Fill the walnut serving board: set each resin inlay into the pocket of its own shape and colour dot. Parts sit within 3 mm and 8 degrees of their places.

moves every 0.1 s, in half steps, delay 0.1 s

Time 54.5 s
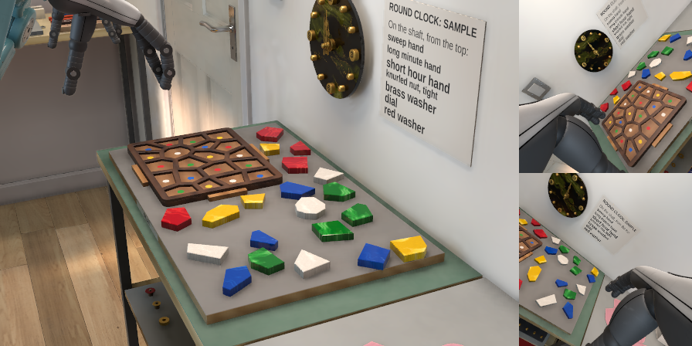C524 R452565463500600500597500524096t515488623i521606624m504606625e411573416 L414579580500600500403500476096t515512623i521394624m504394625e364578623

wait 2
R500502500 L500502500
hold
Re499496494 Le495496503
Re498492491 Le493492505
R500500500e496492489 L500500500e493492505
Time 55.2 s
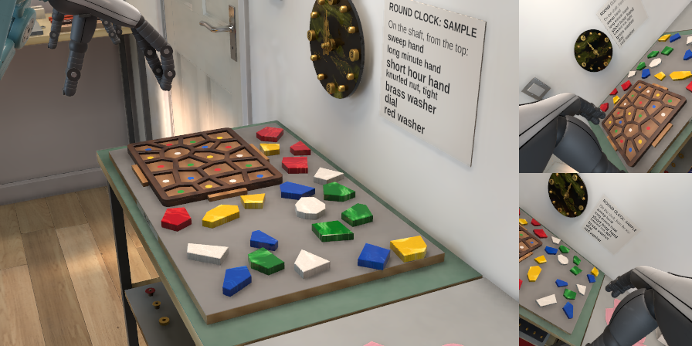C524 R452565463500600500597500524096t515488623i521606624m504606625e411573416 L414579580500600500403500476096t515512623i521394624m504394625e364578623

Re498494489 Le495492505
Re496492489 Le492490506
Re494490488 Le490488506
Re495488487 Le490488506
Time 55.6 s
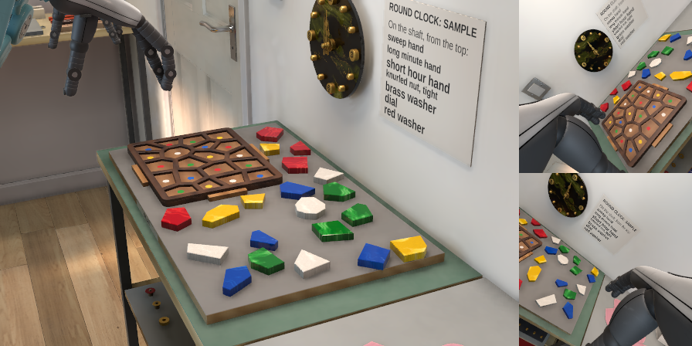C524 R453565463500600500597500524096t515488623i521606624m504606625e411571414 L414579580500600500403500476096t515512623i521394624m504394625e363576624

Re495488487 Le490488508
Re493486484 Le488486508
R500502500e493486484 Le486484507
Re491484484 Le486482507
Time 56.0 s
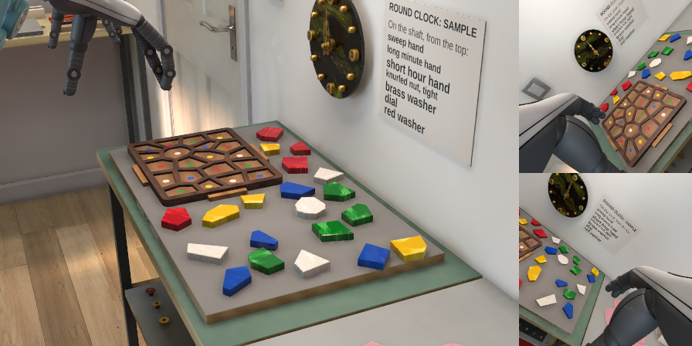C524 R452565463500600500597500524096t515488623i521606624m504606625e409568411 L414579580500600500403500476096t515512623i521394624m504394625e360573626

Re491482484 L502502500e486482509
Re489480483 Le484480509
Re489480483 Le484478509
R502502500e489478483 Le482478506
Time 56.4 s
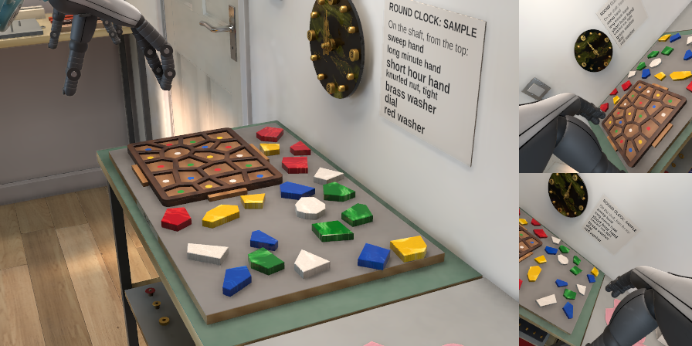C524 R452565463500600500597500524096t515488623i521606624m504606625e407564407 L414579580500600500403500476096t515512623i521394624m504394625e357568627

Re489478483 Le484476507
Re487476483 Le484476507
Re486474482 Le482474506
Re487476485 Le482474506
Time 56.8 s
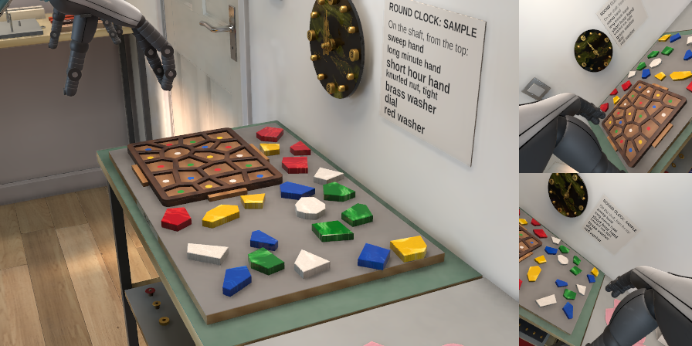C524 R453565463500600500597500524096t515488623i521606624m504606625e405559404 L414579580500600500403500476096t515512623i521394624m504394625e354563629

Re489476485 Le485476505
Re487476485 Le485474505
Re487474487 Le485474505
Re489476487 Le487474503
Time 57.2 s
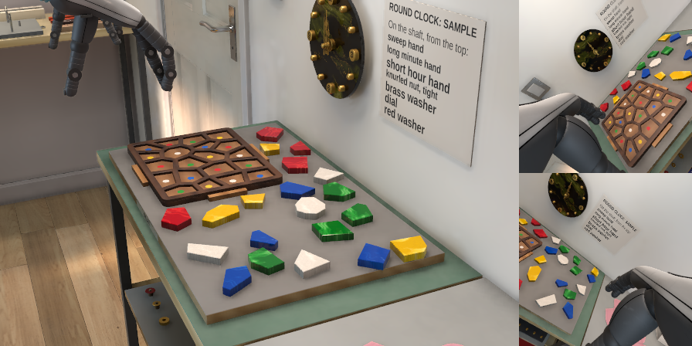C524 R453565464500600500597500524096t515488623i521606624m504606625e402554401 L414579580500600500403500476096t515512623i521394624m504394625e350558630

Re489474487 Le487474503
Re488472489 Le485472503
Re488474489 Le487474503
Re490474490 Le489474502
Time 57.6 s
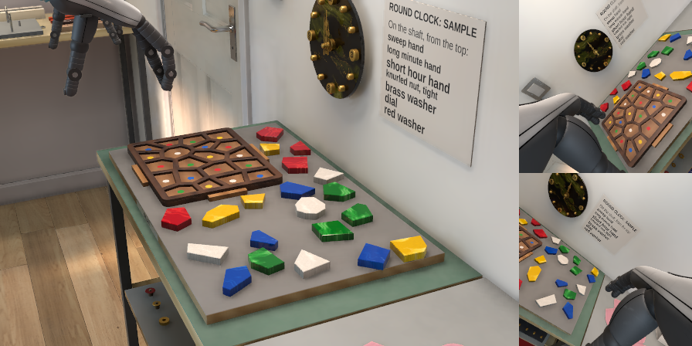C524 R453565464500600500597500524096t515488623i521606624m504606625e400548398 L414579580500600500403500476096t515512623i521394624m504394625e347552630

Re490472490 L500500500e489472502
R498500500e488470491 Le487470501
Re490474491 Le489474502
Re492474492 Le492476500
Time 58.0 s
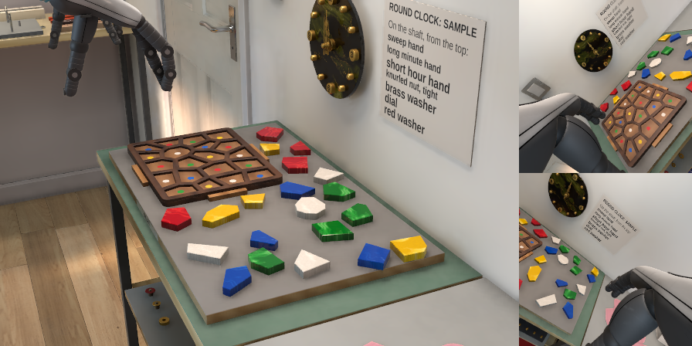C524 R452565464500600500597500524096t515488623i521606624m504606625e397542396 L414579580500600500403500476096t515512623i521394624m504394625e345546631

Re491472494 L500498500e492474500
Re493474494 Le494474501
Re493474494 Le494474501
Re493470494 Le494472499
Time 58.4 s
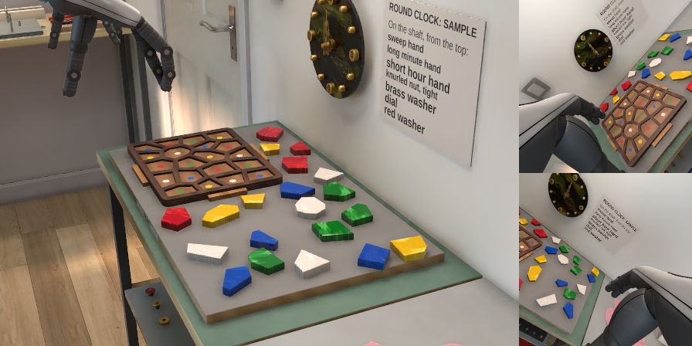C524 R452565463500600500597500524096t515488623i521606624m504606625e396537395 L414579580500600500403500476096t515512623i521394624m504394625e343541631

Re493468494 Le494470499
Re493468494 Le494470499
R500498500e493470496 Le496472499
Re495474497 Le496476499
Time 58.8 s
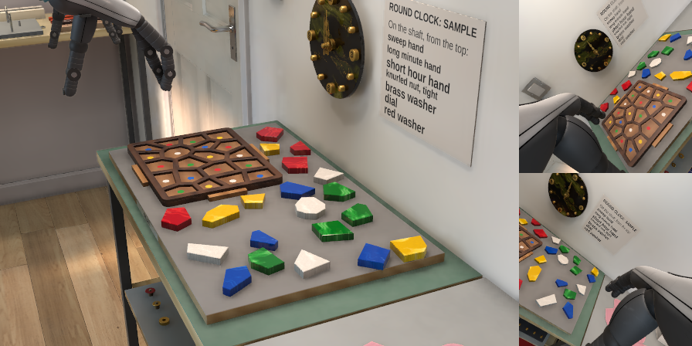C524 R452565463500600500597500524096t515488623i521606624m504606625e394530394 L414579580500600500403500476096t515512623i521394624m504394625e342534631

Re497478497 Le498478500
Re497478497 Le498480500
Re497480497 Le498482500
Re496482499 L500498500e498484500
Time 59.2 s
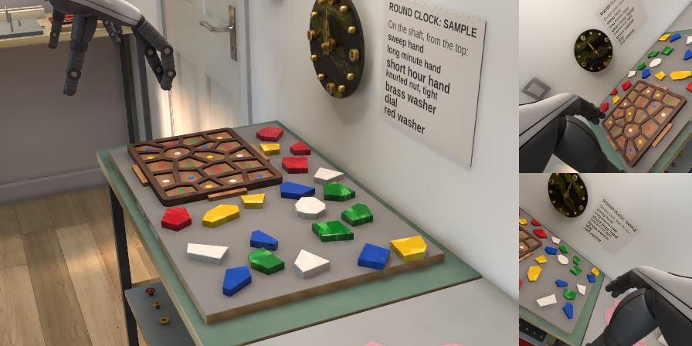C524 R452565463500600500597500524096t515488623i521606624m504606625e393525393 L414579580500600500403500476096t515512623i521394624m504394625e342529630

Re496484499 Le500484500
R500498500e498486500 Le500486500
Re498486498 Le500486500
hold
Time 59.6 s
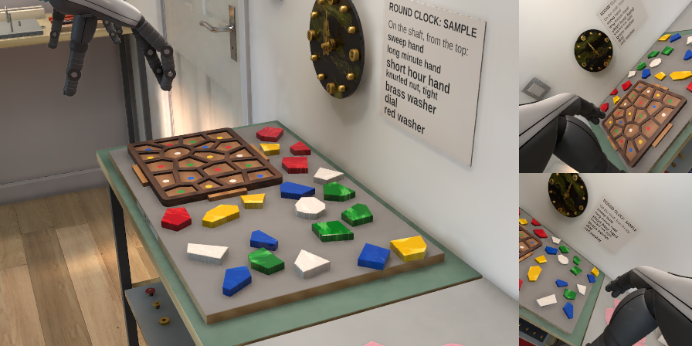C524 R452565464500600500597500524096t515488623i521606624m504606625e393521393 L414579580500600500403500476096t515512623i521394624m504394625e342526630

hold
R500500500e498492500 Le500494500
Re498488500 L500496500
hold
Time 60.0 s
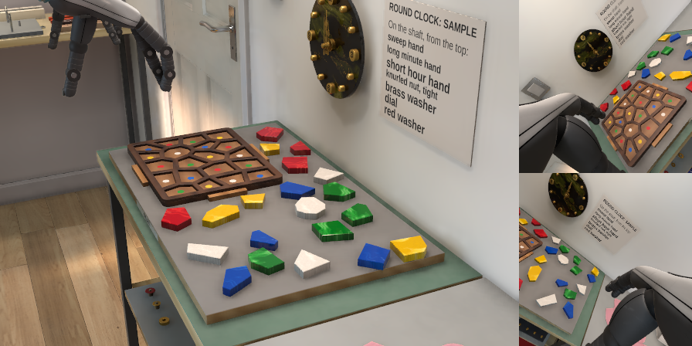C524 R452565463500600500597500524096t515488623i521606624m504606625e393520393 L414579580500600500403500476096t515512623i521394624m504394625e342525630

hold
hold
hold
hold
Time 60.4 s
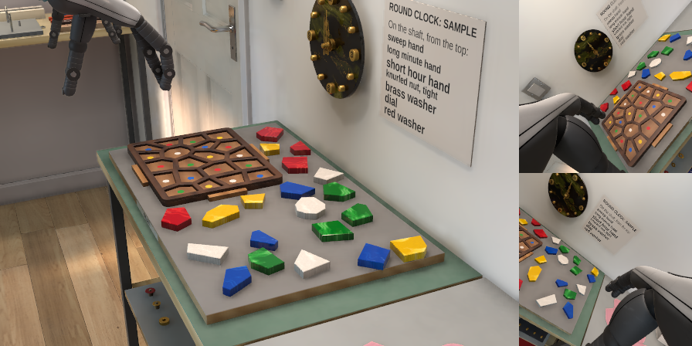C524 R452565463500600500597500524096t515488623i521606624m504606625e393519393 L414579580500600500403500476096t515512623i521394624m504394625e341524630

hold
B503499497
B512497491
B523494482
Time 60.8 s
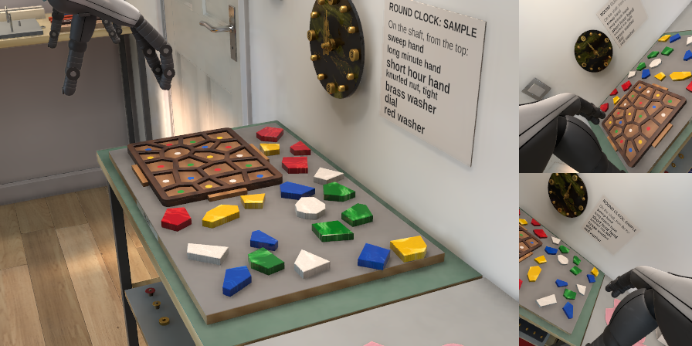C524 R452565463500600500597500523096t515488623i521606624m504606625e393519393 L414578580500600500403500477096t515512623i521394624m504394625e342524630

B535491473
B544488465
B552485459
B557483455
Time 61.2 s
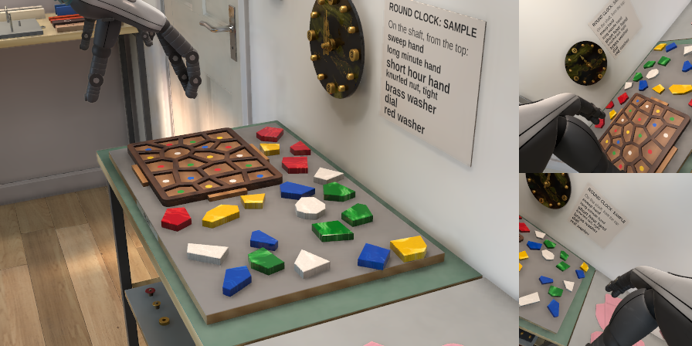C524 R463565452500600500599500516096t515488623i521606624m504606625e399519387 L435578572500600500401500484096t515512623i521394624m504394625e366524627

B560483453
B562482451
B561482452
B557483454
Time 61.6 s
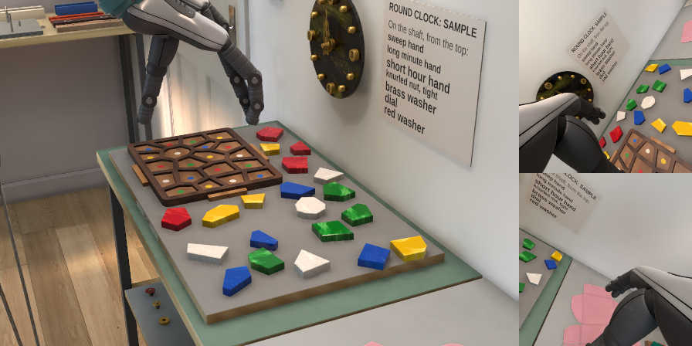C524 R482565430500600500600500502096t515488623i521606624m504606625e409519374 L471579552500600500400500498096t515512623i521394624m504394625e411524616

B551485459
B544488465
B535491472
B525493480
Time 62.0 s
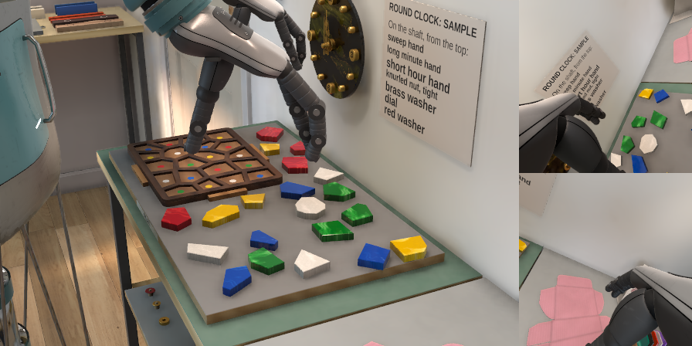C524 R496565407500600500599500489096t515488623i521606624m504606625e416519362 L501579530500600500401500511096t515512623i521394624m504394625e449524601

B514496489
hold
hold
hold
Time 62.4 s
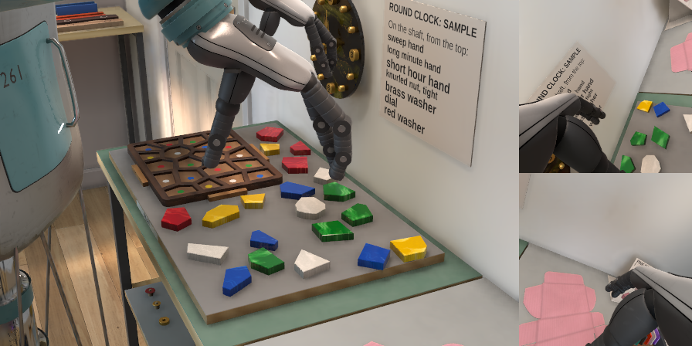C524 R500565399500600500599500485096t515488623i521606624m504606625e418519357 L509579522500600500401500515096t515512623i521394624m504394625e461524596

hold
hold
hold
hold
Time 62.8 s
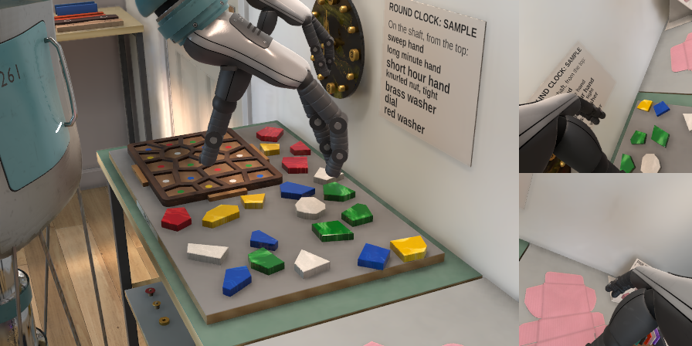C524 R500565400500600500599500485096t515488623i521606624m504606625e418519358 L509579522500600500401500515096t515512623i521394624m504394625e460524596

E501500
E516502
E544505
E578509
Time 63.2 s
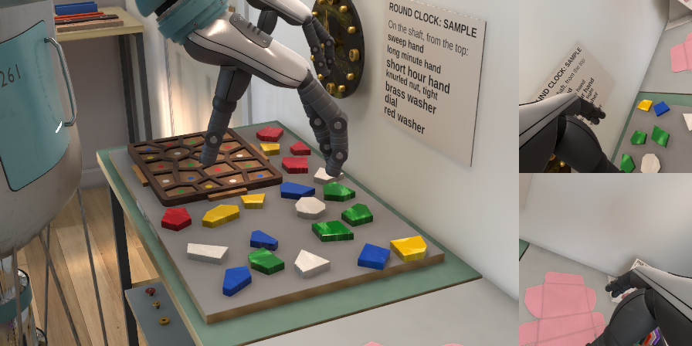C524 R499565400500600500599500485096t515488623i521606624m504606625e418519358 L509579523500600500401500515096t515512623i521394624m504394625e460524596

E606513
E621515
E618514
E598511
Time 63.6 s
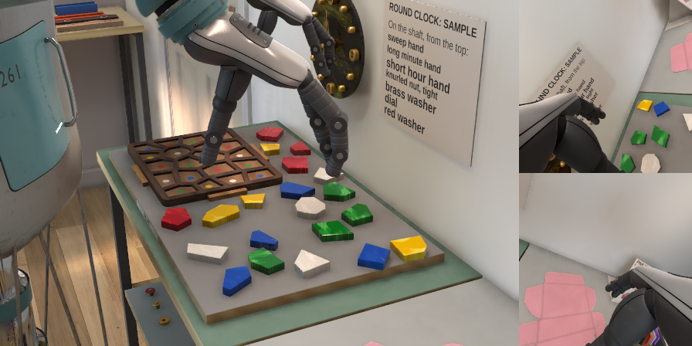C524 R499565400500600500599500485096t515488623i521606624m504606625e418519358 L509578523500600500401500515096t515512623i521394624m504394625e460524596

E564507
hold
hold
hold
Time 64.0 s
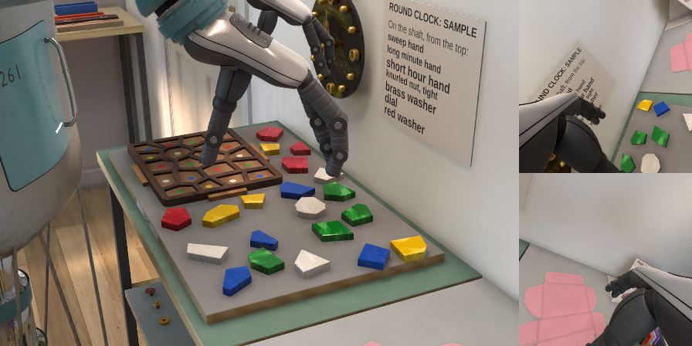C524 R499565400500600500599500485096t515488623i521606624m504606625e418519358 L509578523500600500401500515096t515512623i521394624m504394625e460524596

hold
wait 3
Li499500500m500504500
Li498500500m500524497
Li496500500m501551480
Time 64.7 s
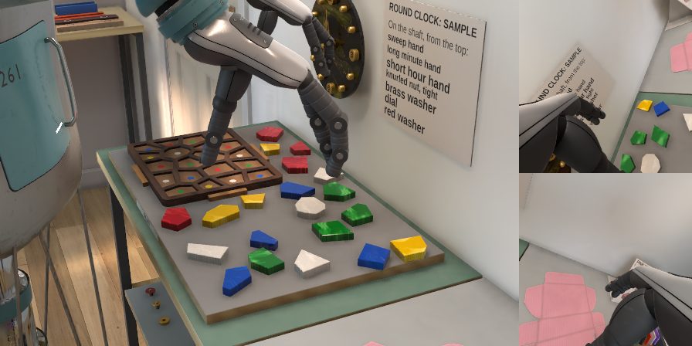C524 R499565400500600500599500485096t515488623i521606624m504606625e418519358 L509578523500600500401500515096t515512623i521394624m504397625e460524596

Li495500500m502555456
Lm501534457
Lm501512473
Lm501503491
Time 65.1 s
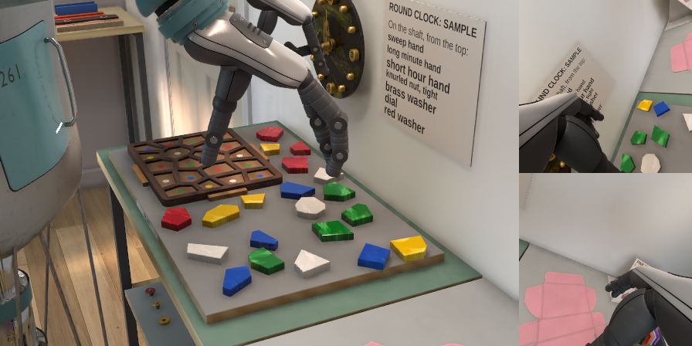C524 R499565400500600500599500485096t515488623i521606624m504606625e418519358 L509578523500600500401500515072t515512623i516396624m506455582e460524596

Lm501501494
Lt500499501i500503501
Lt500493501i500508501
Lt500488502i500513501
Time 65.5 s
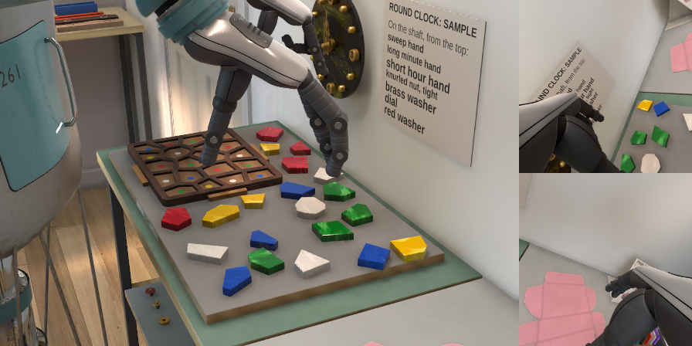C524 R499565400500600500599500485096t515488623i521606624m504606625e418519358 L509578523500600500401500515070t515512623i515398625m507456574e460524596

Lt500486501
hold
Li500506499
Lt500496498i500509499
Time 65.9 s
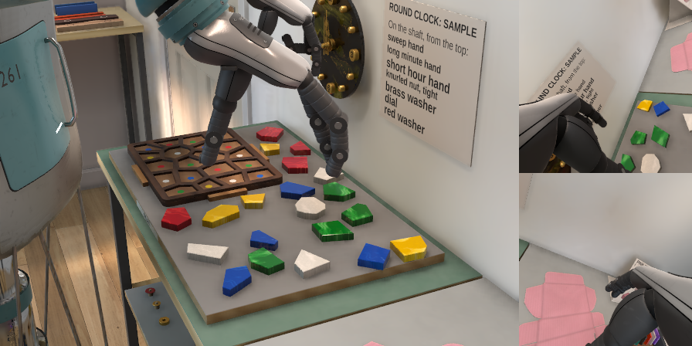C524 R499565400500600500599500485096t515488623i521606624m504606625e418519358 L509578523500600500401500515049t515497625i516410626m507456574e460524596

Lt500491500i500504500
Lt500495500i500504500
Lt500496500
Lt500497500
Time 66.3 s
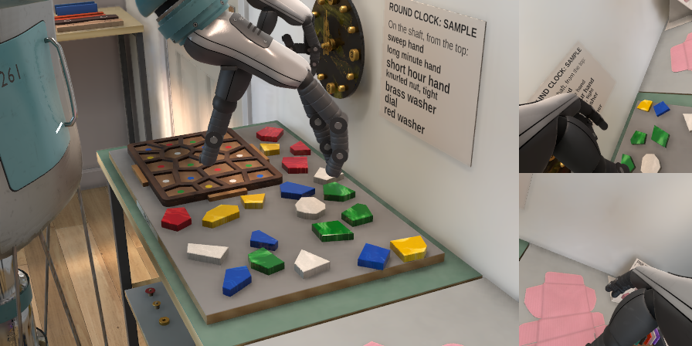C524 R499565400500600500599500485096t515488623i521606624m504606625e418519358 L509578523500600500401500515039t515490625i516418626m507456574e460524596

Lt500501500
Lt500494500i500507500m500501499
Lt500498500i500501500m500501500
Lt500494500i500505500
L501504498500502500500t500501500i500497500
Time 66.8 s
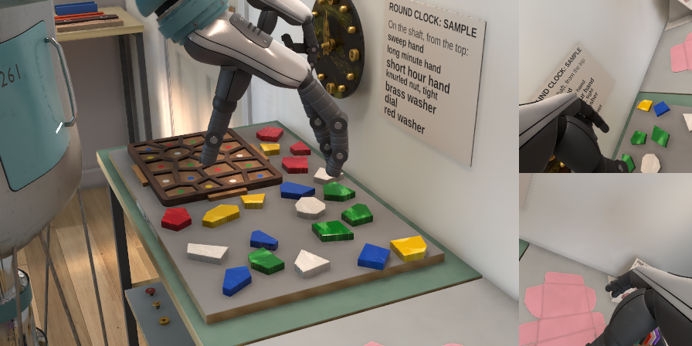C524 R499565400500600500599500485096t515488623i521606624m504606625e418519358 L509578523500600500401500515032t515486625i516422626m507457574e460524596

L503508495500504500500t500501500
L513522485500508500500
L525536474500510500500
L534554460500512500500
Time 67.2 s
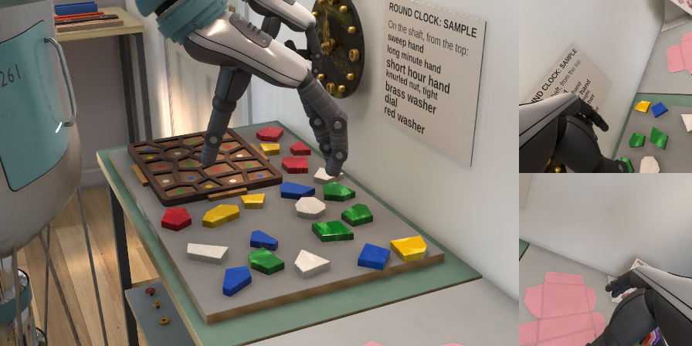C524 R499565400500600500599500485096t515488623i521606624m504606625e418519358 L510582520500600500402500519034t515487625i515420626m507457574e461525595

L542566453500512500500
L544572450500512500500
L544572450498512499500e536530447
L544572450499512497500
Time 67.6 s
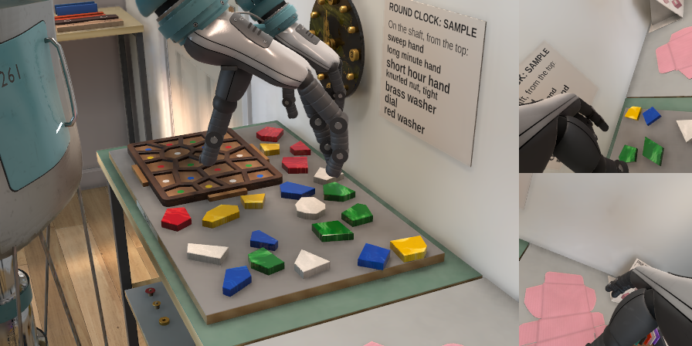C524 R499565400500600500599500485096t515488623i521606624m504606625e418519358 L519596510499600500404499528034t515487625i516420626m507457574e469531586

L544572450499512497500
L545572448498512499500
L545572448498512499500
L545572448499512497500
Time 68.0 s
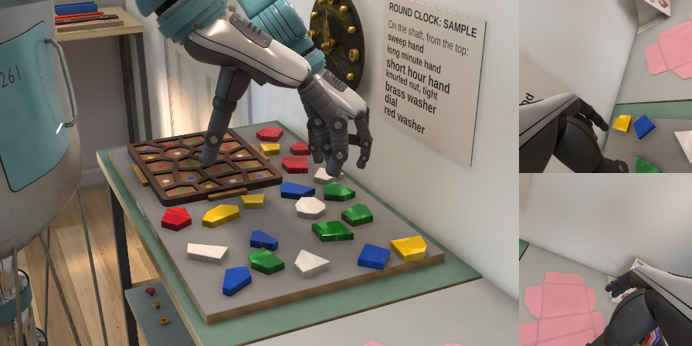C524 R499565400500600500599500485096t515488623i521606624m504606625e418519358 L529611500500600500407500536034t515487625i516420626m507457574e476539574

L544572450499512497500e515540428
L540568455499512497500e511536430
L534560460499512497500
L524550473498510499500
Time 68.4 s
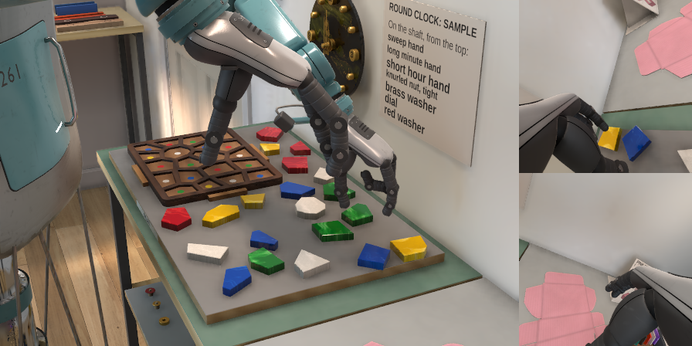C524 R499565400500600500599500485096t515488623i521606624m504606625e418519358 L537626490501600500410500544034t515487625i516420626m507457574e479547559

L516536484498510499500
L509528494
L504520498
L500510500
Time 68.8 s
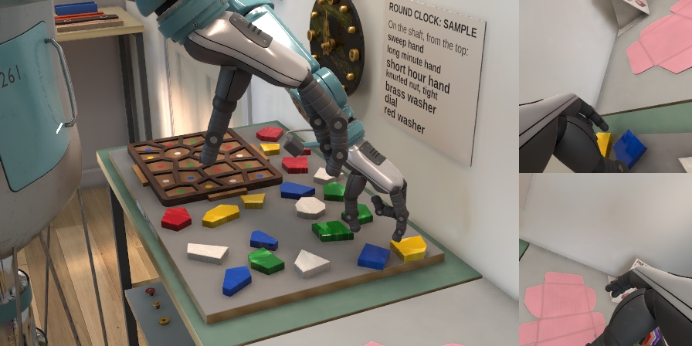C524 R499565400500600500599500485096t515488623i521606624m504606625e418519358 L540634487501600500413501549034t515487625i516420626m507457574e479553551

L498504499498502499500
hold
L500500500500500500500
hold
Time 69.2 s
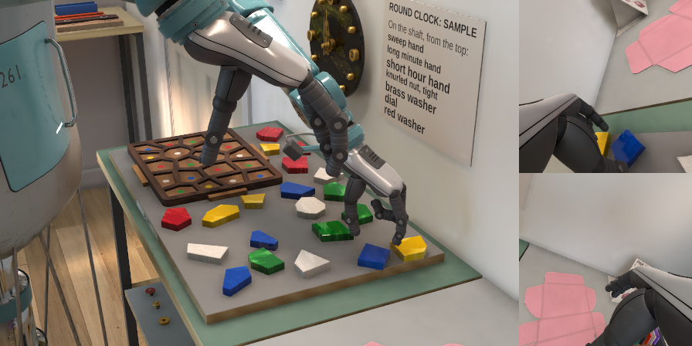C524 R499565400500600500599500485096t515488623i521606624m504606625e418519358 L540634486501600499413502550034t515487625i516420626m507457574e479554551

hold
L500508500
L501520498
L502528497
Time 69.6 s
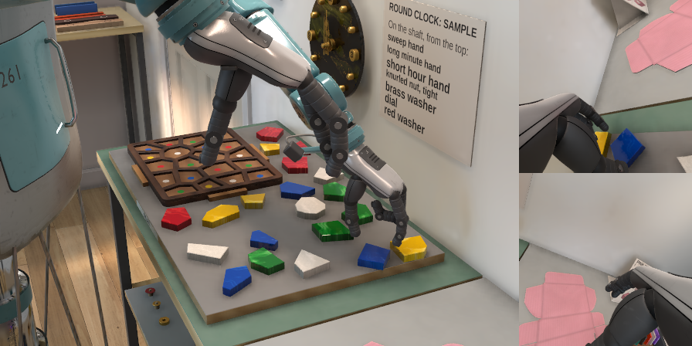C524 R499565400500600500599500485096t515488623i521606624m504606625e418519358 L540636486501600499413501550034t515487625i516420626m507457574e479554551

L503526495
L502524497
L501520496
L502516497
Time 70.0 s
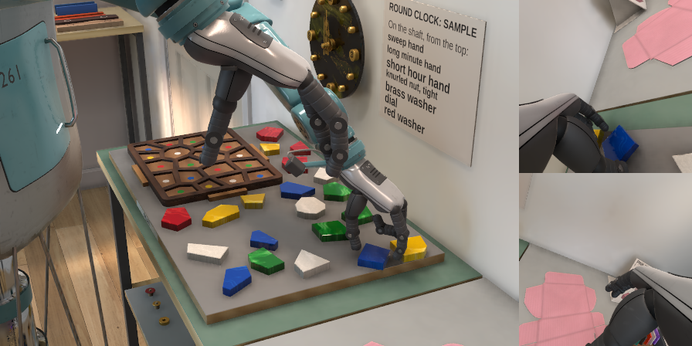C524 R499565400500600500599500485096t515488623i521606624m504606625e418519358 L541641486501600499413501550034t515487625i516420626m507457574e478558547

L501512498
L501510498501500498500
L500510500
Lt500499500
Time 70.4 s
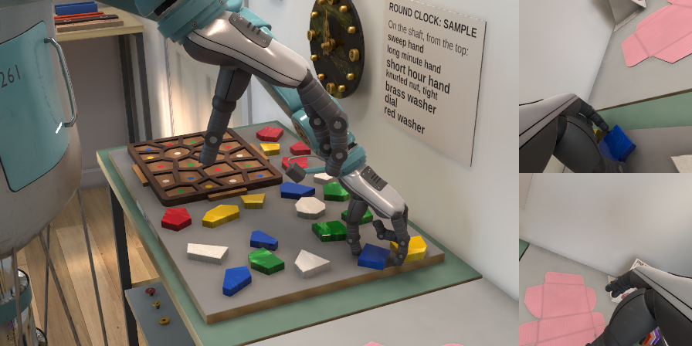C524 R499565400500600500599500485096t515488623i521606624m504606625e418519358 L541643485502600499413502550035t515488624i516420626m507457574e477560545

hold
hold
L497502501t501498500
L494496501498500499500
L494494501
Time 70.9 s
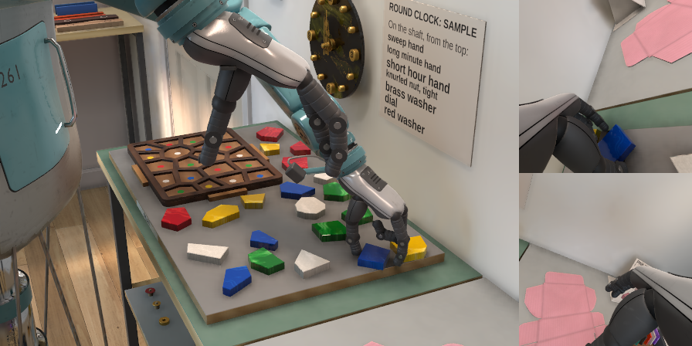C524 R499565400500600500599500485096t515488623i521606624m504606625e418519358 L541643485501600500413501550033t514487624i516420626m507457574e477560545

L494492501
Lt500501500
hold
hold
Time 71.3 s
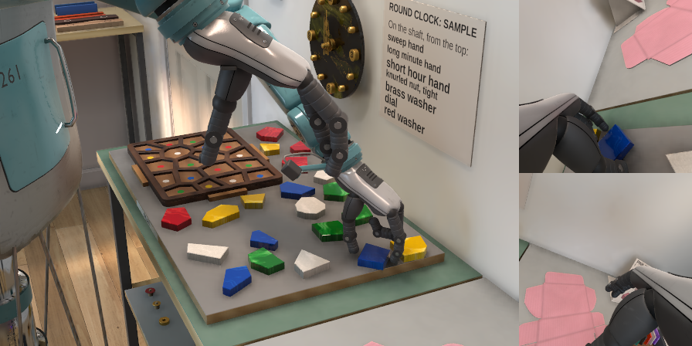C524 R499565400500600500599500485096t515488623i521606624m504606625e418519358 L539641485502600499413502550033t515486624i516420626m507457574e477559548

Lt500497500i500503500
L499502502t500492500i500508500
Lt500498500i500502500
Lt500494499i500506499m500500499
Lt500497500i500504500m500499500
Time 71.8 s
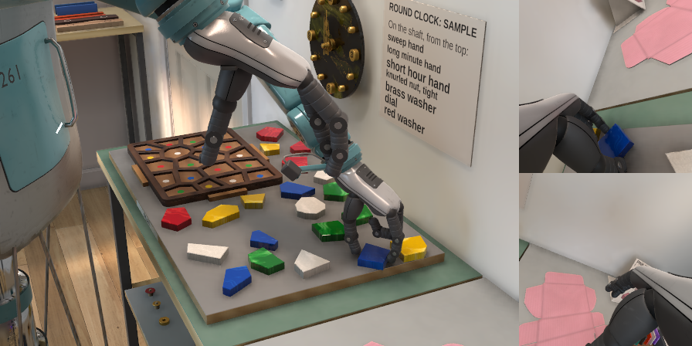C524 R499565400500600500599500485096t515488623i521606624m504606625e418519358 L539642485502600499413502550026t515482624i515425626m507457574e477559548

Lt500496500i500505500
Lt500499500i500501500
Lt500494499i500506499m500500499
Lt500489498i501511498m500500497
Lt500488498i501512498
Lt501486498i502513497m500500497
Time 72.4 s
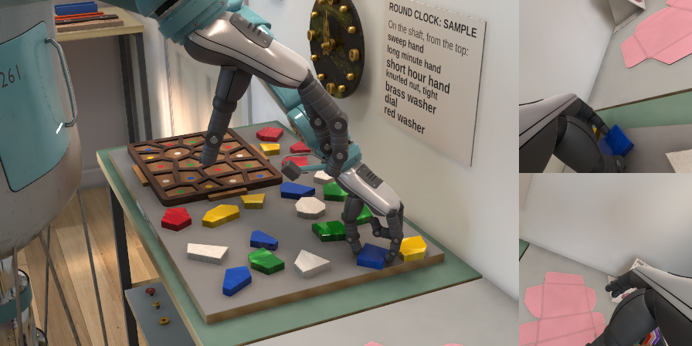C524 R499565400500600500599500485096t515488623i521606624m504606625e418519358 L539642485502600499413502550023t515480624i515428625m507456572e477559548

Lm500500497
Li501513497m500500497
Lm500500497
hold
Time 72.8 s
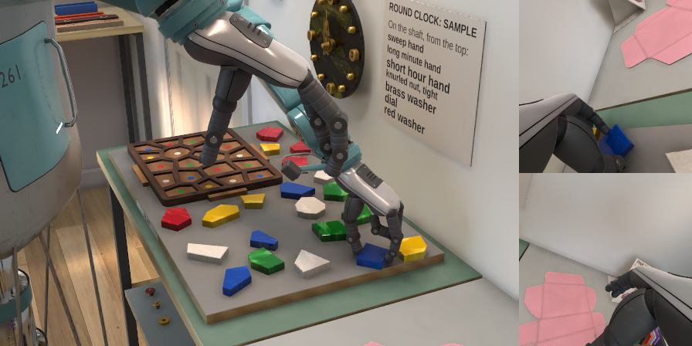C524 R499565400500600500599500485096t515488623i521606624m504606625e418519358 L539642485502600499413502550022t515479624i515428625m507456568e477559548

Lm500500497
hold
L500490500m500500497e504488501
L500480500500498500500
L499466502500492500500
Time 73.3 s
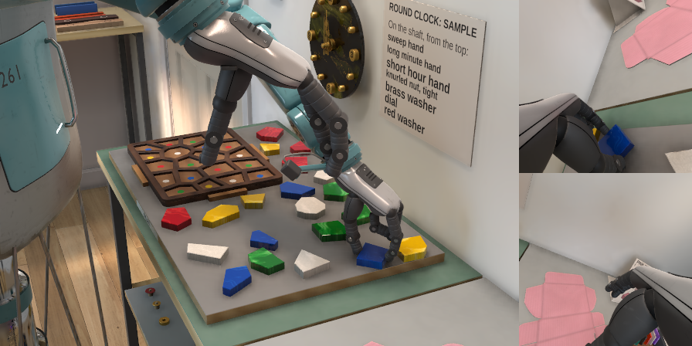C524 R499565400500600500599500485096t515488623i521606624m504606625e418519358 L539641485502600499413502550022t515479624i515428625m507456565e478559548

L495456507500486500500m500499499
L490456518500476500500
L484462528500466500500
L478476539500460500500
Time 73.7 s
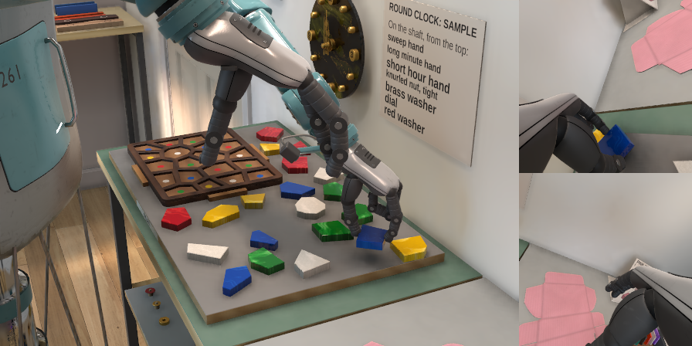C524 R499565400500600500599500485096t515488623i521606624m504606625e418519358 L538633487502600499408502540023t515479624i515428625m507455563e479554553

L474486545500460500500e496490534
L472496548501462503500
L473498550501462503500
L472500548500462500500
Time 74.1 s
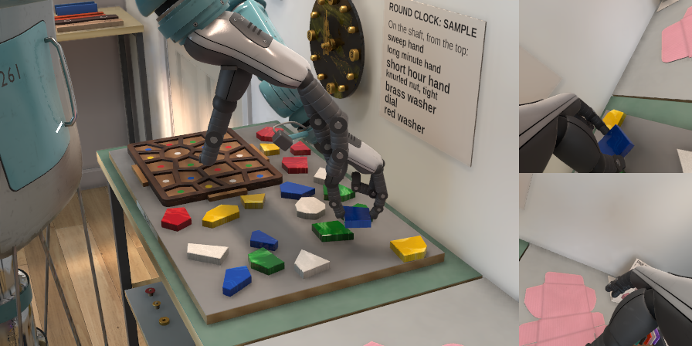C524 R499565400500600500599500485096t515488623i521606624m504606625e418519358 L533629496502600500401502512023t515479624i515428625m507455563e478552560

L471502550500462500500
L471502550500462500500
L473500550502462501500
L473500550502462501500e495502514
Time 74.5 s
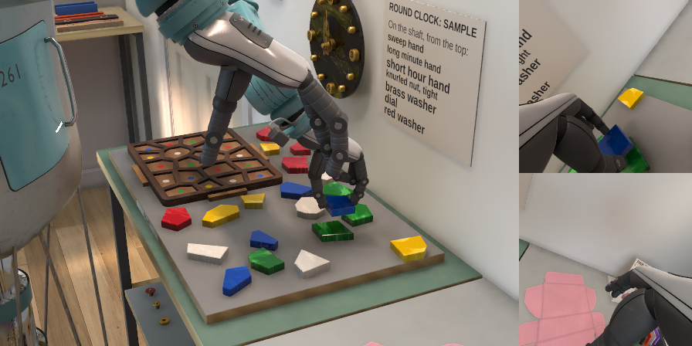C524 R499565400500600500599500485096t515488623i521606624m504606625e418519358 L527629507502600500401502484023t515479624i515428625m507455563e476554566

L472500548502462501500e494500515
L472500548500460500500e493502517
L472502548500460500500
L473500550500462500500
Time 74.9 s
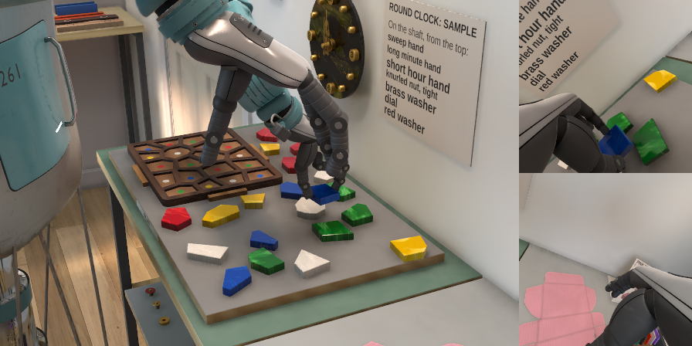C524 R499565400500600500599500485096t515488623i521606624m504606625e418519358 L521629517502600500410502456023t515479624i515428625m507455563e474554570

L472500548502462501500
L472502548501462503500
L472500548500462500500
L473500550500462500500
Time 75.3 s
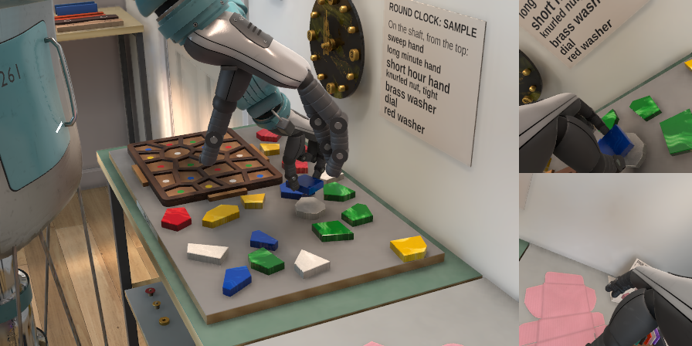C524 R499565400500600500599500485096t515488623i521606624m504606625e418519358 L515629528501600501426501433023t515479624i515428625m507455563e472556575

L472502548502462501500e490500518
L473500550502462501500
L473498550500462500500
L473500550500462500500
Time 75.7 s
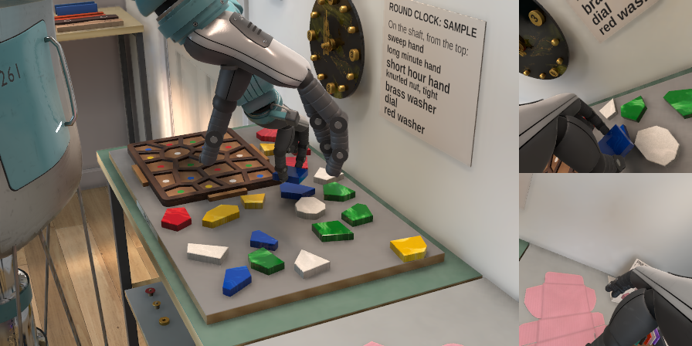C524 R499565400500600500599500485096t515488623i521606624m504606625e418519358 L509629539501600502448502415023t515479624i515428625m507455563e469557579

L472502548500462500500
L472500548500460500500
L471500550501460503500
L473500550502462501500
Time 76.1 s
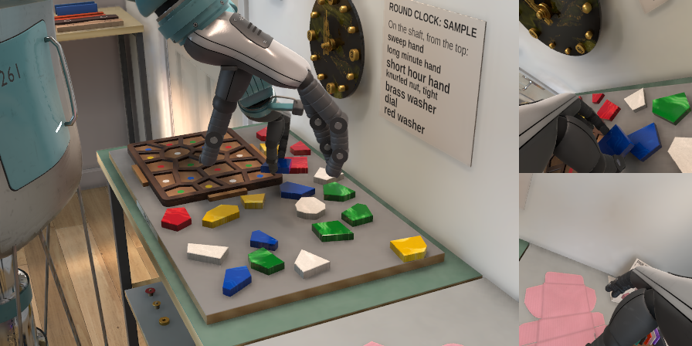C524 R499565400500600500599500485096t515488623i521606624m504606625e418519358 L503629549501600501474502403023t515479624i515428625m507455563e465558585

L473500550500462500500e483498525
L475504544500462500500e486496520
L481508535500462500500
L489516524500466500500
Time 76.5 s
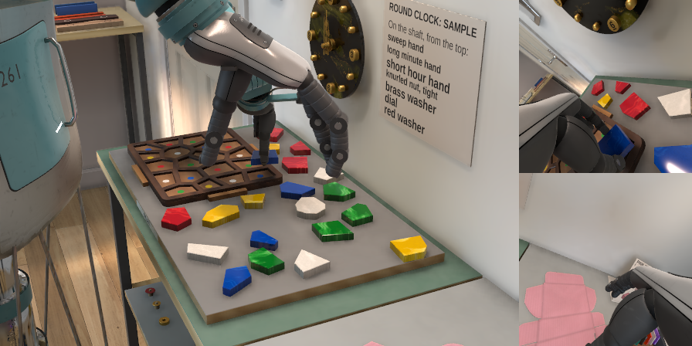C524 R499565400500600500599500485096t515488623i521606624m504606625e418519358 L497630559500600501503501400023t515479624i515428625m507455563e462558590

L494522513500472500500
L497522505502482501500
L499520502502490501500
L500512500
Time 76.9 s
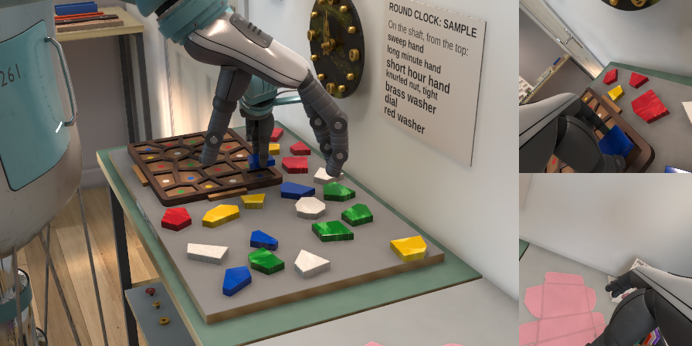C524 R499565400500600500599500485096t515488623i521606624m504606625e418519358 L496634563500600502523502403023t515479624i515428625m507455563e461560589

hold
hold
L499504497498500499500
L499510497498498499500
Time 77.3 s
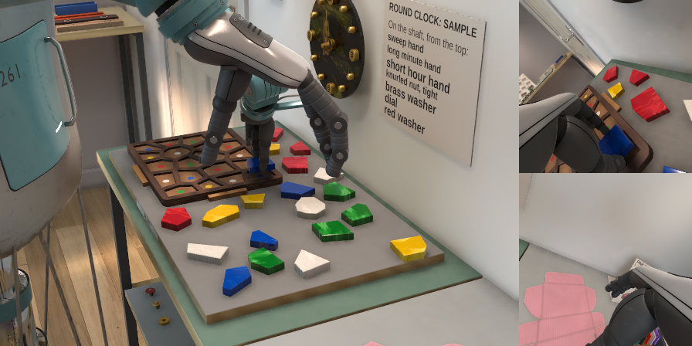C524 R499565400500600500599500485096t515488623i521606624m504606625e418519358 L496635563499600502525502403023t515479624i515428625m507455563e461561589

L499514497500498500500
L501512498
L501510498
L500506500
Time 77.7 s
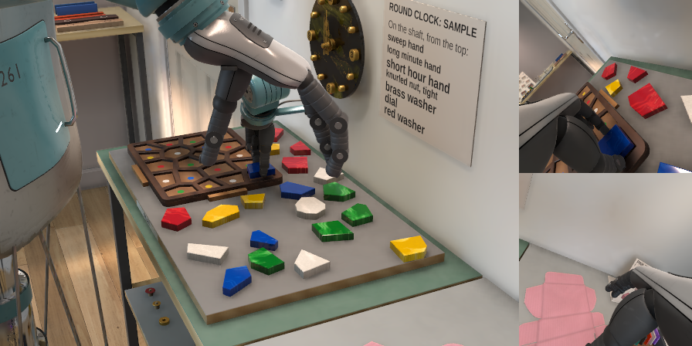C524 R499565400500600500599500485096t515488623i521606624m504606625e418519358 L496638562500600502526502403023t515479624i515428625m507455563e461562588

L500504500
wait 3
L500500500t500493499i501506499
Lt500499500i500501500
Lt500501500i500499500
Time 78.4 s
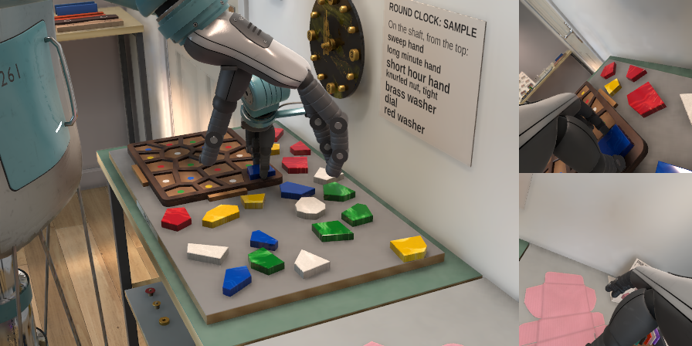C524 R499565400500600500599500485096t515488623i521606624m504606625e418519358 L496639562500600502526502403023t515480624i515428625m507455563e461563587

Lt500502500i500499500
L500498500t500502500i500498500
L500494500t500503500i500497500
L500486500t500507500i500492500m500501504
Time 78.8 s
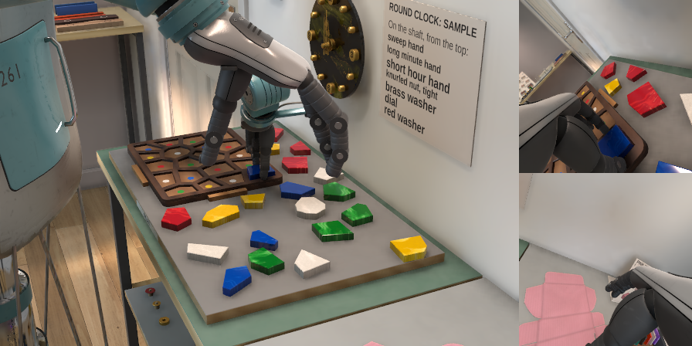C524 R499565400500600500599500485096t515488623i521606624m504606625e418519358 L496638562500600502526502403027t515482625i515426625m507455563e461563587

L500478500m500500506
L500464500m500500506
L500452500m500500506
L500452500m499501505
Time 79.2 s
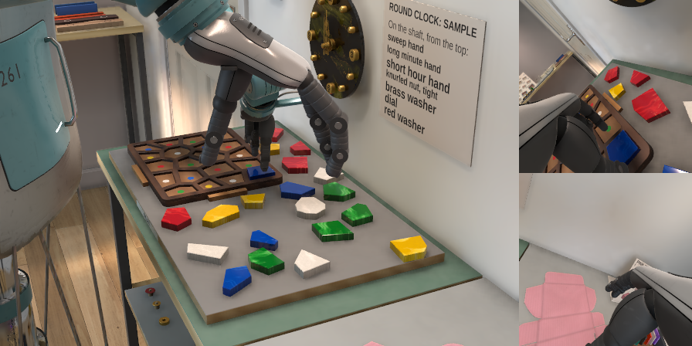C524 R499565400500600500599500485096t515488623i521606624m504606625e418519358 L496632562500600502526502403037t515488625i515419625m507455569e461561589

L500462500m499501504e503478509
L500478500
L500492500m500500501
Lt500499500
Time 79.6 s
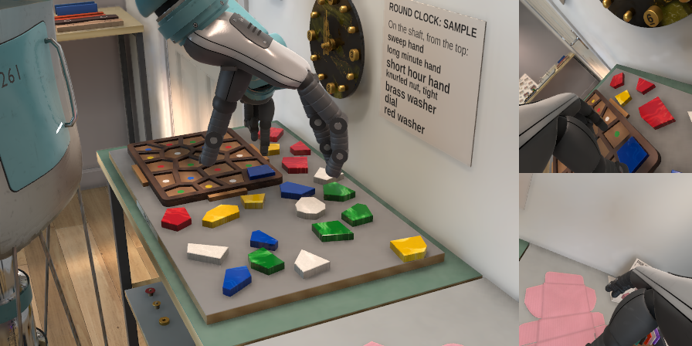C524 R499565400500600500599500485096t515488623i521606624m504606625e418519358 L496625562500600502526502403037t515489625i515418625m506457574e461557591

hold
hold
L505502493500502500500
L517504478498510499500
L533508455495524497500e515518471
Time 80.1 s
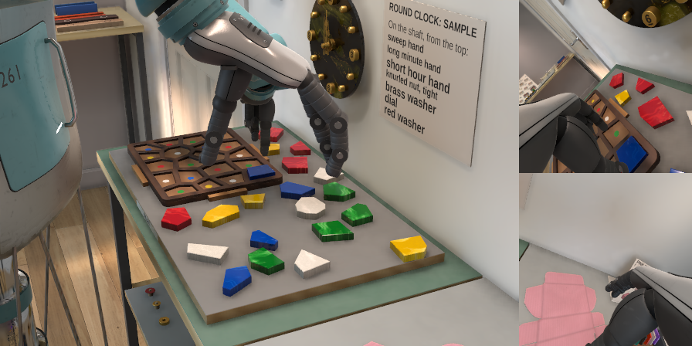C524 R499565400500600500599500485096t515488623i521606624m504606625e418519358 L496626561500600502524502403036t515488625i515418625m506456574e462557590

L547510431493536495500e518532456
L556510407495546494500e522542440
L559510385495552494500e522548425
L554508368496558492500e517554412
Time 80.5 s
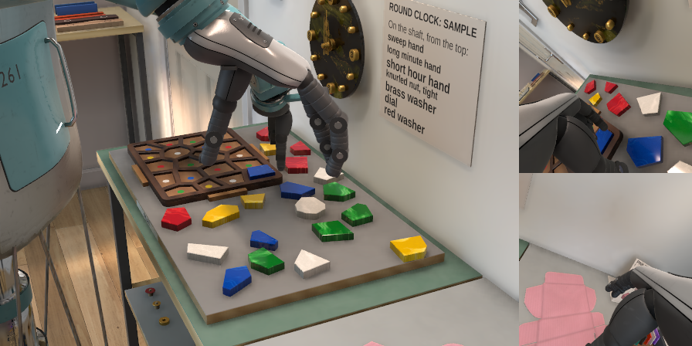C524 R499565400500600500599500485096t515488623i521606624m504606625e418519358 L507628545503600497496497400036t515488625i515418625m506456574e466563581

L548504356497560493500e511556403
L537500351499558494500e502556395
L524496352501556496500e491556392
L511492360503552495500e482550395
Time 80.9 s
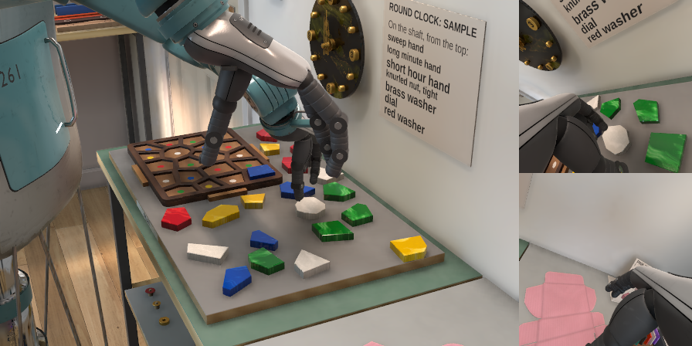C524 R499565400500600500599500485096t515488623i521606624m504606625e418519358 L516628514504600494456496410036t515488625i515418625m506456574e468574561

L500492376505546496500e474544400
L491492392506538499500e470536409
L486492411507532500500e469530418
L484494431509524501500e472522435
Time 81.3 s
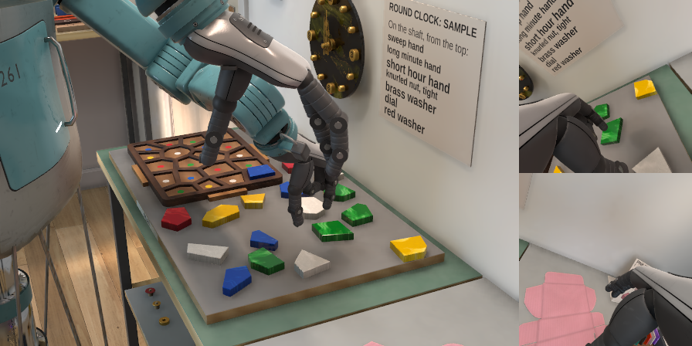C524 R499565400500600500599500485096t515488623i521606624m504606625e418519358 L516626489503600497430500429036t515488625i515418625m506456574e464583540

L487496452506518502500e477514453
L490496472503512502500e484508470
L495498487
hold
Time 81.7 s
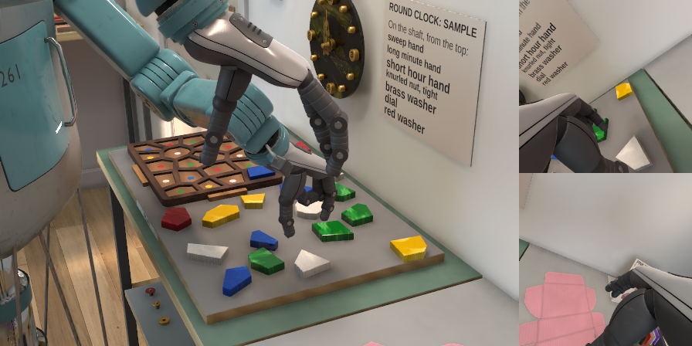C524 R499565400500600500599500485096t515488623i521606624m504606625e418519358 L513625480501600501422501438036t515488625i515418625m506456574e459586529

hold
L500502500
L500516500
L500532500
L500538500e499504502
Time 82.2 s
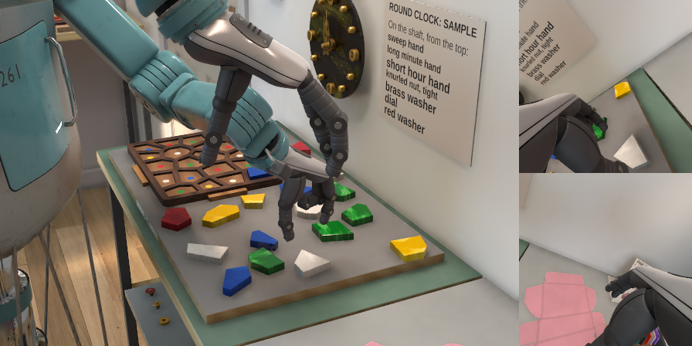C524 R499565400500600500599500485096t515488623i521606624m504606625e418519358 L513628480501600501422501437036t515488625i515418625m506456574e458587528

L500536500e504498505
L502522501e504496505
hold
L500500500
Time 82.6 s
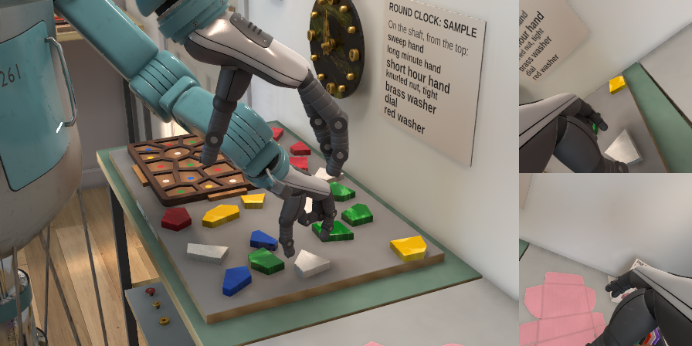C524 R499565400500600500599500485096t515488623i521606624m504606625e418519358 L513634480501600501422501438036t515488625i515418625m506456574e458587529

hold
L500502500
L500516500
L500530500
L500532500
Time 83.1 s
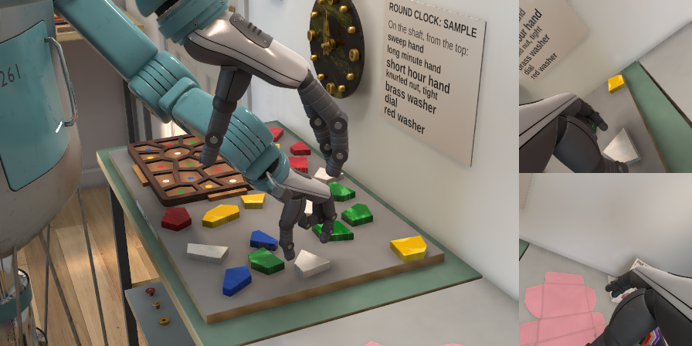C524 R499565400500600500599500485096t515488623i521606624m504606625e418519358 L513636480501600501422501437036t515488625i515418625m506456574e458587529

L499528502
L500520500
L500514500e506496502
hold
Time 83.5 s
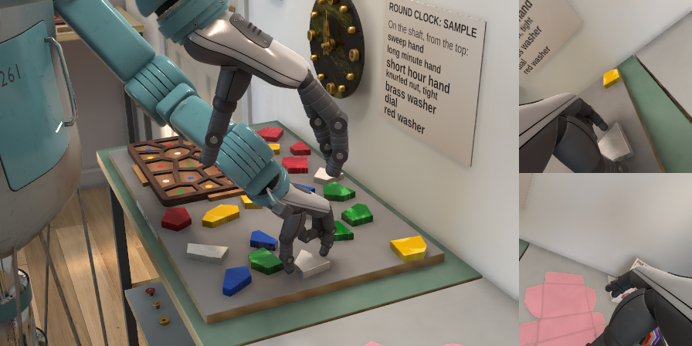C524 R499565400500600500599500485096t515488623i521606624m504606625e418519358 L513641480501600501422501437036t515488625i515418625m506456574e456588528

hold
hold
Lt500498500i500503500
Lt500492500i500509500
Lt500499500i500502500
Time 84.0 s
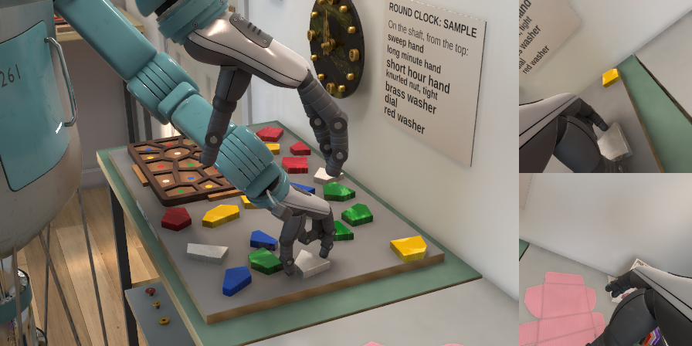C524 R499565400500600500599500485096t515488623i521606624m504606625e418519358 L513642480501600501422501438034t515487625i515420625m506456574e457588528

Lt501495499i501505499m500500499
Lt500499500i500503500m500500501
Lt500496500i500505500
Lt500496500i500501500m500500501
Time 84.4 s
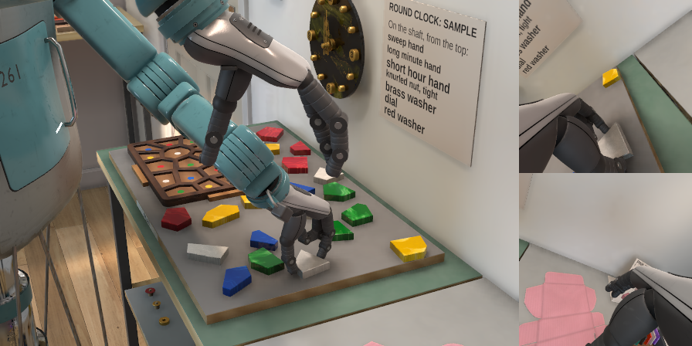C524 R499565400500600500599500485096t515488623i521606624m504606625e418519358 L513642480501600501422501437027t515483624i515425625m506457574e457588528

Lt500498500i500501500
Lt501494499i501506499m500500498
Lt501490498i502512498m500500497
L500498500t501488498i502514498m500500497
L500490500t501487498m500500497
L502480501i501513498m500500497
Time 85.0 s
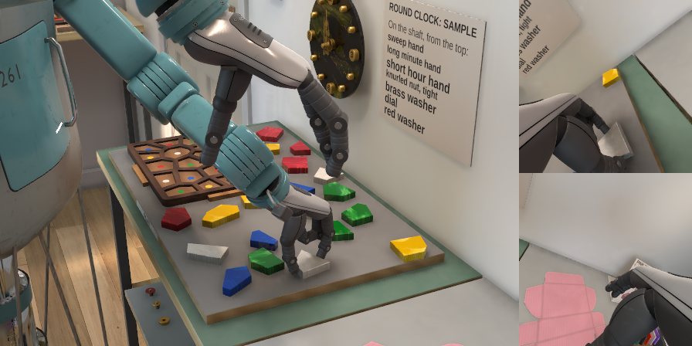C524 R499565400500600500599500485096t515488623i521606624m504606625e418519358 L513642480501600501422501438024t515481624i516427625m506457572e457588528

L499466504500502500500m500500497
L497456515501504498500m500500497
L491456538500508500500
L484464559500510500500i501513497m500500497
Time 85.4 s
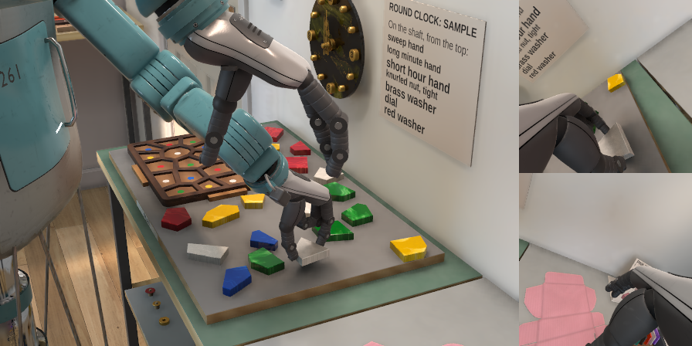C524 R499565400500600500599500485096t515488623i521606624m504606625e418519358 L513635482502600501421502439024t515481624i516427626m506456568e459587531

L478476582500510500500
L475488597502510501500m500500497e487508607
L475496604502510501500e481502613
L472498605500510500500e474498613
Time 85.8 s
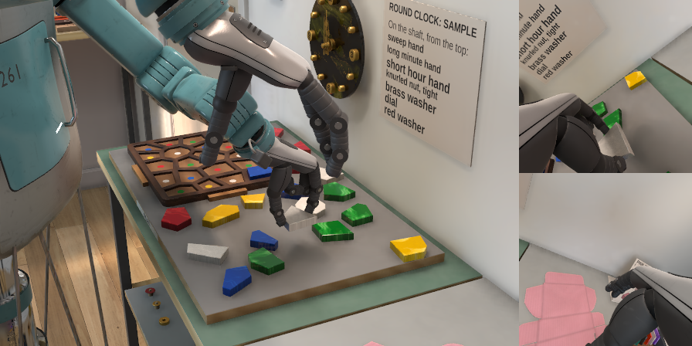C524 R499565400500600500599500485096t515488623i521606624m504606625e418519358 L509629498502600501417502445024t515481624i515428625m506456565e457590550

L472500605500510500500m500499499e465492612
L474500606502510501500e461482609
L472500605501510503500e457472606
L473500603499508502500e452464605
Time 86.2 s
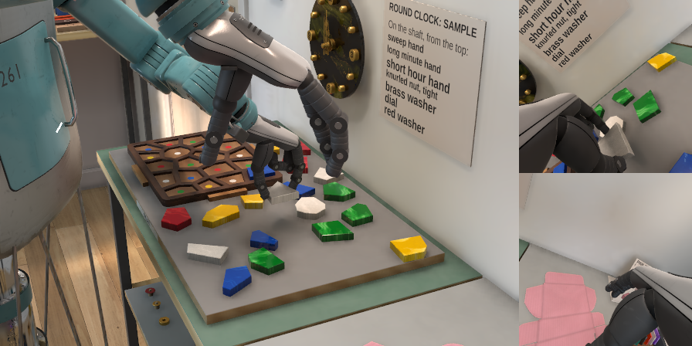C524 R499565400500600500599500485096t515488623i521606624m504606625e418519358 L503629520502600501413502451025t515481624i515428625m506456563e450588575

L473500603500508500500e449452603
L474502606500510500500
L474500606502510501500
L472500605502510501500
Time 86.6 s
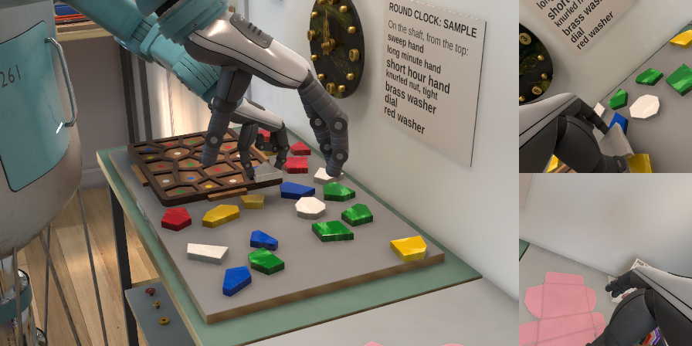C524 R499565400500600500599500485096t515488623i521606624m504606625e418519358 L497629543502600500409502458025t515481624i515428625m506455563e439578597

L473500603500510500500
L474500606500510500500
L474500606500510500500
L473500603500510500500
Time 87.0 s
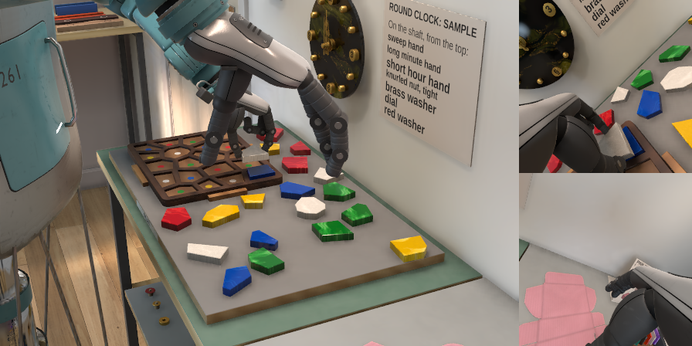C524 R499565400500600500599500485096t515488623i521606624m504606625e418519358 L491629565502600501406502465025t515481624i515428625m506455563e427558613

L477502591500510500500
L481508577500510500500
L487516551500508500500
L492522529500506500500
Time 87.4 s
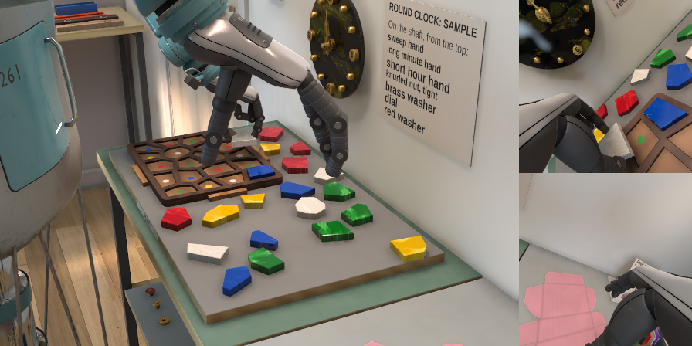C524 R499565400500600500599500485096t515488623i521606624m504606625e418519358 L487630584502600500404502472025t515481624i515428625m506455563e422537618

L497522512500504500500
L499520504
L500512500
hold
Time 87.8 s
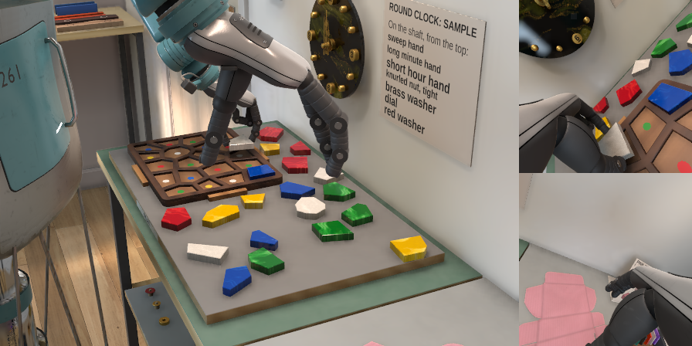C524 R499565400500600500599500485096t515488623i521606624m504606625e418519358 L485634588502600500403502475025t515481624i515428625m506455563e422537618

hold
L500506500500502500500
L502512501
L502514501500502500500
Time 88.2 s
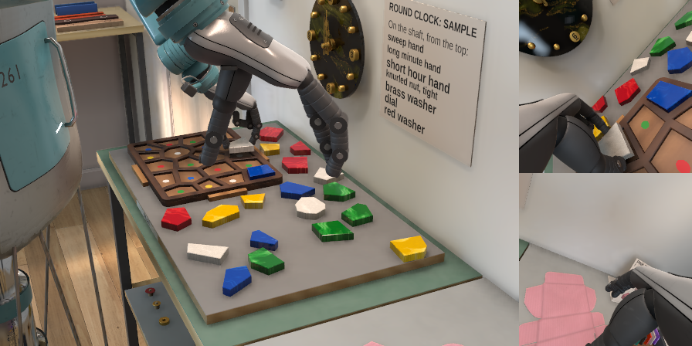C524 R499565400500600500599500485096t515488623i521606624m504606625e418519358 L486636588502600500403502476025t515481624i515428625m506455563e422537618

L500512500
L500510500
L500508500
hold
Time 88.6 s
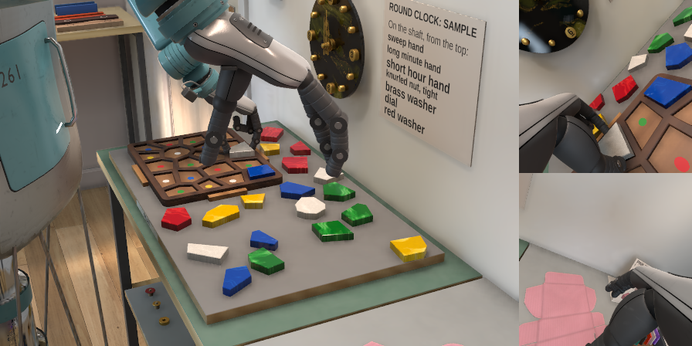C524 R499565400500600500599500485096t515488623i521606624m504606625e418519358 L486638589502600500403502476025t515481624i515428625m506455563e422540618

hold
hold
L500500500t500493499i500506499
Lt501500500i500501500
L500502500t500501500i500499500
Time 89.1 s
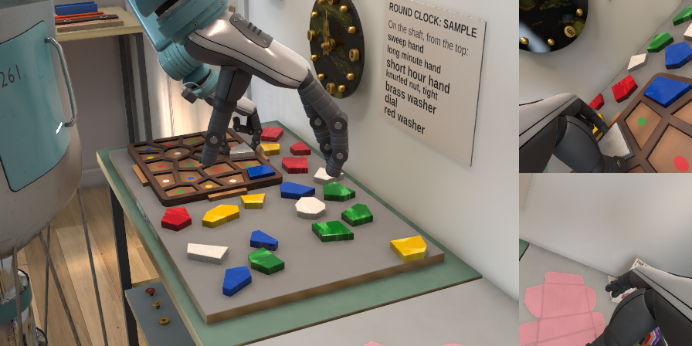C524 R499565400500600500599500485096t515488623i521606624m504606625e418519358 L486639589502600500403502476025t515481624i515427625m506455563e422540618

Lt500502500i500499500
L500498500t500502500i501498500
L500494500t500503500i500498500
L500486500t500508500i500491500m500501504
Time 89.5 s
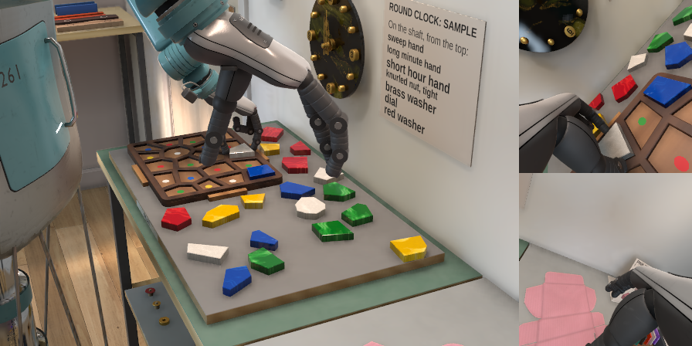C524 R499565400500600500599500485096t515488623i521606624m504606625e418519358 L486638589502600500403502476029t515484624i516425625m506455563e422540618

L500482500m500500506
L504476498t500505500m500500506
L510472490m500500506
L522472471m500501505
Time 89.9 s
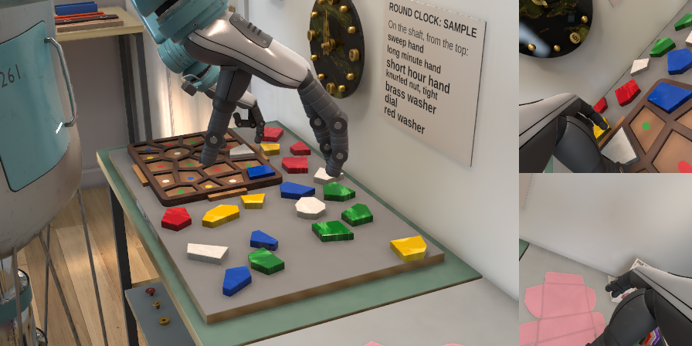C524 R499565400500600500599500485096t515488623i521606624m504606625e418519358 L486634588502600500403502476039t515490624i515417625m506456569e422537618

L536476452500498500500
L549482432m500500502
L559490421500498500500
L562496416500498500500e541600465
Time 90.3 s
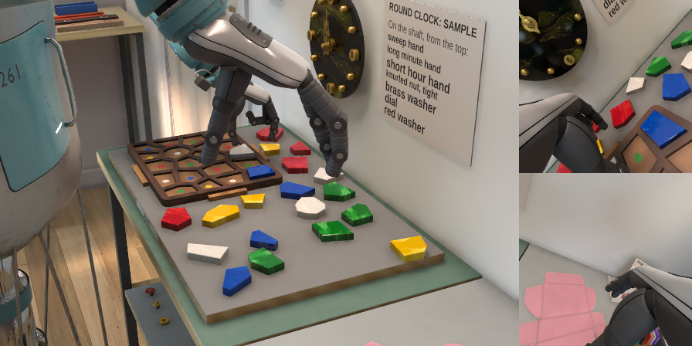C524 R499565400500600500599500485096t515488623i521606624m504606625e418519358 L494630577502600500403502475040t515491624i515416625m506457574e424544617

L562498416500498500500
L563498415500498500500
L563502415
L563500415501498498500
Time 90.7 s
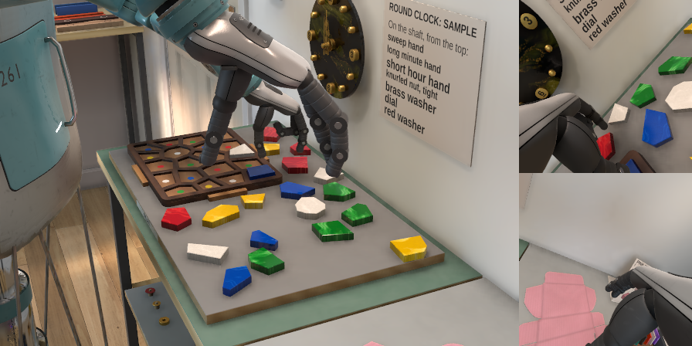C524 R499565400500600500599500485096t515488623i521606624m504606625e418519358 L508629559501600500403501474040t515491624i515416625m506456574e433565608

L562500416501498498500
L562500416
L562500416500498500500
L563500415e562520414
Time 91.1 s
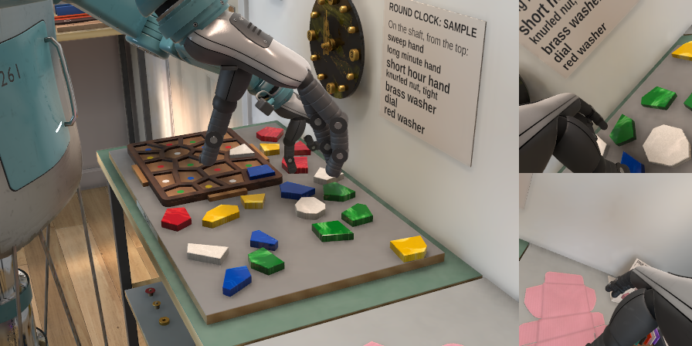C524 R499565400500600500599500485096t515488623i521606624m504606625e418519358 L521629541501600501404501473040t515491624i515416625m506456574e446578591

L562500416499498497500e559510414
L555502426499498497500
L543506440
L530510460500498500500
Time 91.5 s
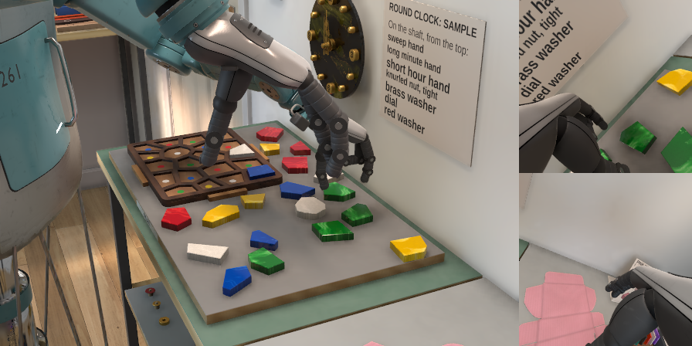C524 R500565400500600500599500485096t515488623i521606624m504606625e418519358 L534630524501600501404501471040t515491624i515416625m506456574e458581573

L517516478
L507518490
L501516498
L500510500
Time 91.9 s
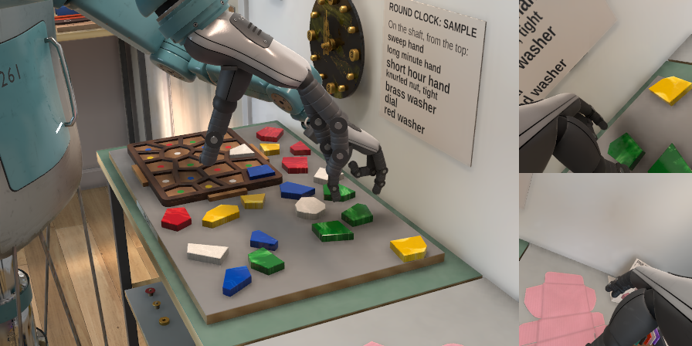C524 R499565400500600500599500485096t515488623i521606624m504606625e418519358 L537633520501600501404501470040t515491624i515416625m506456574e462581565

hold
hold
hold
L499516502500498500500
L501530503
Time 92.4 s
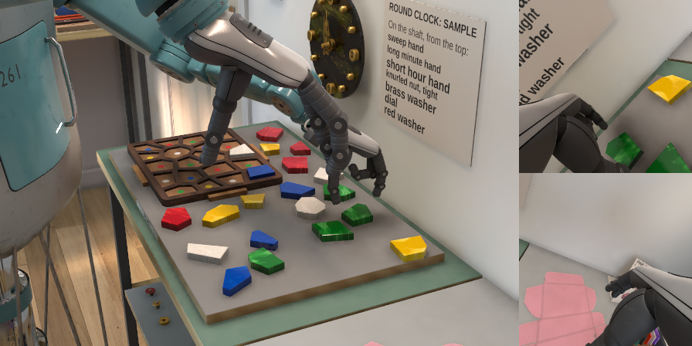C524 R499565400500600500599500485096t515488623i521606624m504606625e418519358 L537634520501600501404501470040t515491624i515416625m506456574e461582565

L499534502
L500528500498500499500
L500520500
L500512500
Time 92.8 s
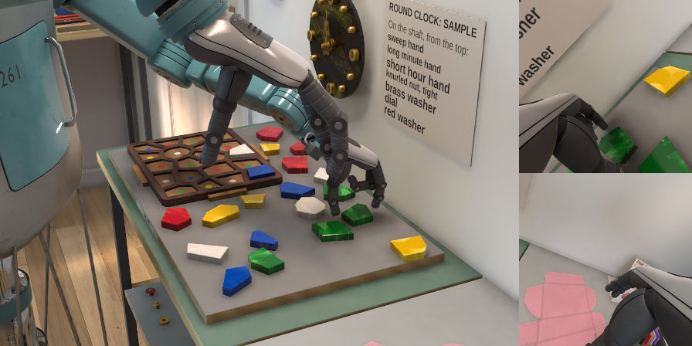C524 R499565400500600500599500485096t515488623i521606624m504606625e418519358 L537640520501600500405501470040t515491624i515416625m506456574e460584564

L500506500
hold
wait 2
Lt500495500i500505500
Lt500489500i500511500
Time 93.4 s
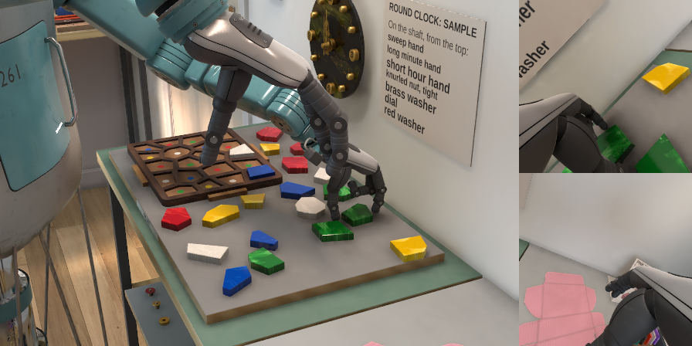C524 R499565400500600500599500485096t515488623i521606624m504606625e418519358 L537642520502600500405502470040t515491624i515416625m506456574e460584563

Lt500498500i500503500
Lt500494499i501506499m500500498
Lt500489498i501510498m500500497
Lt500486498i501513498m500500497
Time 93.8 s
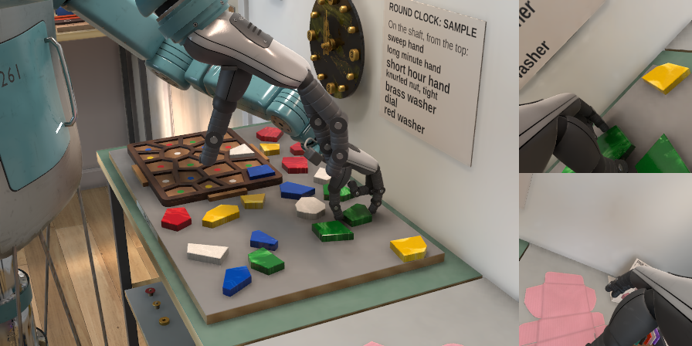C524 R499565400500600500599500485096t515488623i521606624m504606625e418519358 L537642520502600500405502470031t515485624i515423625m506456574e460584563

L500494500t501487498i501513498m500500497
L500486500m500500497
L500472500500504500500m500500497
L498460503500510500500m500500497
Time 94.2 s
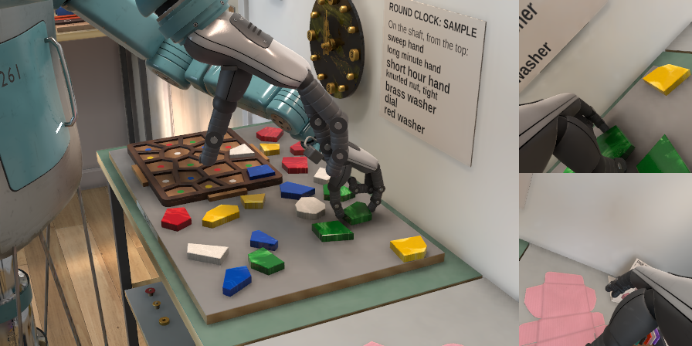C524 R499565400500600500599500485096t515488623i521606624m504606625e418519358 L537640520502600500405502470028t515483624i516424625m506456570e460584564

L493456510500520500500
L485458519500530500500m500500497
L475468529500536500500e485474572
L468482536500540500500m500500497
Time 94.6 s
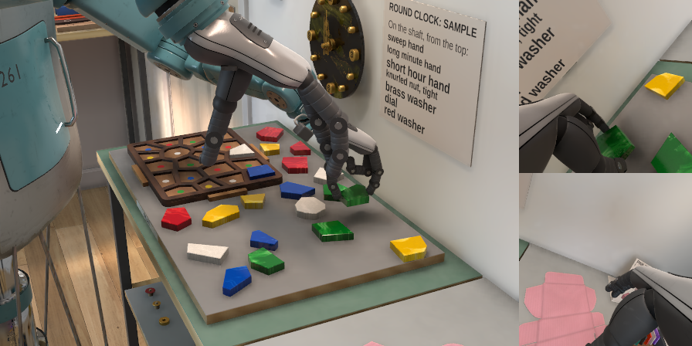C524 R499565400500600500599500485096t515488623i521606624m504606625e418519358 L535632522502600500401502483028t515483624i516424625m506456566e459581571

L466492540500540500500
L465498541499538502500
L466498542499538502500m500499499
L465500541500538500500
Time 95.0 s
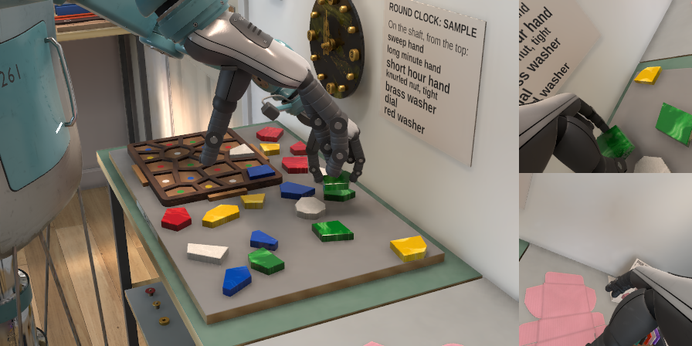C524 R499565400500600500599500485096t515488623i521606624m504606625e418519358 L528629530502600499401502512028t515483624i516424625m506456563e453576587

L465500541500538500500
L465500541500538500500
L467500541500538500500
L466500540501540503500
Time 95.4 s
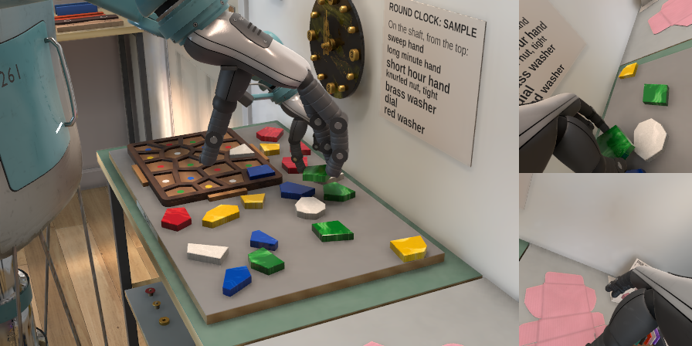C524 R499565400500600500599500485096t515488623i521606624m504606625e418519358 L521629539502600499408502539028t515483624i516424625m506455563e446568599

L465500541501540503500
L466500542500538500500
L465500541500538500500
L465500541500540500500
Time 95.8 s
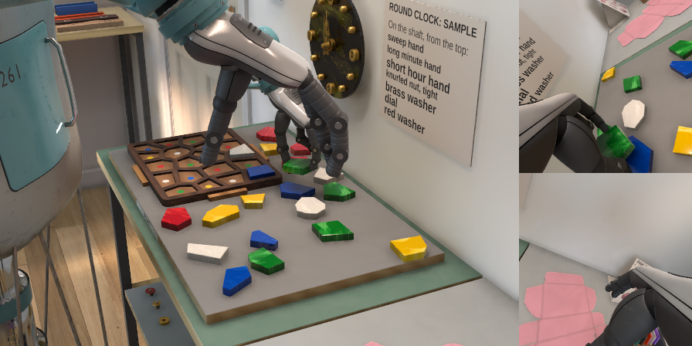C524 R499565400500600500599500485096t515488623i521606624m504606625e418519358 L513629548501600499423502564028t515483624i516424625m506455563e441560606

L465500541500540500500
L465500541501540503500
L466500540501540503500
L466500540500540500500
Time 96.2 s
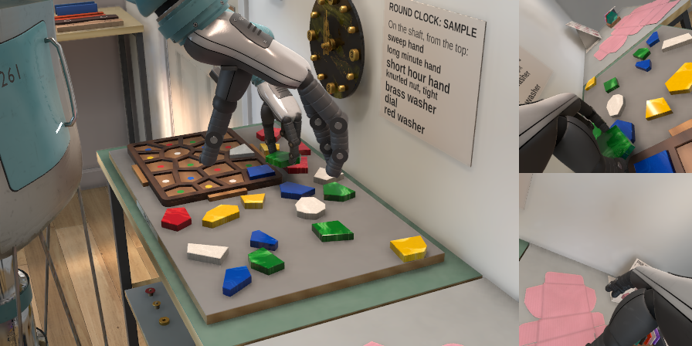C524 R499565400500600500599500485096t515488623i521606624m504606625e418519358 L506629557501600499444501583028t515483624i516424625m506455563e436555611

L466500540498538499500
L464500538500540500500
L465500541500540500500
L465500541500540500500
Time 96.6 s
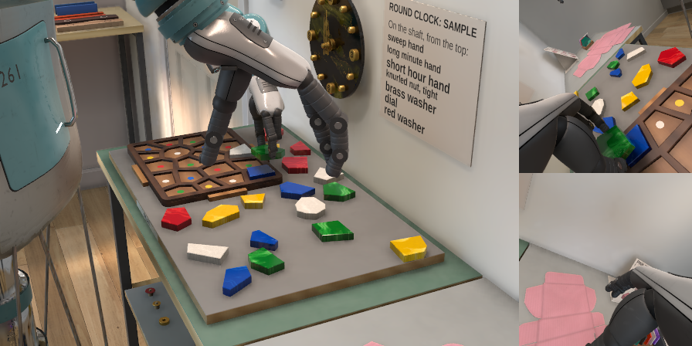C524 R499565400500600500599500485096t515488623i521606624m504606625e418519358 L498629565501600498470502595028t515483624i516424625m506455563e433553612

L467500541500538500500
L465500541502538501500
L465500541502540501500
L465500541500540500500
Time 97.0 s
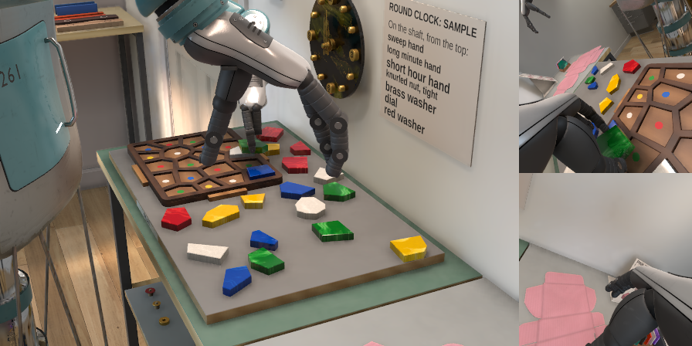C524 R499565400500600500599500485096t515488623i521606624m504606625e418519358 L491629574500600498498502600028t515483624i516424625m506455563e432552613

L466500540500538500500
L466500540502538501500
L465500541502538501500
L466500542500538500500
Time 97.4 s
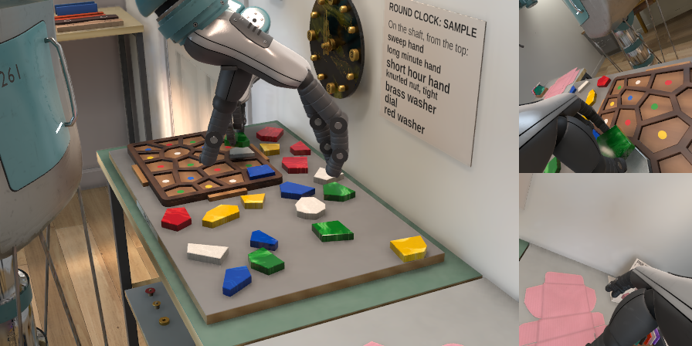C524 R499565400500600500599500485096t515488623i521606624m504606625e418519358 L483629582500600498527502596028t515483624i516424625m506455563e431551614

L465500541500538500500
L466500540502540501500
L465500541502540501500
L466500540500538500500
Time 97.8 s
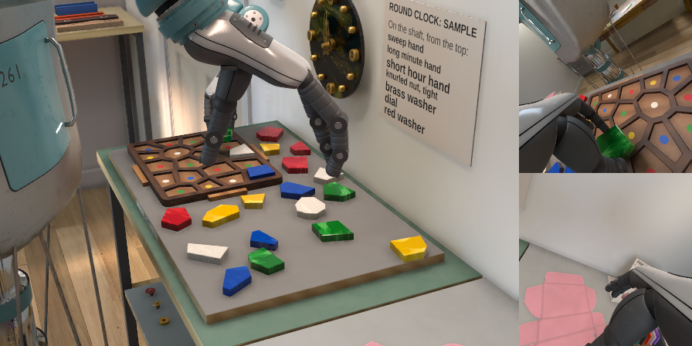C524 R499565400500600500599500485096t515488623i521606624m504606625e418519358 L476629591499600498553502585028t515483624i516424625m506455563e430550614

L465500541500538500500
L465500541502538501500
L466500540502538501500
L466500540500538500500
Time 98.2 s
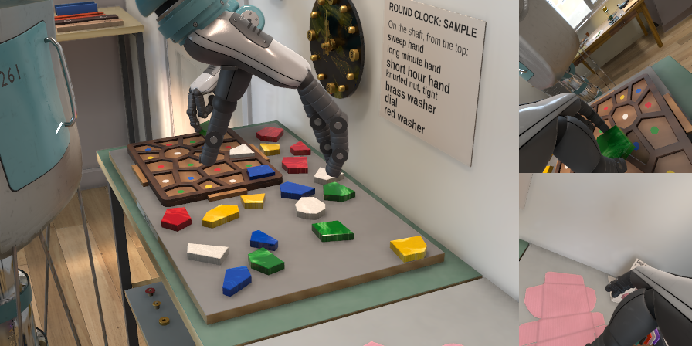C524 R499565400500600500599500485096t515488623i521606624m504606625e418519358 L468629600499600499575502566028t515483624i516424625m506455563e429548615

L467502538500540500500
L470506533502540501500
L479512524502536501500
L488518514500532500500
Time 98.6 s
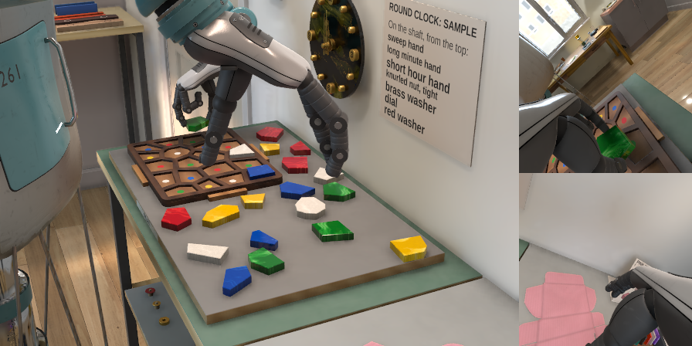C524 R499565400500600500599500485096t515488623i521606624m504606625e418519358 L461630608499600499591502542028t515483624i516424625m506455563e427546616

L495522507500524500500
L499522502500514500500
L499516502
hold
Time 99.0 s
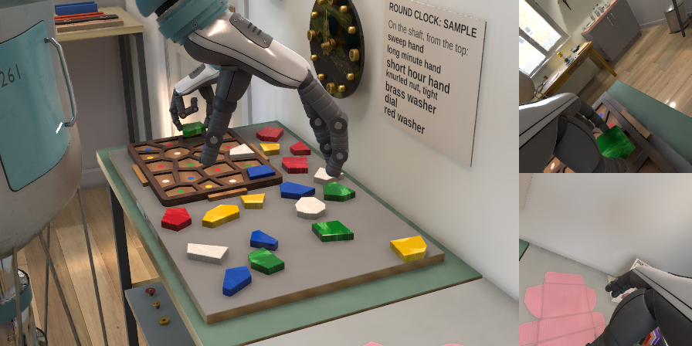C524 R499565400500600500599500485096t515488623i521606624m504606625e418519358 L460634610498600499597502525028t515483624i516424625m506455563e428548616

L498502499
hold
hold
L502504501
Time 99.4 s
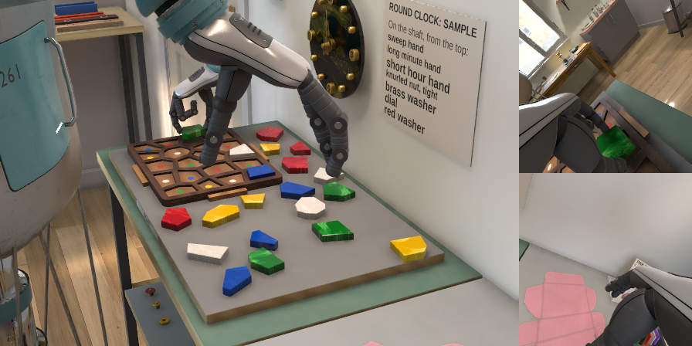C524 R499565400500600500599500485096t515488623i521606624m504606625e418519358 L459635610498600499597502524028t515483624i516424625m506455563e428549615

L502510501500498500500
L500514500
L500512500500498500500
L500508500
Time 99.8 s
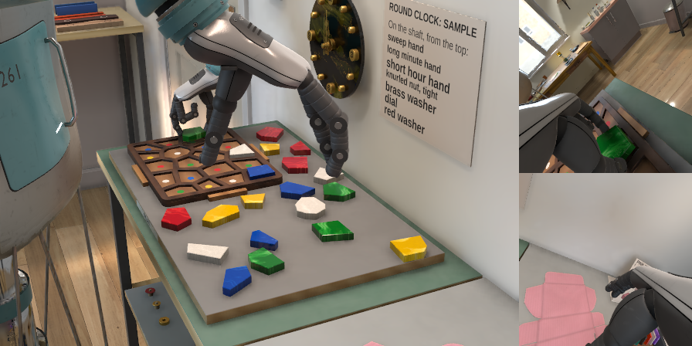C524 R499565400500600500599500485096t515488623i521606624m504606625e418519358 L459637610498600499597502525028t515483624i516424625m506455563e428550615

L500506500
L500504500
hold
hold
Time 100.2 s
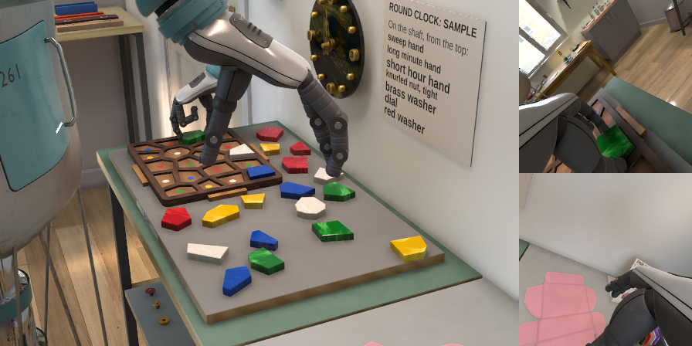C524 R499565400500600500599500485096t515488623i521606624m504606625e418519358 L459638610498600499597502526028t515483624i516424625m506455563e429551615

Lt501490499i500510499
L501502498t500497500i500503500
Lt500501500i500499500
Lt500501500
L500496500t500502500i500498500
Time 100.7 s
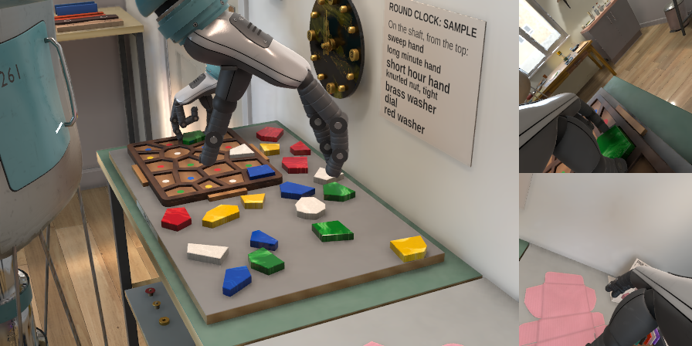C524 R499565400500600500599500485096t515488623i521606624m504606625e418519358 L460639610498600499597502526030t515484624i515423625m506455563e429551615

L500492500t500502500i500498500
L500486500t500504500i500496500
L500482500500498500500m500501503
L502476497500492500500m500501507
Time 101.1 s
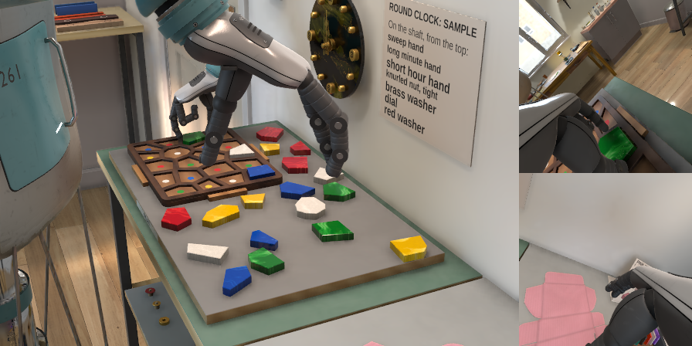C524 R499565400500600500599500485096t515488623i521606624m504606625e418519358 L460637610498600499597502526034t515486624i515421625m506455563e428550615

L503474488500486500500m500501508
L511474466500476500500i500499500m500500506
L518476442500468500500m500500505
L525482420500462500500
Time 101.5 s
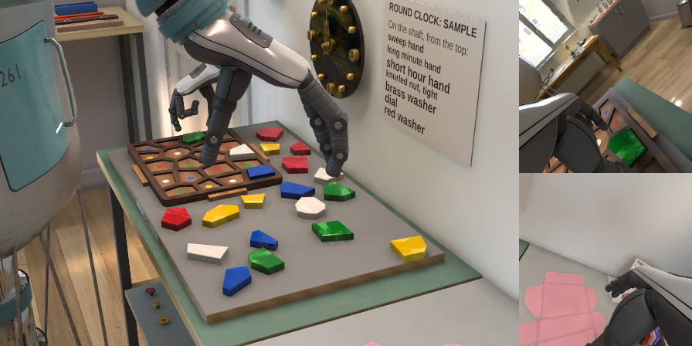C524 R499565400500600500599500485096t515488623i521606624m504606625e418519358 L461632607499600499593501536036t515489624i515418625m506457571e427547616

L530490407500462500500e516508494
L532496403499462502500
L534498404497462501500
L532500408498462499500
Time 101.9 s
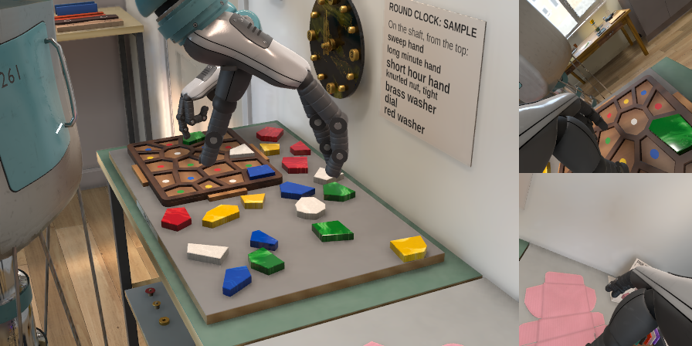C524 R499565400500600500599500485096t515488623i521606624m504606625e418519358 L467629588499600500580501560037t515489624i515418625m506457574e430549615

L528500410500462500500
L528500413500462500500
L529500415498462499500
L527500419498462499500
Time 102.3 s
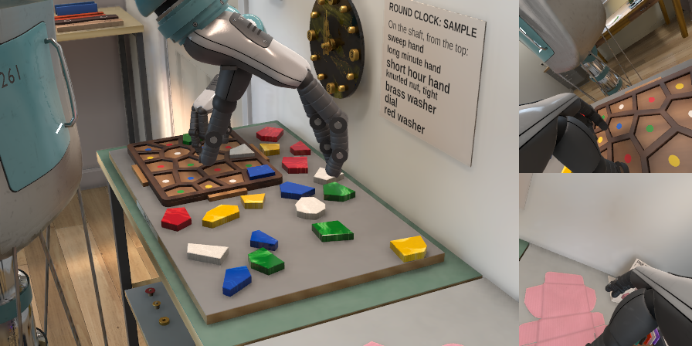C524 R499565400500600500599500485096t515488623i521606624m504606625e418519358 L473629569499600500560501580037t515489624i515418625m506457574e433553612

L524500422498462499500
L526500423498462499500
L526500426500462500500
L524500429500462500500
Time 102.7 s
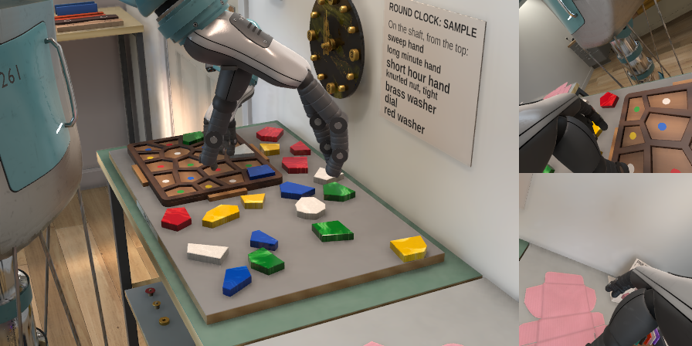C524 R499565400500600500599500485096t515488623i521606624m504606625e418519358 L479629552500600499536501593037t515489624i515418625m506457574e436557610

L520500431498462499500
L521500434498462499500
L521500437500462500500
L520498439500462500500e517510485
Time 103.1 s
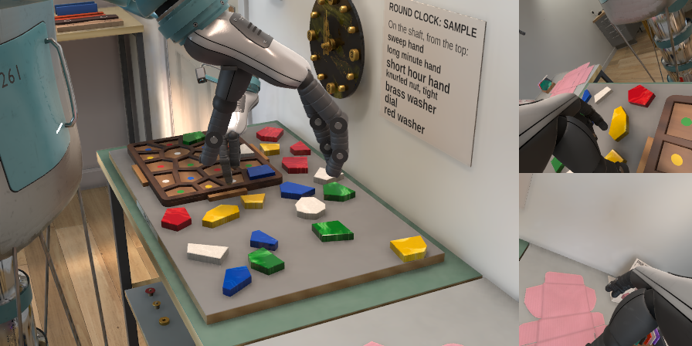C524 R499565400500600500599500485096t515488623i521606624m504606625e418519358 L484629537500600499509501600037t515489624i515418625m506457574e439562607

L519498440498460499500
L518500445498460499500
L516502448499460502500
L516500448499460502500
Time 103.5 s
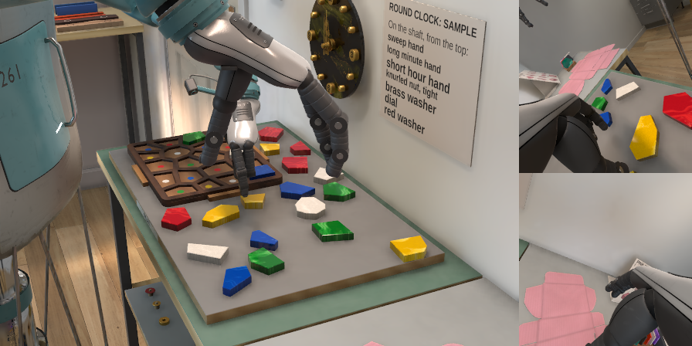C524 R499565400500600500599500485096t515488623i521606624m504606625e418519358 L488629524501600499480501598037t515489624i515418625m506457574e442565603

L515500450500462500500
L514500454500462500500
L514500459498460499500
L514500461498460499500
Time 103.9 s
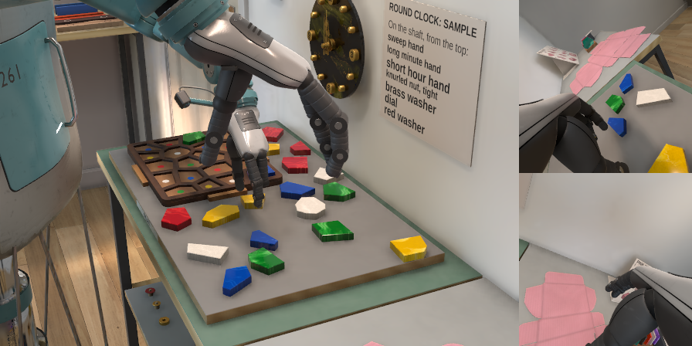C524 R499565400500600500599500485096t515488623i521606624m504606625e418519358 L491629514500600499454501589037t515489624i515418625m506457574e445571597

L513500463500460500500
L512500465501460498500
L511500466501460498500
L509498470500460500500
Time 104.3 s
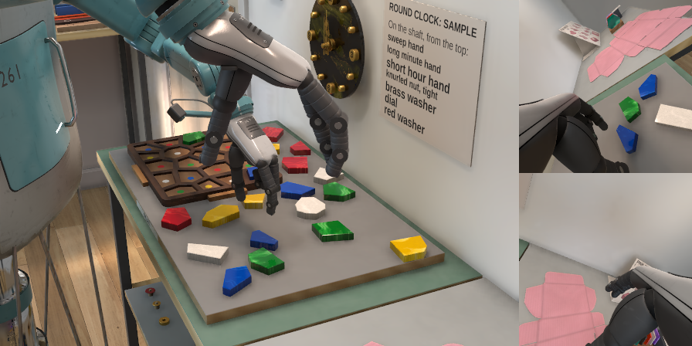C524 R499565400500600500599500485096t515488623i521606624m504606625e418519358 L494629506501600499430502571037t515489624i515418625m506457574e446580590

L509500472500460500500
L509502477500460500500
L505508482500462500500
L502512489501464498500
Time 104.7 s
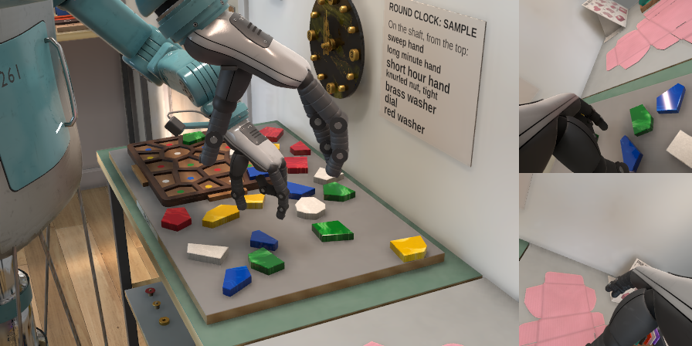C524 R499565400500600500599500485096t515488623i521606624m504606625e418519358 L496629500501600499412501548037t515489624i515418625m506457574e446588579

L502516494501470498500
L499518497500482500500
L500516500500492500500
L500510500
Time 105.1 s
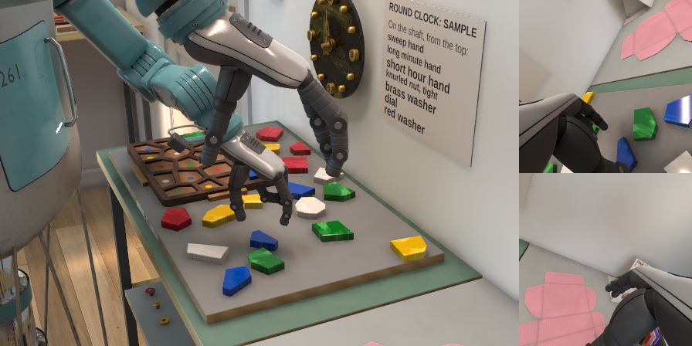C524 R499565400500600500599500485096t515488623i521606624m504606625e418519358 L497632498501600499404502528037t515489624i515418625m506457574e444593573

hold
L500502500500500500500
hold
L500500500
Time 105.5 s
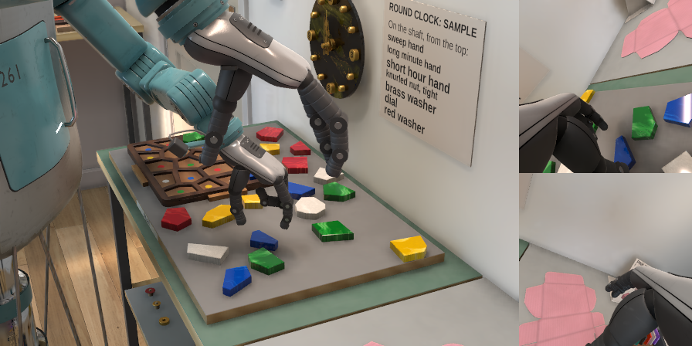C524 R499565400500600500599500485096t515488623i521606624m504606625e418519358 L497634498502600499404502527037t515489624i515418625m506457574e444594572

hold
L500508500
L500522500
L500532500
L500530500
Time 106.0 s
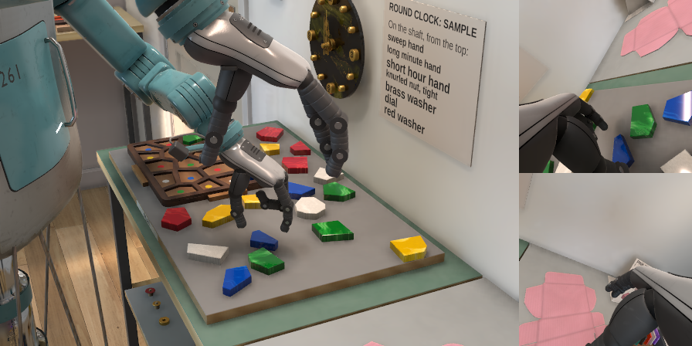C524 R499565400500600500599500485096t515488623i521606624m504606625e418519358 L497636498501600500404502527037t515489624i515418625m506457574e443594572

L500524500
L500516500
L500510500
hold
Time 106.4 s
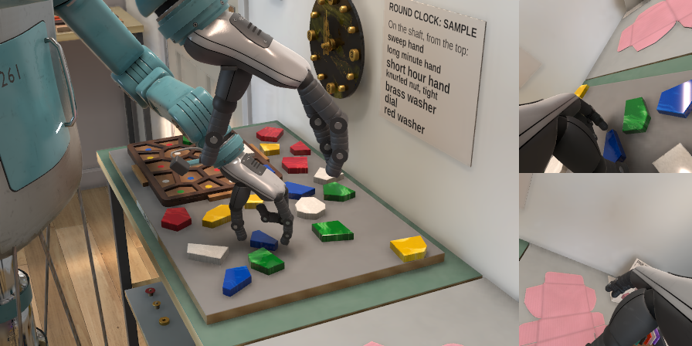C524 R499565400500600500599500485096t515488623i521606624m504606625e418519358 L497641498501600500404502527037t515489624i515418625m506457574e442595572

hold
hold
Lt500494500i500506500
Lt500489500i500511500
Lt500496500i500504500
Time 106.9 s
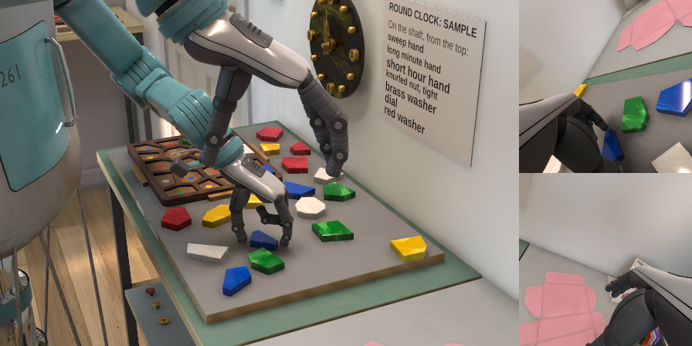C524 R499565400500600500599500485096t515488623i521606624m504606625e418519358 L497642498502600499404502527033t515486624i515421625m506457574e441595572

Li500501500
Lt500499500i500503500
Lt500493499i501509499m500500498
Lt500487498i501513498m500500497
Lt501487498i501512498m500500497
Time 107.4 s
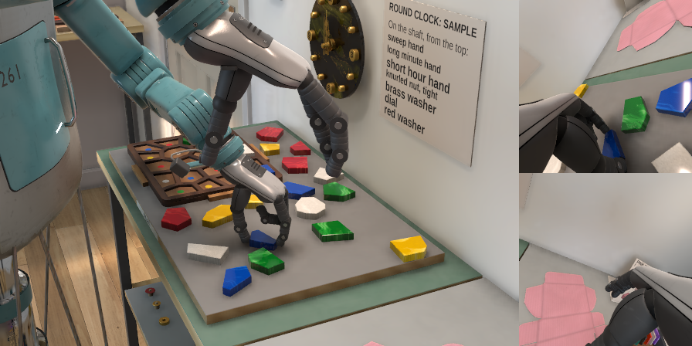C524 R499565400500600500599500485096t515488623i521606624m504606625e418519358 L497642498502600499404502527026t515482624i515426625m506457573e441595572

L500494500t501486498i501513498m500500497
L500486500m500500497
L501472503500496500500m500500497
L498460506500490500500m500500497e511492502
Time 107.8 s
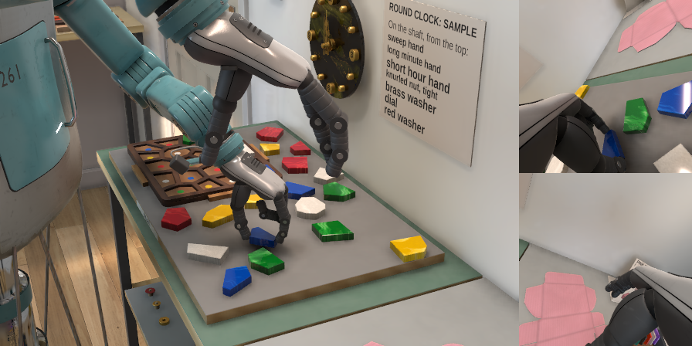C524 R499565400500600500599500485096t515488623i521606624m504606625e418519358 L497640498502600499404502526025t515481624i515427625m506457569e442595572

L493456522500480500500
L488460543500468500500m500500497
L482470565502462501500
L477482583502460501500
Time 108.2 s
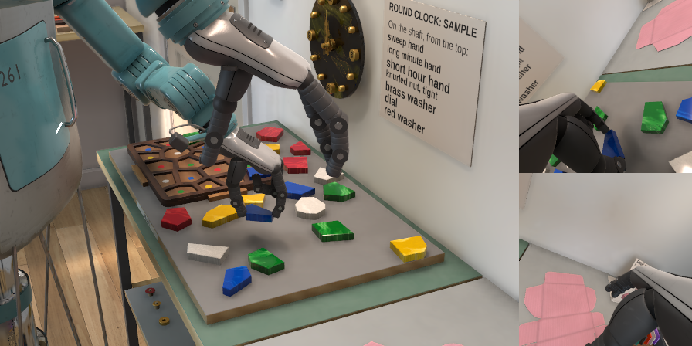C524 R499565400500600500599500485096t515488623i521606624m504606625e418519358 L495631505502600499400502509025t515481624i515427626m506457565e442594574

L474492594500460500500m500499498
L474498598500460500500
L472500597502460501500e462480556
L473500596502460501500
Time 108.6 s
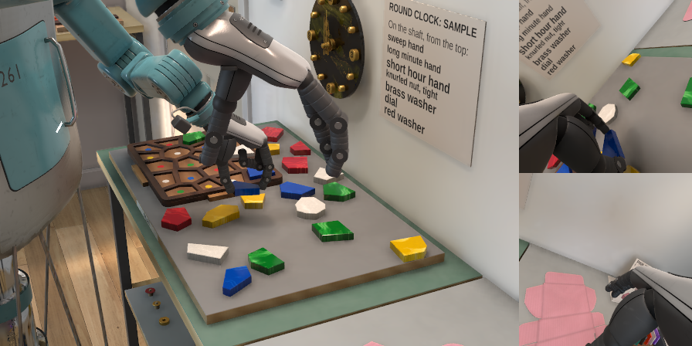C524 R499565400500600500599500485096t515488623i521606624m504606625e418519358 L489629525501600500402501479026t515481624i515427626m506456563e433593584

L474500598503462499500
L473500600500462500500
L473500600500460500500
L473500600502460501500
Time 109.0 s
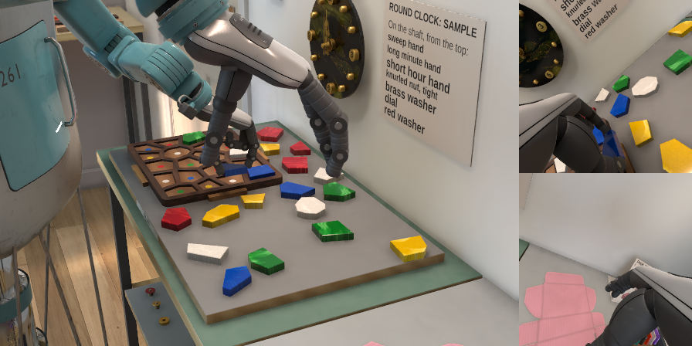C524 R499565400500600500599500485096t515488623i521606624m504606625e418519358 L484629546501600500412501452026t515481624i515427626m506456563e424587596

L472500602502460501500e467448552
L472500602502460501500e470438555
L473500603500462500500
L472500605500462500500
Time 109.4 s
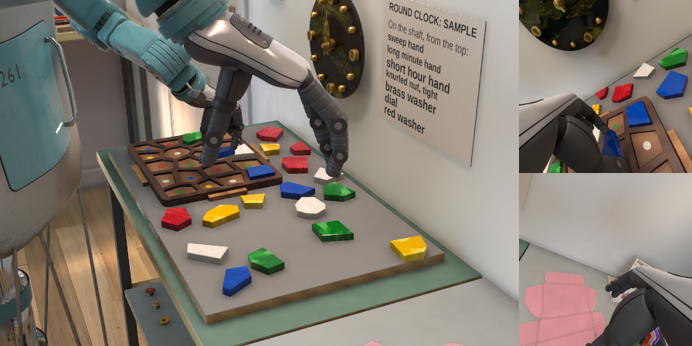C524 R499565400500600500599500485096t515488623i521606624m504606625e418519358 L478629568501600501430501429026t515481624i515427626m506456563e417576607

L469500605502460501500
L471500606502460501500
L474502598502460501500
L476506585502462501500
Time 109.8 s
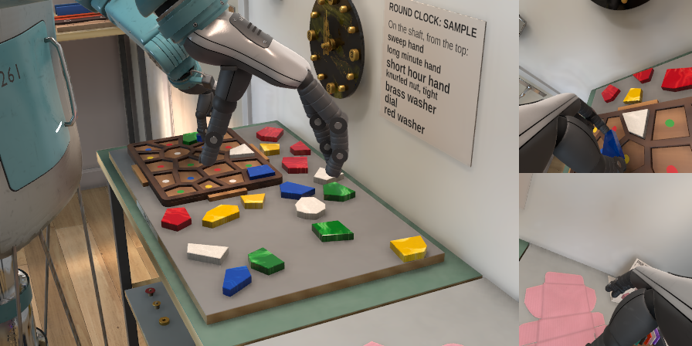C524 R499565400500600500599500485096t515488623i521606624m504606625e418519358 L472629590501600501453501412026t515481624i515427626m506456563e412558616

L480512564501464498500e489482505
L488518543501466498500
L495522521502474501500
L498522506502486501500
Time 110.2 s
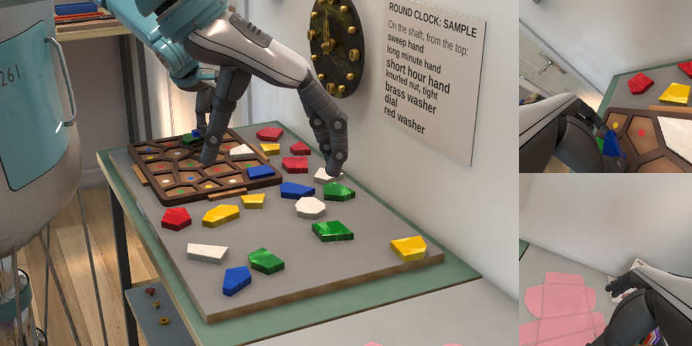C524 R499565400500600500599500485096t515488623i521606624m504606625e418519358 L468632602501600501477501403026t515481624i515427626m506456563e410553618

L500516500
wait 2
L500500500
hold
L500502500
L500508500500498500500
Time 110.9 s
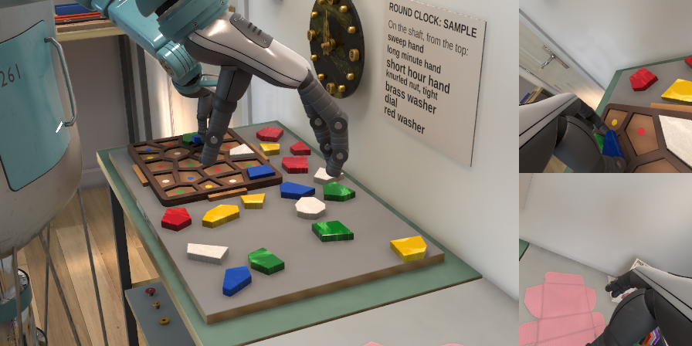C524 R499565400500600500599500485096t515488623i521606624m504606625e418519358 L468635602500600502481502402026t515481624i515427626m506456563e410557616

L500512500
L500512500
L502510501
L500510500
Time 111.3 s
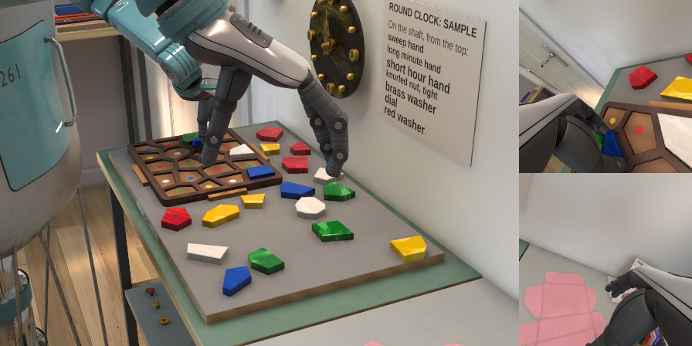C524 R499565400500600500599500485096t515488623i521606624m504606625e418519358 L468637602500600502482502402026t515481624i515427626m506456563e410559616

L500506500
hold
hold
L500502500t501490499i501510498
Lt500497500i500503500
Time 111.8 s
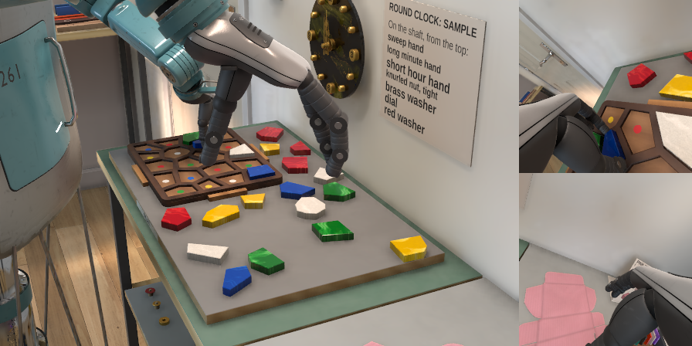C524 R499565400500600500599500485096t515488623i521606624m504606625e418519358 L468638602500600502482502402026t515481624i515427626m506456563e409561615

Lt500501500i500499500
Lt500501500i500499500
L500498500t500502500i500498500
L500492500t500502500i500498500
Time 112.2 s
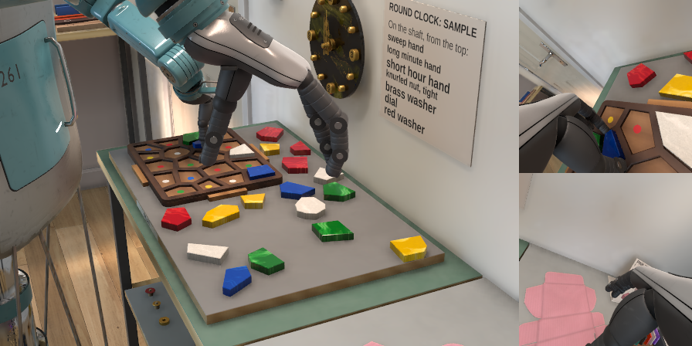C524 R499565400500600500599500485096t515488623i521606624m504606625e418519358 L468639602500600502482502402028t515483624i515425626m506456563e409561615

L500486500t500505500i500494500m500500502e508482506
L500482500t500503500i500496500m500501506
L503476502499506497500m500502507
L509474501499514494500m500501507
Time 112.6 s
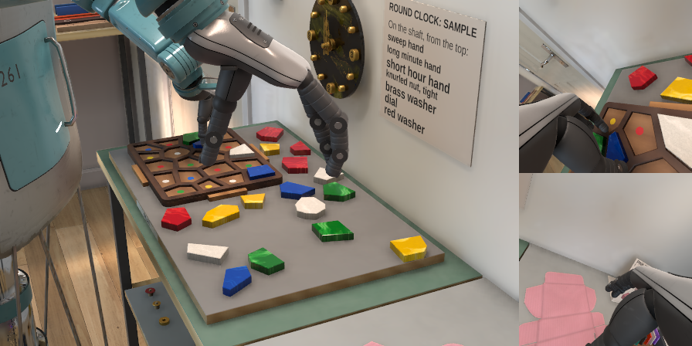C524 R499565400500600500599500485096t515488623i521606624m504606625e418519358 L468636602501600502482502402034t515487625i515420626m506456565e410558616

L525474495497524491500m500500505
L543476493496530488500
L561482493495534487500m500499502
L572490494495534487500e511488502
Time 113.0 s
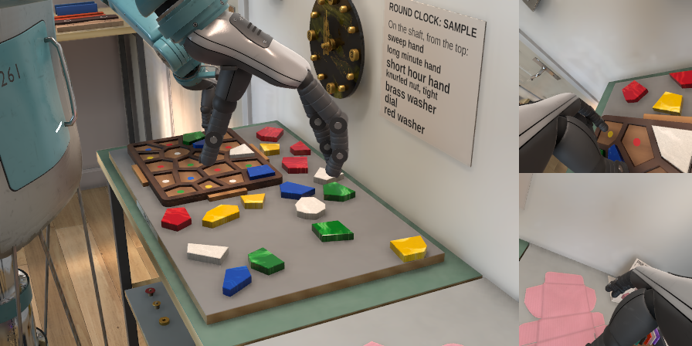C524 R499565400500600500599500485096t515488623i521606624m504606625e418519358 L474631602507600499467502406034t515487624i515420626m506457573e411550618

L578494493492534487500e526482501
L578498493492536487500e532478500
L578500493492536487500e526492498
L578500493492534487500e514508497
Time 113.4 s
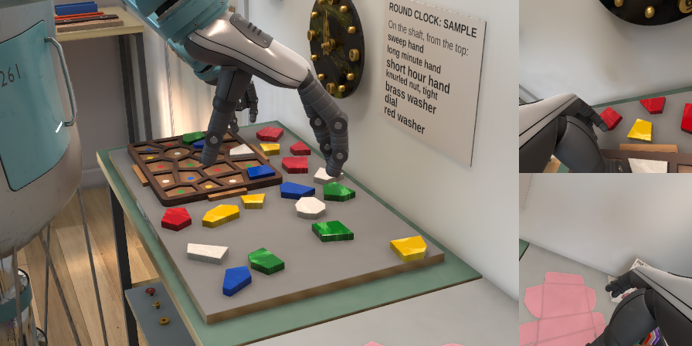C524 R500565400500600500599500485096t515488623i521606624m504606625e418519358 L490629600515599491444501417034t515487624i515420626m506456574e415546619

L578502493489534488500
L577502494488534489500
L569506494487534491500
L559508495487534491500
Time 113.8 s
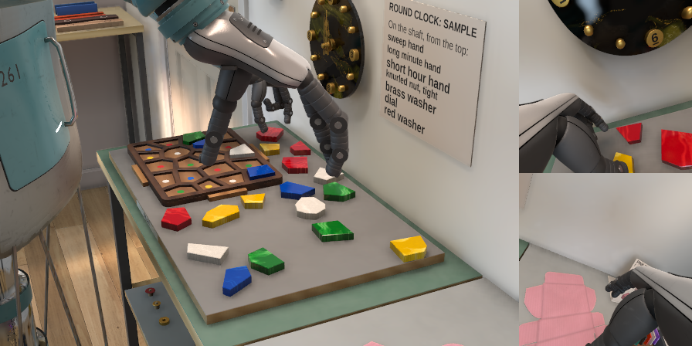C524 R499565400500600500599500485096t515488623i521606624m504606625e418519358 L506629598519596480425501434034t515487624i515420626m506456574e418551617

L541514497488532492500
L523516499490526493500
L509516501495516494500
L503516502498508496500
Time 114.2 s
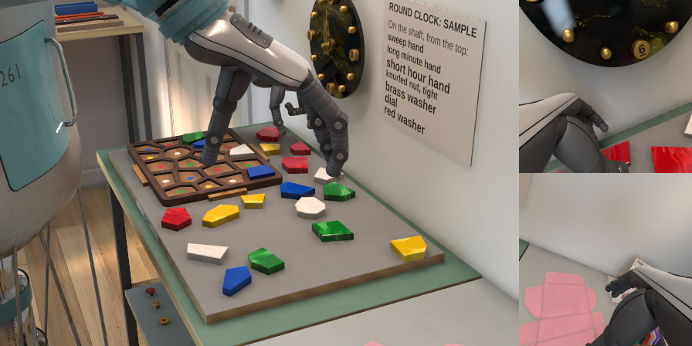C524 R499565400500600500599500485096t515488623i521606624m504606625e418519358 L516632597518593467412501453034t515487624i515420626m506456574e421555615

hold
hold
L500500500
hold
L500504500t500497500i500503500
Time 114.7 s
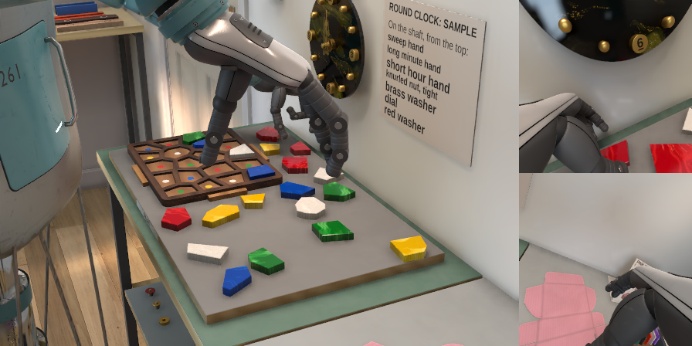C524 R499565400500600500599500485096t515488623i521606624m504606625e418519358 L516634597519592466410502456034t515487624i515420626m506456574e422557615

L500516500
L500530500t501493499i501508499m500500498
L500534500500498500500t500499500i500502500m500500501
L500530500t500499500i500499500m500500501
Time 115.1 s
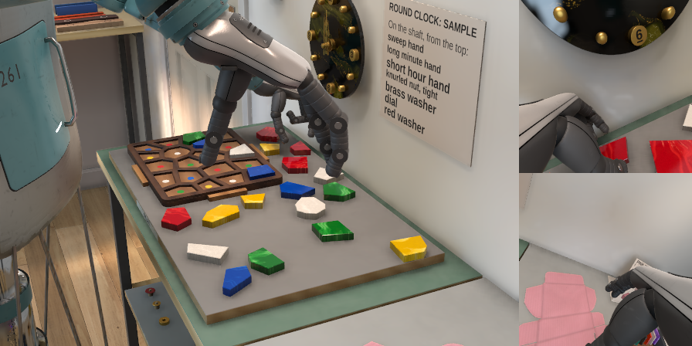C524 R499565400500600500599500485096t515488623i521606624m504606625e418519358 L516637597519592466410502456029t515484624i515424625m506456573e422560614

L498520499
L500512500i500499500
L500506500
hold
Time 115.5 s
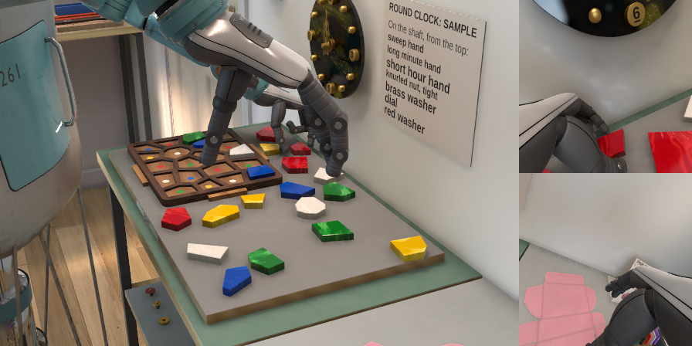C524 R499565400500600500599500485096t515488623i521606624m504606625e418519358 L516642597519592466411502455029t515483624i515423626m506456574e422564612

hold
Lt500494500i500506500
Lt500489500i500511500
Lt500496500i500504500m500500499
Li500502500m500501500
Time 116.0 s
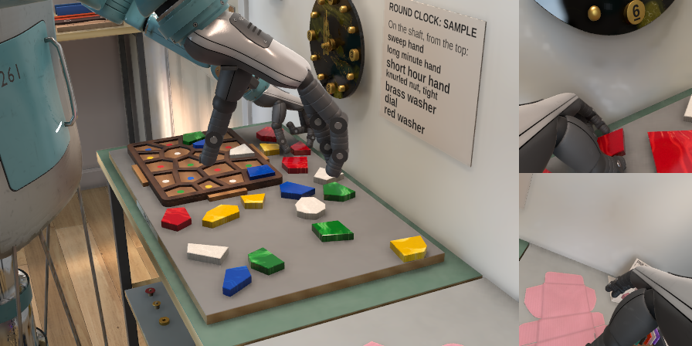C524 R499565400500600500599500485096t515488623i521606624m504606625e418519358 L516642597519592466411502455021t515478624i515428626m506456574e422564612

Lt500498499i500505499
Lt501492498i501510498m500500498
Lt501487497i502514496m500500497
Li502513497m500500497
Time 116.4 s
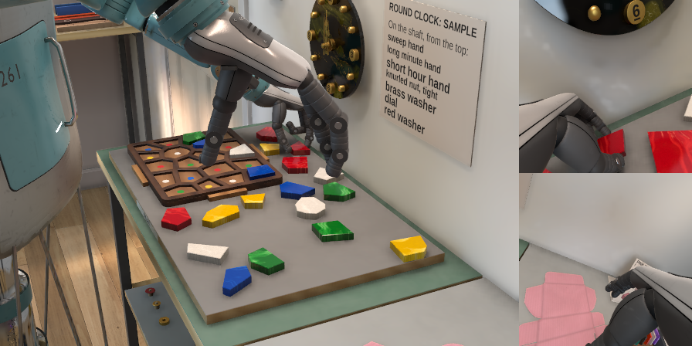C524 R499565400500600500599500485096t515488623i521606624m504606625e418519358 L516642597519592466411502455018t515477624i515432625m506457573e422564612

L500494500t500487497m500500497
L500486500m500500497
L497474501500496500500m500500497
L493460500499490502500t501488498m500500497
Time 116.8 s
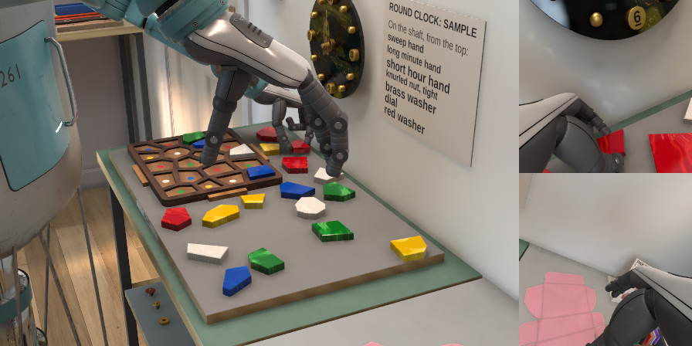C524 R499565400500600500599500485096t515488623i521606624m504606625e418519358 L516640597519592466411502455017t515476624i516432625m506457569e422563613

L483456500499480502500
L467460502500470500500m500500497
L452470503500464500500
L441480505500462500500m500500497
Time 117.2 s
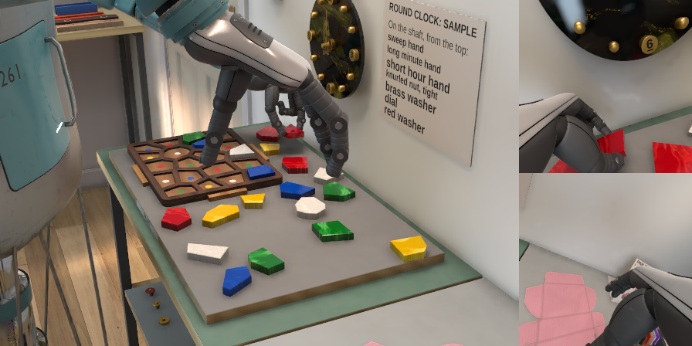C524 R500565400500600500599500485096t515488623i521606624m504606625e418519358 L511631598524592470420501440017t515476624i516432625m506457566e417557616

L432490507500460500500
L429496507500460500500e434526494
L431500509500462500500t502487497m500499499e436532488
L431502509500462500500e438532484
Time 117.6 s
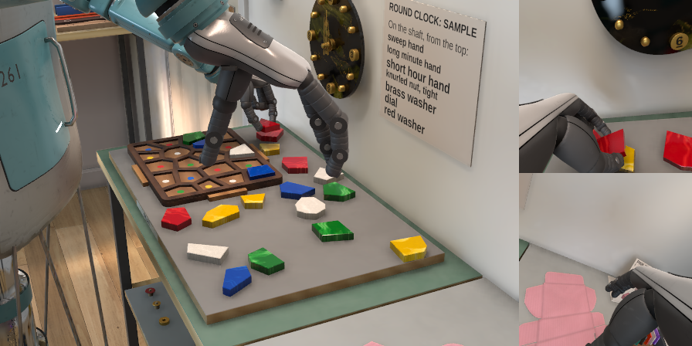C524 R499565400500600500599500485096t515488623i521606624m504606625e418519358 L497629599532592478440502420017t515476624i516432625m506457564e405559616

L429502507500460500500e443532480
L431500506500460500500e447530478
L432500507500462500500e448528477
L432502507500462500500e454526476
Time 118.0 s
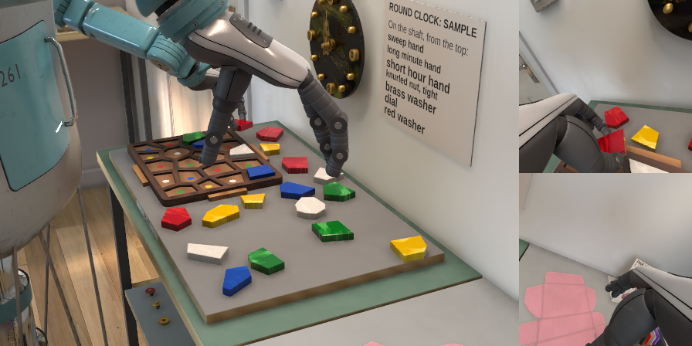C524 R499565400500600500599500485096t515488623i521606624m504606625e418519358 L482629601537592488466502406017t516476624i516432625m506456563e392565612

L432502507499462502500e456524475
L433502505499462502500e459522475
L433502505500462500500e460520473
L433502505502462501500e462518474
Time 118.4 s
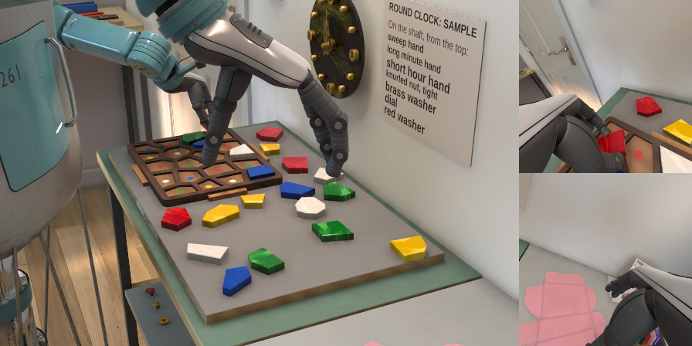C524 R499565400500600500599500485096t515488623i521606624m504606625e418519358 L468629603539592498493501400017t516476624i516432625m506456563e382570607

L432500507502462501500e464518471
L432500507500462500500e461516468
L438502506500460500500e470518470
L446506504499460502500
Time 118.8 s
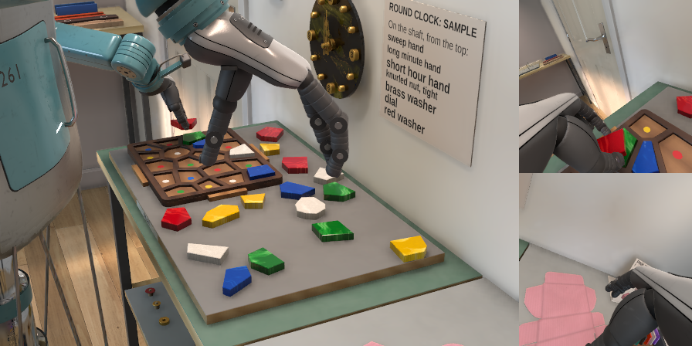C524 R499565400500600500599500485096t515488623i521606624m504606625e418519358 L453629605538592510521501402017t516476624i516432625m506456563e374574600

L462514503499464502500
L477520501500468500500
L490524500500476500500
L496524499502486501500
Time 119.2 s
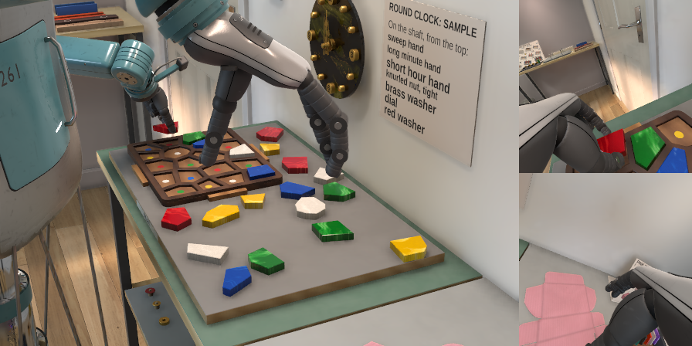C524 R499565400500600500599500485096t515488623i521606624m504606625e418519358 L446632606535592519546501411017t516476624i516432625m506456563e371580594

L500516500
L500508500
hold
hold
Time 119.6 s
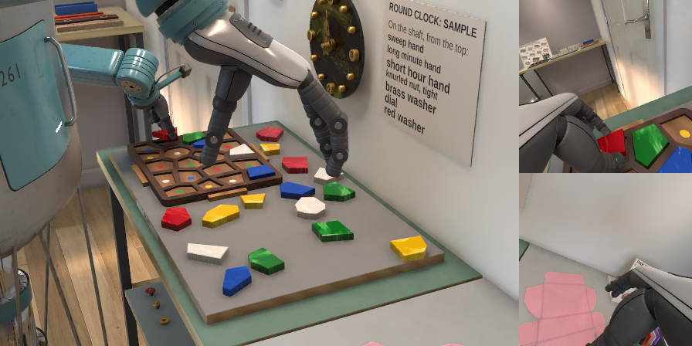C524 R499565400500600500599500485096t515488623i521606624m504606625e418519358 L446635606533592521549502413017t516476624i516432625m506456563e373583592

hold
L500504500
L500510500498502499500e499496504
L500514500
L500512500500502500500
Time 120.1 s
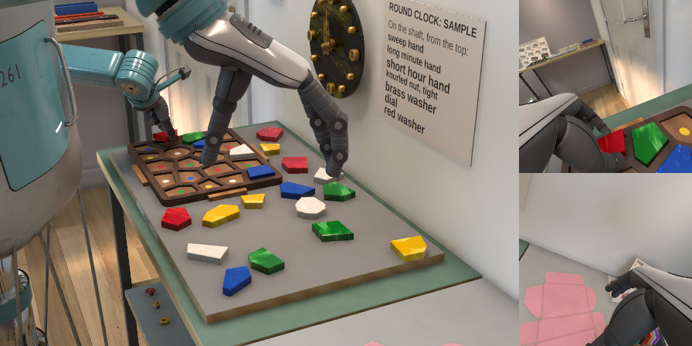C524 R499565400500600500599500485096t515488623i521606624m504606625e418519358 L446637606534592520548501412017t516476624i516432625m506456563e373583592

L500510500
L500506500
hold
hold
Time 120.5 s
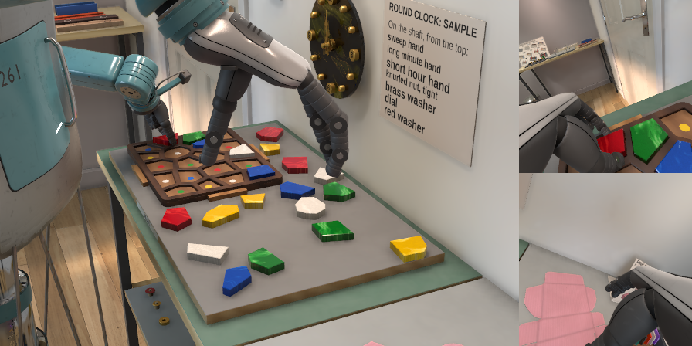C524 R499565400500600500599500485096t515488623i521606624m504606625e418519358 L446638606534592520548501412017t516476624i516432625m506456563e373583592

L500502500t501491498i501509498
Lt500497499i500503499
L498502499t500501500i500499500
Lt500501500i500499500
L500498500t500502500i500498500
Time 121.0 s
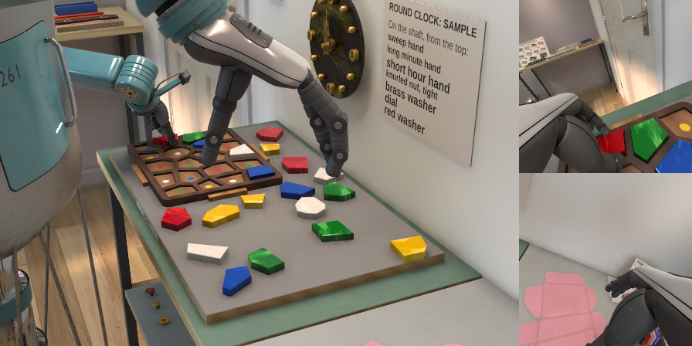C524 R499565400500600500599500485096t515488623i521606624m504606625e418519358 L446639606534592520548501412019t516477624i515430625m506456563e373583592

L500494500t499503500i500498500
L502486501t499506500i500494500m500500502
L502480501500502500500t499510500i500489500m500501506
L504476498500506500500m500502507
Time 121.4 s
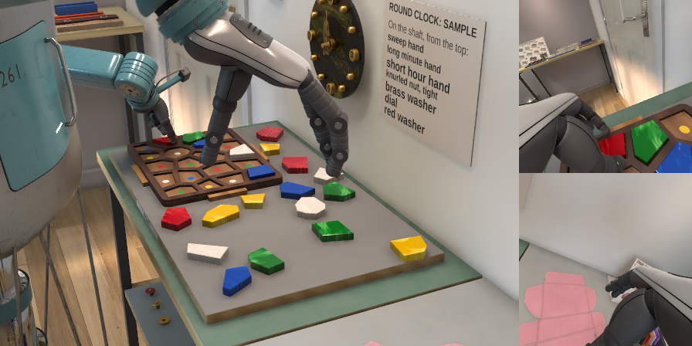C524 R499565400500600500599500485096t515488623i521606624m504606625e418519358 L446637606534592520548501412026t515481624i515426626m506456564e373583592

L509474494500514500500m500501507e502480518
L529474486500522500500m500500505
L549476475500530500500m500499504
L568482464500534500500
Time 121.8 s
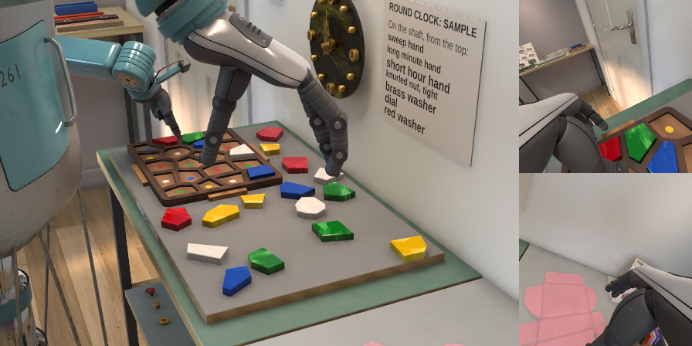C524 R499565400500600500599500485096t515488623i521606624m504606625e418519358 L450631604536592515536501407036t515488624i515418625m506457572e373580595

L581488456500534500500e565512522
L588494453500534500500e576516520
L588498453500534500500e574516512
L588500453500534500500e570516504
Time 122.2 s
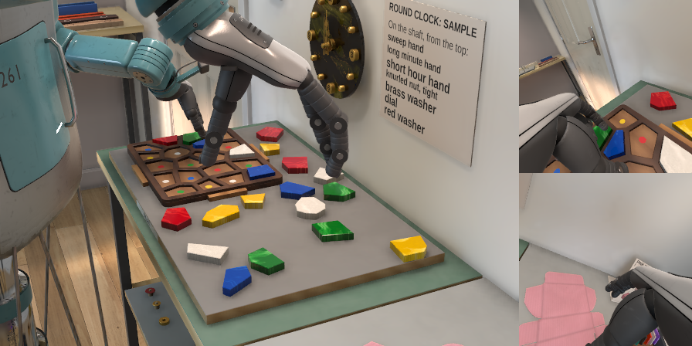C524 R499565400500600500599500485096t515488623i521606624m504606625e418519358 L467629594538592506512502401037t515489624i515418625m506456574e386582599

L586500452498534499500e569514501
L586500452498534499500e566512499
L588500453500534500500e565512494
L588498453500534500500e564510491
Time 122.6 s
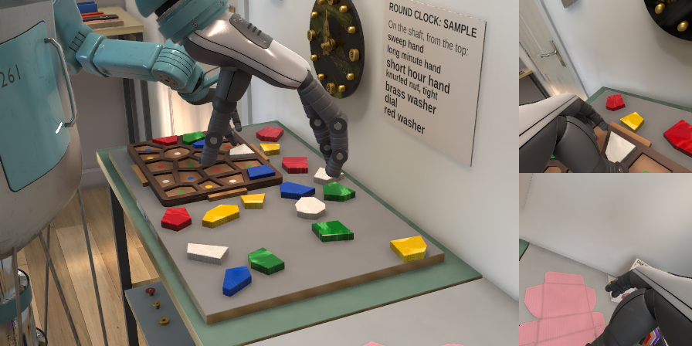C524 R499565400500600500599500485096t515488623i521606624m504606625e418519358 L486629584539592497487502401037t515489624i515418625m506456574e401586600

L588500453498534499500
L588500453498534499500
L589500452498534499500
L588500453498534499500
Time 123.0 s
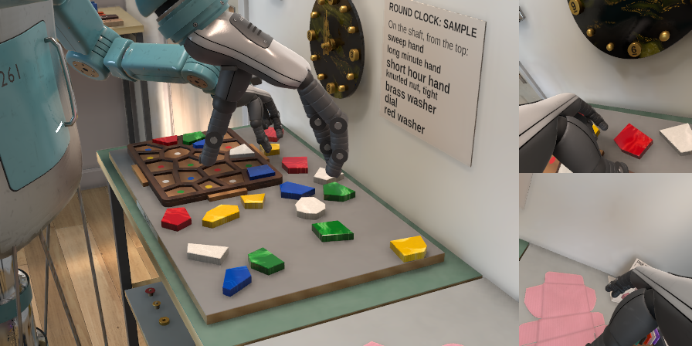C524 R499565400500600500599500485096t515488623i521606624m504606625e418519358 L505629573536592487463502407037t515489624i515418625m506456574e415588597

L585500454498536499500e561500481
L577502458500534500500e553494486
L564506466500534500500
L543512476498530499500
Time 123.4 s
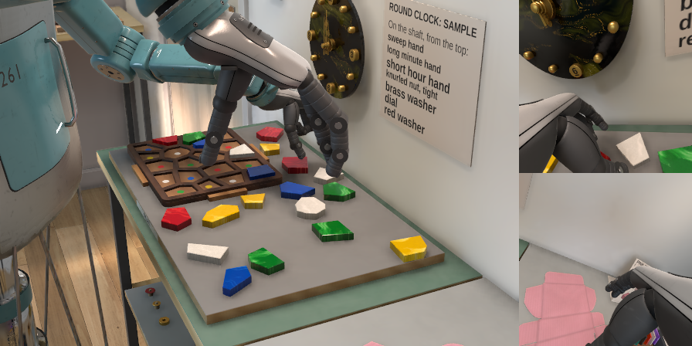C524 R500565400500600500599500485096t515488623i521606624m504606625e418519358 L522630564532592479441502419037t515489624i515418625m506456574e428589592

L523518487498526499500
L509518497498516499500
L502516501500508500500
hold
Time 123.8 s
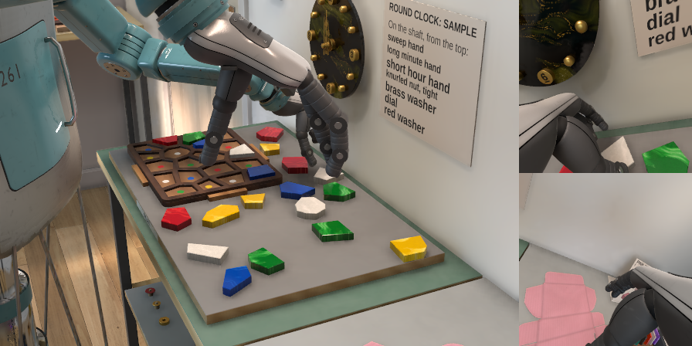C524 R499565400500600500599500485096t515488623i521606624m504606625e418519358 L527633561528592473429502430037t515489624i515418625m506456574e431588592

L500504500
hold
hold
L500516500
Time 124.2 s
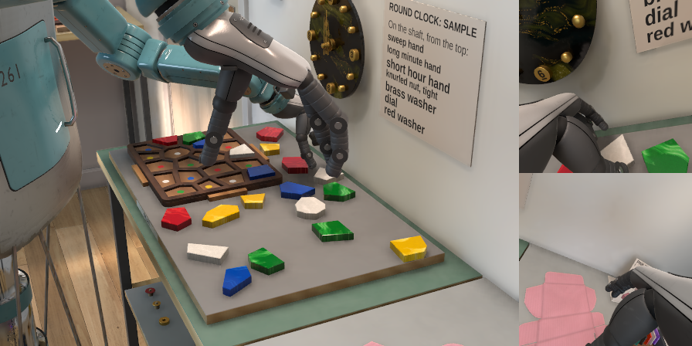C524 R499565400500600500599500485096t515488623i521606624m504606625e418519358 L527634561528592473428502430037t515489624i515418625m506456574e431588592

L498532499498500499500
L498536499
L500528500
L500520500
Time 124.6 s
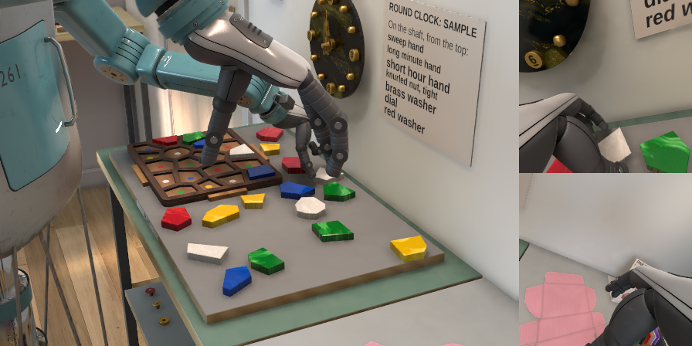C524 R499565400500600500599500485096t515488623i521606624m504606625e418519358 L527639561529592473428501430037t515489624i515418625m506456574e430589590

L500512500
L500506500
hold
hold
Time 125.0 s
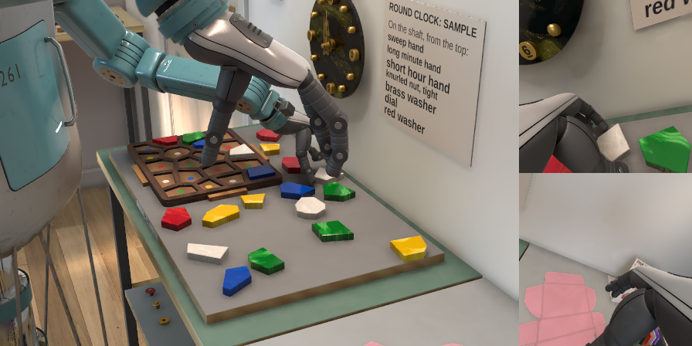C524 R499565400500600500599500485096t515488623i521606624m504606625e418519358 L527642561529592473428502430037t515489624i515418625m506456574e429590589

hold
Lt501494500i500506500
Lt501489500i500511500
Lt500496500i500503500
Li500501500
Lt500498500i500504500
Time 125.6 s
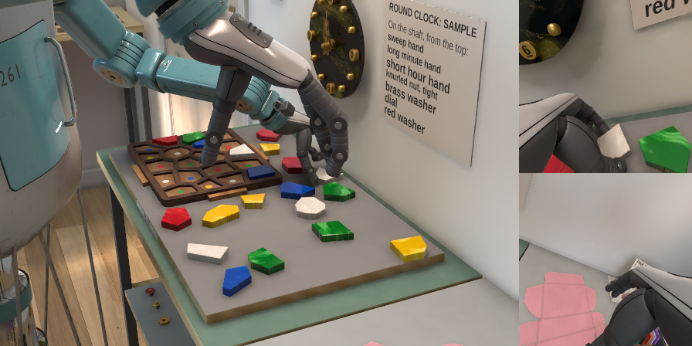C524 R499565400500600500599500485096t515488623i521606624m504606625e418519358 L527642561529592473429501430027t515482624i515424626m506456574e429590589

Lt501492499i501510498m500500498
Lt501487498i501514497m500500497
Lm500500497
L500494500t501486498i501512498m500500497
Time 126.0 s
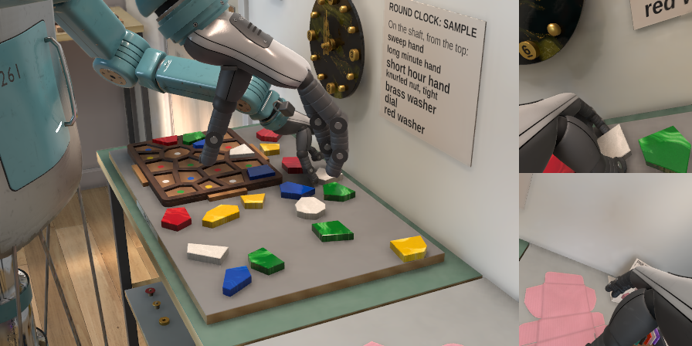C524 R499565400500600500599500485096t515488623i521606624m504606625e418519358 L527642561529592473429501430026t515482624i515427625m506456572e429590589

L500486500m500500497
L497472501500496500500m500500497
L494460498500490500500i501513498m500500497
L482456498500480500500e501498503
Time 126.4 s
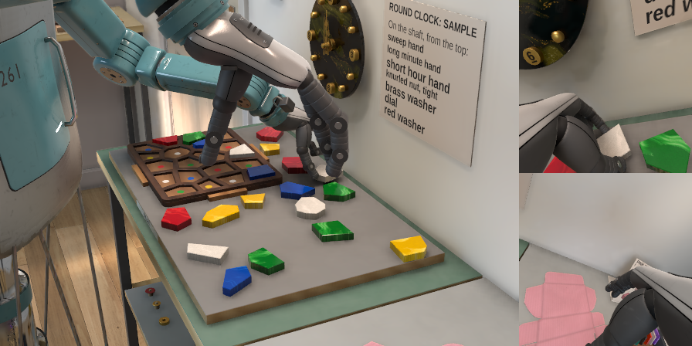C524 R499565400500600500599500485096t515488623i521606624m504606625e418519358 L526639561529592473429501429025t515481624i515426625m506456569e429590590

L466458496500470500500m500500497
L448468494500464500500
L434482491500460500500t500487498m500500497
L425492490500460500500
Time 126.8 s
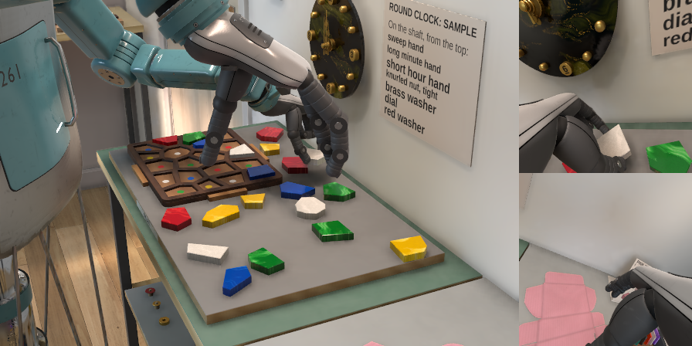C524 R499565400500600500599500485096t515488623i521606624m504606625e418519358 L520630561534592479445502417025t515481624i515427625m506456565e428591589

L424498491502460501500e471526478
L424500491501460503500m500499499e475524476
L425502490499462502500
L425502490499462502500
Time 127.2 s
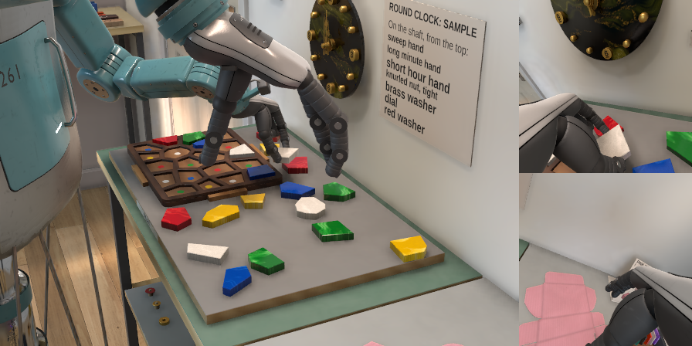C524 R499565400500600500599500485096t515488623i521606624m504606625e418519358 L504629559538592490471502404025t515481624i515427625m506456563e422597585

L425502490502460501500
L430504489502460501500e455540431
L439508490500462500500e435550393
L451514493499464502500e443542386
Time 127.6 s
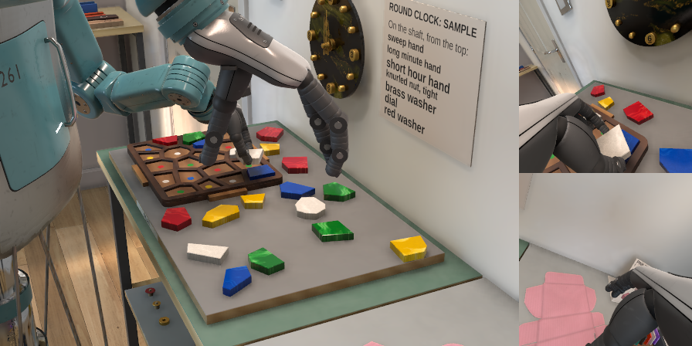C524 R499565400500600500599500485096t515488623i521606624m504606625e418519358 L489629558540592501499501400026t515481624i515427625m506455563e414603575

L469520496501466503500e467524410
L485524497502474501500e486510439
L497524498502486501500e492504463
L500518500e493504478
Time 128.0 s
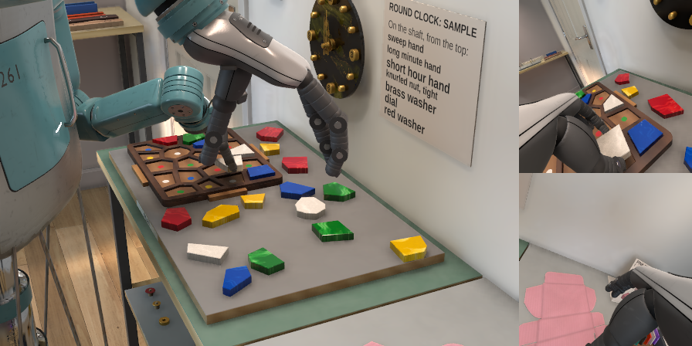C524 R499565400500600500599500485096t515488623i521606624m504606625e418519358 L481633557538592510523501403026t515481624i515427625m506455563e405609556

L500508500500498500500e496502492
hold
hold
hold
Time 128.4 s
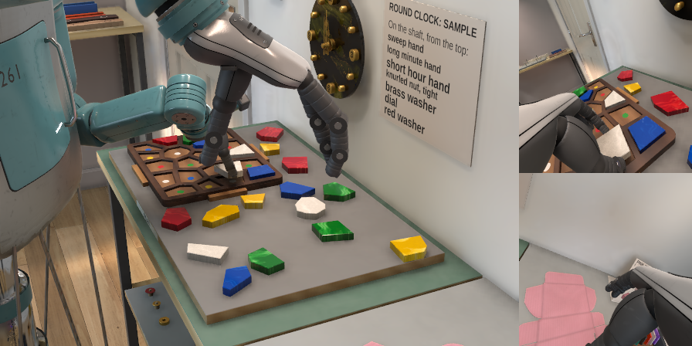C524 R499565400500600500599500485096t515488623i521606624m504606625e418519358 L481635557537592511525501403026t515481624i515427625m506455563e404609553

L503504499500498500500
L503510499500496500500
L503514499500496500500
L502514501
L502510501
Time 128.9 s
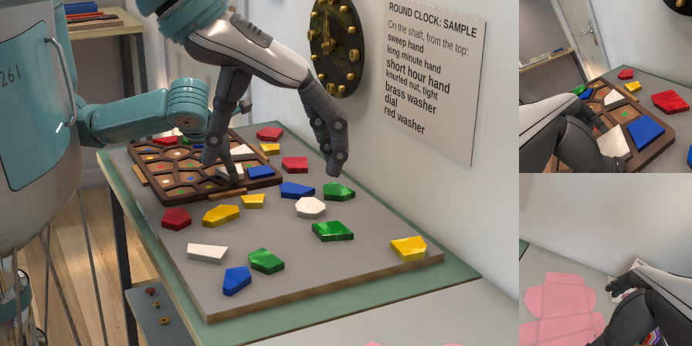C524 R499565400500600500599500485096t515488623i521606624m504606625e418519358 L482637557537592512527501404026t515481624i515427625m506455563e405610552

L500508500
hold
hold
L500502500t501490498i502510498
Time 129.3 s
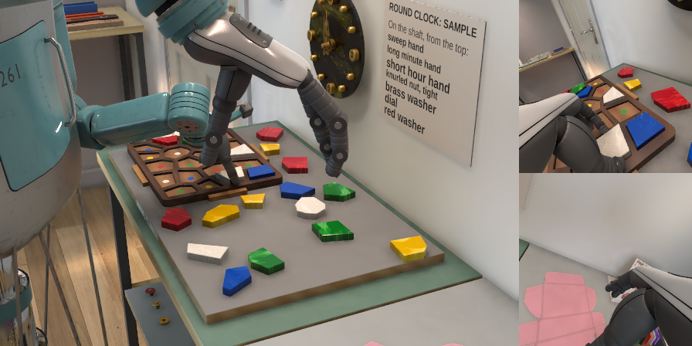C524 R499565400500600500599500485096t515488623i521606624m504606625e418519358 L482638557537592512528501404026t514481624i515427625m506455563e405610552

Lt500497500i500503500
Lt500501500i500499500
Lt500501500
L500498500t500502500i500499500
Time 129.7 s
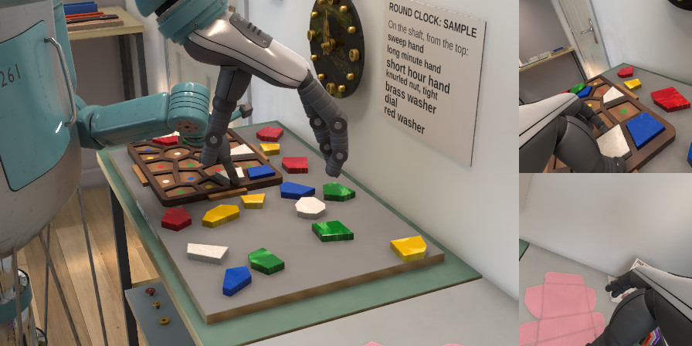C524 R499565400500600500599500485096t515488623i521606624m504606625e418519358 L482639557537592512527501404027t515482624i514425626m506455563e404610552

L500494500t500503500i500498500
L500488500t500506500i500494500m500500502
L501482498t500508500i500491500m500501506
L505476496500506500500t500506500
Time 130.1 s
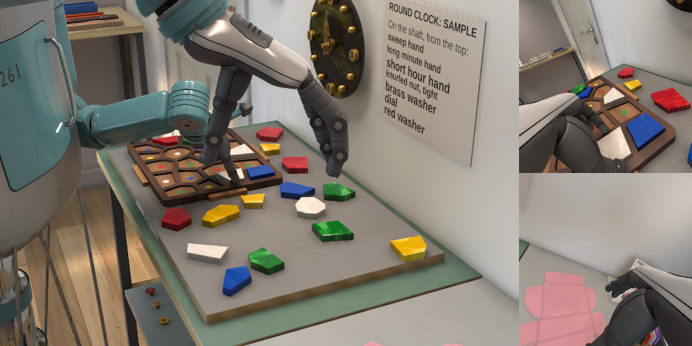C524 R499565400500600500599500485096t515488623i521606624m504606625e418519358 L482637557537592512527501404032t515485624i514422626m506455563e405610552

L510472492499514502500m500500506
L524472483501526503500m500500506
L540474467499534504500i501500500
L556482454499538504500m500500503e546498507
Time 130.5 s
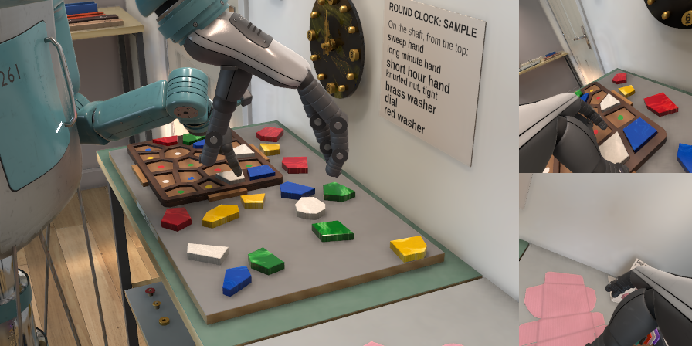C524 R499565400500600500599500485096t515488623i521606624m504606625e418519358 L484632555537593508517501402041t515491624i514415626m506456571e407609553

L566490443499540504500e556496500
L571496439499540504500e556494492
L572498438499538504500e555492487
L571498439501538503500e555490487
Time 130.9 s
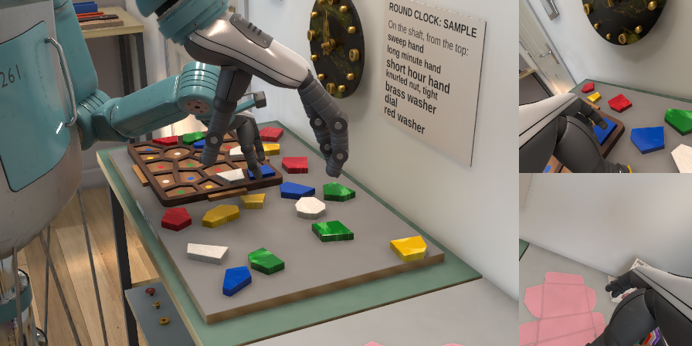C524 R499565400500600500599500485096t515488623i521606624m504606625e418519358 L497629543534594498489502401041t515491624i515416626m506456574e418609553

L571500439502538504500e553488486
L572500438502540504500e555484484
L572500438499540504500e555482484
L570498437499540504500e558478486
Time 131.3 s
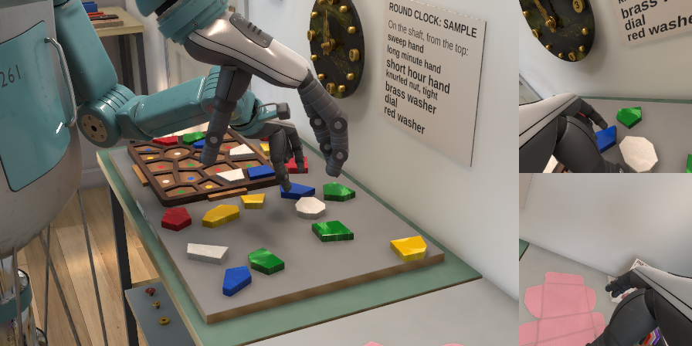C524 R499565400500600500599500485096t515488623i521606624m504606625e418519358 L512629530529595490461502408041t515491624i515416626m506456574e430606550

L570498437501538503500e568468500
L572500438502538501500e577458511
L573500439502538504500e572458501
L572500438502538504500e561460481
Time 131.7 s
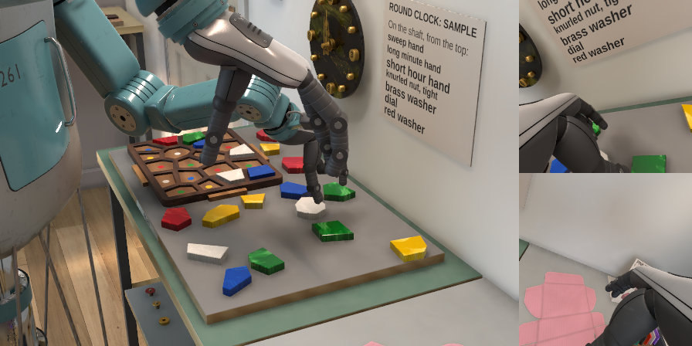C524 R499565400500600500599500485096t515488623i521606624m504606625e418519358 L527629516522596484437502423041t515491624i515416626m506456574e445599549

L571498435502540504500
L570498437502540501500
L569500438502540501500
L563504444503538502500
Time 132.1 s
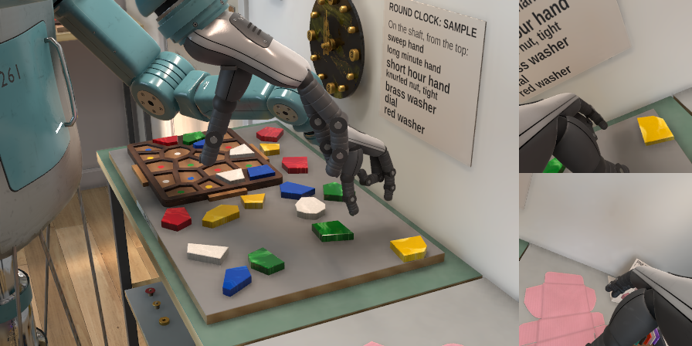C524 R499565400500600500599500485096t515488623i521606624m504606625e418519358 L542629502514597481417501444041t515491624i515416626m506456574e457590543

L554506452504538501500
L537510467503536499500
L520516482502530501500
L507520493500518500500
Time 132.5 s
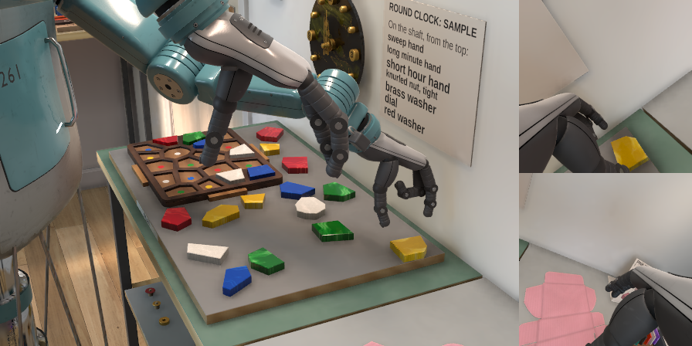C524 R500565400500600500599500485096t515488623i521606624m504606625e418519358 L554630492508598481405502468041t515491624i515416626m506456574e465581535

L504516498500508500500
L500512500
hold
hold
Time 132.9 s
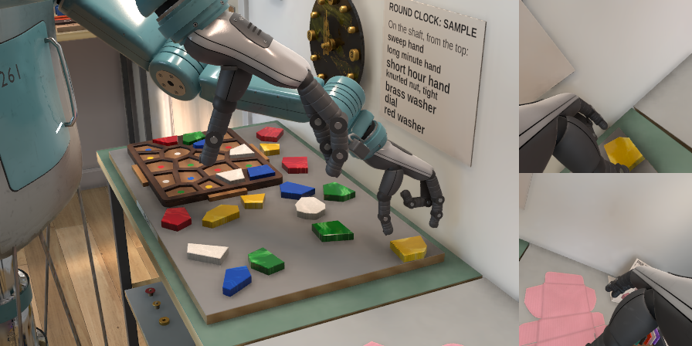C524 R499565400500600500599500485096t515488623i521606624m504606625e418519358 L555634491506598481403501477041t515491624i515416626m506456574e466579534

hold
L500516500
L501530503498502499500
L500534500
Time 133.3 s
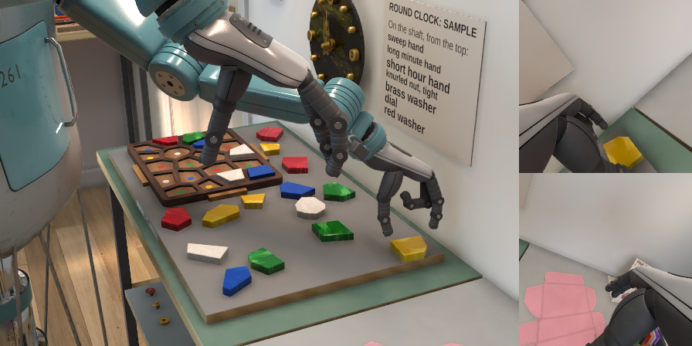C524 R499565400500600500599500485096t515488623i521606624m504606625e418519358 L555635491506598481403501477041t515491624i515416626m506456574e466579534

L500528500500500500500
L500520500
L502512501
L500506500
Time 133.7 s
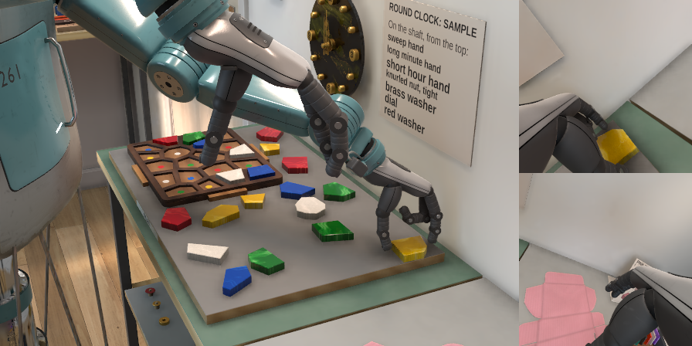C524 R499565400500600500599500485096t515488623i521606624m504606625e418519358 L555641492506598481403501477041t515491624i515416626m506456574e466579532

hold
hold
hold
Lt500495500i499505500
Lt500489500i499510500
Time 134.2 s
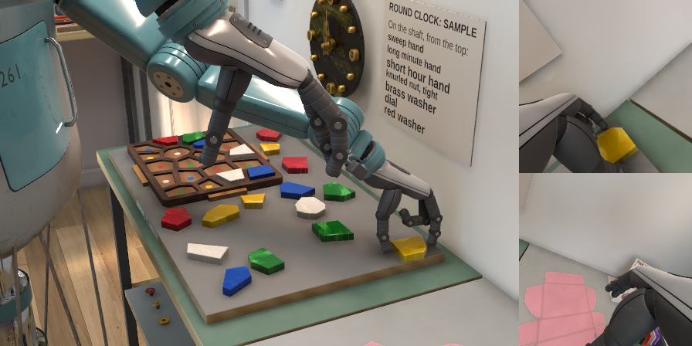C524 R499565400500600500599500485096t515488623i521606624m504606625e418519358 L555642492506598481403501477041t515491624i515416626m506456574e466579531

Lt500498500i500502500
Lt501493499i501506499m500500499
Lt501490499i502510499m500500497
Lt501486498i501513498
L500494500t501487498i501513498m500500497
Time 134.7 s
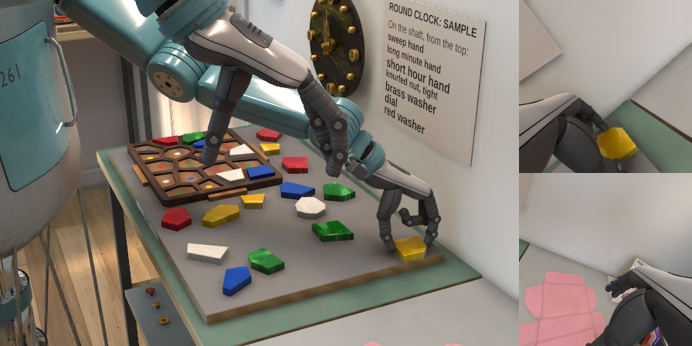C524 R499565400500600500599500485096t515488623i521606624m504606625e418519358 L555642492506598481403501477029t515484624i516423625m506456572e466579531

L500486500t501486498i501513498m500500497
L499472502500502500500m500500497
L497460508500508500500m500500497
L489456524500514500500
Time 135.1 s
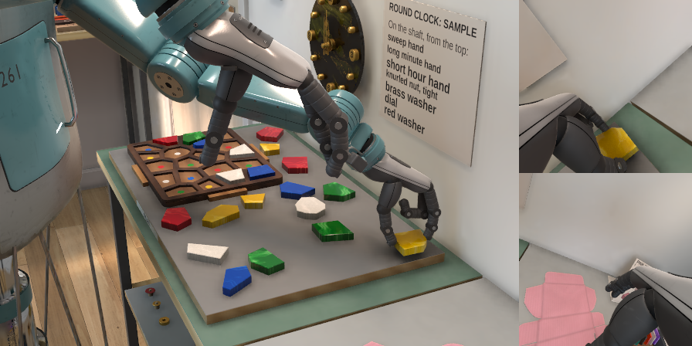C524 R499565400500600500599500485096t515488623i521606624m504606625e418519358 L554638492506598481402501478029t515483624i515423625m506456568e465580533

L476458542500522500500m500500497
L460468562500526500500e476528602
L447480580500528500500m500500497
L441492590499528502500
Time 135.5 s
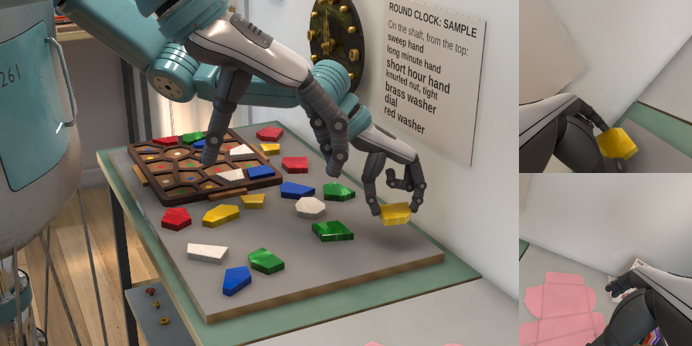C524 R500565400500600500599500485096t515488623i521606624m504606625e418519358 L548630502503598480400502494029t515483624i515423625m506456565e462585548

L441496593499530502500
L442498591500530500500m500499499
L444500593500528500500
L443502594499528502500
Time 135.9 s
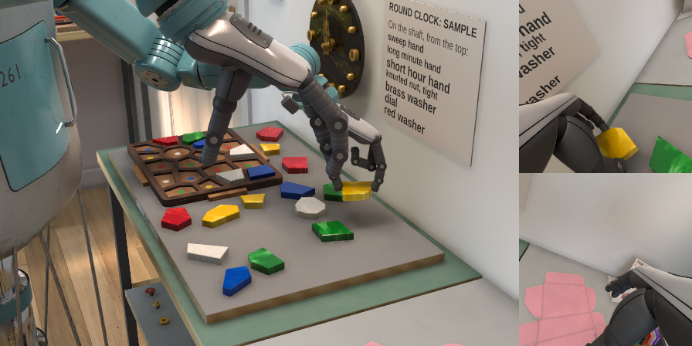C524 R499565400500600500599500485096t515488623i521606624m504606625e418519358 L535629521499598480401502516029t515483624i515423625m506456563e452587572

L443500594499528502500
L441500593499528502500
L441500593500526500500
L443500594500526500500
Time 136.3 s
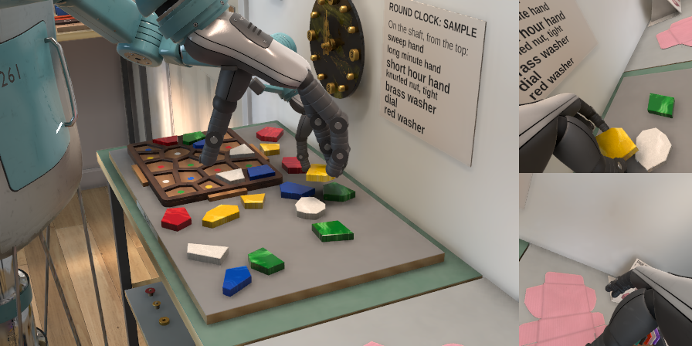C524 R499565400500600500599500485096t515488623i521606624m504606625e418519358 L522629541495598481406502535029t515483624i515423625m506455563e441582592

L444500593499528502500
L442500591501528503500
L442502591501528503500
L442500591500528500500
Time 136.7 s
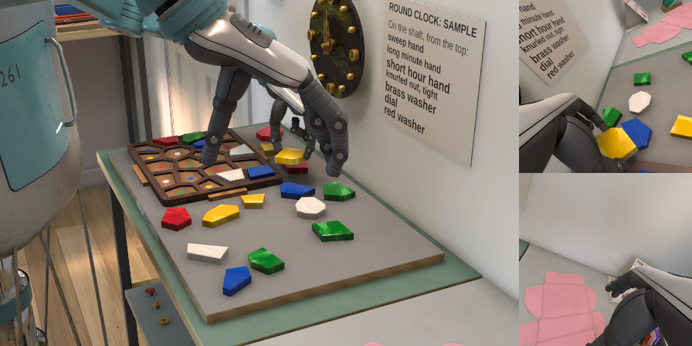C524 R499565400500600500599500485096t515488623i521606624m504606625e418519358 L510629561491598483415501553029t515483624i515423625m506455563e430570606

L441500590500528500500
L441500590500528500500
L442500591499528502500
L442500591499528502500
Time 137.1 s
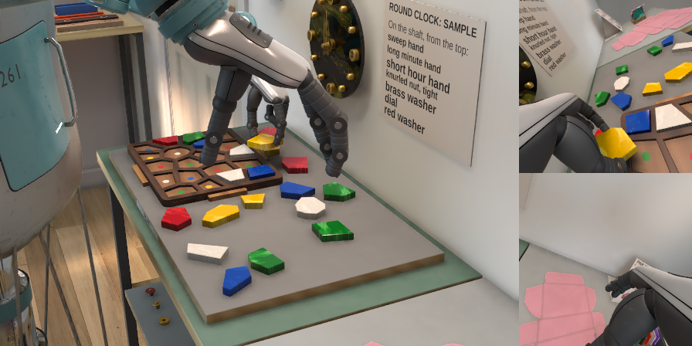C524 R499565400500600500599500485096t515488623i521606624m504606625e418519358 L497629581488598485428502569029t515483624i515423625m506455563e422560614

L441500590500528500500
L441500590502528501500
L441500590502528501500
L445502584502530501500
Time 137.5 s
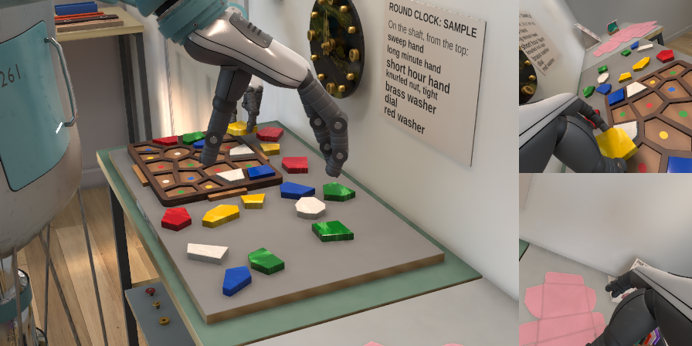C524 R499565400500600500599500485096t515488623i521606624m504606625e418519358 L486629598485598487441502581029t515483624i515423625m506455563e418556616

L450506573502530501500
L463512554502526501500
L476520535501524503500
L490524515501518503500
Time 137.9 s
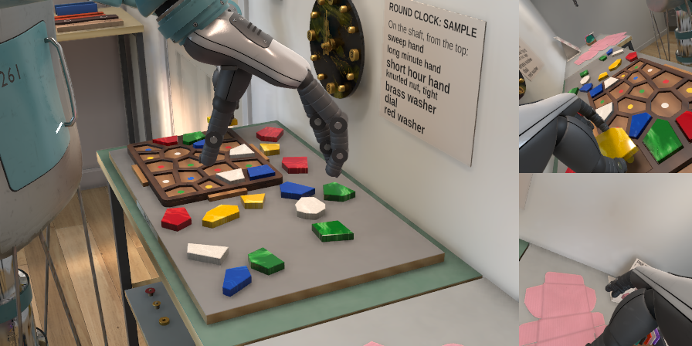C524 R499565400500600500599500485096t515488623i521606624m504606625e418519358 L476631614483598490460502592029t515483624i515423625m506455563e418557615

L498524503502510501500
L500518500
L498508499
hold
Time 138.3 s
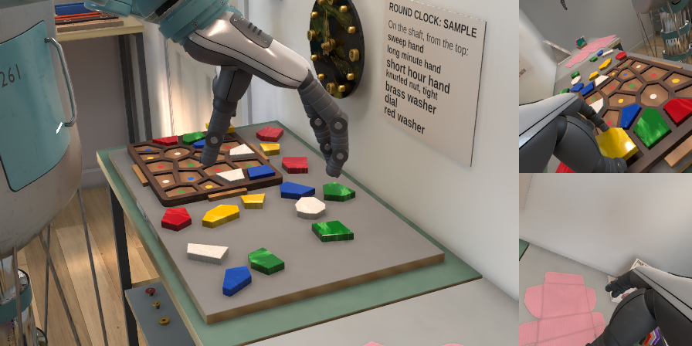C524 R499565400500600500599500485096t515488623i521606624m504606625e418519358 L475635615482598492467502594029t515483624i515423625m506455563e422562613

hold
hold
L502506501500502500500
L502510501
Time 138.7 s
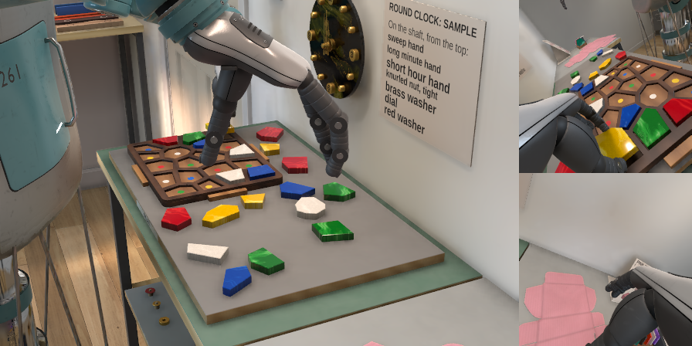C524 R499565400500600500599500485096t515488623i521606624m504606625e418519358 L475635616482598492467501594029t515483624i515423625m506455563e422562613

L500514500500502500500
L499514502
L500510500
L500506500
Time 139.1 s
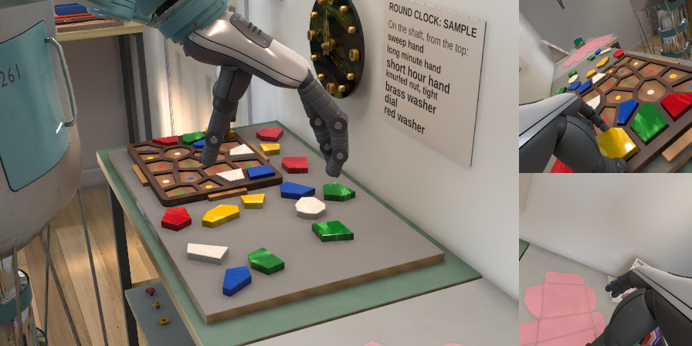C524 R499565400500600500599500485096t515488623i521606624m504606625e418519358 L475638616482598492468501595029t515483624i515423625m506455563e424564612

hold
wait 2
L500502500t500493499i500507499
Lt499500500i500501500
Lt500501500i500499500
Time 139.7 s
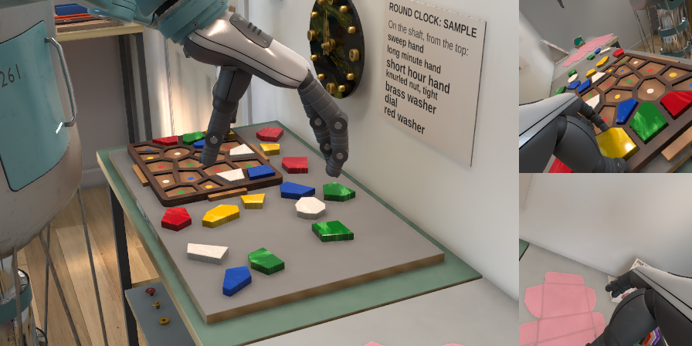C524 R499565400500600500599500485096t515488623i521606624m504606625e418519358 L475639616482598493468501595029t515483624i515423625m506455563e424565611

Lt500502500i500498500
L500498500t500502500i500498500
L500494500t500503500i500498500
L500486500t500504500i500497500m500500501
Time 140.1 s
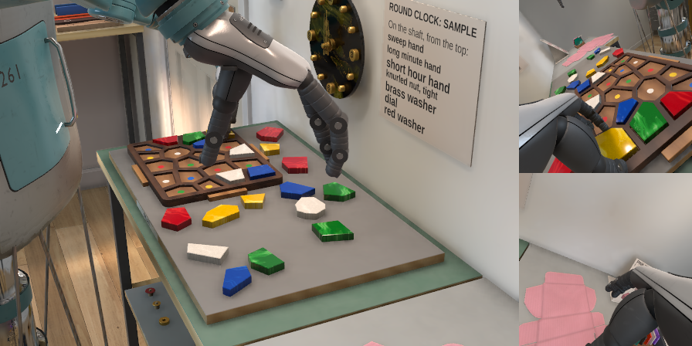C524 R499565400500600500599500485096t515488623i521606624m504606625e418519358 L475639616482598493468501595033t515485624i515421625m506455563e424565611

L500480500m500501505
L503476499499504497500m500502507
L505474496502510494500m500501508
L513472487502516489500m500500506
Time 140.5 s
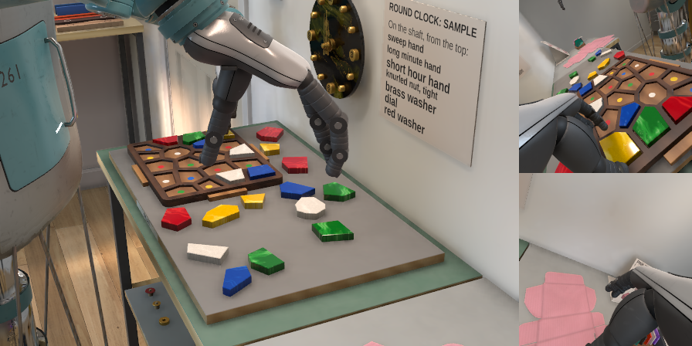C524 R499565400500600500599500485096t515488623i521606624m504606625e418519358 L475635616482598493469501595037t515489624i515418625m506456567e423562613

L525474478503518485500e499478509
L540482469503518485500m500500502
L552488463502516487500
L563494454501514488500
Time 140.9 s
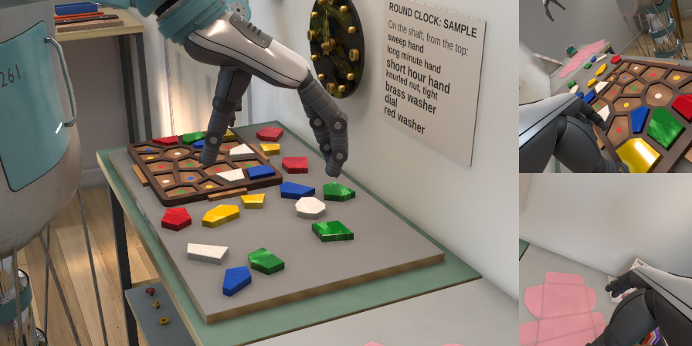C524 R499565400500600500599500485096t515488623i521606624m504606625e418519358 L480630612491600497481501598037t515489624i515418625m506457573e423559614

L568500450501512491500
L566504453500510493500
L560506459502508494500
L542512471501504496500
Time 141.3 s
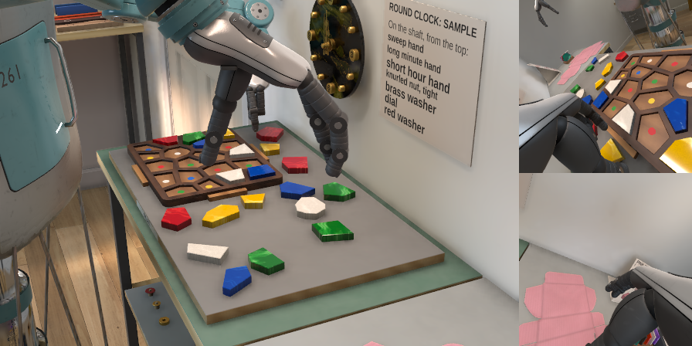C524 R499565400500600500599500485096t515488623i521606624m504606625e418519358 L494629602497600498490502600037t515489624i515418625m506457574e432566608

L523516484499502497500
L509518494
L504516498
L500510500501500498500
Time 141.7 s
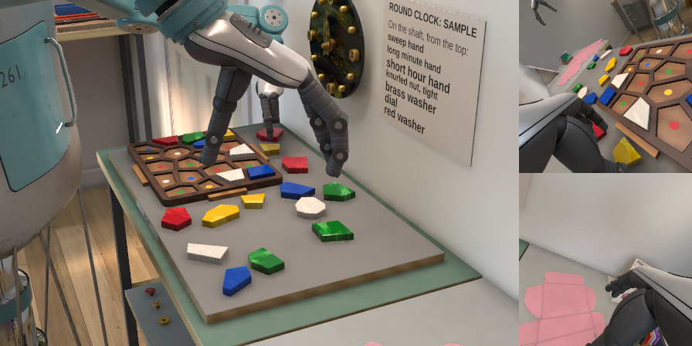C524 R499565400500600500599500485096t515488623i521606624m504606625e418519358 L501632598500600498493502600037t515489624i515418625m506457574e438569604

hold
hold
hold
L500516500t500499500i500501500
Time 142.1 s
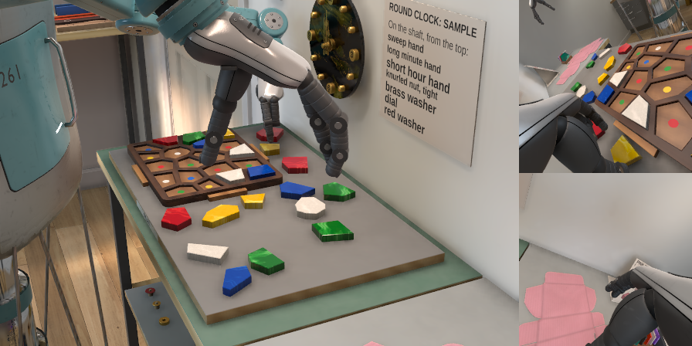C524 R499565400500600500599500485096t515488623i521606624m504606625e418519358 L501634598500600499493501600037t515489624i515418625m506457574e438569603

L500530500t500495500i500505500
L500534500t500498500i500502500
L500530500t500497500i500503500
L500520500t500492499i500507499m500500498
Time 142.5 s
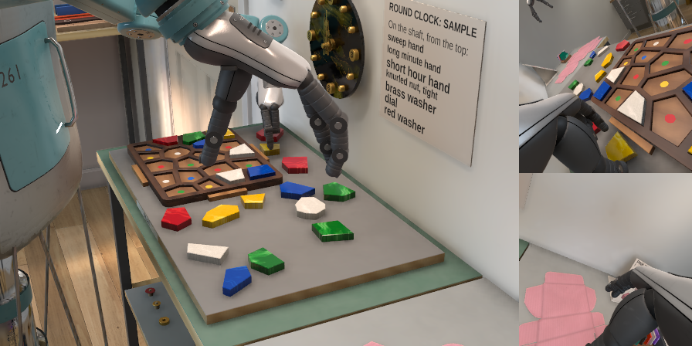C524 R499565400500600500599500485096t515488623i521606624m504606625e418519358 L501638598500600498493502600033t515486624i515421625m506457574e439571601

L501512498t500499500i500502500m500500501
L500506500i500498500m500500501
hold
Li500498500
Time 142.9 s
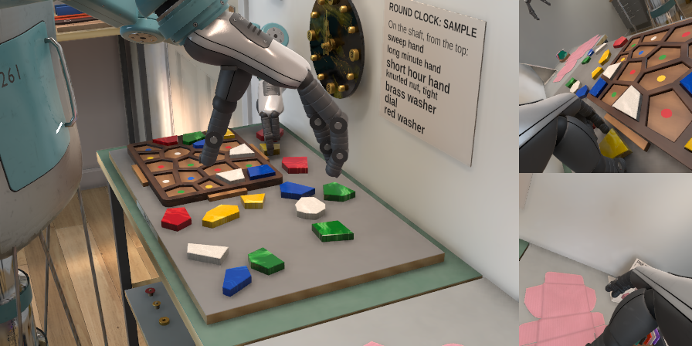C524 R499565400500600500599500485096t515488623i521606624m504606625e418519358 L501642597500600499493501600029t515484624i515423625m506457574e440573600

hold
Lt500497500i500503500
Lt500491500i500508500
Lt500499500i500503500
Lt500495500i500504500m500500499
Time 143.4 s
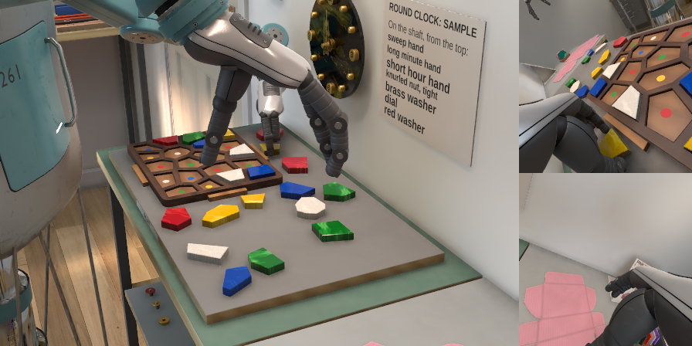C524 R499565400500600500599500485096t515488623i521606624m504606625e418519358 L501642598500600499493501600024t515480624i515426625m506457574e440573600

Lt500499500m500499500
Lt500496500i500505500
Lt500496500m500500501
Lt500497500i500502500
Lt501493499i501506499m500500498
Lt501489498i502510498m500500497
L500498500i502511497m500500497
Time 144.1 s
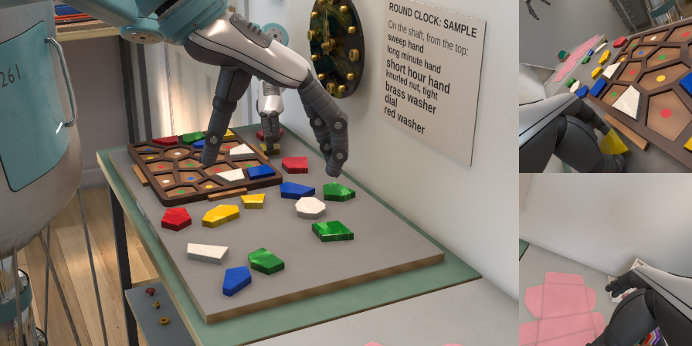C524 R499565400500600500599500485096t515488623i521606624m504606625e418519358 L501642598500600499493501600021t515478625i515429625m507456573e440572600

L500490500t500487497i501513497m500500497
L500478500t501487497m500500497
L497464498500502500500m500500497
L492452494500504500500m500500497
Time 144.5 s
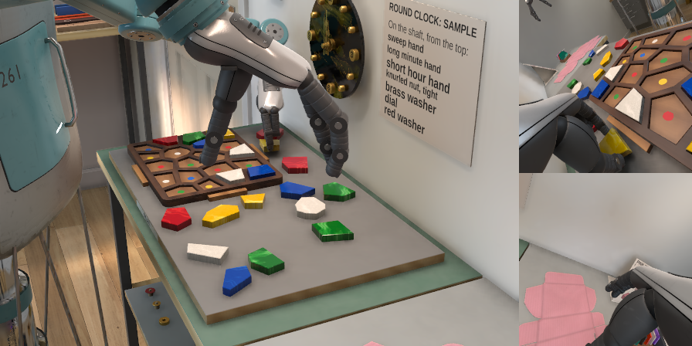C524 R499565400500600500599500485096t515488623i521606624m504606625e418519358 L501638597500600499493501600020t515477624i515429625m507456569e439572601

L480442491500506500500t501487497i502513497m500500497
L465440483498508499500m500500497
L449446479498506499500m500500497e440448549
L438458477500504500500
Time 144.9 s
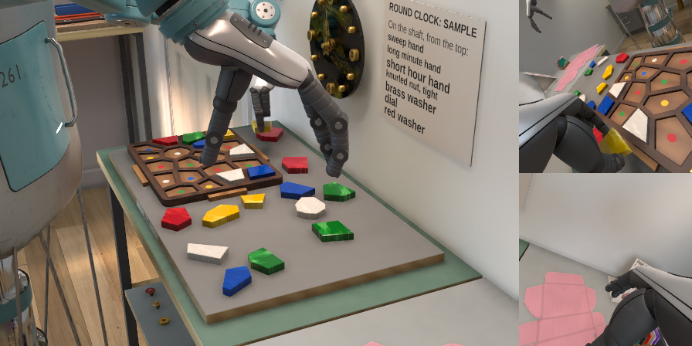C524 R500565400500600500599500485096t515488623i521606624m504606625e418519358 L495627595501600499498501600020t515477624i515429625m507456566e432566608

L445474482m500499498
L460486487e471442524
L470492491497500501500e483442518
L468494493e481452514
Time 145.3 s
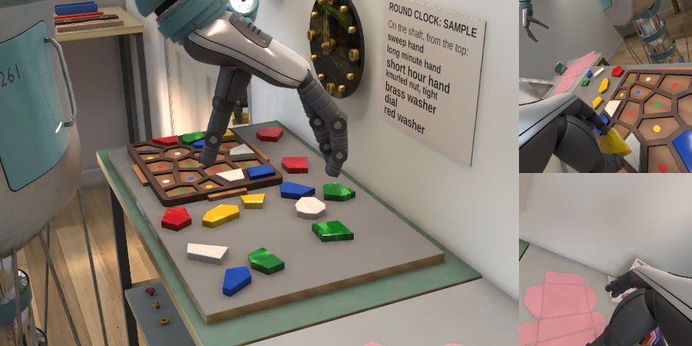C524 R499565400500600500599500485096t515488623i521606624m504606625e418519358 L485621591501600499499501600020t515477624i515429625m507455564e422553616

L465496491e476472510
L455498488e449518504
L444500490499498502500e426548498
L431502494500494500500
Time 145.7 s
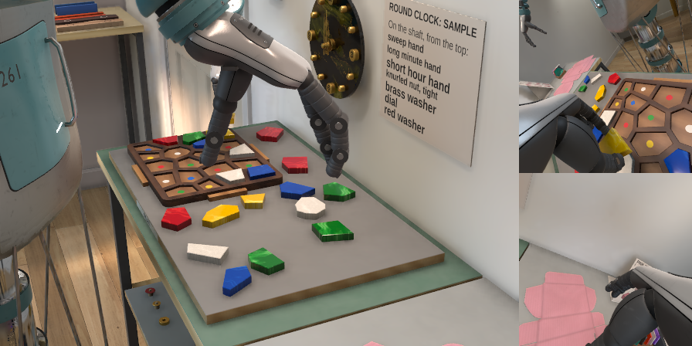C524 R500565400500600500599500485096t515488623i521606624m504606625e418519358 L476621589501600498499502600020t515477624i515429625m507455563e415548618

L419506495500492500500
L407512494500492500500e388552472
L397520498499490502500e384556457
L398528500499486502500e386562439
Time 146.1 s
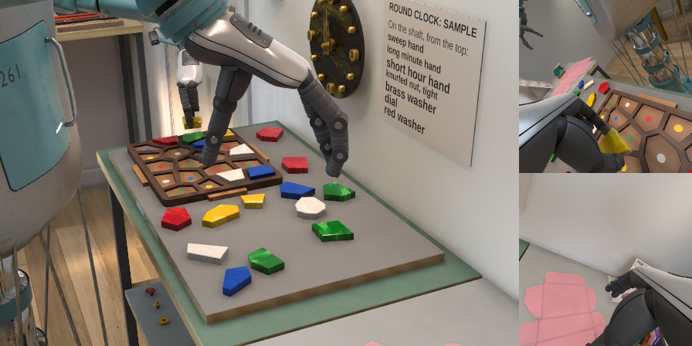C524 R499565400500600500599500485096t515488623i521606624m504606625e418519358 L458622588501600498493502600020t515477624i515429625m507455563e394560615

L405534500501484503500e398560430
L422538500501484503500e418538439
L448538501499484502500
L473534501500486500500
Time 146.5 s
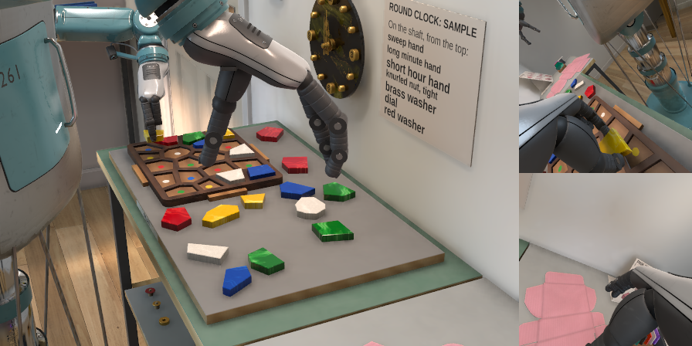C524 R499565400500600500599500485096t515488623i521606624m504606625e418519358 L440630588501600498481502598020t515477624i515429625m507455563e372571601

L490528500502492501500
L498520499501496503500
hold
hold
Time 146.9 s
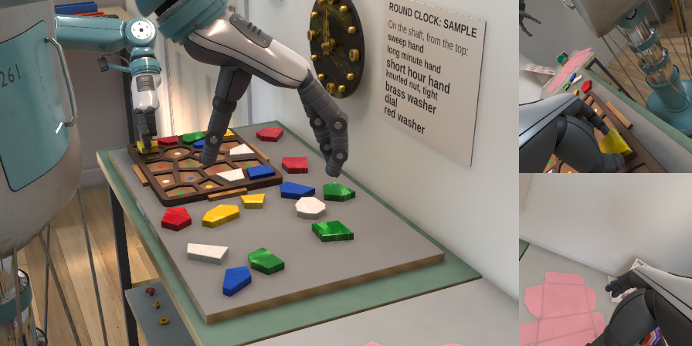C524 R499565400500600500599500485096t515488623i521606624m504606625e418519358 L437635588500600498476501597020t515477624i515429625m507455563e368573598

hold
L502506501501498498500
L503512502
L502514501
L502512501
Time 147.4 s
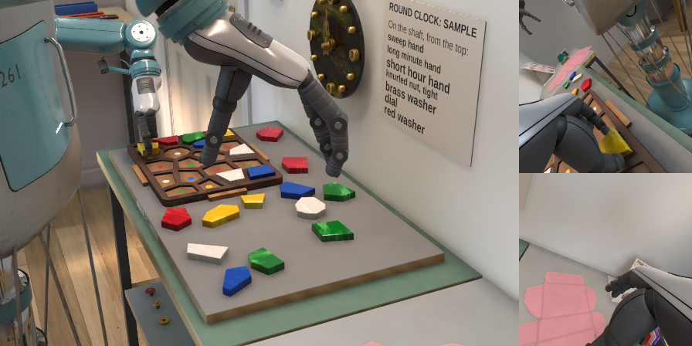C524 R499565400500600500599500485096t515488623i521606624m504606625e418519358 L438636588500600499475501597020t515477624i515429625m507455563e369573597

L500510500
L500506500
hold
hold
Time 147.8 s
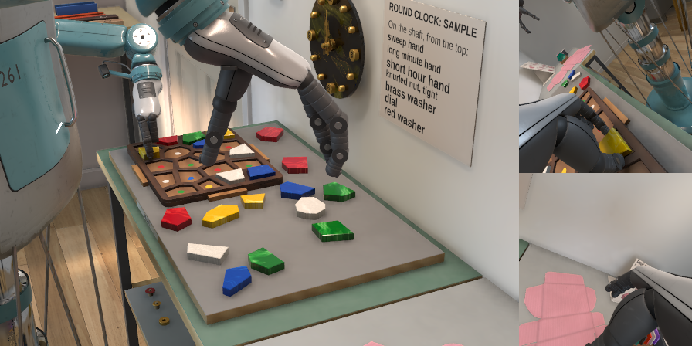C524 R499565400500600500599500485096t515488623i521606624m504606625e418519358 L438638588500600499475501597020t515477624i516429625m507455563e369574597

L500502500t501490498i501510498m500500499
L498502499t500497500i500503500m500500499
L498502499t500501500i500499500m500500501
Lt500501500i500499500m500500501
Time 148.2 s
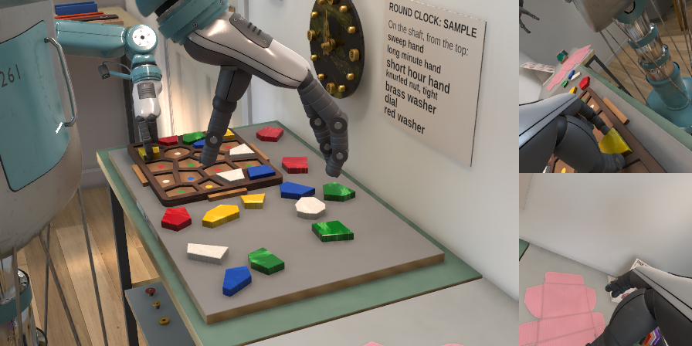C524 R499565400500600500599500485096t515488623i521606624m504606625e418519358 L438639588500600499475501597021t515477624i515429625m507455563e369574597

L500498500t500502500i500498500
L500492500t500502500i500498500
L502486501t500506500i500494500m500500501
L502482501498498499500t500511500i500489500m500501505
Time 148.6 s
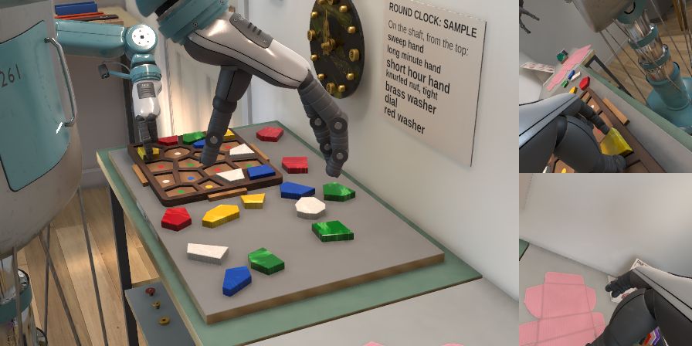C524 R499565400500600500599500485096t515488623i521606624m504606625e418519358 L438638588500600499475501597024t515480624i515426625m507455564e369574597

L505478503498494499500m500500506
L511474505500490500500m500500506
L530472516500482500500m500500505
L551474525500476500500m500501504
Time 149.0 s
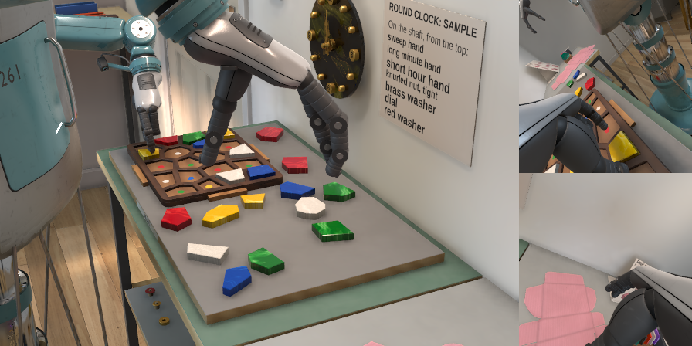C524 R499565400500600500599500485096t515488623i521606624m504606625e418519358 L439633589501600499471502596039t515490625i515416625m507456570e368573597

L571482534500474500500
L584490540500472500500m500500502
L590496545500472500500
L590498545500472500500
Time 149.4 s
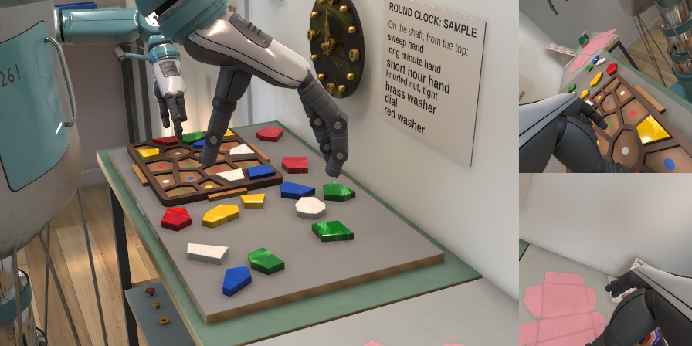C524 R499565400500600500599500485096t515488623i521606624m504606625e418519358 L453629596501600499453502588040t515491624i515416625m507457574e377575601

L590500545500472500500
L589500544501474498500
L589500544501474498500
L589500544501472498500
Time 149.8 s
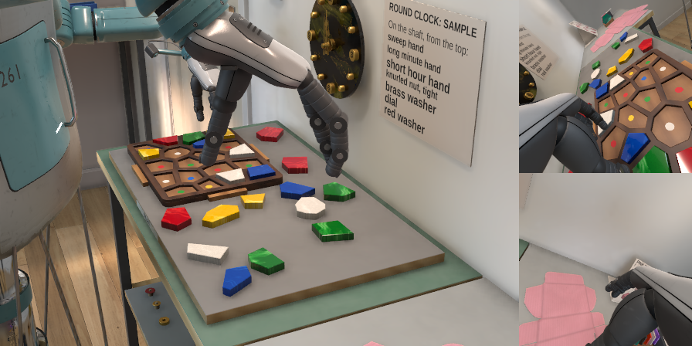C524 R499565400500600500599500485096t515488623i521606624m504606625e418519358 L472629605501600498437502577040t515491624i515416625m507456574e392576606

L589498544501472498500
L587500543501472498500
L578502539500472500500
L565506532500474500500
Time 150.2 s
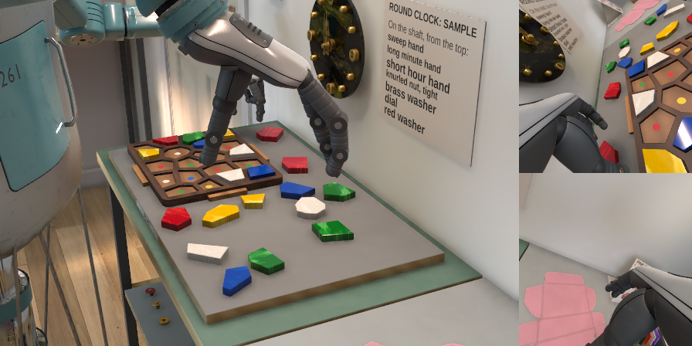C524 R499565400500600500599500485096t515488623i521606624m504606625e418519358 L491629615501600498422502563040t515491624i515416625m507456574e408575608

L543512522503476499500
L524518511503480499500
L509518504501486498500
L503516499
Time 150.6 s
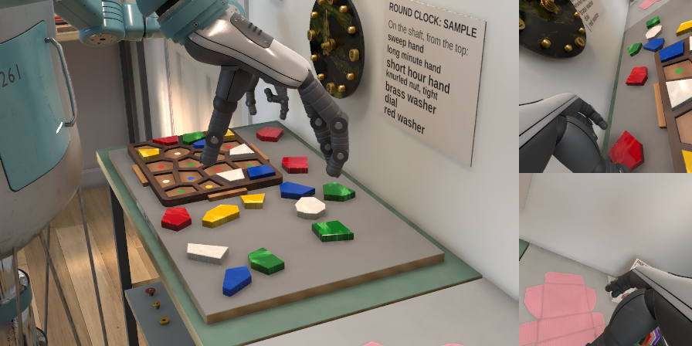C524 R500565400500600500599500485096t515488623i521606624m504606625e418519358 L501631620501600499412501548040t515491624i515416625m507456574e416575607

L500510500500498500500
L500504500
hold
hold
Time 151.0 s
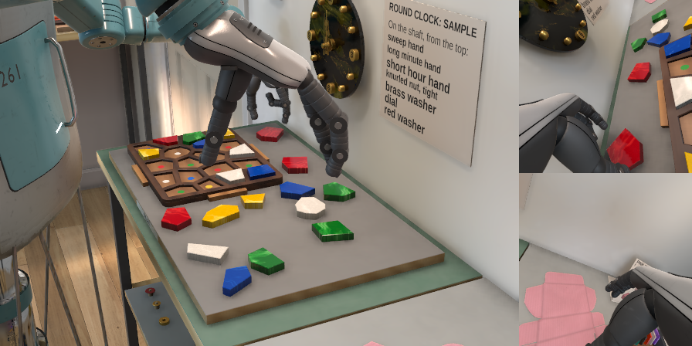C524 R499565400500600500599500485096t515488623i521606624m504606625e418519358 L502634620501600499411501546040t515491624i515416625m507456574e417576607

L498516499
L498530499
L500534500
L500528500501500498500
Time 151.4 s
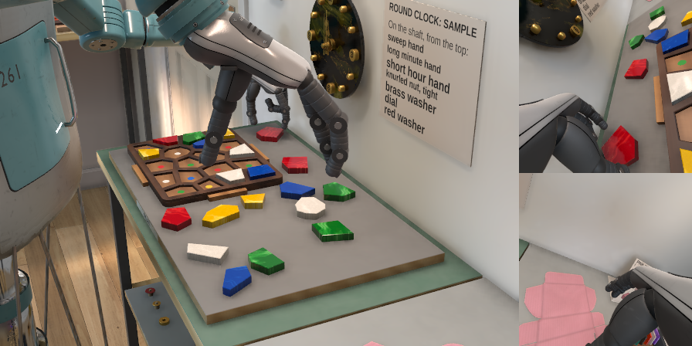C524 R499565400500600500599500485096t515488623i521606624m504606625e418519358 L501638620501600499411501546040t515491624i515416625m507456574e417577606

L498522499
L500514500
hold
hold
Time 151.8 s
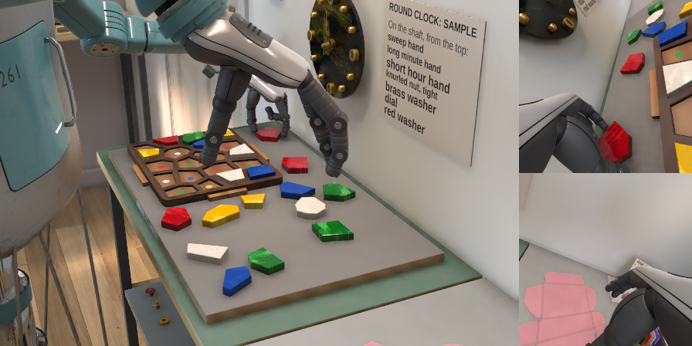C524 R499565400500600500599500485096t515488623i521606624m504606625e418519358 L501642620502600500411502546040t515491624i515416625m507456574e418579604

hold
Lt500498500i500503500
Lt500492500i500508500
Lt500499500i500501500
Lt500495500i500504500m500500499
Lt501491499i501509499m500500497
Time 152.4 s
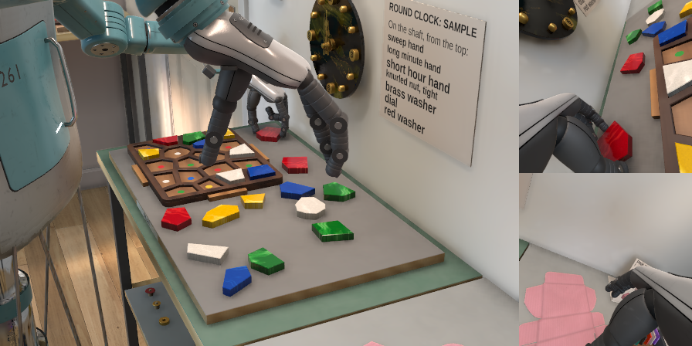C524 R499565400500600500599500485096t515488623i521606624m504606625e418519358 L501642620502600500411502546034t515487625i515420625m507456574e418579604

Lt501486498i501514498
Lt501488498i501512498m500500497
Lt500487498i501513498m500500497
L500498500m500500497
L500490500m500500497
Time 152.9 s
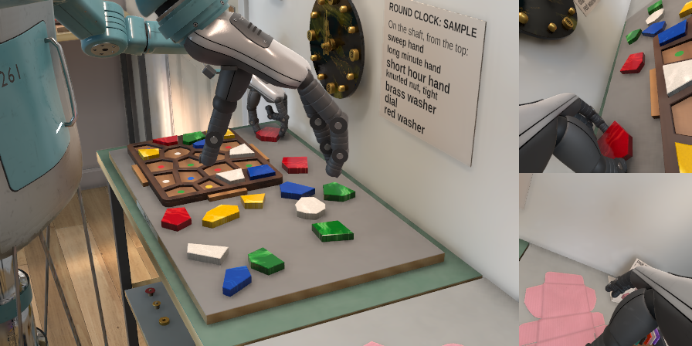C524 R499565400500600500599500485096t515488623i521606624m504606625e418519358 L501642620502600500411502546029t516483624i515423625m507456570e418579604

L500478500500502500500m500500497e495484511
L498464499500508500500
L495456497500514500500m500500497
L488456492500524500500
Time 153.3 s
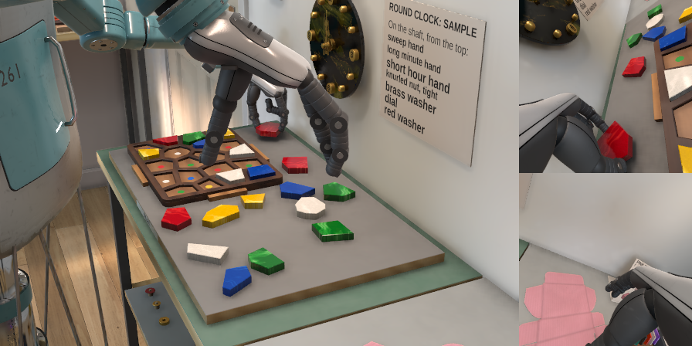C524 R499565400500600500599500485096t515488623i521606624m504606625e418519358 L501638620502600500412502548029t515483624i515423625m507456567e417577606

L481462485500534500500t501487498m500500497
L473474479499538502500
L468486476499538502500
L466494475500538500500
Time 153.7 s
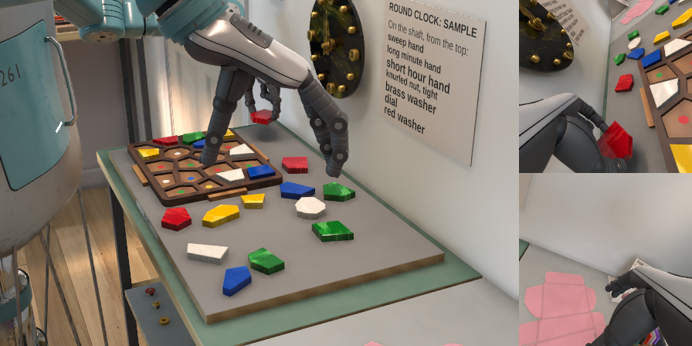C524 R499565400500600500599500485096t515488623i521606624m504606625e418519358 L497630617501600499425502566029t515483624i515423625m507456563e416573608

L466498475500538500500
L468498473499538502500
L468500473499538502500
L466500475500536500500
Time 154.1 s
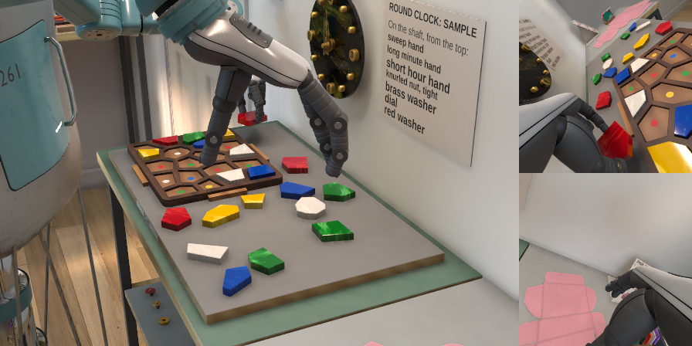C524 R499565400500600500599500485096t515488623i521606624m504606625e418519358 L490629611501600499446502584029t515483624i515423625m507456563e415572609

L465500473500536500500
L466500475500538500500
L466500475499538502500
L468500473499538502500
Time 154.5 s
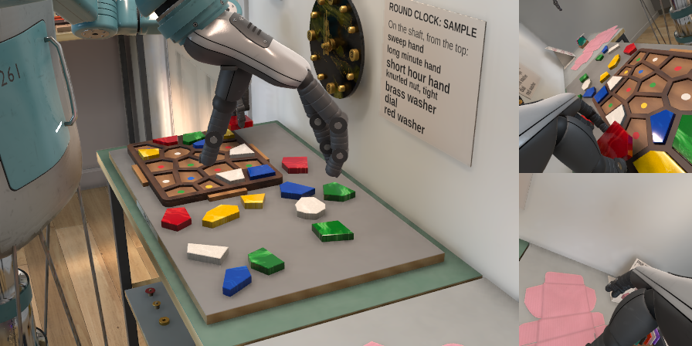C524 R499565400500600500599500485096t515488623i521606624m504606625e418519358 L483629606501600499471501596029t515483624i515423625m507456563e413572610

L466500472500538500500
L465500473500538500500
L466498475500536500500
L466498475499536502500
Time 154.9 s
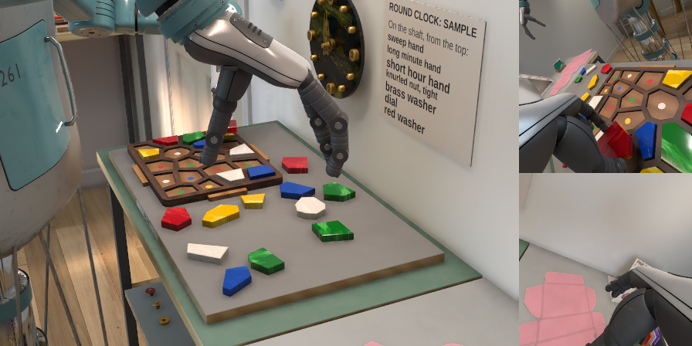C524 R499565400500600500599500485096t515488623i521606624m504606625e418519358 L476629600501600499499501600029t515483624i515423625m507456563e412571610

L466500475499538502500
L468500473500538500500
L468500473500538500500
L466500475500538500500e497488508
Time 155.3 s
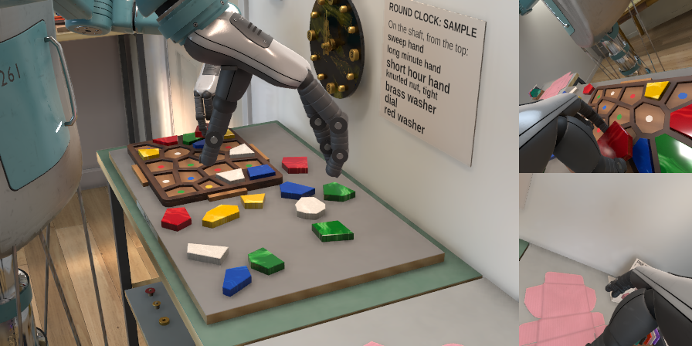C524 R499565400500600500599500485096t515488623i521606624m504606625e418519358 L469629594500600498527502596029t515483624i515423625m507456563e411570611

L466500475500538500500
L466498472499536502500
L468498473499536502500
L466500475500538500500e503480509
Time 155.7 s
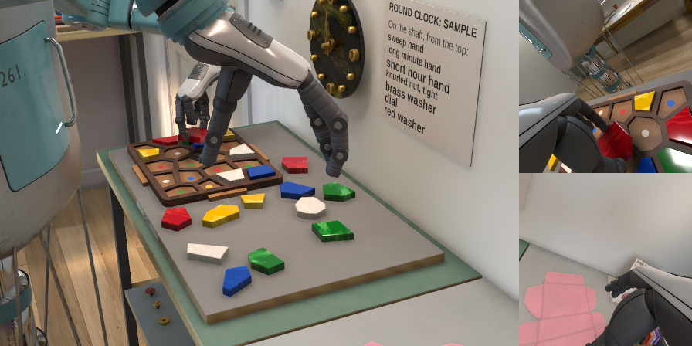C524 R499565400500600500599500485096t515488623i521606624m504606625e418519358 L462629589500600498552501585029t515483624i515423625m507456563e410568612

L466500475500538500500e505470513
L466500472500536500500e508476510
L466500472499536502500
L466498475500538500500
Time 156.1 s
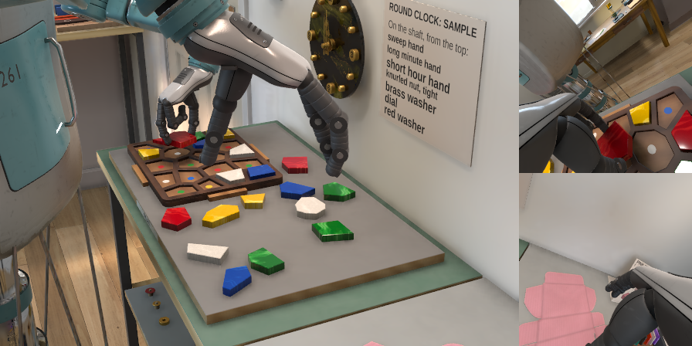C524 R499565400500600500599500485096t515488623i521606624m504606625e418519358 L454629583499600499574501568029t515483624i515423625m507456563e410564614

L468498476500538500500
L471502478500538500500e515488503
L476508481499536502500e522486503
L485516487499532502500e520498499
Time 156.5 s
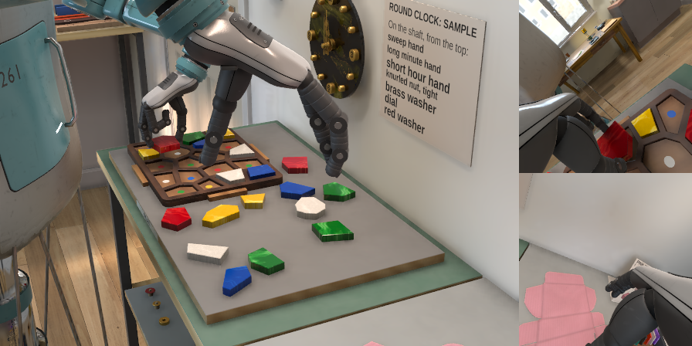C524 R499565400500600500599500485096t515488623i521606624m504606625e418519358 L447629578499600499590501544029t515483624i515423625m507456563e412562615

L491522492500528500500
L496522495500518500500
L498520499500508500500
hold
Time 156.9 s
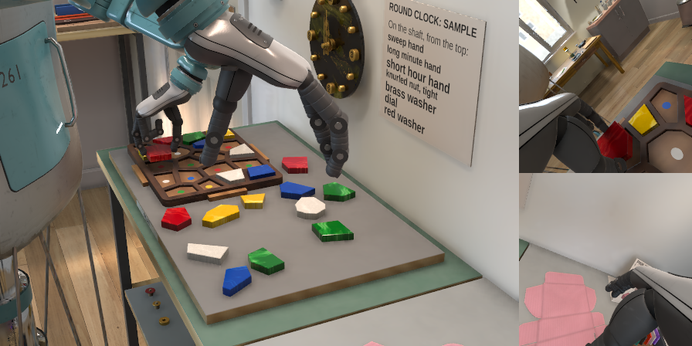C524 R499565400500600500599500485096t515488623i521606624m504606625e418519358 L445633576498600499597502526029t515483624i515423625m507456563e415564614

L500504500
hold
hold
L500504500
L500510500
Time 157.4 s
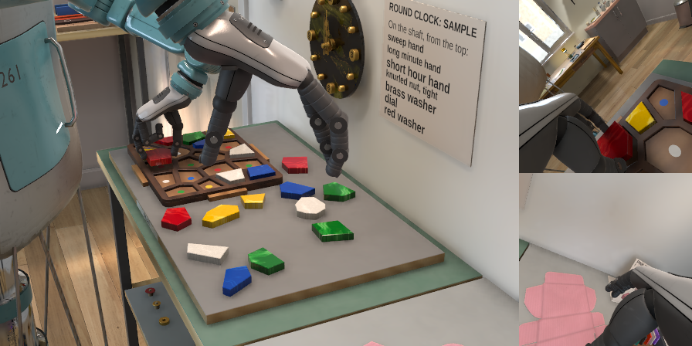C524 R499565400500600500599500485096t515488623i521606624m504606625e418519358 L445635576498600500597502525029t515483624i515423625m507456563e415565613

L500512500
L502512501
L502510501
L500506500
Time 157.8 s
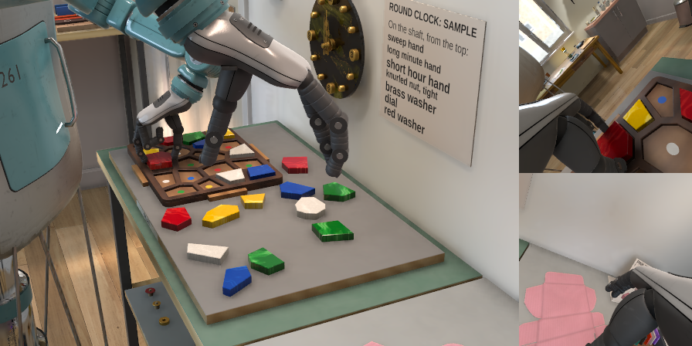C524 R499565400500600500599500485096t515488623i521606624m504606625e418519358 L445637576498600500597502525029t515483624i515423625m507456563e415567612

hold
hold
L501500498
hold
L500500500
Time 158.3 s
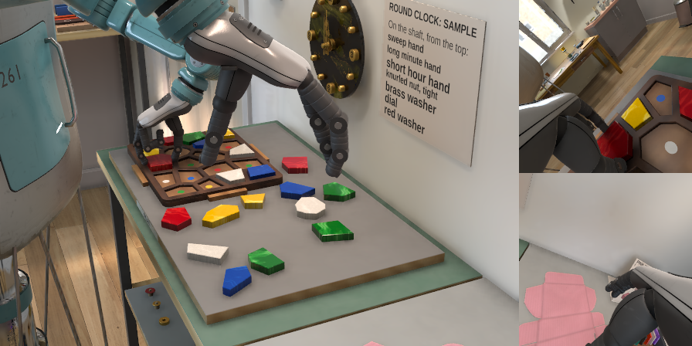C524 R499565400500600500599500485096t515488623i521606624m504606625e418519358 L445638576498600500597502525029t515483624i515423625m507456563e415567612

Lt502490499i501510499m500499500
L500500500t500497500i500503500
L500502500t500501500i500499500m500501500
Lt499501500i500499500m500501500
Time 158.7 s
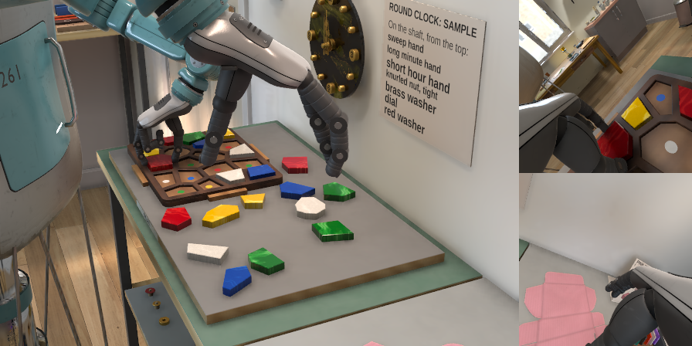C524 R499565400500600500599500485096t515488623i521606624m504606625e418519358 L445639576498600500597502525030t515484624i515423625m507455563e415567612

L500500500t500502500i500498500
L500496500t500503500i500498500
L500492500t500506500i500495500m500500502
L500486500t500508500i500493500m500500506
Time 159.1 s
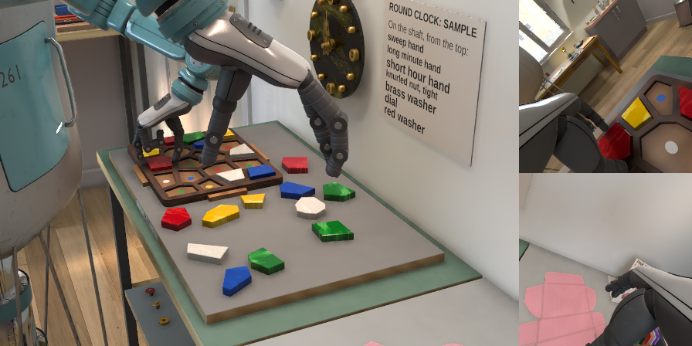C524 R499565400500600500599500485096t515488623i521606624m504606625e418519358 L445638576498600500597502525033t515486624i515420625m507456563e415567612

L500482500500498500500i500494500m500500508
L502478497500492500500
L504474491500484500500m500500505
L514474476500474500500
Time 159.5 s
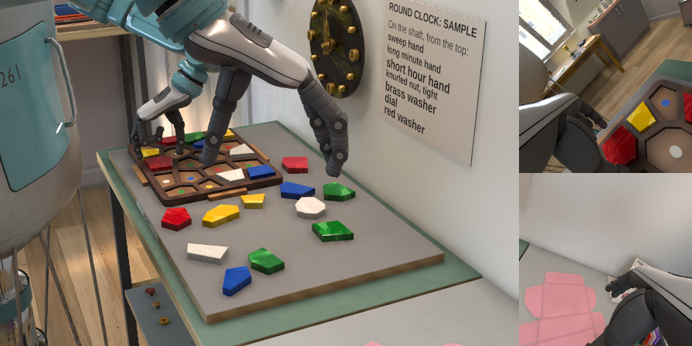C524 R499565400500600500599500485096t515488623i521606624m504606625e418519358 L446634575499600500596501529044t515493624i515414625m507456571e415565613

L524476458500466500500m500500502
L533482441500462500500
L539488429500460500500m500500501
L541496426497460501500
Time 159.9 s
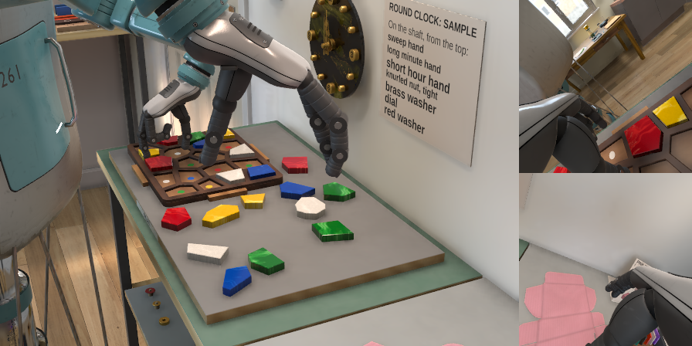C524 R499565400500600500599500485096t515488623i521606624m504606625e418519358 L451629565499600500586501552044t515494624i515413625m507457573e416567612

L541500426498460499500
L541500426500460500500
L541500426500460500500
L543500427498460499500
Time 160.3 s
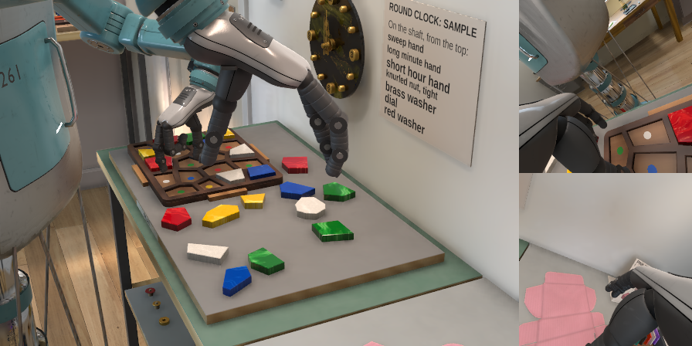C524 R499565400500600500599500485096t515488623i521606624m504606625e418519358 L460629550499600499567501574044t515494624i515413625m507457574e421578605

L543500427498460499500
L541500426498460499500
L542500425500460500500
L542500425500460500500e517538451
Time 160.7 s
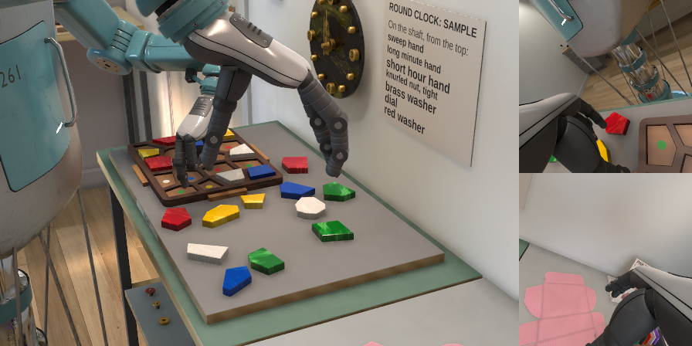C524 R499565400500600500599500485096t515488623i521606624m504606625e418519358 L469629534499600499542502591044t515494624i515413625m507457574e425586596

L541500426498460499500e516536448
L541500426498460499500e515532450
L540500428500460500500e516528448
L541500426500462500500
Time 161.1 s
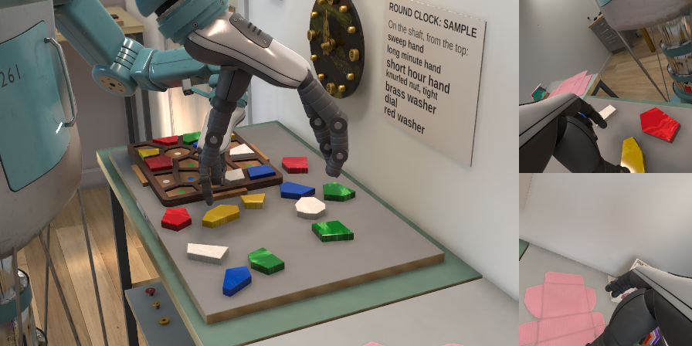C524 R499565400500600500599500485096t515488623i521606624m504606625e418519358 L478629518499600499514502599044t515494624i515413625m507457574e429593586

L541498426499462497500
L541498426499460497500
L541500426498460499500
L541500426500460500500
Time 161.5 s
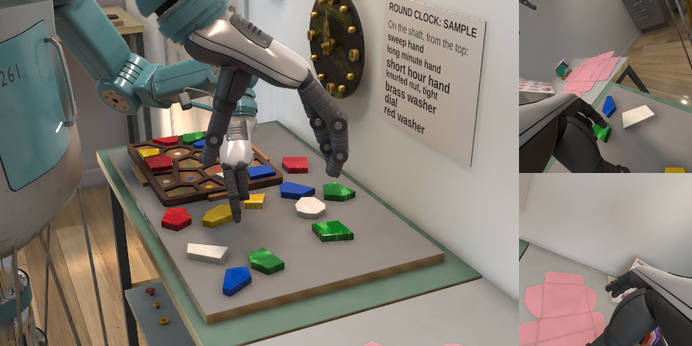C524 R499565400500600500599500485096t515488623i521606624m504606625e418519358 L487629502500600499485501599044t515494624i515413625m507457574e434599573

L540500428500460500500
L535502434499460497500
L529506447499462497500
L519512465500464500500
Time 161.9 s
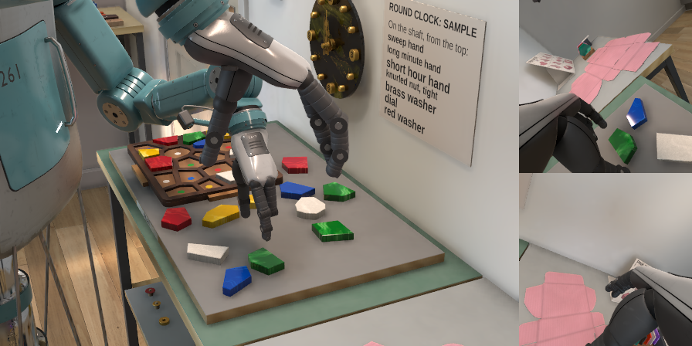C524 R500565400500600500599500485096t515488623i521606624m504606625e418519358 L495630487500600499457501590044t515494624i515413625m507457574e437602559

L511516481500470500500
L503518492500480500500e492506497
L499516497e499500512
L502510501e500498510
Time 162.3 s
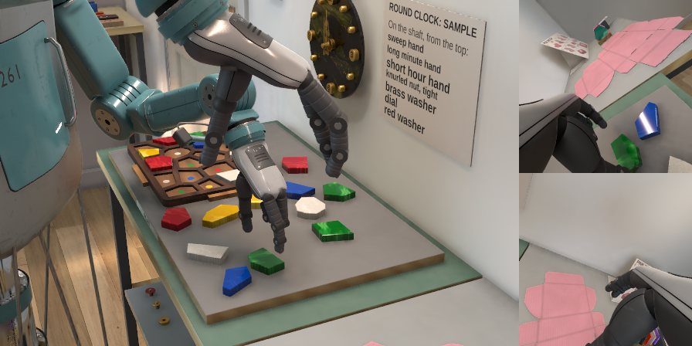C524 R499565400500600500599500485096t515488623i521606624m504606625e418519358 L497633483500600499441501581044t515494624i515413625m507457574e435604553

L500504500e499498504
hold
hold
L501516503
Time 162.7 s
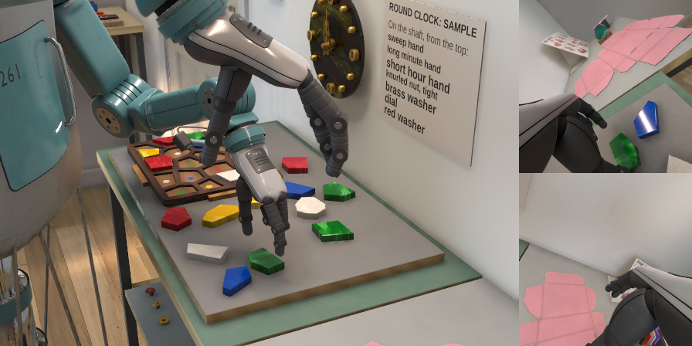C524 R499565400500600500599500485096t515488623i521606624m504606625e418519358 L497634483501600499441501581044t515494624i515413625m507457574e435603554

L501532503
L502536501501500498500
L502528501
L500520500
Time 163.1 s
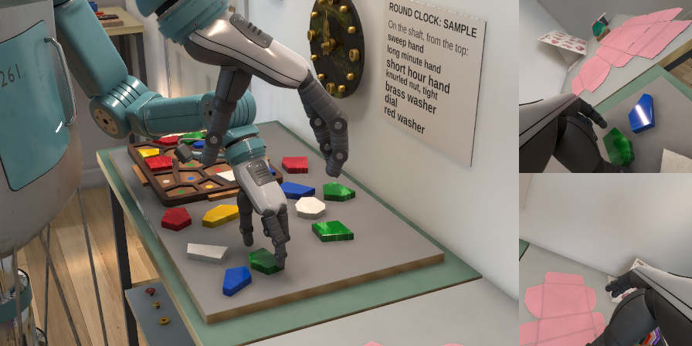C524 R499565400500600500599500485096t515488623i521606624m504606625e418519358 L497640484501600499441501581044t515494624i515413625m507457574e434604554

L500512500
L500506500
hold
hold
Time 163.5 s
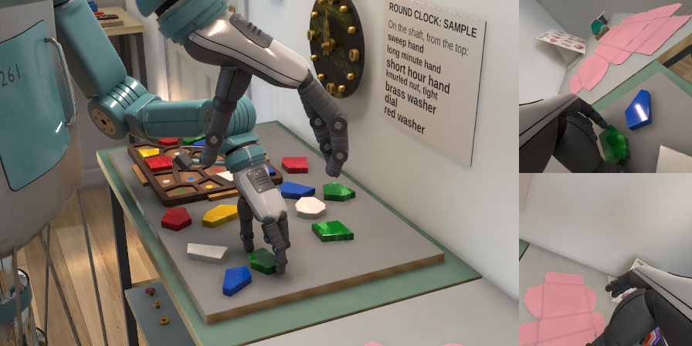C524 R499565400500600500599500485096t515488623i521606624m504606625e418519358 L497642484501600499441501581044t515494624i515413625m507457574e433604554

hold
Lt500495500i500506500
Lt500489500i500511500
Lt500497500i500503500
Lt500492500i500507500m500500498
Lt501489499i501511499m500500497
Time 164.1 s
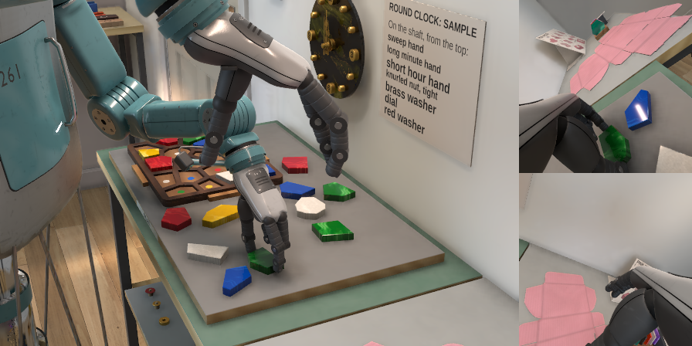C524 R499565400500600500599500485096t515488623i521606624m504606625e418519358 L497642484501600499441501581035t515488624i515419625m507457574e433604554

Lt501487499i501512499m500500497
L500494500t501486498i501513498m500500497
L500486500t500486498i501514498m500500497
L499472502500504500500m500500497
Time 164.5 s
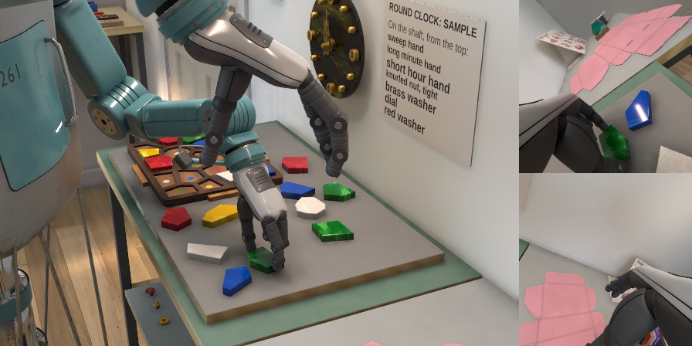C524 R499565400500600500599500485096t515488623i521606624m504606625e418519358 L497641484501600499441501581032t515486624i515421625m507457570e433604554

L497460505500510500500m500500497
L494454513500520500500
L486458524500532500500m500500497
L477470537499538502500
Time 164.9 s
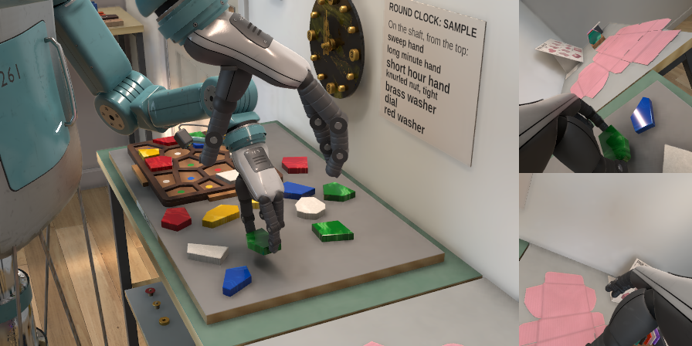C524 R499565400500600500599500485096t515488623i521606624m504606625e418519358 L496633486501600499450501587032t515486624i515421625m507456567e436603557

L472480548499538502500m500500497
L468490553500538500500
L465498554500540500500
L465500554501540503500m500499499
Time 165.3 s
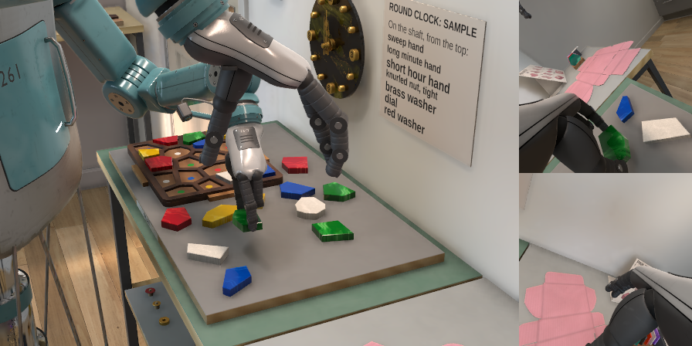C524 R499565400500600500599500485096t515488623i521606624m504606625e418519358 L490629496501600499477502597032t515486624i515421625m507456564e438599568

L467500555501538503500
L467500555500538500500
L465500554500540500500
L465500554502540501500
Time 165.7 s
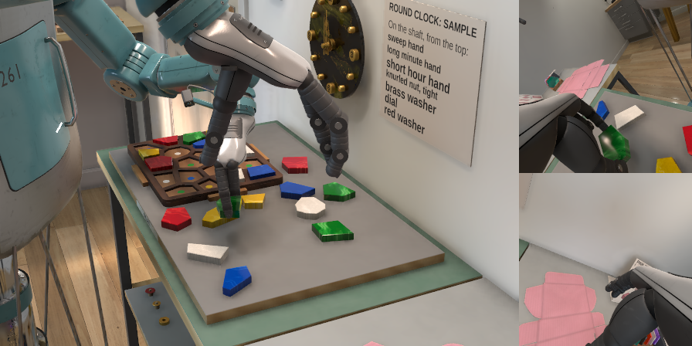C524 R499565400500600500599500485096t515488623i521606624m504606625e418519358 L482629508501600498505502600033t515486624i515421625m507456563e436594579

L468502553502538501500e493484532
L468502553501538503500
L465500554499540502500
L467500555500540500500
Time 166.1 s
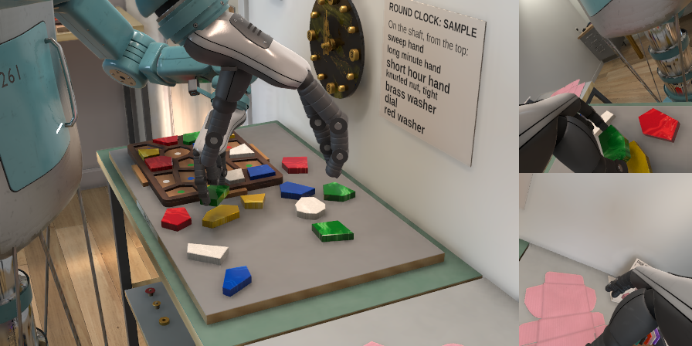C524 R499565400500600500599500485096t515488623i521606624m504606625e418519358 L475629519500600498534502594033t515486624i515421625m507455563e435590587

L465500554502538501500
L465500554502538501500
L465500554500540500500
L468500553500540500500
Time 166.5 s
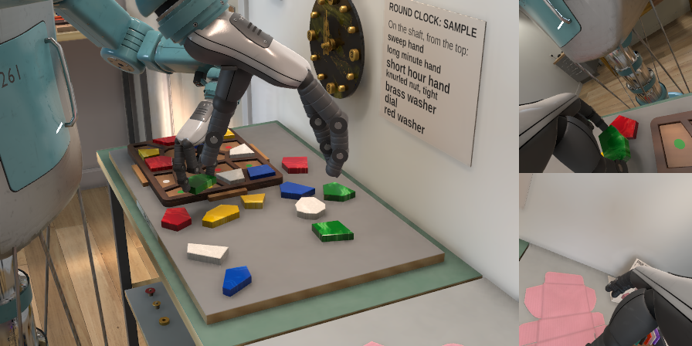C524 R499565400500600500599500485096t515488623i521606624m504606625e418519358 L468629531499600498559502581033t515486624i515421625m507455563e433585594

L465500554502538501500
L468502551502538501500
L472506544502538501500
L480512532502538501500
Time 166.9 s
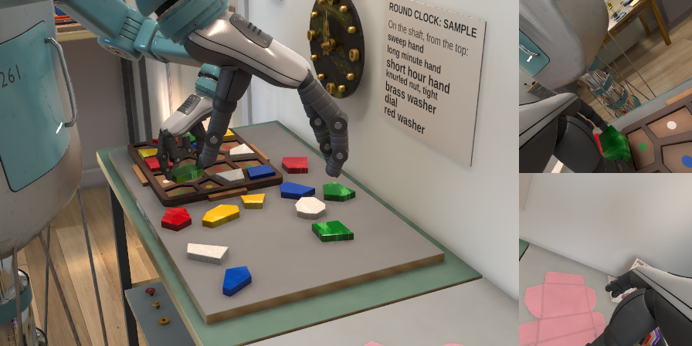C524 R499565400500600500599500485096t515488623i521606624m504606625e418519358 L461629542499600499580502560033t515486624i515421625m507455563e431580600

L489520519500534500500
L496524509500524500500
L498522503500512500500
L497516501500506500500
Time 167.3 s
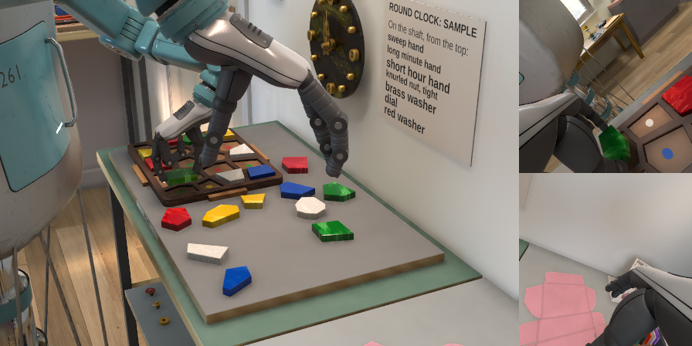C524 R499565400500600500599500485096t515488623i521606624m504606625e418519358 L458633546499600499591502542033t515486624i515421625m507455563e432580599

L500508500
hold
hold
hold
L500506500500498500500
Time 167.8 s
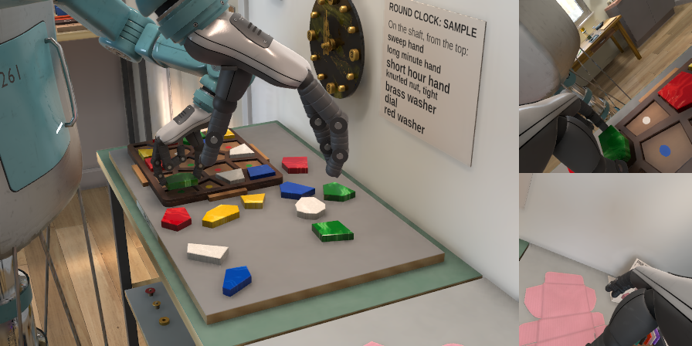C524 R499565400500600500599500485096t515488623i521606624m504606625e418519358 L458635546499600499591502541033t515486624i515421625m507455563e432581599

L500510500
L500512500
L500512500
L500510500
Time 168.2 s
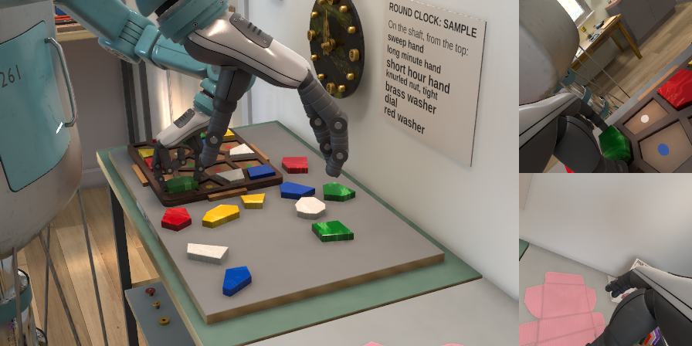C524 R499565400500600500599500485096t515488623i521606624m504606625e418519358 L458637546498600499591502541033t515486624i515421625m507455563e431581598

L500508500
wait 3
L500500500t501493499i501507499
L500502500t501500500i500501500
Lt500501500i500499500
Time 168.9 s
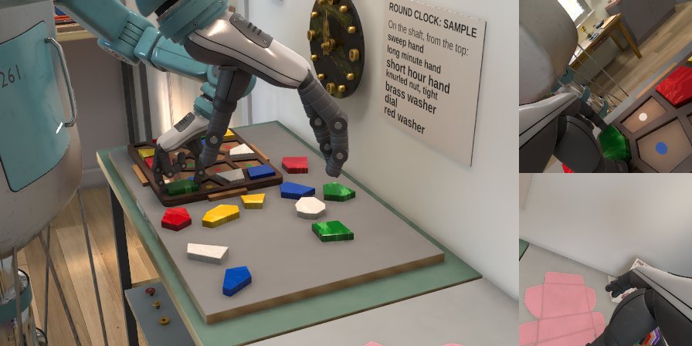C524 R499565400500600500599500485096t515488623i521606624m504606625e418519358 L458639546499600499591502541033t515486624i515421625m507455563e431582598

L500500500t500501500i500498500
L500496500t500502500i500498500
L500492500t500503500i500497500
L500486500t500508500i500492500m500501504
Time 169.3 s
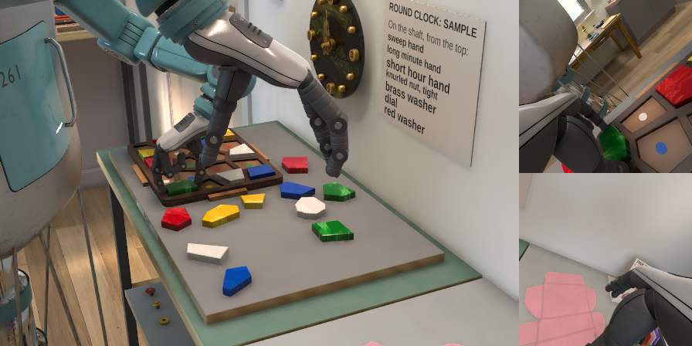C524 R499565400500600500599500485096t515488623i521606624m504606625e418519358 L458638546499600499591502541036t515488624i515419625m507455563e431582598

L500482500500498500500t500509500i500490500m500500506
L499478497500492500500i500493500m500500507
L500474493500484500500m500500506
L501472484500474500500m500501505
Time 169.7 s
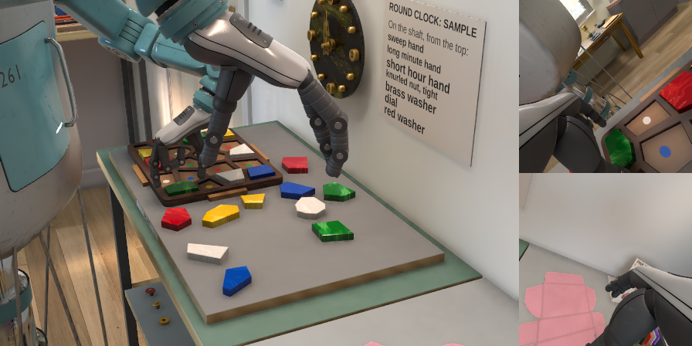C524 R499565400500600500599500485096t515488623i521606624m504606625e418519358 L458635545499600499590502543049t515497624i515409626m507456569e431580599

L501474474500466500500
L502482462500462500500
L502490455500462500500m500500501
L502496451500462500500
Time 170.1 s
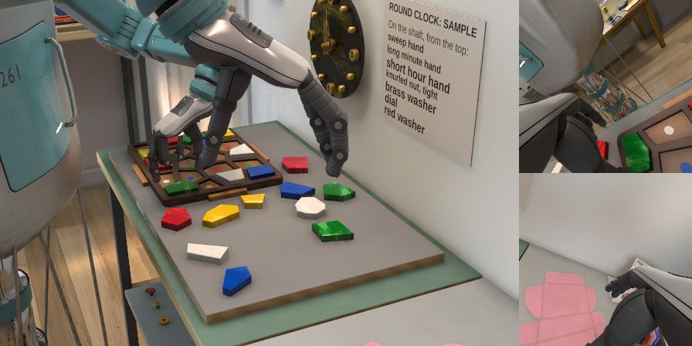C524 R499565400500600500599500485096t515488623i521606624m504606625e418519358 L459630540499600499578501563050t515498624i515409626m507457573e429580600

L502500451499462502500
L502500451499462502500e484524484
L501500452498462499500
L501502457498462499500
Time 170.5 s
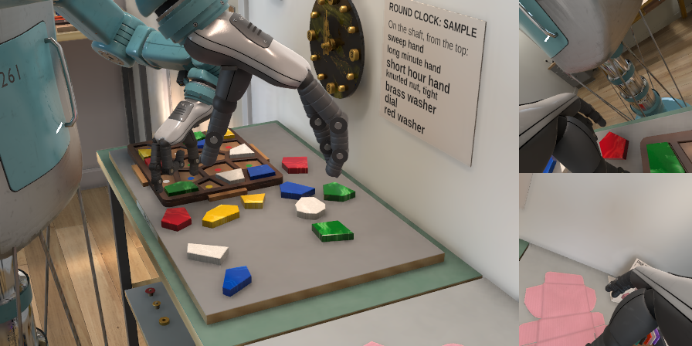C524 R499565400500600500599500485096t515488623i521606624m504606625e418519358 L459629530499600499557502582050t515498624i515409626m507457574e427584598

L502506465500462500500
L501512477500466500500
L499518487500470500500
L499518494498482499500
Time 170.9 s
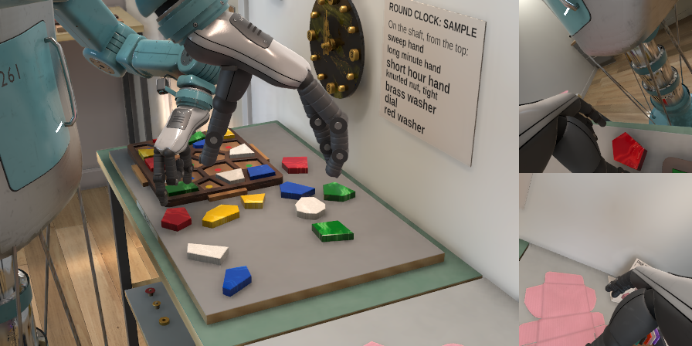C524 R499565400500600500599500485096t515488623i521606624m504606625e418519358 L459630522499600499533501594050t515498624i515409626m507457574e423587596

L501516498498492499500
L500510500
L500504500
hold
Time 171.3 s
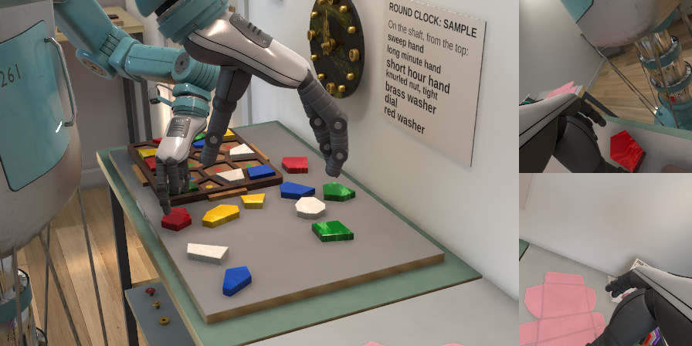C524 R499565400500600500599500485096t515488623i521606624m504606625e418519358 L459634521499600498524502597050t515498624i515409626m507457574e420588596

hold
L500516500
L500530500
L500534500500498500500
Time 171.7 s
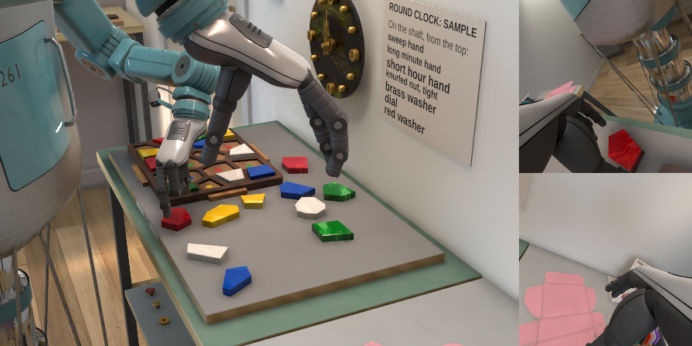C524 R499565400500600500599500485096t515488623i521606624m504606625e418519358 L459636521499600498524502597050t515498624i515409626m507457574e420588596

L500530500
L500520500
L500512500
hold
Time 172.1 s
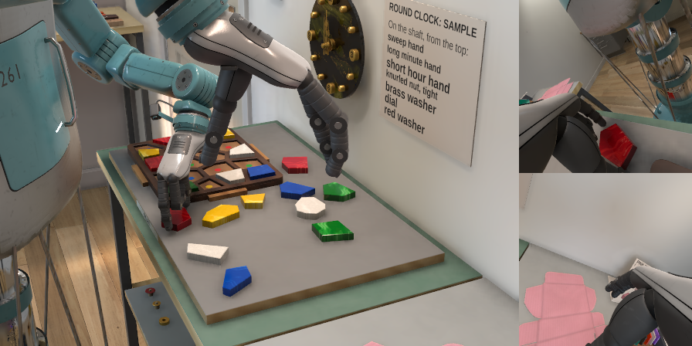C524 R499565400500600500599500485096t515488623i521606624m504606625e418519358 L459641521500600498523502597050t515498624i515409626m507457574e419589595

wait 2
Lt500494500i500505500
Lt500489500i500510500
Lt500497500i500502500
Lt500493500i500506500m500500498
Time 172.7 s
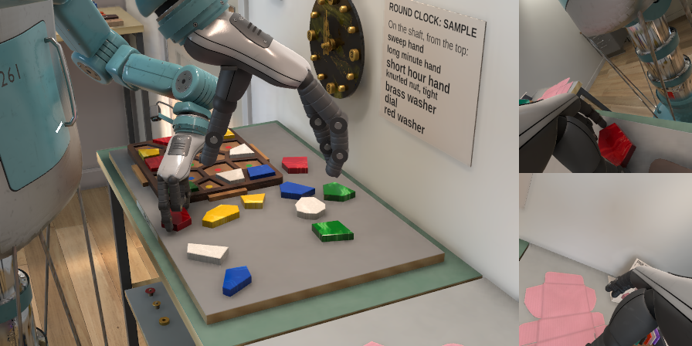C524 R499565400500600500599500485096t515488623i521606624m504606625e418519358 L459642521500600498523502597043t515493624i515414626m507457574e418590594

Lt500489500i501510500m500500497
Lt500486499i501513499m500500497
L500496500t501486499i501513499m500500497
L500486500i501513499m500500497
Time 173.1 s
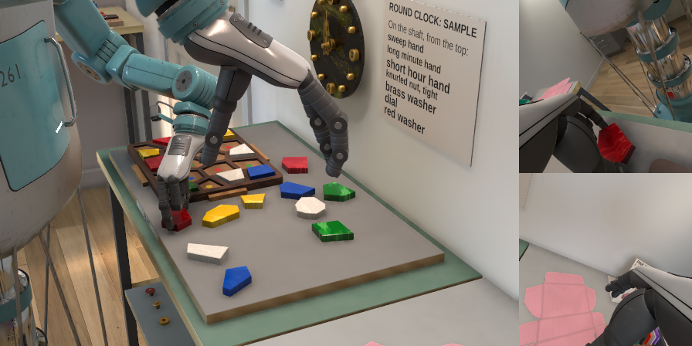C524 R499565400500600500599500485096t515488623i521606624m504606625e418519358 L459642521500600498523502597038t515489624i515416626m507457571e418590594

L502472501500496500500m500500497
L502458504500490500500m500500497
L502454511500480500500m500500497
L504458519500470500500e475480526
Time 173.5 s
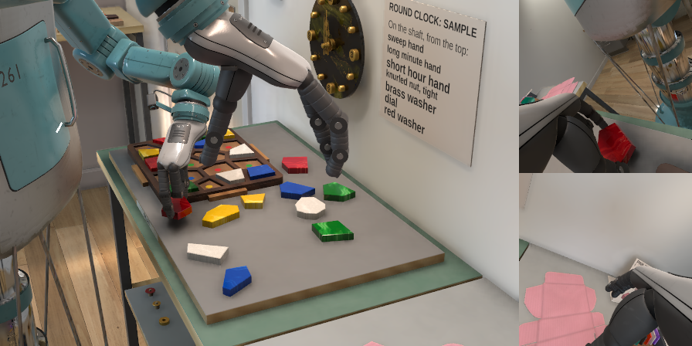C524 R499565400500600500599500485096t515488623i521606624m504606625e418519358 L460635522500600498518502598038t516489625i515416626m507457567e419588596

L507470532500464500500m500500497e464476528
L509482543500462500500
L512490547500460500500
L512496547500460500500m500499499
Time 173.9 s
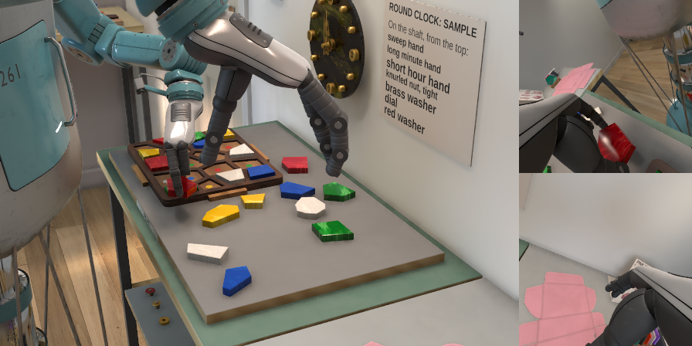C524 R499565400500600500599500485096t515488623i521606624m504606625e418519358 L461629529500600498492502600038t516489625i515416626m507457564e412582602

L510500546500462500500
L510500548500462500500
L510500548500462500500e451490505
L512500547502462501500
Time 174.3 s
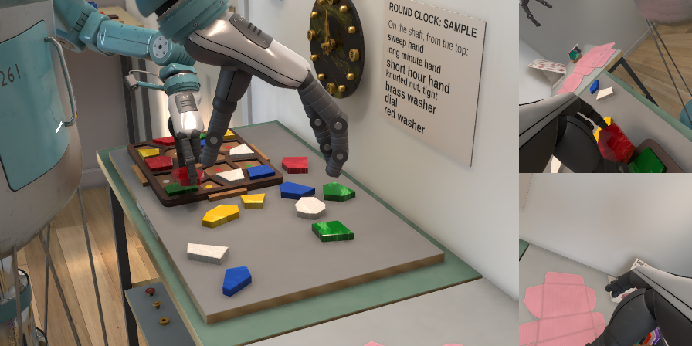C524 R499565400500600500599500485096t515488623i521606624m504606625e418519358 L464629540501600498464502593038t516489625i515416626m507456563e402576607

L510500546502462501500
L512500547501460498500
L512500547501460498500
L510500548500462500500
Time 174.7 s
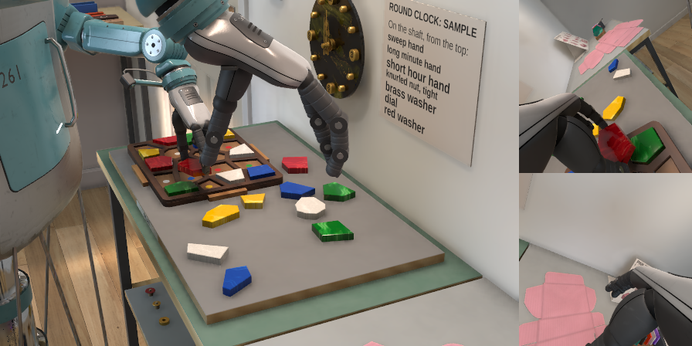C524 R499565400500600500599500485096t515488623i521606624m504606625e418519358 L466629549501600498438502579038t516489625i515416626m507456563e392576606

L510500546500462500500
L512500547500462500500
L512500547503462499500
L510500548502460501500
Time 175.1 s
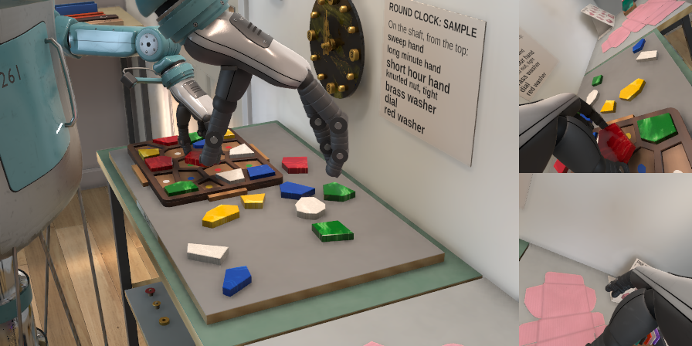C524 R499565400500600500599500485096t515488623i521606624m504606625e418519358 L469629560501600499419502558038t516489625i515416626m507456563e384578602

L510500546500460500500
L512500547500462500500
L512500547501462498500
L512500547501462498500
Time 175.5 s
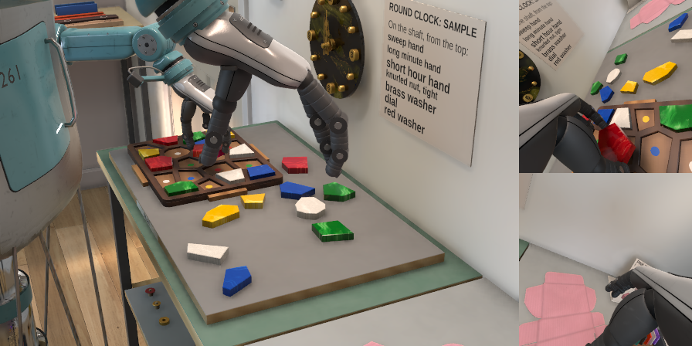C524 R499565400500600500599500485096t515488623i521606624m504606625e418519358 L471629570501600499406502533038t516489625i515416626m507456563e379581597

L510500546500462500500
L512498547502462501500
L512498547502460501500
L512500547500460500500
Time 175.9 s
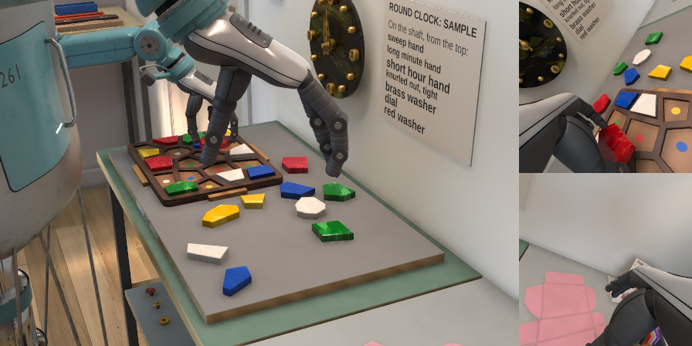C524 R499565400500600500599500485096t515488623i521606624m504606625e418519358 L473629580501600500400501505038t516489625i515416626m507456563e377586592

L512500547500462500500
L512500547501462498500
L512500547500462500500
L510500546502462501500
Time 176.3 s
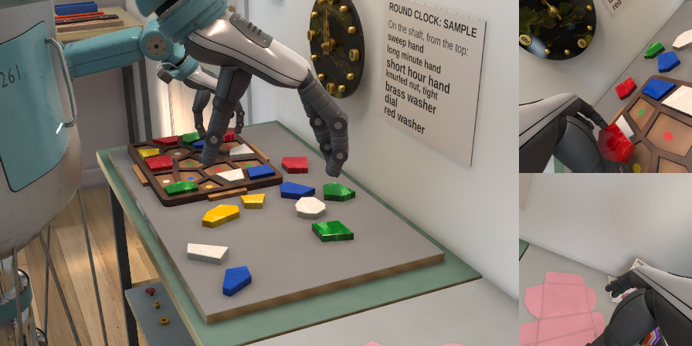C524 R499565400500600500599500485096t515488623i521606624m504606625e418519358 L476629590502600500403502476038t516489625i515416626m507456563e379591587

L511500544502462501500
L510504538500460500500
L507510529501462498500
L503520517503468499500
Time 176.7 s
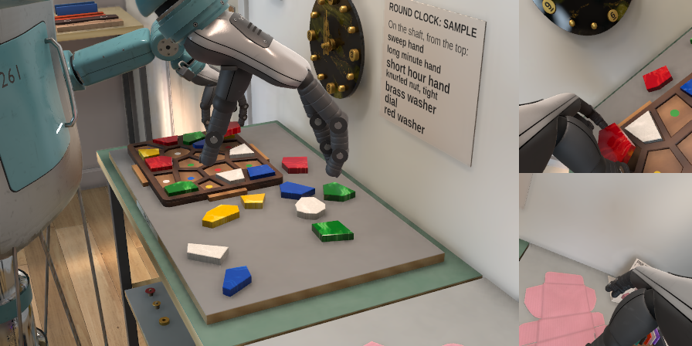C524 R499565400500600500599500485096t515488623i521606624m504606625e418519358 L478630599501600500414501449038t516489625i515416626m507456563e384596583

L503522507502476501500
L501522503500488500500
L500516500500496500500
hold
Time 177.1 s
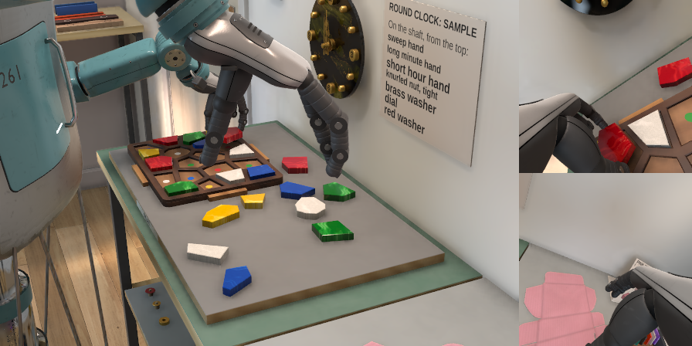C524 R500565400500600500599500485096t515488623i521606624m504606625e418519358 L478634600501600501422502437038t516489625i515416626m507456563e387600577

hold
hold
L500506500500498500500
L498512499
L498514499
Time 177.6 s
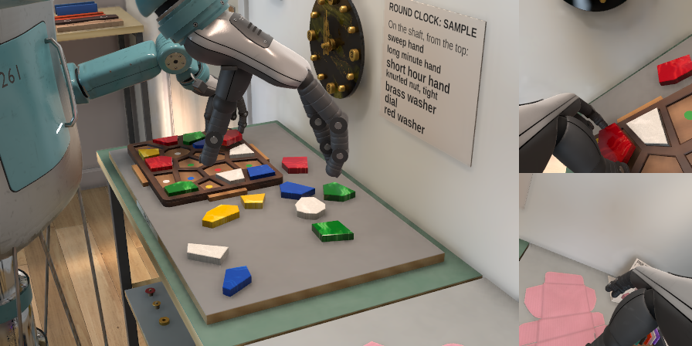C524 R499565400500600500599500485096t515488623i521606624m504606625e418519358 L478636600501600501423501436038t516489625i515416626m507456563e387601576

L500512500
L500510500
L500506500
hold
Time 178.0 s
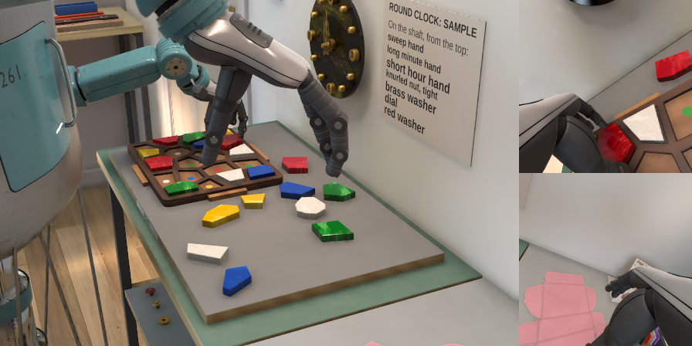C524 R499565400500600500599500485096t515488623i521606624m504606625e418519358 L478638600501600501423501436038t516489625i515416626m507456563e387601575

L500500500
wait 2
L500500500t501493500i500507500
L500502500t500499500i500501500
Lt500501500i500499500
Lt500502500i500498500
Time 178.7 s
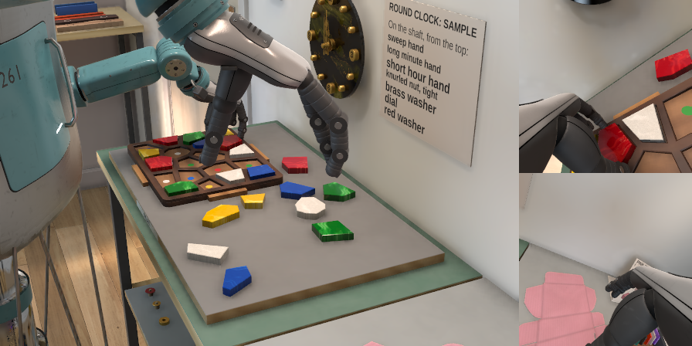C524 R499565400500600500599500485096t515488623i521606624m504606625e418519358 L478639600501600501423501436039t516490625i515416626m507456563e387601575

Lt500502500i500498500
Lt500503500i500497500
Lt500504500i500497500m500500502
Lm500501506
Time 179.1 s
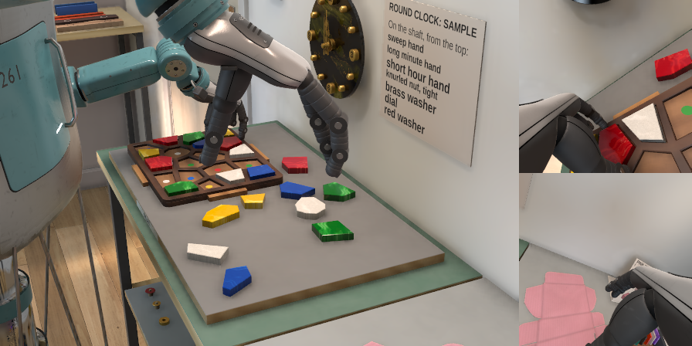C524 R499565400500600500599500485096t515488623i521606624m504606625e418519358 L478639600501600501423501436043t516492625i515413626m507456563e387601575

Lm500501507
Lt499501500m500501507
Lm500500505
hold
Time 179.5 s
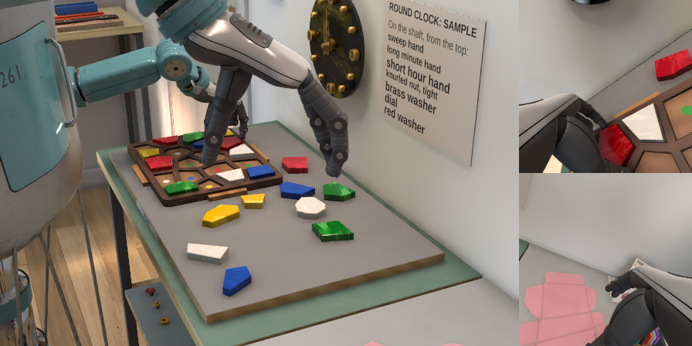C524 R499565400500600500599500485096t515488623i521606624m504606625e418519358 L478639600501600501423501436046t516495625i515411626m507457570e387601575

L500498500m500499502
L500496500
L500490500
L500484500
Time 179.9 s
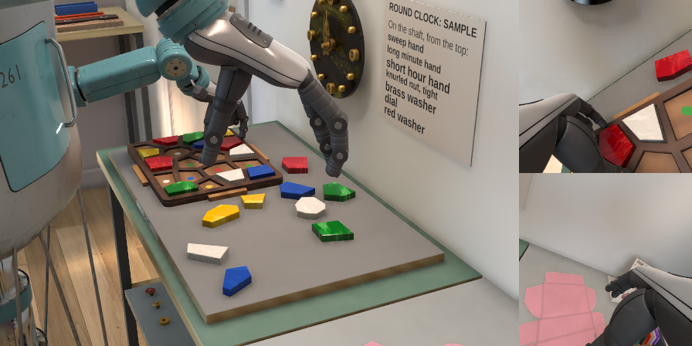C524 R499565400500600500599500485096t515488623i521606624m504606625e418519358 L478638600501600501423501436047t515496625i515411626m507457574e387601575

L501478498500502500500
L503474492500506500500
L505474475500512500500
L509474451500518500500
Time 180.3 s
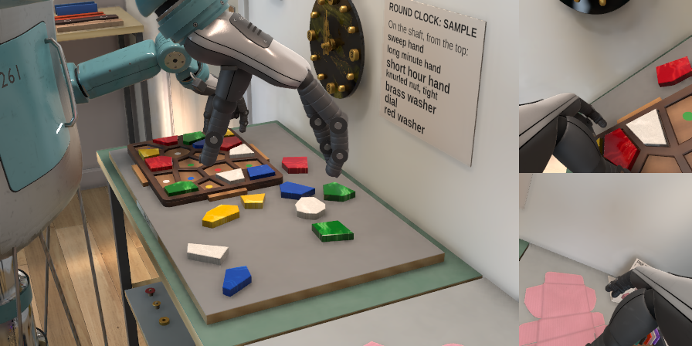C524 R499565400500600500599500485096t515488623i521606624m504606625e418519358 L478634600501600501422502438047t515496625i515411626m507456574e387600577

L515478428500522500500
L521484410500524500500
L522494397500524500500
L525498393500524500500
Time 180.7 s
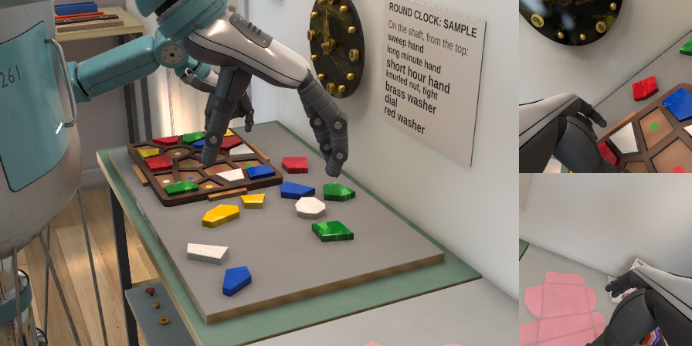C524 R499565400500600500599500485096t515488623i521606624m504606625e418519358 L481629585501600501413502450047t515496625i515411626m507456574e389601576

L523500392499522502500
L525500393497522501500
L525500393498524499500
L522500394500524500500
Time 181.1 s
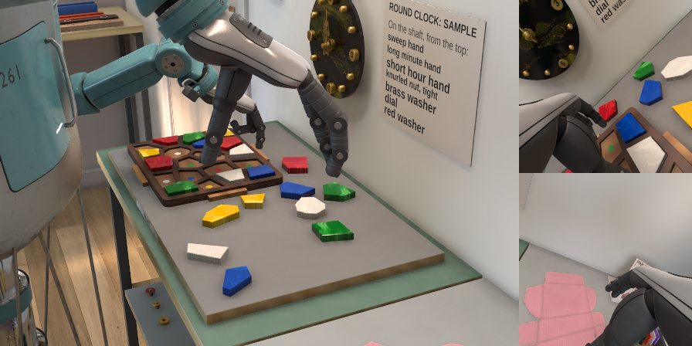C524 R499565400500600500599500485096t515488623i521606624m504606625e418519358 L486629562501600501406501466047t515496625i515411626m507456574e396605570

L522502401500524500500
L520504414498524499500
L512508436497522501500
L507514461499520502500
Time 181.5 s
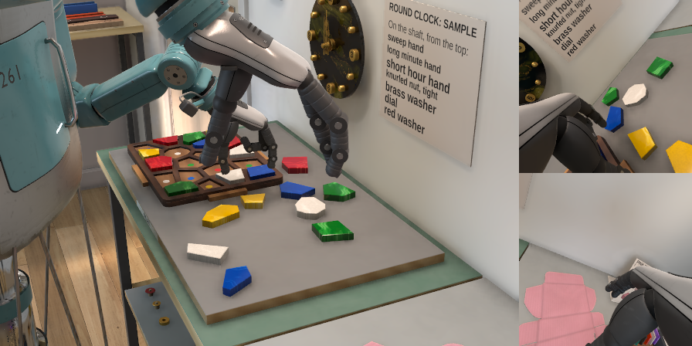C524 R499565400500600500599500485096t515488623i521606624m504606625e418519358 L491630542502600501402502483047t515496625i515411626m507456574e403608564

L504518481500514500500
L502518494498508499500
L501514498
hold
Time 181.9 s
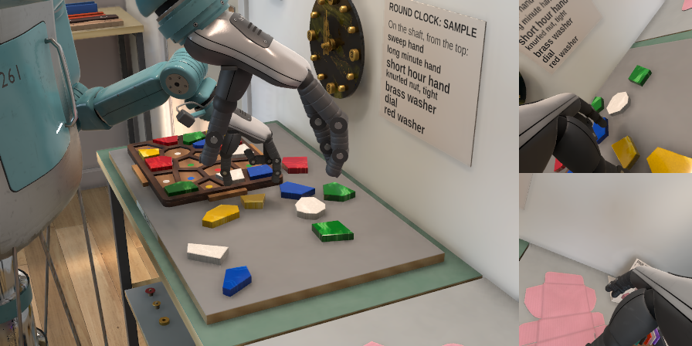C524 R499565400500600500599500485096t515488623i521606624m504606625e418519358 L492633536501600500400502493047t515496625i515411626m507456574e404608564

hold
hold
L499510502t500496500i500504500
L499520502t500491500i500509500
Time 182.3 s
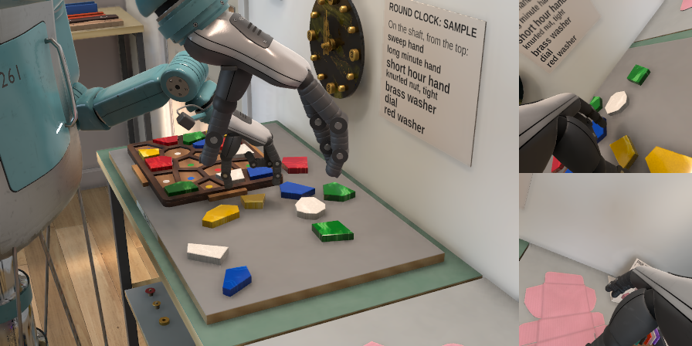C524 R499565400500600500599500485096t515488623i521606624m504606625e418519358 L492634536502600500400502494047t515496625i515411626m507456574e404608564

L499524502502502501500t500498500i500502500
L500524500i500500499
L500522500t500498500i500503500
L500520500t500497500
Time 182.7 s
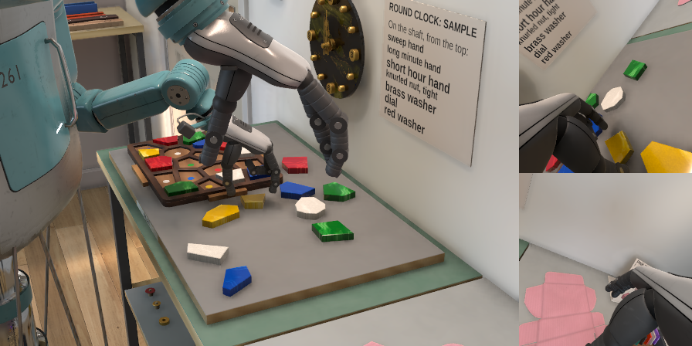C524 R499565400500600500599500485096t515488623i521606624m504606625e418519358 L492638536501600501400501495041t515491625i515415625m507456574e403608564

L500514500
L500510500t500497500
Lt500499500i500503500
Lt500493499i500508499m500500498
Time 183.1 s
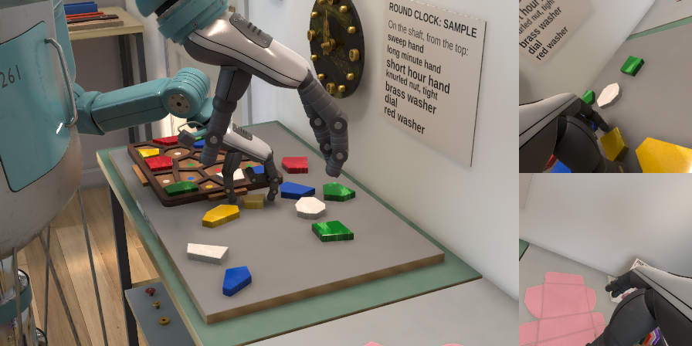C524 R499565400500600500599500485096t515488623i521606624m504606625e418519358 L492641536501600501400501495036t515488625i515420626m507456574e402608564

L500500500t500501500i500501500m499500500
Lt500499500i500497500
Lt500498500i500502500m500500501
Lt500491500i500505500
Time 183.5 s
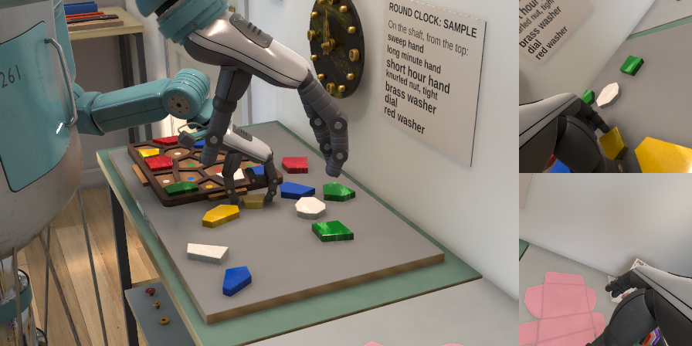C524 R499565400500600500599500485096t515488623i521606624m504606625e418519358 L492642536501600501400501495032t515486625i515423626m506456574e402608564

Lt500489500
Lt500495500i500505500
Lt500501500i500501500
Lt500497499i500507499m500500499
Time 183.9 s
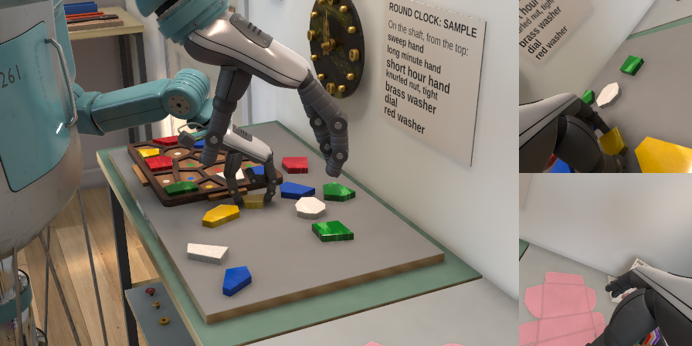C524 R499565400500600500599500485096t515488623i521606624m504606625e418519358 L492642536501600501400501495023t515478625i515426626m506456574e402608564

Lt501490498i501511498m500500497
Lt501486497i501513497
L500498500m500500497
L500490500t501486497i502513497m500500497
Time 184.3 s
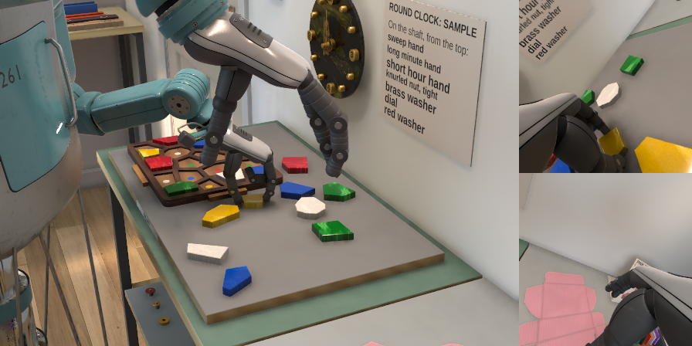C524 R499565400500600500599500485096t515488623i521606624m504606625e418519358 L492642536501600501400501495021t515479624i515429625m507456571e402608564

L500480500m500500497
L499466502500506500500m500500497
L495456504500516500500i501513497m500500497
L489456509500526500500
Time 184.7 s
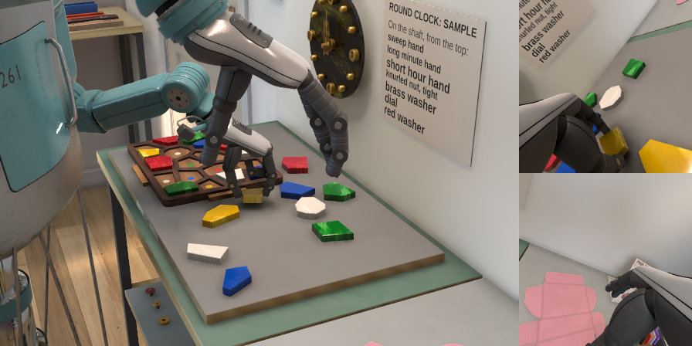C524 R499565400500600500599500485096t515488623i521606624m504606625e418519358 L492638536501600501400501496021t515478624i516429625m507456568e403607565

L480464515500534500500m500500497
L472476520500538500500
L469486525500538500500
L468494526499538502500m500499498
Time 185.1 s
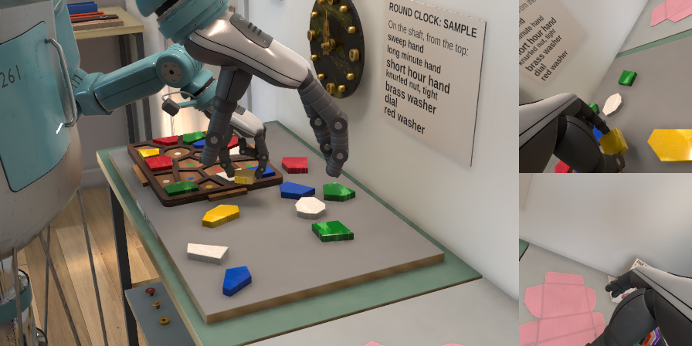C524 R499565400500600500599500485096t515488623i521606624m504606625e418519358 L488630539502600500402502519021t515478624i515429625m507456564e402603576

L468498526499538502500
L466500525500538500500
L466500525500538500500
L466500525500536500500
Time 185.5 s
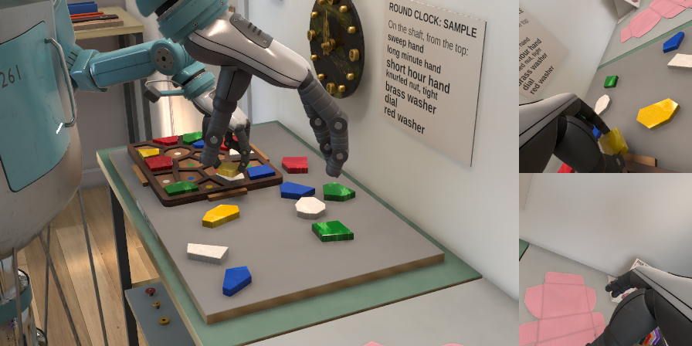C524 R499565400500600500599500485096t515488623i521606624m504606625e418519358 L481629545502600500411501546021t515478624i515429625m507455563e397594591

L468502526499536502500
L470504523499538502500
L475508519500538500500
L484516513500534500500
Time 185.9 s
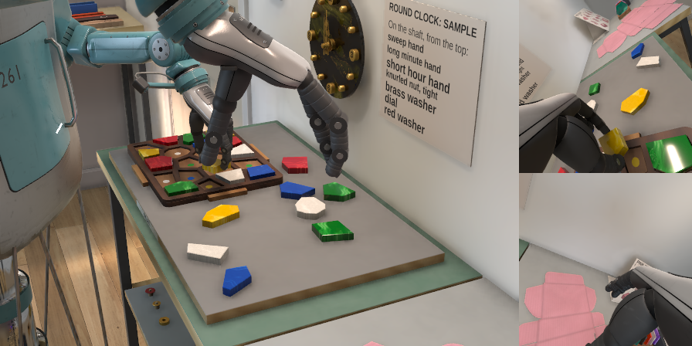C524 R499565400500600500599500485096t515488623i521606624m504606625e418519358 L474629550501600499427501568021t515478624i515429625m507455563e395582602

L493522507499528502500
L496524502499518502500
L499520502500510500500
L498512499
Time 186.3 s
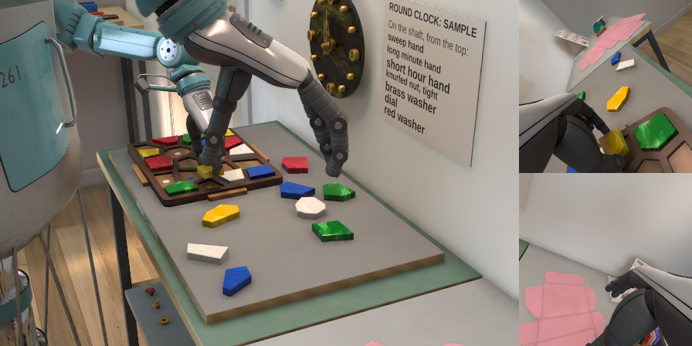C524 R500565400500600500599500485096t515488623i521606624m504606625e418519358 L472633552501600499443502582021t515478624i515429625m507455563e397577607

hold
L500500500
hold
hold
L500506500
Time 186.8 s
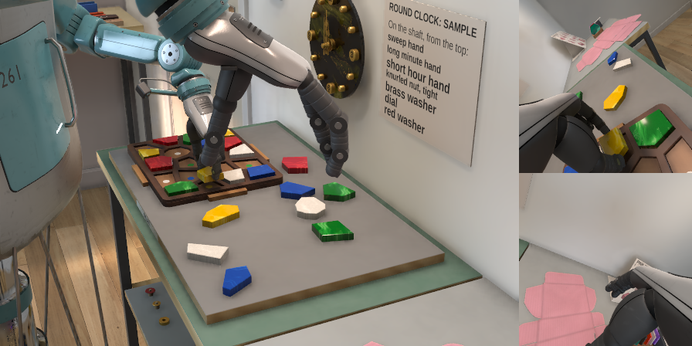C524 R499565400500600500599500485096t515488623i521606624m504606625e418519358 L472635552501600499444502583021t515478624i515429625m507455563e397577606

L500512500
L500514500
L500512500500502500500
L500510500
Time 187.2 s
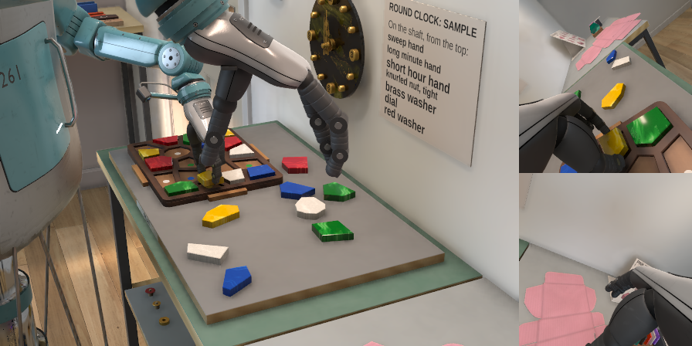C524 R499565400500600500599500485096t515488623i521606624m504606625e418519358 L472637552501600499444502583021t515478624i515429625m507455563e397578606

L500508500
L500504500
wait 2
L500500500t500493499i501507499
L500502500t499500500i500501500
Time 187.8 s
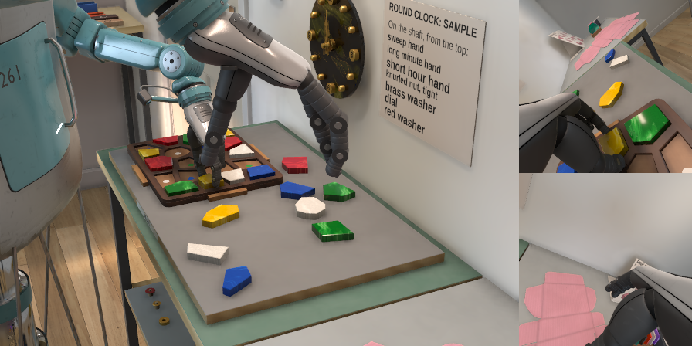C524 R499565400500600500599500485096t515488623i521606624m504606625e418519358 L472638552501600499445502583021t515478624i515429625m507455563e398578606

Lt500501500i500499500
Lt500501500i500498500
L500498500t500502500i500498500
L500492500t500503500i500498500
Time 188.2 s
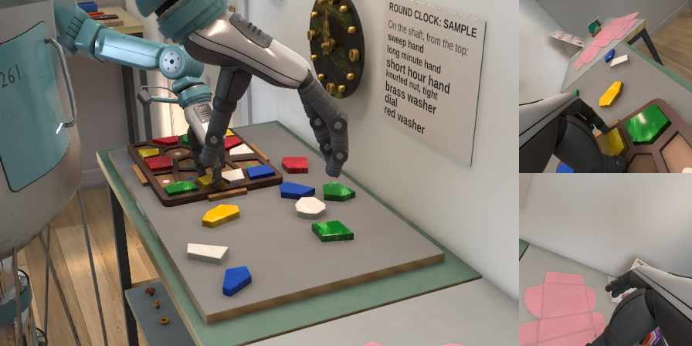C524 R499565400500600500599500485096t515488623i521606624m504606625e418519358 L472639552501600499445502583024t515480624i515427625m507455563e398578606

L500486500t500508500i500492500m500501504
L500482500t500513500i500487500m500501506
L504478501501500498500t500512500i500488500m500500506
L513474499m500500506
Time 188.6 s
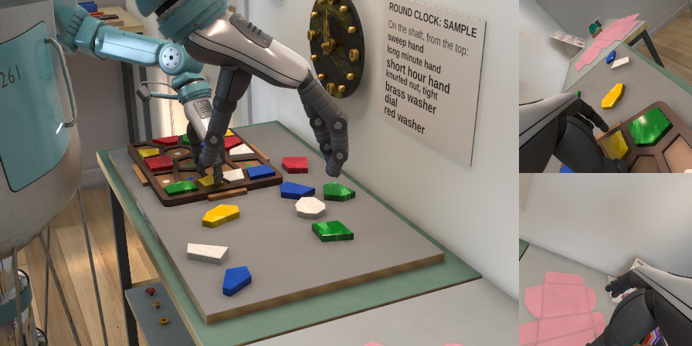C524 R499565400500600500599500485096t515488623i521606624m504606625e418519358 L472636552501600499445501583035t515487624i515419626m507456566e398577606

L532472495502500497500m500500506
L554474491503502495500
L577482487505502493500
L589488486505502493500
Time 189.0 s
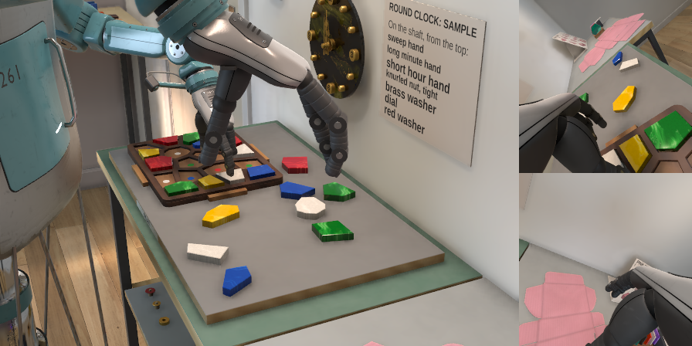C524 R499565400500600500599500485096t515488623i521606624m504606625e418519358 L478631551503600501445501584046t515495624i515412626m507456573e404577607

L595494485505502493500
L596498483503502492500
L598500485503502492500
L598500485503500492500
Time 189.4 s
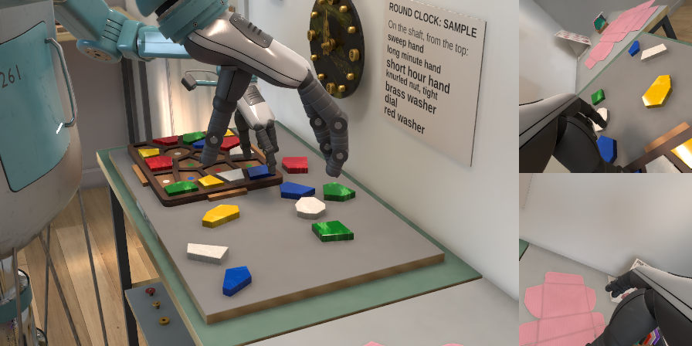C524 R499565400500600500599500485096t515488623i521606624m504606625e418519358 L498629548508600504447501585046t515495624i515412626m507456574e421582601

L596498483505500493500
L595498485505502493500
L584502487503502492500
L568506489504502491500
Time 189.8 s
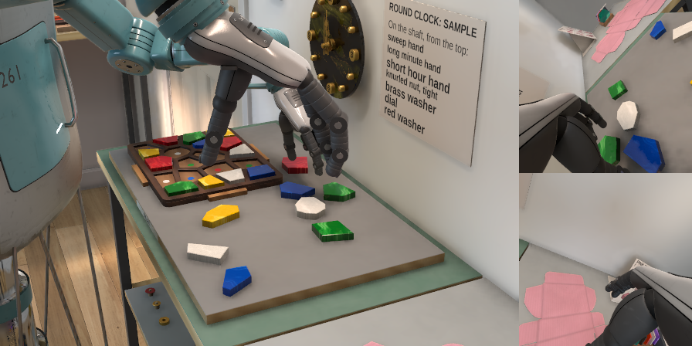C524 R499565400500600500599500485096t515488623i521606624m504606625e418519358 L519629545512599506448501585046t515495624i515412626m507456574e437586591

L546512493
L527516496503500495500
L511518498503500495500
L503516499
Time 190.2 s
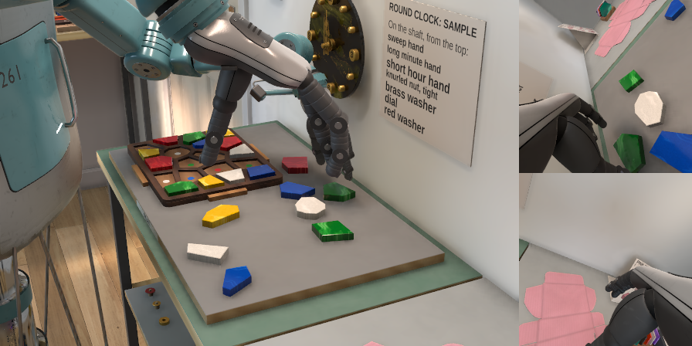C524 R499565400500600500599500485096t515488623i521606624m504606625e418519358 L530631543516598508448501586046t515495624i515412626m507456574e445586584

L497510501
hold
hold
hold
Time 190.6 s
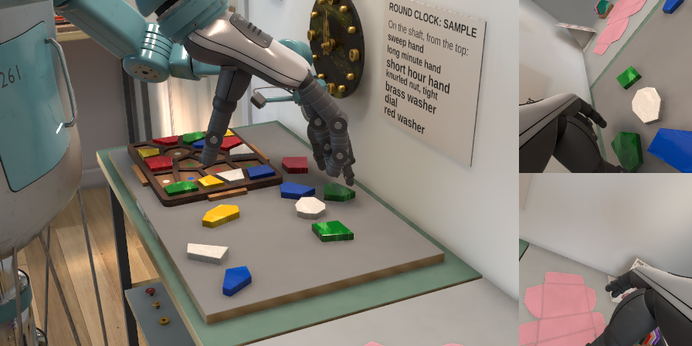C524 R499565400500600500599500485096t515488623i521606624m504606625e418519358 L530634543518598509449501586046t515495624i515412626m507456574e445587583

L502516501
L503530502
L502534501
L502528501
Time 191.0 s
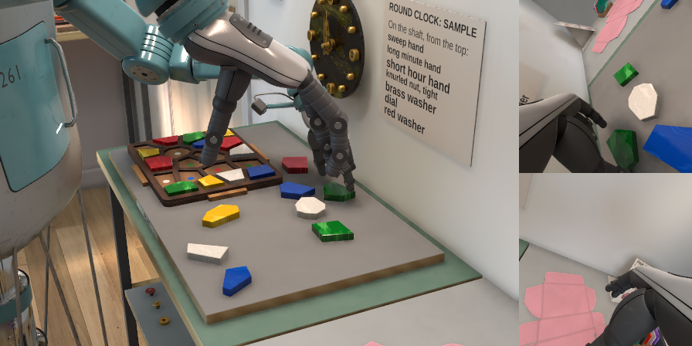C524 R499565400500600500599500485096t515488623i521606624m504606625e418519358 L531638543518598509449501586046t515495624i515412626m507456574e444587583

L500520500
L500514500
hold
hold
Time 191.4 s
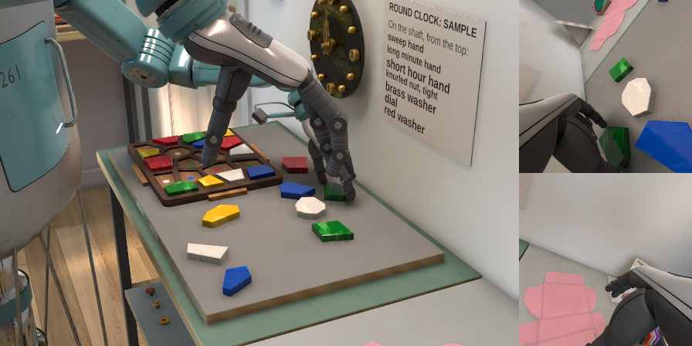C524 R499565400500600500599500485096t515488623i521606624m504606625e418519358 L531642543518598509449501586046t515495624i515412626m507456574e444588581

hold
Lt500494500i500505500
Lt500489500i500510500
Lt500497500i500502500
Lt501493500i501506500m500500499
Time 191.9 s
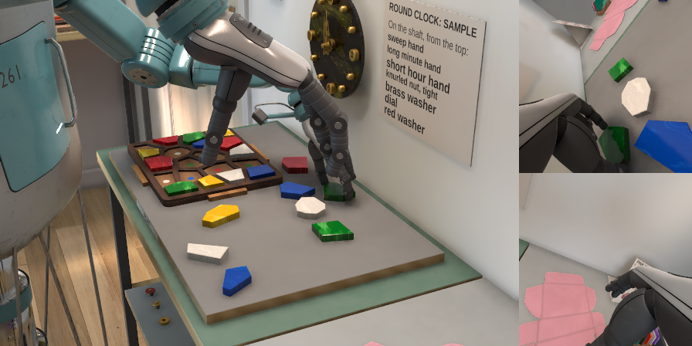C524 R499565400500600500599500485096t515488623i521606624m504606625e418519358 L531642543518598509449501586037t515488624i515418626m507456574e444589581

Lt501489499i501510499m500500497
Lt501487499i501513499
L500494500t501486498i501513498m500500497
L500486500i501514498m500500497
L497472501m500500497
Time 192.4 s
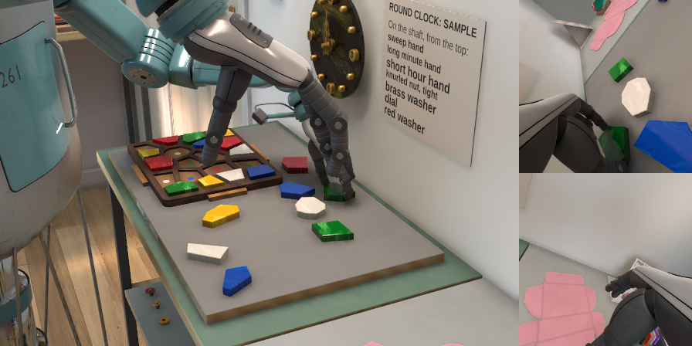C524 R499565400500600500599500485096t515488623i521606624m504606625e418519358 L531641543518598509449501586034t515486624i515419625m507456571e444588581

L493458503499498502500m500500497
L478454511499496502500
L455458523500494500500m500500497e458496539
L433470534500494500500
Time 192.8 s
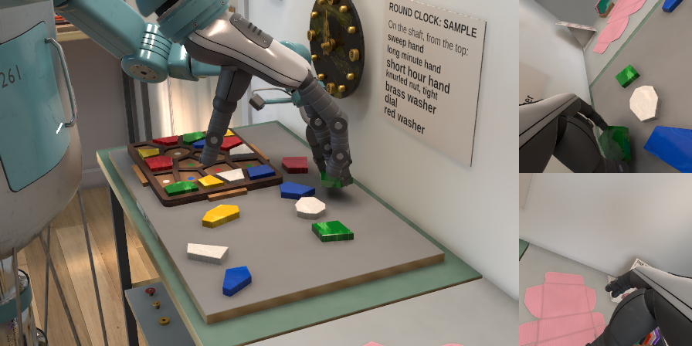C524 R500565400500600500599500485096t515488623i521606624m504606625e418519358 L529634544517598509447501585034t515486624i515419625m507456567e443587585

L415482543500492500500
L404492548500492500500m500499497
L401498549500492500500
L401500549499494502500
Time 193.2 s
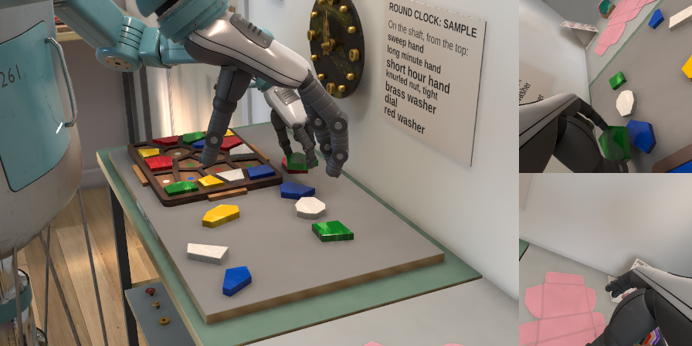C524 R499565400500600500599500485096t515488623i521606624m504606625e418519358 L512629553518598511443501582034t515486624i515419625m507456564e426584598

L400500548499494502500e400456548
L400500548500492500500
L400502548500492500500
L401504549501494503500
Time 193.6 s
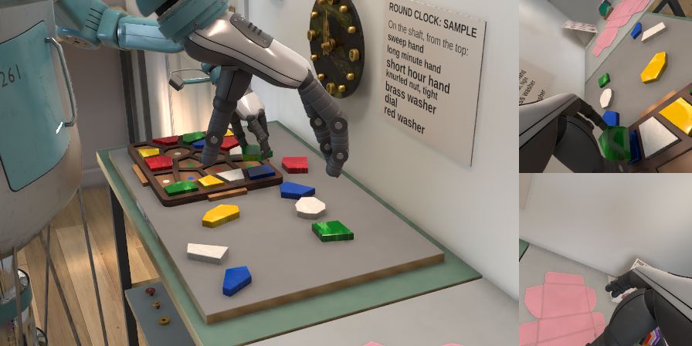C524 R500565400500600500599500485096t515488623i521606624m504606625e418519358 L490629563518598511438502579035t515486624i515419625m507455563e405575608

L401504549501492503500e385472491
L407504548502492501500e389478478
L417506543502492501500e399492463
L437514532501492503500e422514454
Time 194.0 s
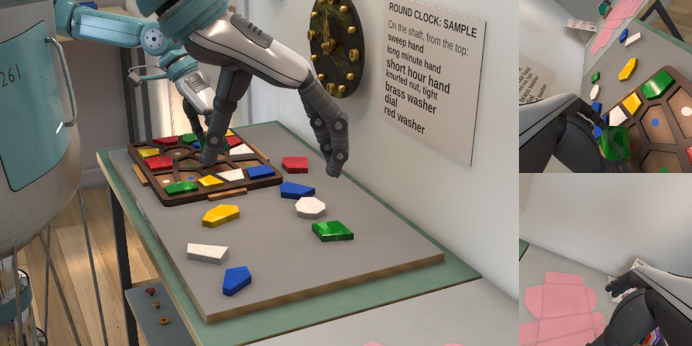C524 R499565400500600500599500485096t515488623i521606624m504606625e418519358 L470629573517598512434502575035t515487624i515419625m507455563e381568607

L462522517501494503500e450530453
L482524509502496501500e475528466
L495522504e492518483
L500518500
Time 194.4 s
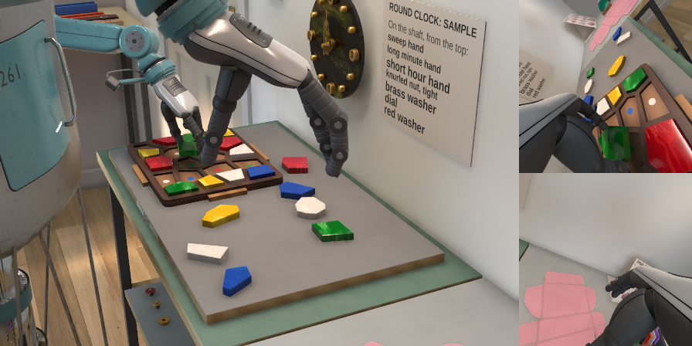C524 R499565400500600500599500485096t515488623i521606624m504606625e418519358 L461632578516598513431502572035t515487624i515419625m507455563e369572599

hold
hold
hold
L499506502500498500500
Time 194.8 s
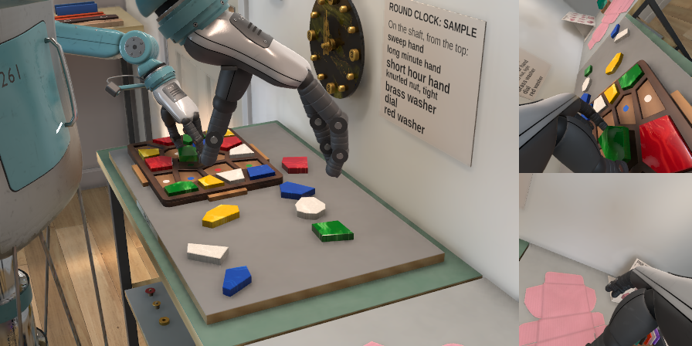C524 R499565400500600500599500485096t515488623i521606624m504606625e418519358 L460635578515598513431501572035t515487624i515419625m507455563e369573598

L499512502500496500500
L499514502
L500512500
L500510500
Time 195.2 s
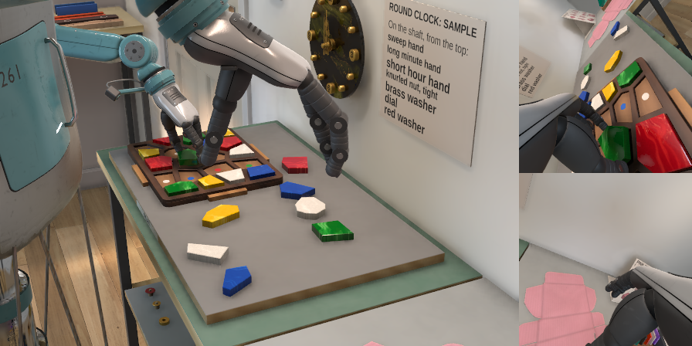C524 R499565400500600500599500485096t515488623i521606624m504606625e418519358 L460637578515598513430501571035t515487624i515419625m507455563e369574597

L500506500
L500504500
hold
L500500500
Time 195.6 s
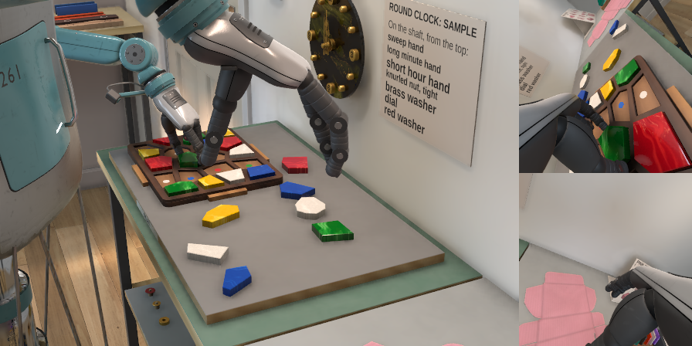C524 R499565400500600500599500485096t515488623i521606624m504606625e418519358 L460639578515598513429501571035t515487624i515419625m507455563e369575597

hold
Lt500490499i501510499
L500500500t500497500i500503500
L500502500t500501500i500499500
Lt500501500i500499500
Lt500502500i500498500
L500496500t500502500i500498500
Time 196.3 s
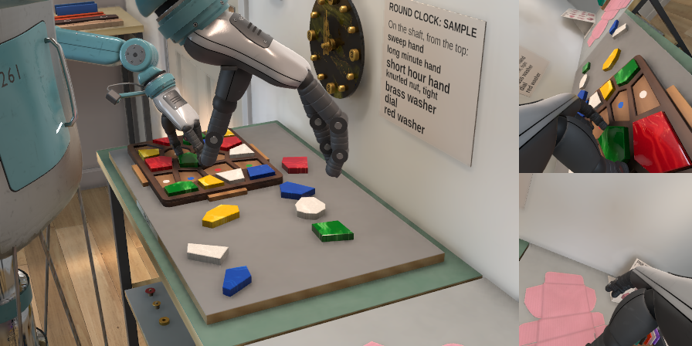C524 R499565400500600500599500485096t515488623i521606624m504606625e418519358 L460639578515598513430501571037t515488624i515418625m507455563e369575597

L500492500t500504500i500496500m500501502
L500486500i500497500m500501506
L500482500500498500500
L504476498500492500500m500500506
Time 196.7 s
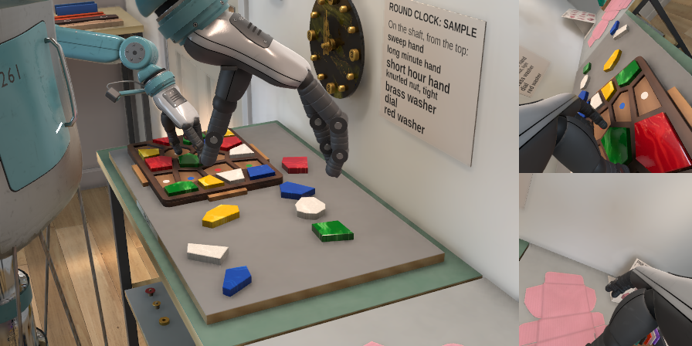C524 R499565400500600500599500485096t515488623i521606624m504606625e418519358 L460637578515598513430501571042t515492624i515414625m507456565e369574597

L509470494497484501500m500500506
L517470490497480501500
L525476485499480502500m500500503
L527478482499480502500
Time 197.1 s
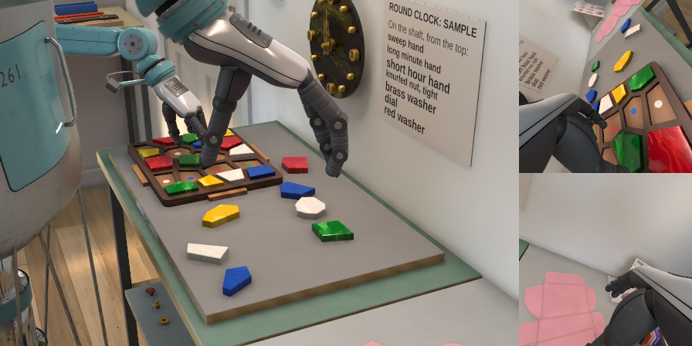C524 R499565400500600500599500485096t515488623i521606624m504606625e418519358 L462631577514598514423502564043t515493624i515414625m507456573e369576595

L529478479500480500500
L546476464500474500500
L568474447499466502500
L579476438499460502500m500500501e596586452
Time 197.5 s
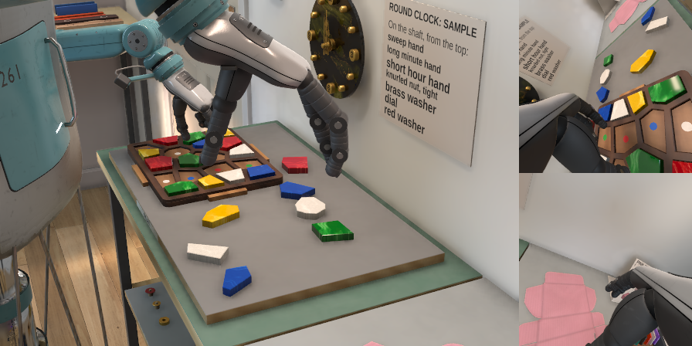C524 R499565400500600500599500485096t515488623i521606624m504606625e418519358 L469627572510598515414501550043t515493624i515414625m507456574e375584592

L577482434500460500500
L575486430501462498500
L573490429502464497500
L572494426504464498500
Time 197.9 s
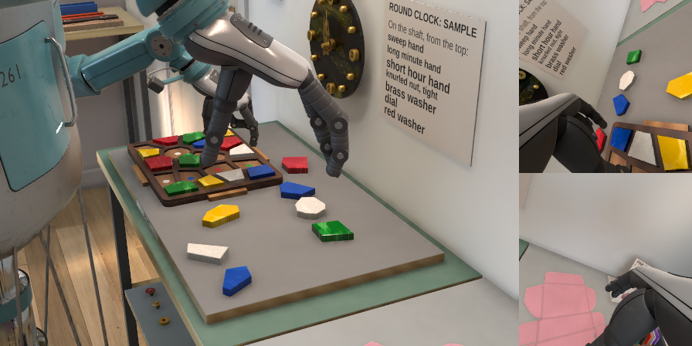C524 R499565400500600500599500485096t515488623i521606624m504606625e418519358 L485623558505598518403501524043t515493624i515414625m507456574e397600580

L573498422503464499500
L571502418506466499500
L569506414507468500500e596500423
L568508411507468500500e604482447
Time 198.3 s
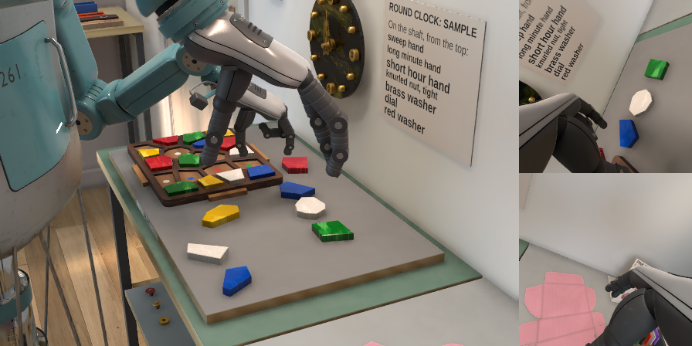C524 R500565400500600500599500485096t515488623i521606624m504606625e418519358 L500622541500598521400501497043t515493624i515414625m507456574e418607560

L566512414507470500500e602470454
L551512429507476500500e577474448
L538510441506482499500e550480445
L532510449504484501500
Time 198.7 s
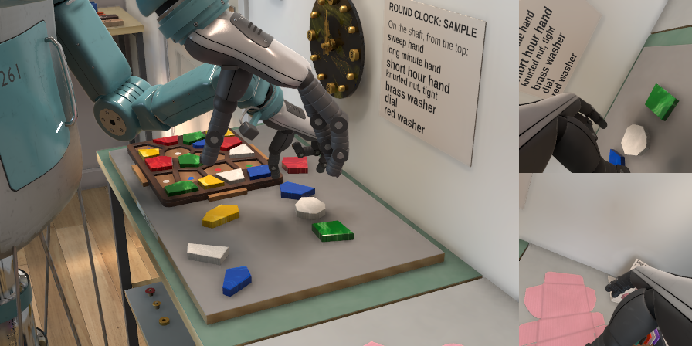C524 R500565400500600500599500485096t515488623i521606624m504606625e418519358 L514625524494596526403501476043t515493624i515414625m507456574e438603548

L532512449504484501500
L538518441508482503500
L540524435509478504500e559448429
L531526448509478504500e557444445
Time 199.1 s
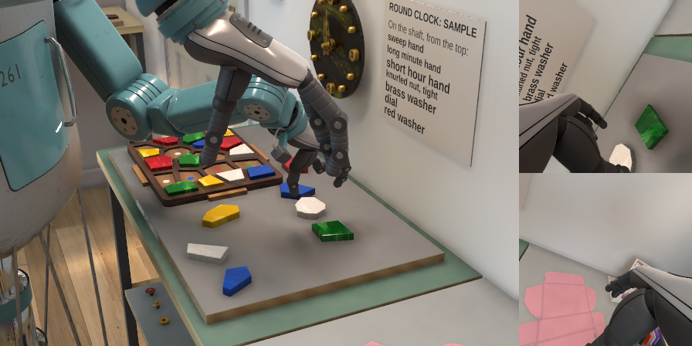C524 R499565400500600500599500485096t515488623i521606624m504606625e418519358 L521627513489595530407501464043t515493624i515414625m507456574e447597534

L518526474509480504500e543452462
L507522490505488503500e525472478
L501516498502494501500e512488493
L500510500e503498499
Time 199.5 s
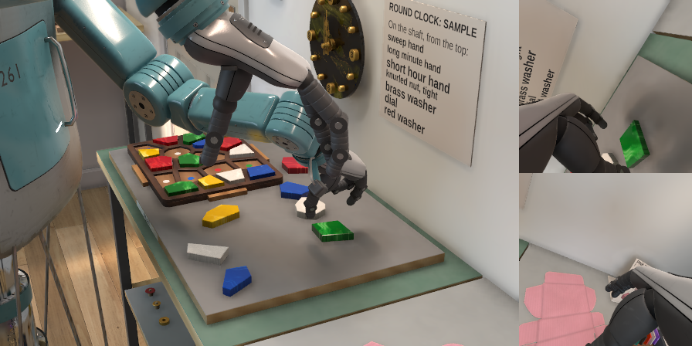C524 R499565400500600500599500485096t515488623i521606624m504606625e418519358 L525632505482592534413501451043t515493624i515414625m507456574e457587525

L500504500500500500500e502500501
hold
hold
L501516503t500498500i500502500
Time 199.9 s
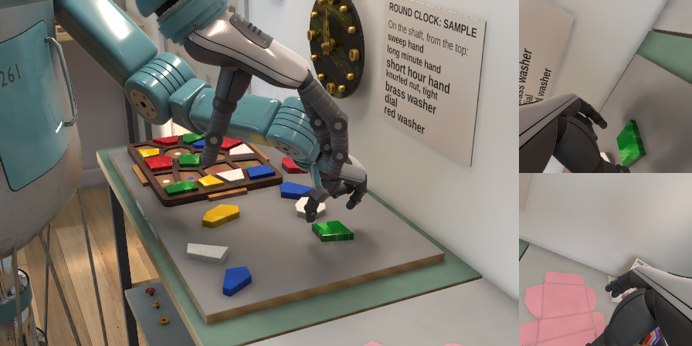C524 R499565400500600500599500485096t515488623i521606624m504606625e418519358 L525634505482592534413502450043t515493624i515414625m507456574e457587525

L501532503t500496500i500505500m500500499e507496505
L501536503t500498500i500502500m499500500e508494506
L501528503e506496502
L499522502e504498501
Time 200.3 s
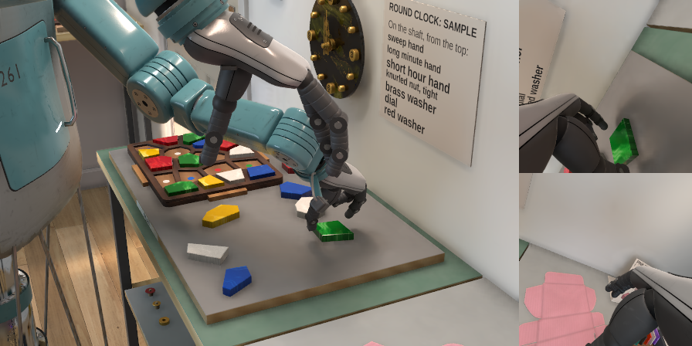C524 R499565400500600500599500485096t515488623i521606624m504606625e418519358 L525639506482592535413502450039t515490624i515417625m506456574e458586526

L500512500e504498501
L500506500e504498501
Le502500501
hold
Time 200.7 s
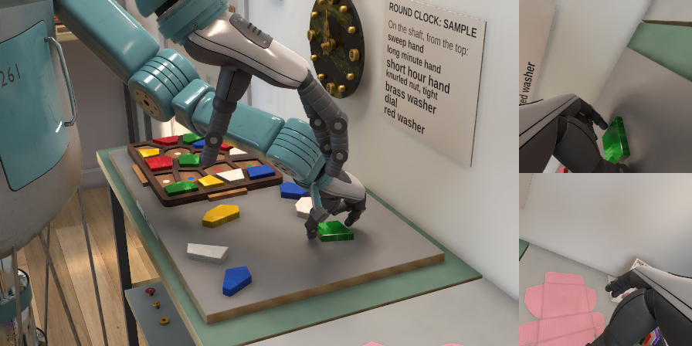C524 R499565400500600500599500485096t515488623i521606624m504606625e418519358 L525642506482592535413501450039t515490624i515416625m506456574e459585526

hold
Lt500495500i500506500
Lt500489500i500511500
Lt500497500i500503500
Lt500494499i500506499m501500498
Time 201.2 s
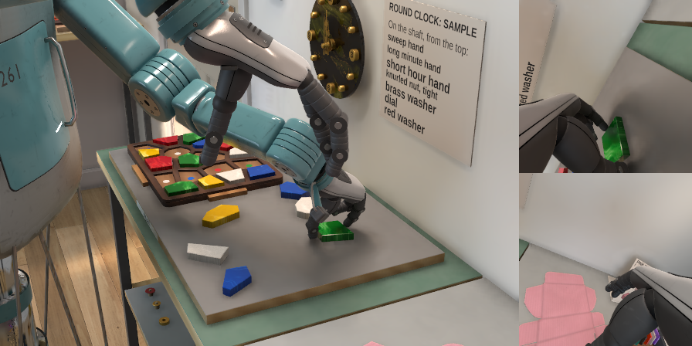C524 R499565400500600500599500485096t515488623i521606624m504606625e418519358 L525642506482592534413501450032t515486624i515421625m506456574e459586526

Lt501490499i501510499m501500497
Lt501488499i501512499
L500494500t501487498i501513498m500500497
L500486500t501486498i501514498m500500497
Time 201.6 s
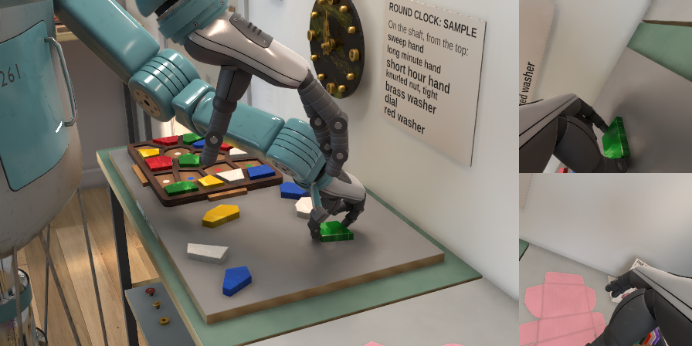C524 R499565400500600500599500485096t515488623i521606624m504606625e418519358 L525642506482592534413501450028t515483624i515424625m507456572e459586526

L502472501500504500500m500500497e509496518
L499460502500510500500m500500497e512498532
L495454507500520500500m500500497e504508547
L490458515500530500500e494520562
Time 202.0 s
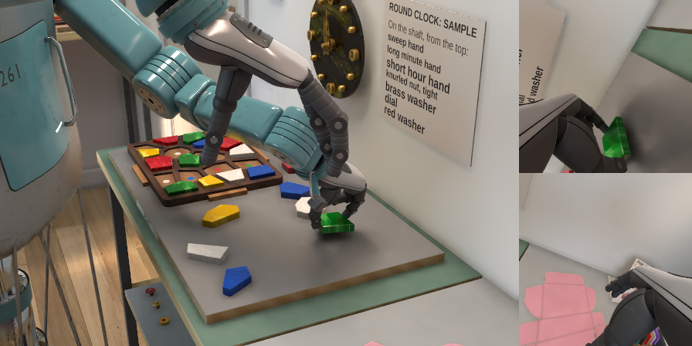C524 R499565400500600500599500485096t515488623i521606624m504606625e418519358 L525636506483592535412502453028t515483624i515424625m507456568e460585530

L484468523502536501500t500486498m500500497e489522573
L481482528502538501500
L481490531500540500500
L480496532499540502500m500499498e472518573
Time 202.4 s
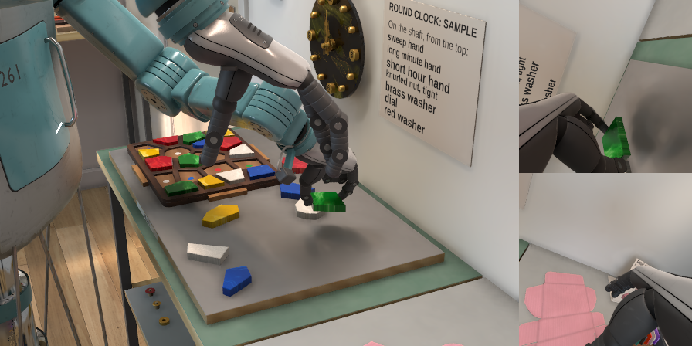C524 R499565400500600500599500485096t515488623i521606624m504606625e418519358 L523629510493592539403502477028t515483624i515424625m507456565e458590544

L480500532500538500500
L480500532500538500500
L482500534500538500500
L482500534500538500500
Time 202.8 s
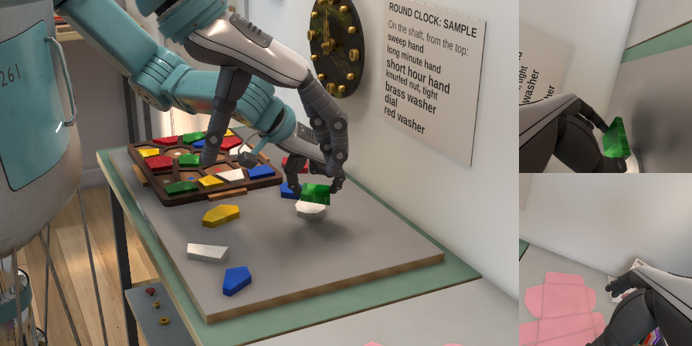C524 R499565400500600500599500485096t515488623i521606624m504606625e418519358 L519629517504592539400502506028t515483624i515424625m507455563e452592561

L482500534500538500500
L480500532501538503500
L481500535501538503500
L481500535500538500500
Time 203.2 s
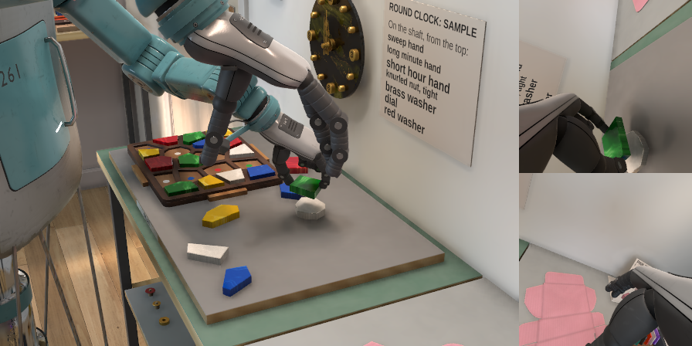C524 R499565400500600500599500485096t515488623i521606624m504606625e418519358 L515629524515592536406501534028t515483624i515424625m507455563e446590577

L482500534500538500500
L482500534500538500500
L482500534500538500500
L481500535499538502500
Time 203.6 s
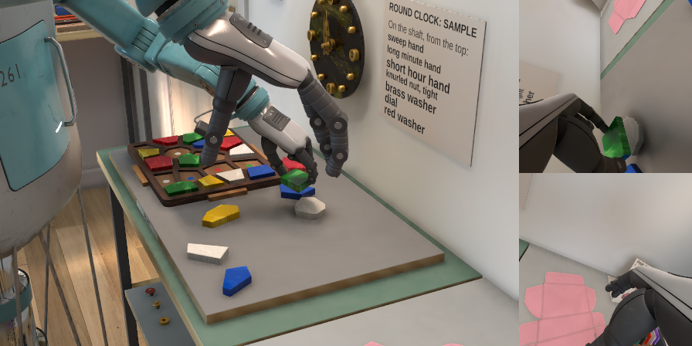C524 R499565400500600500599500485096t515488623i521606624m504606625e418519358 L511629531524592531419501559028t515482624i515424625m507455563e440582592

L481500535499538502500
L482500536500538500500
L482500536500540500500
L482500536500540500500
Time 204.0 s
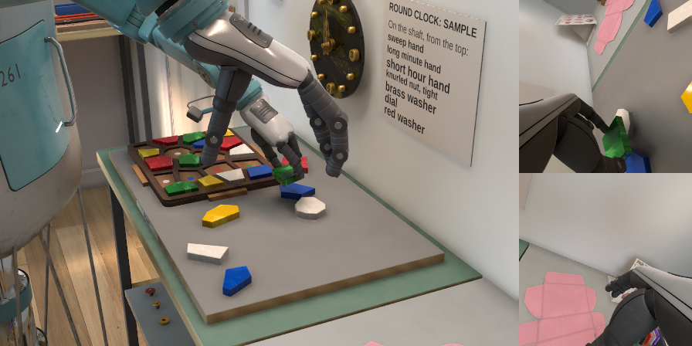C524 R499565400500600500599500485096t515488623i521606624m504606625e418519358 L508629538532592523439501580028t515482624i515424625m507455563e436571604

L483500535499538502500
L482500534499538502500
L482500536500538500500
L482500536500538500500
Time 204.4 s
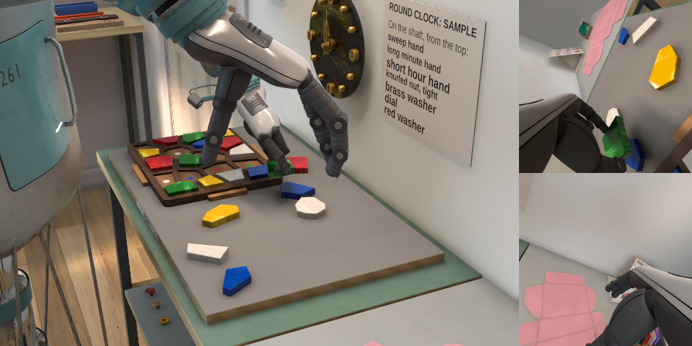C524 R499565400500600500599500485096t515488623i521606624m504606625e418519358 L504629545537592513465501594028t515482624i515424625m507455563e433558611

L482500536500540500500
L483500535500540500500
L483500535500540500500
L483498532500540500500
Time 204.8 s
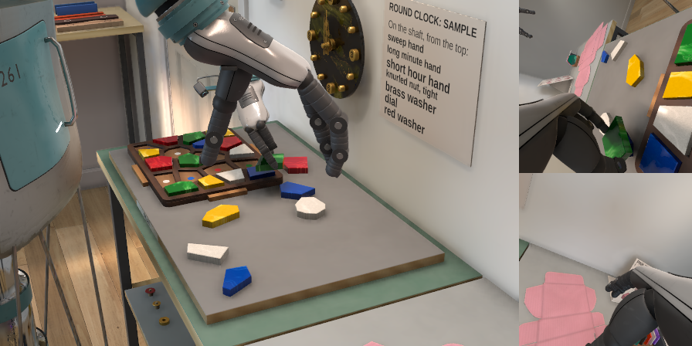C524 R499565400500600500599500485096t515488623i521606624m504606625e418519358 L501629553539592502492501600028t515482624i515424625m507455563e431551614

L485498533500540500500
L483500535500540500500
L483500535500540500500
L483500535500540500500
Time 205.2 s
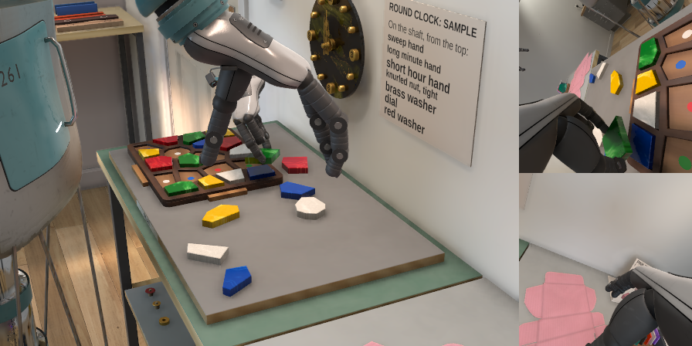C524 R499565400500600500599500485096t515488623i521606624m504606625e418519358 L497629560538592491521501598028t515482624i515424625m507455563e430551614

L485500533500538500500
L486500534502538501500
L486500534502540501500
L485500536500540500500
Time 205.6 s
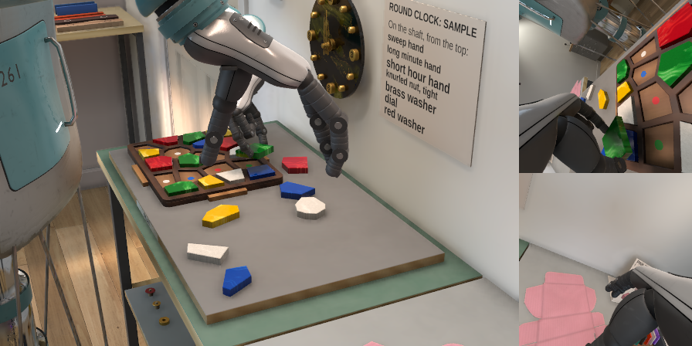C524 R499565400500600500599500485096t515488623i521606624m504606625e418519358 L493629567534592480548501588028t515482624i515424625m507455563e432552613

L487502533500538500500
L488504528502538501500
L493512522502536501500e523516484
L495520514502532501500e527516482
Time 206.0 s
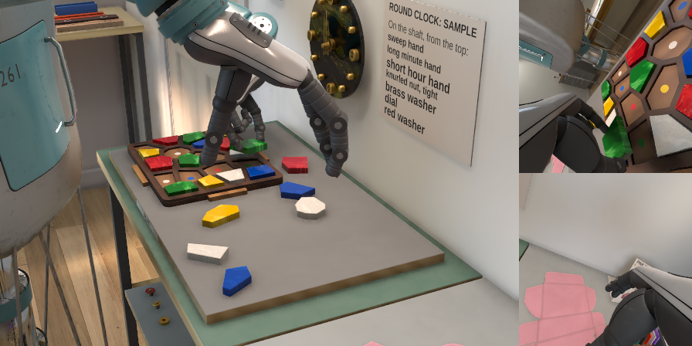C524 R499565400500600500599500485096t515488623i521606624m504606625e418519358 L490629574527592471571502570028t515482624i515424625m507455563e435555611

L498522506500524500500
L501522503500514500500
L499516502
L498508499
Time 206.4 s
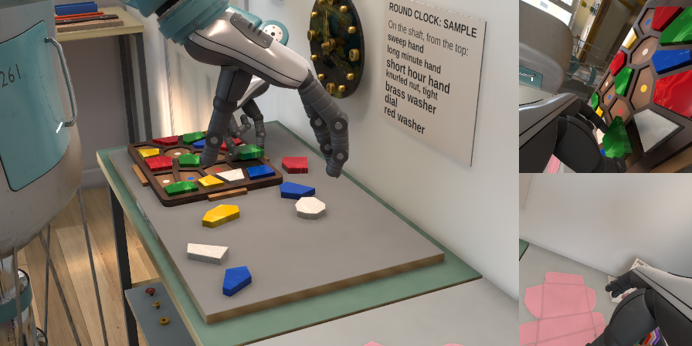C524 R500565400500600500599500485096t515488623i521606624m504606625e418519358 L490634575521592466583502556028t515482624i515424625m507455563e439559608

L500502500
hold
hold
L500500500500504500500
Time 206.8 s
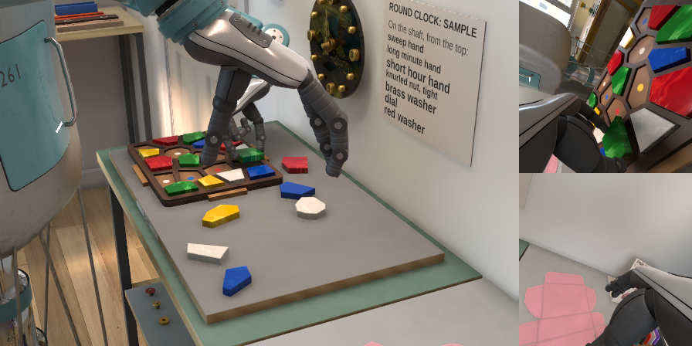C524 R499565400500600500599500485096t515488623i521606624m504606625e418519358 L490635575521592467583502556028t515482624i515424625m507455563e440560607

L503502499500508500500
L504506498500510500500
L504510498500508500500
L502512501500506500500
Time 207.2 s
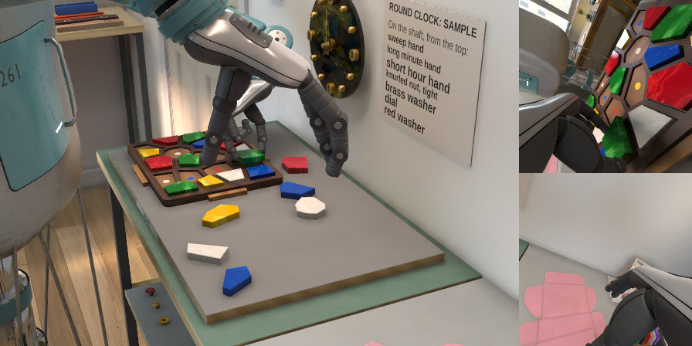C524 R499565400500600500599500485096t515488623i521606624m504606625e418519358 L490636575519592465586502551028t515482624i515424625m507455563e441561606

L500512500500504500500
L500510500
L500506500
hold
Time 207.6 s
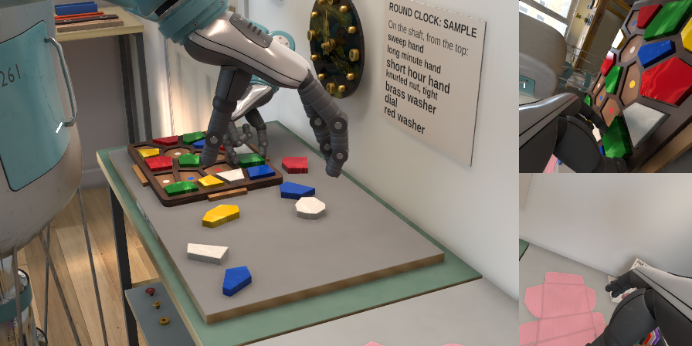C524 R499565400500600500599500485096t515488623i521606624m504606625e418519358 L490638575518592465587502549028t515482624i515424625m507455563e443562604

L500502500
hold
hold
Lt500490498i501510498
L500502500t500497500i500503500
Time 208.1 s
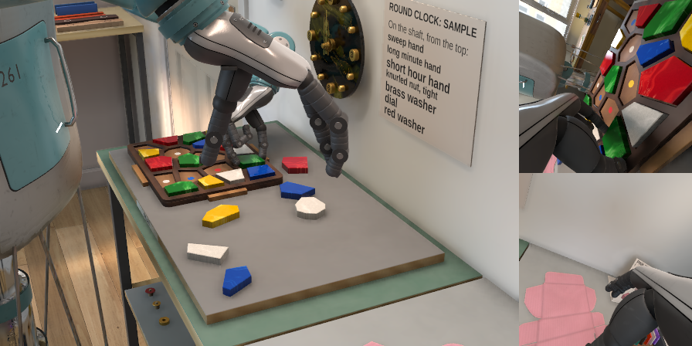C524 R499565400500600500599500485096t515488623i521606624m504606625e418519358 L490639575518592465587502549028t515482624i515425625m507455563e443563604

Lt500501500i500499500
L501500498t500501500i500499500
L501498498t500502500i500498500
L500492500t500503500i500498500
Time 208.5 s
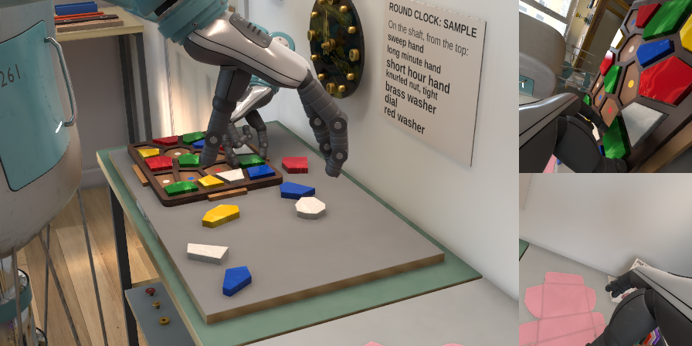C524 R499565400500600500599500485096t515488623i521606624m504606625e418519358 L490639575518592465587502549030t514484624i515423626m507455563e443563604

L500486500t500506500i500495500m500501502
L499480502t501510500i500490500m500501505
L499464502t501514500i500486500m500502507
L502448501m500501507
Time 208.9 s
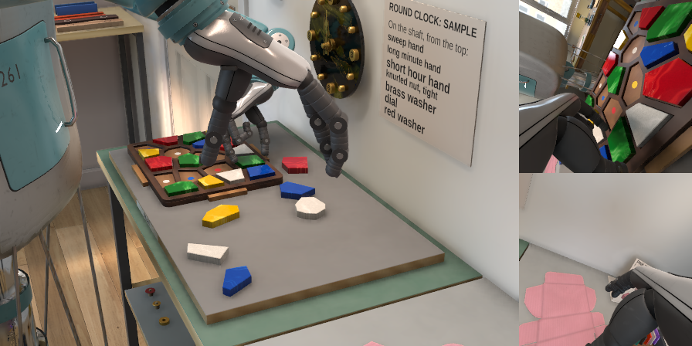C524 R499565400500600500599500485096t515488623i521606624m504606625e418519358 L490636575518592465587502549038t515490624i515417626m507456565e442561605

L500450500t500506500m500500506
L500460500500502500500
L500478500
L501492498500500500500m500500501
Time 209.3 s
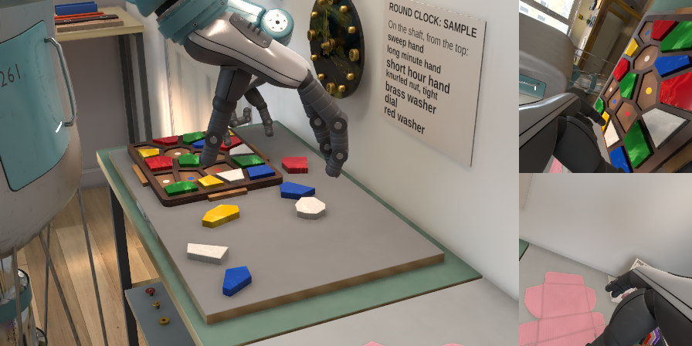C524 R499565400500600500599500485096t515488623i521606624m504606625e418519358 L490626575518592465587501549054t515500624i515407626m507457573e440557608

L500500500
hold
hold
hold
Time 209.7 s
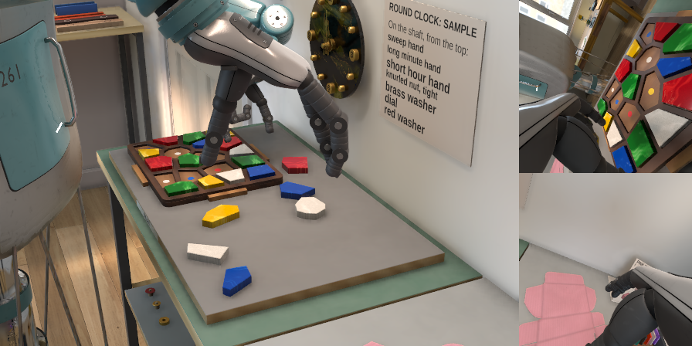C524 R499565400500600500599500485096t515488623i521606624m504606625e418519358 L490625575518592465587501549054t515500624i515407626m507457574e440556608

L499500497
L499504484502502504500
L494510462504502508500
L491514436507504512500e515534479
L487516413511502515500e514552469
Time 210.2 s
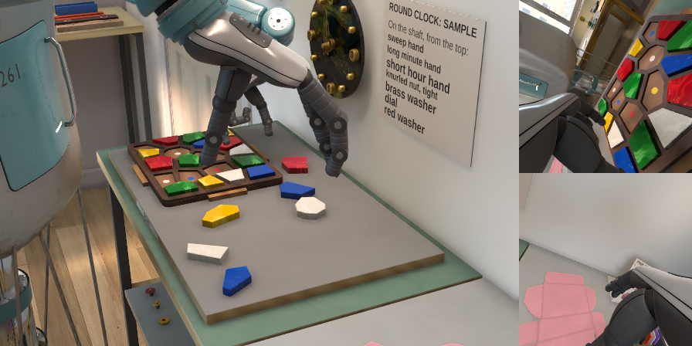C524 R499565400500600500599500485096t515488623i521606624m504606625e418519358 L490626572515593466587503548054t515500624i515407626m507457574e441558607

L481516397514500515500e513564460
L478512388515494513500e508572452
L477508385518486510500e500580444
L477502392519478508500e491584438
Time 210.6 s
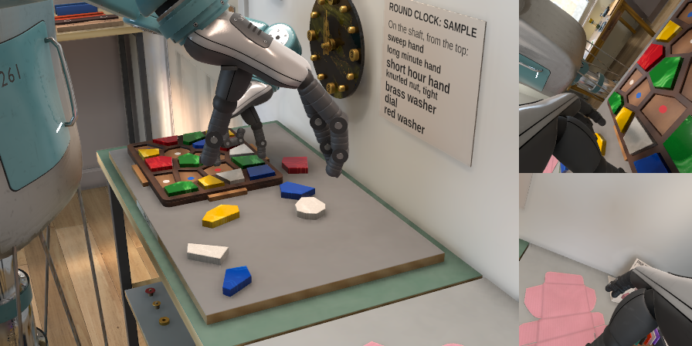C524 R499565400500600500599500485096t515488623i521606624m504606625e418519358 L485630551506597476587507549054t515500624i515407626m507457574e444571599

L477494402517466507500e481584436
L480488416515456506500e471578436
L483484433513450506500e465570437
L485484451512448508500e463558441
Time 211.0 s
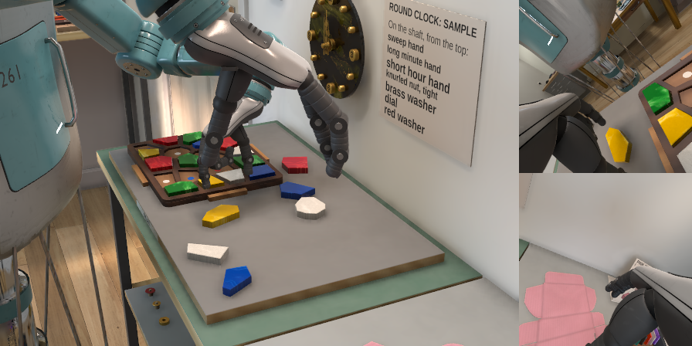C524 R500565400500600500599500485096t515488623i521606624m504606625e418519358 L481629531505599490573504568054t515500624i515407626m507457574e440588586

L488488468509450508500e462548450
L490490479506458509500e467534460
L493494488504470508500e478524473
L496496495502484504500e487512484
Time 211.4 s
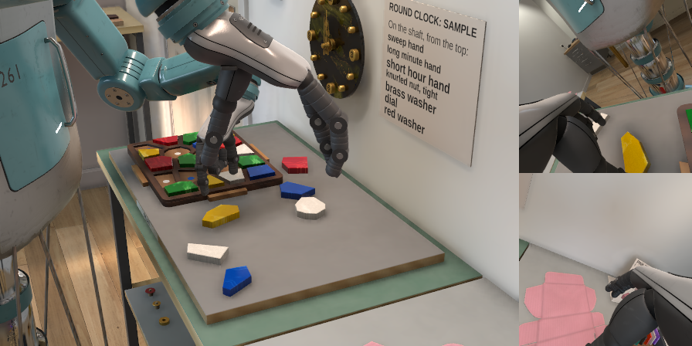C524 R499565400500600500599500485096t515488623i521606624m504606625e418519358 L478626523501600498544502590054t515500624i515407626m507457574e432598575

hold
hold
L500502500500500500500
hold
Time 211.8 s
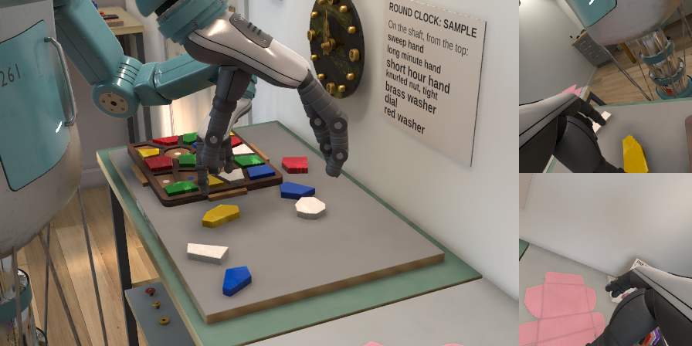C524 R499565400500600500599500485096t515488623i521606624m504606625e418519358 L477625522499600499538502593054t515500624i515407626m507457574e431600573

L500504500
L500518500e499494516
L500534500e497492522
L500540500
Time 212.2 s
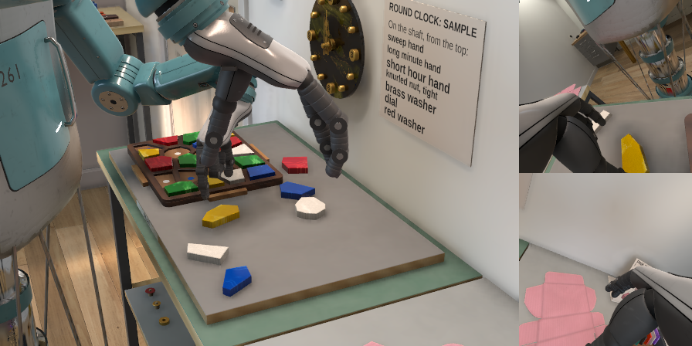C524 R499565400500600500599500485096t515488623i521606624m504606625e418519358 L477628522499600499537501593054t515500624i515407626m507457574e430600574

L500534500
L500518500
hold
L500500500
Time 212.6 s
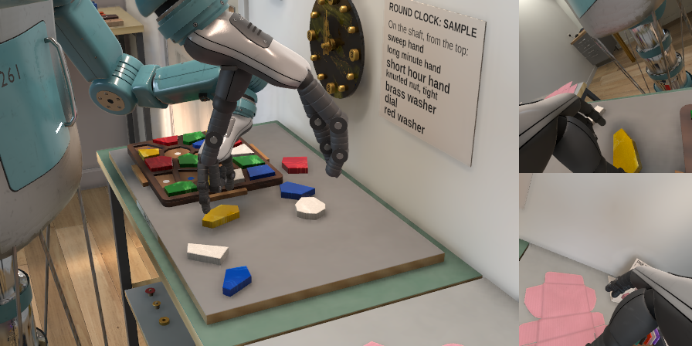C524 R499565400500600500599500485096t515488623i521606624m504606625e418519358 L477634522499600499537502593054t515500624i515407626m507457574e429599575

hold
L500504500
L500518500
L500532500
L500534500
L500528500
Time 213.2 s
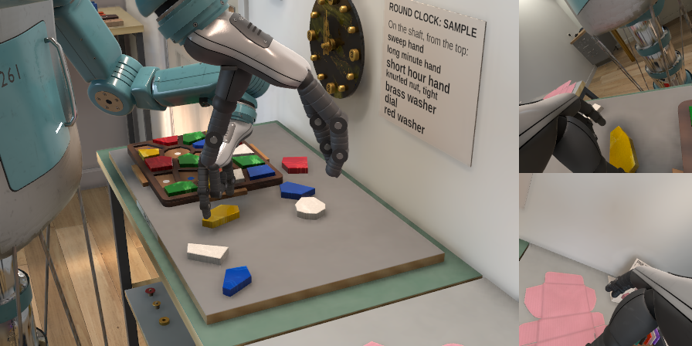C524 R499565400500600500599500485096t515488623i521606624m504606625e418519358 L477637522499600499537502593054t515500624i515407626m507457574e428600575

L500518500
L500510500
hold
hold
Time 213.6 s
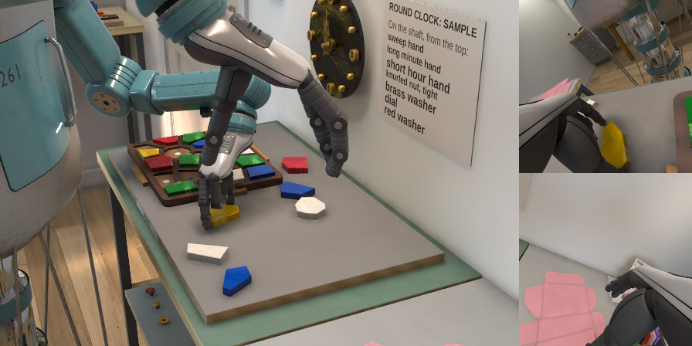C524 R499565400500600500599500485096t515488623i521606624m504606625e418519358 L478642522499600499537502593054t515500624i515407626m507457574e428600575

Lt500499500
Lt500494500i500505500
Lt500488500i500511500
Lt500490500
Lt500497500i500502500
Lt501494500i501505500m500500498
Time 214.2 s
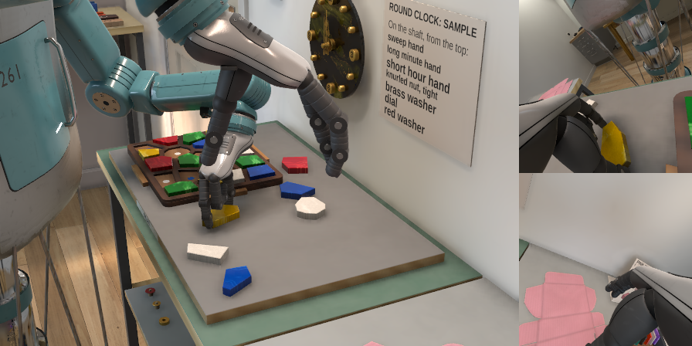C524 R499565400500600500599500485096t515488623i521606624m504606625e418519358 L478642522499600499537502593043t515493625i515413626m507457574e428600575

Lt501488500i501511500m500500497
L500494500m500500497
L500484500t500487499i501514499m500500497
L500468500500504500500m500500497
L501456503500512500500t500487499m500500497
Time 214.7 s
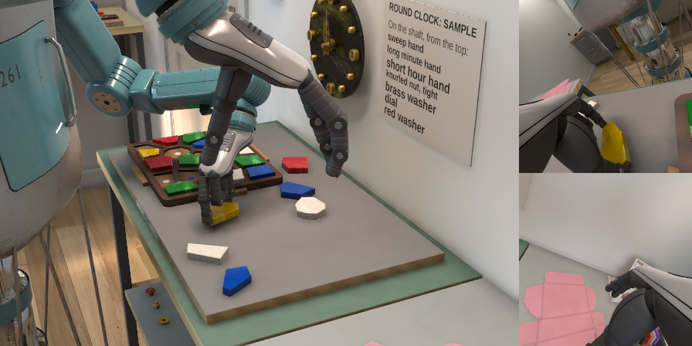C524 R499565400500600500599500485096t515488623i521606624m504606625e418519358 L477640522499600499538502593042t515492625i516414626m507457570e428600575

L499456509500524500500m500500497e535472527
L498460518500534500500e544458542
L497472529500536500500i500512499m500500497e543452547
L494484537500538500500e537452545
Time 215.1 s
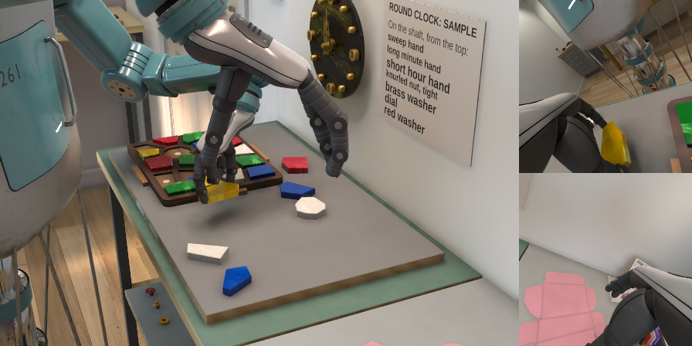C524 R499565400500600500599500485096t515488623i521606624m504606625e418519358 L477631525500600499555501584042t515492624i516415625m507457566e434595580

L494492544503538499500e529452542
L493496549503538499500i501512500m500499498e522458535
L492500555501538498500e513460533
L491500559501538498500e509460533
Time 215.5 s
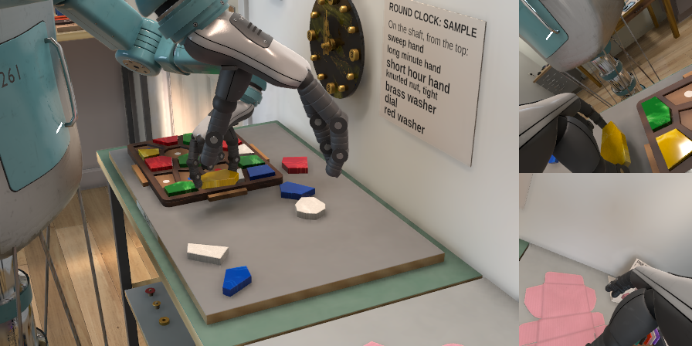C524 R499565400500600500599500485096t515488623i521606624m504606625e418519358 L476629535500600500576500565042t515492624i515414625m507456564e441585589

L493498563501536498500e508456534
L491500566501536498500e505456535
L489500573501536498500e500454536
L489500577501536498500e493460534
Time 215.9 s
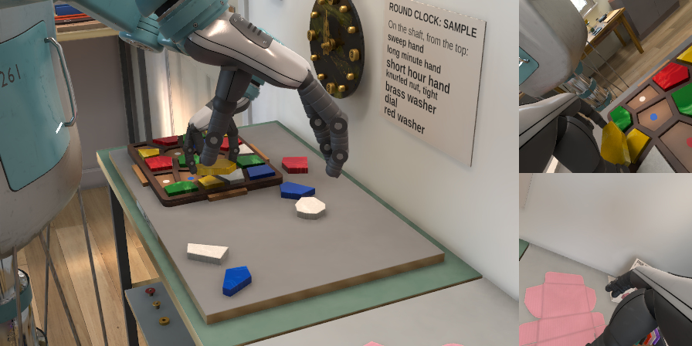C524 R499565400500600500599500485096t515488623i521606624m504606625e418519358 L474629549502600500591498542042t515492624i515414625m507456563e442576596

L490500583501534498500
L487500586501534498500
L487500590501534498500
L486500595501534498500
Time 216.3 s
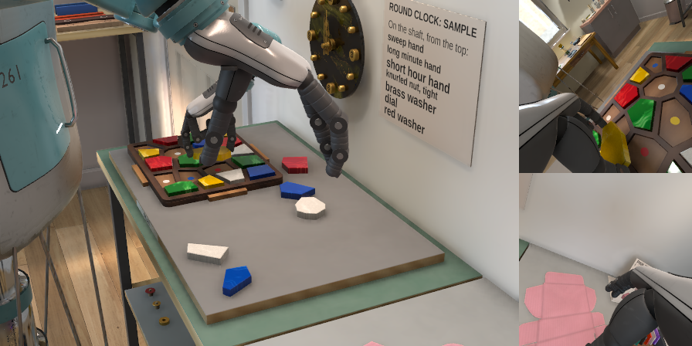C524 R499565400500600500599500485096t515488623i521606624m504606625e418519358 L471629567503600500598497518042t515492624i515414625m507456563e439568604

L487502590501534498500
L490504583501534498500
L493512560501532498500
L495518535501528498500
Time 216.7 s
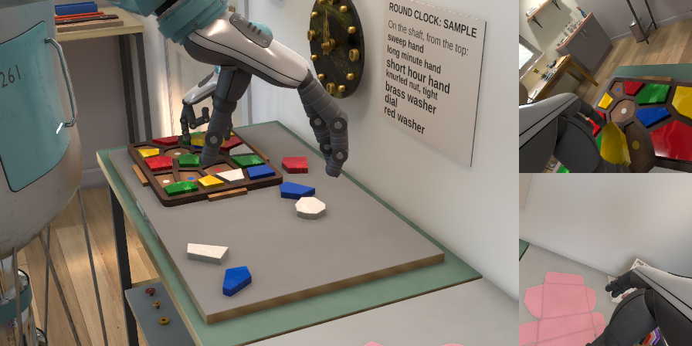C524 R499565400500600500599500485096t515488623i521606624m504606625e418519358 L469630585504600499600496493042t515492624i515414625m507456563e434560610

L497520515501518498500
L499520504501510498500
L500514500
hold
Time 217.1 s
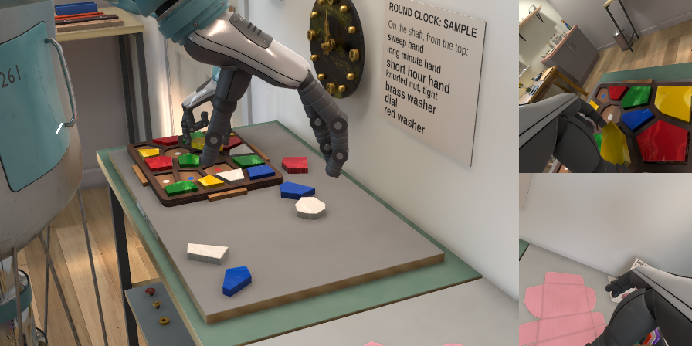C524 R499565400500600500599500485096t515488623i521606624m504606625e418519358 L468634588505600499598495481042t515492624i515414625m507456563e433560611

Lt502487499
hold
L500500500
L500504500
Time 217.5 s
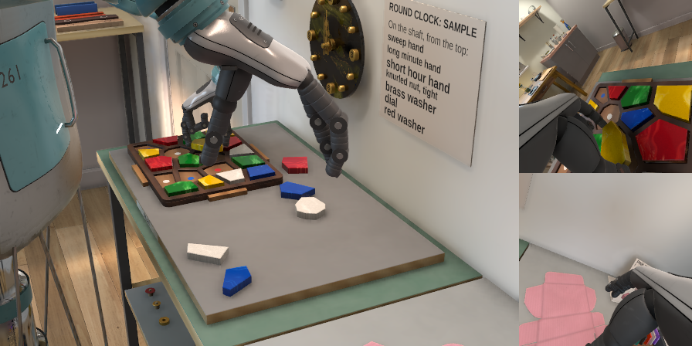C524 R499565400500600500599500485096t515488623i521606624m504606625e418519358 L468635588505600499598495481042t516491624i515414625m507456563e433560610

L501510498500498500500
L501512498
L503512499500498500500
L502510501
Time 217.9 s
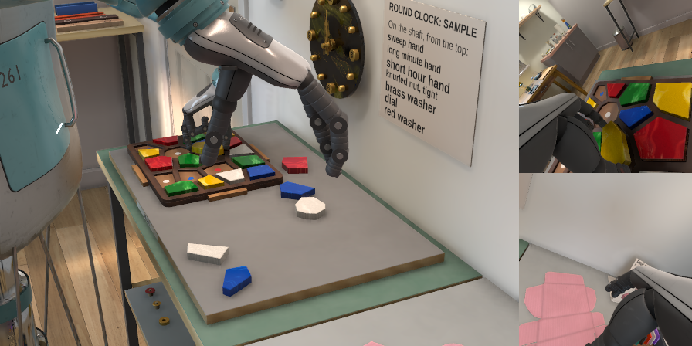C524 R499565400500600500599500485096t515488623i521606624m504606625e418519358 L469637588505600499598495482042t516491624i515414625m507456563e433561610

L500508500
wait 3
L500500500t500492500i500509500
Lt500498500i500502500
Lt500501500i500499500
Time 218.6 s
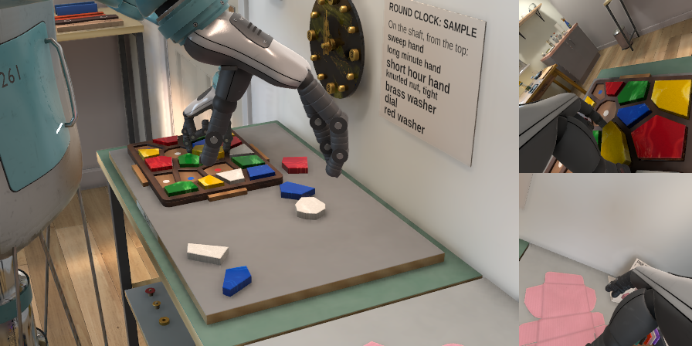C524 R499565400500600500599500485096t515488623i521606624m504606625e418519358 L469638588505600499598495482042t516491624i515414625m507456563e433562609

Lt500501500i500498500
L500500500t500502500i500498500
Lt500502500i500498500
Lt500503500
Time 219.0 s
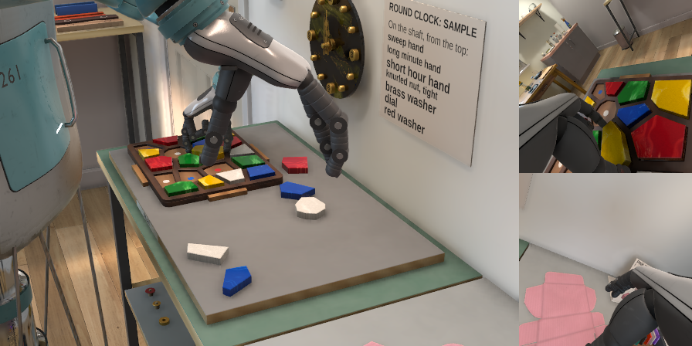C524 R499565400500600500599500485096t515488623i521606624m504606625e418519358 L469638588505600499598495482045t516493624i515411625m507456563e433562609

Li501500500
Li500501500
L500496500t501503500
L500492500
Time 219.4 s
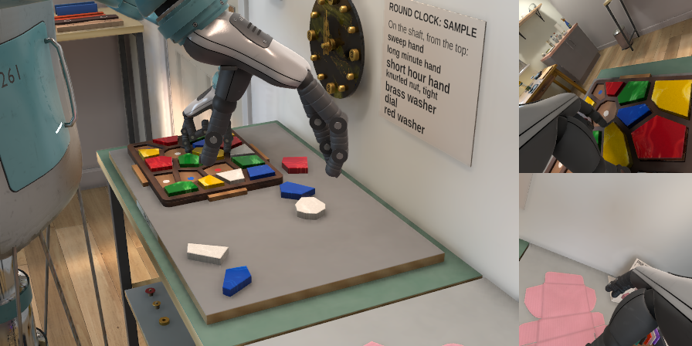C524 R499565400500600500599500485096t515488623i521606624m504606625e418519358 L469638588505600499598495482046t516494624i516411625m507456563e433562609

L500486500t501503500
L500482500498498499500
L502478501494492501500m500501502
L502478501493486503500t499500500m500501506
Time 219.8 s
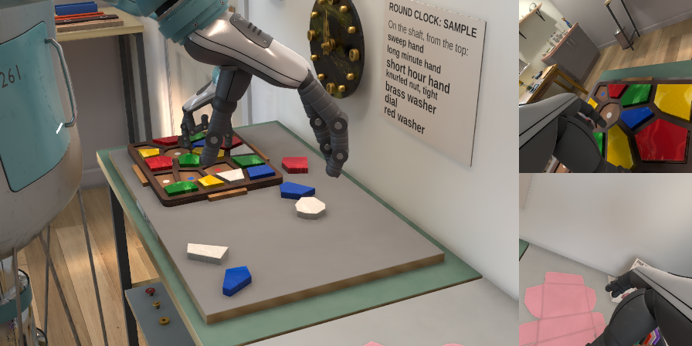C524 R499565400500600500599500485096t515488623i521606624m504606625e418519358 L469635588506600498598494484048t516497624i515411625m507456563e433560610

L503482502492482502500i500499500
L503486502492480502500m500500506
L502488501492480502500m500500506
L502488501490480500500
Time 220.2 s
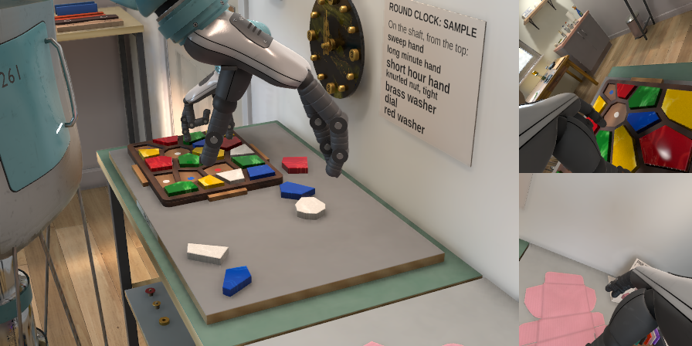C524 R499565400500600500599500485096t515488623i521606624m504606625e418519358 L469631588505600493600495497048t516496624i515410625m507457570e432558612

L506490502487472501500
L510494500486466500500
L511498498486464500500
L514500497487464498500
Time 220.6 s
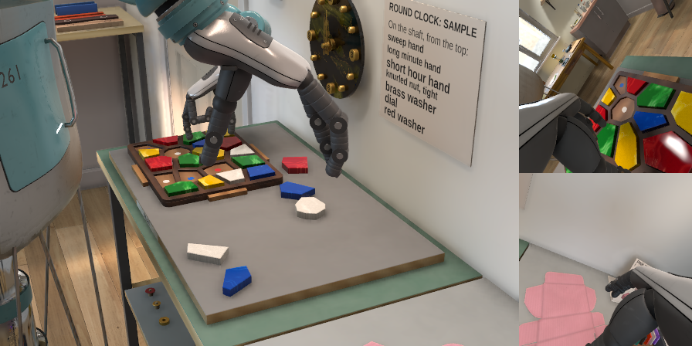C524 R499565400500600500599500485096t515488623i521606624m504606625e418519358 L471629588507599485598496519048t516496624i515410625m507457574e430555613

L517500497489462498500
L521500495489462498500
L523500494492464497500
L526500494492464497500
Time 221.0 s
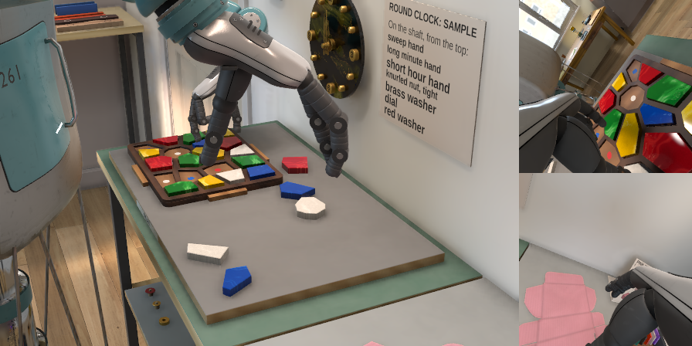C524 R499565400500600500599500485096t515488623i521606624m504606625e418519358 L475629587513597480589497546048t516496624i515410625m507457574e429554614

L527500492492462497500
L531502490495462497500
L534500489497464498500
L537500489497464498500
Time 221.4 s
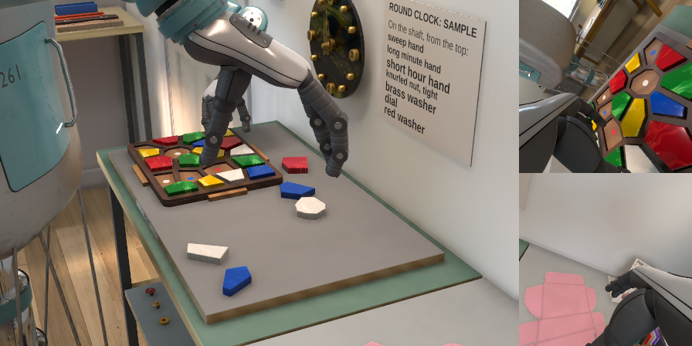C524 R499565400500600500599500485096t515488623i521606624m504606625e418519358 L481629585521596481573498568048t516496624i515410625m507457574e428554614

L540500488497464498500
L542500488497464501500
L545500484499464502500
L547500484500462500500
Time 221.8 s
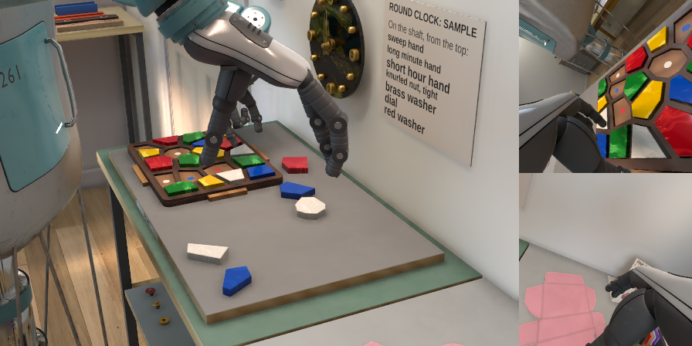C524 R499565400500600500599500485096t515488623i521606624m504606625e418519358 L490629582525596485552500585048t516496624i515410625m507457574e429557613

L552500485499462502500e516508491
L555500484501462503500e521512487
L558500482499464504500
L557500484499464504500
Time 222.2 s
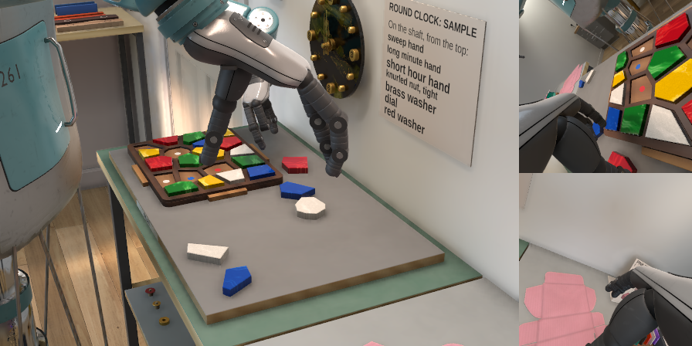C524 R499565400500600500599500485096t515488623i521606624m504606625e418519358 L501629579526596493527500596048t516496624i515410625m507457574e432559611

L552502485501464506500
L543506486500464507500
L530512491500466507500
L517518497498474506500
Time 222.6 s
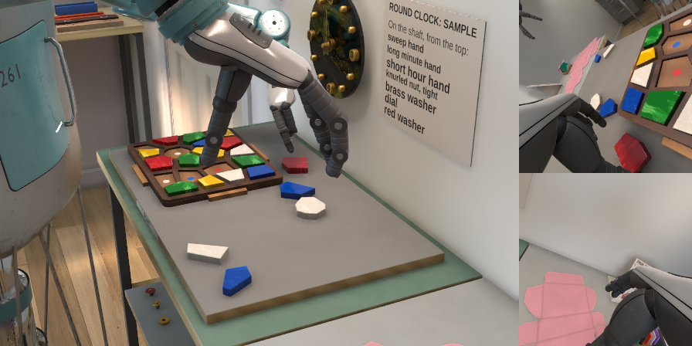C524 R499565400500600500599500485096t515488623i521606624m504606625e418519358 L512630576522597499500501600048t516496624i515410625m507457574e437564607

L507518497498484503500
L500516500
hold
hold
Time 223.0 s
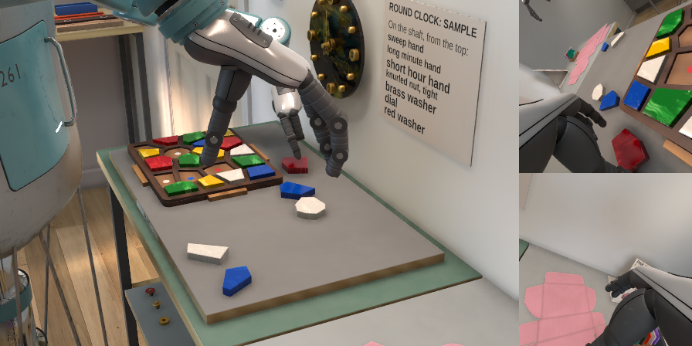C524 R499565400500600500599500485096t515488623i521606624m504606625e418519358 L513634576520598500490502599048t516496624i515410625m507457574e437565606

hold
L501516498i500501500
L501530498t500495500i500505500
L500534500502498501500t500498500i500502500
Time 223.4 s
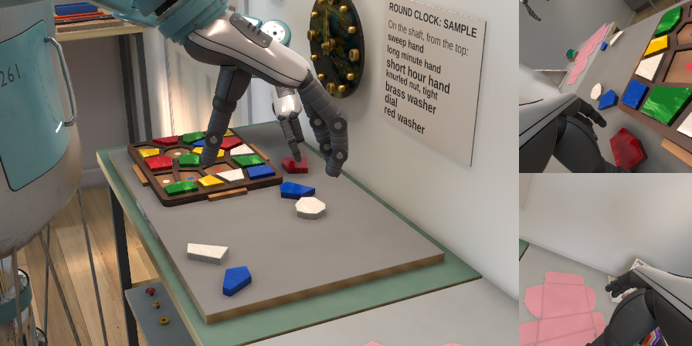C524 R499565400500600500599500485096t515488623i521606624m504606625e418519358 L513636576520598500490502600048t516496624i515411625m507457574e438566605

L500528500t500496500i500504500
L500522500500500500500t499501500i500499500
L500514500
Li500498500
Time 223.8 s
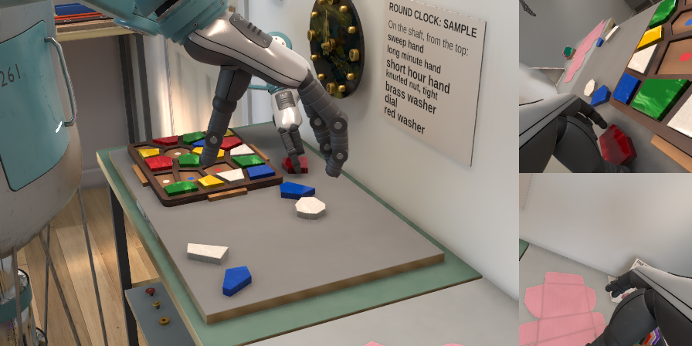C524 R499565400500600500599500485096t515488623i521606624m504606625e418519358 L513641576520598500490502599044t515494624i515414625m507457574e439569603

hold
hold
Lt500495500i500505500
Lt500490500i500511500
Lt500489500
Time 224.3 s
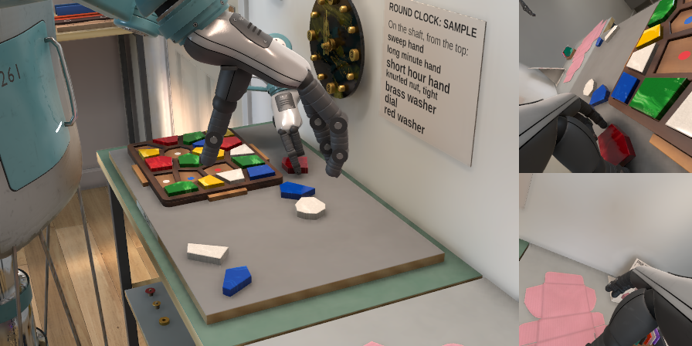C524 R499565400500600500599500485096t515488623i521606624m504606625e418519358 L513642576520598500490502599042t515492625i515415625m507457574e439570603

Lt500497500i500503500
Lt501494499i501506499m500500498
Lt501489499i501512499m500500497
L500494500m500500497
L500486500t500486498i501514498m500500497
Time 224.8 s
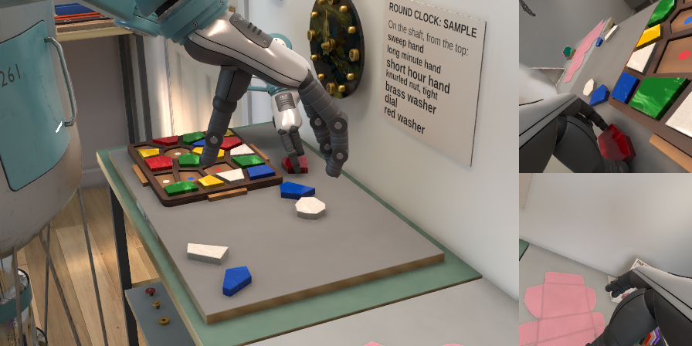C524 R499565400500600500599500485096t515488623i521606624m504606625e418519358 L513642576520598500490502599034t515487624i515421625m507457572e439570603

L497472501500502500500t500485498m500500497
L494458501500508500500m500500497
L484452499500516500500m500500497
L469454496499526502500
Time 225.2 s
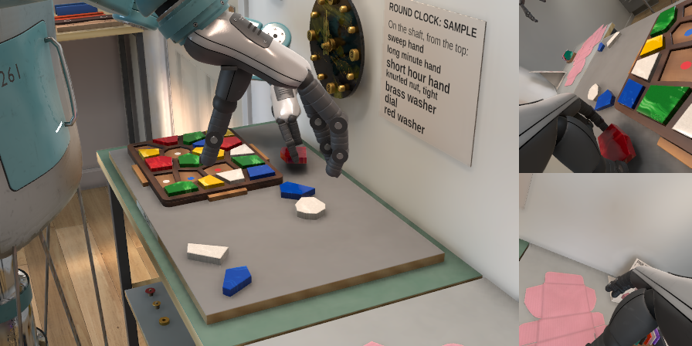C524 R499565400500600500599500485096t515488623i521606624m504606625e418519358 L512635576520598500494502600034t515487624i515421625m507457568e438567605

L453464494501530503500i501514498m500500497
L441476491502532501500
L436486490503532499500e476466525
L436492490503534499500m500499498
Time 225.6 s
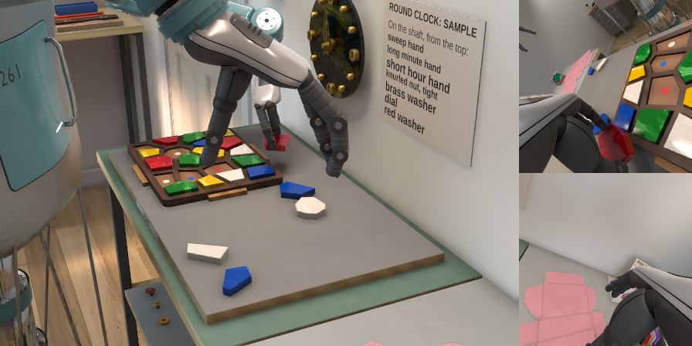C524 R499565400500600500599500485096t515488623i521606624m504606625e418519358 L501628574519598496516501599034t515487624i515421625m507457565e434562609

L440496493503534499500
L442500492502534501500
L444500493503534499500
L447502493503534499500
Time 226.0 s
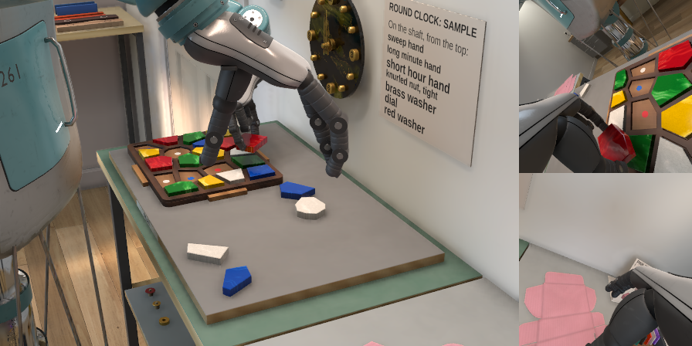C524 R499565400500600500599500485096t515488623i521606624m504606625e418519358 L489628572518598494540498592034t515487624i515421625m507456563e430556613

L451502493503536499500
L456504494503536499500
L460506495503536499500
L467510495502536497500
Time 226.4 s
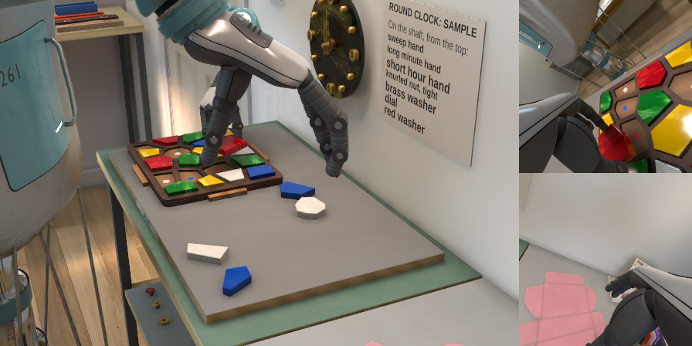C524 R499565400500600500599500485096t515488623i521606624m504606625e418519358 L478628571517598491562496578034t515487624i515421625m507456563e428553614

L476516496502536497500
L485520497501532498500
L493522500501524498500
L499520502501514498500
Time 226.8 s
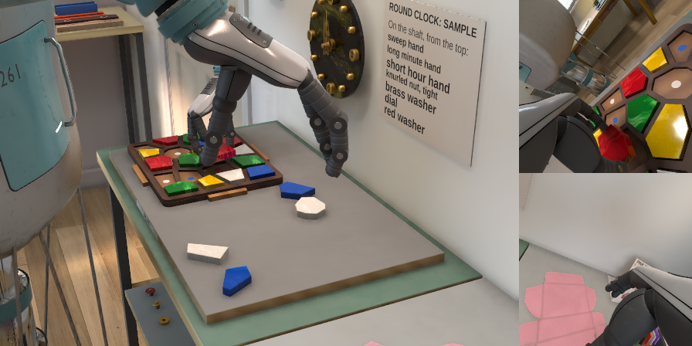C524 R499565400500600500599500485096t515488623i521606624m504606625e418519358 L474632570517598488580494560034t515487624i515421625m507456563e428555614

L500514500
L500508500
L500502500
hold
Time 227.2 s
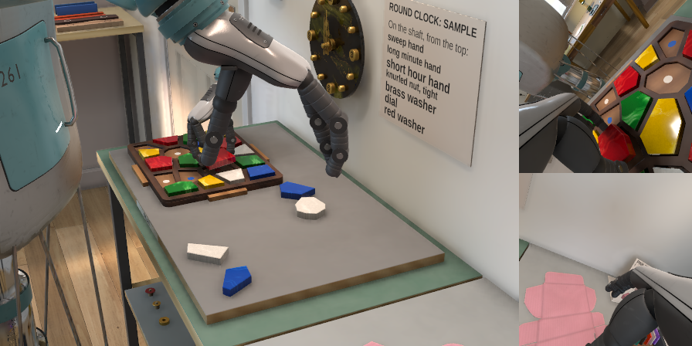C524 R499565400500600500599500485096t515488623i521606624m504606625e418519358 L474635570517598488582493557034t515487624i515421625m507456563e429558612

hold
L500504500500502500500
L501510498500504500500
L503512499500506500500
L502512501
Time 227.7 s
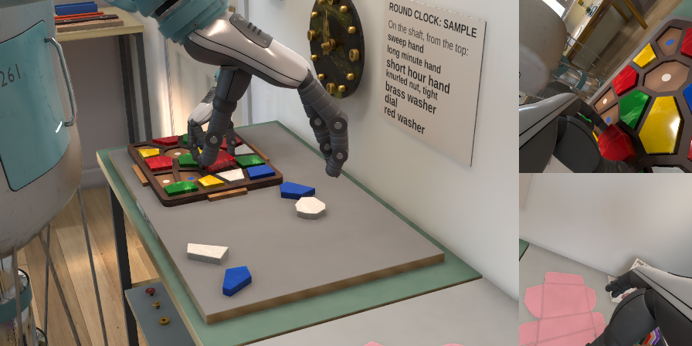C524 R499565400500600500599500485096t515488623i521606624m504606625e418519358 L474636570517598487583493556034t515487624i515421625m507456563e430559612

L500510500
L500506500
L500502500
hold
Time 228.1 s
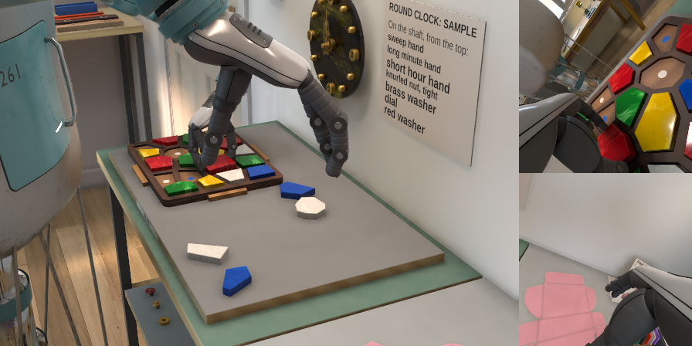C524 R499565400500600500599500485096t515488623i521606624m504606625e418519358 L474638570516598487584493555034t515487624i515421625m507456563e430560611

hold
L500500500t500493500i501507500
Lt500501500i500501500
Li500499500
L500500500t500501500i500499500
Lt500501500i500498500
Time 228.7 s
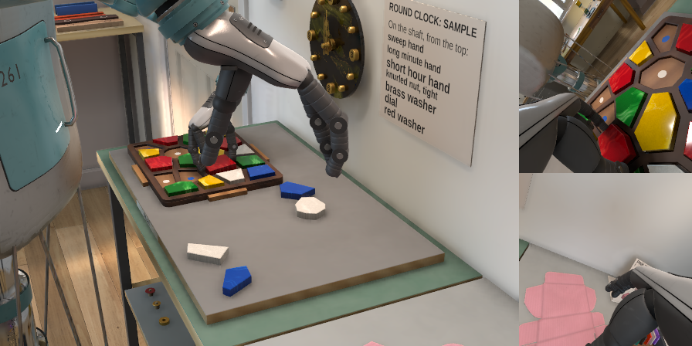C524 R499565400500600500599500485096t515488623i521606624m504606625e418519358 L474638570516598487584493555037t515489624i515420626m507456563e430560611

Lt500502500i500497500
Lt500502500
Lm500500501
hold
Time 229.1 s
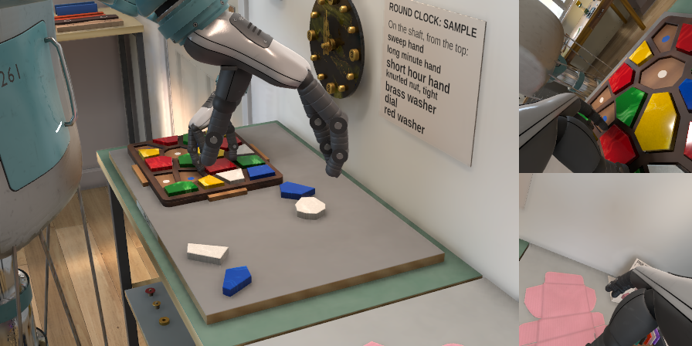C524 R499565400500600500599500485096t515488623i521606624m504606625e418519358 L474638570516598487584493555039t515490624i515417625m507456563e430560611

hold
L500498500
L500496500
L500490500
L498486499m500500501
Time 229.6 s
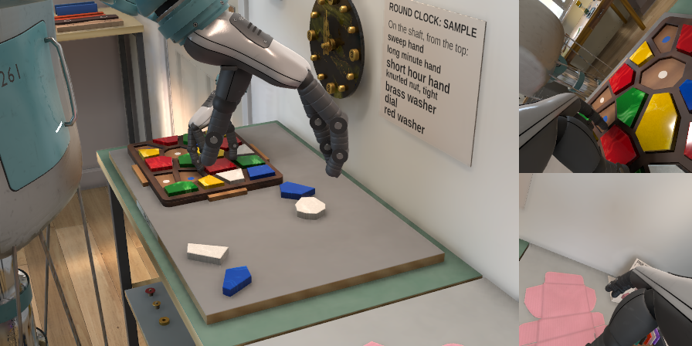C524 R499565400500600500599500485096t515488623i521606624m504606625e418519358 L474637570517598487584493555040t515491624i515416625m507456564e430560611

L501480498497498501500m500501505
L508478496494492501500t500499500m500501507
L522476489493486500500t500499500m500501507
L541476475492478497500m500500505
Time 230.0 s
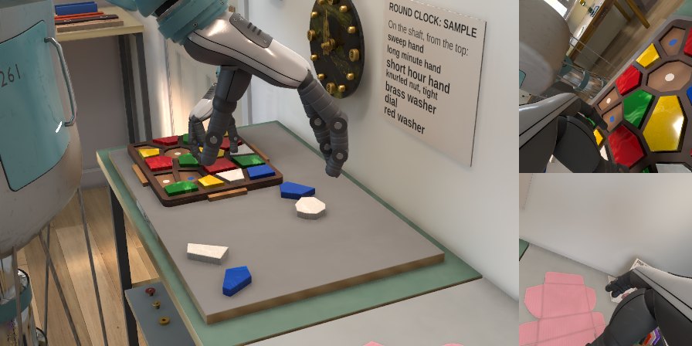C524 R499565400500600500599500485096t515488623i521606624m504606625e418519358 L475633569517598486581495558040t515491624i515416625m507457570e430558612

L563480458491474496500
L579488445491474496500m500500502
L590494440491474496500e546540461
L591498438489472495500
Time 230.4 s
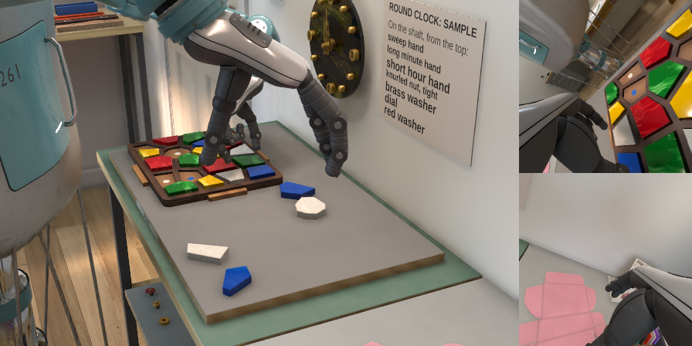C524 R499565400500600500599500485096t515488623i521606624m504606625e418519358 L489629560522596483569497572039t515490624i515416625m507457574e434563608

L586502442490472493500
L573504450491472492500
L555508462493474493500
L532514478492478494500
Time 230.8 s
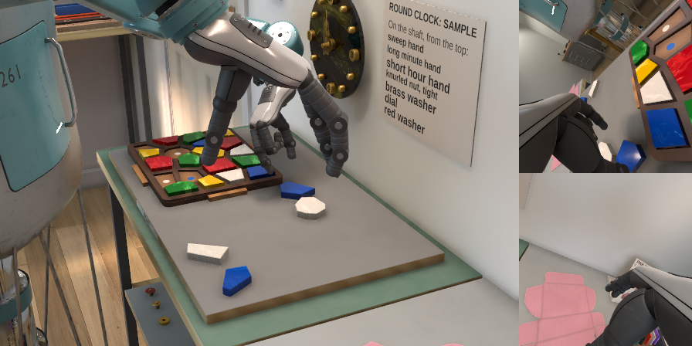C524 R500565400500600500599500485096t515488623i521606624m504606625e418519358 L507630548530594481553500585039t515490624i515416625m507457574e443571599

L514518490493484495500
L505518496498490496500
L501514498
hold
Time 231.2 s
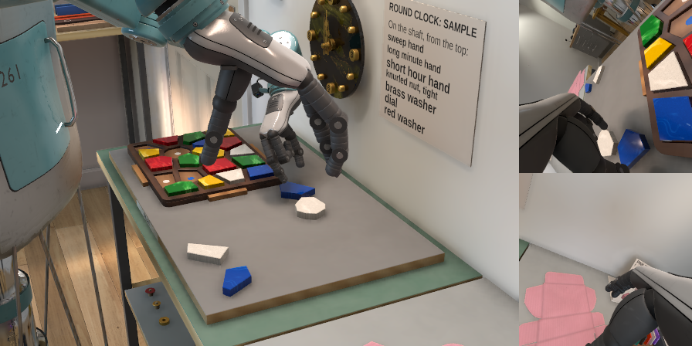C524 R499565400500600500599500485096t515488623i521606624m504606625e418519358 L510633546534592482544501590039t515490624i515416625m507457574e443573598

hold
hold
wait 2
L502516501i500501500
L502530501t500495500i500505500m500500499
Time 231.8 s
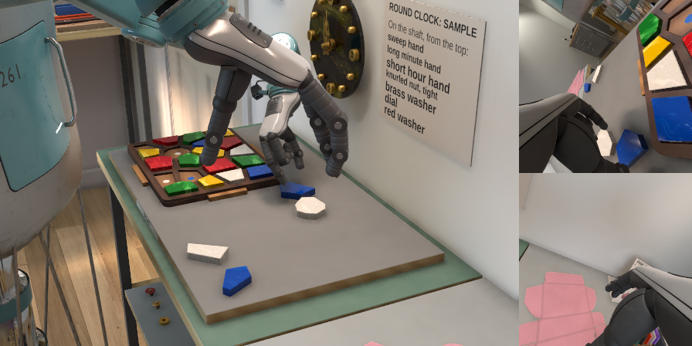C524 R499565400500600500599500485096t515488623i521606624m504606625e418519358 L510634546534592482544501590039t515490624i515416625m507457574e443574598

L500534500t500498500i500502500m500499500
L500528500t500497500i500502500
L500520500t500493499i500507499m500500499
L502514501t500499500i500501500m500500501
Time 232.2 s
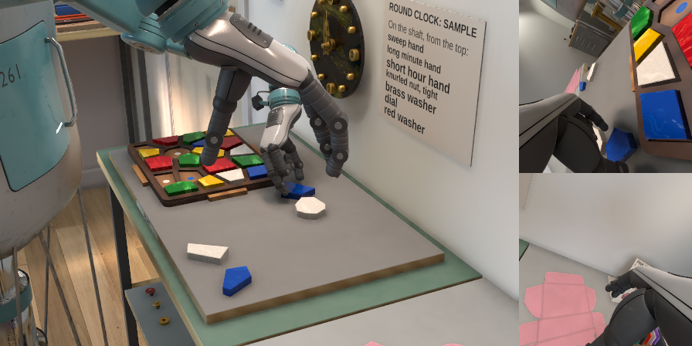C524 R499565400500600500599500485096t515488623i521606624m504606625e418519358 L510640546534592482544501590035t515488624i515419625m507456574e443577595

L500506500t500501500i500498500
Lm500500501
Li500498500
hold
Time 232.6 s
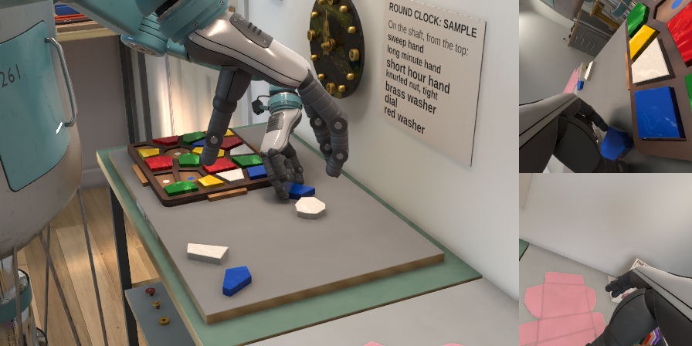C524 R499565400500600500599500485096t515488623i521606624m504606625e418519358 L510642546534592482544501590034t515487624i515419625m507456575e443577594

Lt500497500i500503500
Lt500491500i500508500
L500500500498500499500t500498500i500502500
Lt500495500i500505500m500500499
Lt500499500i500502500
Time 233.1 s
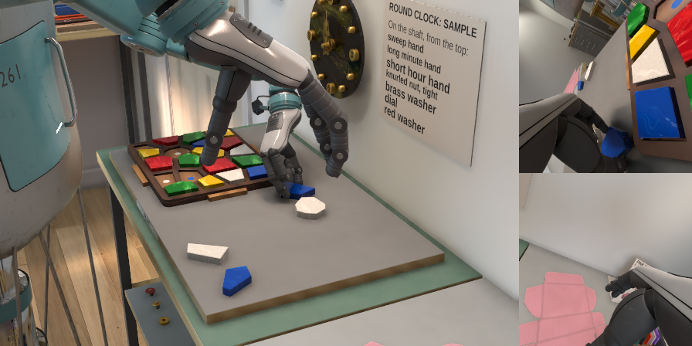C524 R499565400500600500599500485096t515488623i521606624m504606625e418519358 L510642546535592481544502590027t515482624i515424625m507456575e443577595

Lt500496500i500505500
Lt500496500i500501500
Lt500499500i500502500
Lt501495499i501506499m500500499
Lt500490498i501512498m500500497
Lt501487497i502514497
L500490500m500500497
L500480500500498500500t501487497i502514497m500500497
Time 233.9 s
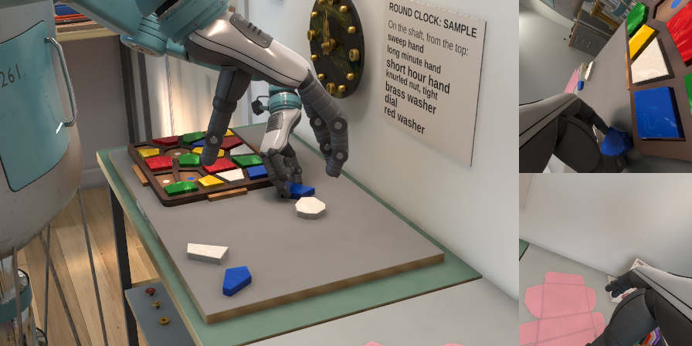C524 R499565400500600500599500485096t515488623i521606624m504606625e418519358 L510642546535592481544502590023t515479624i516428625m507456571e443577595

L500466500500492500500m500500497
L498456499500484500500m500500497
L498456499500474500500
L496462499500466500500m500500497
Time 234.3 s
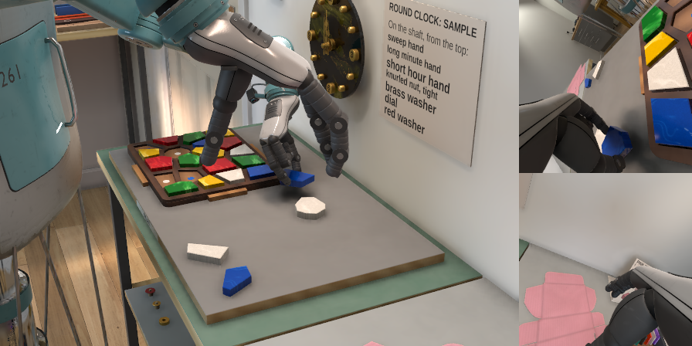C524 R499565400500600500599500485096t515488623i521606624m504606625e418519358 L510634546536592485537501593023t515479624i516428625m507456567e441575598

L493474500499462502500e472472534
L493484500497460501500i501513497m500500497
L490494500497460501500
L487500501498462499500
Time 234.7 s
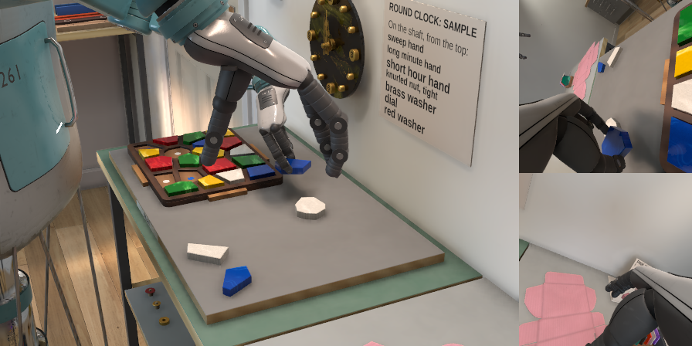C524 R499565400500600500599500485096t515488623i521606624m504606625e418519358 L509629546539592495509502600023t515479624i516428625m507456564e435569605

L487500501498462499500m500499499
L484500501497460501500
L482500502497462501500
L481500504497462501500
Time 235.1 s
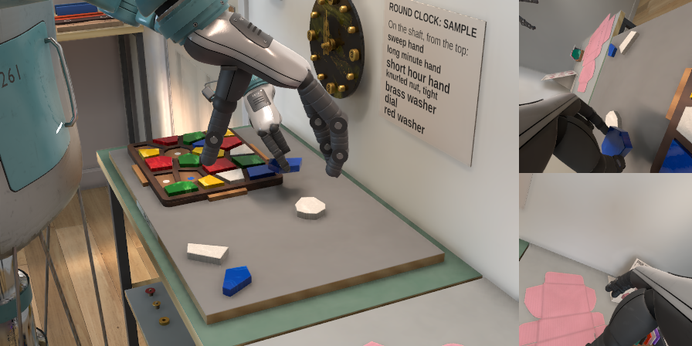C524 R499565400500600500599500485096t515488623i521606624m504606625e418519358 L506629547539592505480503598023t515479624i516428625m507455563e430565609

L481500504498462499500
L479500503498460499500
L475500505500460500500
L474500506498460499500
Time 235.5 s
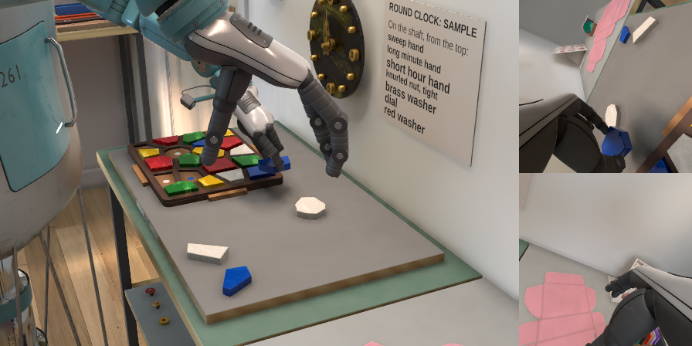C524 R499565400500600500599500485096t515488623i521606624m504606625e418519358 L501629548537592515454504589023t515479624i516428625m507455563e425565611

L475500507498462499500
L473500508498462499500
L470500509500460500500
L467500509500460500500
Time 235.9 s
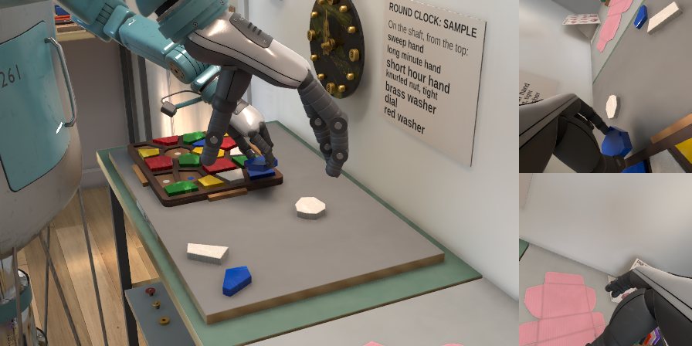C524 R499565400500600500599500485096t515488623i521606624m504606625e418519358 L495629550532592523431505572023t515479624i516428625m507455563e416572609

L466498511499462497500
L464498510499462497500
L462500510500462500500
L460500512500462500500
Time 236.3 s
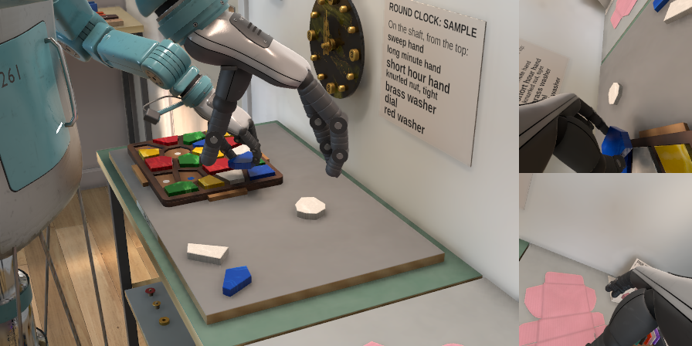C524 R499565400500600500599500485096t515488623i521606624m504606625e418519358 L487629553525592531413507549023t515479624i516428625m507455563e407580604

L459500513501462498500
L458500512501462498500
L455502513500462500500
L452502513500462500500
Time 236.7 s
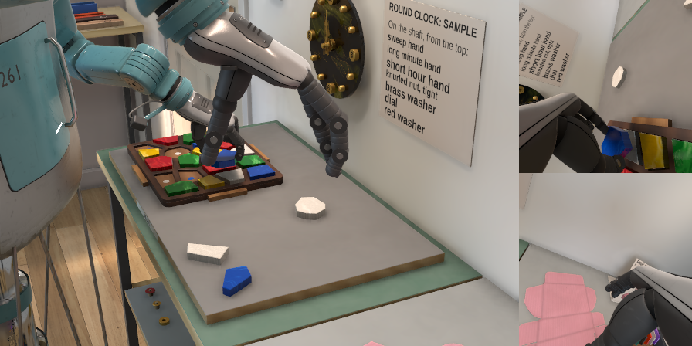C524 R499565400500600500599500485096t515488623i521606624m504606625e418519358 L478629556516592536403507523023t515479624i516428625m507455563e397588597

L451500515501462498500
L451500515501462498500
L454504514501464498500
L460508512500464500500
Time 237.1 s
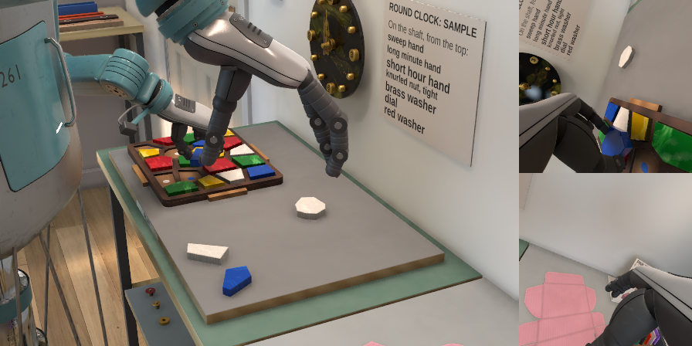C524 R499565400500600500599500485096t515488623i521606624m504606625e418519358 L467629559506592539400508495023t515479624i516428625m507455563e387592589

L475512507500466500500
L488518504501472498500
L494520501501482498500
L497518501500492500500
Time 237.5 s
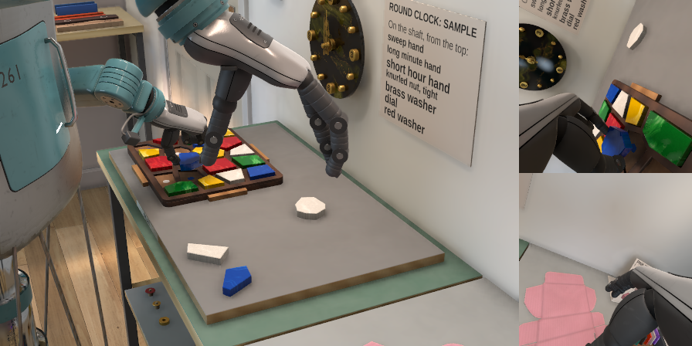C524 R499565400500600500599500485096t515488623i521606624m504606625e418519358 L462632561498592540404509473023t515479624i516428625m507455563e382597580

L502510501
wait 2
L500500500
hold
L500506500500498500500
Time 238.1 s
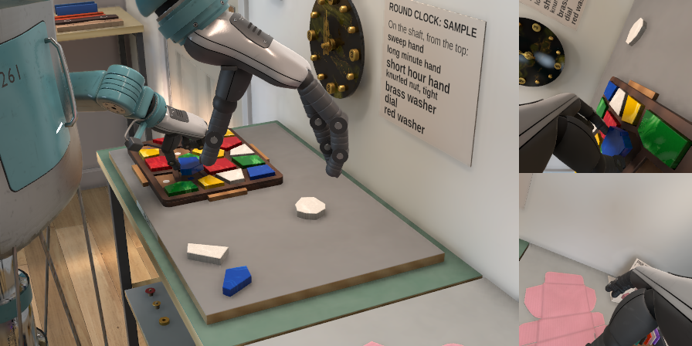C524 R499565400500600500599500485096t515488623i521606624m504606625e418519358 L462634561497592540405509471023t515479624i516428625m507455563e382597579

L500512500
L500514500t502486498
L500514500
L500510500
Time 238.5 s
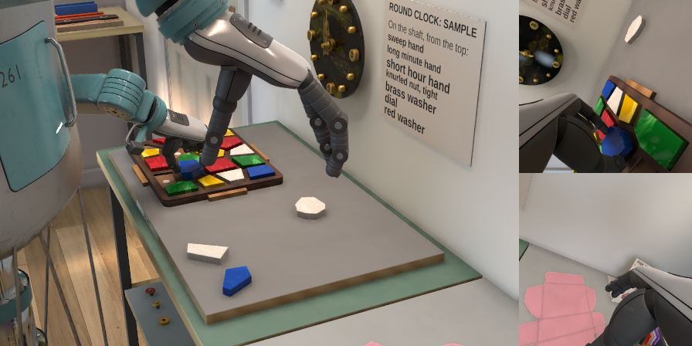C524 R499565400500600500599500485096t515488623i521606624m504606625e418519358 L462636561497592540405509470023t515479624i516428625m507455563e381598578

L500508500
hold
hold
Lt501490498i501510498
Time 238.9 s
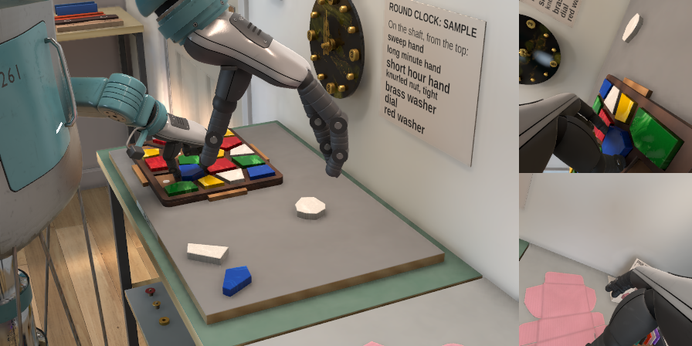C524 R499565400500600500599500485096t515488623i521606624m504606625e418519358 L462638561497592540405509471023t516479624i516428625m507455563e381598578

L500502500t500497500i500503500
Lt500501500i500499500
Lt500502500i500499500
Lt500503500i500499500
Li500499500
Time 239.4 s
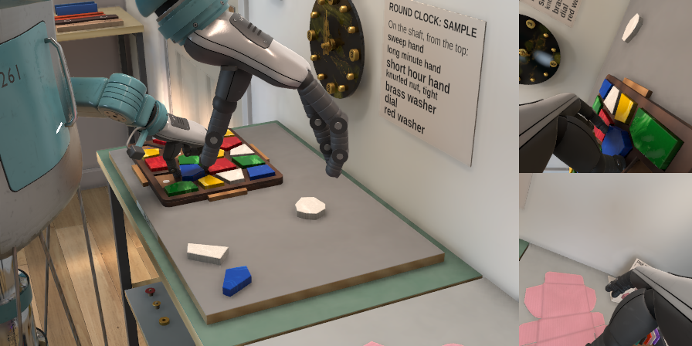C524 R499565400500600500599500485096t515488623i521606624m504606625e418519358 L462638561497592540405509471025t515480624i515425625m507455563e381598578

Lt501503500
Lt501504500
hold
L497502501
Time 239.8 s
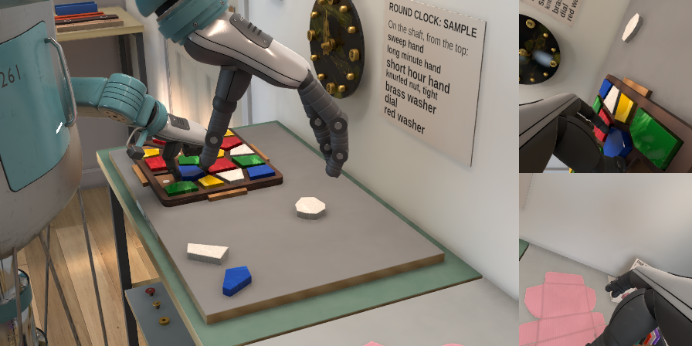C524 R499565400500600500599500485096t515488623i521606624m504606625e418519358 L462638561496592540405509471027t515481624i515424625m507455563e381598578

Lt501503501
L500496500t500501500m500501504
L500492500t500499500m500501506
L500486500t499499500i500499500m500500506
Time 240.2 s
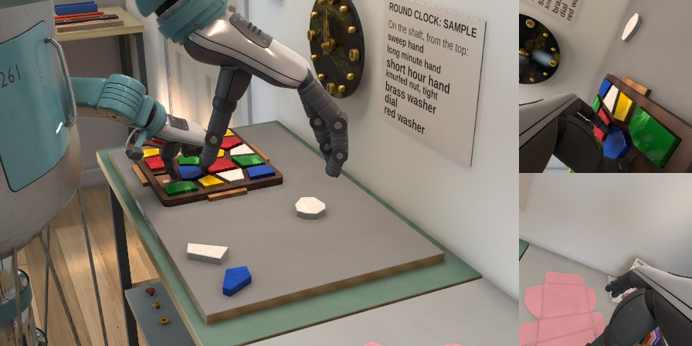C524 R499565400500600500599500485096t515488623i521606624m504606625e418519358 L462638561496592540405509471030t516485625i515424625m507455563e381598578

L500484500m500500506
L507478497497500501500m500500505
L515474493494502501500m500500504
L531474483491504499500e534512499
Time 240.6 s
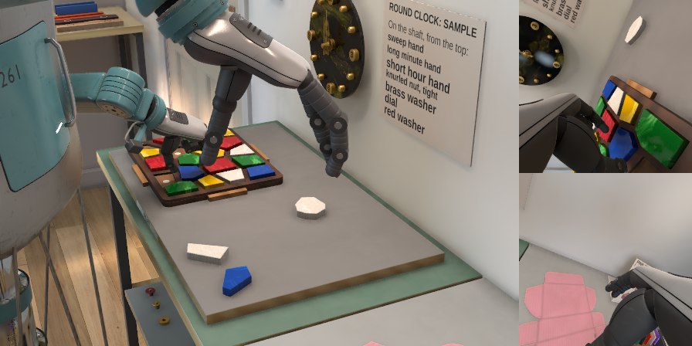C524 R499565400500600500599500485096t515488623i521606624m504606625e418519358 L462635560496592539405509471029t515484625i515423625m507456572e382598578

L552476470487506498500
L573482458484508499500
L586490449484508499500
L591494446486508500500
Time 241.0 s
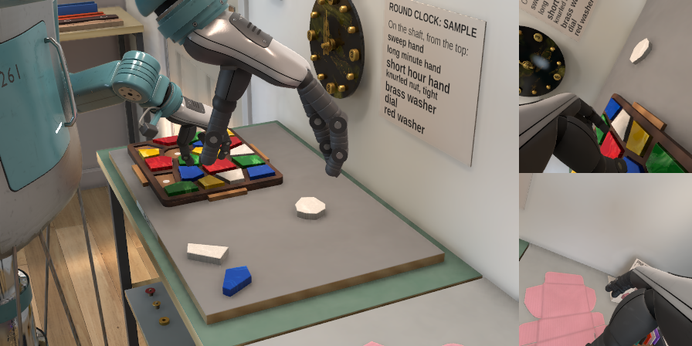C524 R499565400500600500599500485096t515488623i521606624m504606625e418519358 L473630554499595531404507474029t515484625i515423625m507456574e392602575

L592498444487508498500
L592500444485508497500
L591500446484508499500e581504463
L592498447484508499500
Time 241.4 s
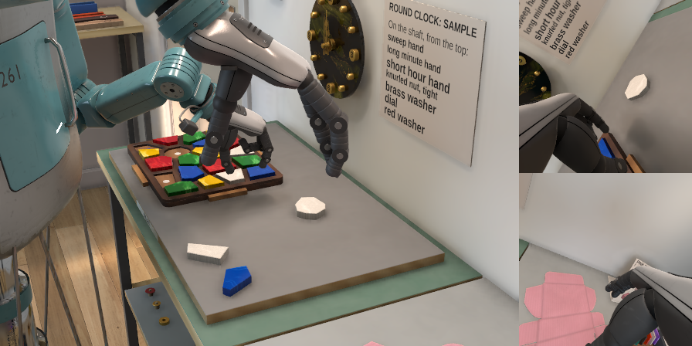C524 R499565400500600500599500485096t515488623i521606624m504606625e418519358 L492629542501598521402505479029t515484625i515423625m507456574e410607565

L592498447484508499500
L580502451484508499500
L566506460484508499500
L543512476486508500500
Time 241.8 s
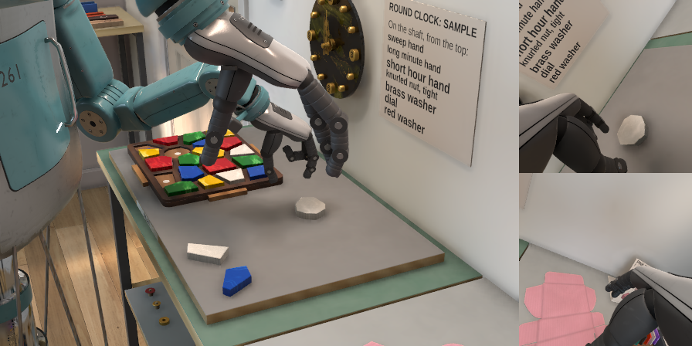C524 R500565400500600500599500485096t515488623i521606624m504606625e418519358 L511629530501600510401503484029t515484625i515423625m507456574e427606557

L525516488487506501500
L509518497491504499500
L503516499
L499510502
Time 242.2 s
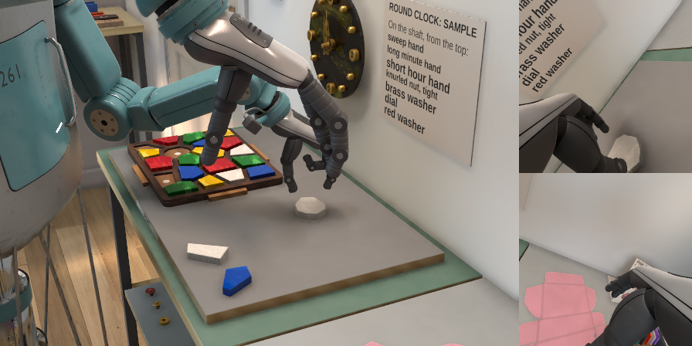C524 R499565400500600500599500485096t515488623i521606624m504606625e418519358 L518632526501600501401501488029t515484625i515423625m507456574e430605555

hold
hold
hold
L500516500t500505500i500494500
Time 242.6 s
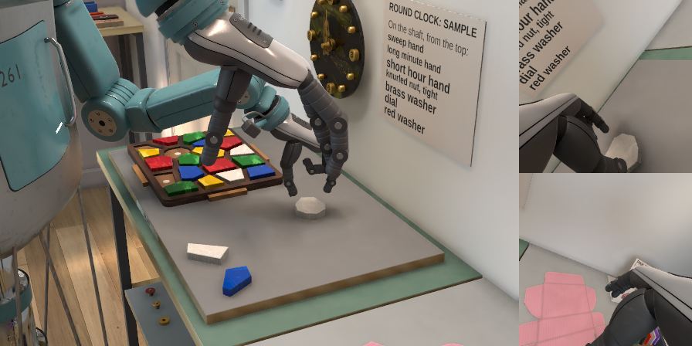C524 R499565400500600500599500485096t515488623i521606624m504606625e418519358 L518634527502600500401502488029t515484625i515423625m507456574e430605555

L500532500t500509500i500491500
L500536500500502500500i500492500
L500528500
L499520502
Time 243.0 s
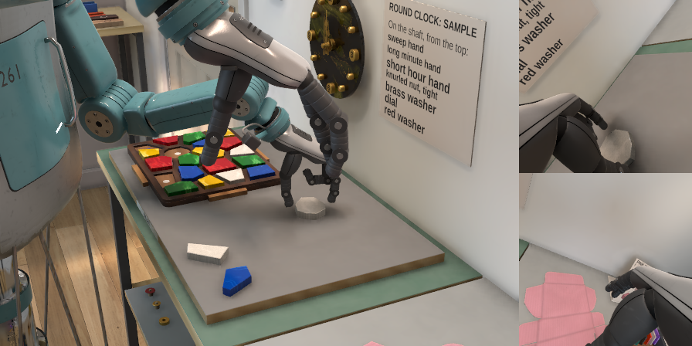C524 R499565400500600500599500485096t515488623i521606624m504606625e418519358 L518640527502600500401502489041t515491625i515415626m507456574e428606555

L500514500
hold
hold
hold
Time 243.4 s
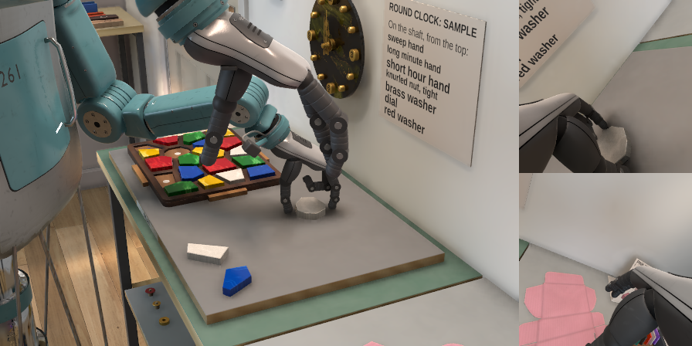C524 R499565400500600500599500485096t515488623i521606624m504606625e418519358 L518642527502600500401502489042t515492625i515414625m507456574e428606555

Lt500494500i500505500
Lt500489500i500511500
Lt500497500i500503500
Lt501493499i501506499m500500498
Lt501489499i501510499m500500497
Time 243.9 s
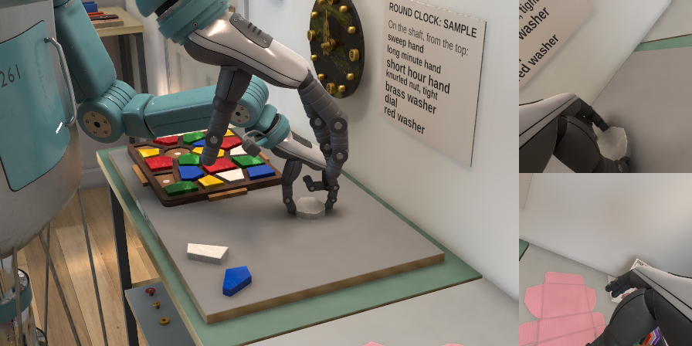C524 R499565400500600500599500485096t515488623i521606624m504606625e418519358 L518642527502600500401502489034t515487625i515420626m507456574e428606555

Lt501488499i501512499m500500497
L500494500t501487498i501513498m500500497
L500486500t501486498i501514498m500500497
L499472502500504500500t500486498m500500497
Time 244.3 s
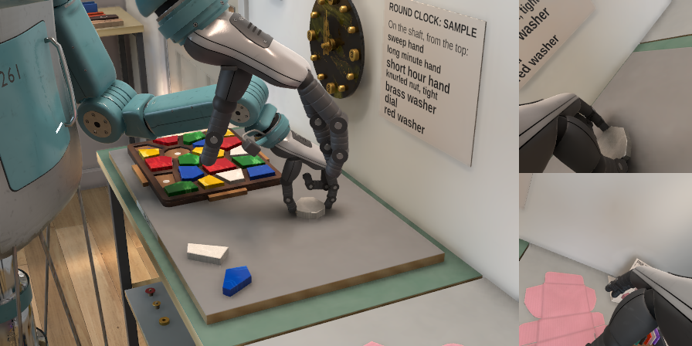C524 R499565400500600500599500485096t515488623i521606624m504606625e418519358 L518641527502600500401502489031t516484624i516422625m507456570e428606555

L498460503500510500500m500500497
L494454505500520500500
L488456511500530500500m500500497
L482466519500538500500
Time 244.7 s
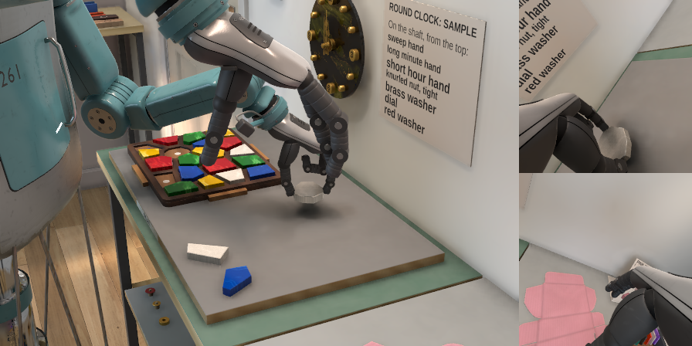C524 R499565400500600500599500485096t515488623i521606624m504606625e418519358 L517633527502600500400502500031t515484624i516422625m507456566e429605558

L477480526499540502500t501486498m500500497
L474492528501540503500
L474496528501538503500
L474498528499538502500
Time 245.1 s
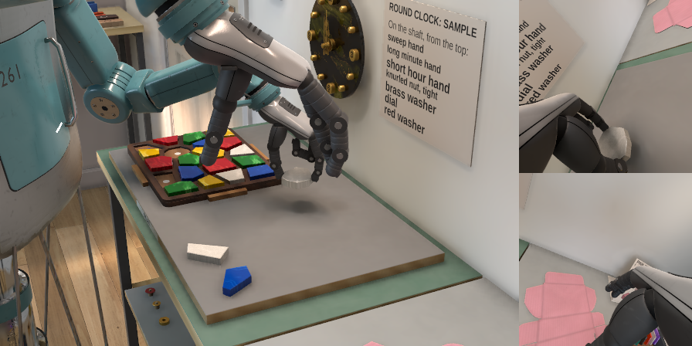C524 R499565400500600500599500485096t515488623i521606624m504606625e418519358 L512629533501600500404501528031t515484624i516422625m507456563e427602571

L474500528500540500500
L472500527500540500500
L472500527501538503500
L474500528501538503500
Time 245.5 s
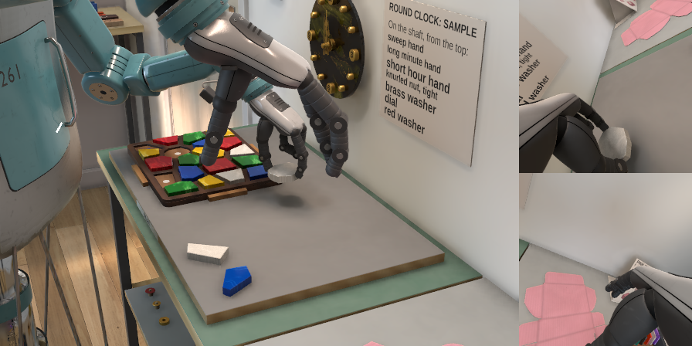C524 R499565400500600500599500485096t515488623i521606624m504606625e418519358 L506629539501600500416501555031t515484624i516422625m507456563e424597583

L474500528500538500500
L474500528500538500500
L472500527501540503500
L472500527501540503500
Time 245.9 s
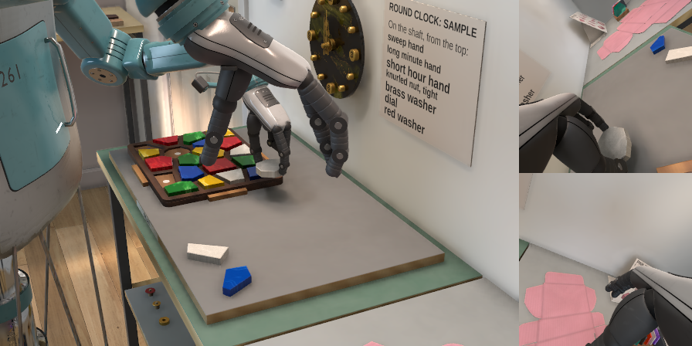C524 R499565400500600500599500485096t515488623i521606624m504606625e418519358 L500629545500600500435500576031t515484624i516422625m507456563e422590593

L474500528502540501500
L474500528502538501500
L472500527502538501500
L472500527502540501500
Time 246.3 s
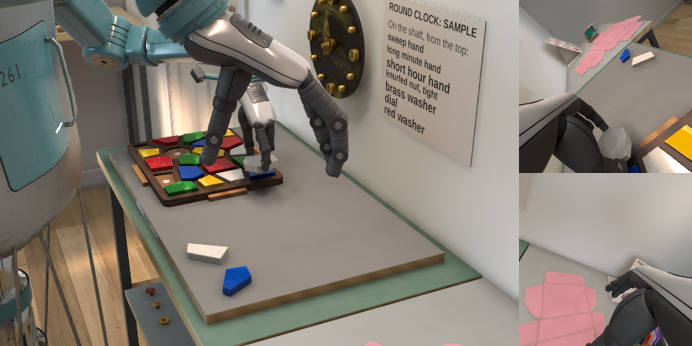C524 R499565400500600500599500485096t515488623i521606624m504606625e418519358 L494629551500600501460499591031t515484624i516422625m507456563e422585599

L474498528502540501500
L474500528502540501500
L472500527500538500500
L472500527500538500500
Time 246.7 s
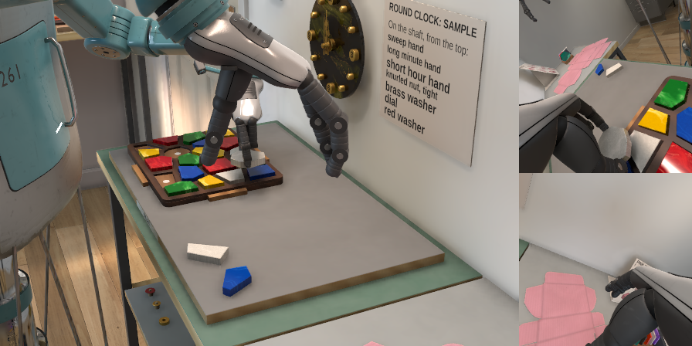C524 R499565400500600500599500485096t515488623i521606624m504606625e418519358 L488629556500600502488498599031t515484624i516422625m507456563e422580602

L472500527502540501500
L474500528502540501500
L474500528502538501500
L472500527503538499500
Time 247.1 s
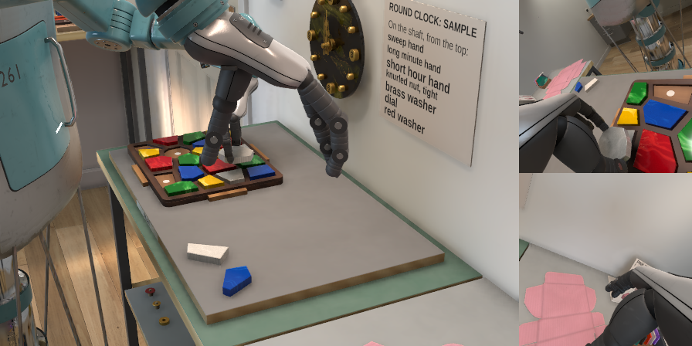C524 R500565400500600500599500485096t515488623i521606624m504606625e418519358 L482629562501600502517498599031t515484624i516422625m507456563e423577605

L472498527503540499500
L472500527502540501500
L474500528502538501500
L474500528500538500500
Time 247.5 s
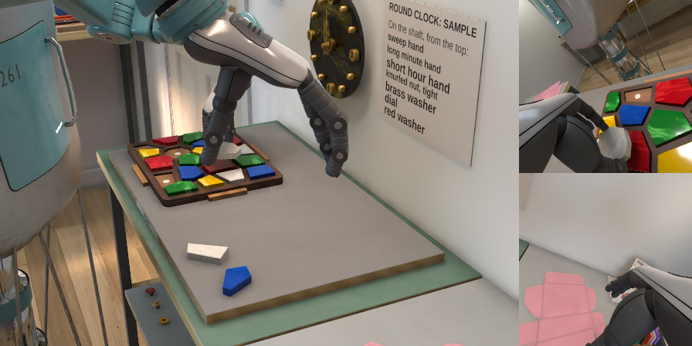C524 R499565400500600500599500485096t515488623i521606624m504606625e418519358 L476629568502600503545496589031t515484624i516422625m507456563e423574607

L471500528500538500500
L471500528503538499500
L472498527503540499500
L472498527501540498500
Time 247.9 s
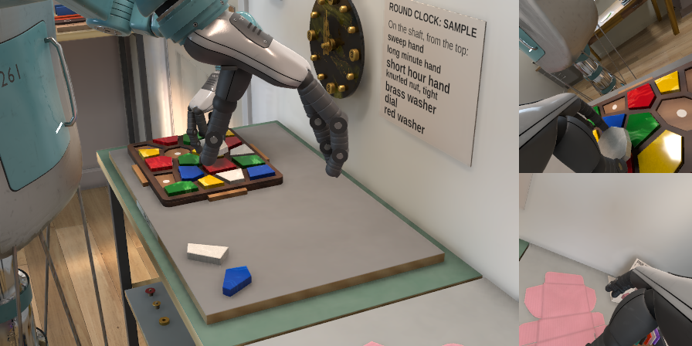C524 R499565400500600500599500485096t515488623i521606624m504606625e418519358 L470629574503600503568495573031t515484624i516422625m507456563e423570609

L472500527500538500500
L474500528500538500500
L474500528503540499500e500462517
L472498527503540499500
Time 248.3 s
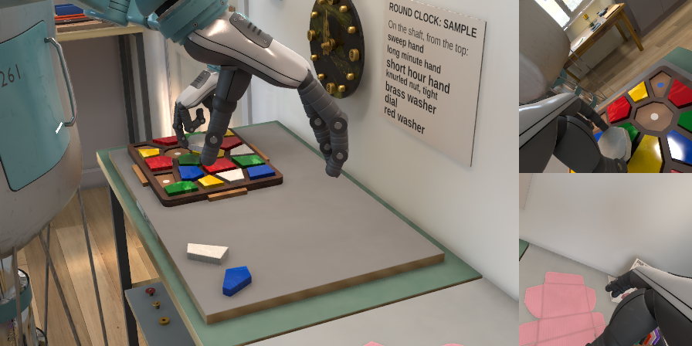C524 R499565400500600500599500485096t515488623i521606624m504606625e418519358 L465629580505600502586495550031t515484624i516422625m507456563e422566611

L471498528500538500500
L471500528500538500500
L474500528500538500500
L474500528500540500500
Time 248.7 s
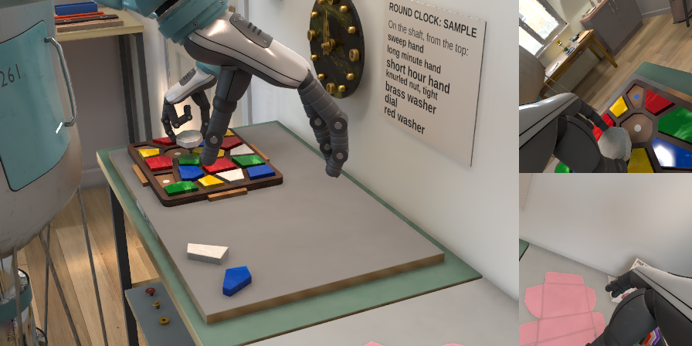C524 R499565400500600500599500485096t515488623i521606624m504606625e418519358 L459629586506600502597494524031t515484624i516422625m507456563e421558614

L472500527501540498500
L475500526501538498500
L477504523500538500500
L483510518500536500500
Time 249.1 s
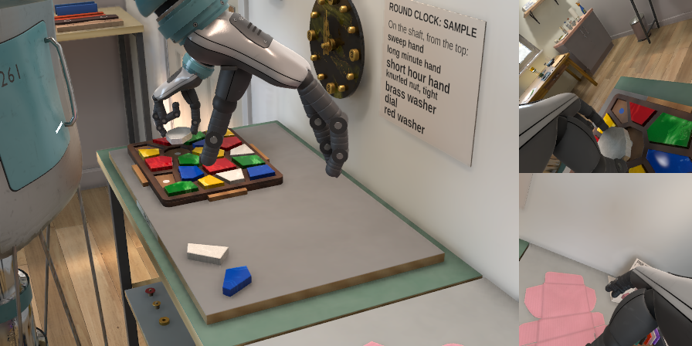C524 R499565400500600500599500485096t515488623i521606624m504606625e418519358 L453629592507600500600493495031t515484624i516422625m507456563e421549617

L490516510500532500500
L495520507498524499500
L497520501500514500500
L500514500501506498500
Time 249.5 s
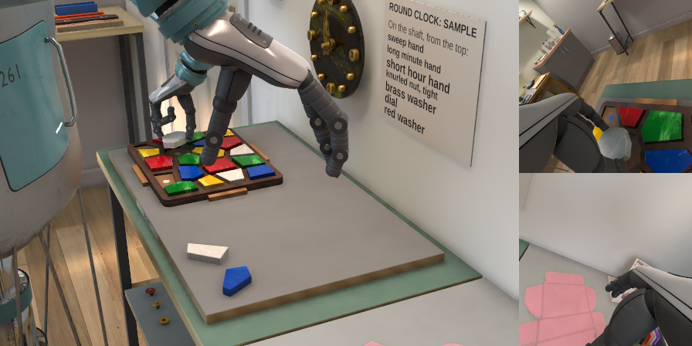C524 R499565400500600500599500485096t515488623i521606624m504606625e418519358 L451633594507600498596493474031t515484624i516422625m507456563e420548617

hold
hold
hold
L500506500500502500500
L500512500
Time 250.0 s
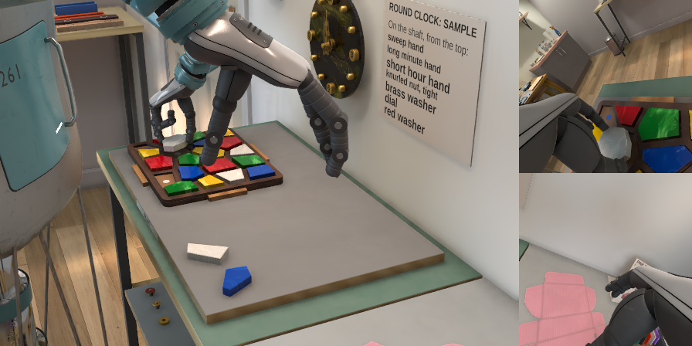C524 R499565400500600500599500485096t515488623i521606624m504606625e418519358 L451635594507600498596492472031t515484624i516422625m507456563e420550617

L502512501500502500500
L502510501500502500500
L500510500
L500508500
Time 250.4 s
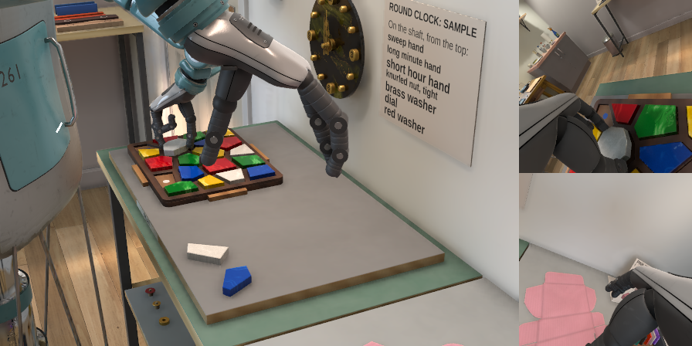C524 R499565400500600500599500485096t515488623i521606624m504606625e418519358 L451637594507600498595493471031t515484624i516422625m507456563e419553616

hold
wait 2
Lt501493499i500507499
L500500500t501500500i500501500
Lt500501500i500499500
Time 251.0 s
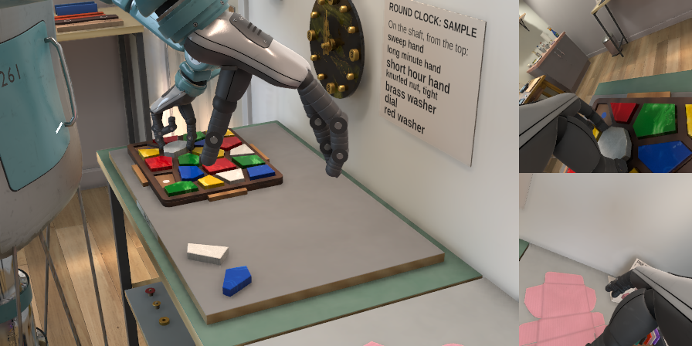C524 R499565400500600500599500485096t515488623i521606624m504606625e418519358 L451638594507600498595492471031t515485624i515422625m507456563e419554616

Lt499501500i500498500
Lt499502500i500498500
Li500498500
Lt500502500m500500501
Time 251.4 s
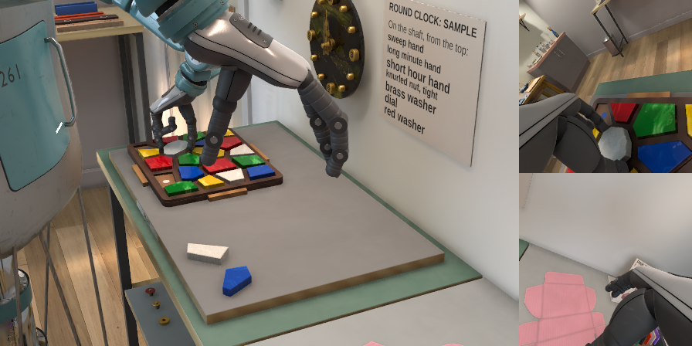C524 R499565400500600500599500485096t515488623i521606624m504606625e418519358 L451638594507600498595492471034t515487625i515420625m507456563e419554616

hold
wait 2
L500498500
L500496500t500502500
L500490500t500501500
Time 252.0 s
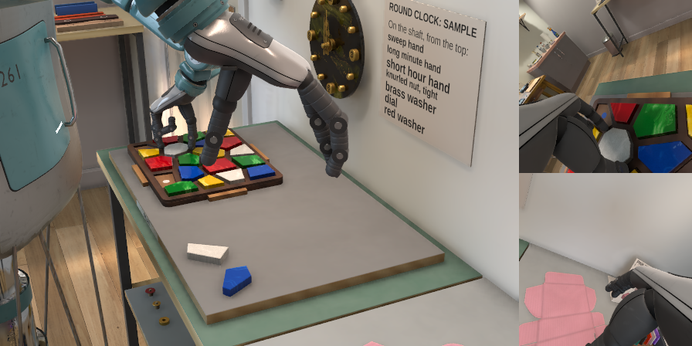C524 R499565400500600500599500485096t515488623i521606624m504606625e418519358 L451638594507600498595492471036t515488624i515419625m507456564e419554616

L500486500m500501504
L499480497m500500506
L502476494499496502500m500500506
L508476481498492503500m500500506
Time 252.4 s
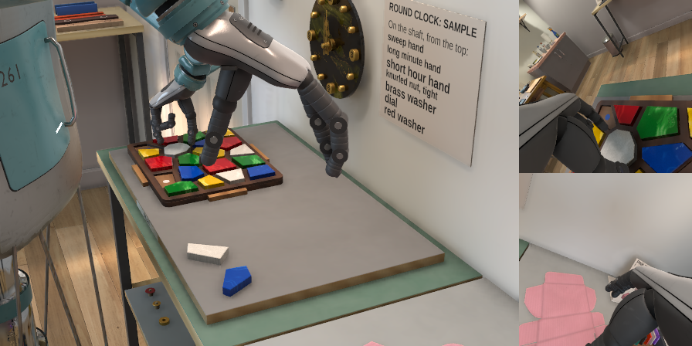C524 R499565400500600500599500485096t515488623i521606624m504606625e418519358 L451634593507600498595492471037t515489624i515419625m507456568e420551617

L513476460495488504500
L517480439492484504500m500500503
L523486424492484504500e525554478
L527494412493486503500e541550472
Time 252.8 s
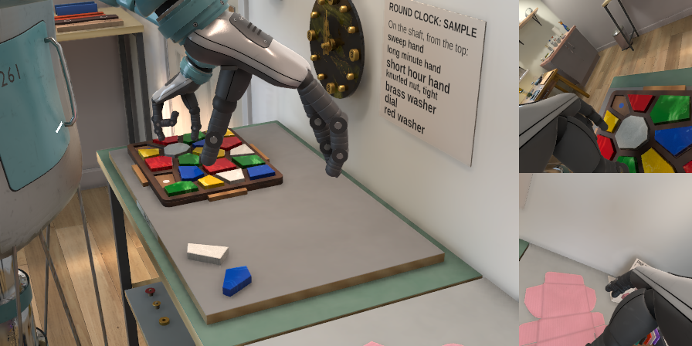C524 R499565400500600500599500485096t515488623i521606624m504606625e418519358 L454630584505600494598494481037t515489624i515419625m507457574e421556615

L529498408494488501500e549542468
L527500407493488503500e553536466
L526500409493488503500e556530464
L527500407493488503500e554530460
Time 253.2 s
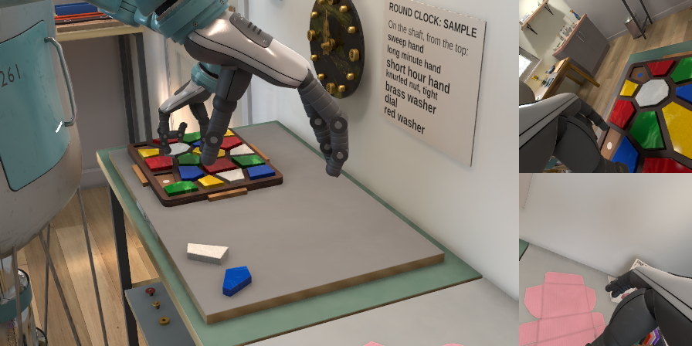C524 R499565400500600500599500485096t515488623i521606624m504606625e418519358 L460629564504599491599495490037t515489624i515419625m507456574e431566609

L528500405494488501500e555526455
L528500405494490501500e554528450
L528500403494490501500e554524445
L528500403494490501500e552524441
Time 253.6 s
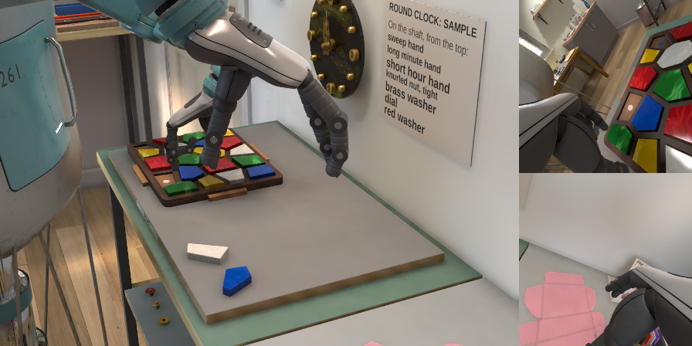C524 R499565400500600500599500485096t515488623i521606624m504606625e418519358 L466629544503599487600497498037t515489624i515419625m507456574e443572599

L528500403494492501500
L528500403494492501500
L529500401496492502500
L530500399496494502500
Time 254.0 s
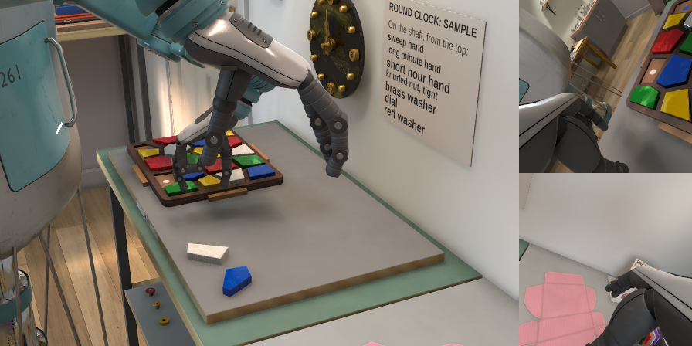C524 R499565400500600500599500485096t515488623i521606624m504606625e418519358 L472629523503599484600498504037t515489624i515419625m507456574e453578585

L530500399497494501500
L530500399496494499500
L528500398496494499500
L530500397497496501500
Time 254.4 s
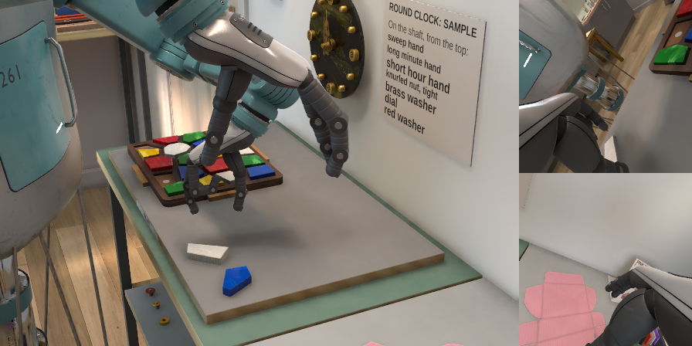C524 R499565400500600500599500485096t515488623i521606624m504606625e418519358 L478629501502598482600500509037t515489624i515419625m507456574e461581567

L531500395497496501500
L528500403e526478406
L524504415497498501500e524468419
L520508436497498501500e515474435
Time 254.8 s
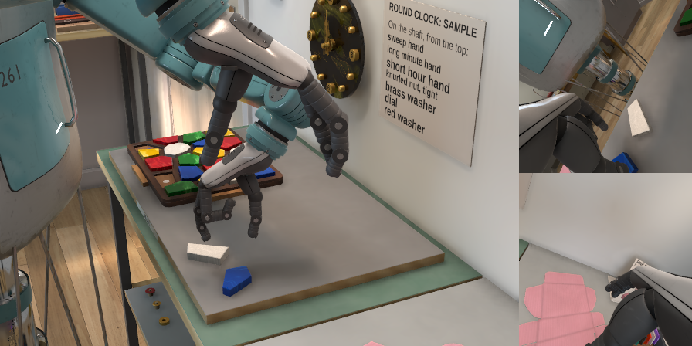C524 R500565400500600500599500485096t515488623i521606624m504606625e418519358 L484629479501598481599501511037t515489624i515419625m507456574e467579546

L513514460
L506516480500498500500
L502518494
L500514500
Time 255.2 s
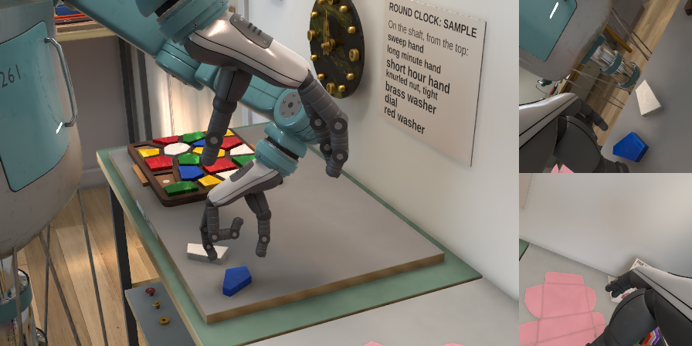C524 R499565400500600500599500485096t515488623i521606624m504606625e418519358 L487632472501598481599502512037t515489624i515419625m507456574e469576534

hold
hold
hold
L501516503t500499500i500501500
L502530504498500499500t500495500i500505500m500500499
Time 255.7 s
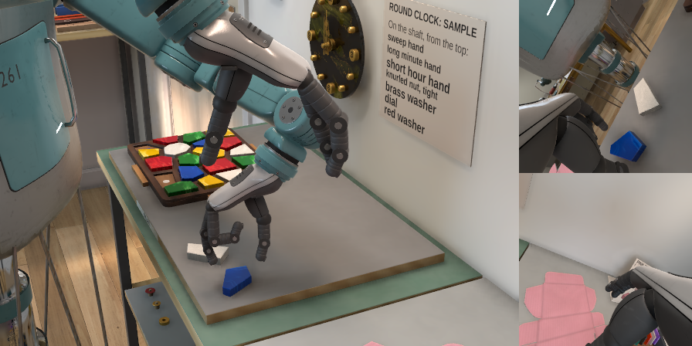C524 R499565400500600500599500485096t515488623i521606624m504606625e418519358 L487634472501598481599502512037t515489624i515419625m507456574e468576534

L502534501t500498500i500502500m499500500
L500528500t500497500i500503500
L500520500t500499500i500499500m500500501
L500514500
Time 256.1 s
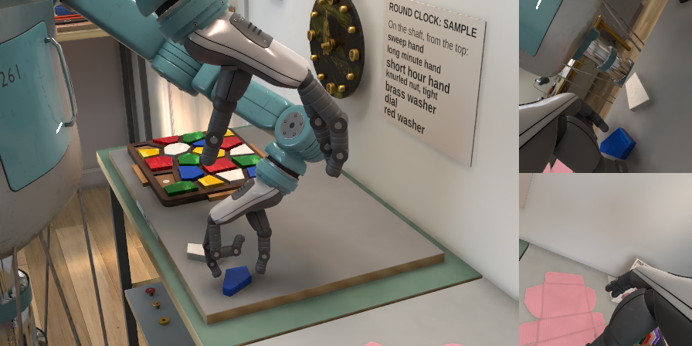C524 R499565400500600500599500485096t515488623i521606624m504606625e418519358 L487640472501598480599501512032t515486625i515422625m506456574e467578532

hold
hold
hold
Lt500495500i500506500
Lt500489500i500511500
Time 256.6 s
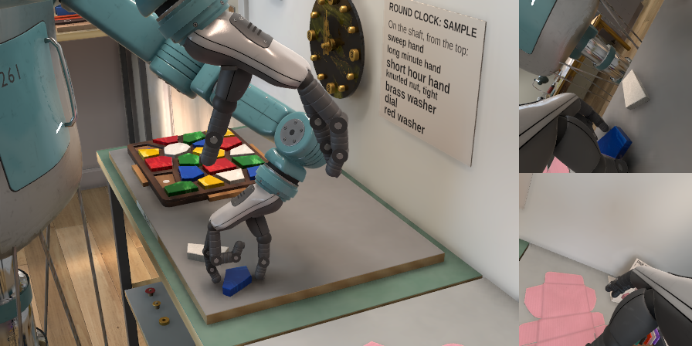C524 R499565400500600500599500485096t515488623i521606624m504606625e418519358 L487642472501598480599501512032t515485625i515421625m506456574e467578532

Lt500496500i500503500
Li500501500
Lt500498499i500504499
Lt501492498i501510498m500500497
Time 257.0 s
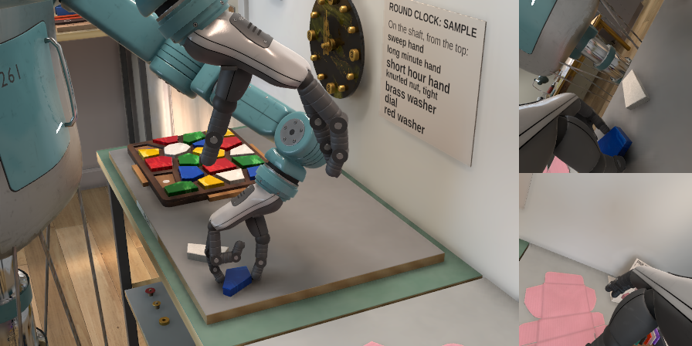C524 R499565400500600500599500485096t515488623i521606624m504606625e418519358 L487642472501598480599501512024t515480625i515426625m506456574e467578532

Lt501487497i501514497
Lm500500497
L500494500t501488498m500500497
L500486500m500500497
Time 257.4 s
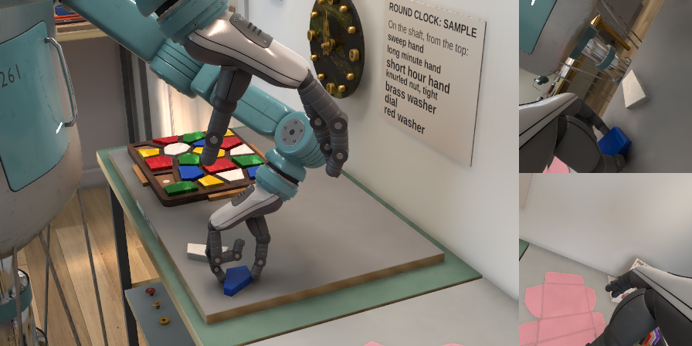C524 R499565400500600500599500485096t515488623i521606624m504606625e418519358 L487642472501598480599501512021t515478624i515429625m507456571e467578532

L501472503499496502500i502512498m500500497
L497460508499490502500m500500497
L489456524500480500500
L480460547500468500500t500488498m500500497
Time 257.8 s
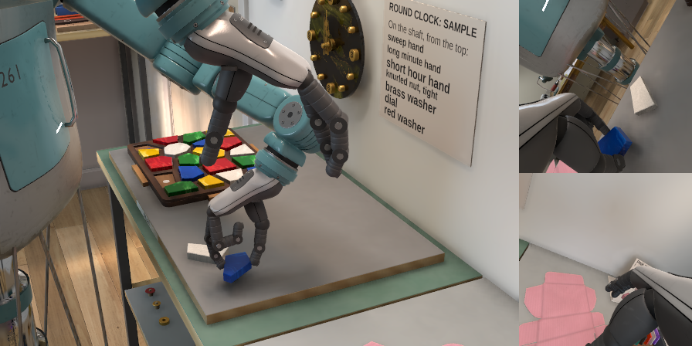C524 R500565400500600500599500485096t515488623i521606624m504606625e418519358 L487635473502598480599501517021t515479624i515429625m507456567e467578536

L470470572499462502500
L461480589499462502500m500500497e462518634
L457490599499464502500
L454496602499464504500
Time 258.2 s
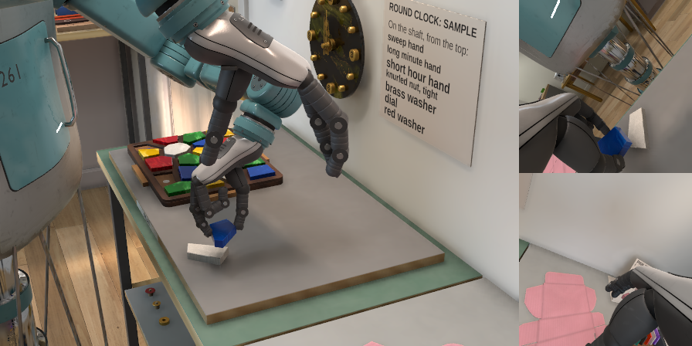C524 R500565400500600500599500485096t515488623i521606624m504606625e418519358 L480629489508598481590501543021t515478624i515429625m507456564e462582560

L454500602499464504500m500499499
L457500602498464503500
L457500602499464502500
L457500602499466502500
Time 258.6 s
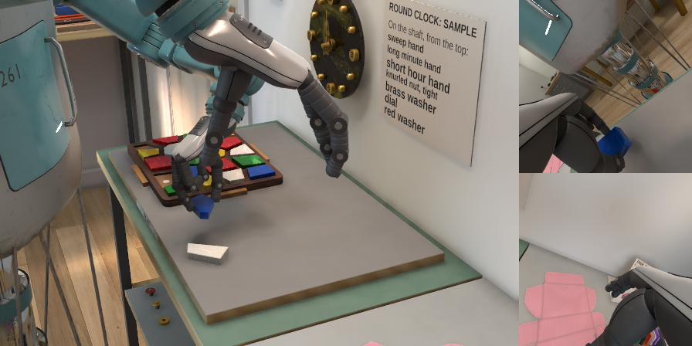C524 R499565400500600500599500485096t515488623i521606624m504606625e418519358 L471629511511598482575503566021t515478624i515429625m507455563e448581587

L457500602499466502500
L458502604499466502500
L458502604499466502500
L458500604498468503500
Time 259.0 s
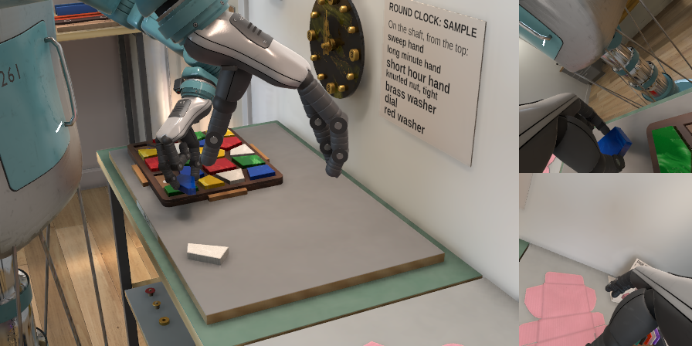C524 R499565400500600500599500485096t515488623i521606624m504606625e418519358 L462629533514598485556505583021t515478624i516429625m507455563e430566609

L457500602496468502500
L458500600497468501500t501487497i501513497
L459500603500468500500e492370502
L461500607500466500500e477406499
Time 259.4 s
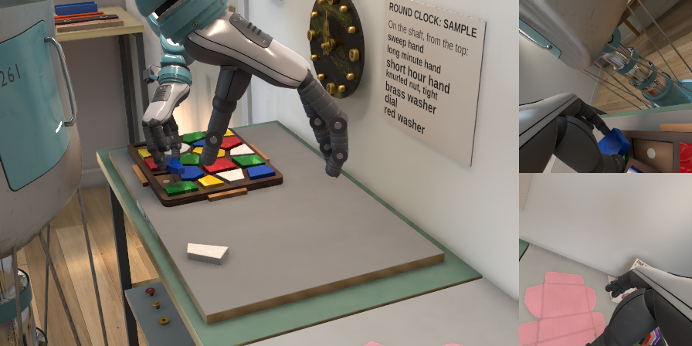C524 R499565400500600500599500485096t515488623i521606624m504606625e418519358 L452629555516598487535507593021t515478624i515430625m507455563e422535618

L465500600500468500500
L467500584500474500500e458468501
L470502572497480501500e443488505
L470500572497480501500e431498506
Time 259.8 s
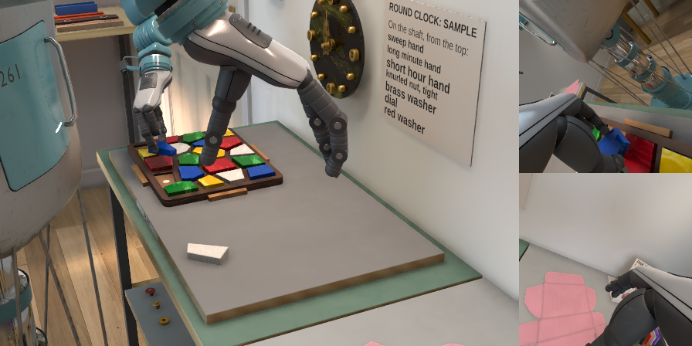C524 R499565400500600500599500485096t515488623i521606624m504606625e418519358 L445629575519598490514507599021t515478624i515430625m507455563e416521618

L465500580499476502500e423502503
L461502585499474502500e421508499
L463506579497472501500e423514496
L469510566497472501500e436520495
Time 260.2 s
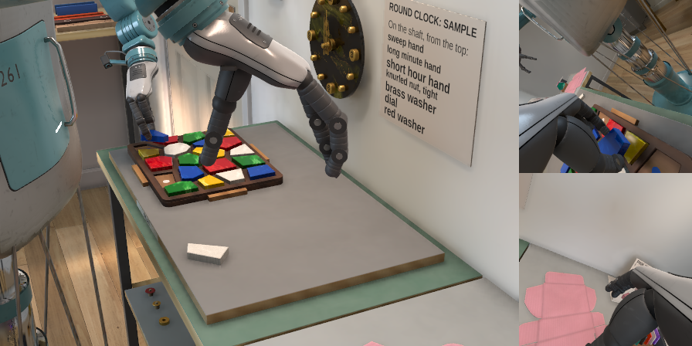C524 R499565400500600500599500485096t515488623i521606624m504606625e418519358 L438629592520598492496509600021t515478624i515430625m507455563e400521619

L479516544500474500500e455524496
L489520524500480500500e466524496
L496520509500488500500e479524498
L501516503e493518500
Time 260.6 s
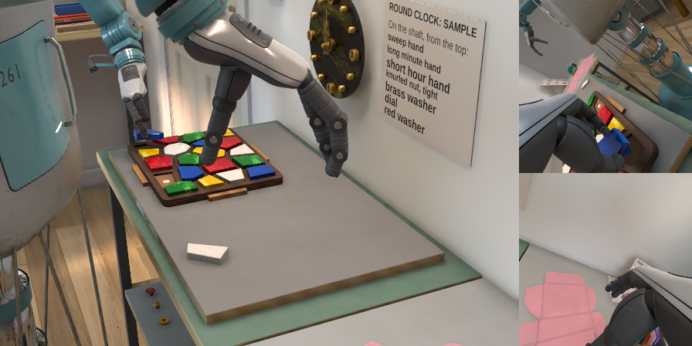C524 R499565400500600500599500485096t515488623i521606624m504606625e418519358 L434633600522597494479510597021t515478624i515430625m507455563e389526618

L501510498
hold
L500500500
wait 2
L499500502
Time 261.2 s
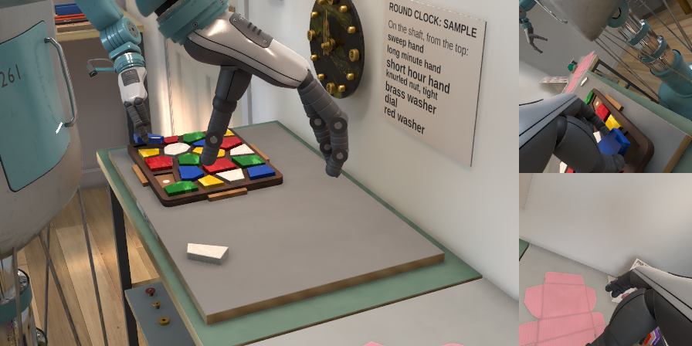C524 R499565400500600500599500485096t515488623i521606624m504606625e418519358 L434635600522597495478510597021t515478624i515430625m507455563e388528618

L497504501500502500500e496508499
L497508501500504500500e491512499
L497510501500504500500e497516501
L497510501e502512501
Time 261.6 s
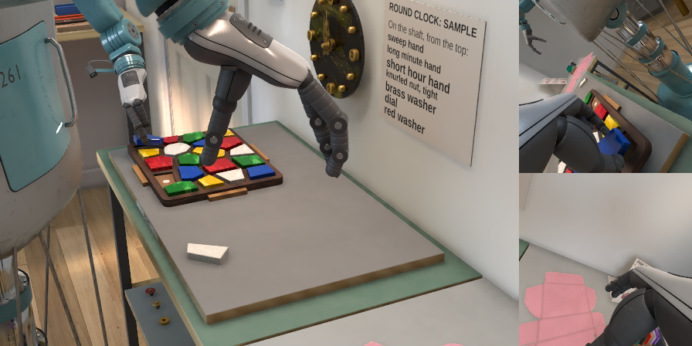C524 R499565400500600500599500485096t515488623i521606624m504606625e418519358 L434636601522597495480510598021t515478624i515430625m507455563e388530618

L498512499e496512499
L500510500e496514499
Le496510499
L500502500
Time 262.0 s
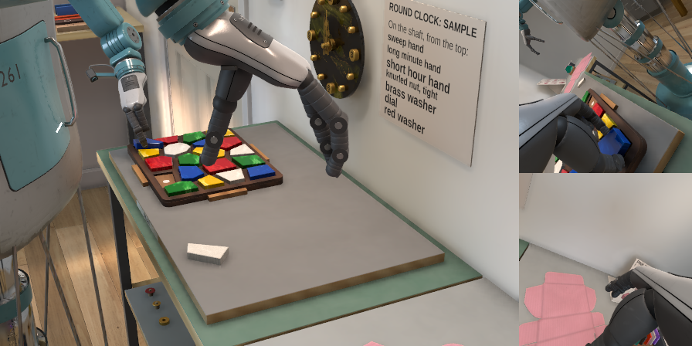C524 R499565400500600500599500485096t515488623i521606624m504606625e418519358 L433638601522597494481510598021t515478624i515430625m507455563e387532618

hold
hold
hold
L498500499t501491499i501509499
Lt500498500i500502500e494506498
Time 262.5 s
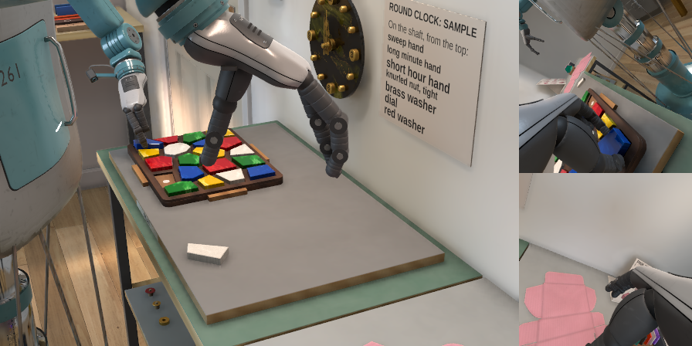C524 R499565400500600500599500485096t515488623i521606624m504606625e418519358 L433638601522597494481510598021t515478624i515430625m507455563e387533618

L497500501t500501500i500499500e488510497
Lt500501500e488510497
L499498502t500502500i500498500
L500494500t500503500i500498500e488504497
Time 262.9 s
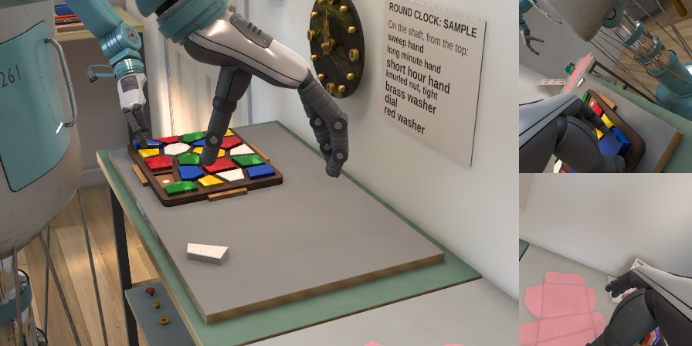C524 R499565400500600500599500485096t515488623i521606624m504606625e418519358 L433638601522597494481510598023t515480624i515428625m507455563e385534617

L502488501e488500497
L503482499500502500500t500501500i500498500m500501503e486496495
L502478497499506504500m500501507
L508476488500510510500m500501509
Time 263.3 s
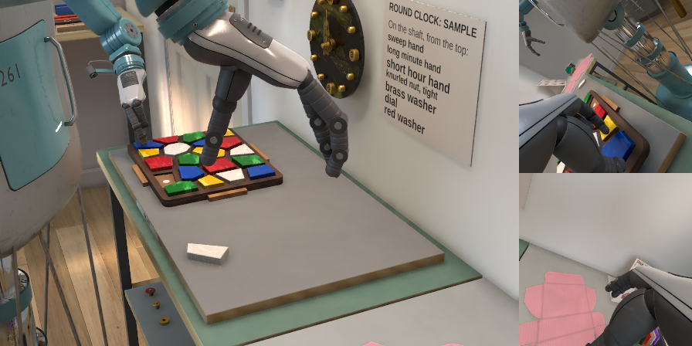C524 R499565400500600500599500485096t515488623i521606624m504606625e418519358 L433635601521598494482510598026t514482624i515426626m507456564e382534616

L516474470499516516500t501500500
L523476448498520521500m500500505
L531484429499520523500
L536490416501520523500
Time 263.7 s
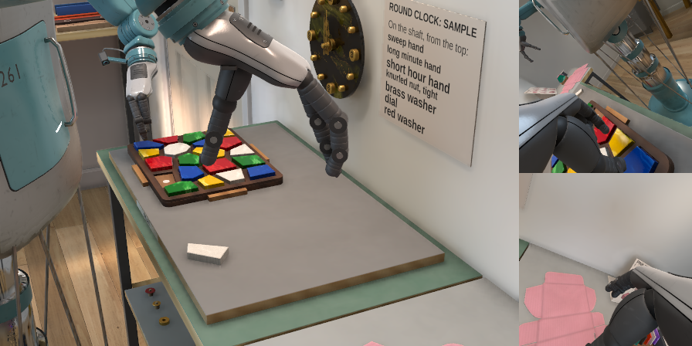C524 R499565400500600500599500485096t515488623i521606624m504606625e418519358 L436630593508599492493509599026t515482624i515425626m507457573e389530618

L538496409501520520500
L539498408502520518500
L540500406502518518500
L538500405502516518500
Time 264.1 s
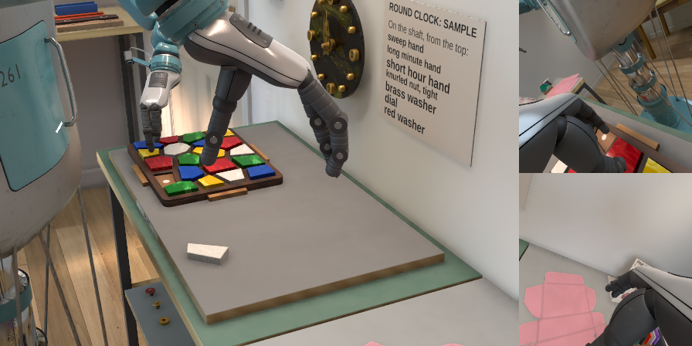C524 R499565400500600500599500485096t515488623i521606624m504606625e418519358 L444629573492599493506507600026t515482624i515425626m507457574e406532620

L538500405503516517500
L538500405504514515500
L538500402504514515500
L538500402504514512500
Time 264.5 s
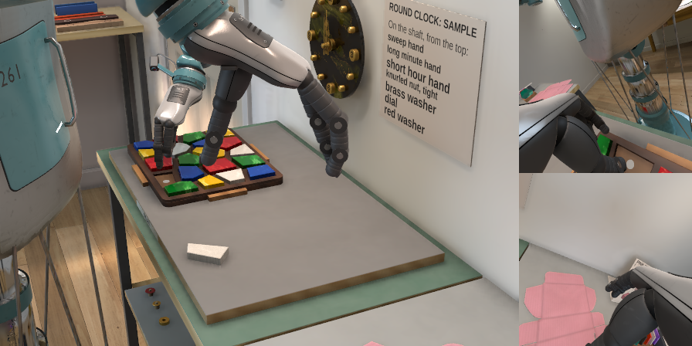C524 R499565400500600500599500485096t515488623i521606624m504606625e418519358 L452629553479598498517506598026t515482624i515425626m507457574e426541617

L538500402504512512500
L539500401505510511500
L539500401503510509500
L540500399504510508500e588526422
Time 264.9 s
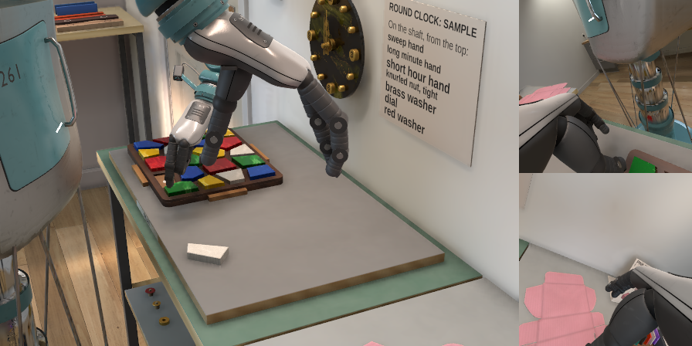C524 R499565400500600500599500485096t515488623i521606624m504606625e418519358 L460629532471595504526504597026t515482624i515425626m507457574e446550606

L538500398503510507500e583520414
L538500398503508507500
L538500398504506505500
L537500399502506504500
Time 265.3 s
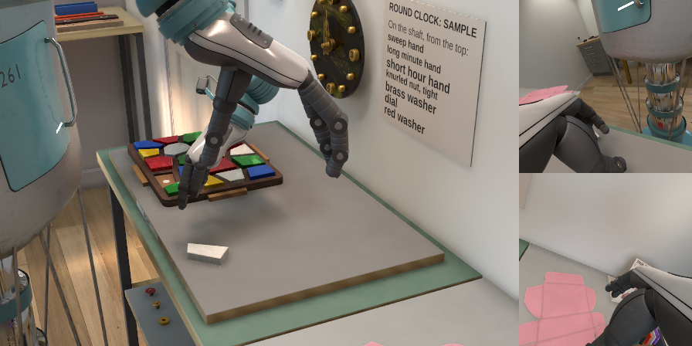C524 R499565400500600500599500485096t515488623i521606624m504606625e418519358 L468629511465593508532503595026t515482624i515425626m507457574e464555588

L533502409502506504500
L528506424503504502500e532512415
L519512448503502499500e520506439
L510516471500502500500
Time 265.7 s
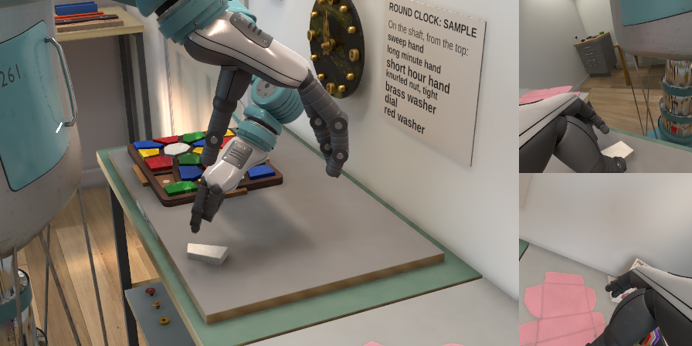C524 R500565400500600500599500485096t515488623i521606624m504606625e418519358 L474630493463592512536502593026t515482624i515425626m507457574e473559568

L505518489500502500500
L501516498
L500510500
L500504500
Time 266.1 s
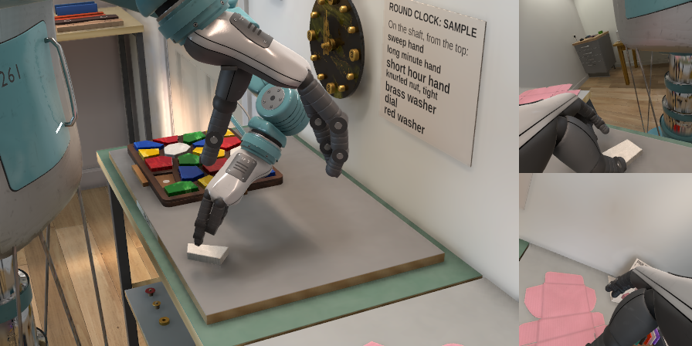C524 R499565400500600500599500485096t515488623i521606624m504606625e418519358 L475634490463592513537502593026t515482624i515425626m507457574e474561562

hold
hold
L501516503
L501530503
L499534502
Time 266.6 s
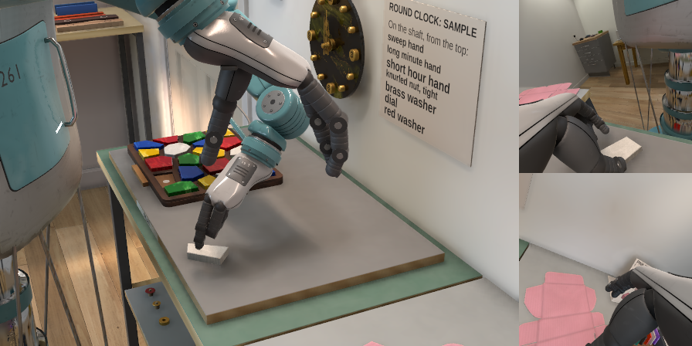C524 R499565400500600500599500485096t515488623i521606624m504606625e418519358 L475636491463592513537502593026t515482624i515425626m507457574e474562562

L500528500
L502520501500498500500
L500512500
L500506500
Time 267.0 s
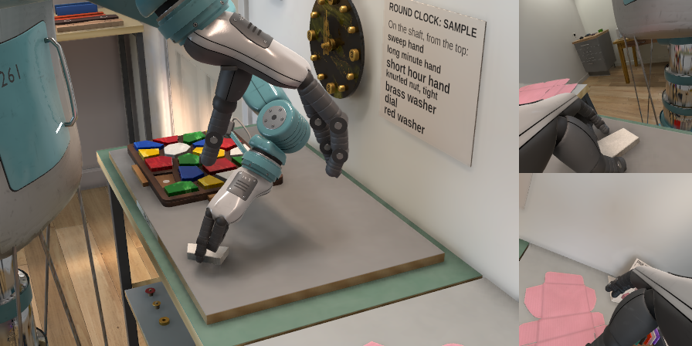C524 R499565400500600500599500485096t515488623i521606624m504606625e418519358 L475641491463592513536502593026t515482624i515425626m507457574e473566560

hold
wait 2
Lt500494500i501506500
Lt500489500
Li500506500
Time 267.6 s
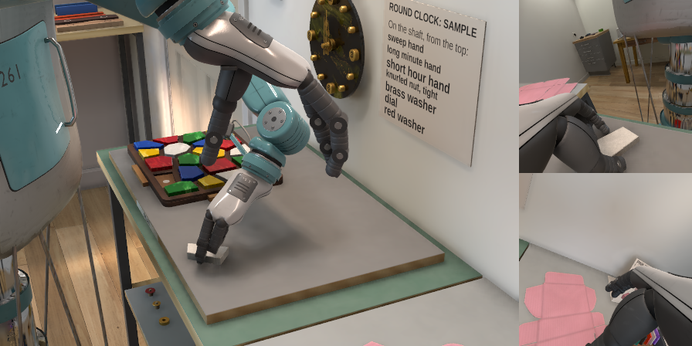C524 R499565400500600500599500485096t515488623i521606624m504606625e418519358 L475642491463592512536502593022t515479624i515428626m507457574e473567560

Lt500496500i500506500
Lt500500499i500505499
Lt500495498i501509497m500500498
Lt501488497i502513497m500500497
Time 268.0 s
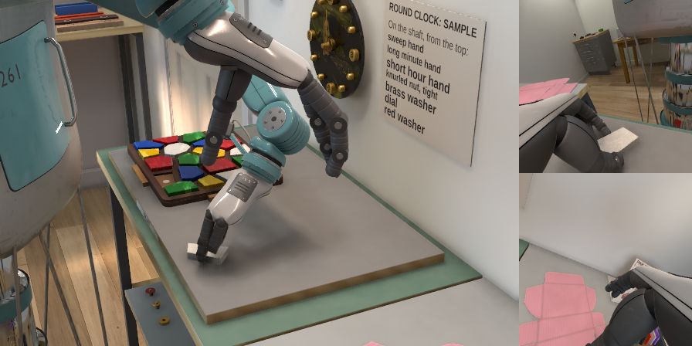C524 R499565400500600500599500485096t515488623i521606624m504606625e418519358 L475642491463592512536502593017t515476624i515431626m507457574e473567560

Lt501486497m500500497
L500494500m500500497
L500486500i501512497m500500497
L500472500500496500500m500500497
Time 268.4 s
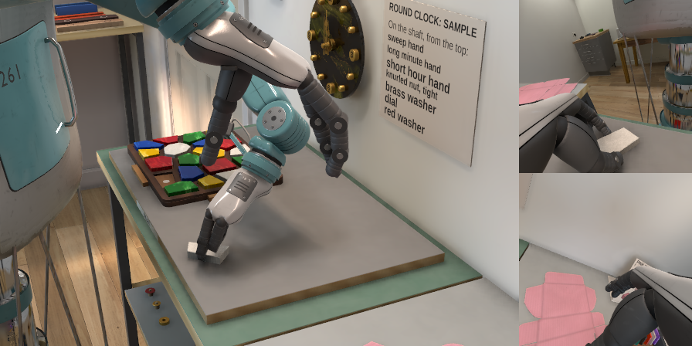C524 R499565400500600500599500485096t515488623i521606624m504606625e418519358 L475641491463592513536502593015t515474624i516432626m507457570e473566560

L502460501500490500500m500500497e506470526
L501454503500480500500
L499458504500468500500m500500497
L498470511500462500500
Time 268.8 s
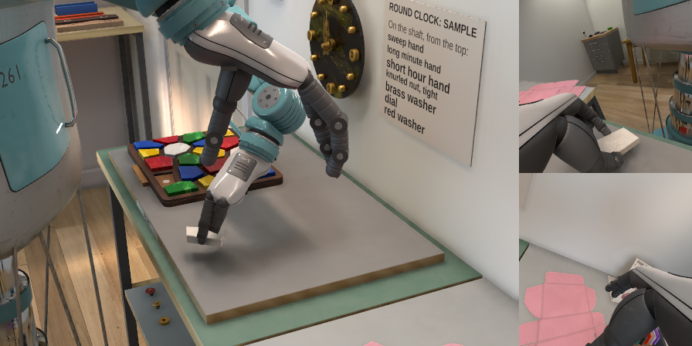C524 R500565400500600500599500485096t515488623i521606624m504606625e418519358 L475633491462592509526501597016t515475624i515432625m507457567e474561566

L497482515499460502500
L496490517497460501500t502487497m500499498
L494496520497460501500
L491500523497460501500e478480550
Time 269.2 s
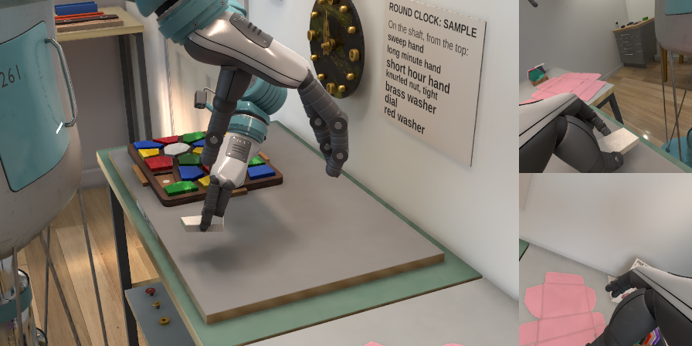C524 R499565400500600500599500485096t515488623i521606624m504606625e418519358 L475629493461592496496502600016t515474624i515432625m507456564e470557578

L492500526500460500500e477474547
L490500529500460500500e476474546
L487500533498460499500
L486500534498462499500
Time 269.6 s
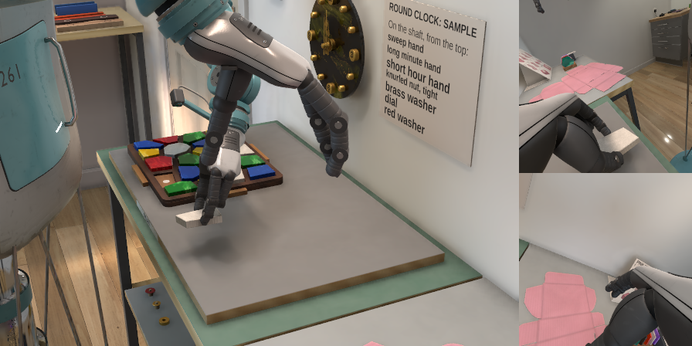C524 R499565400500600500599500485096t515488623i521606624m504606625e418519358 L473629499464592485467503594016t515474624i515432625m507456563e465553588

L485498536497462501500
L483500539497462501500
L481502542499460502500
L482500548500460500500
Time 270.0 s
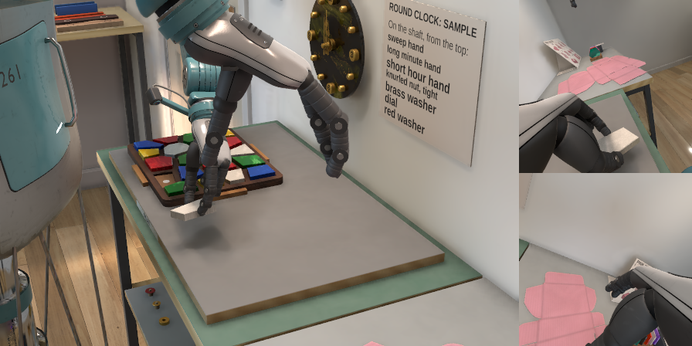C524 R500565400500600500599500485096t515488623i521606624m504606625e418519358 L469629506471592474442505581016t515474624i515432625m507456563e456551599

L482500551499460497500
L481500552499460497500
L479502556498460499500
L478502560500460500500
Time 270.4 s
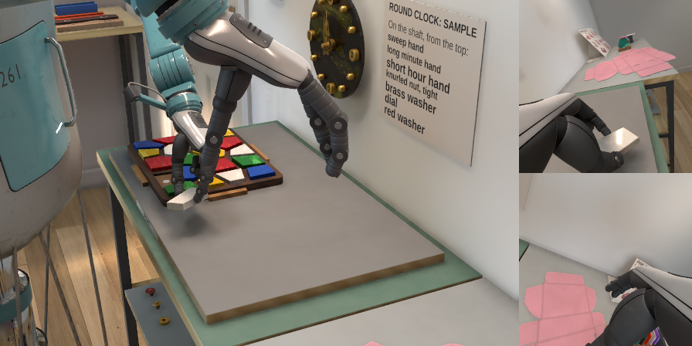C524 R499565400500600500599500485096t515488623i521606624m504606625e418519358 L466629517480592466421506561016t515474624i515432625m507456563e438555610

L475502561500460500500
L473500564499462497500
L472500566499462497500
L471500570498462499500
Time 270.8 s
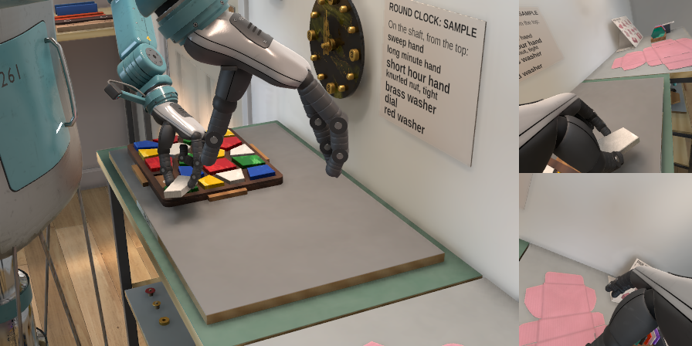C524 R499565400500600500599500485096t515488623i521606624m504606625e418519358 L461629530492592462407507536016t515474624i515432625m507456563e425550616

L470500572498462499500
L469500573498462499500
L470500576499460497500
L471502575501460498500
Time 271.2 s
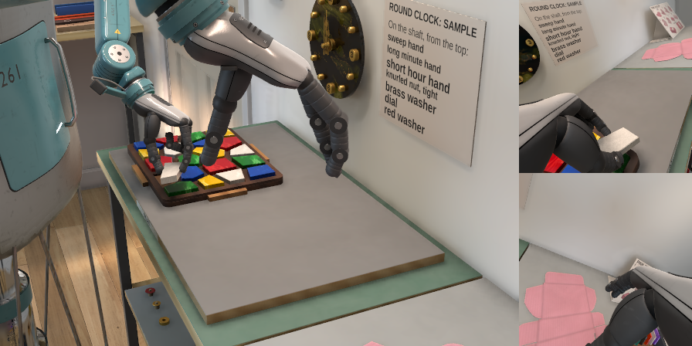C524 R499565400500600500599500485096t515488623i521606624m504606625e418519358 L455629546504592460401508508016t515474624i515432625m507456563e419539619

L472504566500462500500
L478510550500464500500
L486518531501468498500
L491522516501476498500
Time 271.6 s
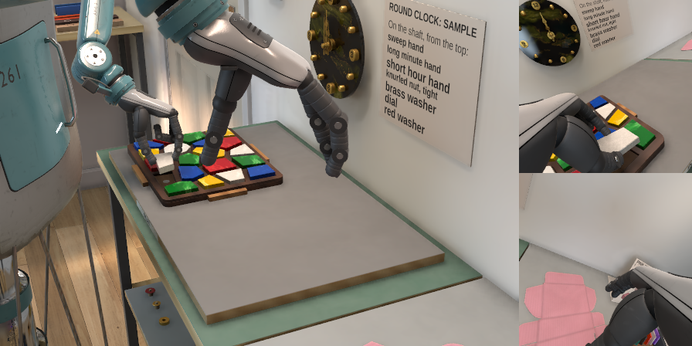C524 R499565400500600500599500485096t515488623i521606624m504606625e418519358 L450631559515592463402509481016t515474624i515432625m507456563e418535619

L497520505500486500500
L500514500
hold
hold
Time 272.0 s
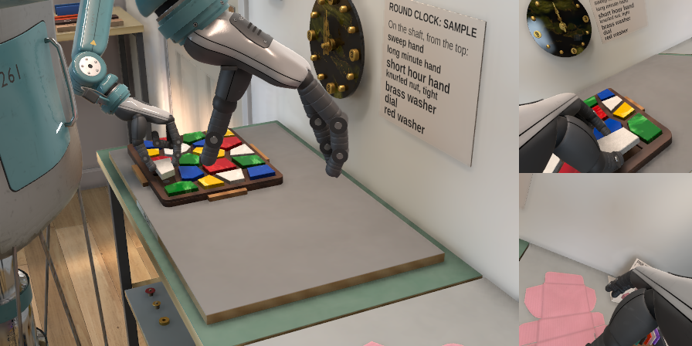C524 R499565400500600500599500485096t515488623i521606624m504606625e418519358 L449634560519592465404509472016t515474624i515432625m507456563e418541619

L500500500
hold
L500504500
L500508500
L500512500
L502514501
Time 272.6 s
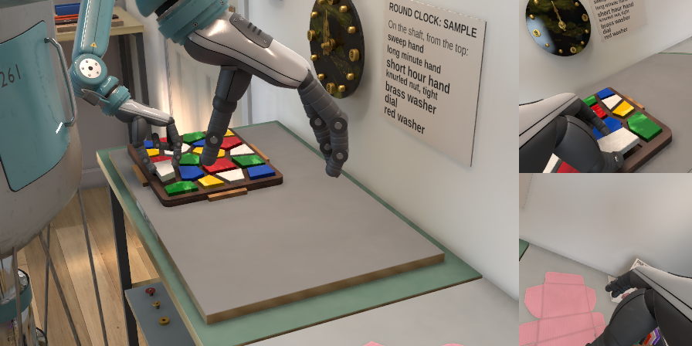C524 R499565400500600500599500485096t515488623i521606624m504606625e418519358 L449635560519592465404509472016t515474624i515432625m507456563e418541619

L502514501
L500510500
L500506500
hold
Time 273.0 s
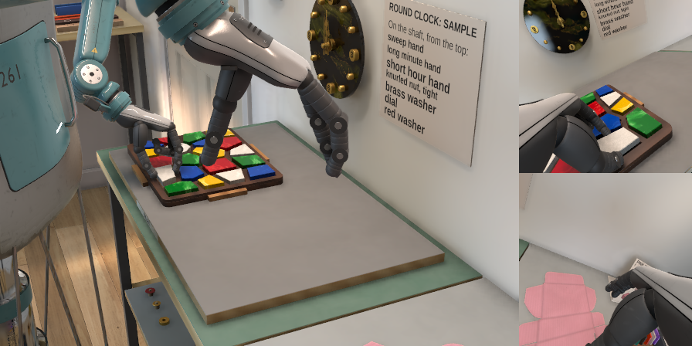C524 R499565400500600500599500485096t515488623i521606624m504606625e418519358 L449638560519592465404509472016t515474624i515432625m507456563e418544618

hold
hold
L499500497500502500500t500490498i501509498
L499500497499502502500t500497499i500503499
L498500499499502504500t500501500i500499500
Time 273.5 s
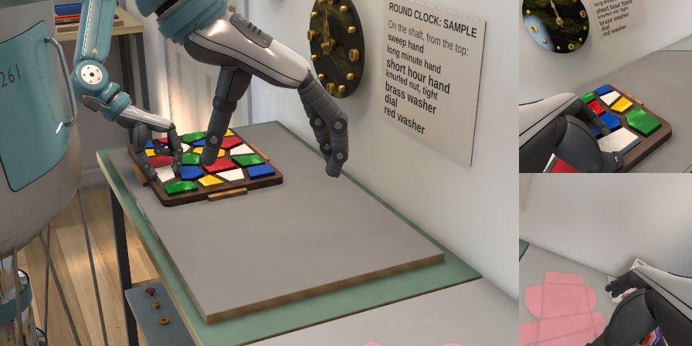C524 R499565400500600500599500485096t515488623i521606624m504606625e418519358 L449638560518592465404509473016t515474624i515432626m507456563e418544618

L500500500t500502500i500499500
L500498500499502502500t500502500i500499500
L500494500498502503500t500502500i500498500
L502486501499502504500
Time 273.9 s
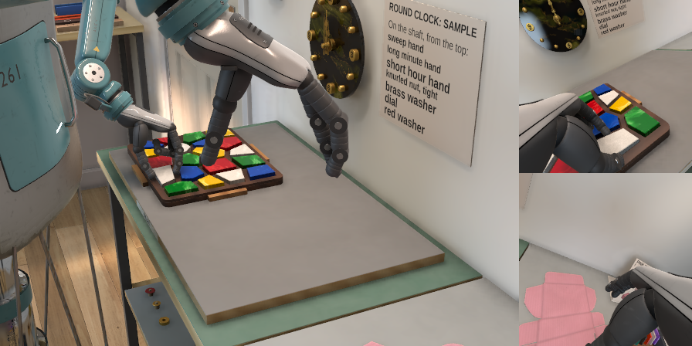C524 R499565400500600500599500485096t515488623i521606624m504606625e418519358 L449638560516592464404506474019t515477624i515430626m507456563e418543619

L503480502i500498500m500501504
L502466501499502504500t500501500m500500506
L502450501m500500506
L502446501498502503500m500500506
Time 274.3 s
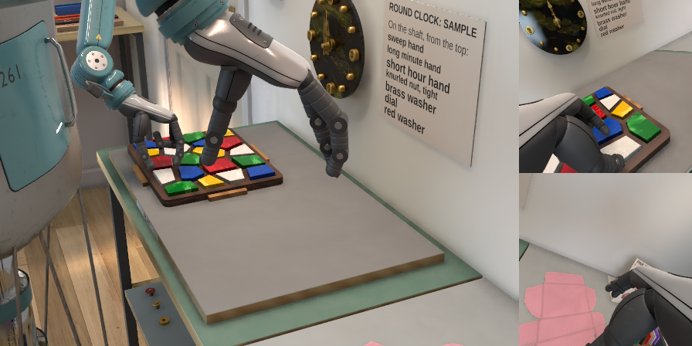C524 R499565400500600500599500485096t515488623i521606624m504606625e418519358 L450632560512592463403503475021t515478624i515428626m507456568e418537619

L502464501m499501505
L500484500
Lm500500502
hold
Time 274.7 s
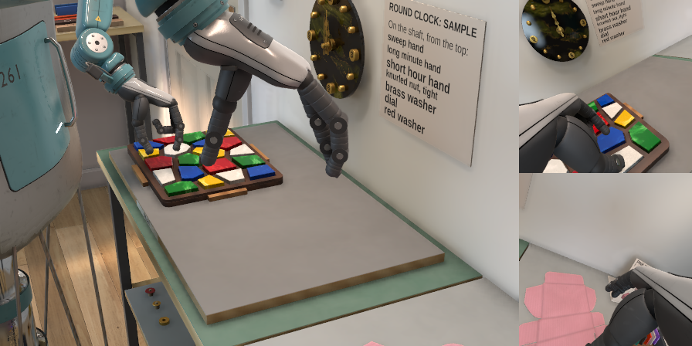C524 R499565400500600500599500485096t515488623i521606624m504606625e418519358 L450626560511592462403502476021t515478624i515427626m506457573e417528619

hold
L520502492t500506500i500495500
L541502479t500512500i500490500
L563500468503500499500t500516500i500485500
L575494457504500501500t500518500i500483500
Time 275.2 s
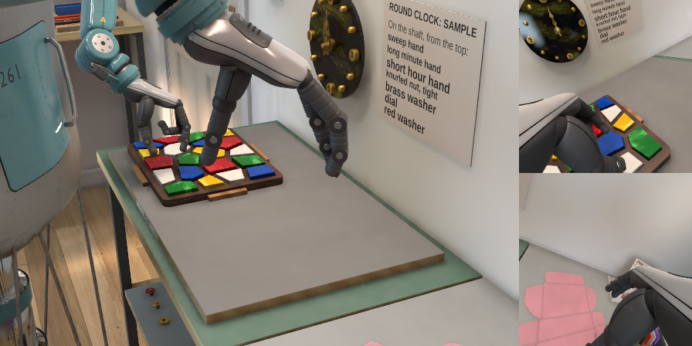C524 R499565400500600500599500485096t515488623i521606624m504606625e418519358 L454626558511592462403502476029t515483624i515423626m507457574e418530619

L582486452504500501500t500517500i500483499
L584484451504500501500i500489500
L586482452506500502500
L586478452506500502500
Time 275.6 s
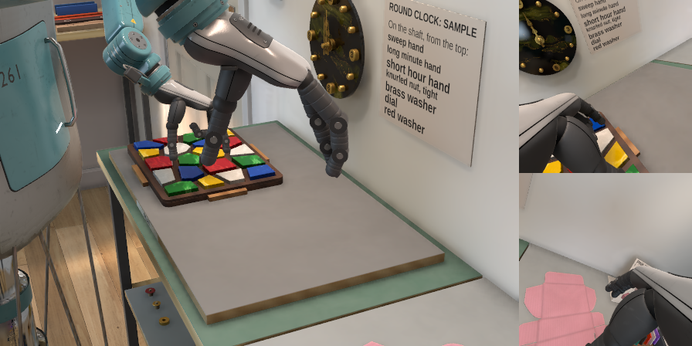C524 R499565400500600500599500485096t515488623i521606624m504606625e418519358 L471624549511593465403503476060t515504624i515402625m507457574e421542618

L582474454506500502500e551554475
L577472455506500502500e555550470
L568472461504500501500e550540469
L556476468503500502500
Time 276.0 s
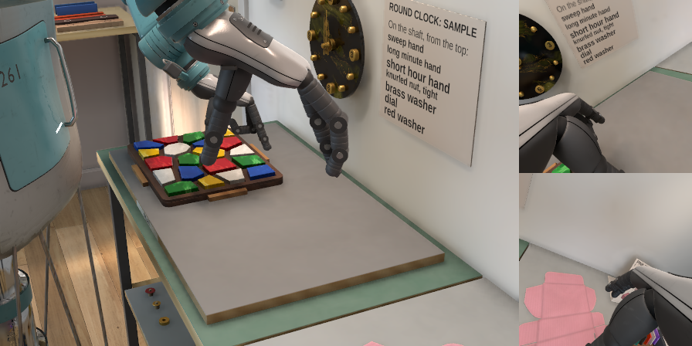C524 R499565400500600500599500485096t515488623i521606624m504606625e418519358 L488618539509595469403502477062t515505624i515401626m507457574e432554613

L542480478
L527486485503500499500
L513494492
hold
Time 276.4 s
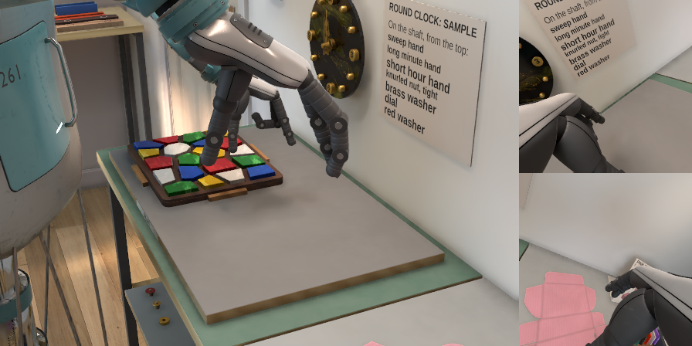C524 R500565400500600500599500485096t515488623i521606624m504606625e418519358 L498614534508595471403501477062t515505624i515401626m507457574e439559608

hold
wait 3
L501500503
hold
hold
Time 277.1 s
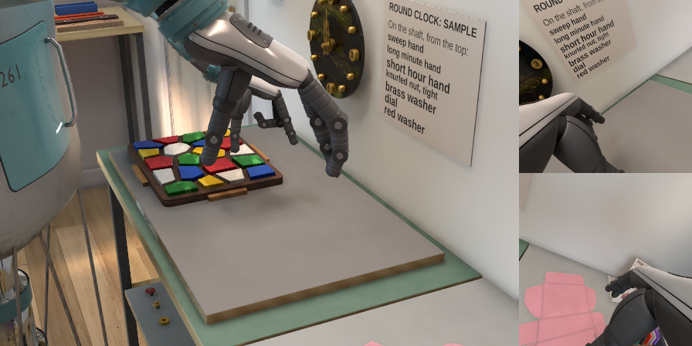C524 R499565400500600500599500485096t515488623i521606624m504606625e418519358 L498614533509596472403502477062t515505624i515401626m507457574e439559608

hold
hold
hold
hold
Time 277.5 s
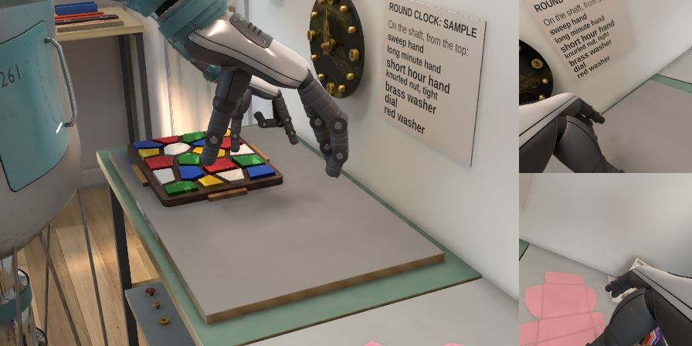C524 R499565400500600500599500485096t515488623i521606624m504606625e418519358 L498614533509596472403502477062t515505624i515401626m507457574e439559608

hold
hold
hold
hold
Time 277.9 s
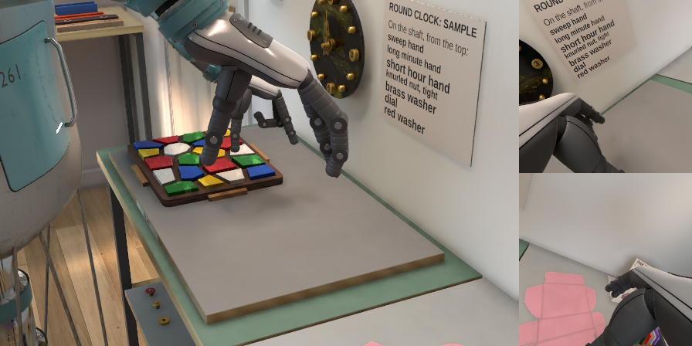C524 R499565400500600500599500485096t515488623i521606624m504606625e418519358 L498614533509596472403502477062t515505624i515401626m507457574e439559608

done
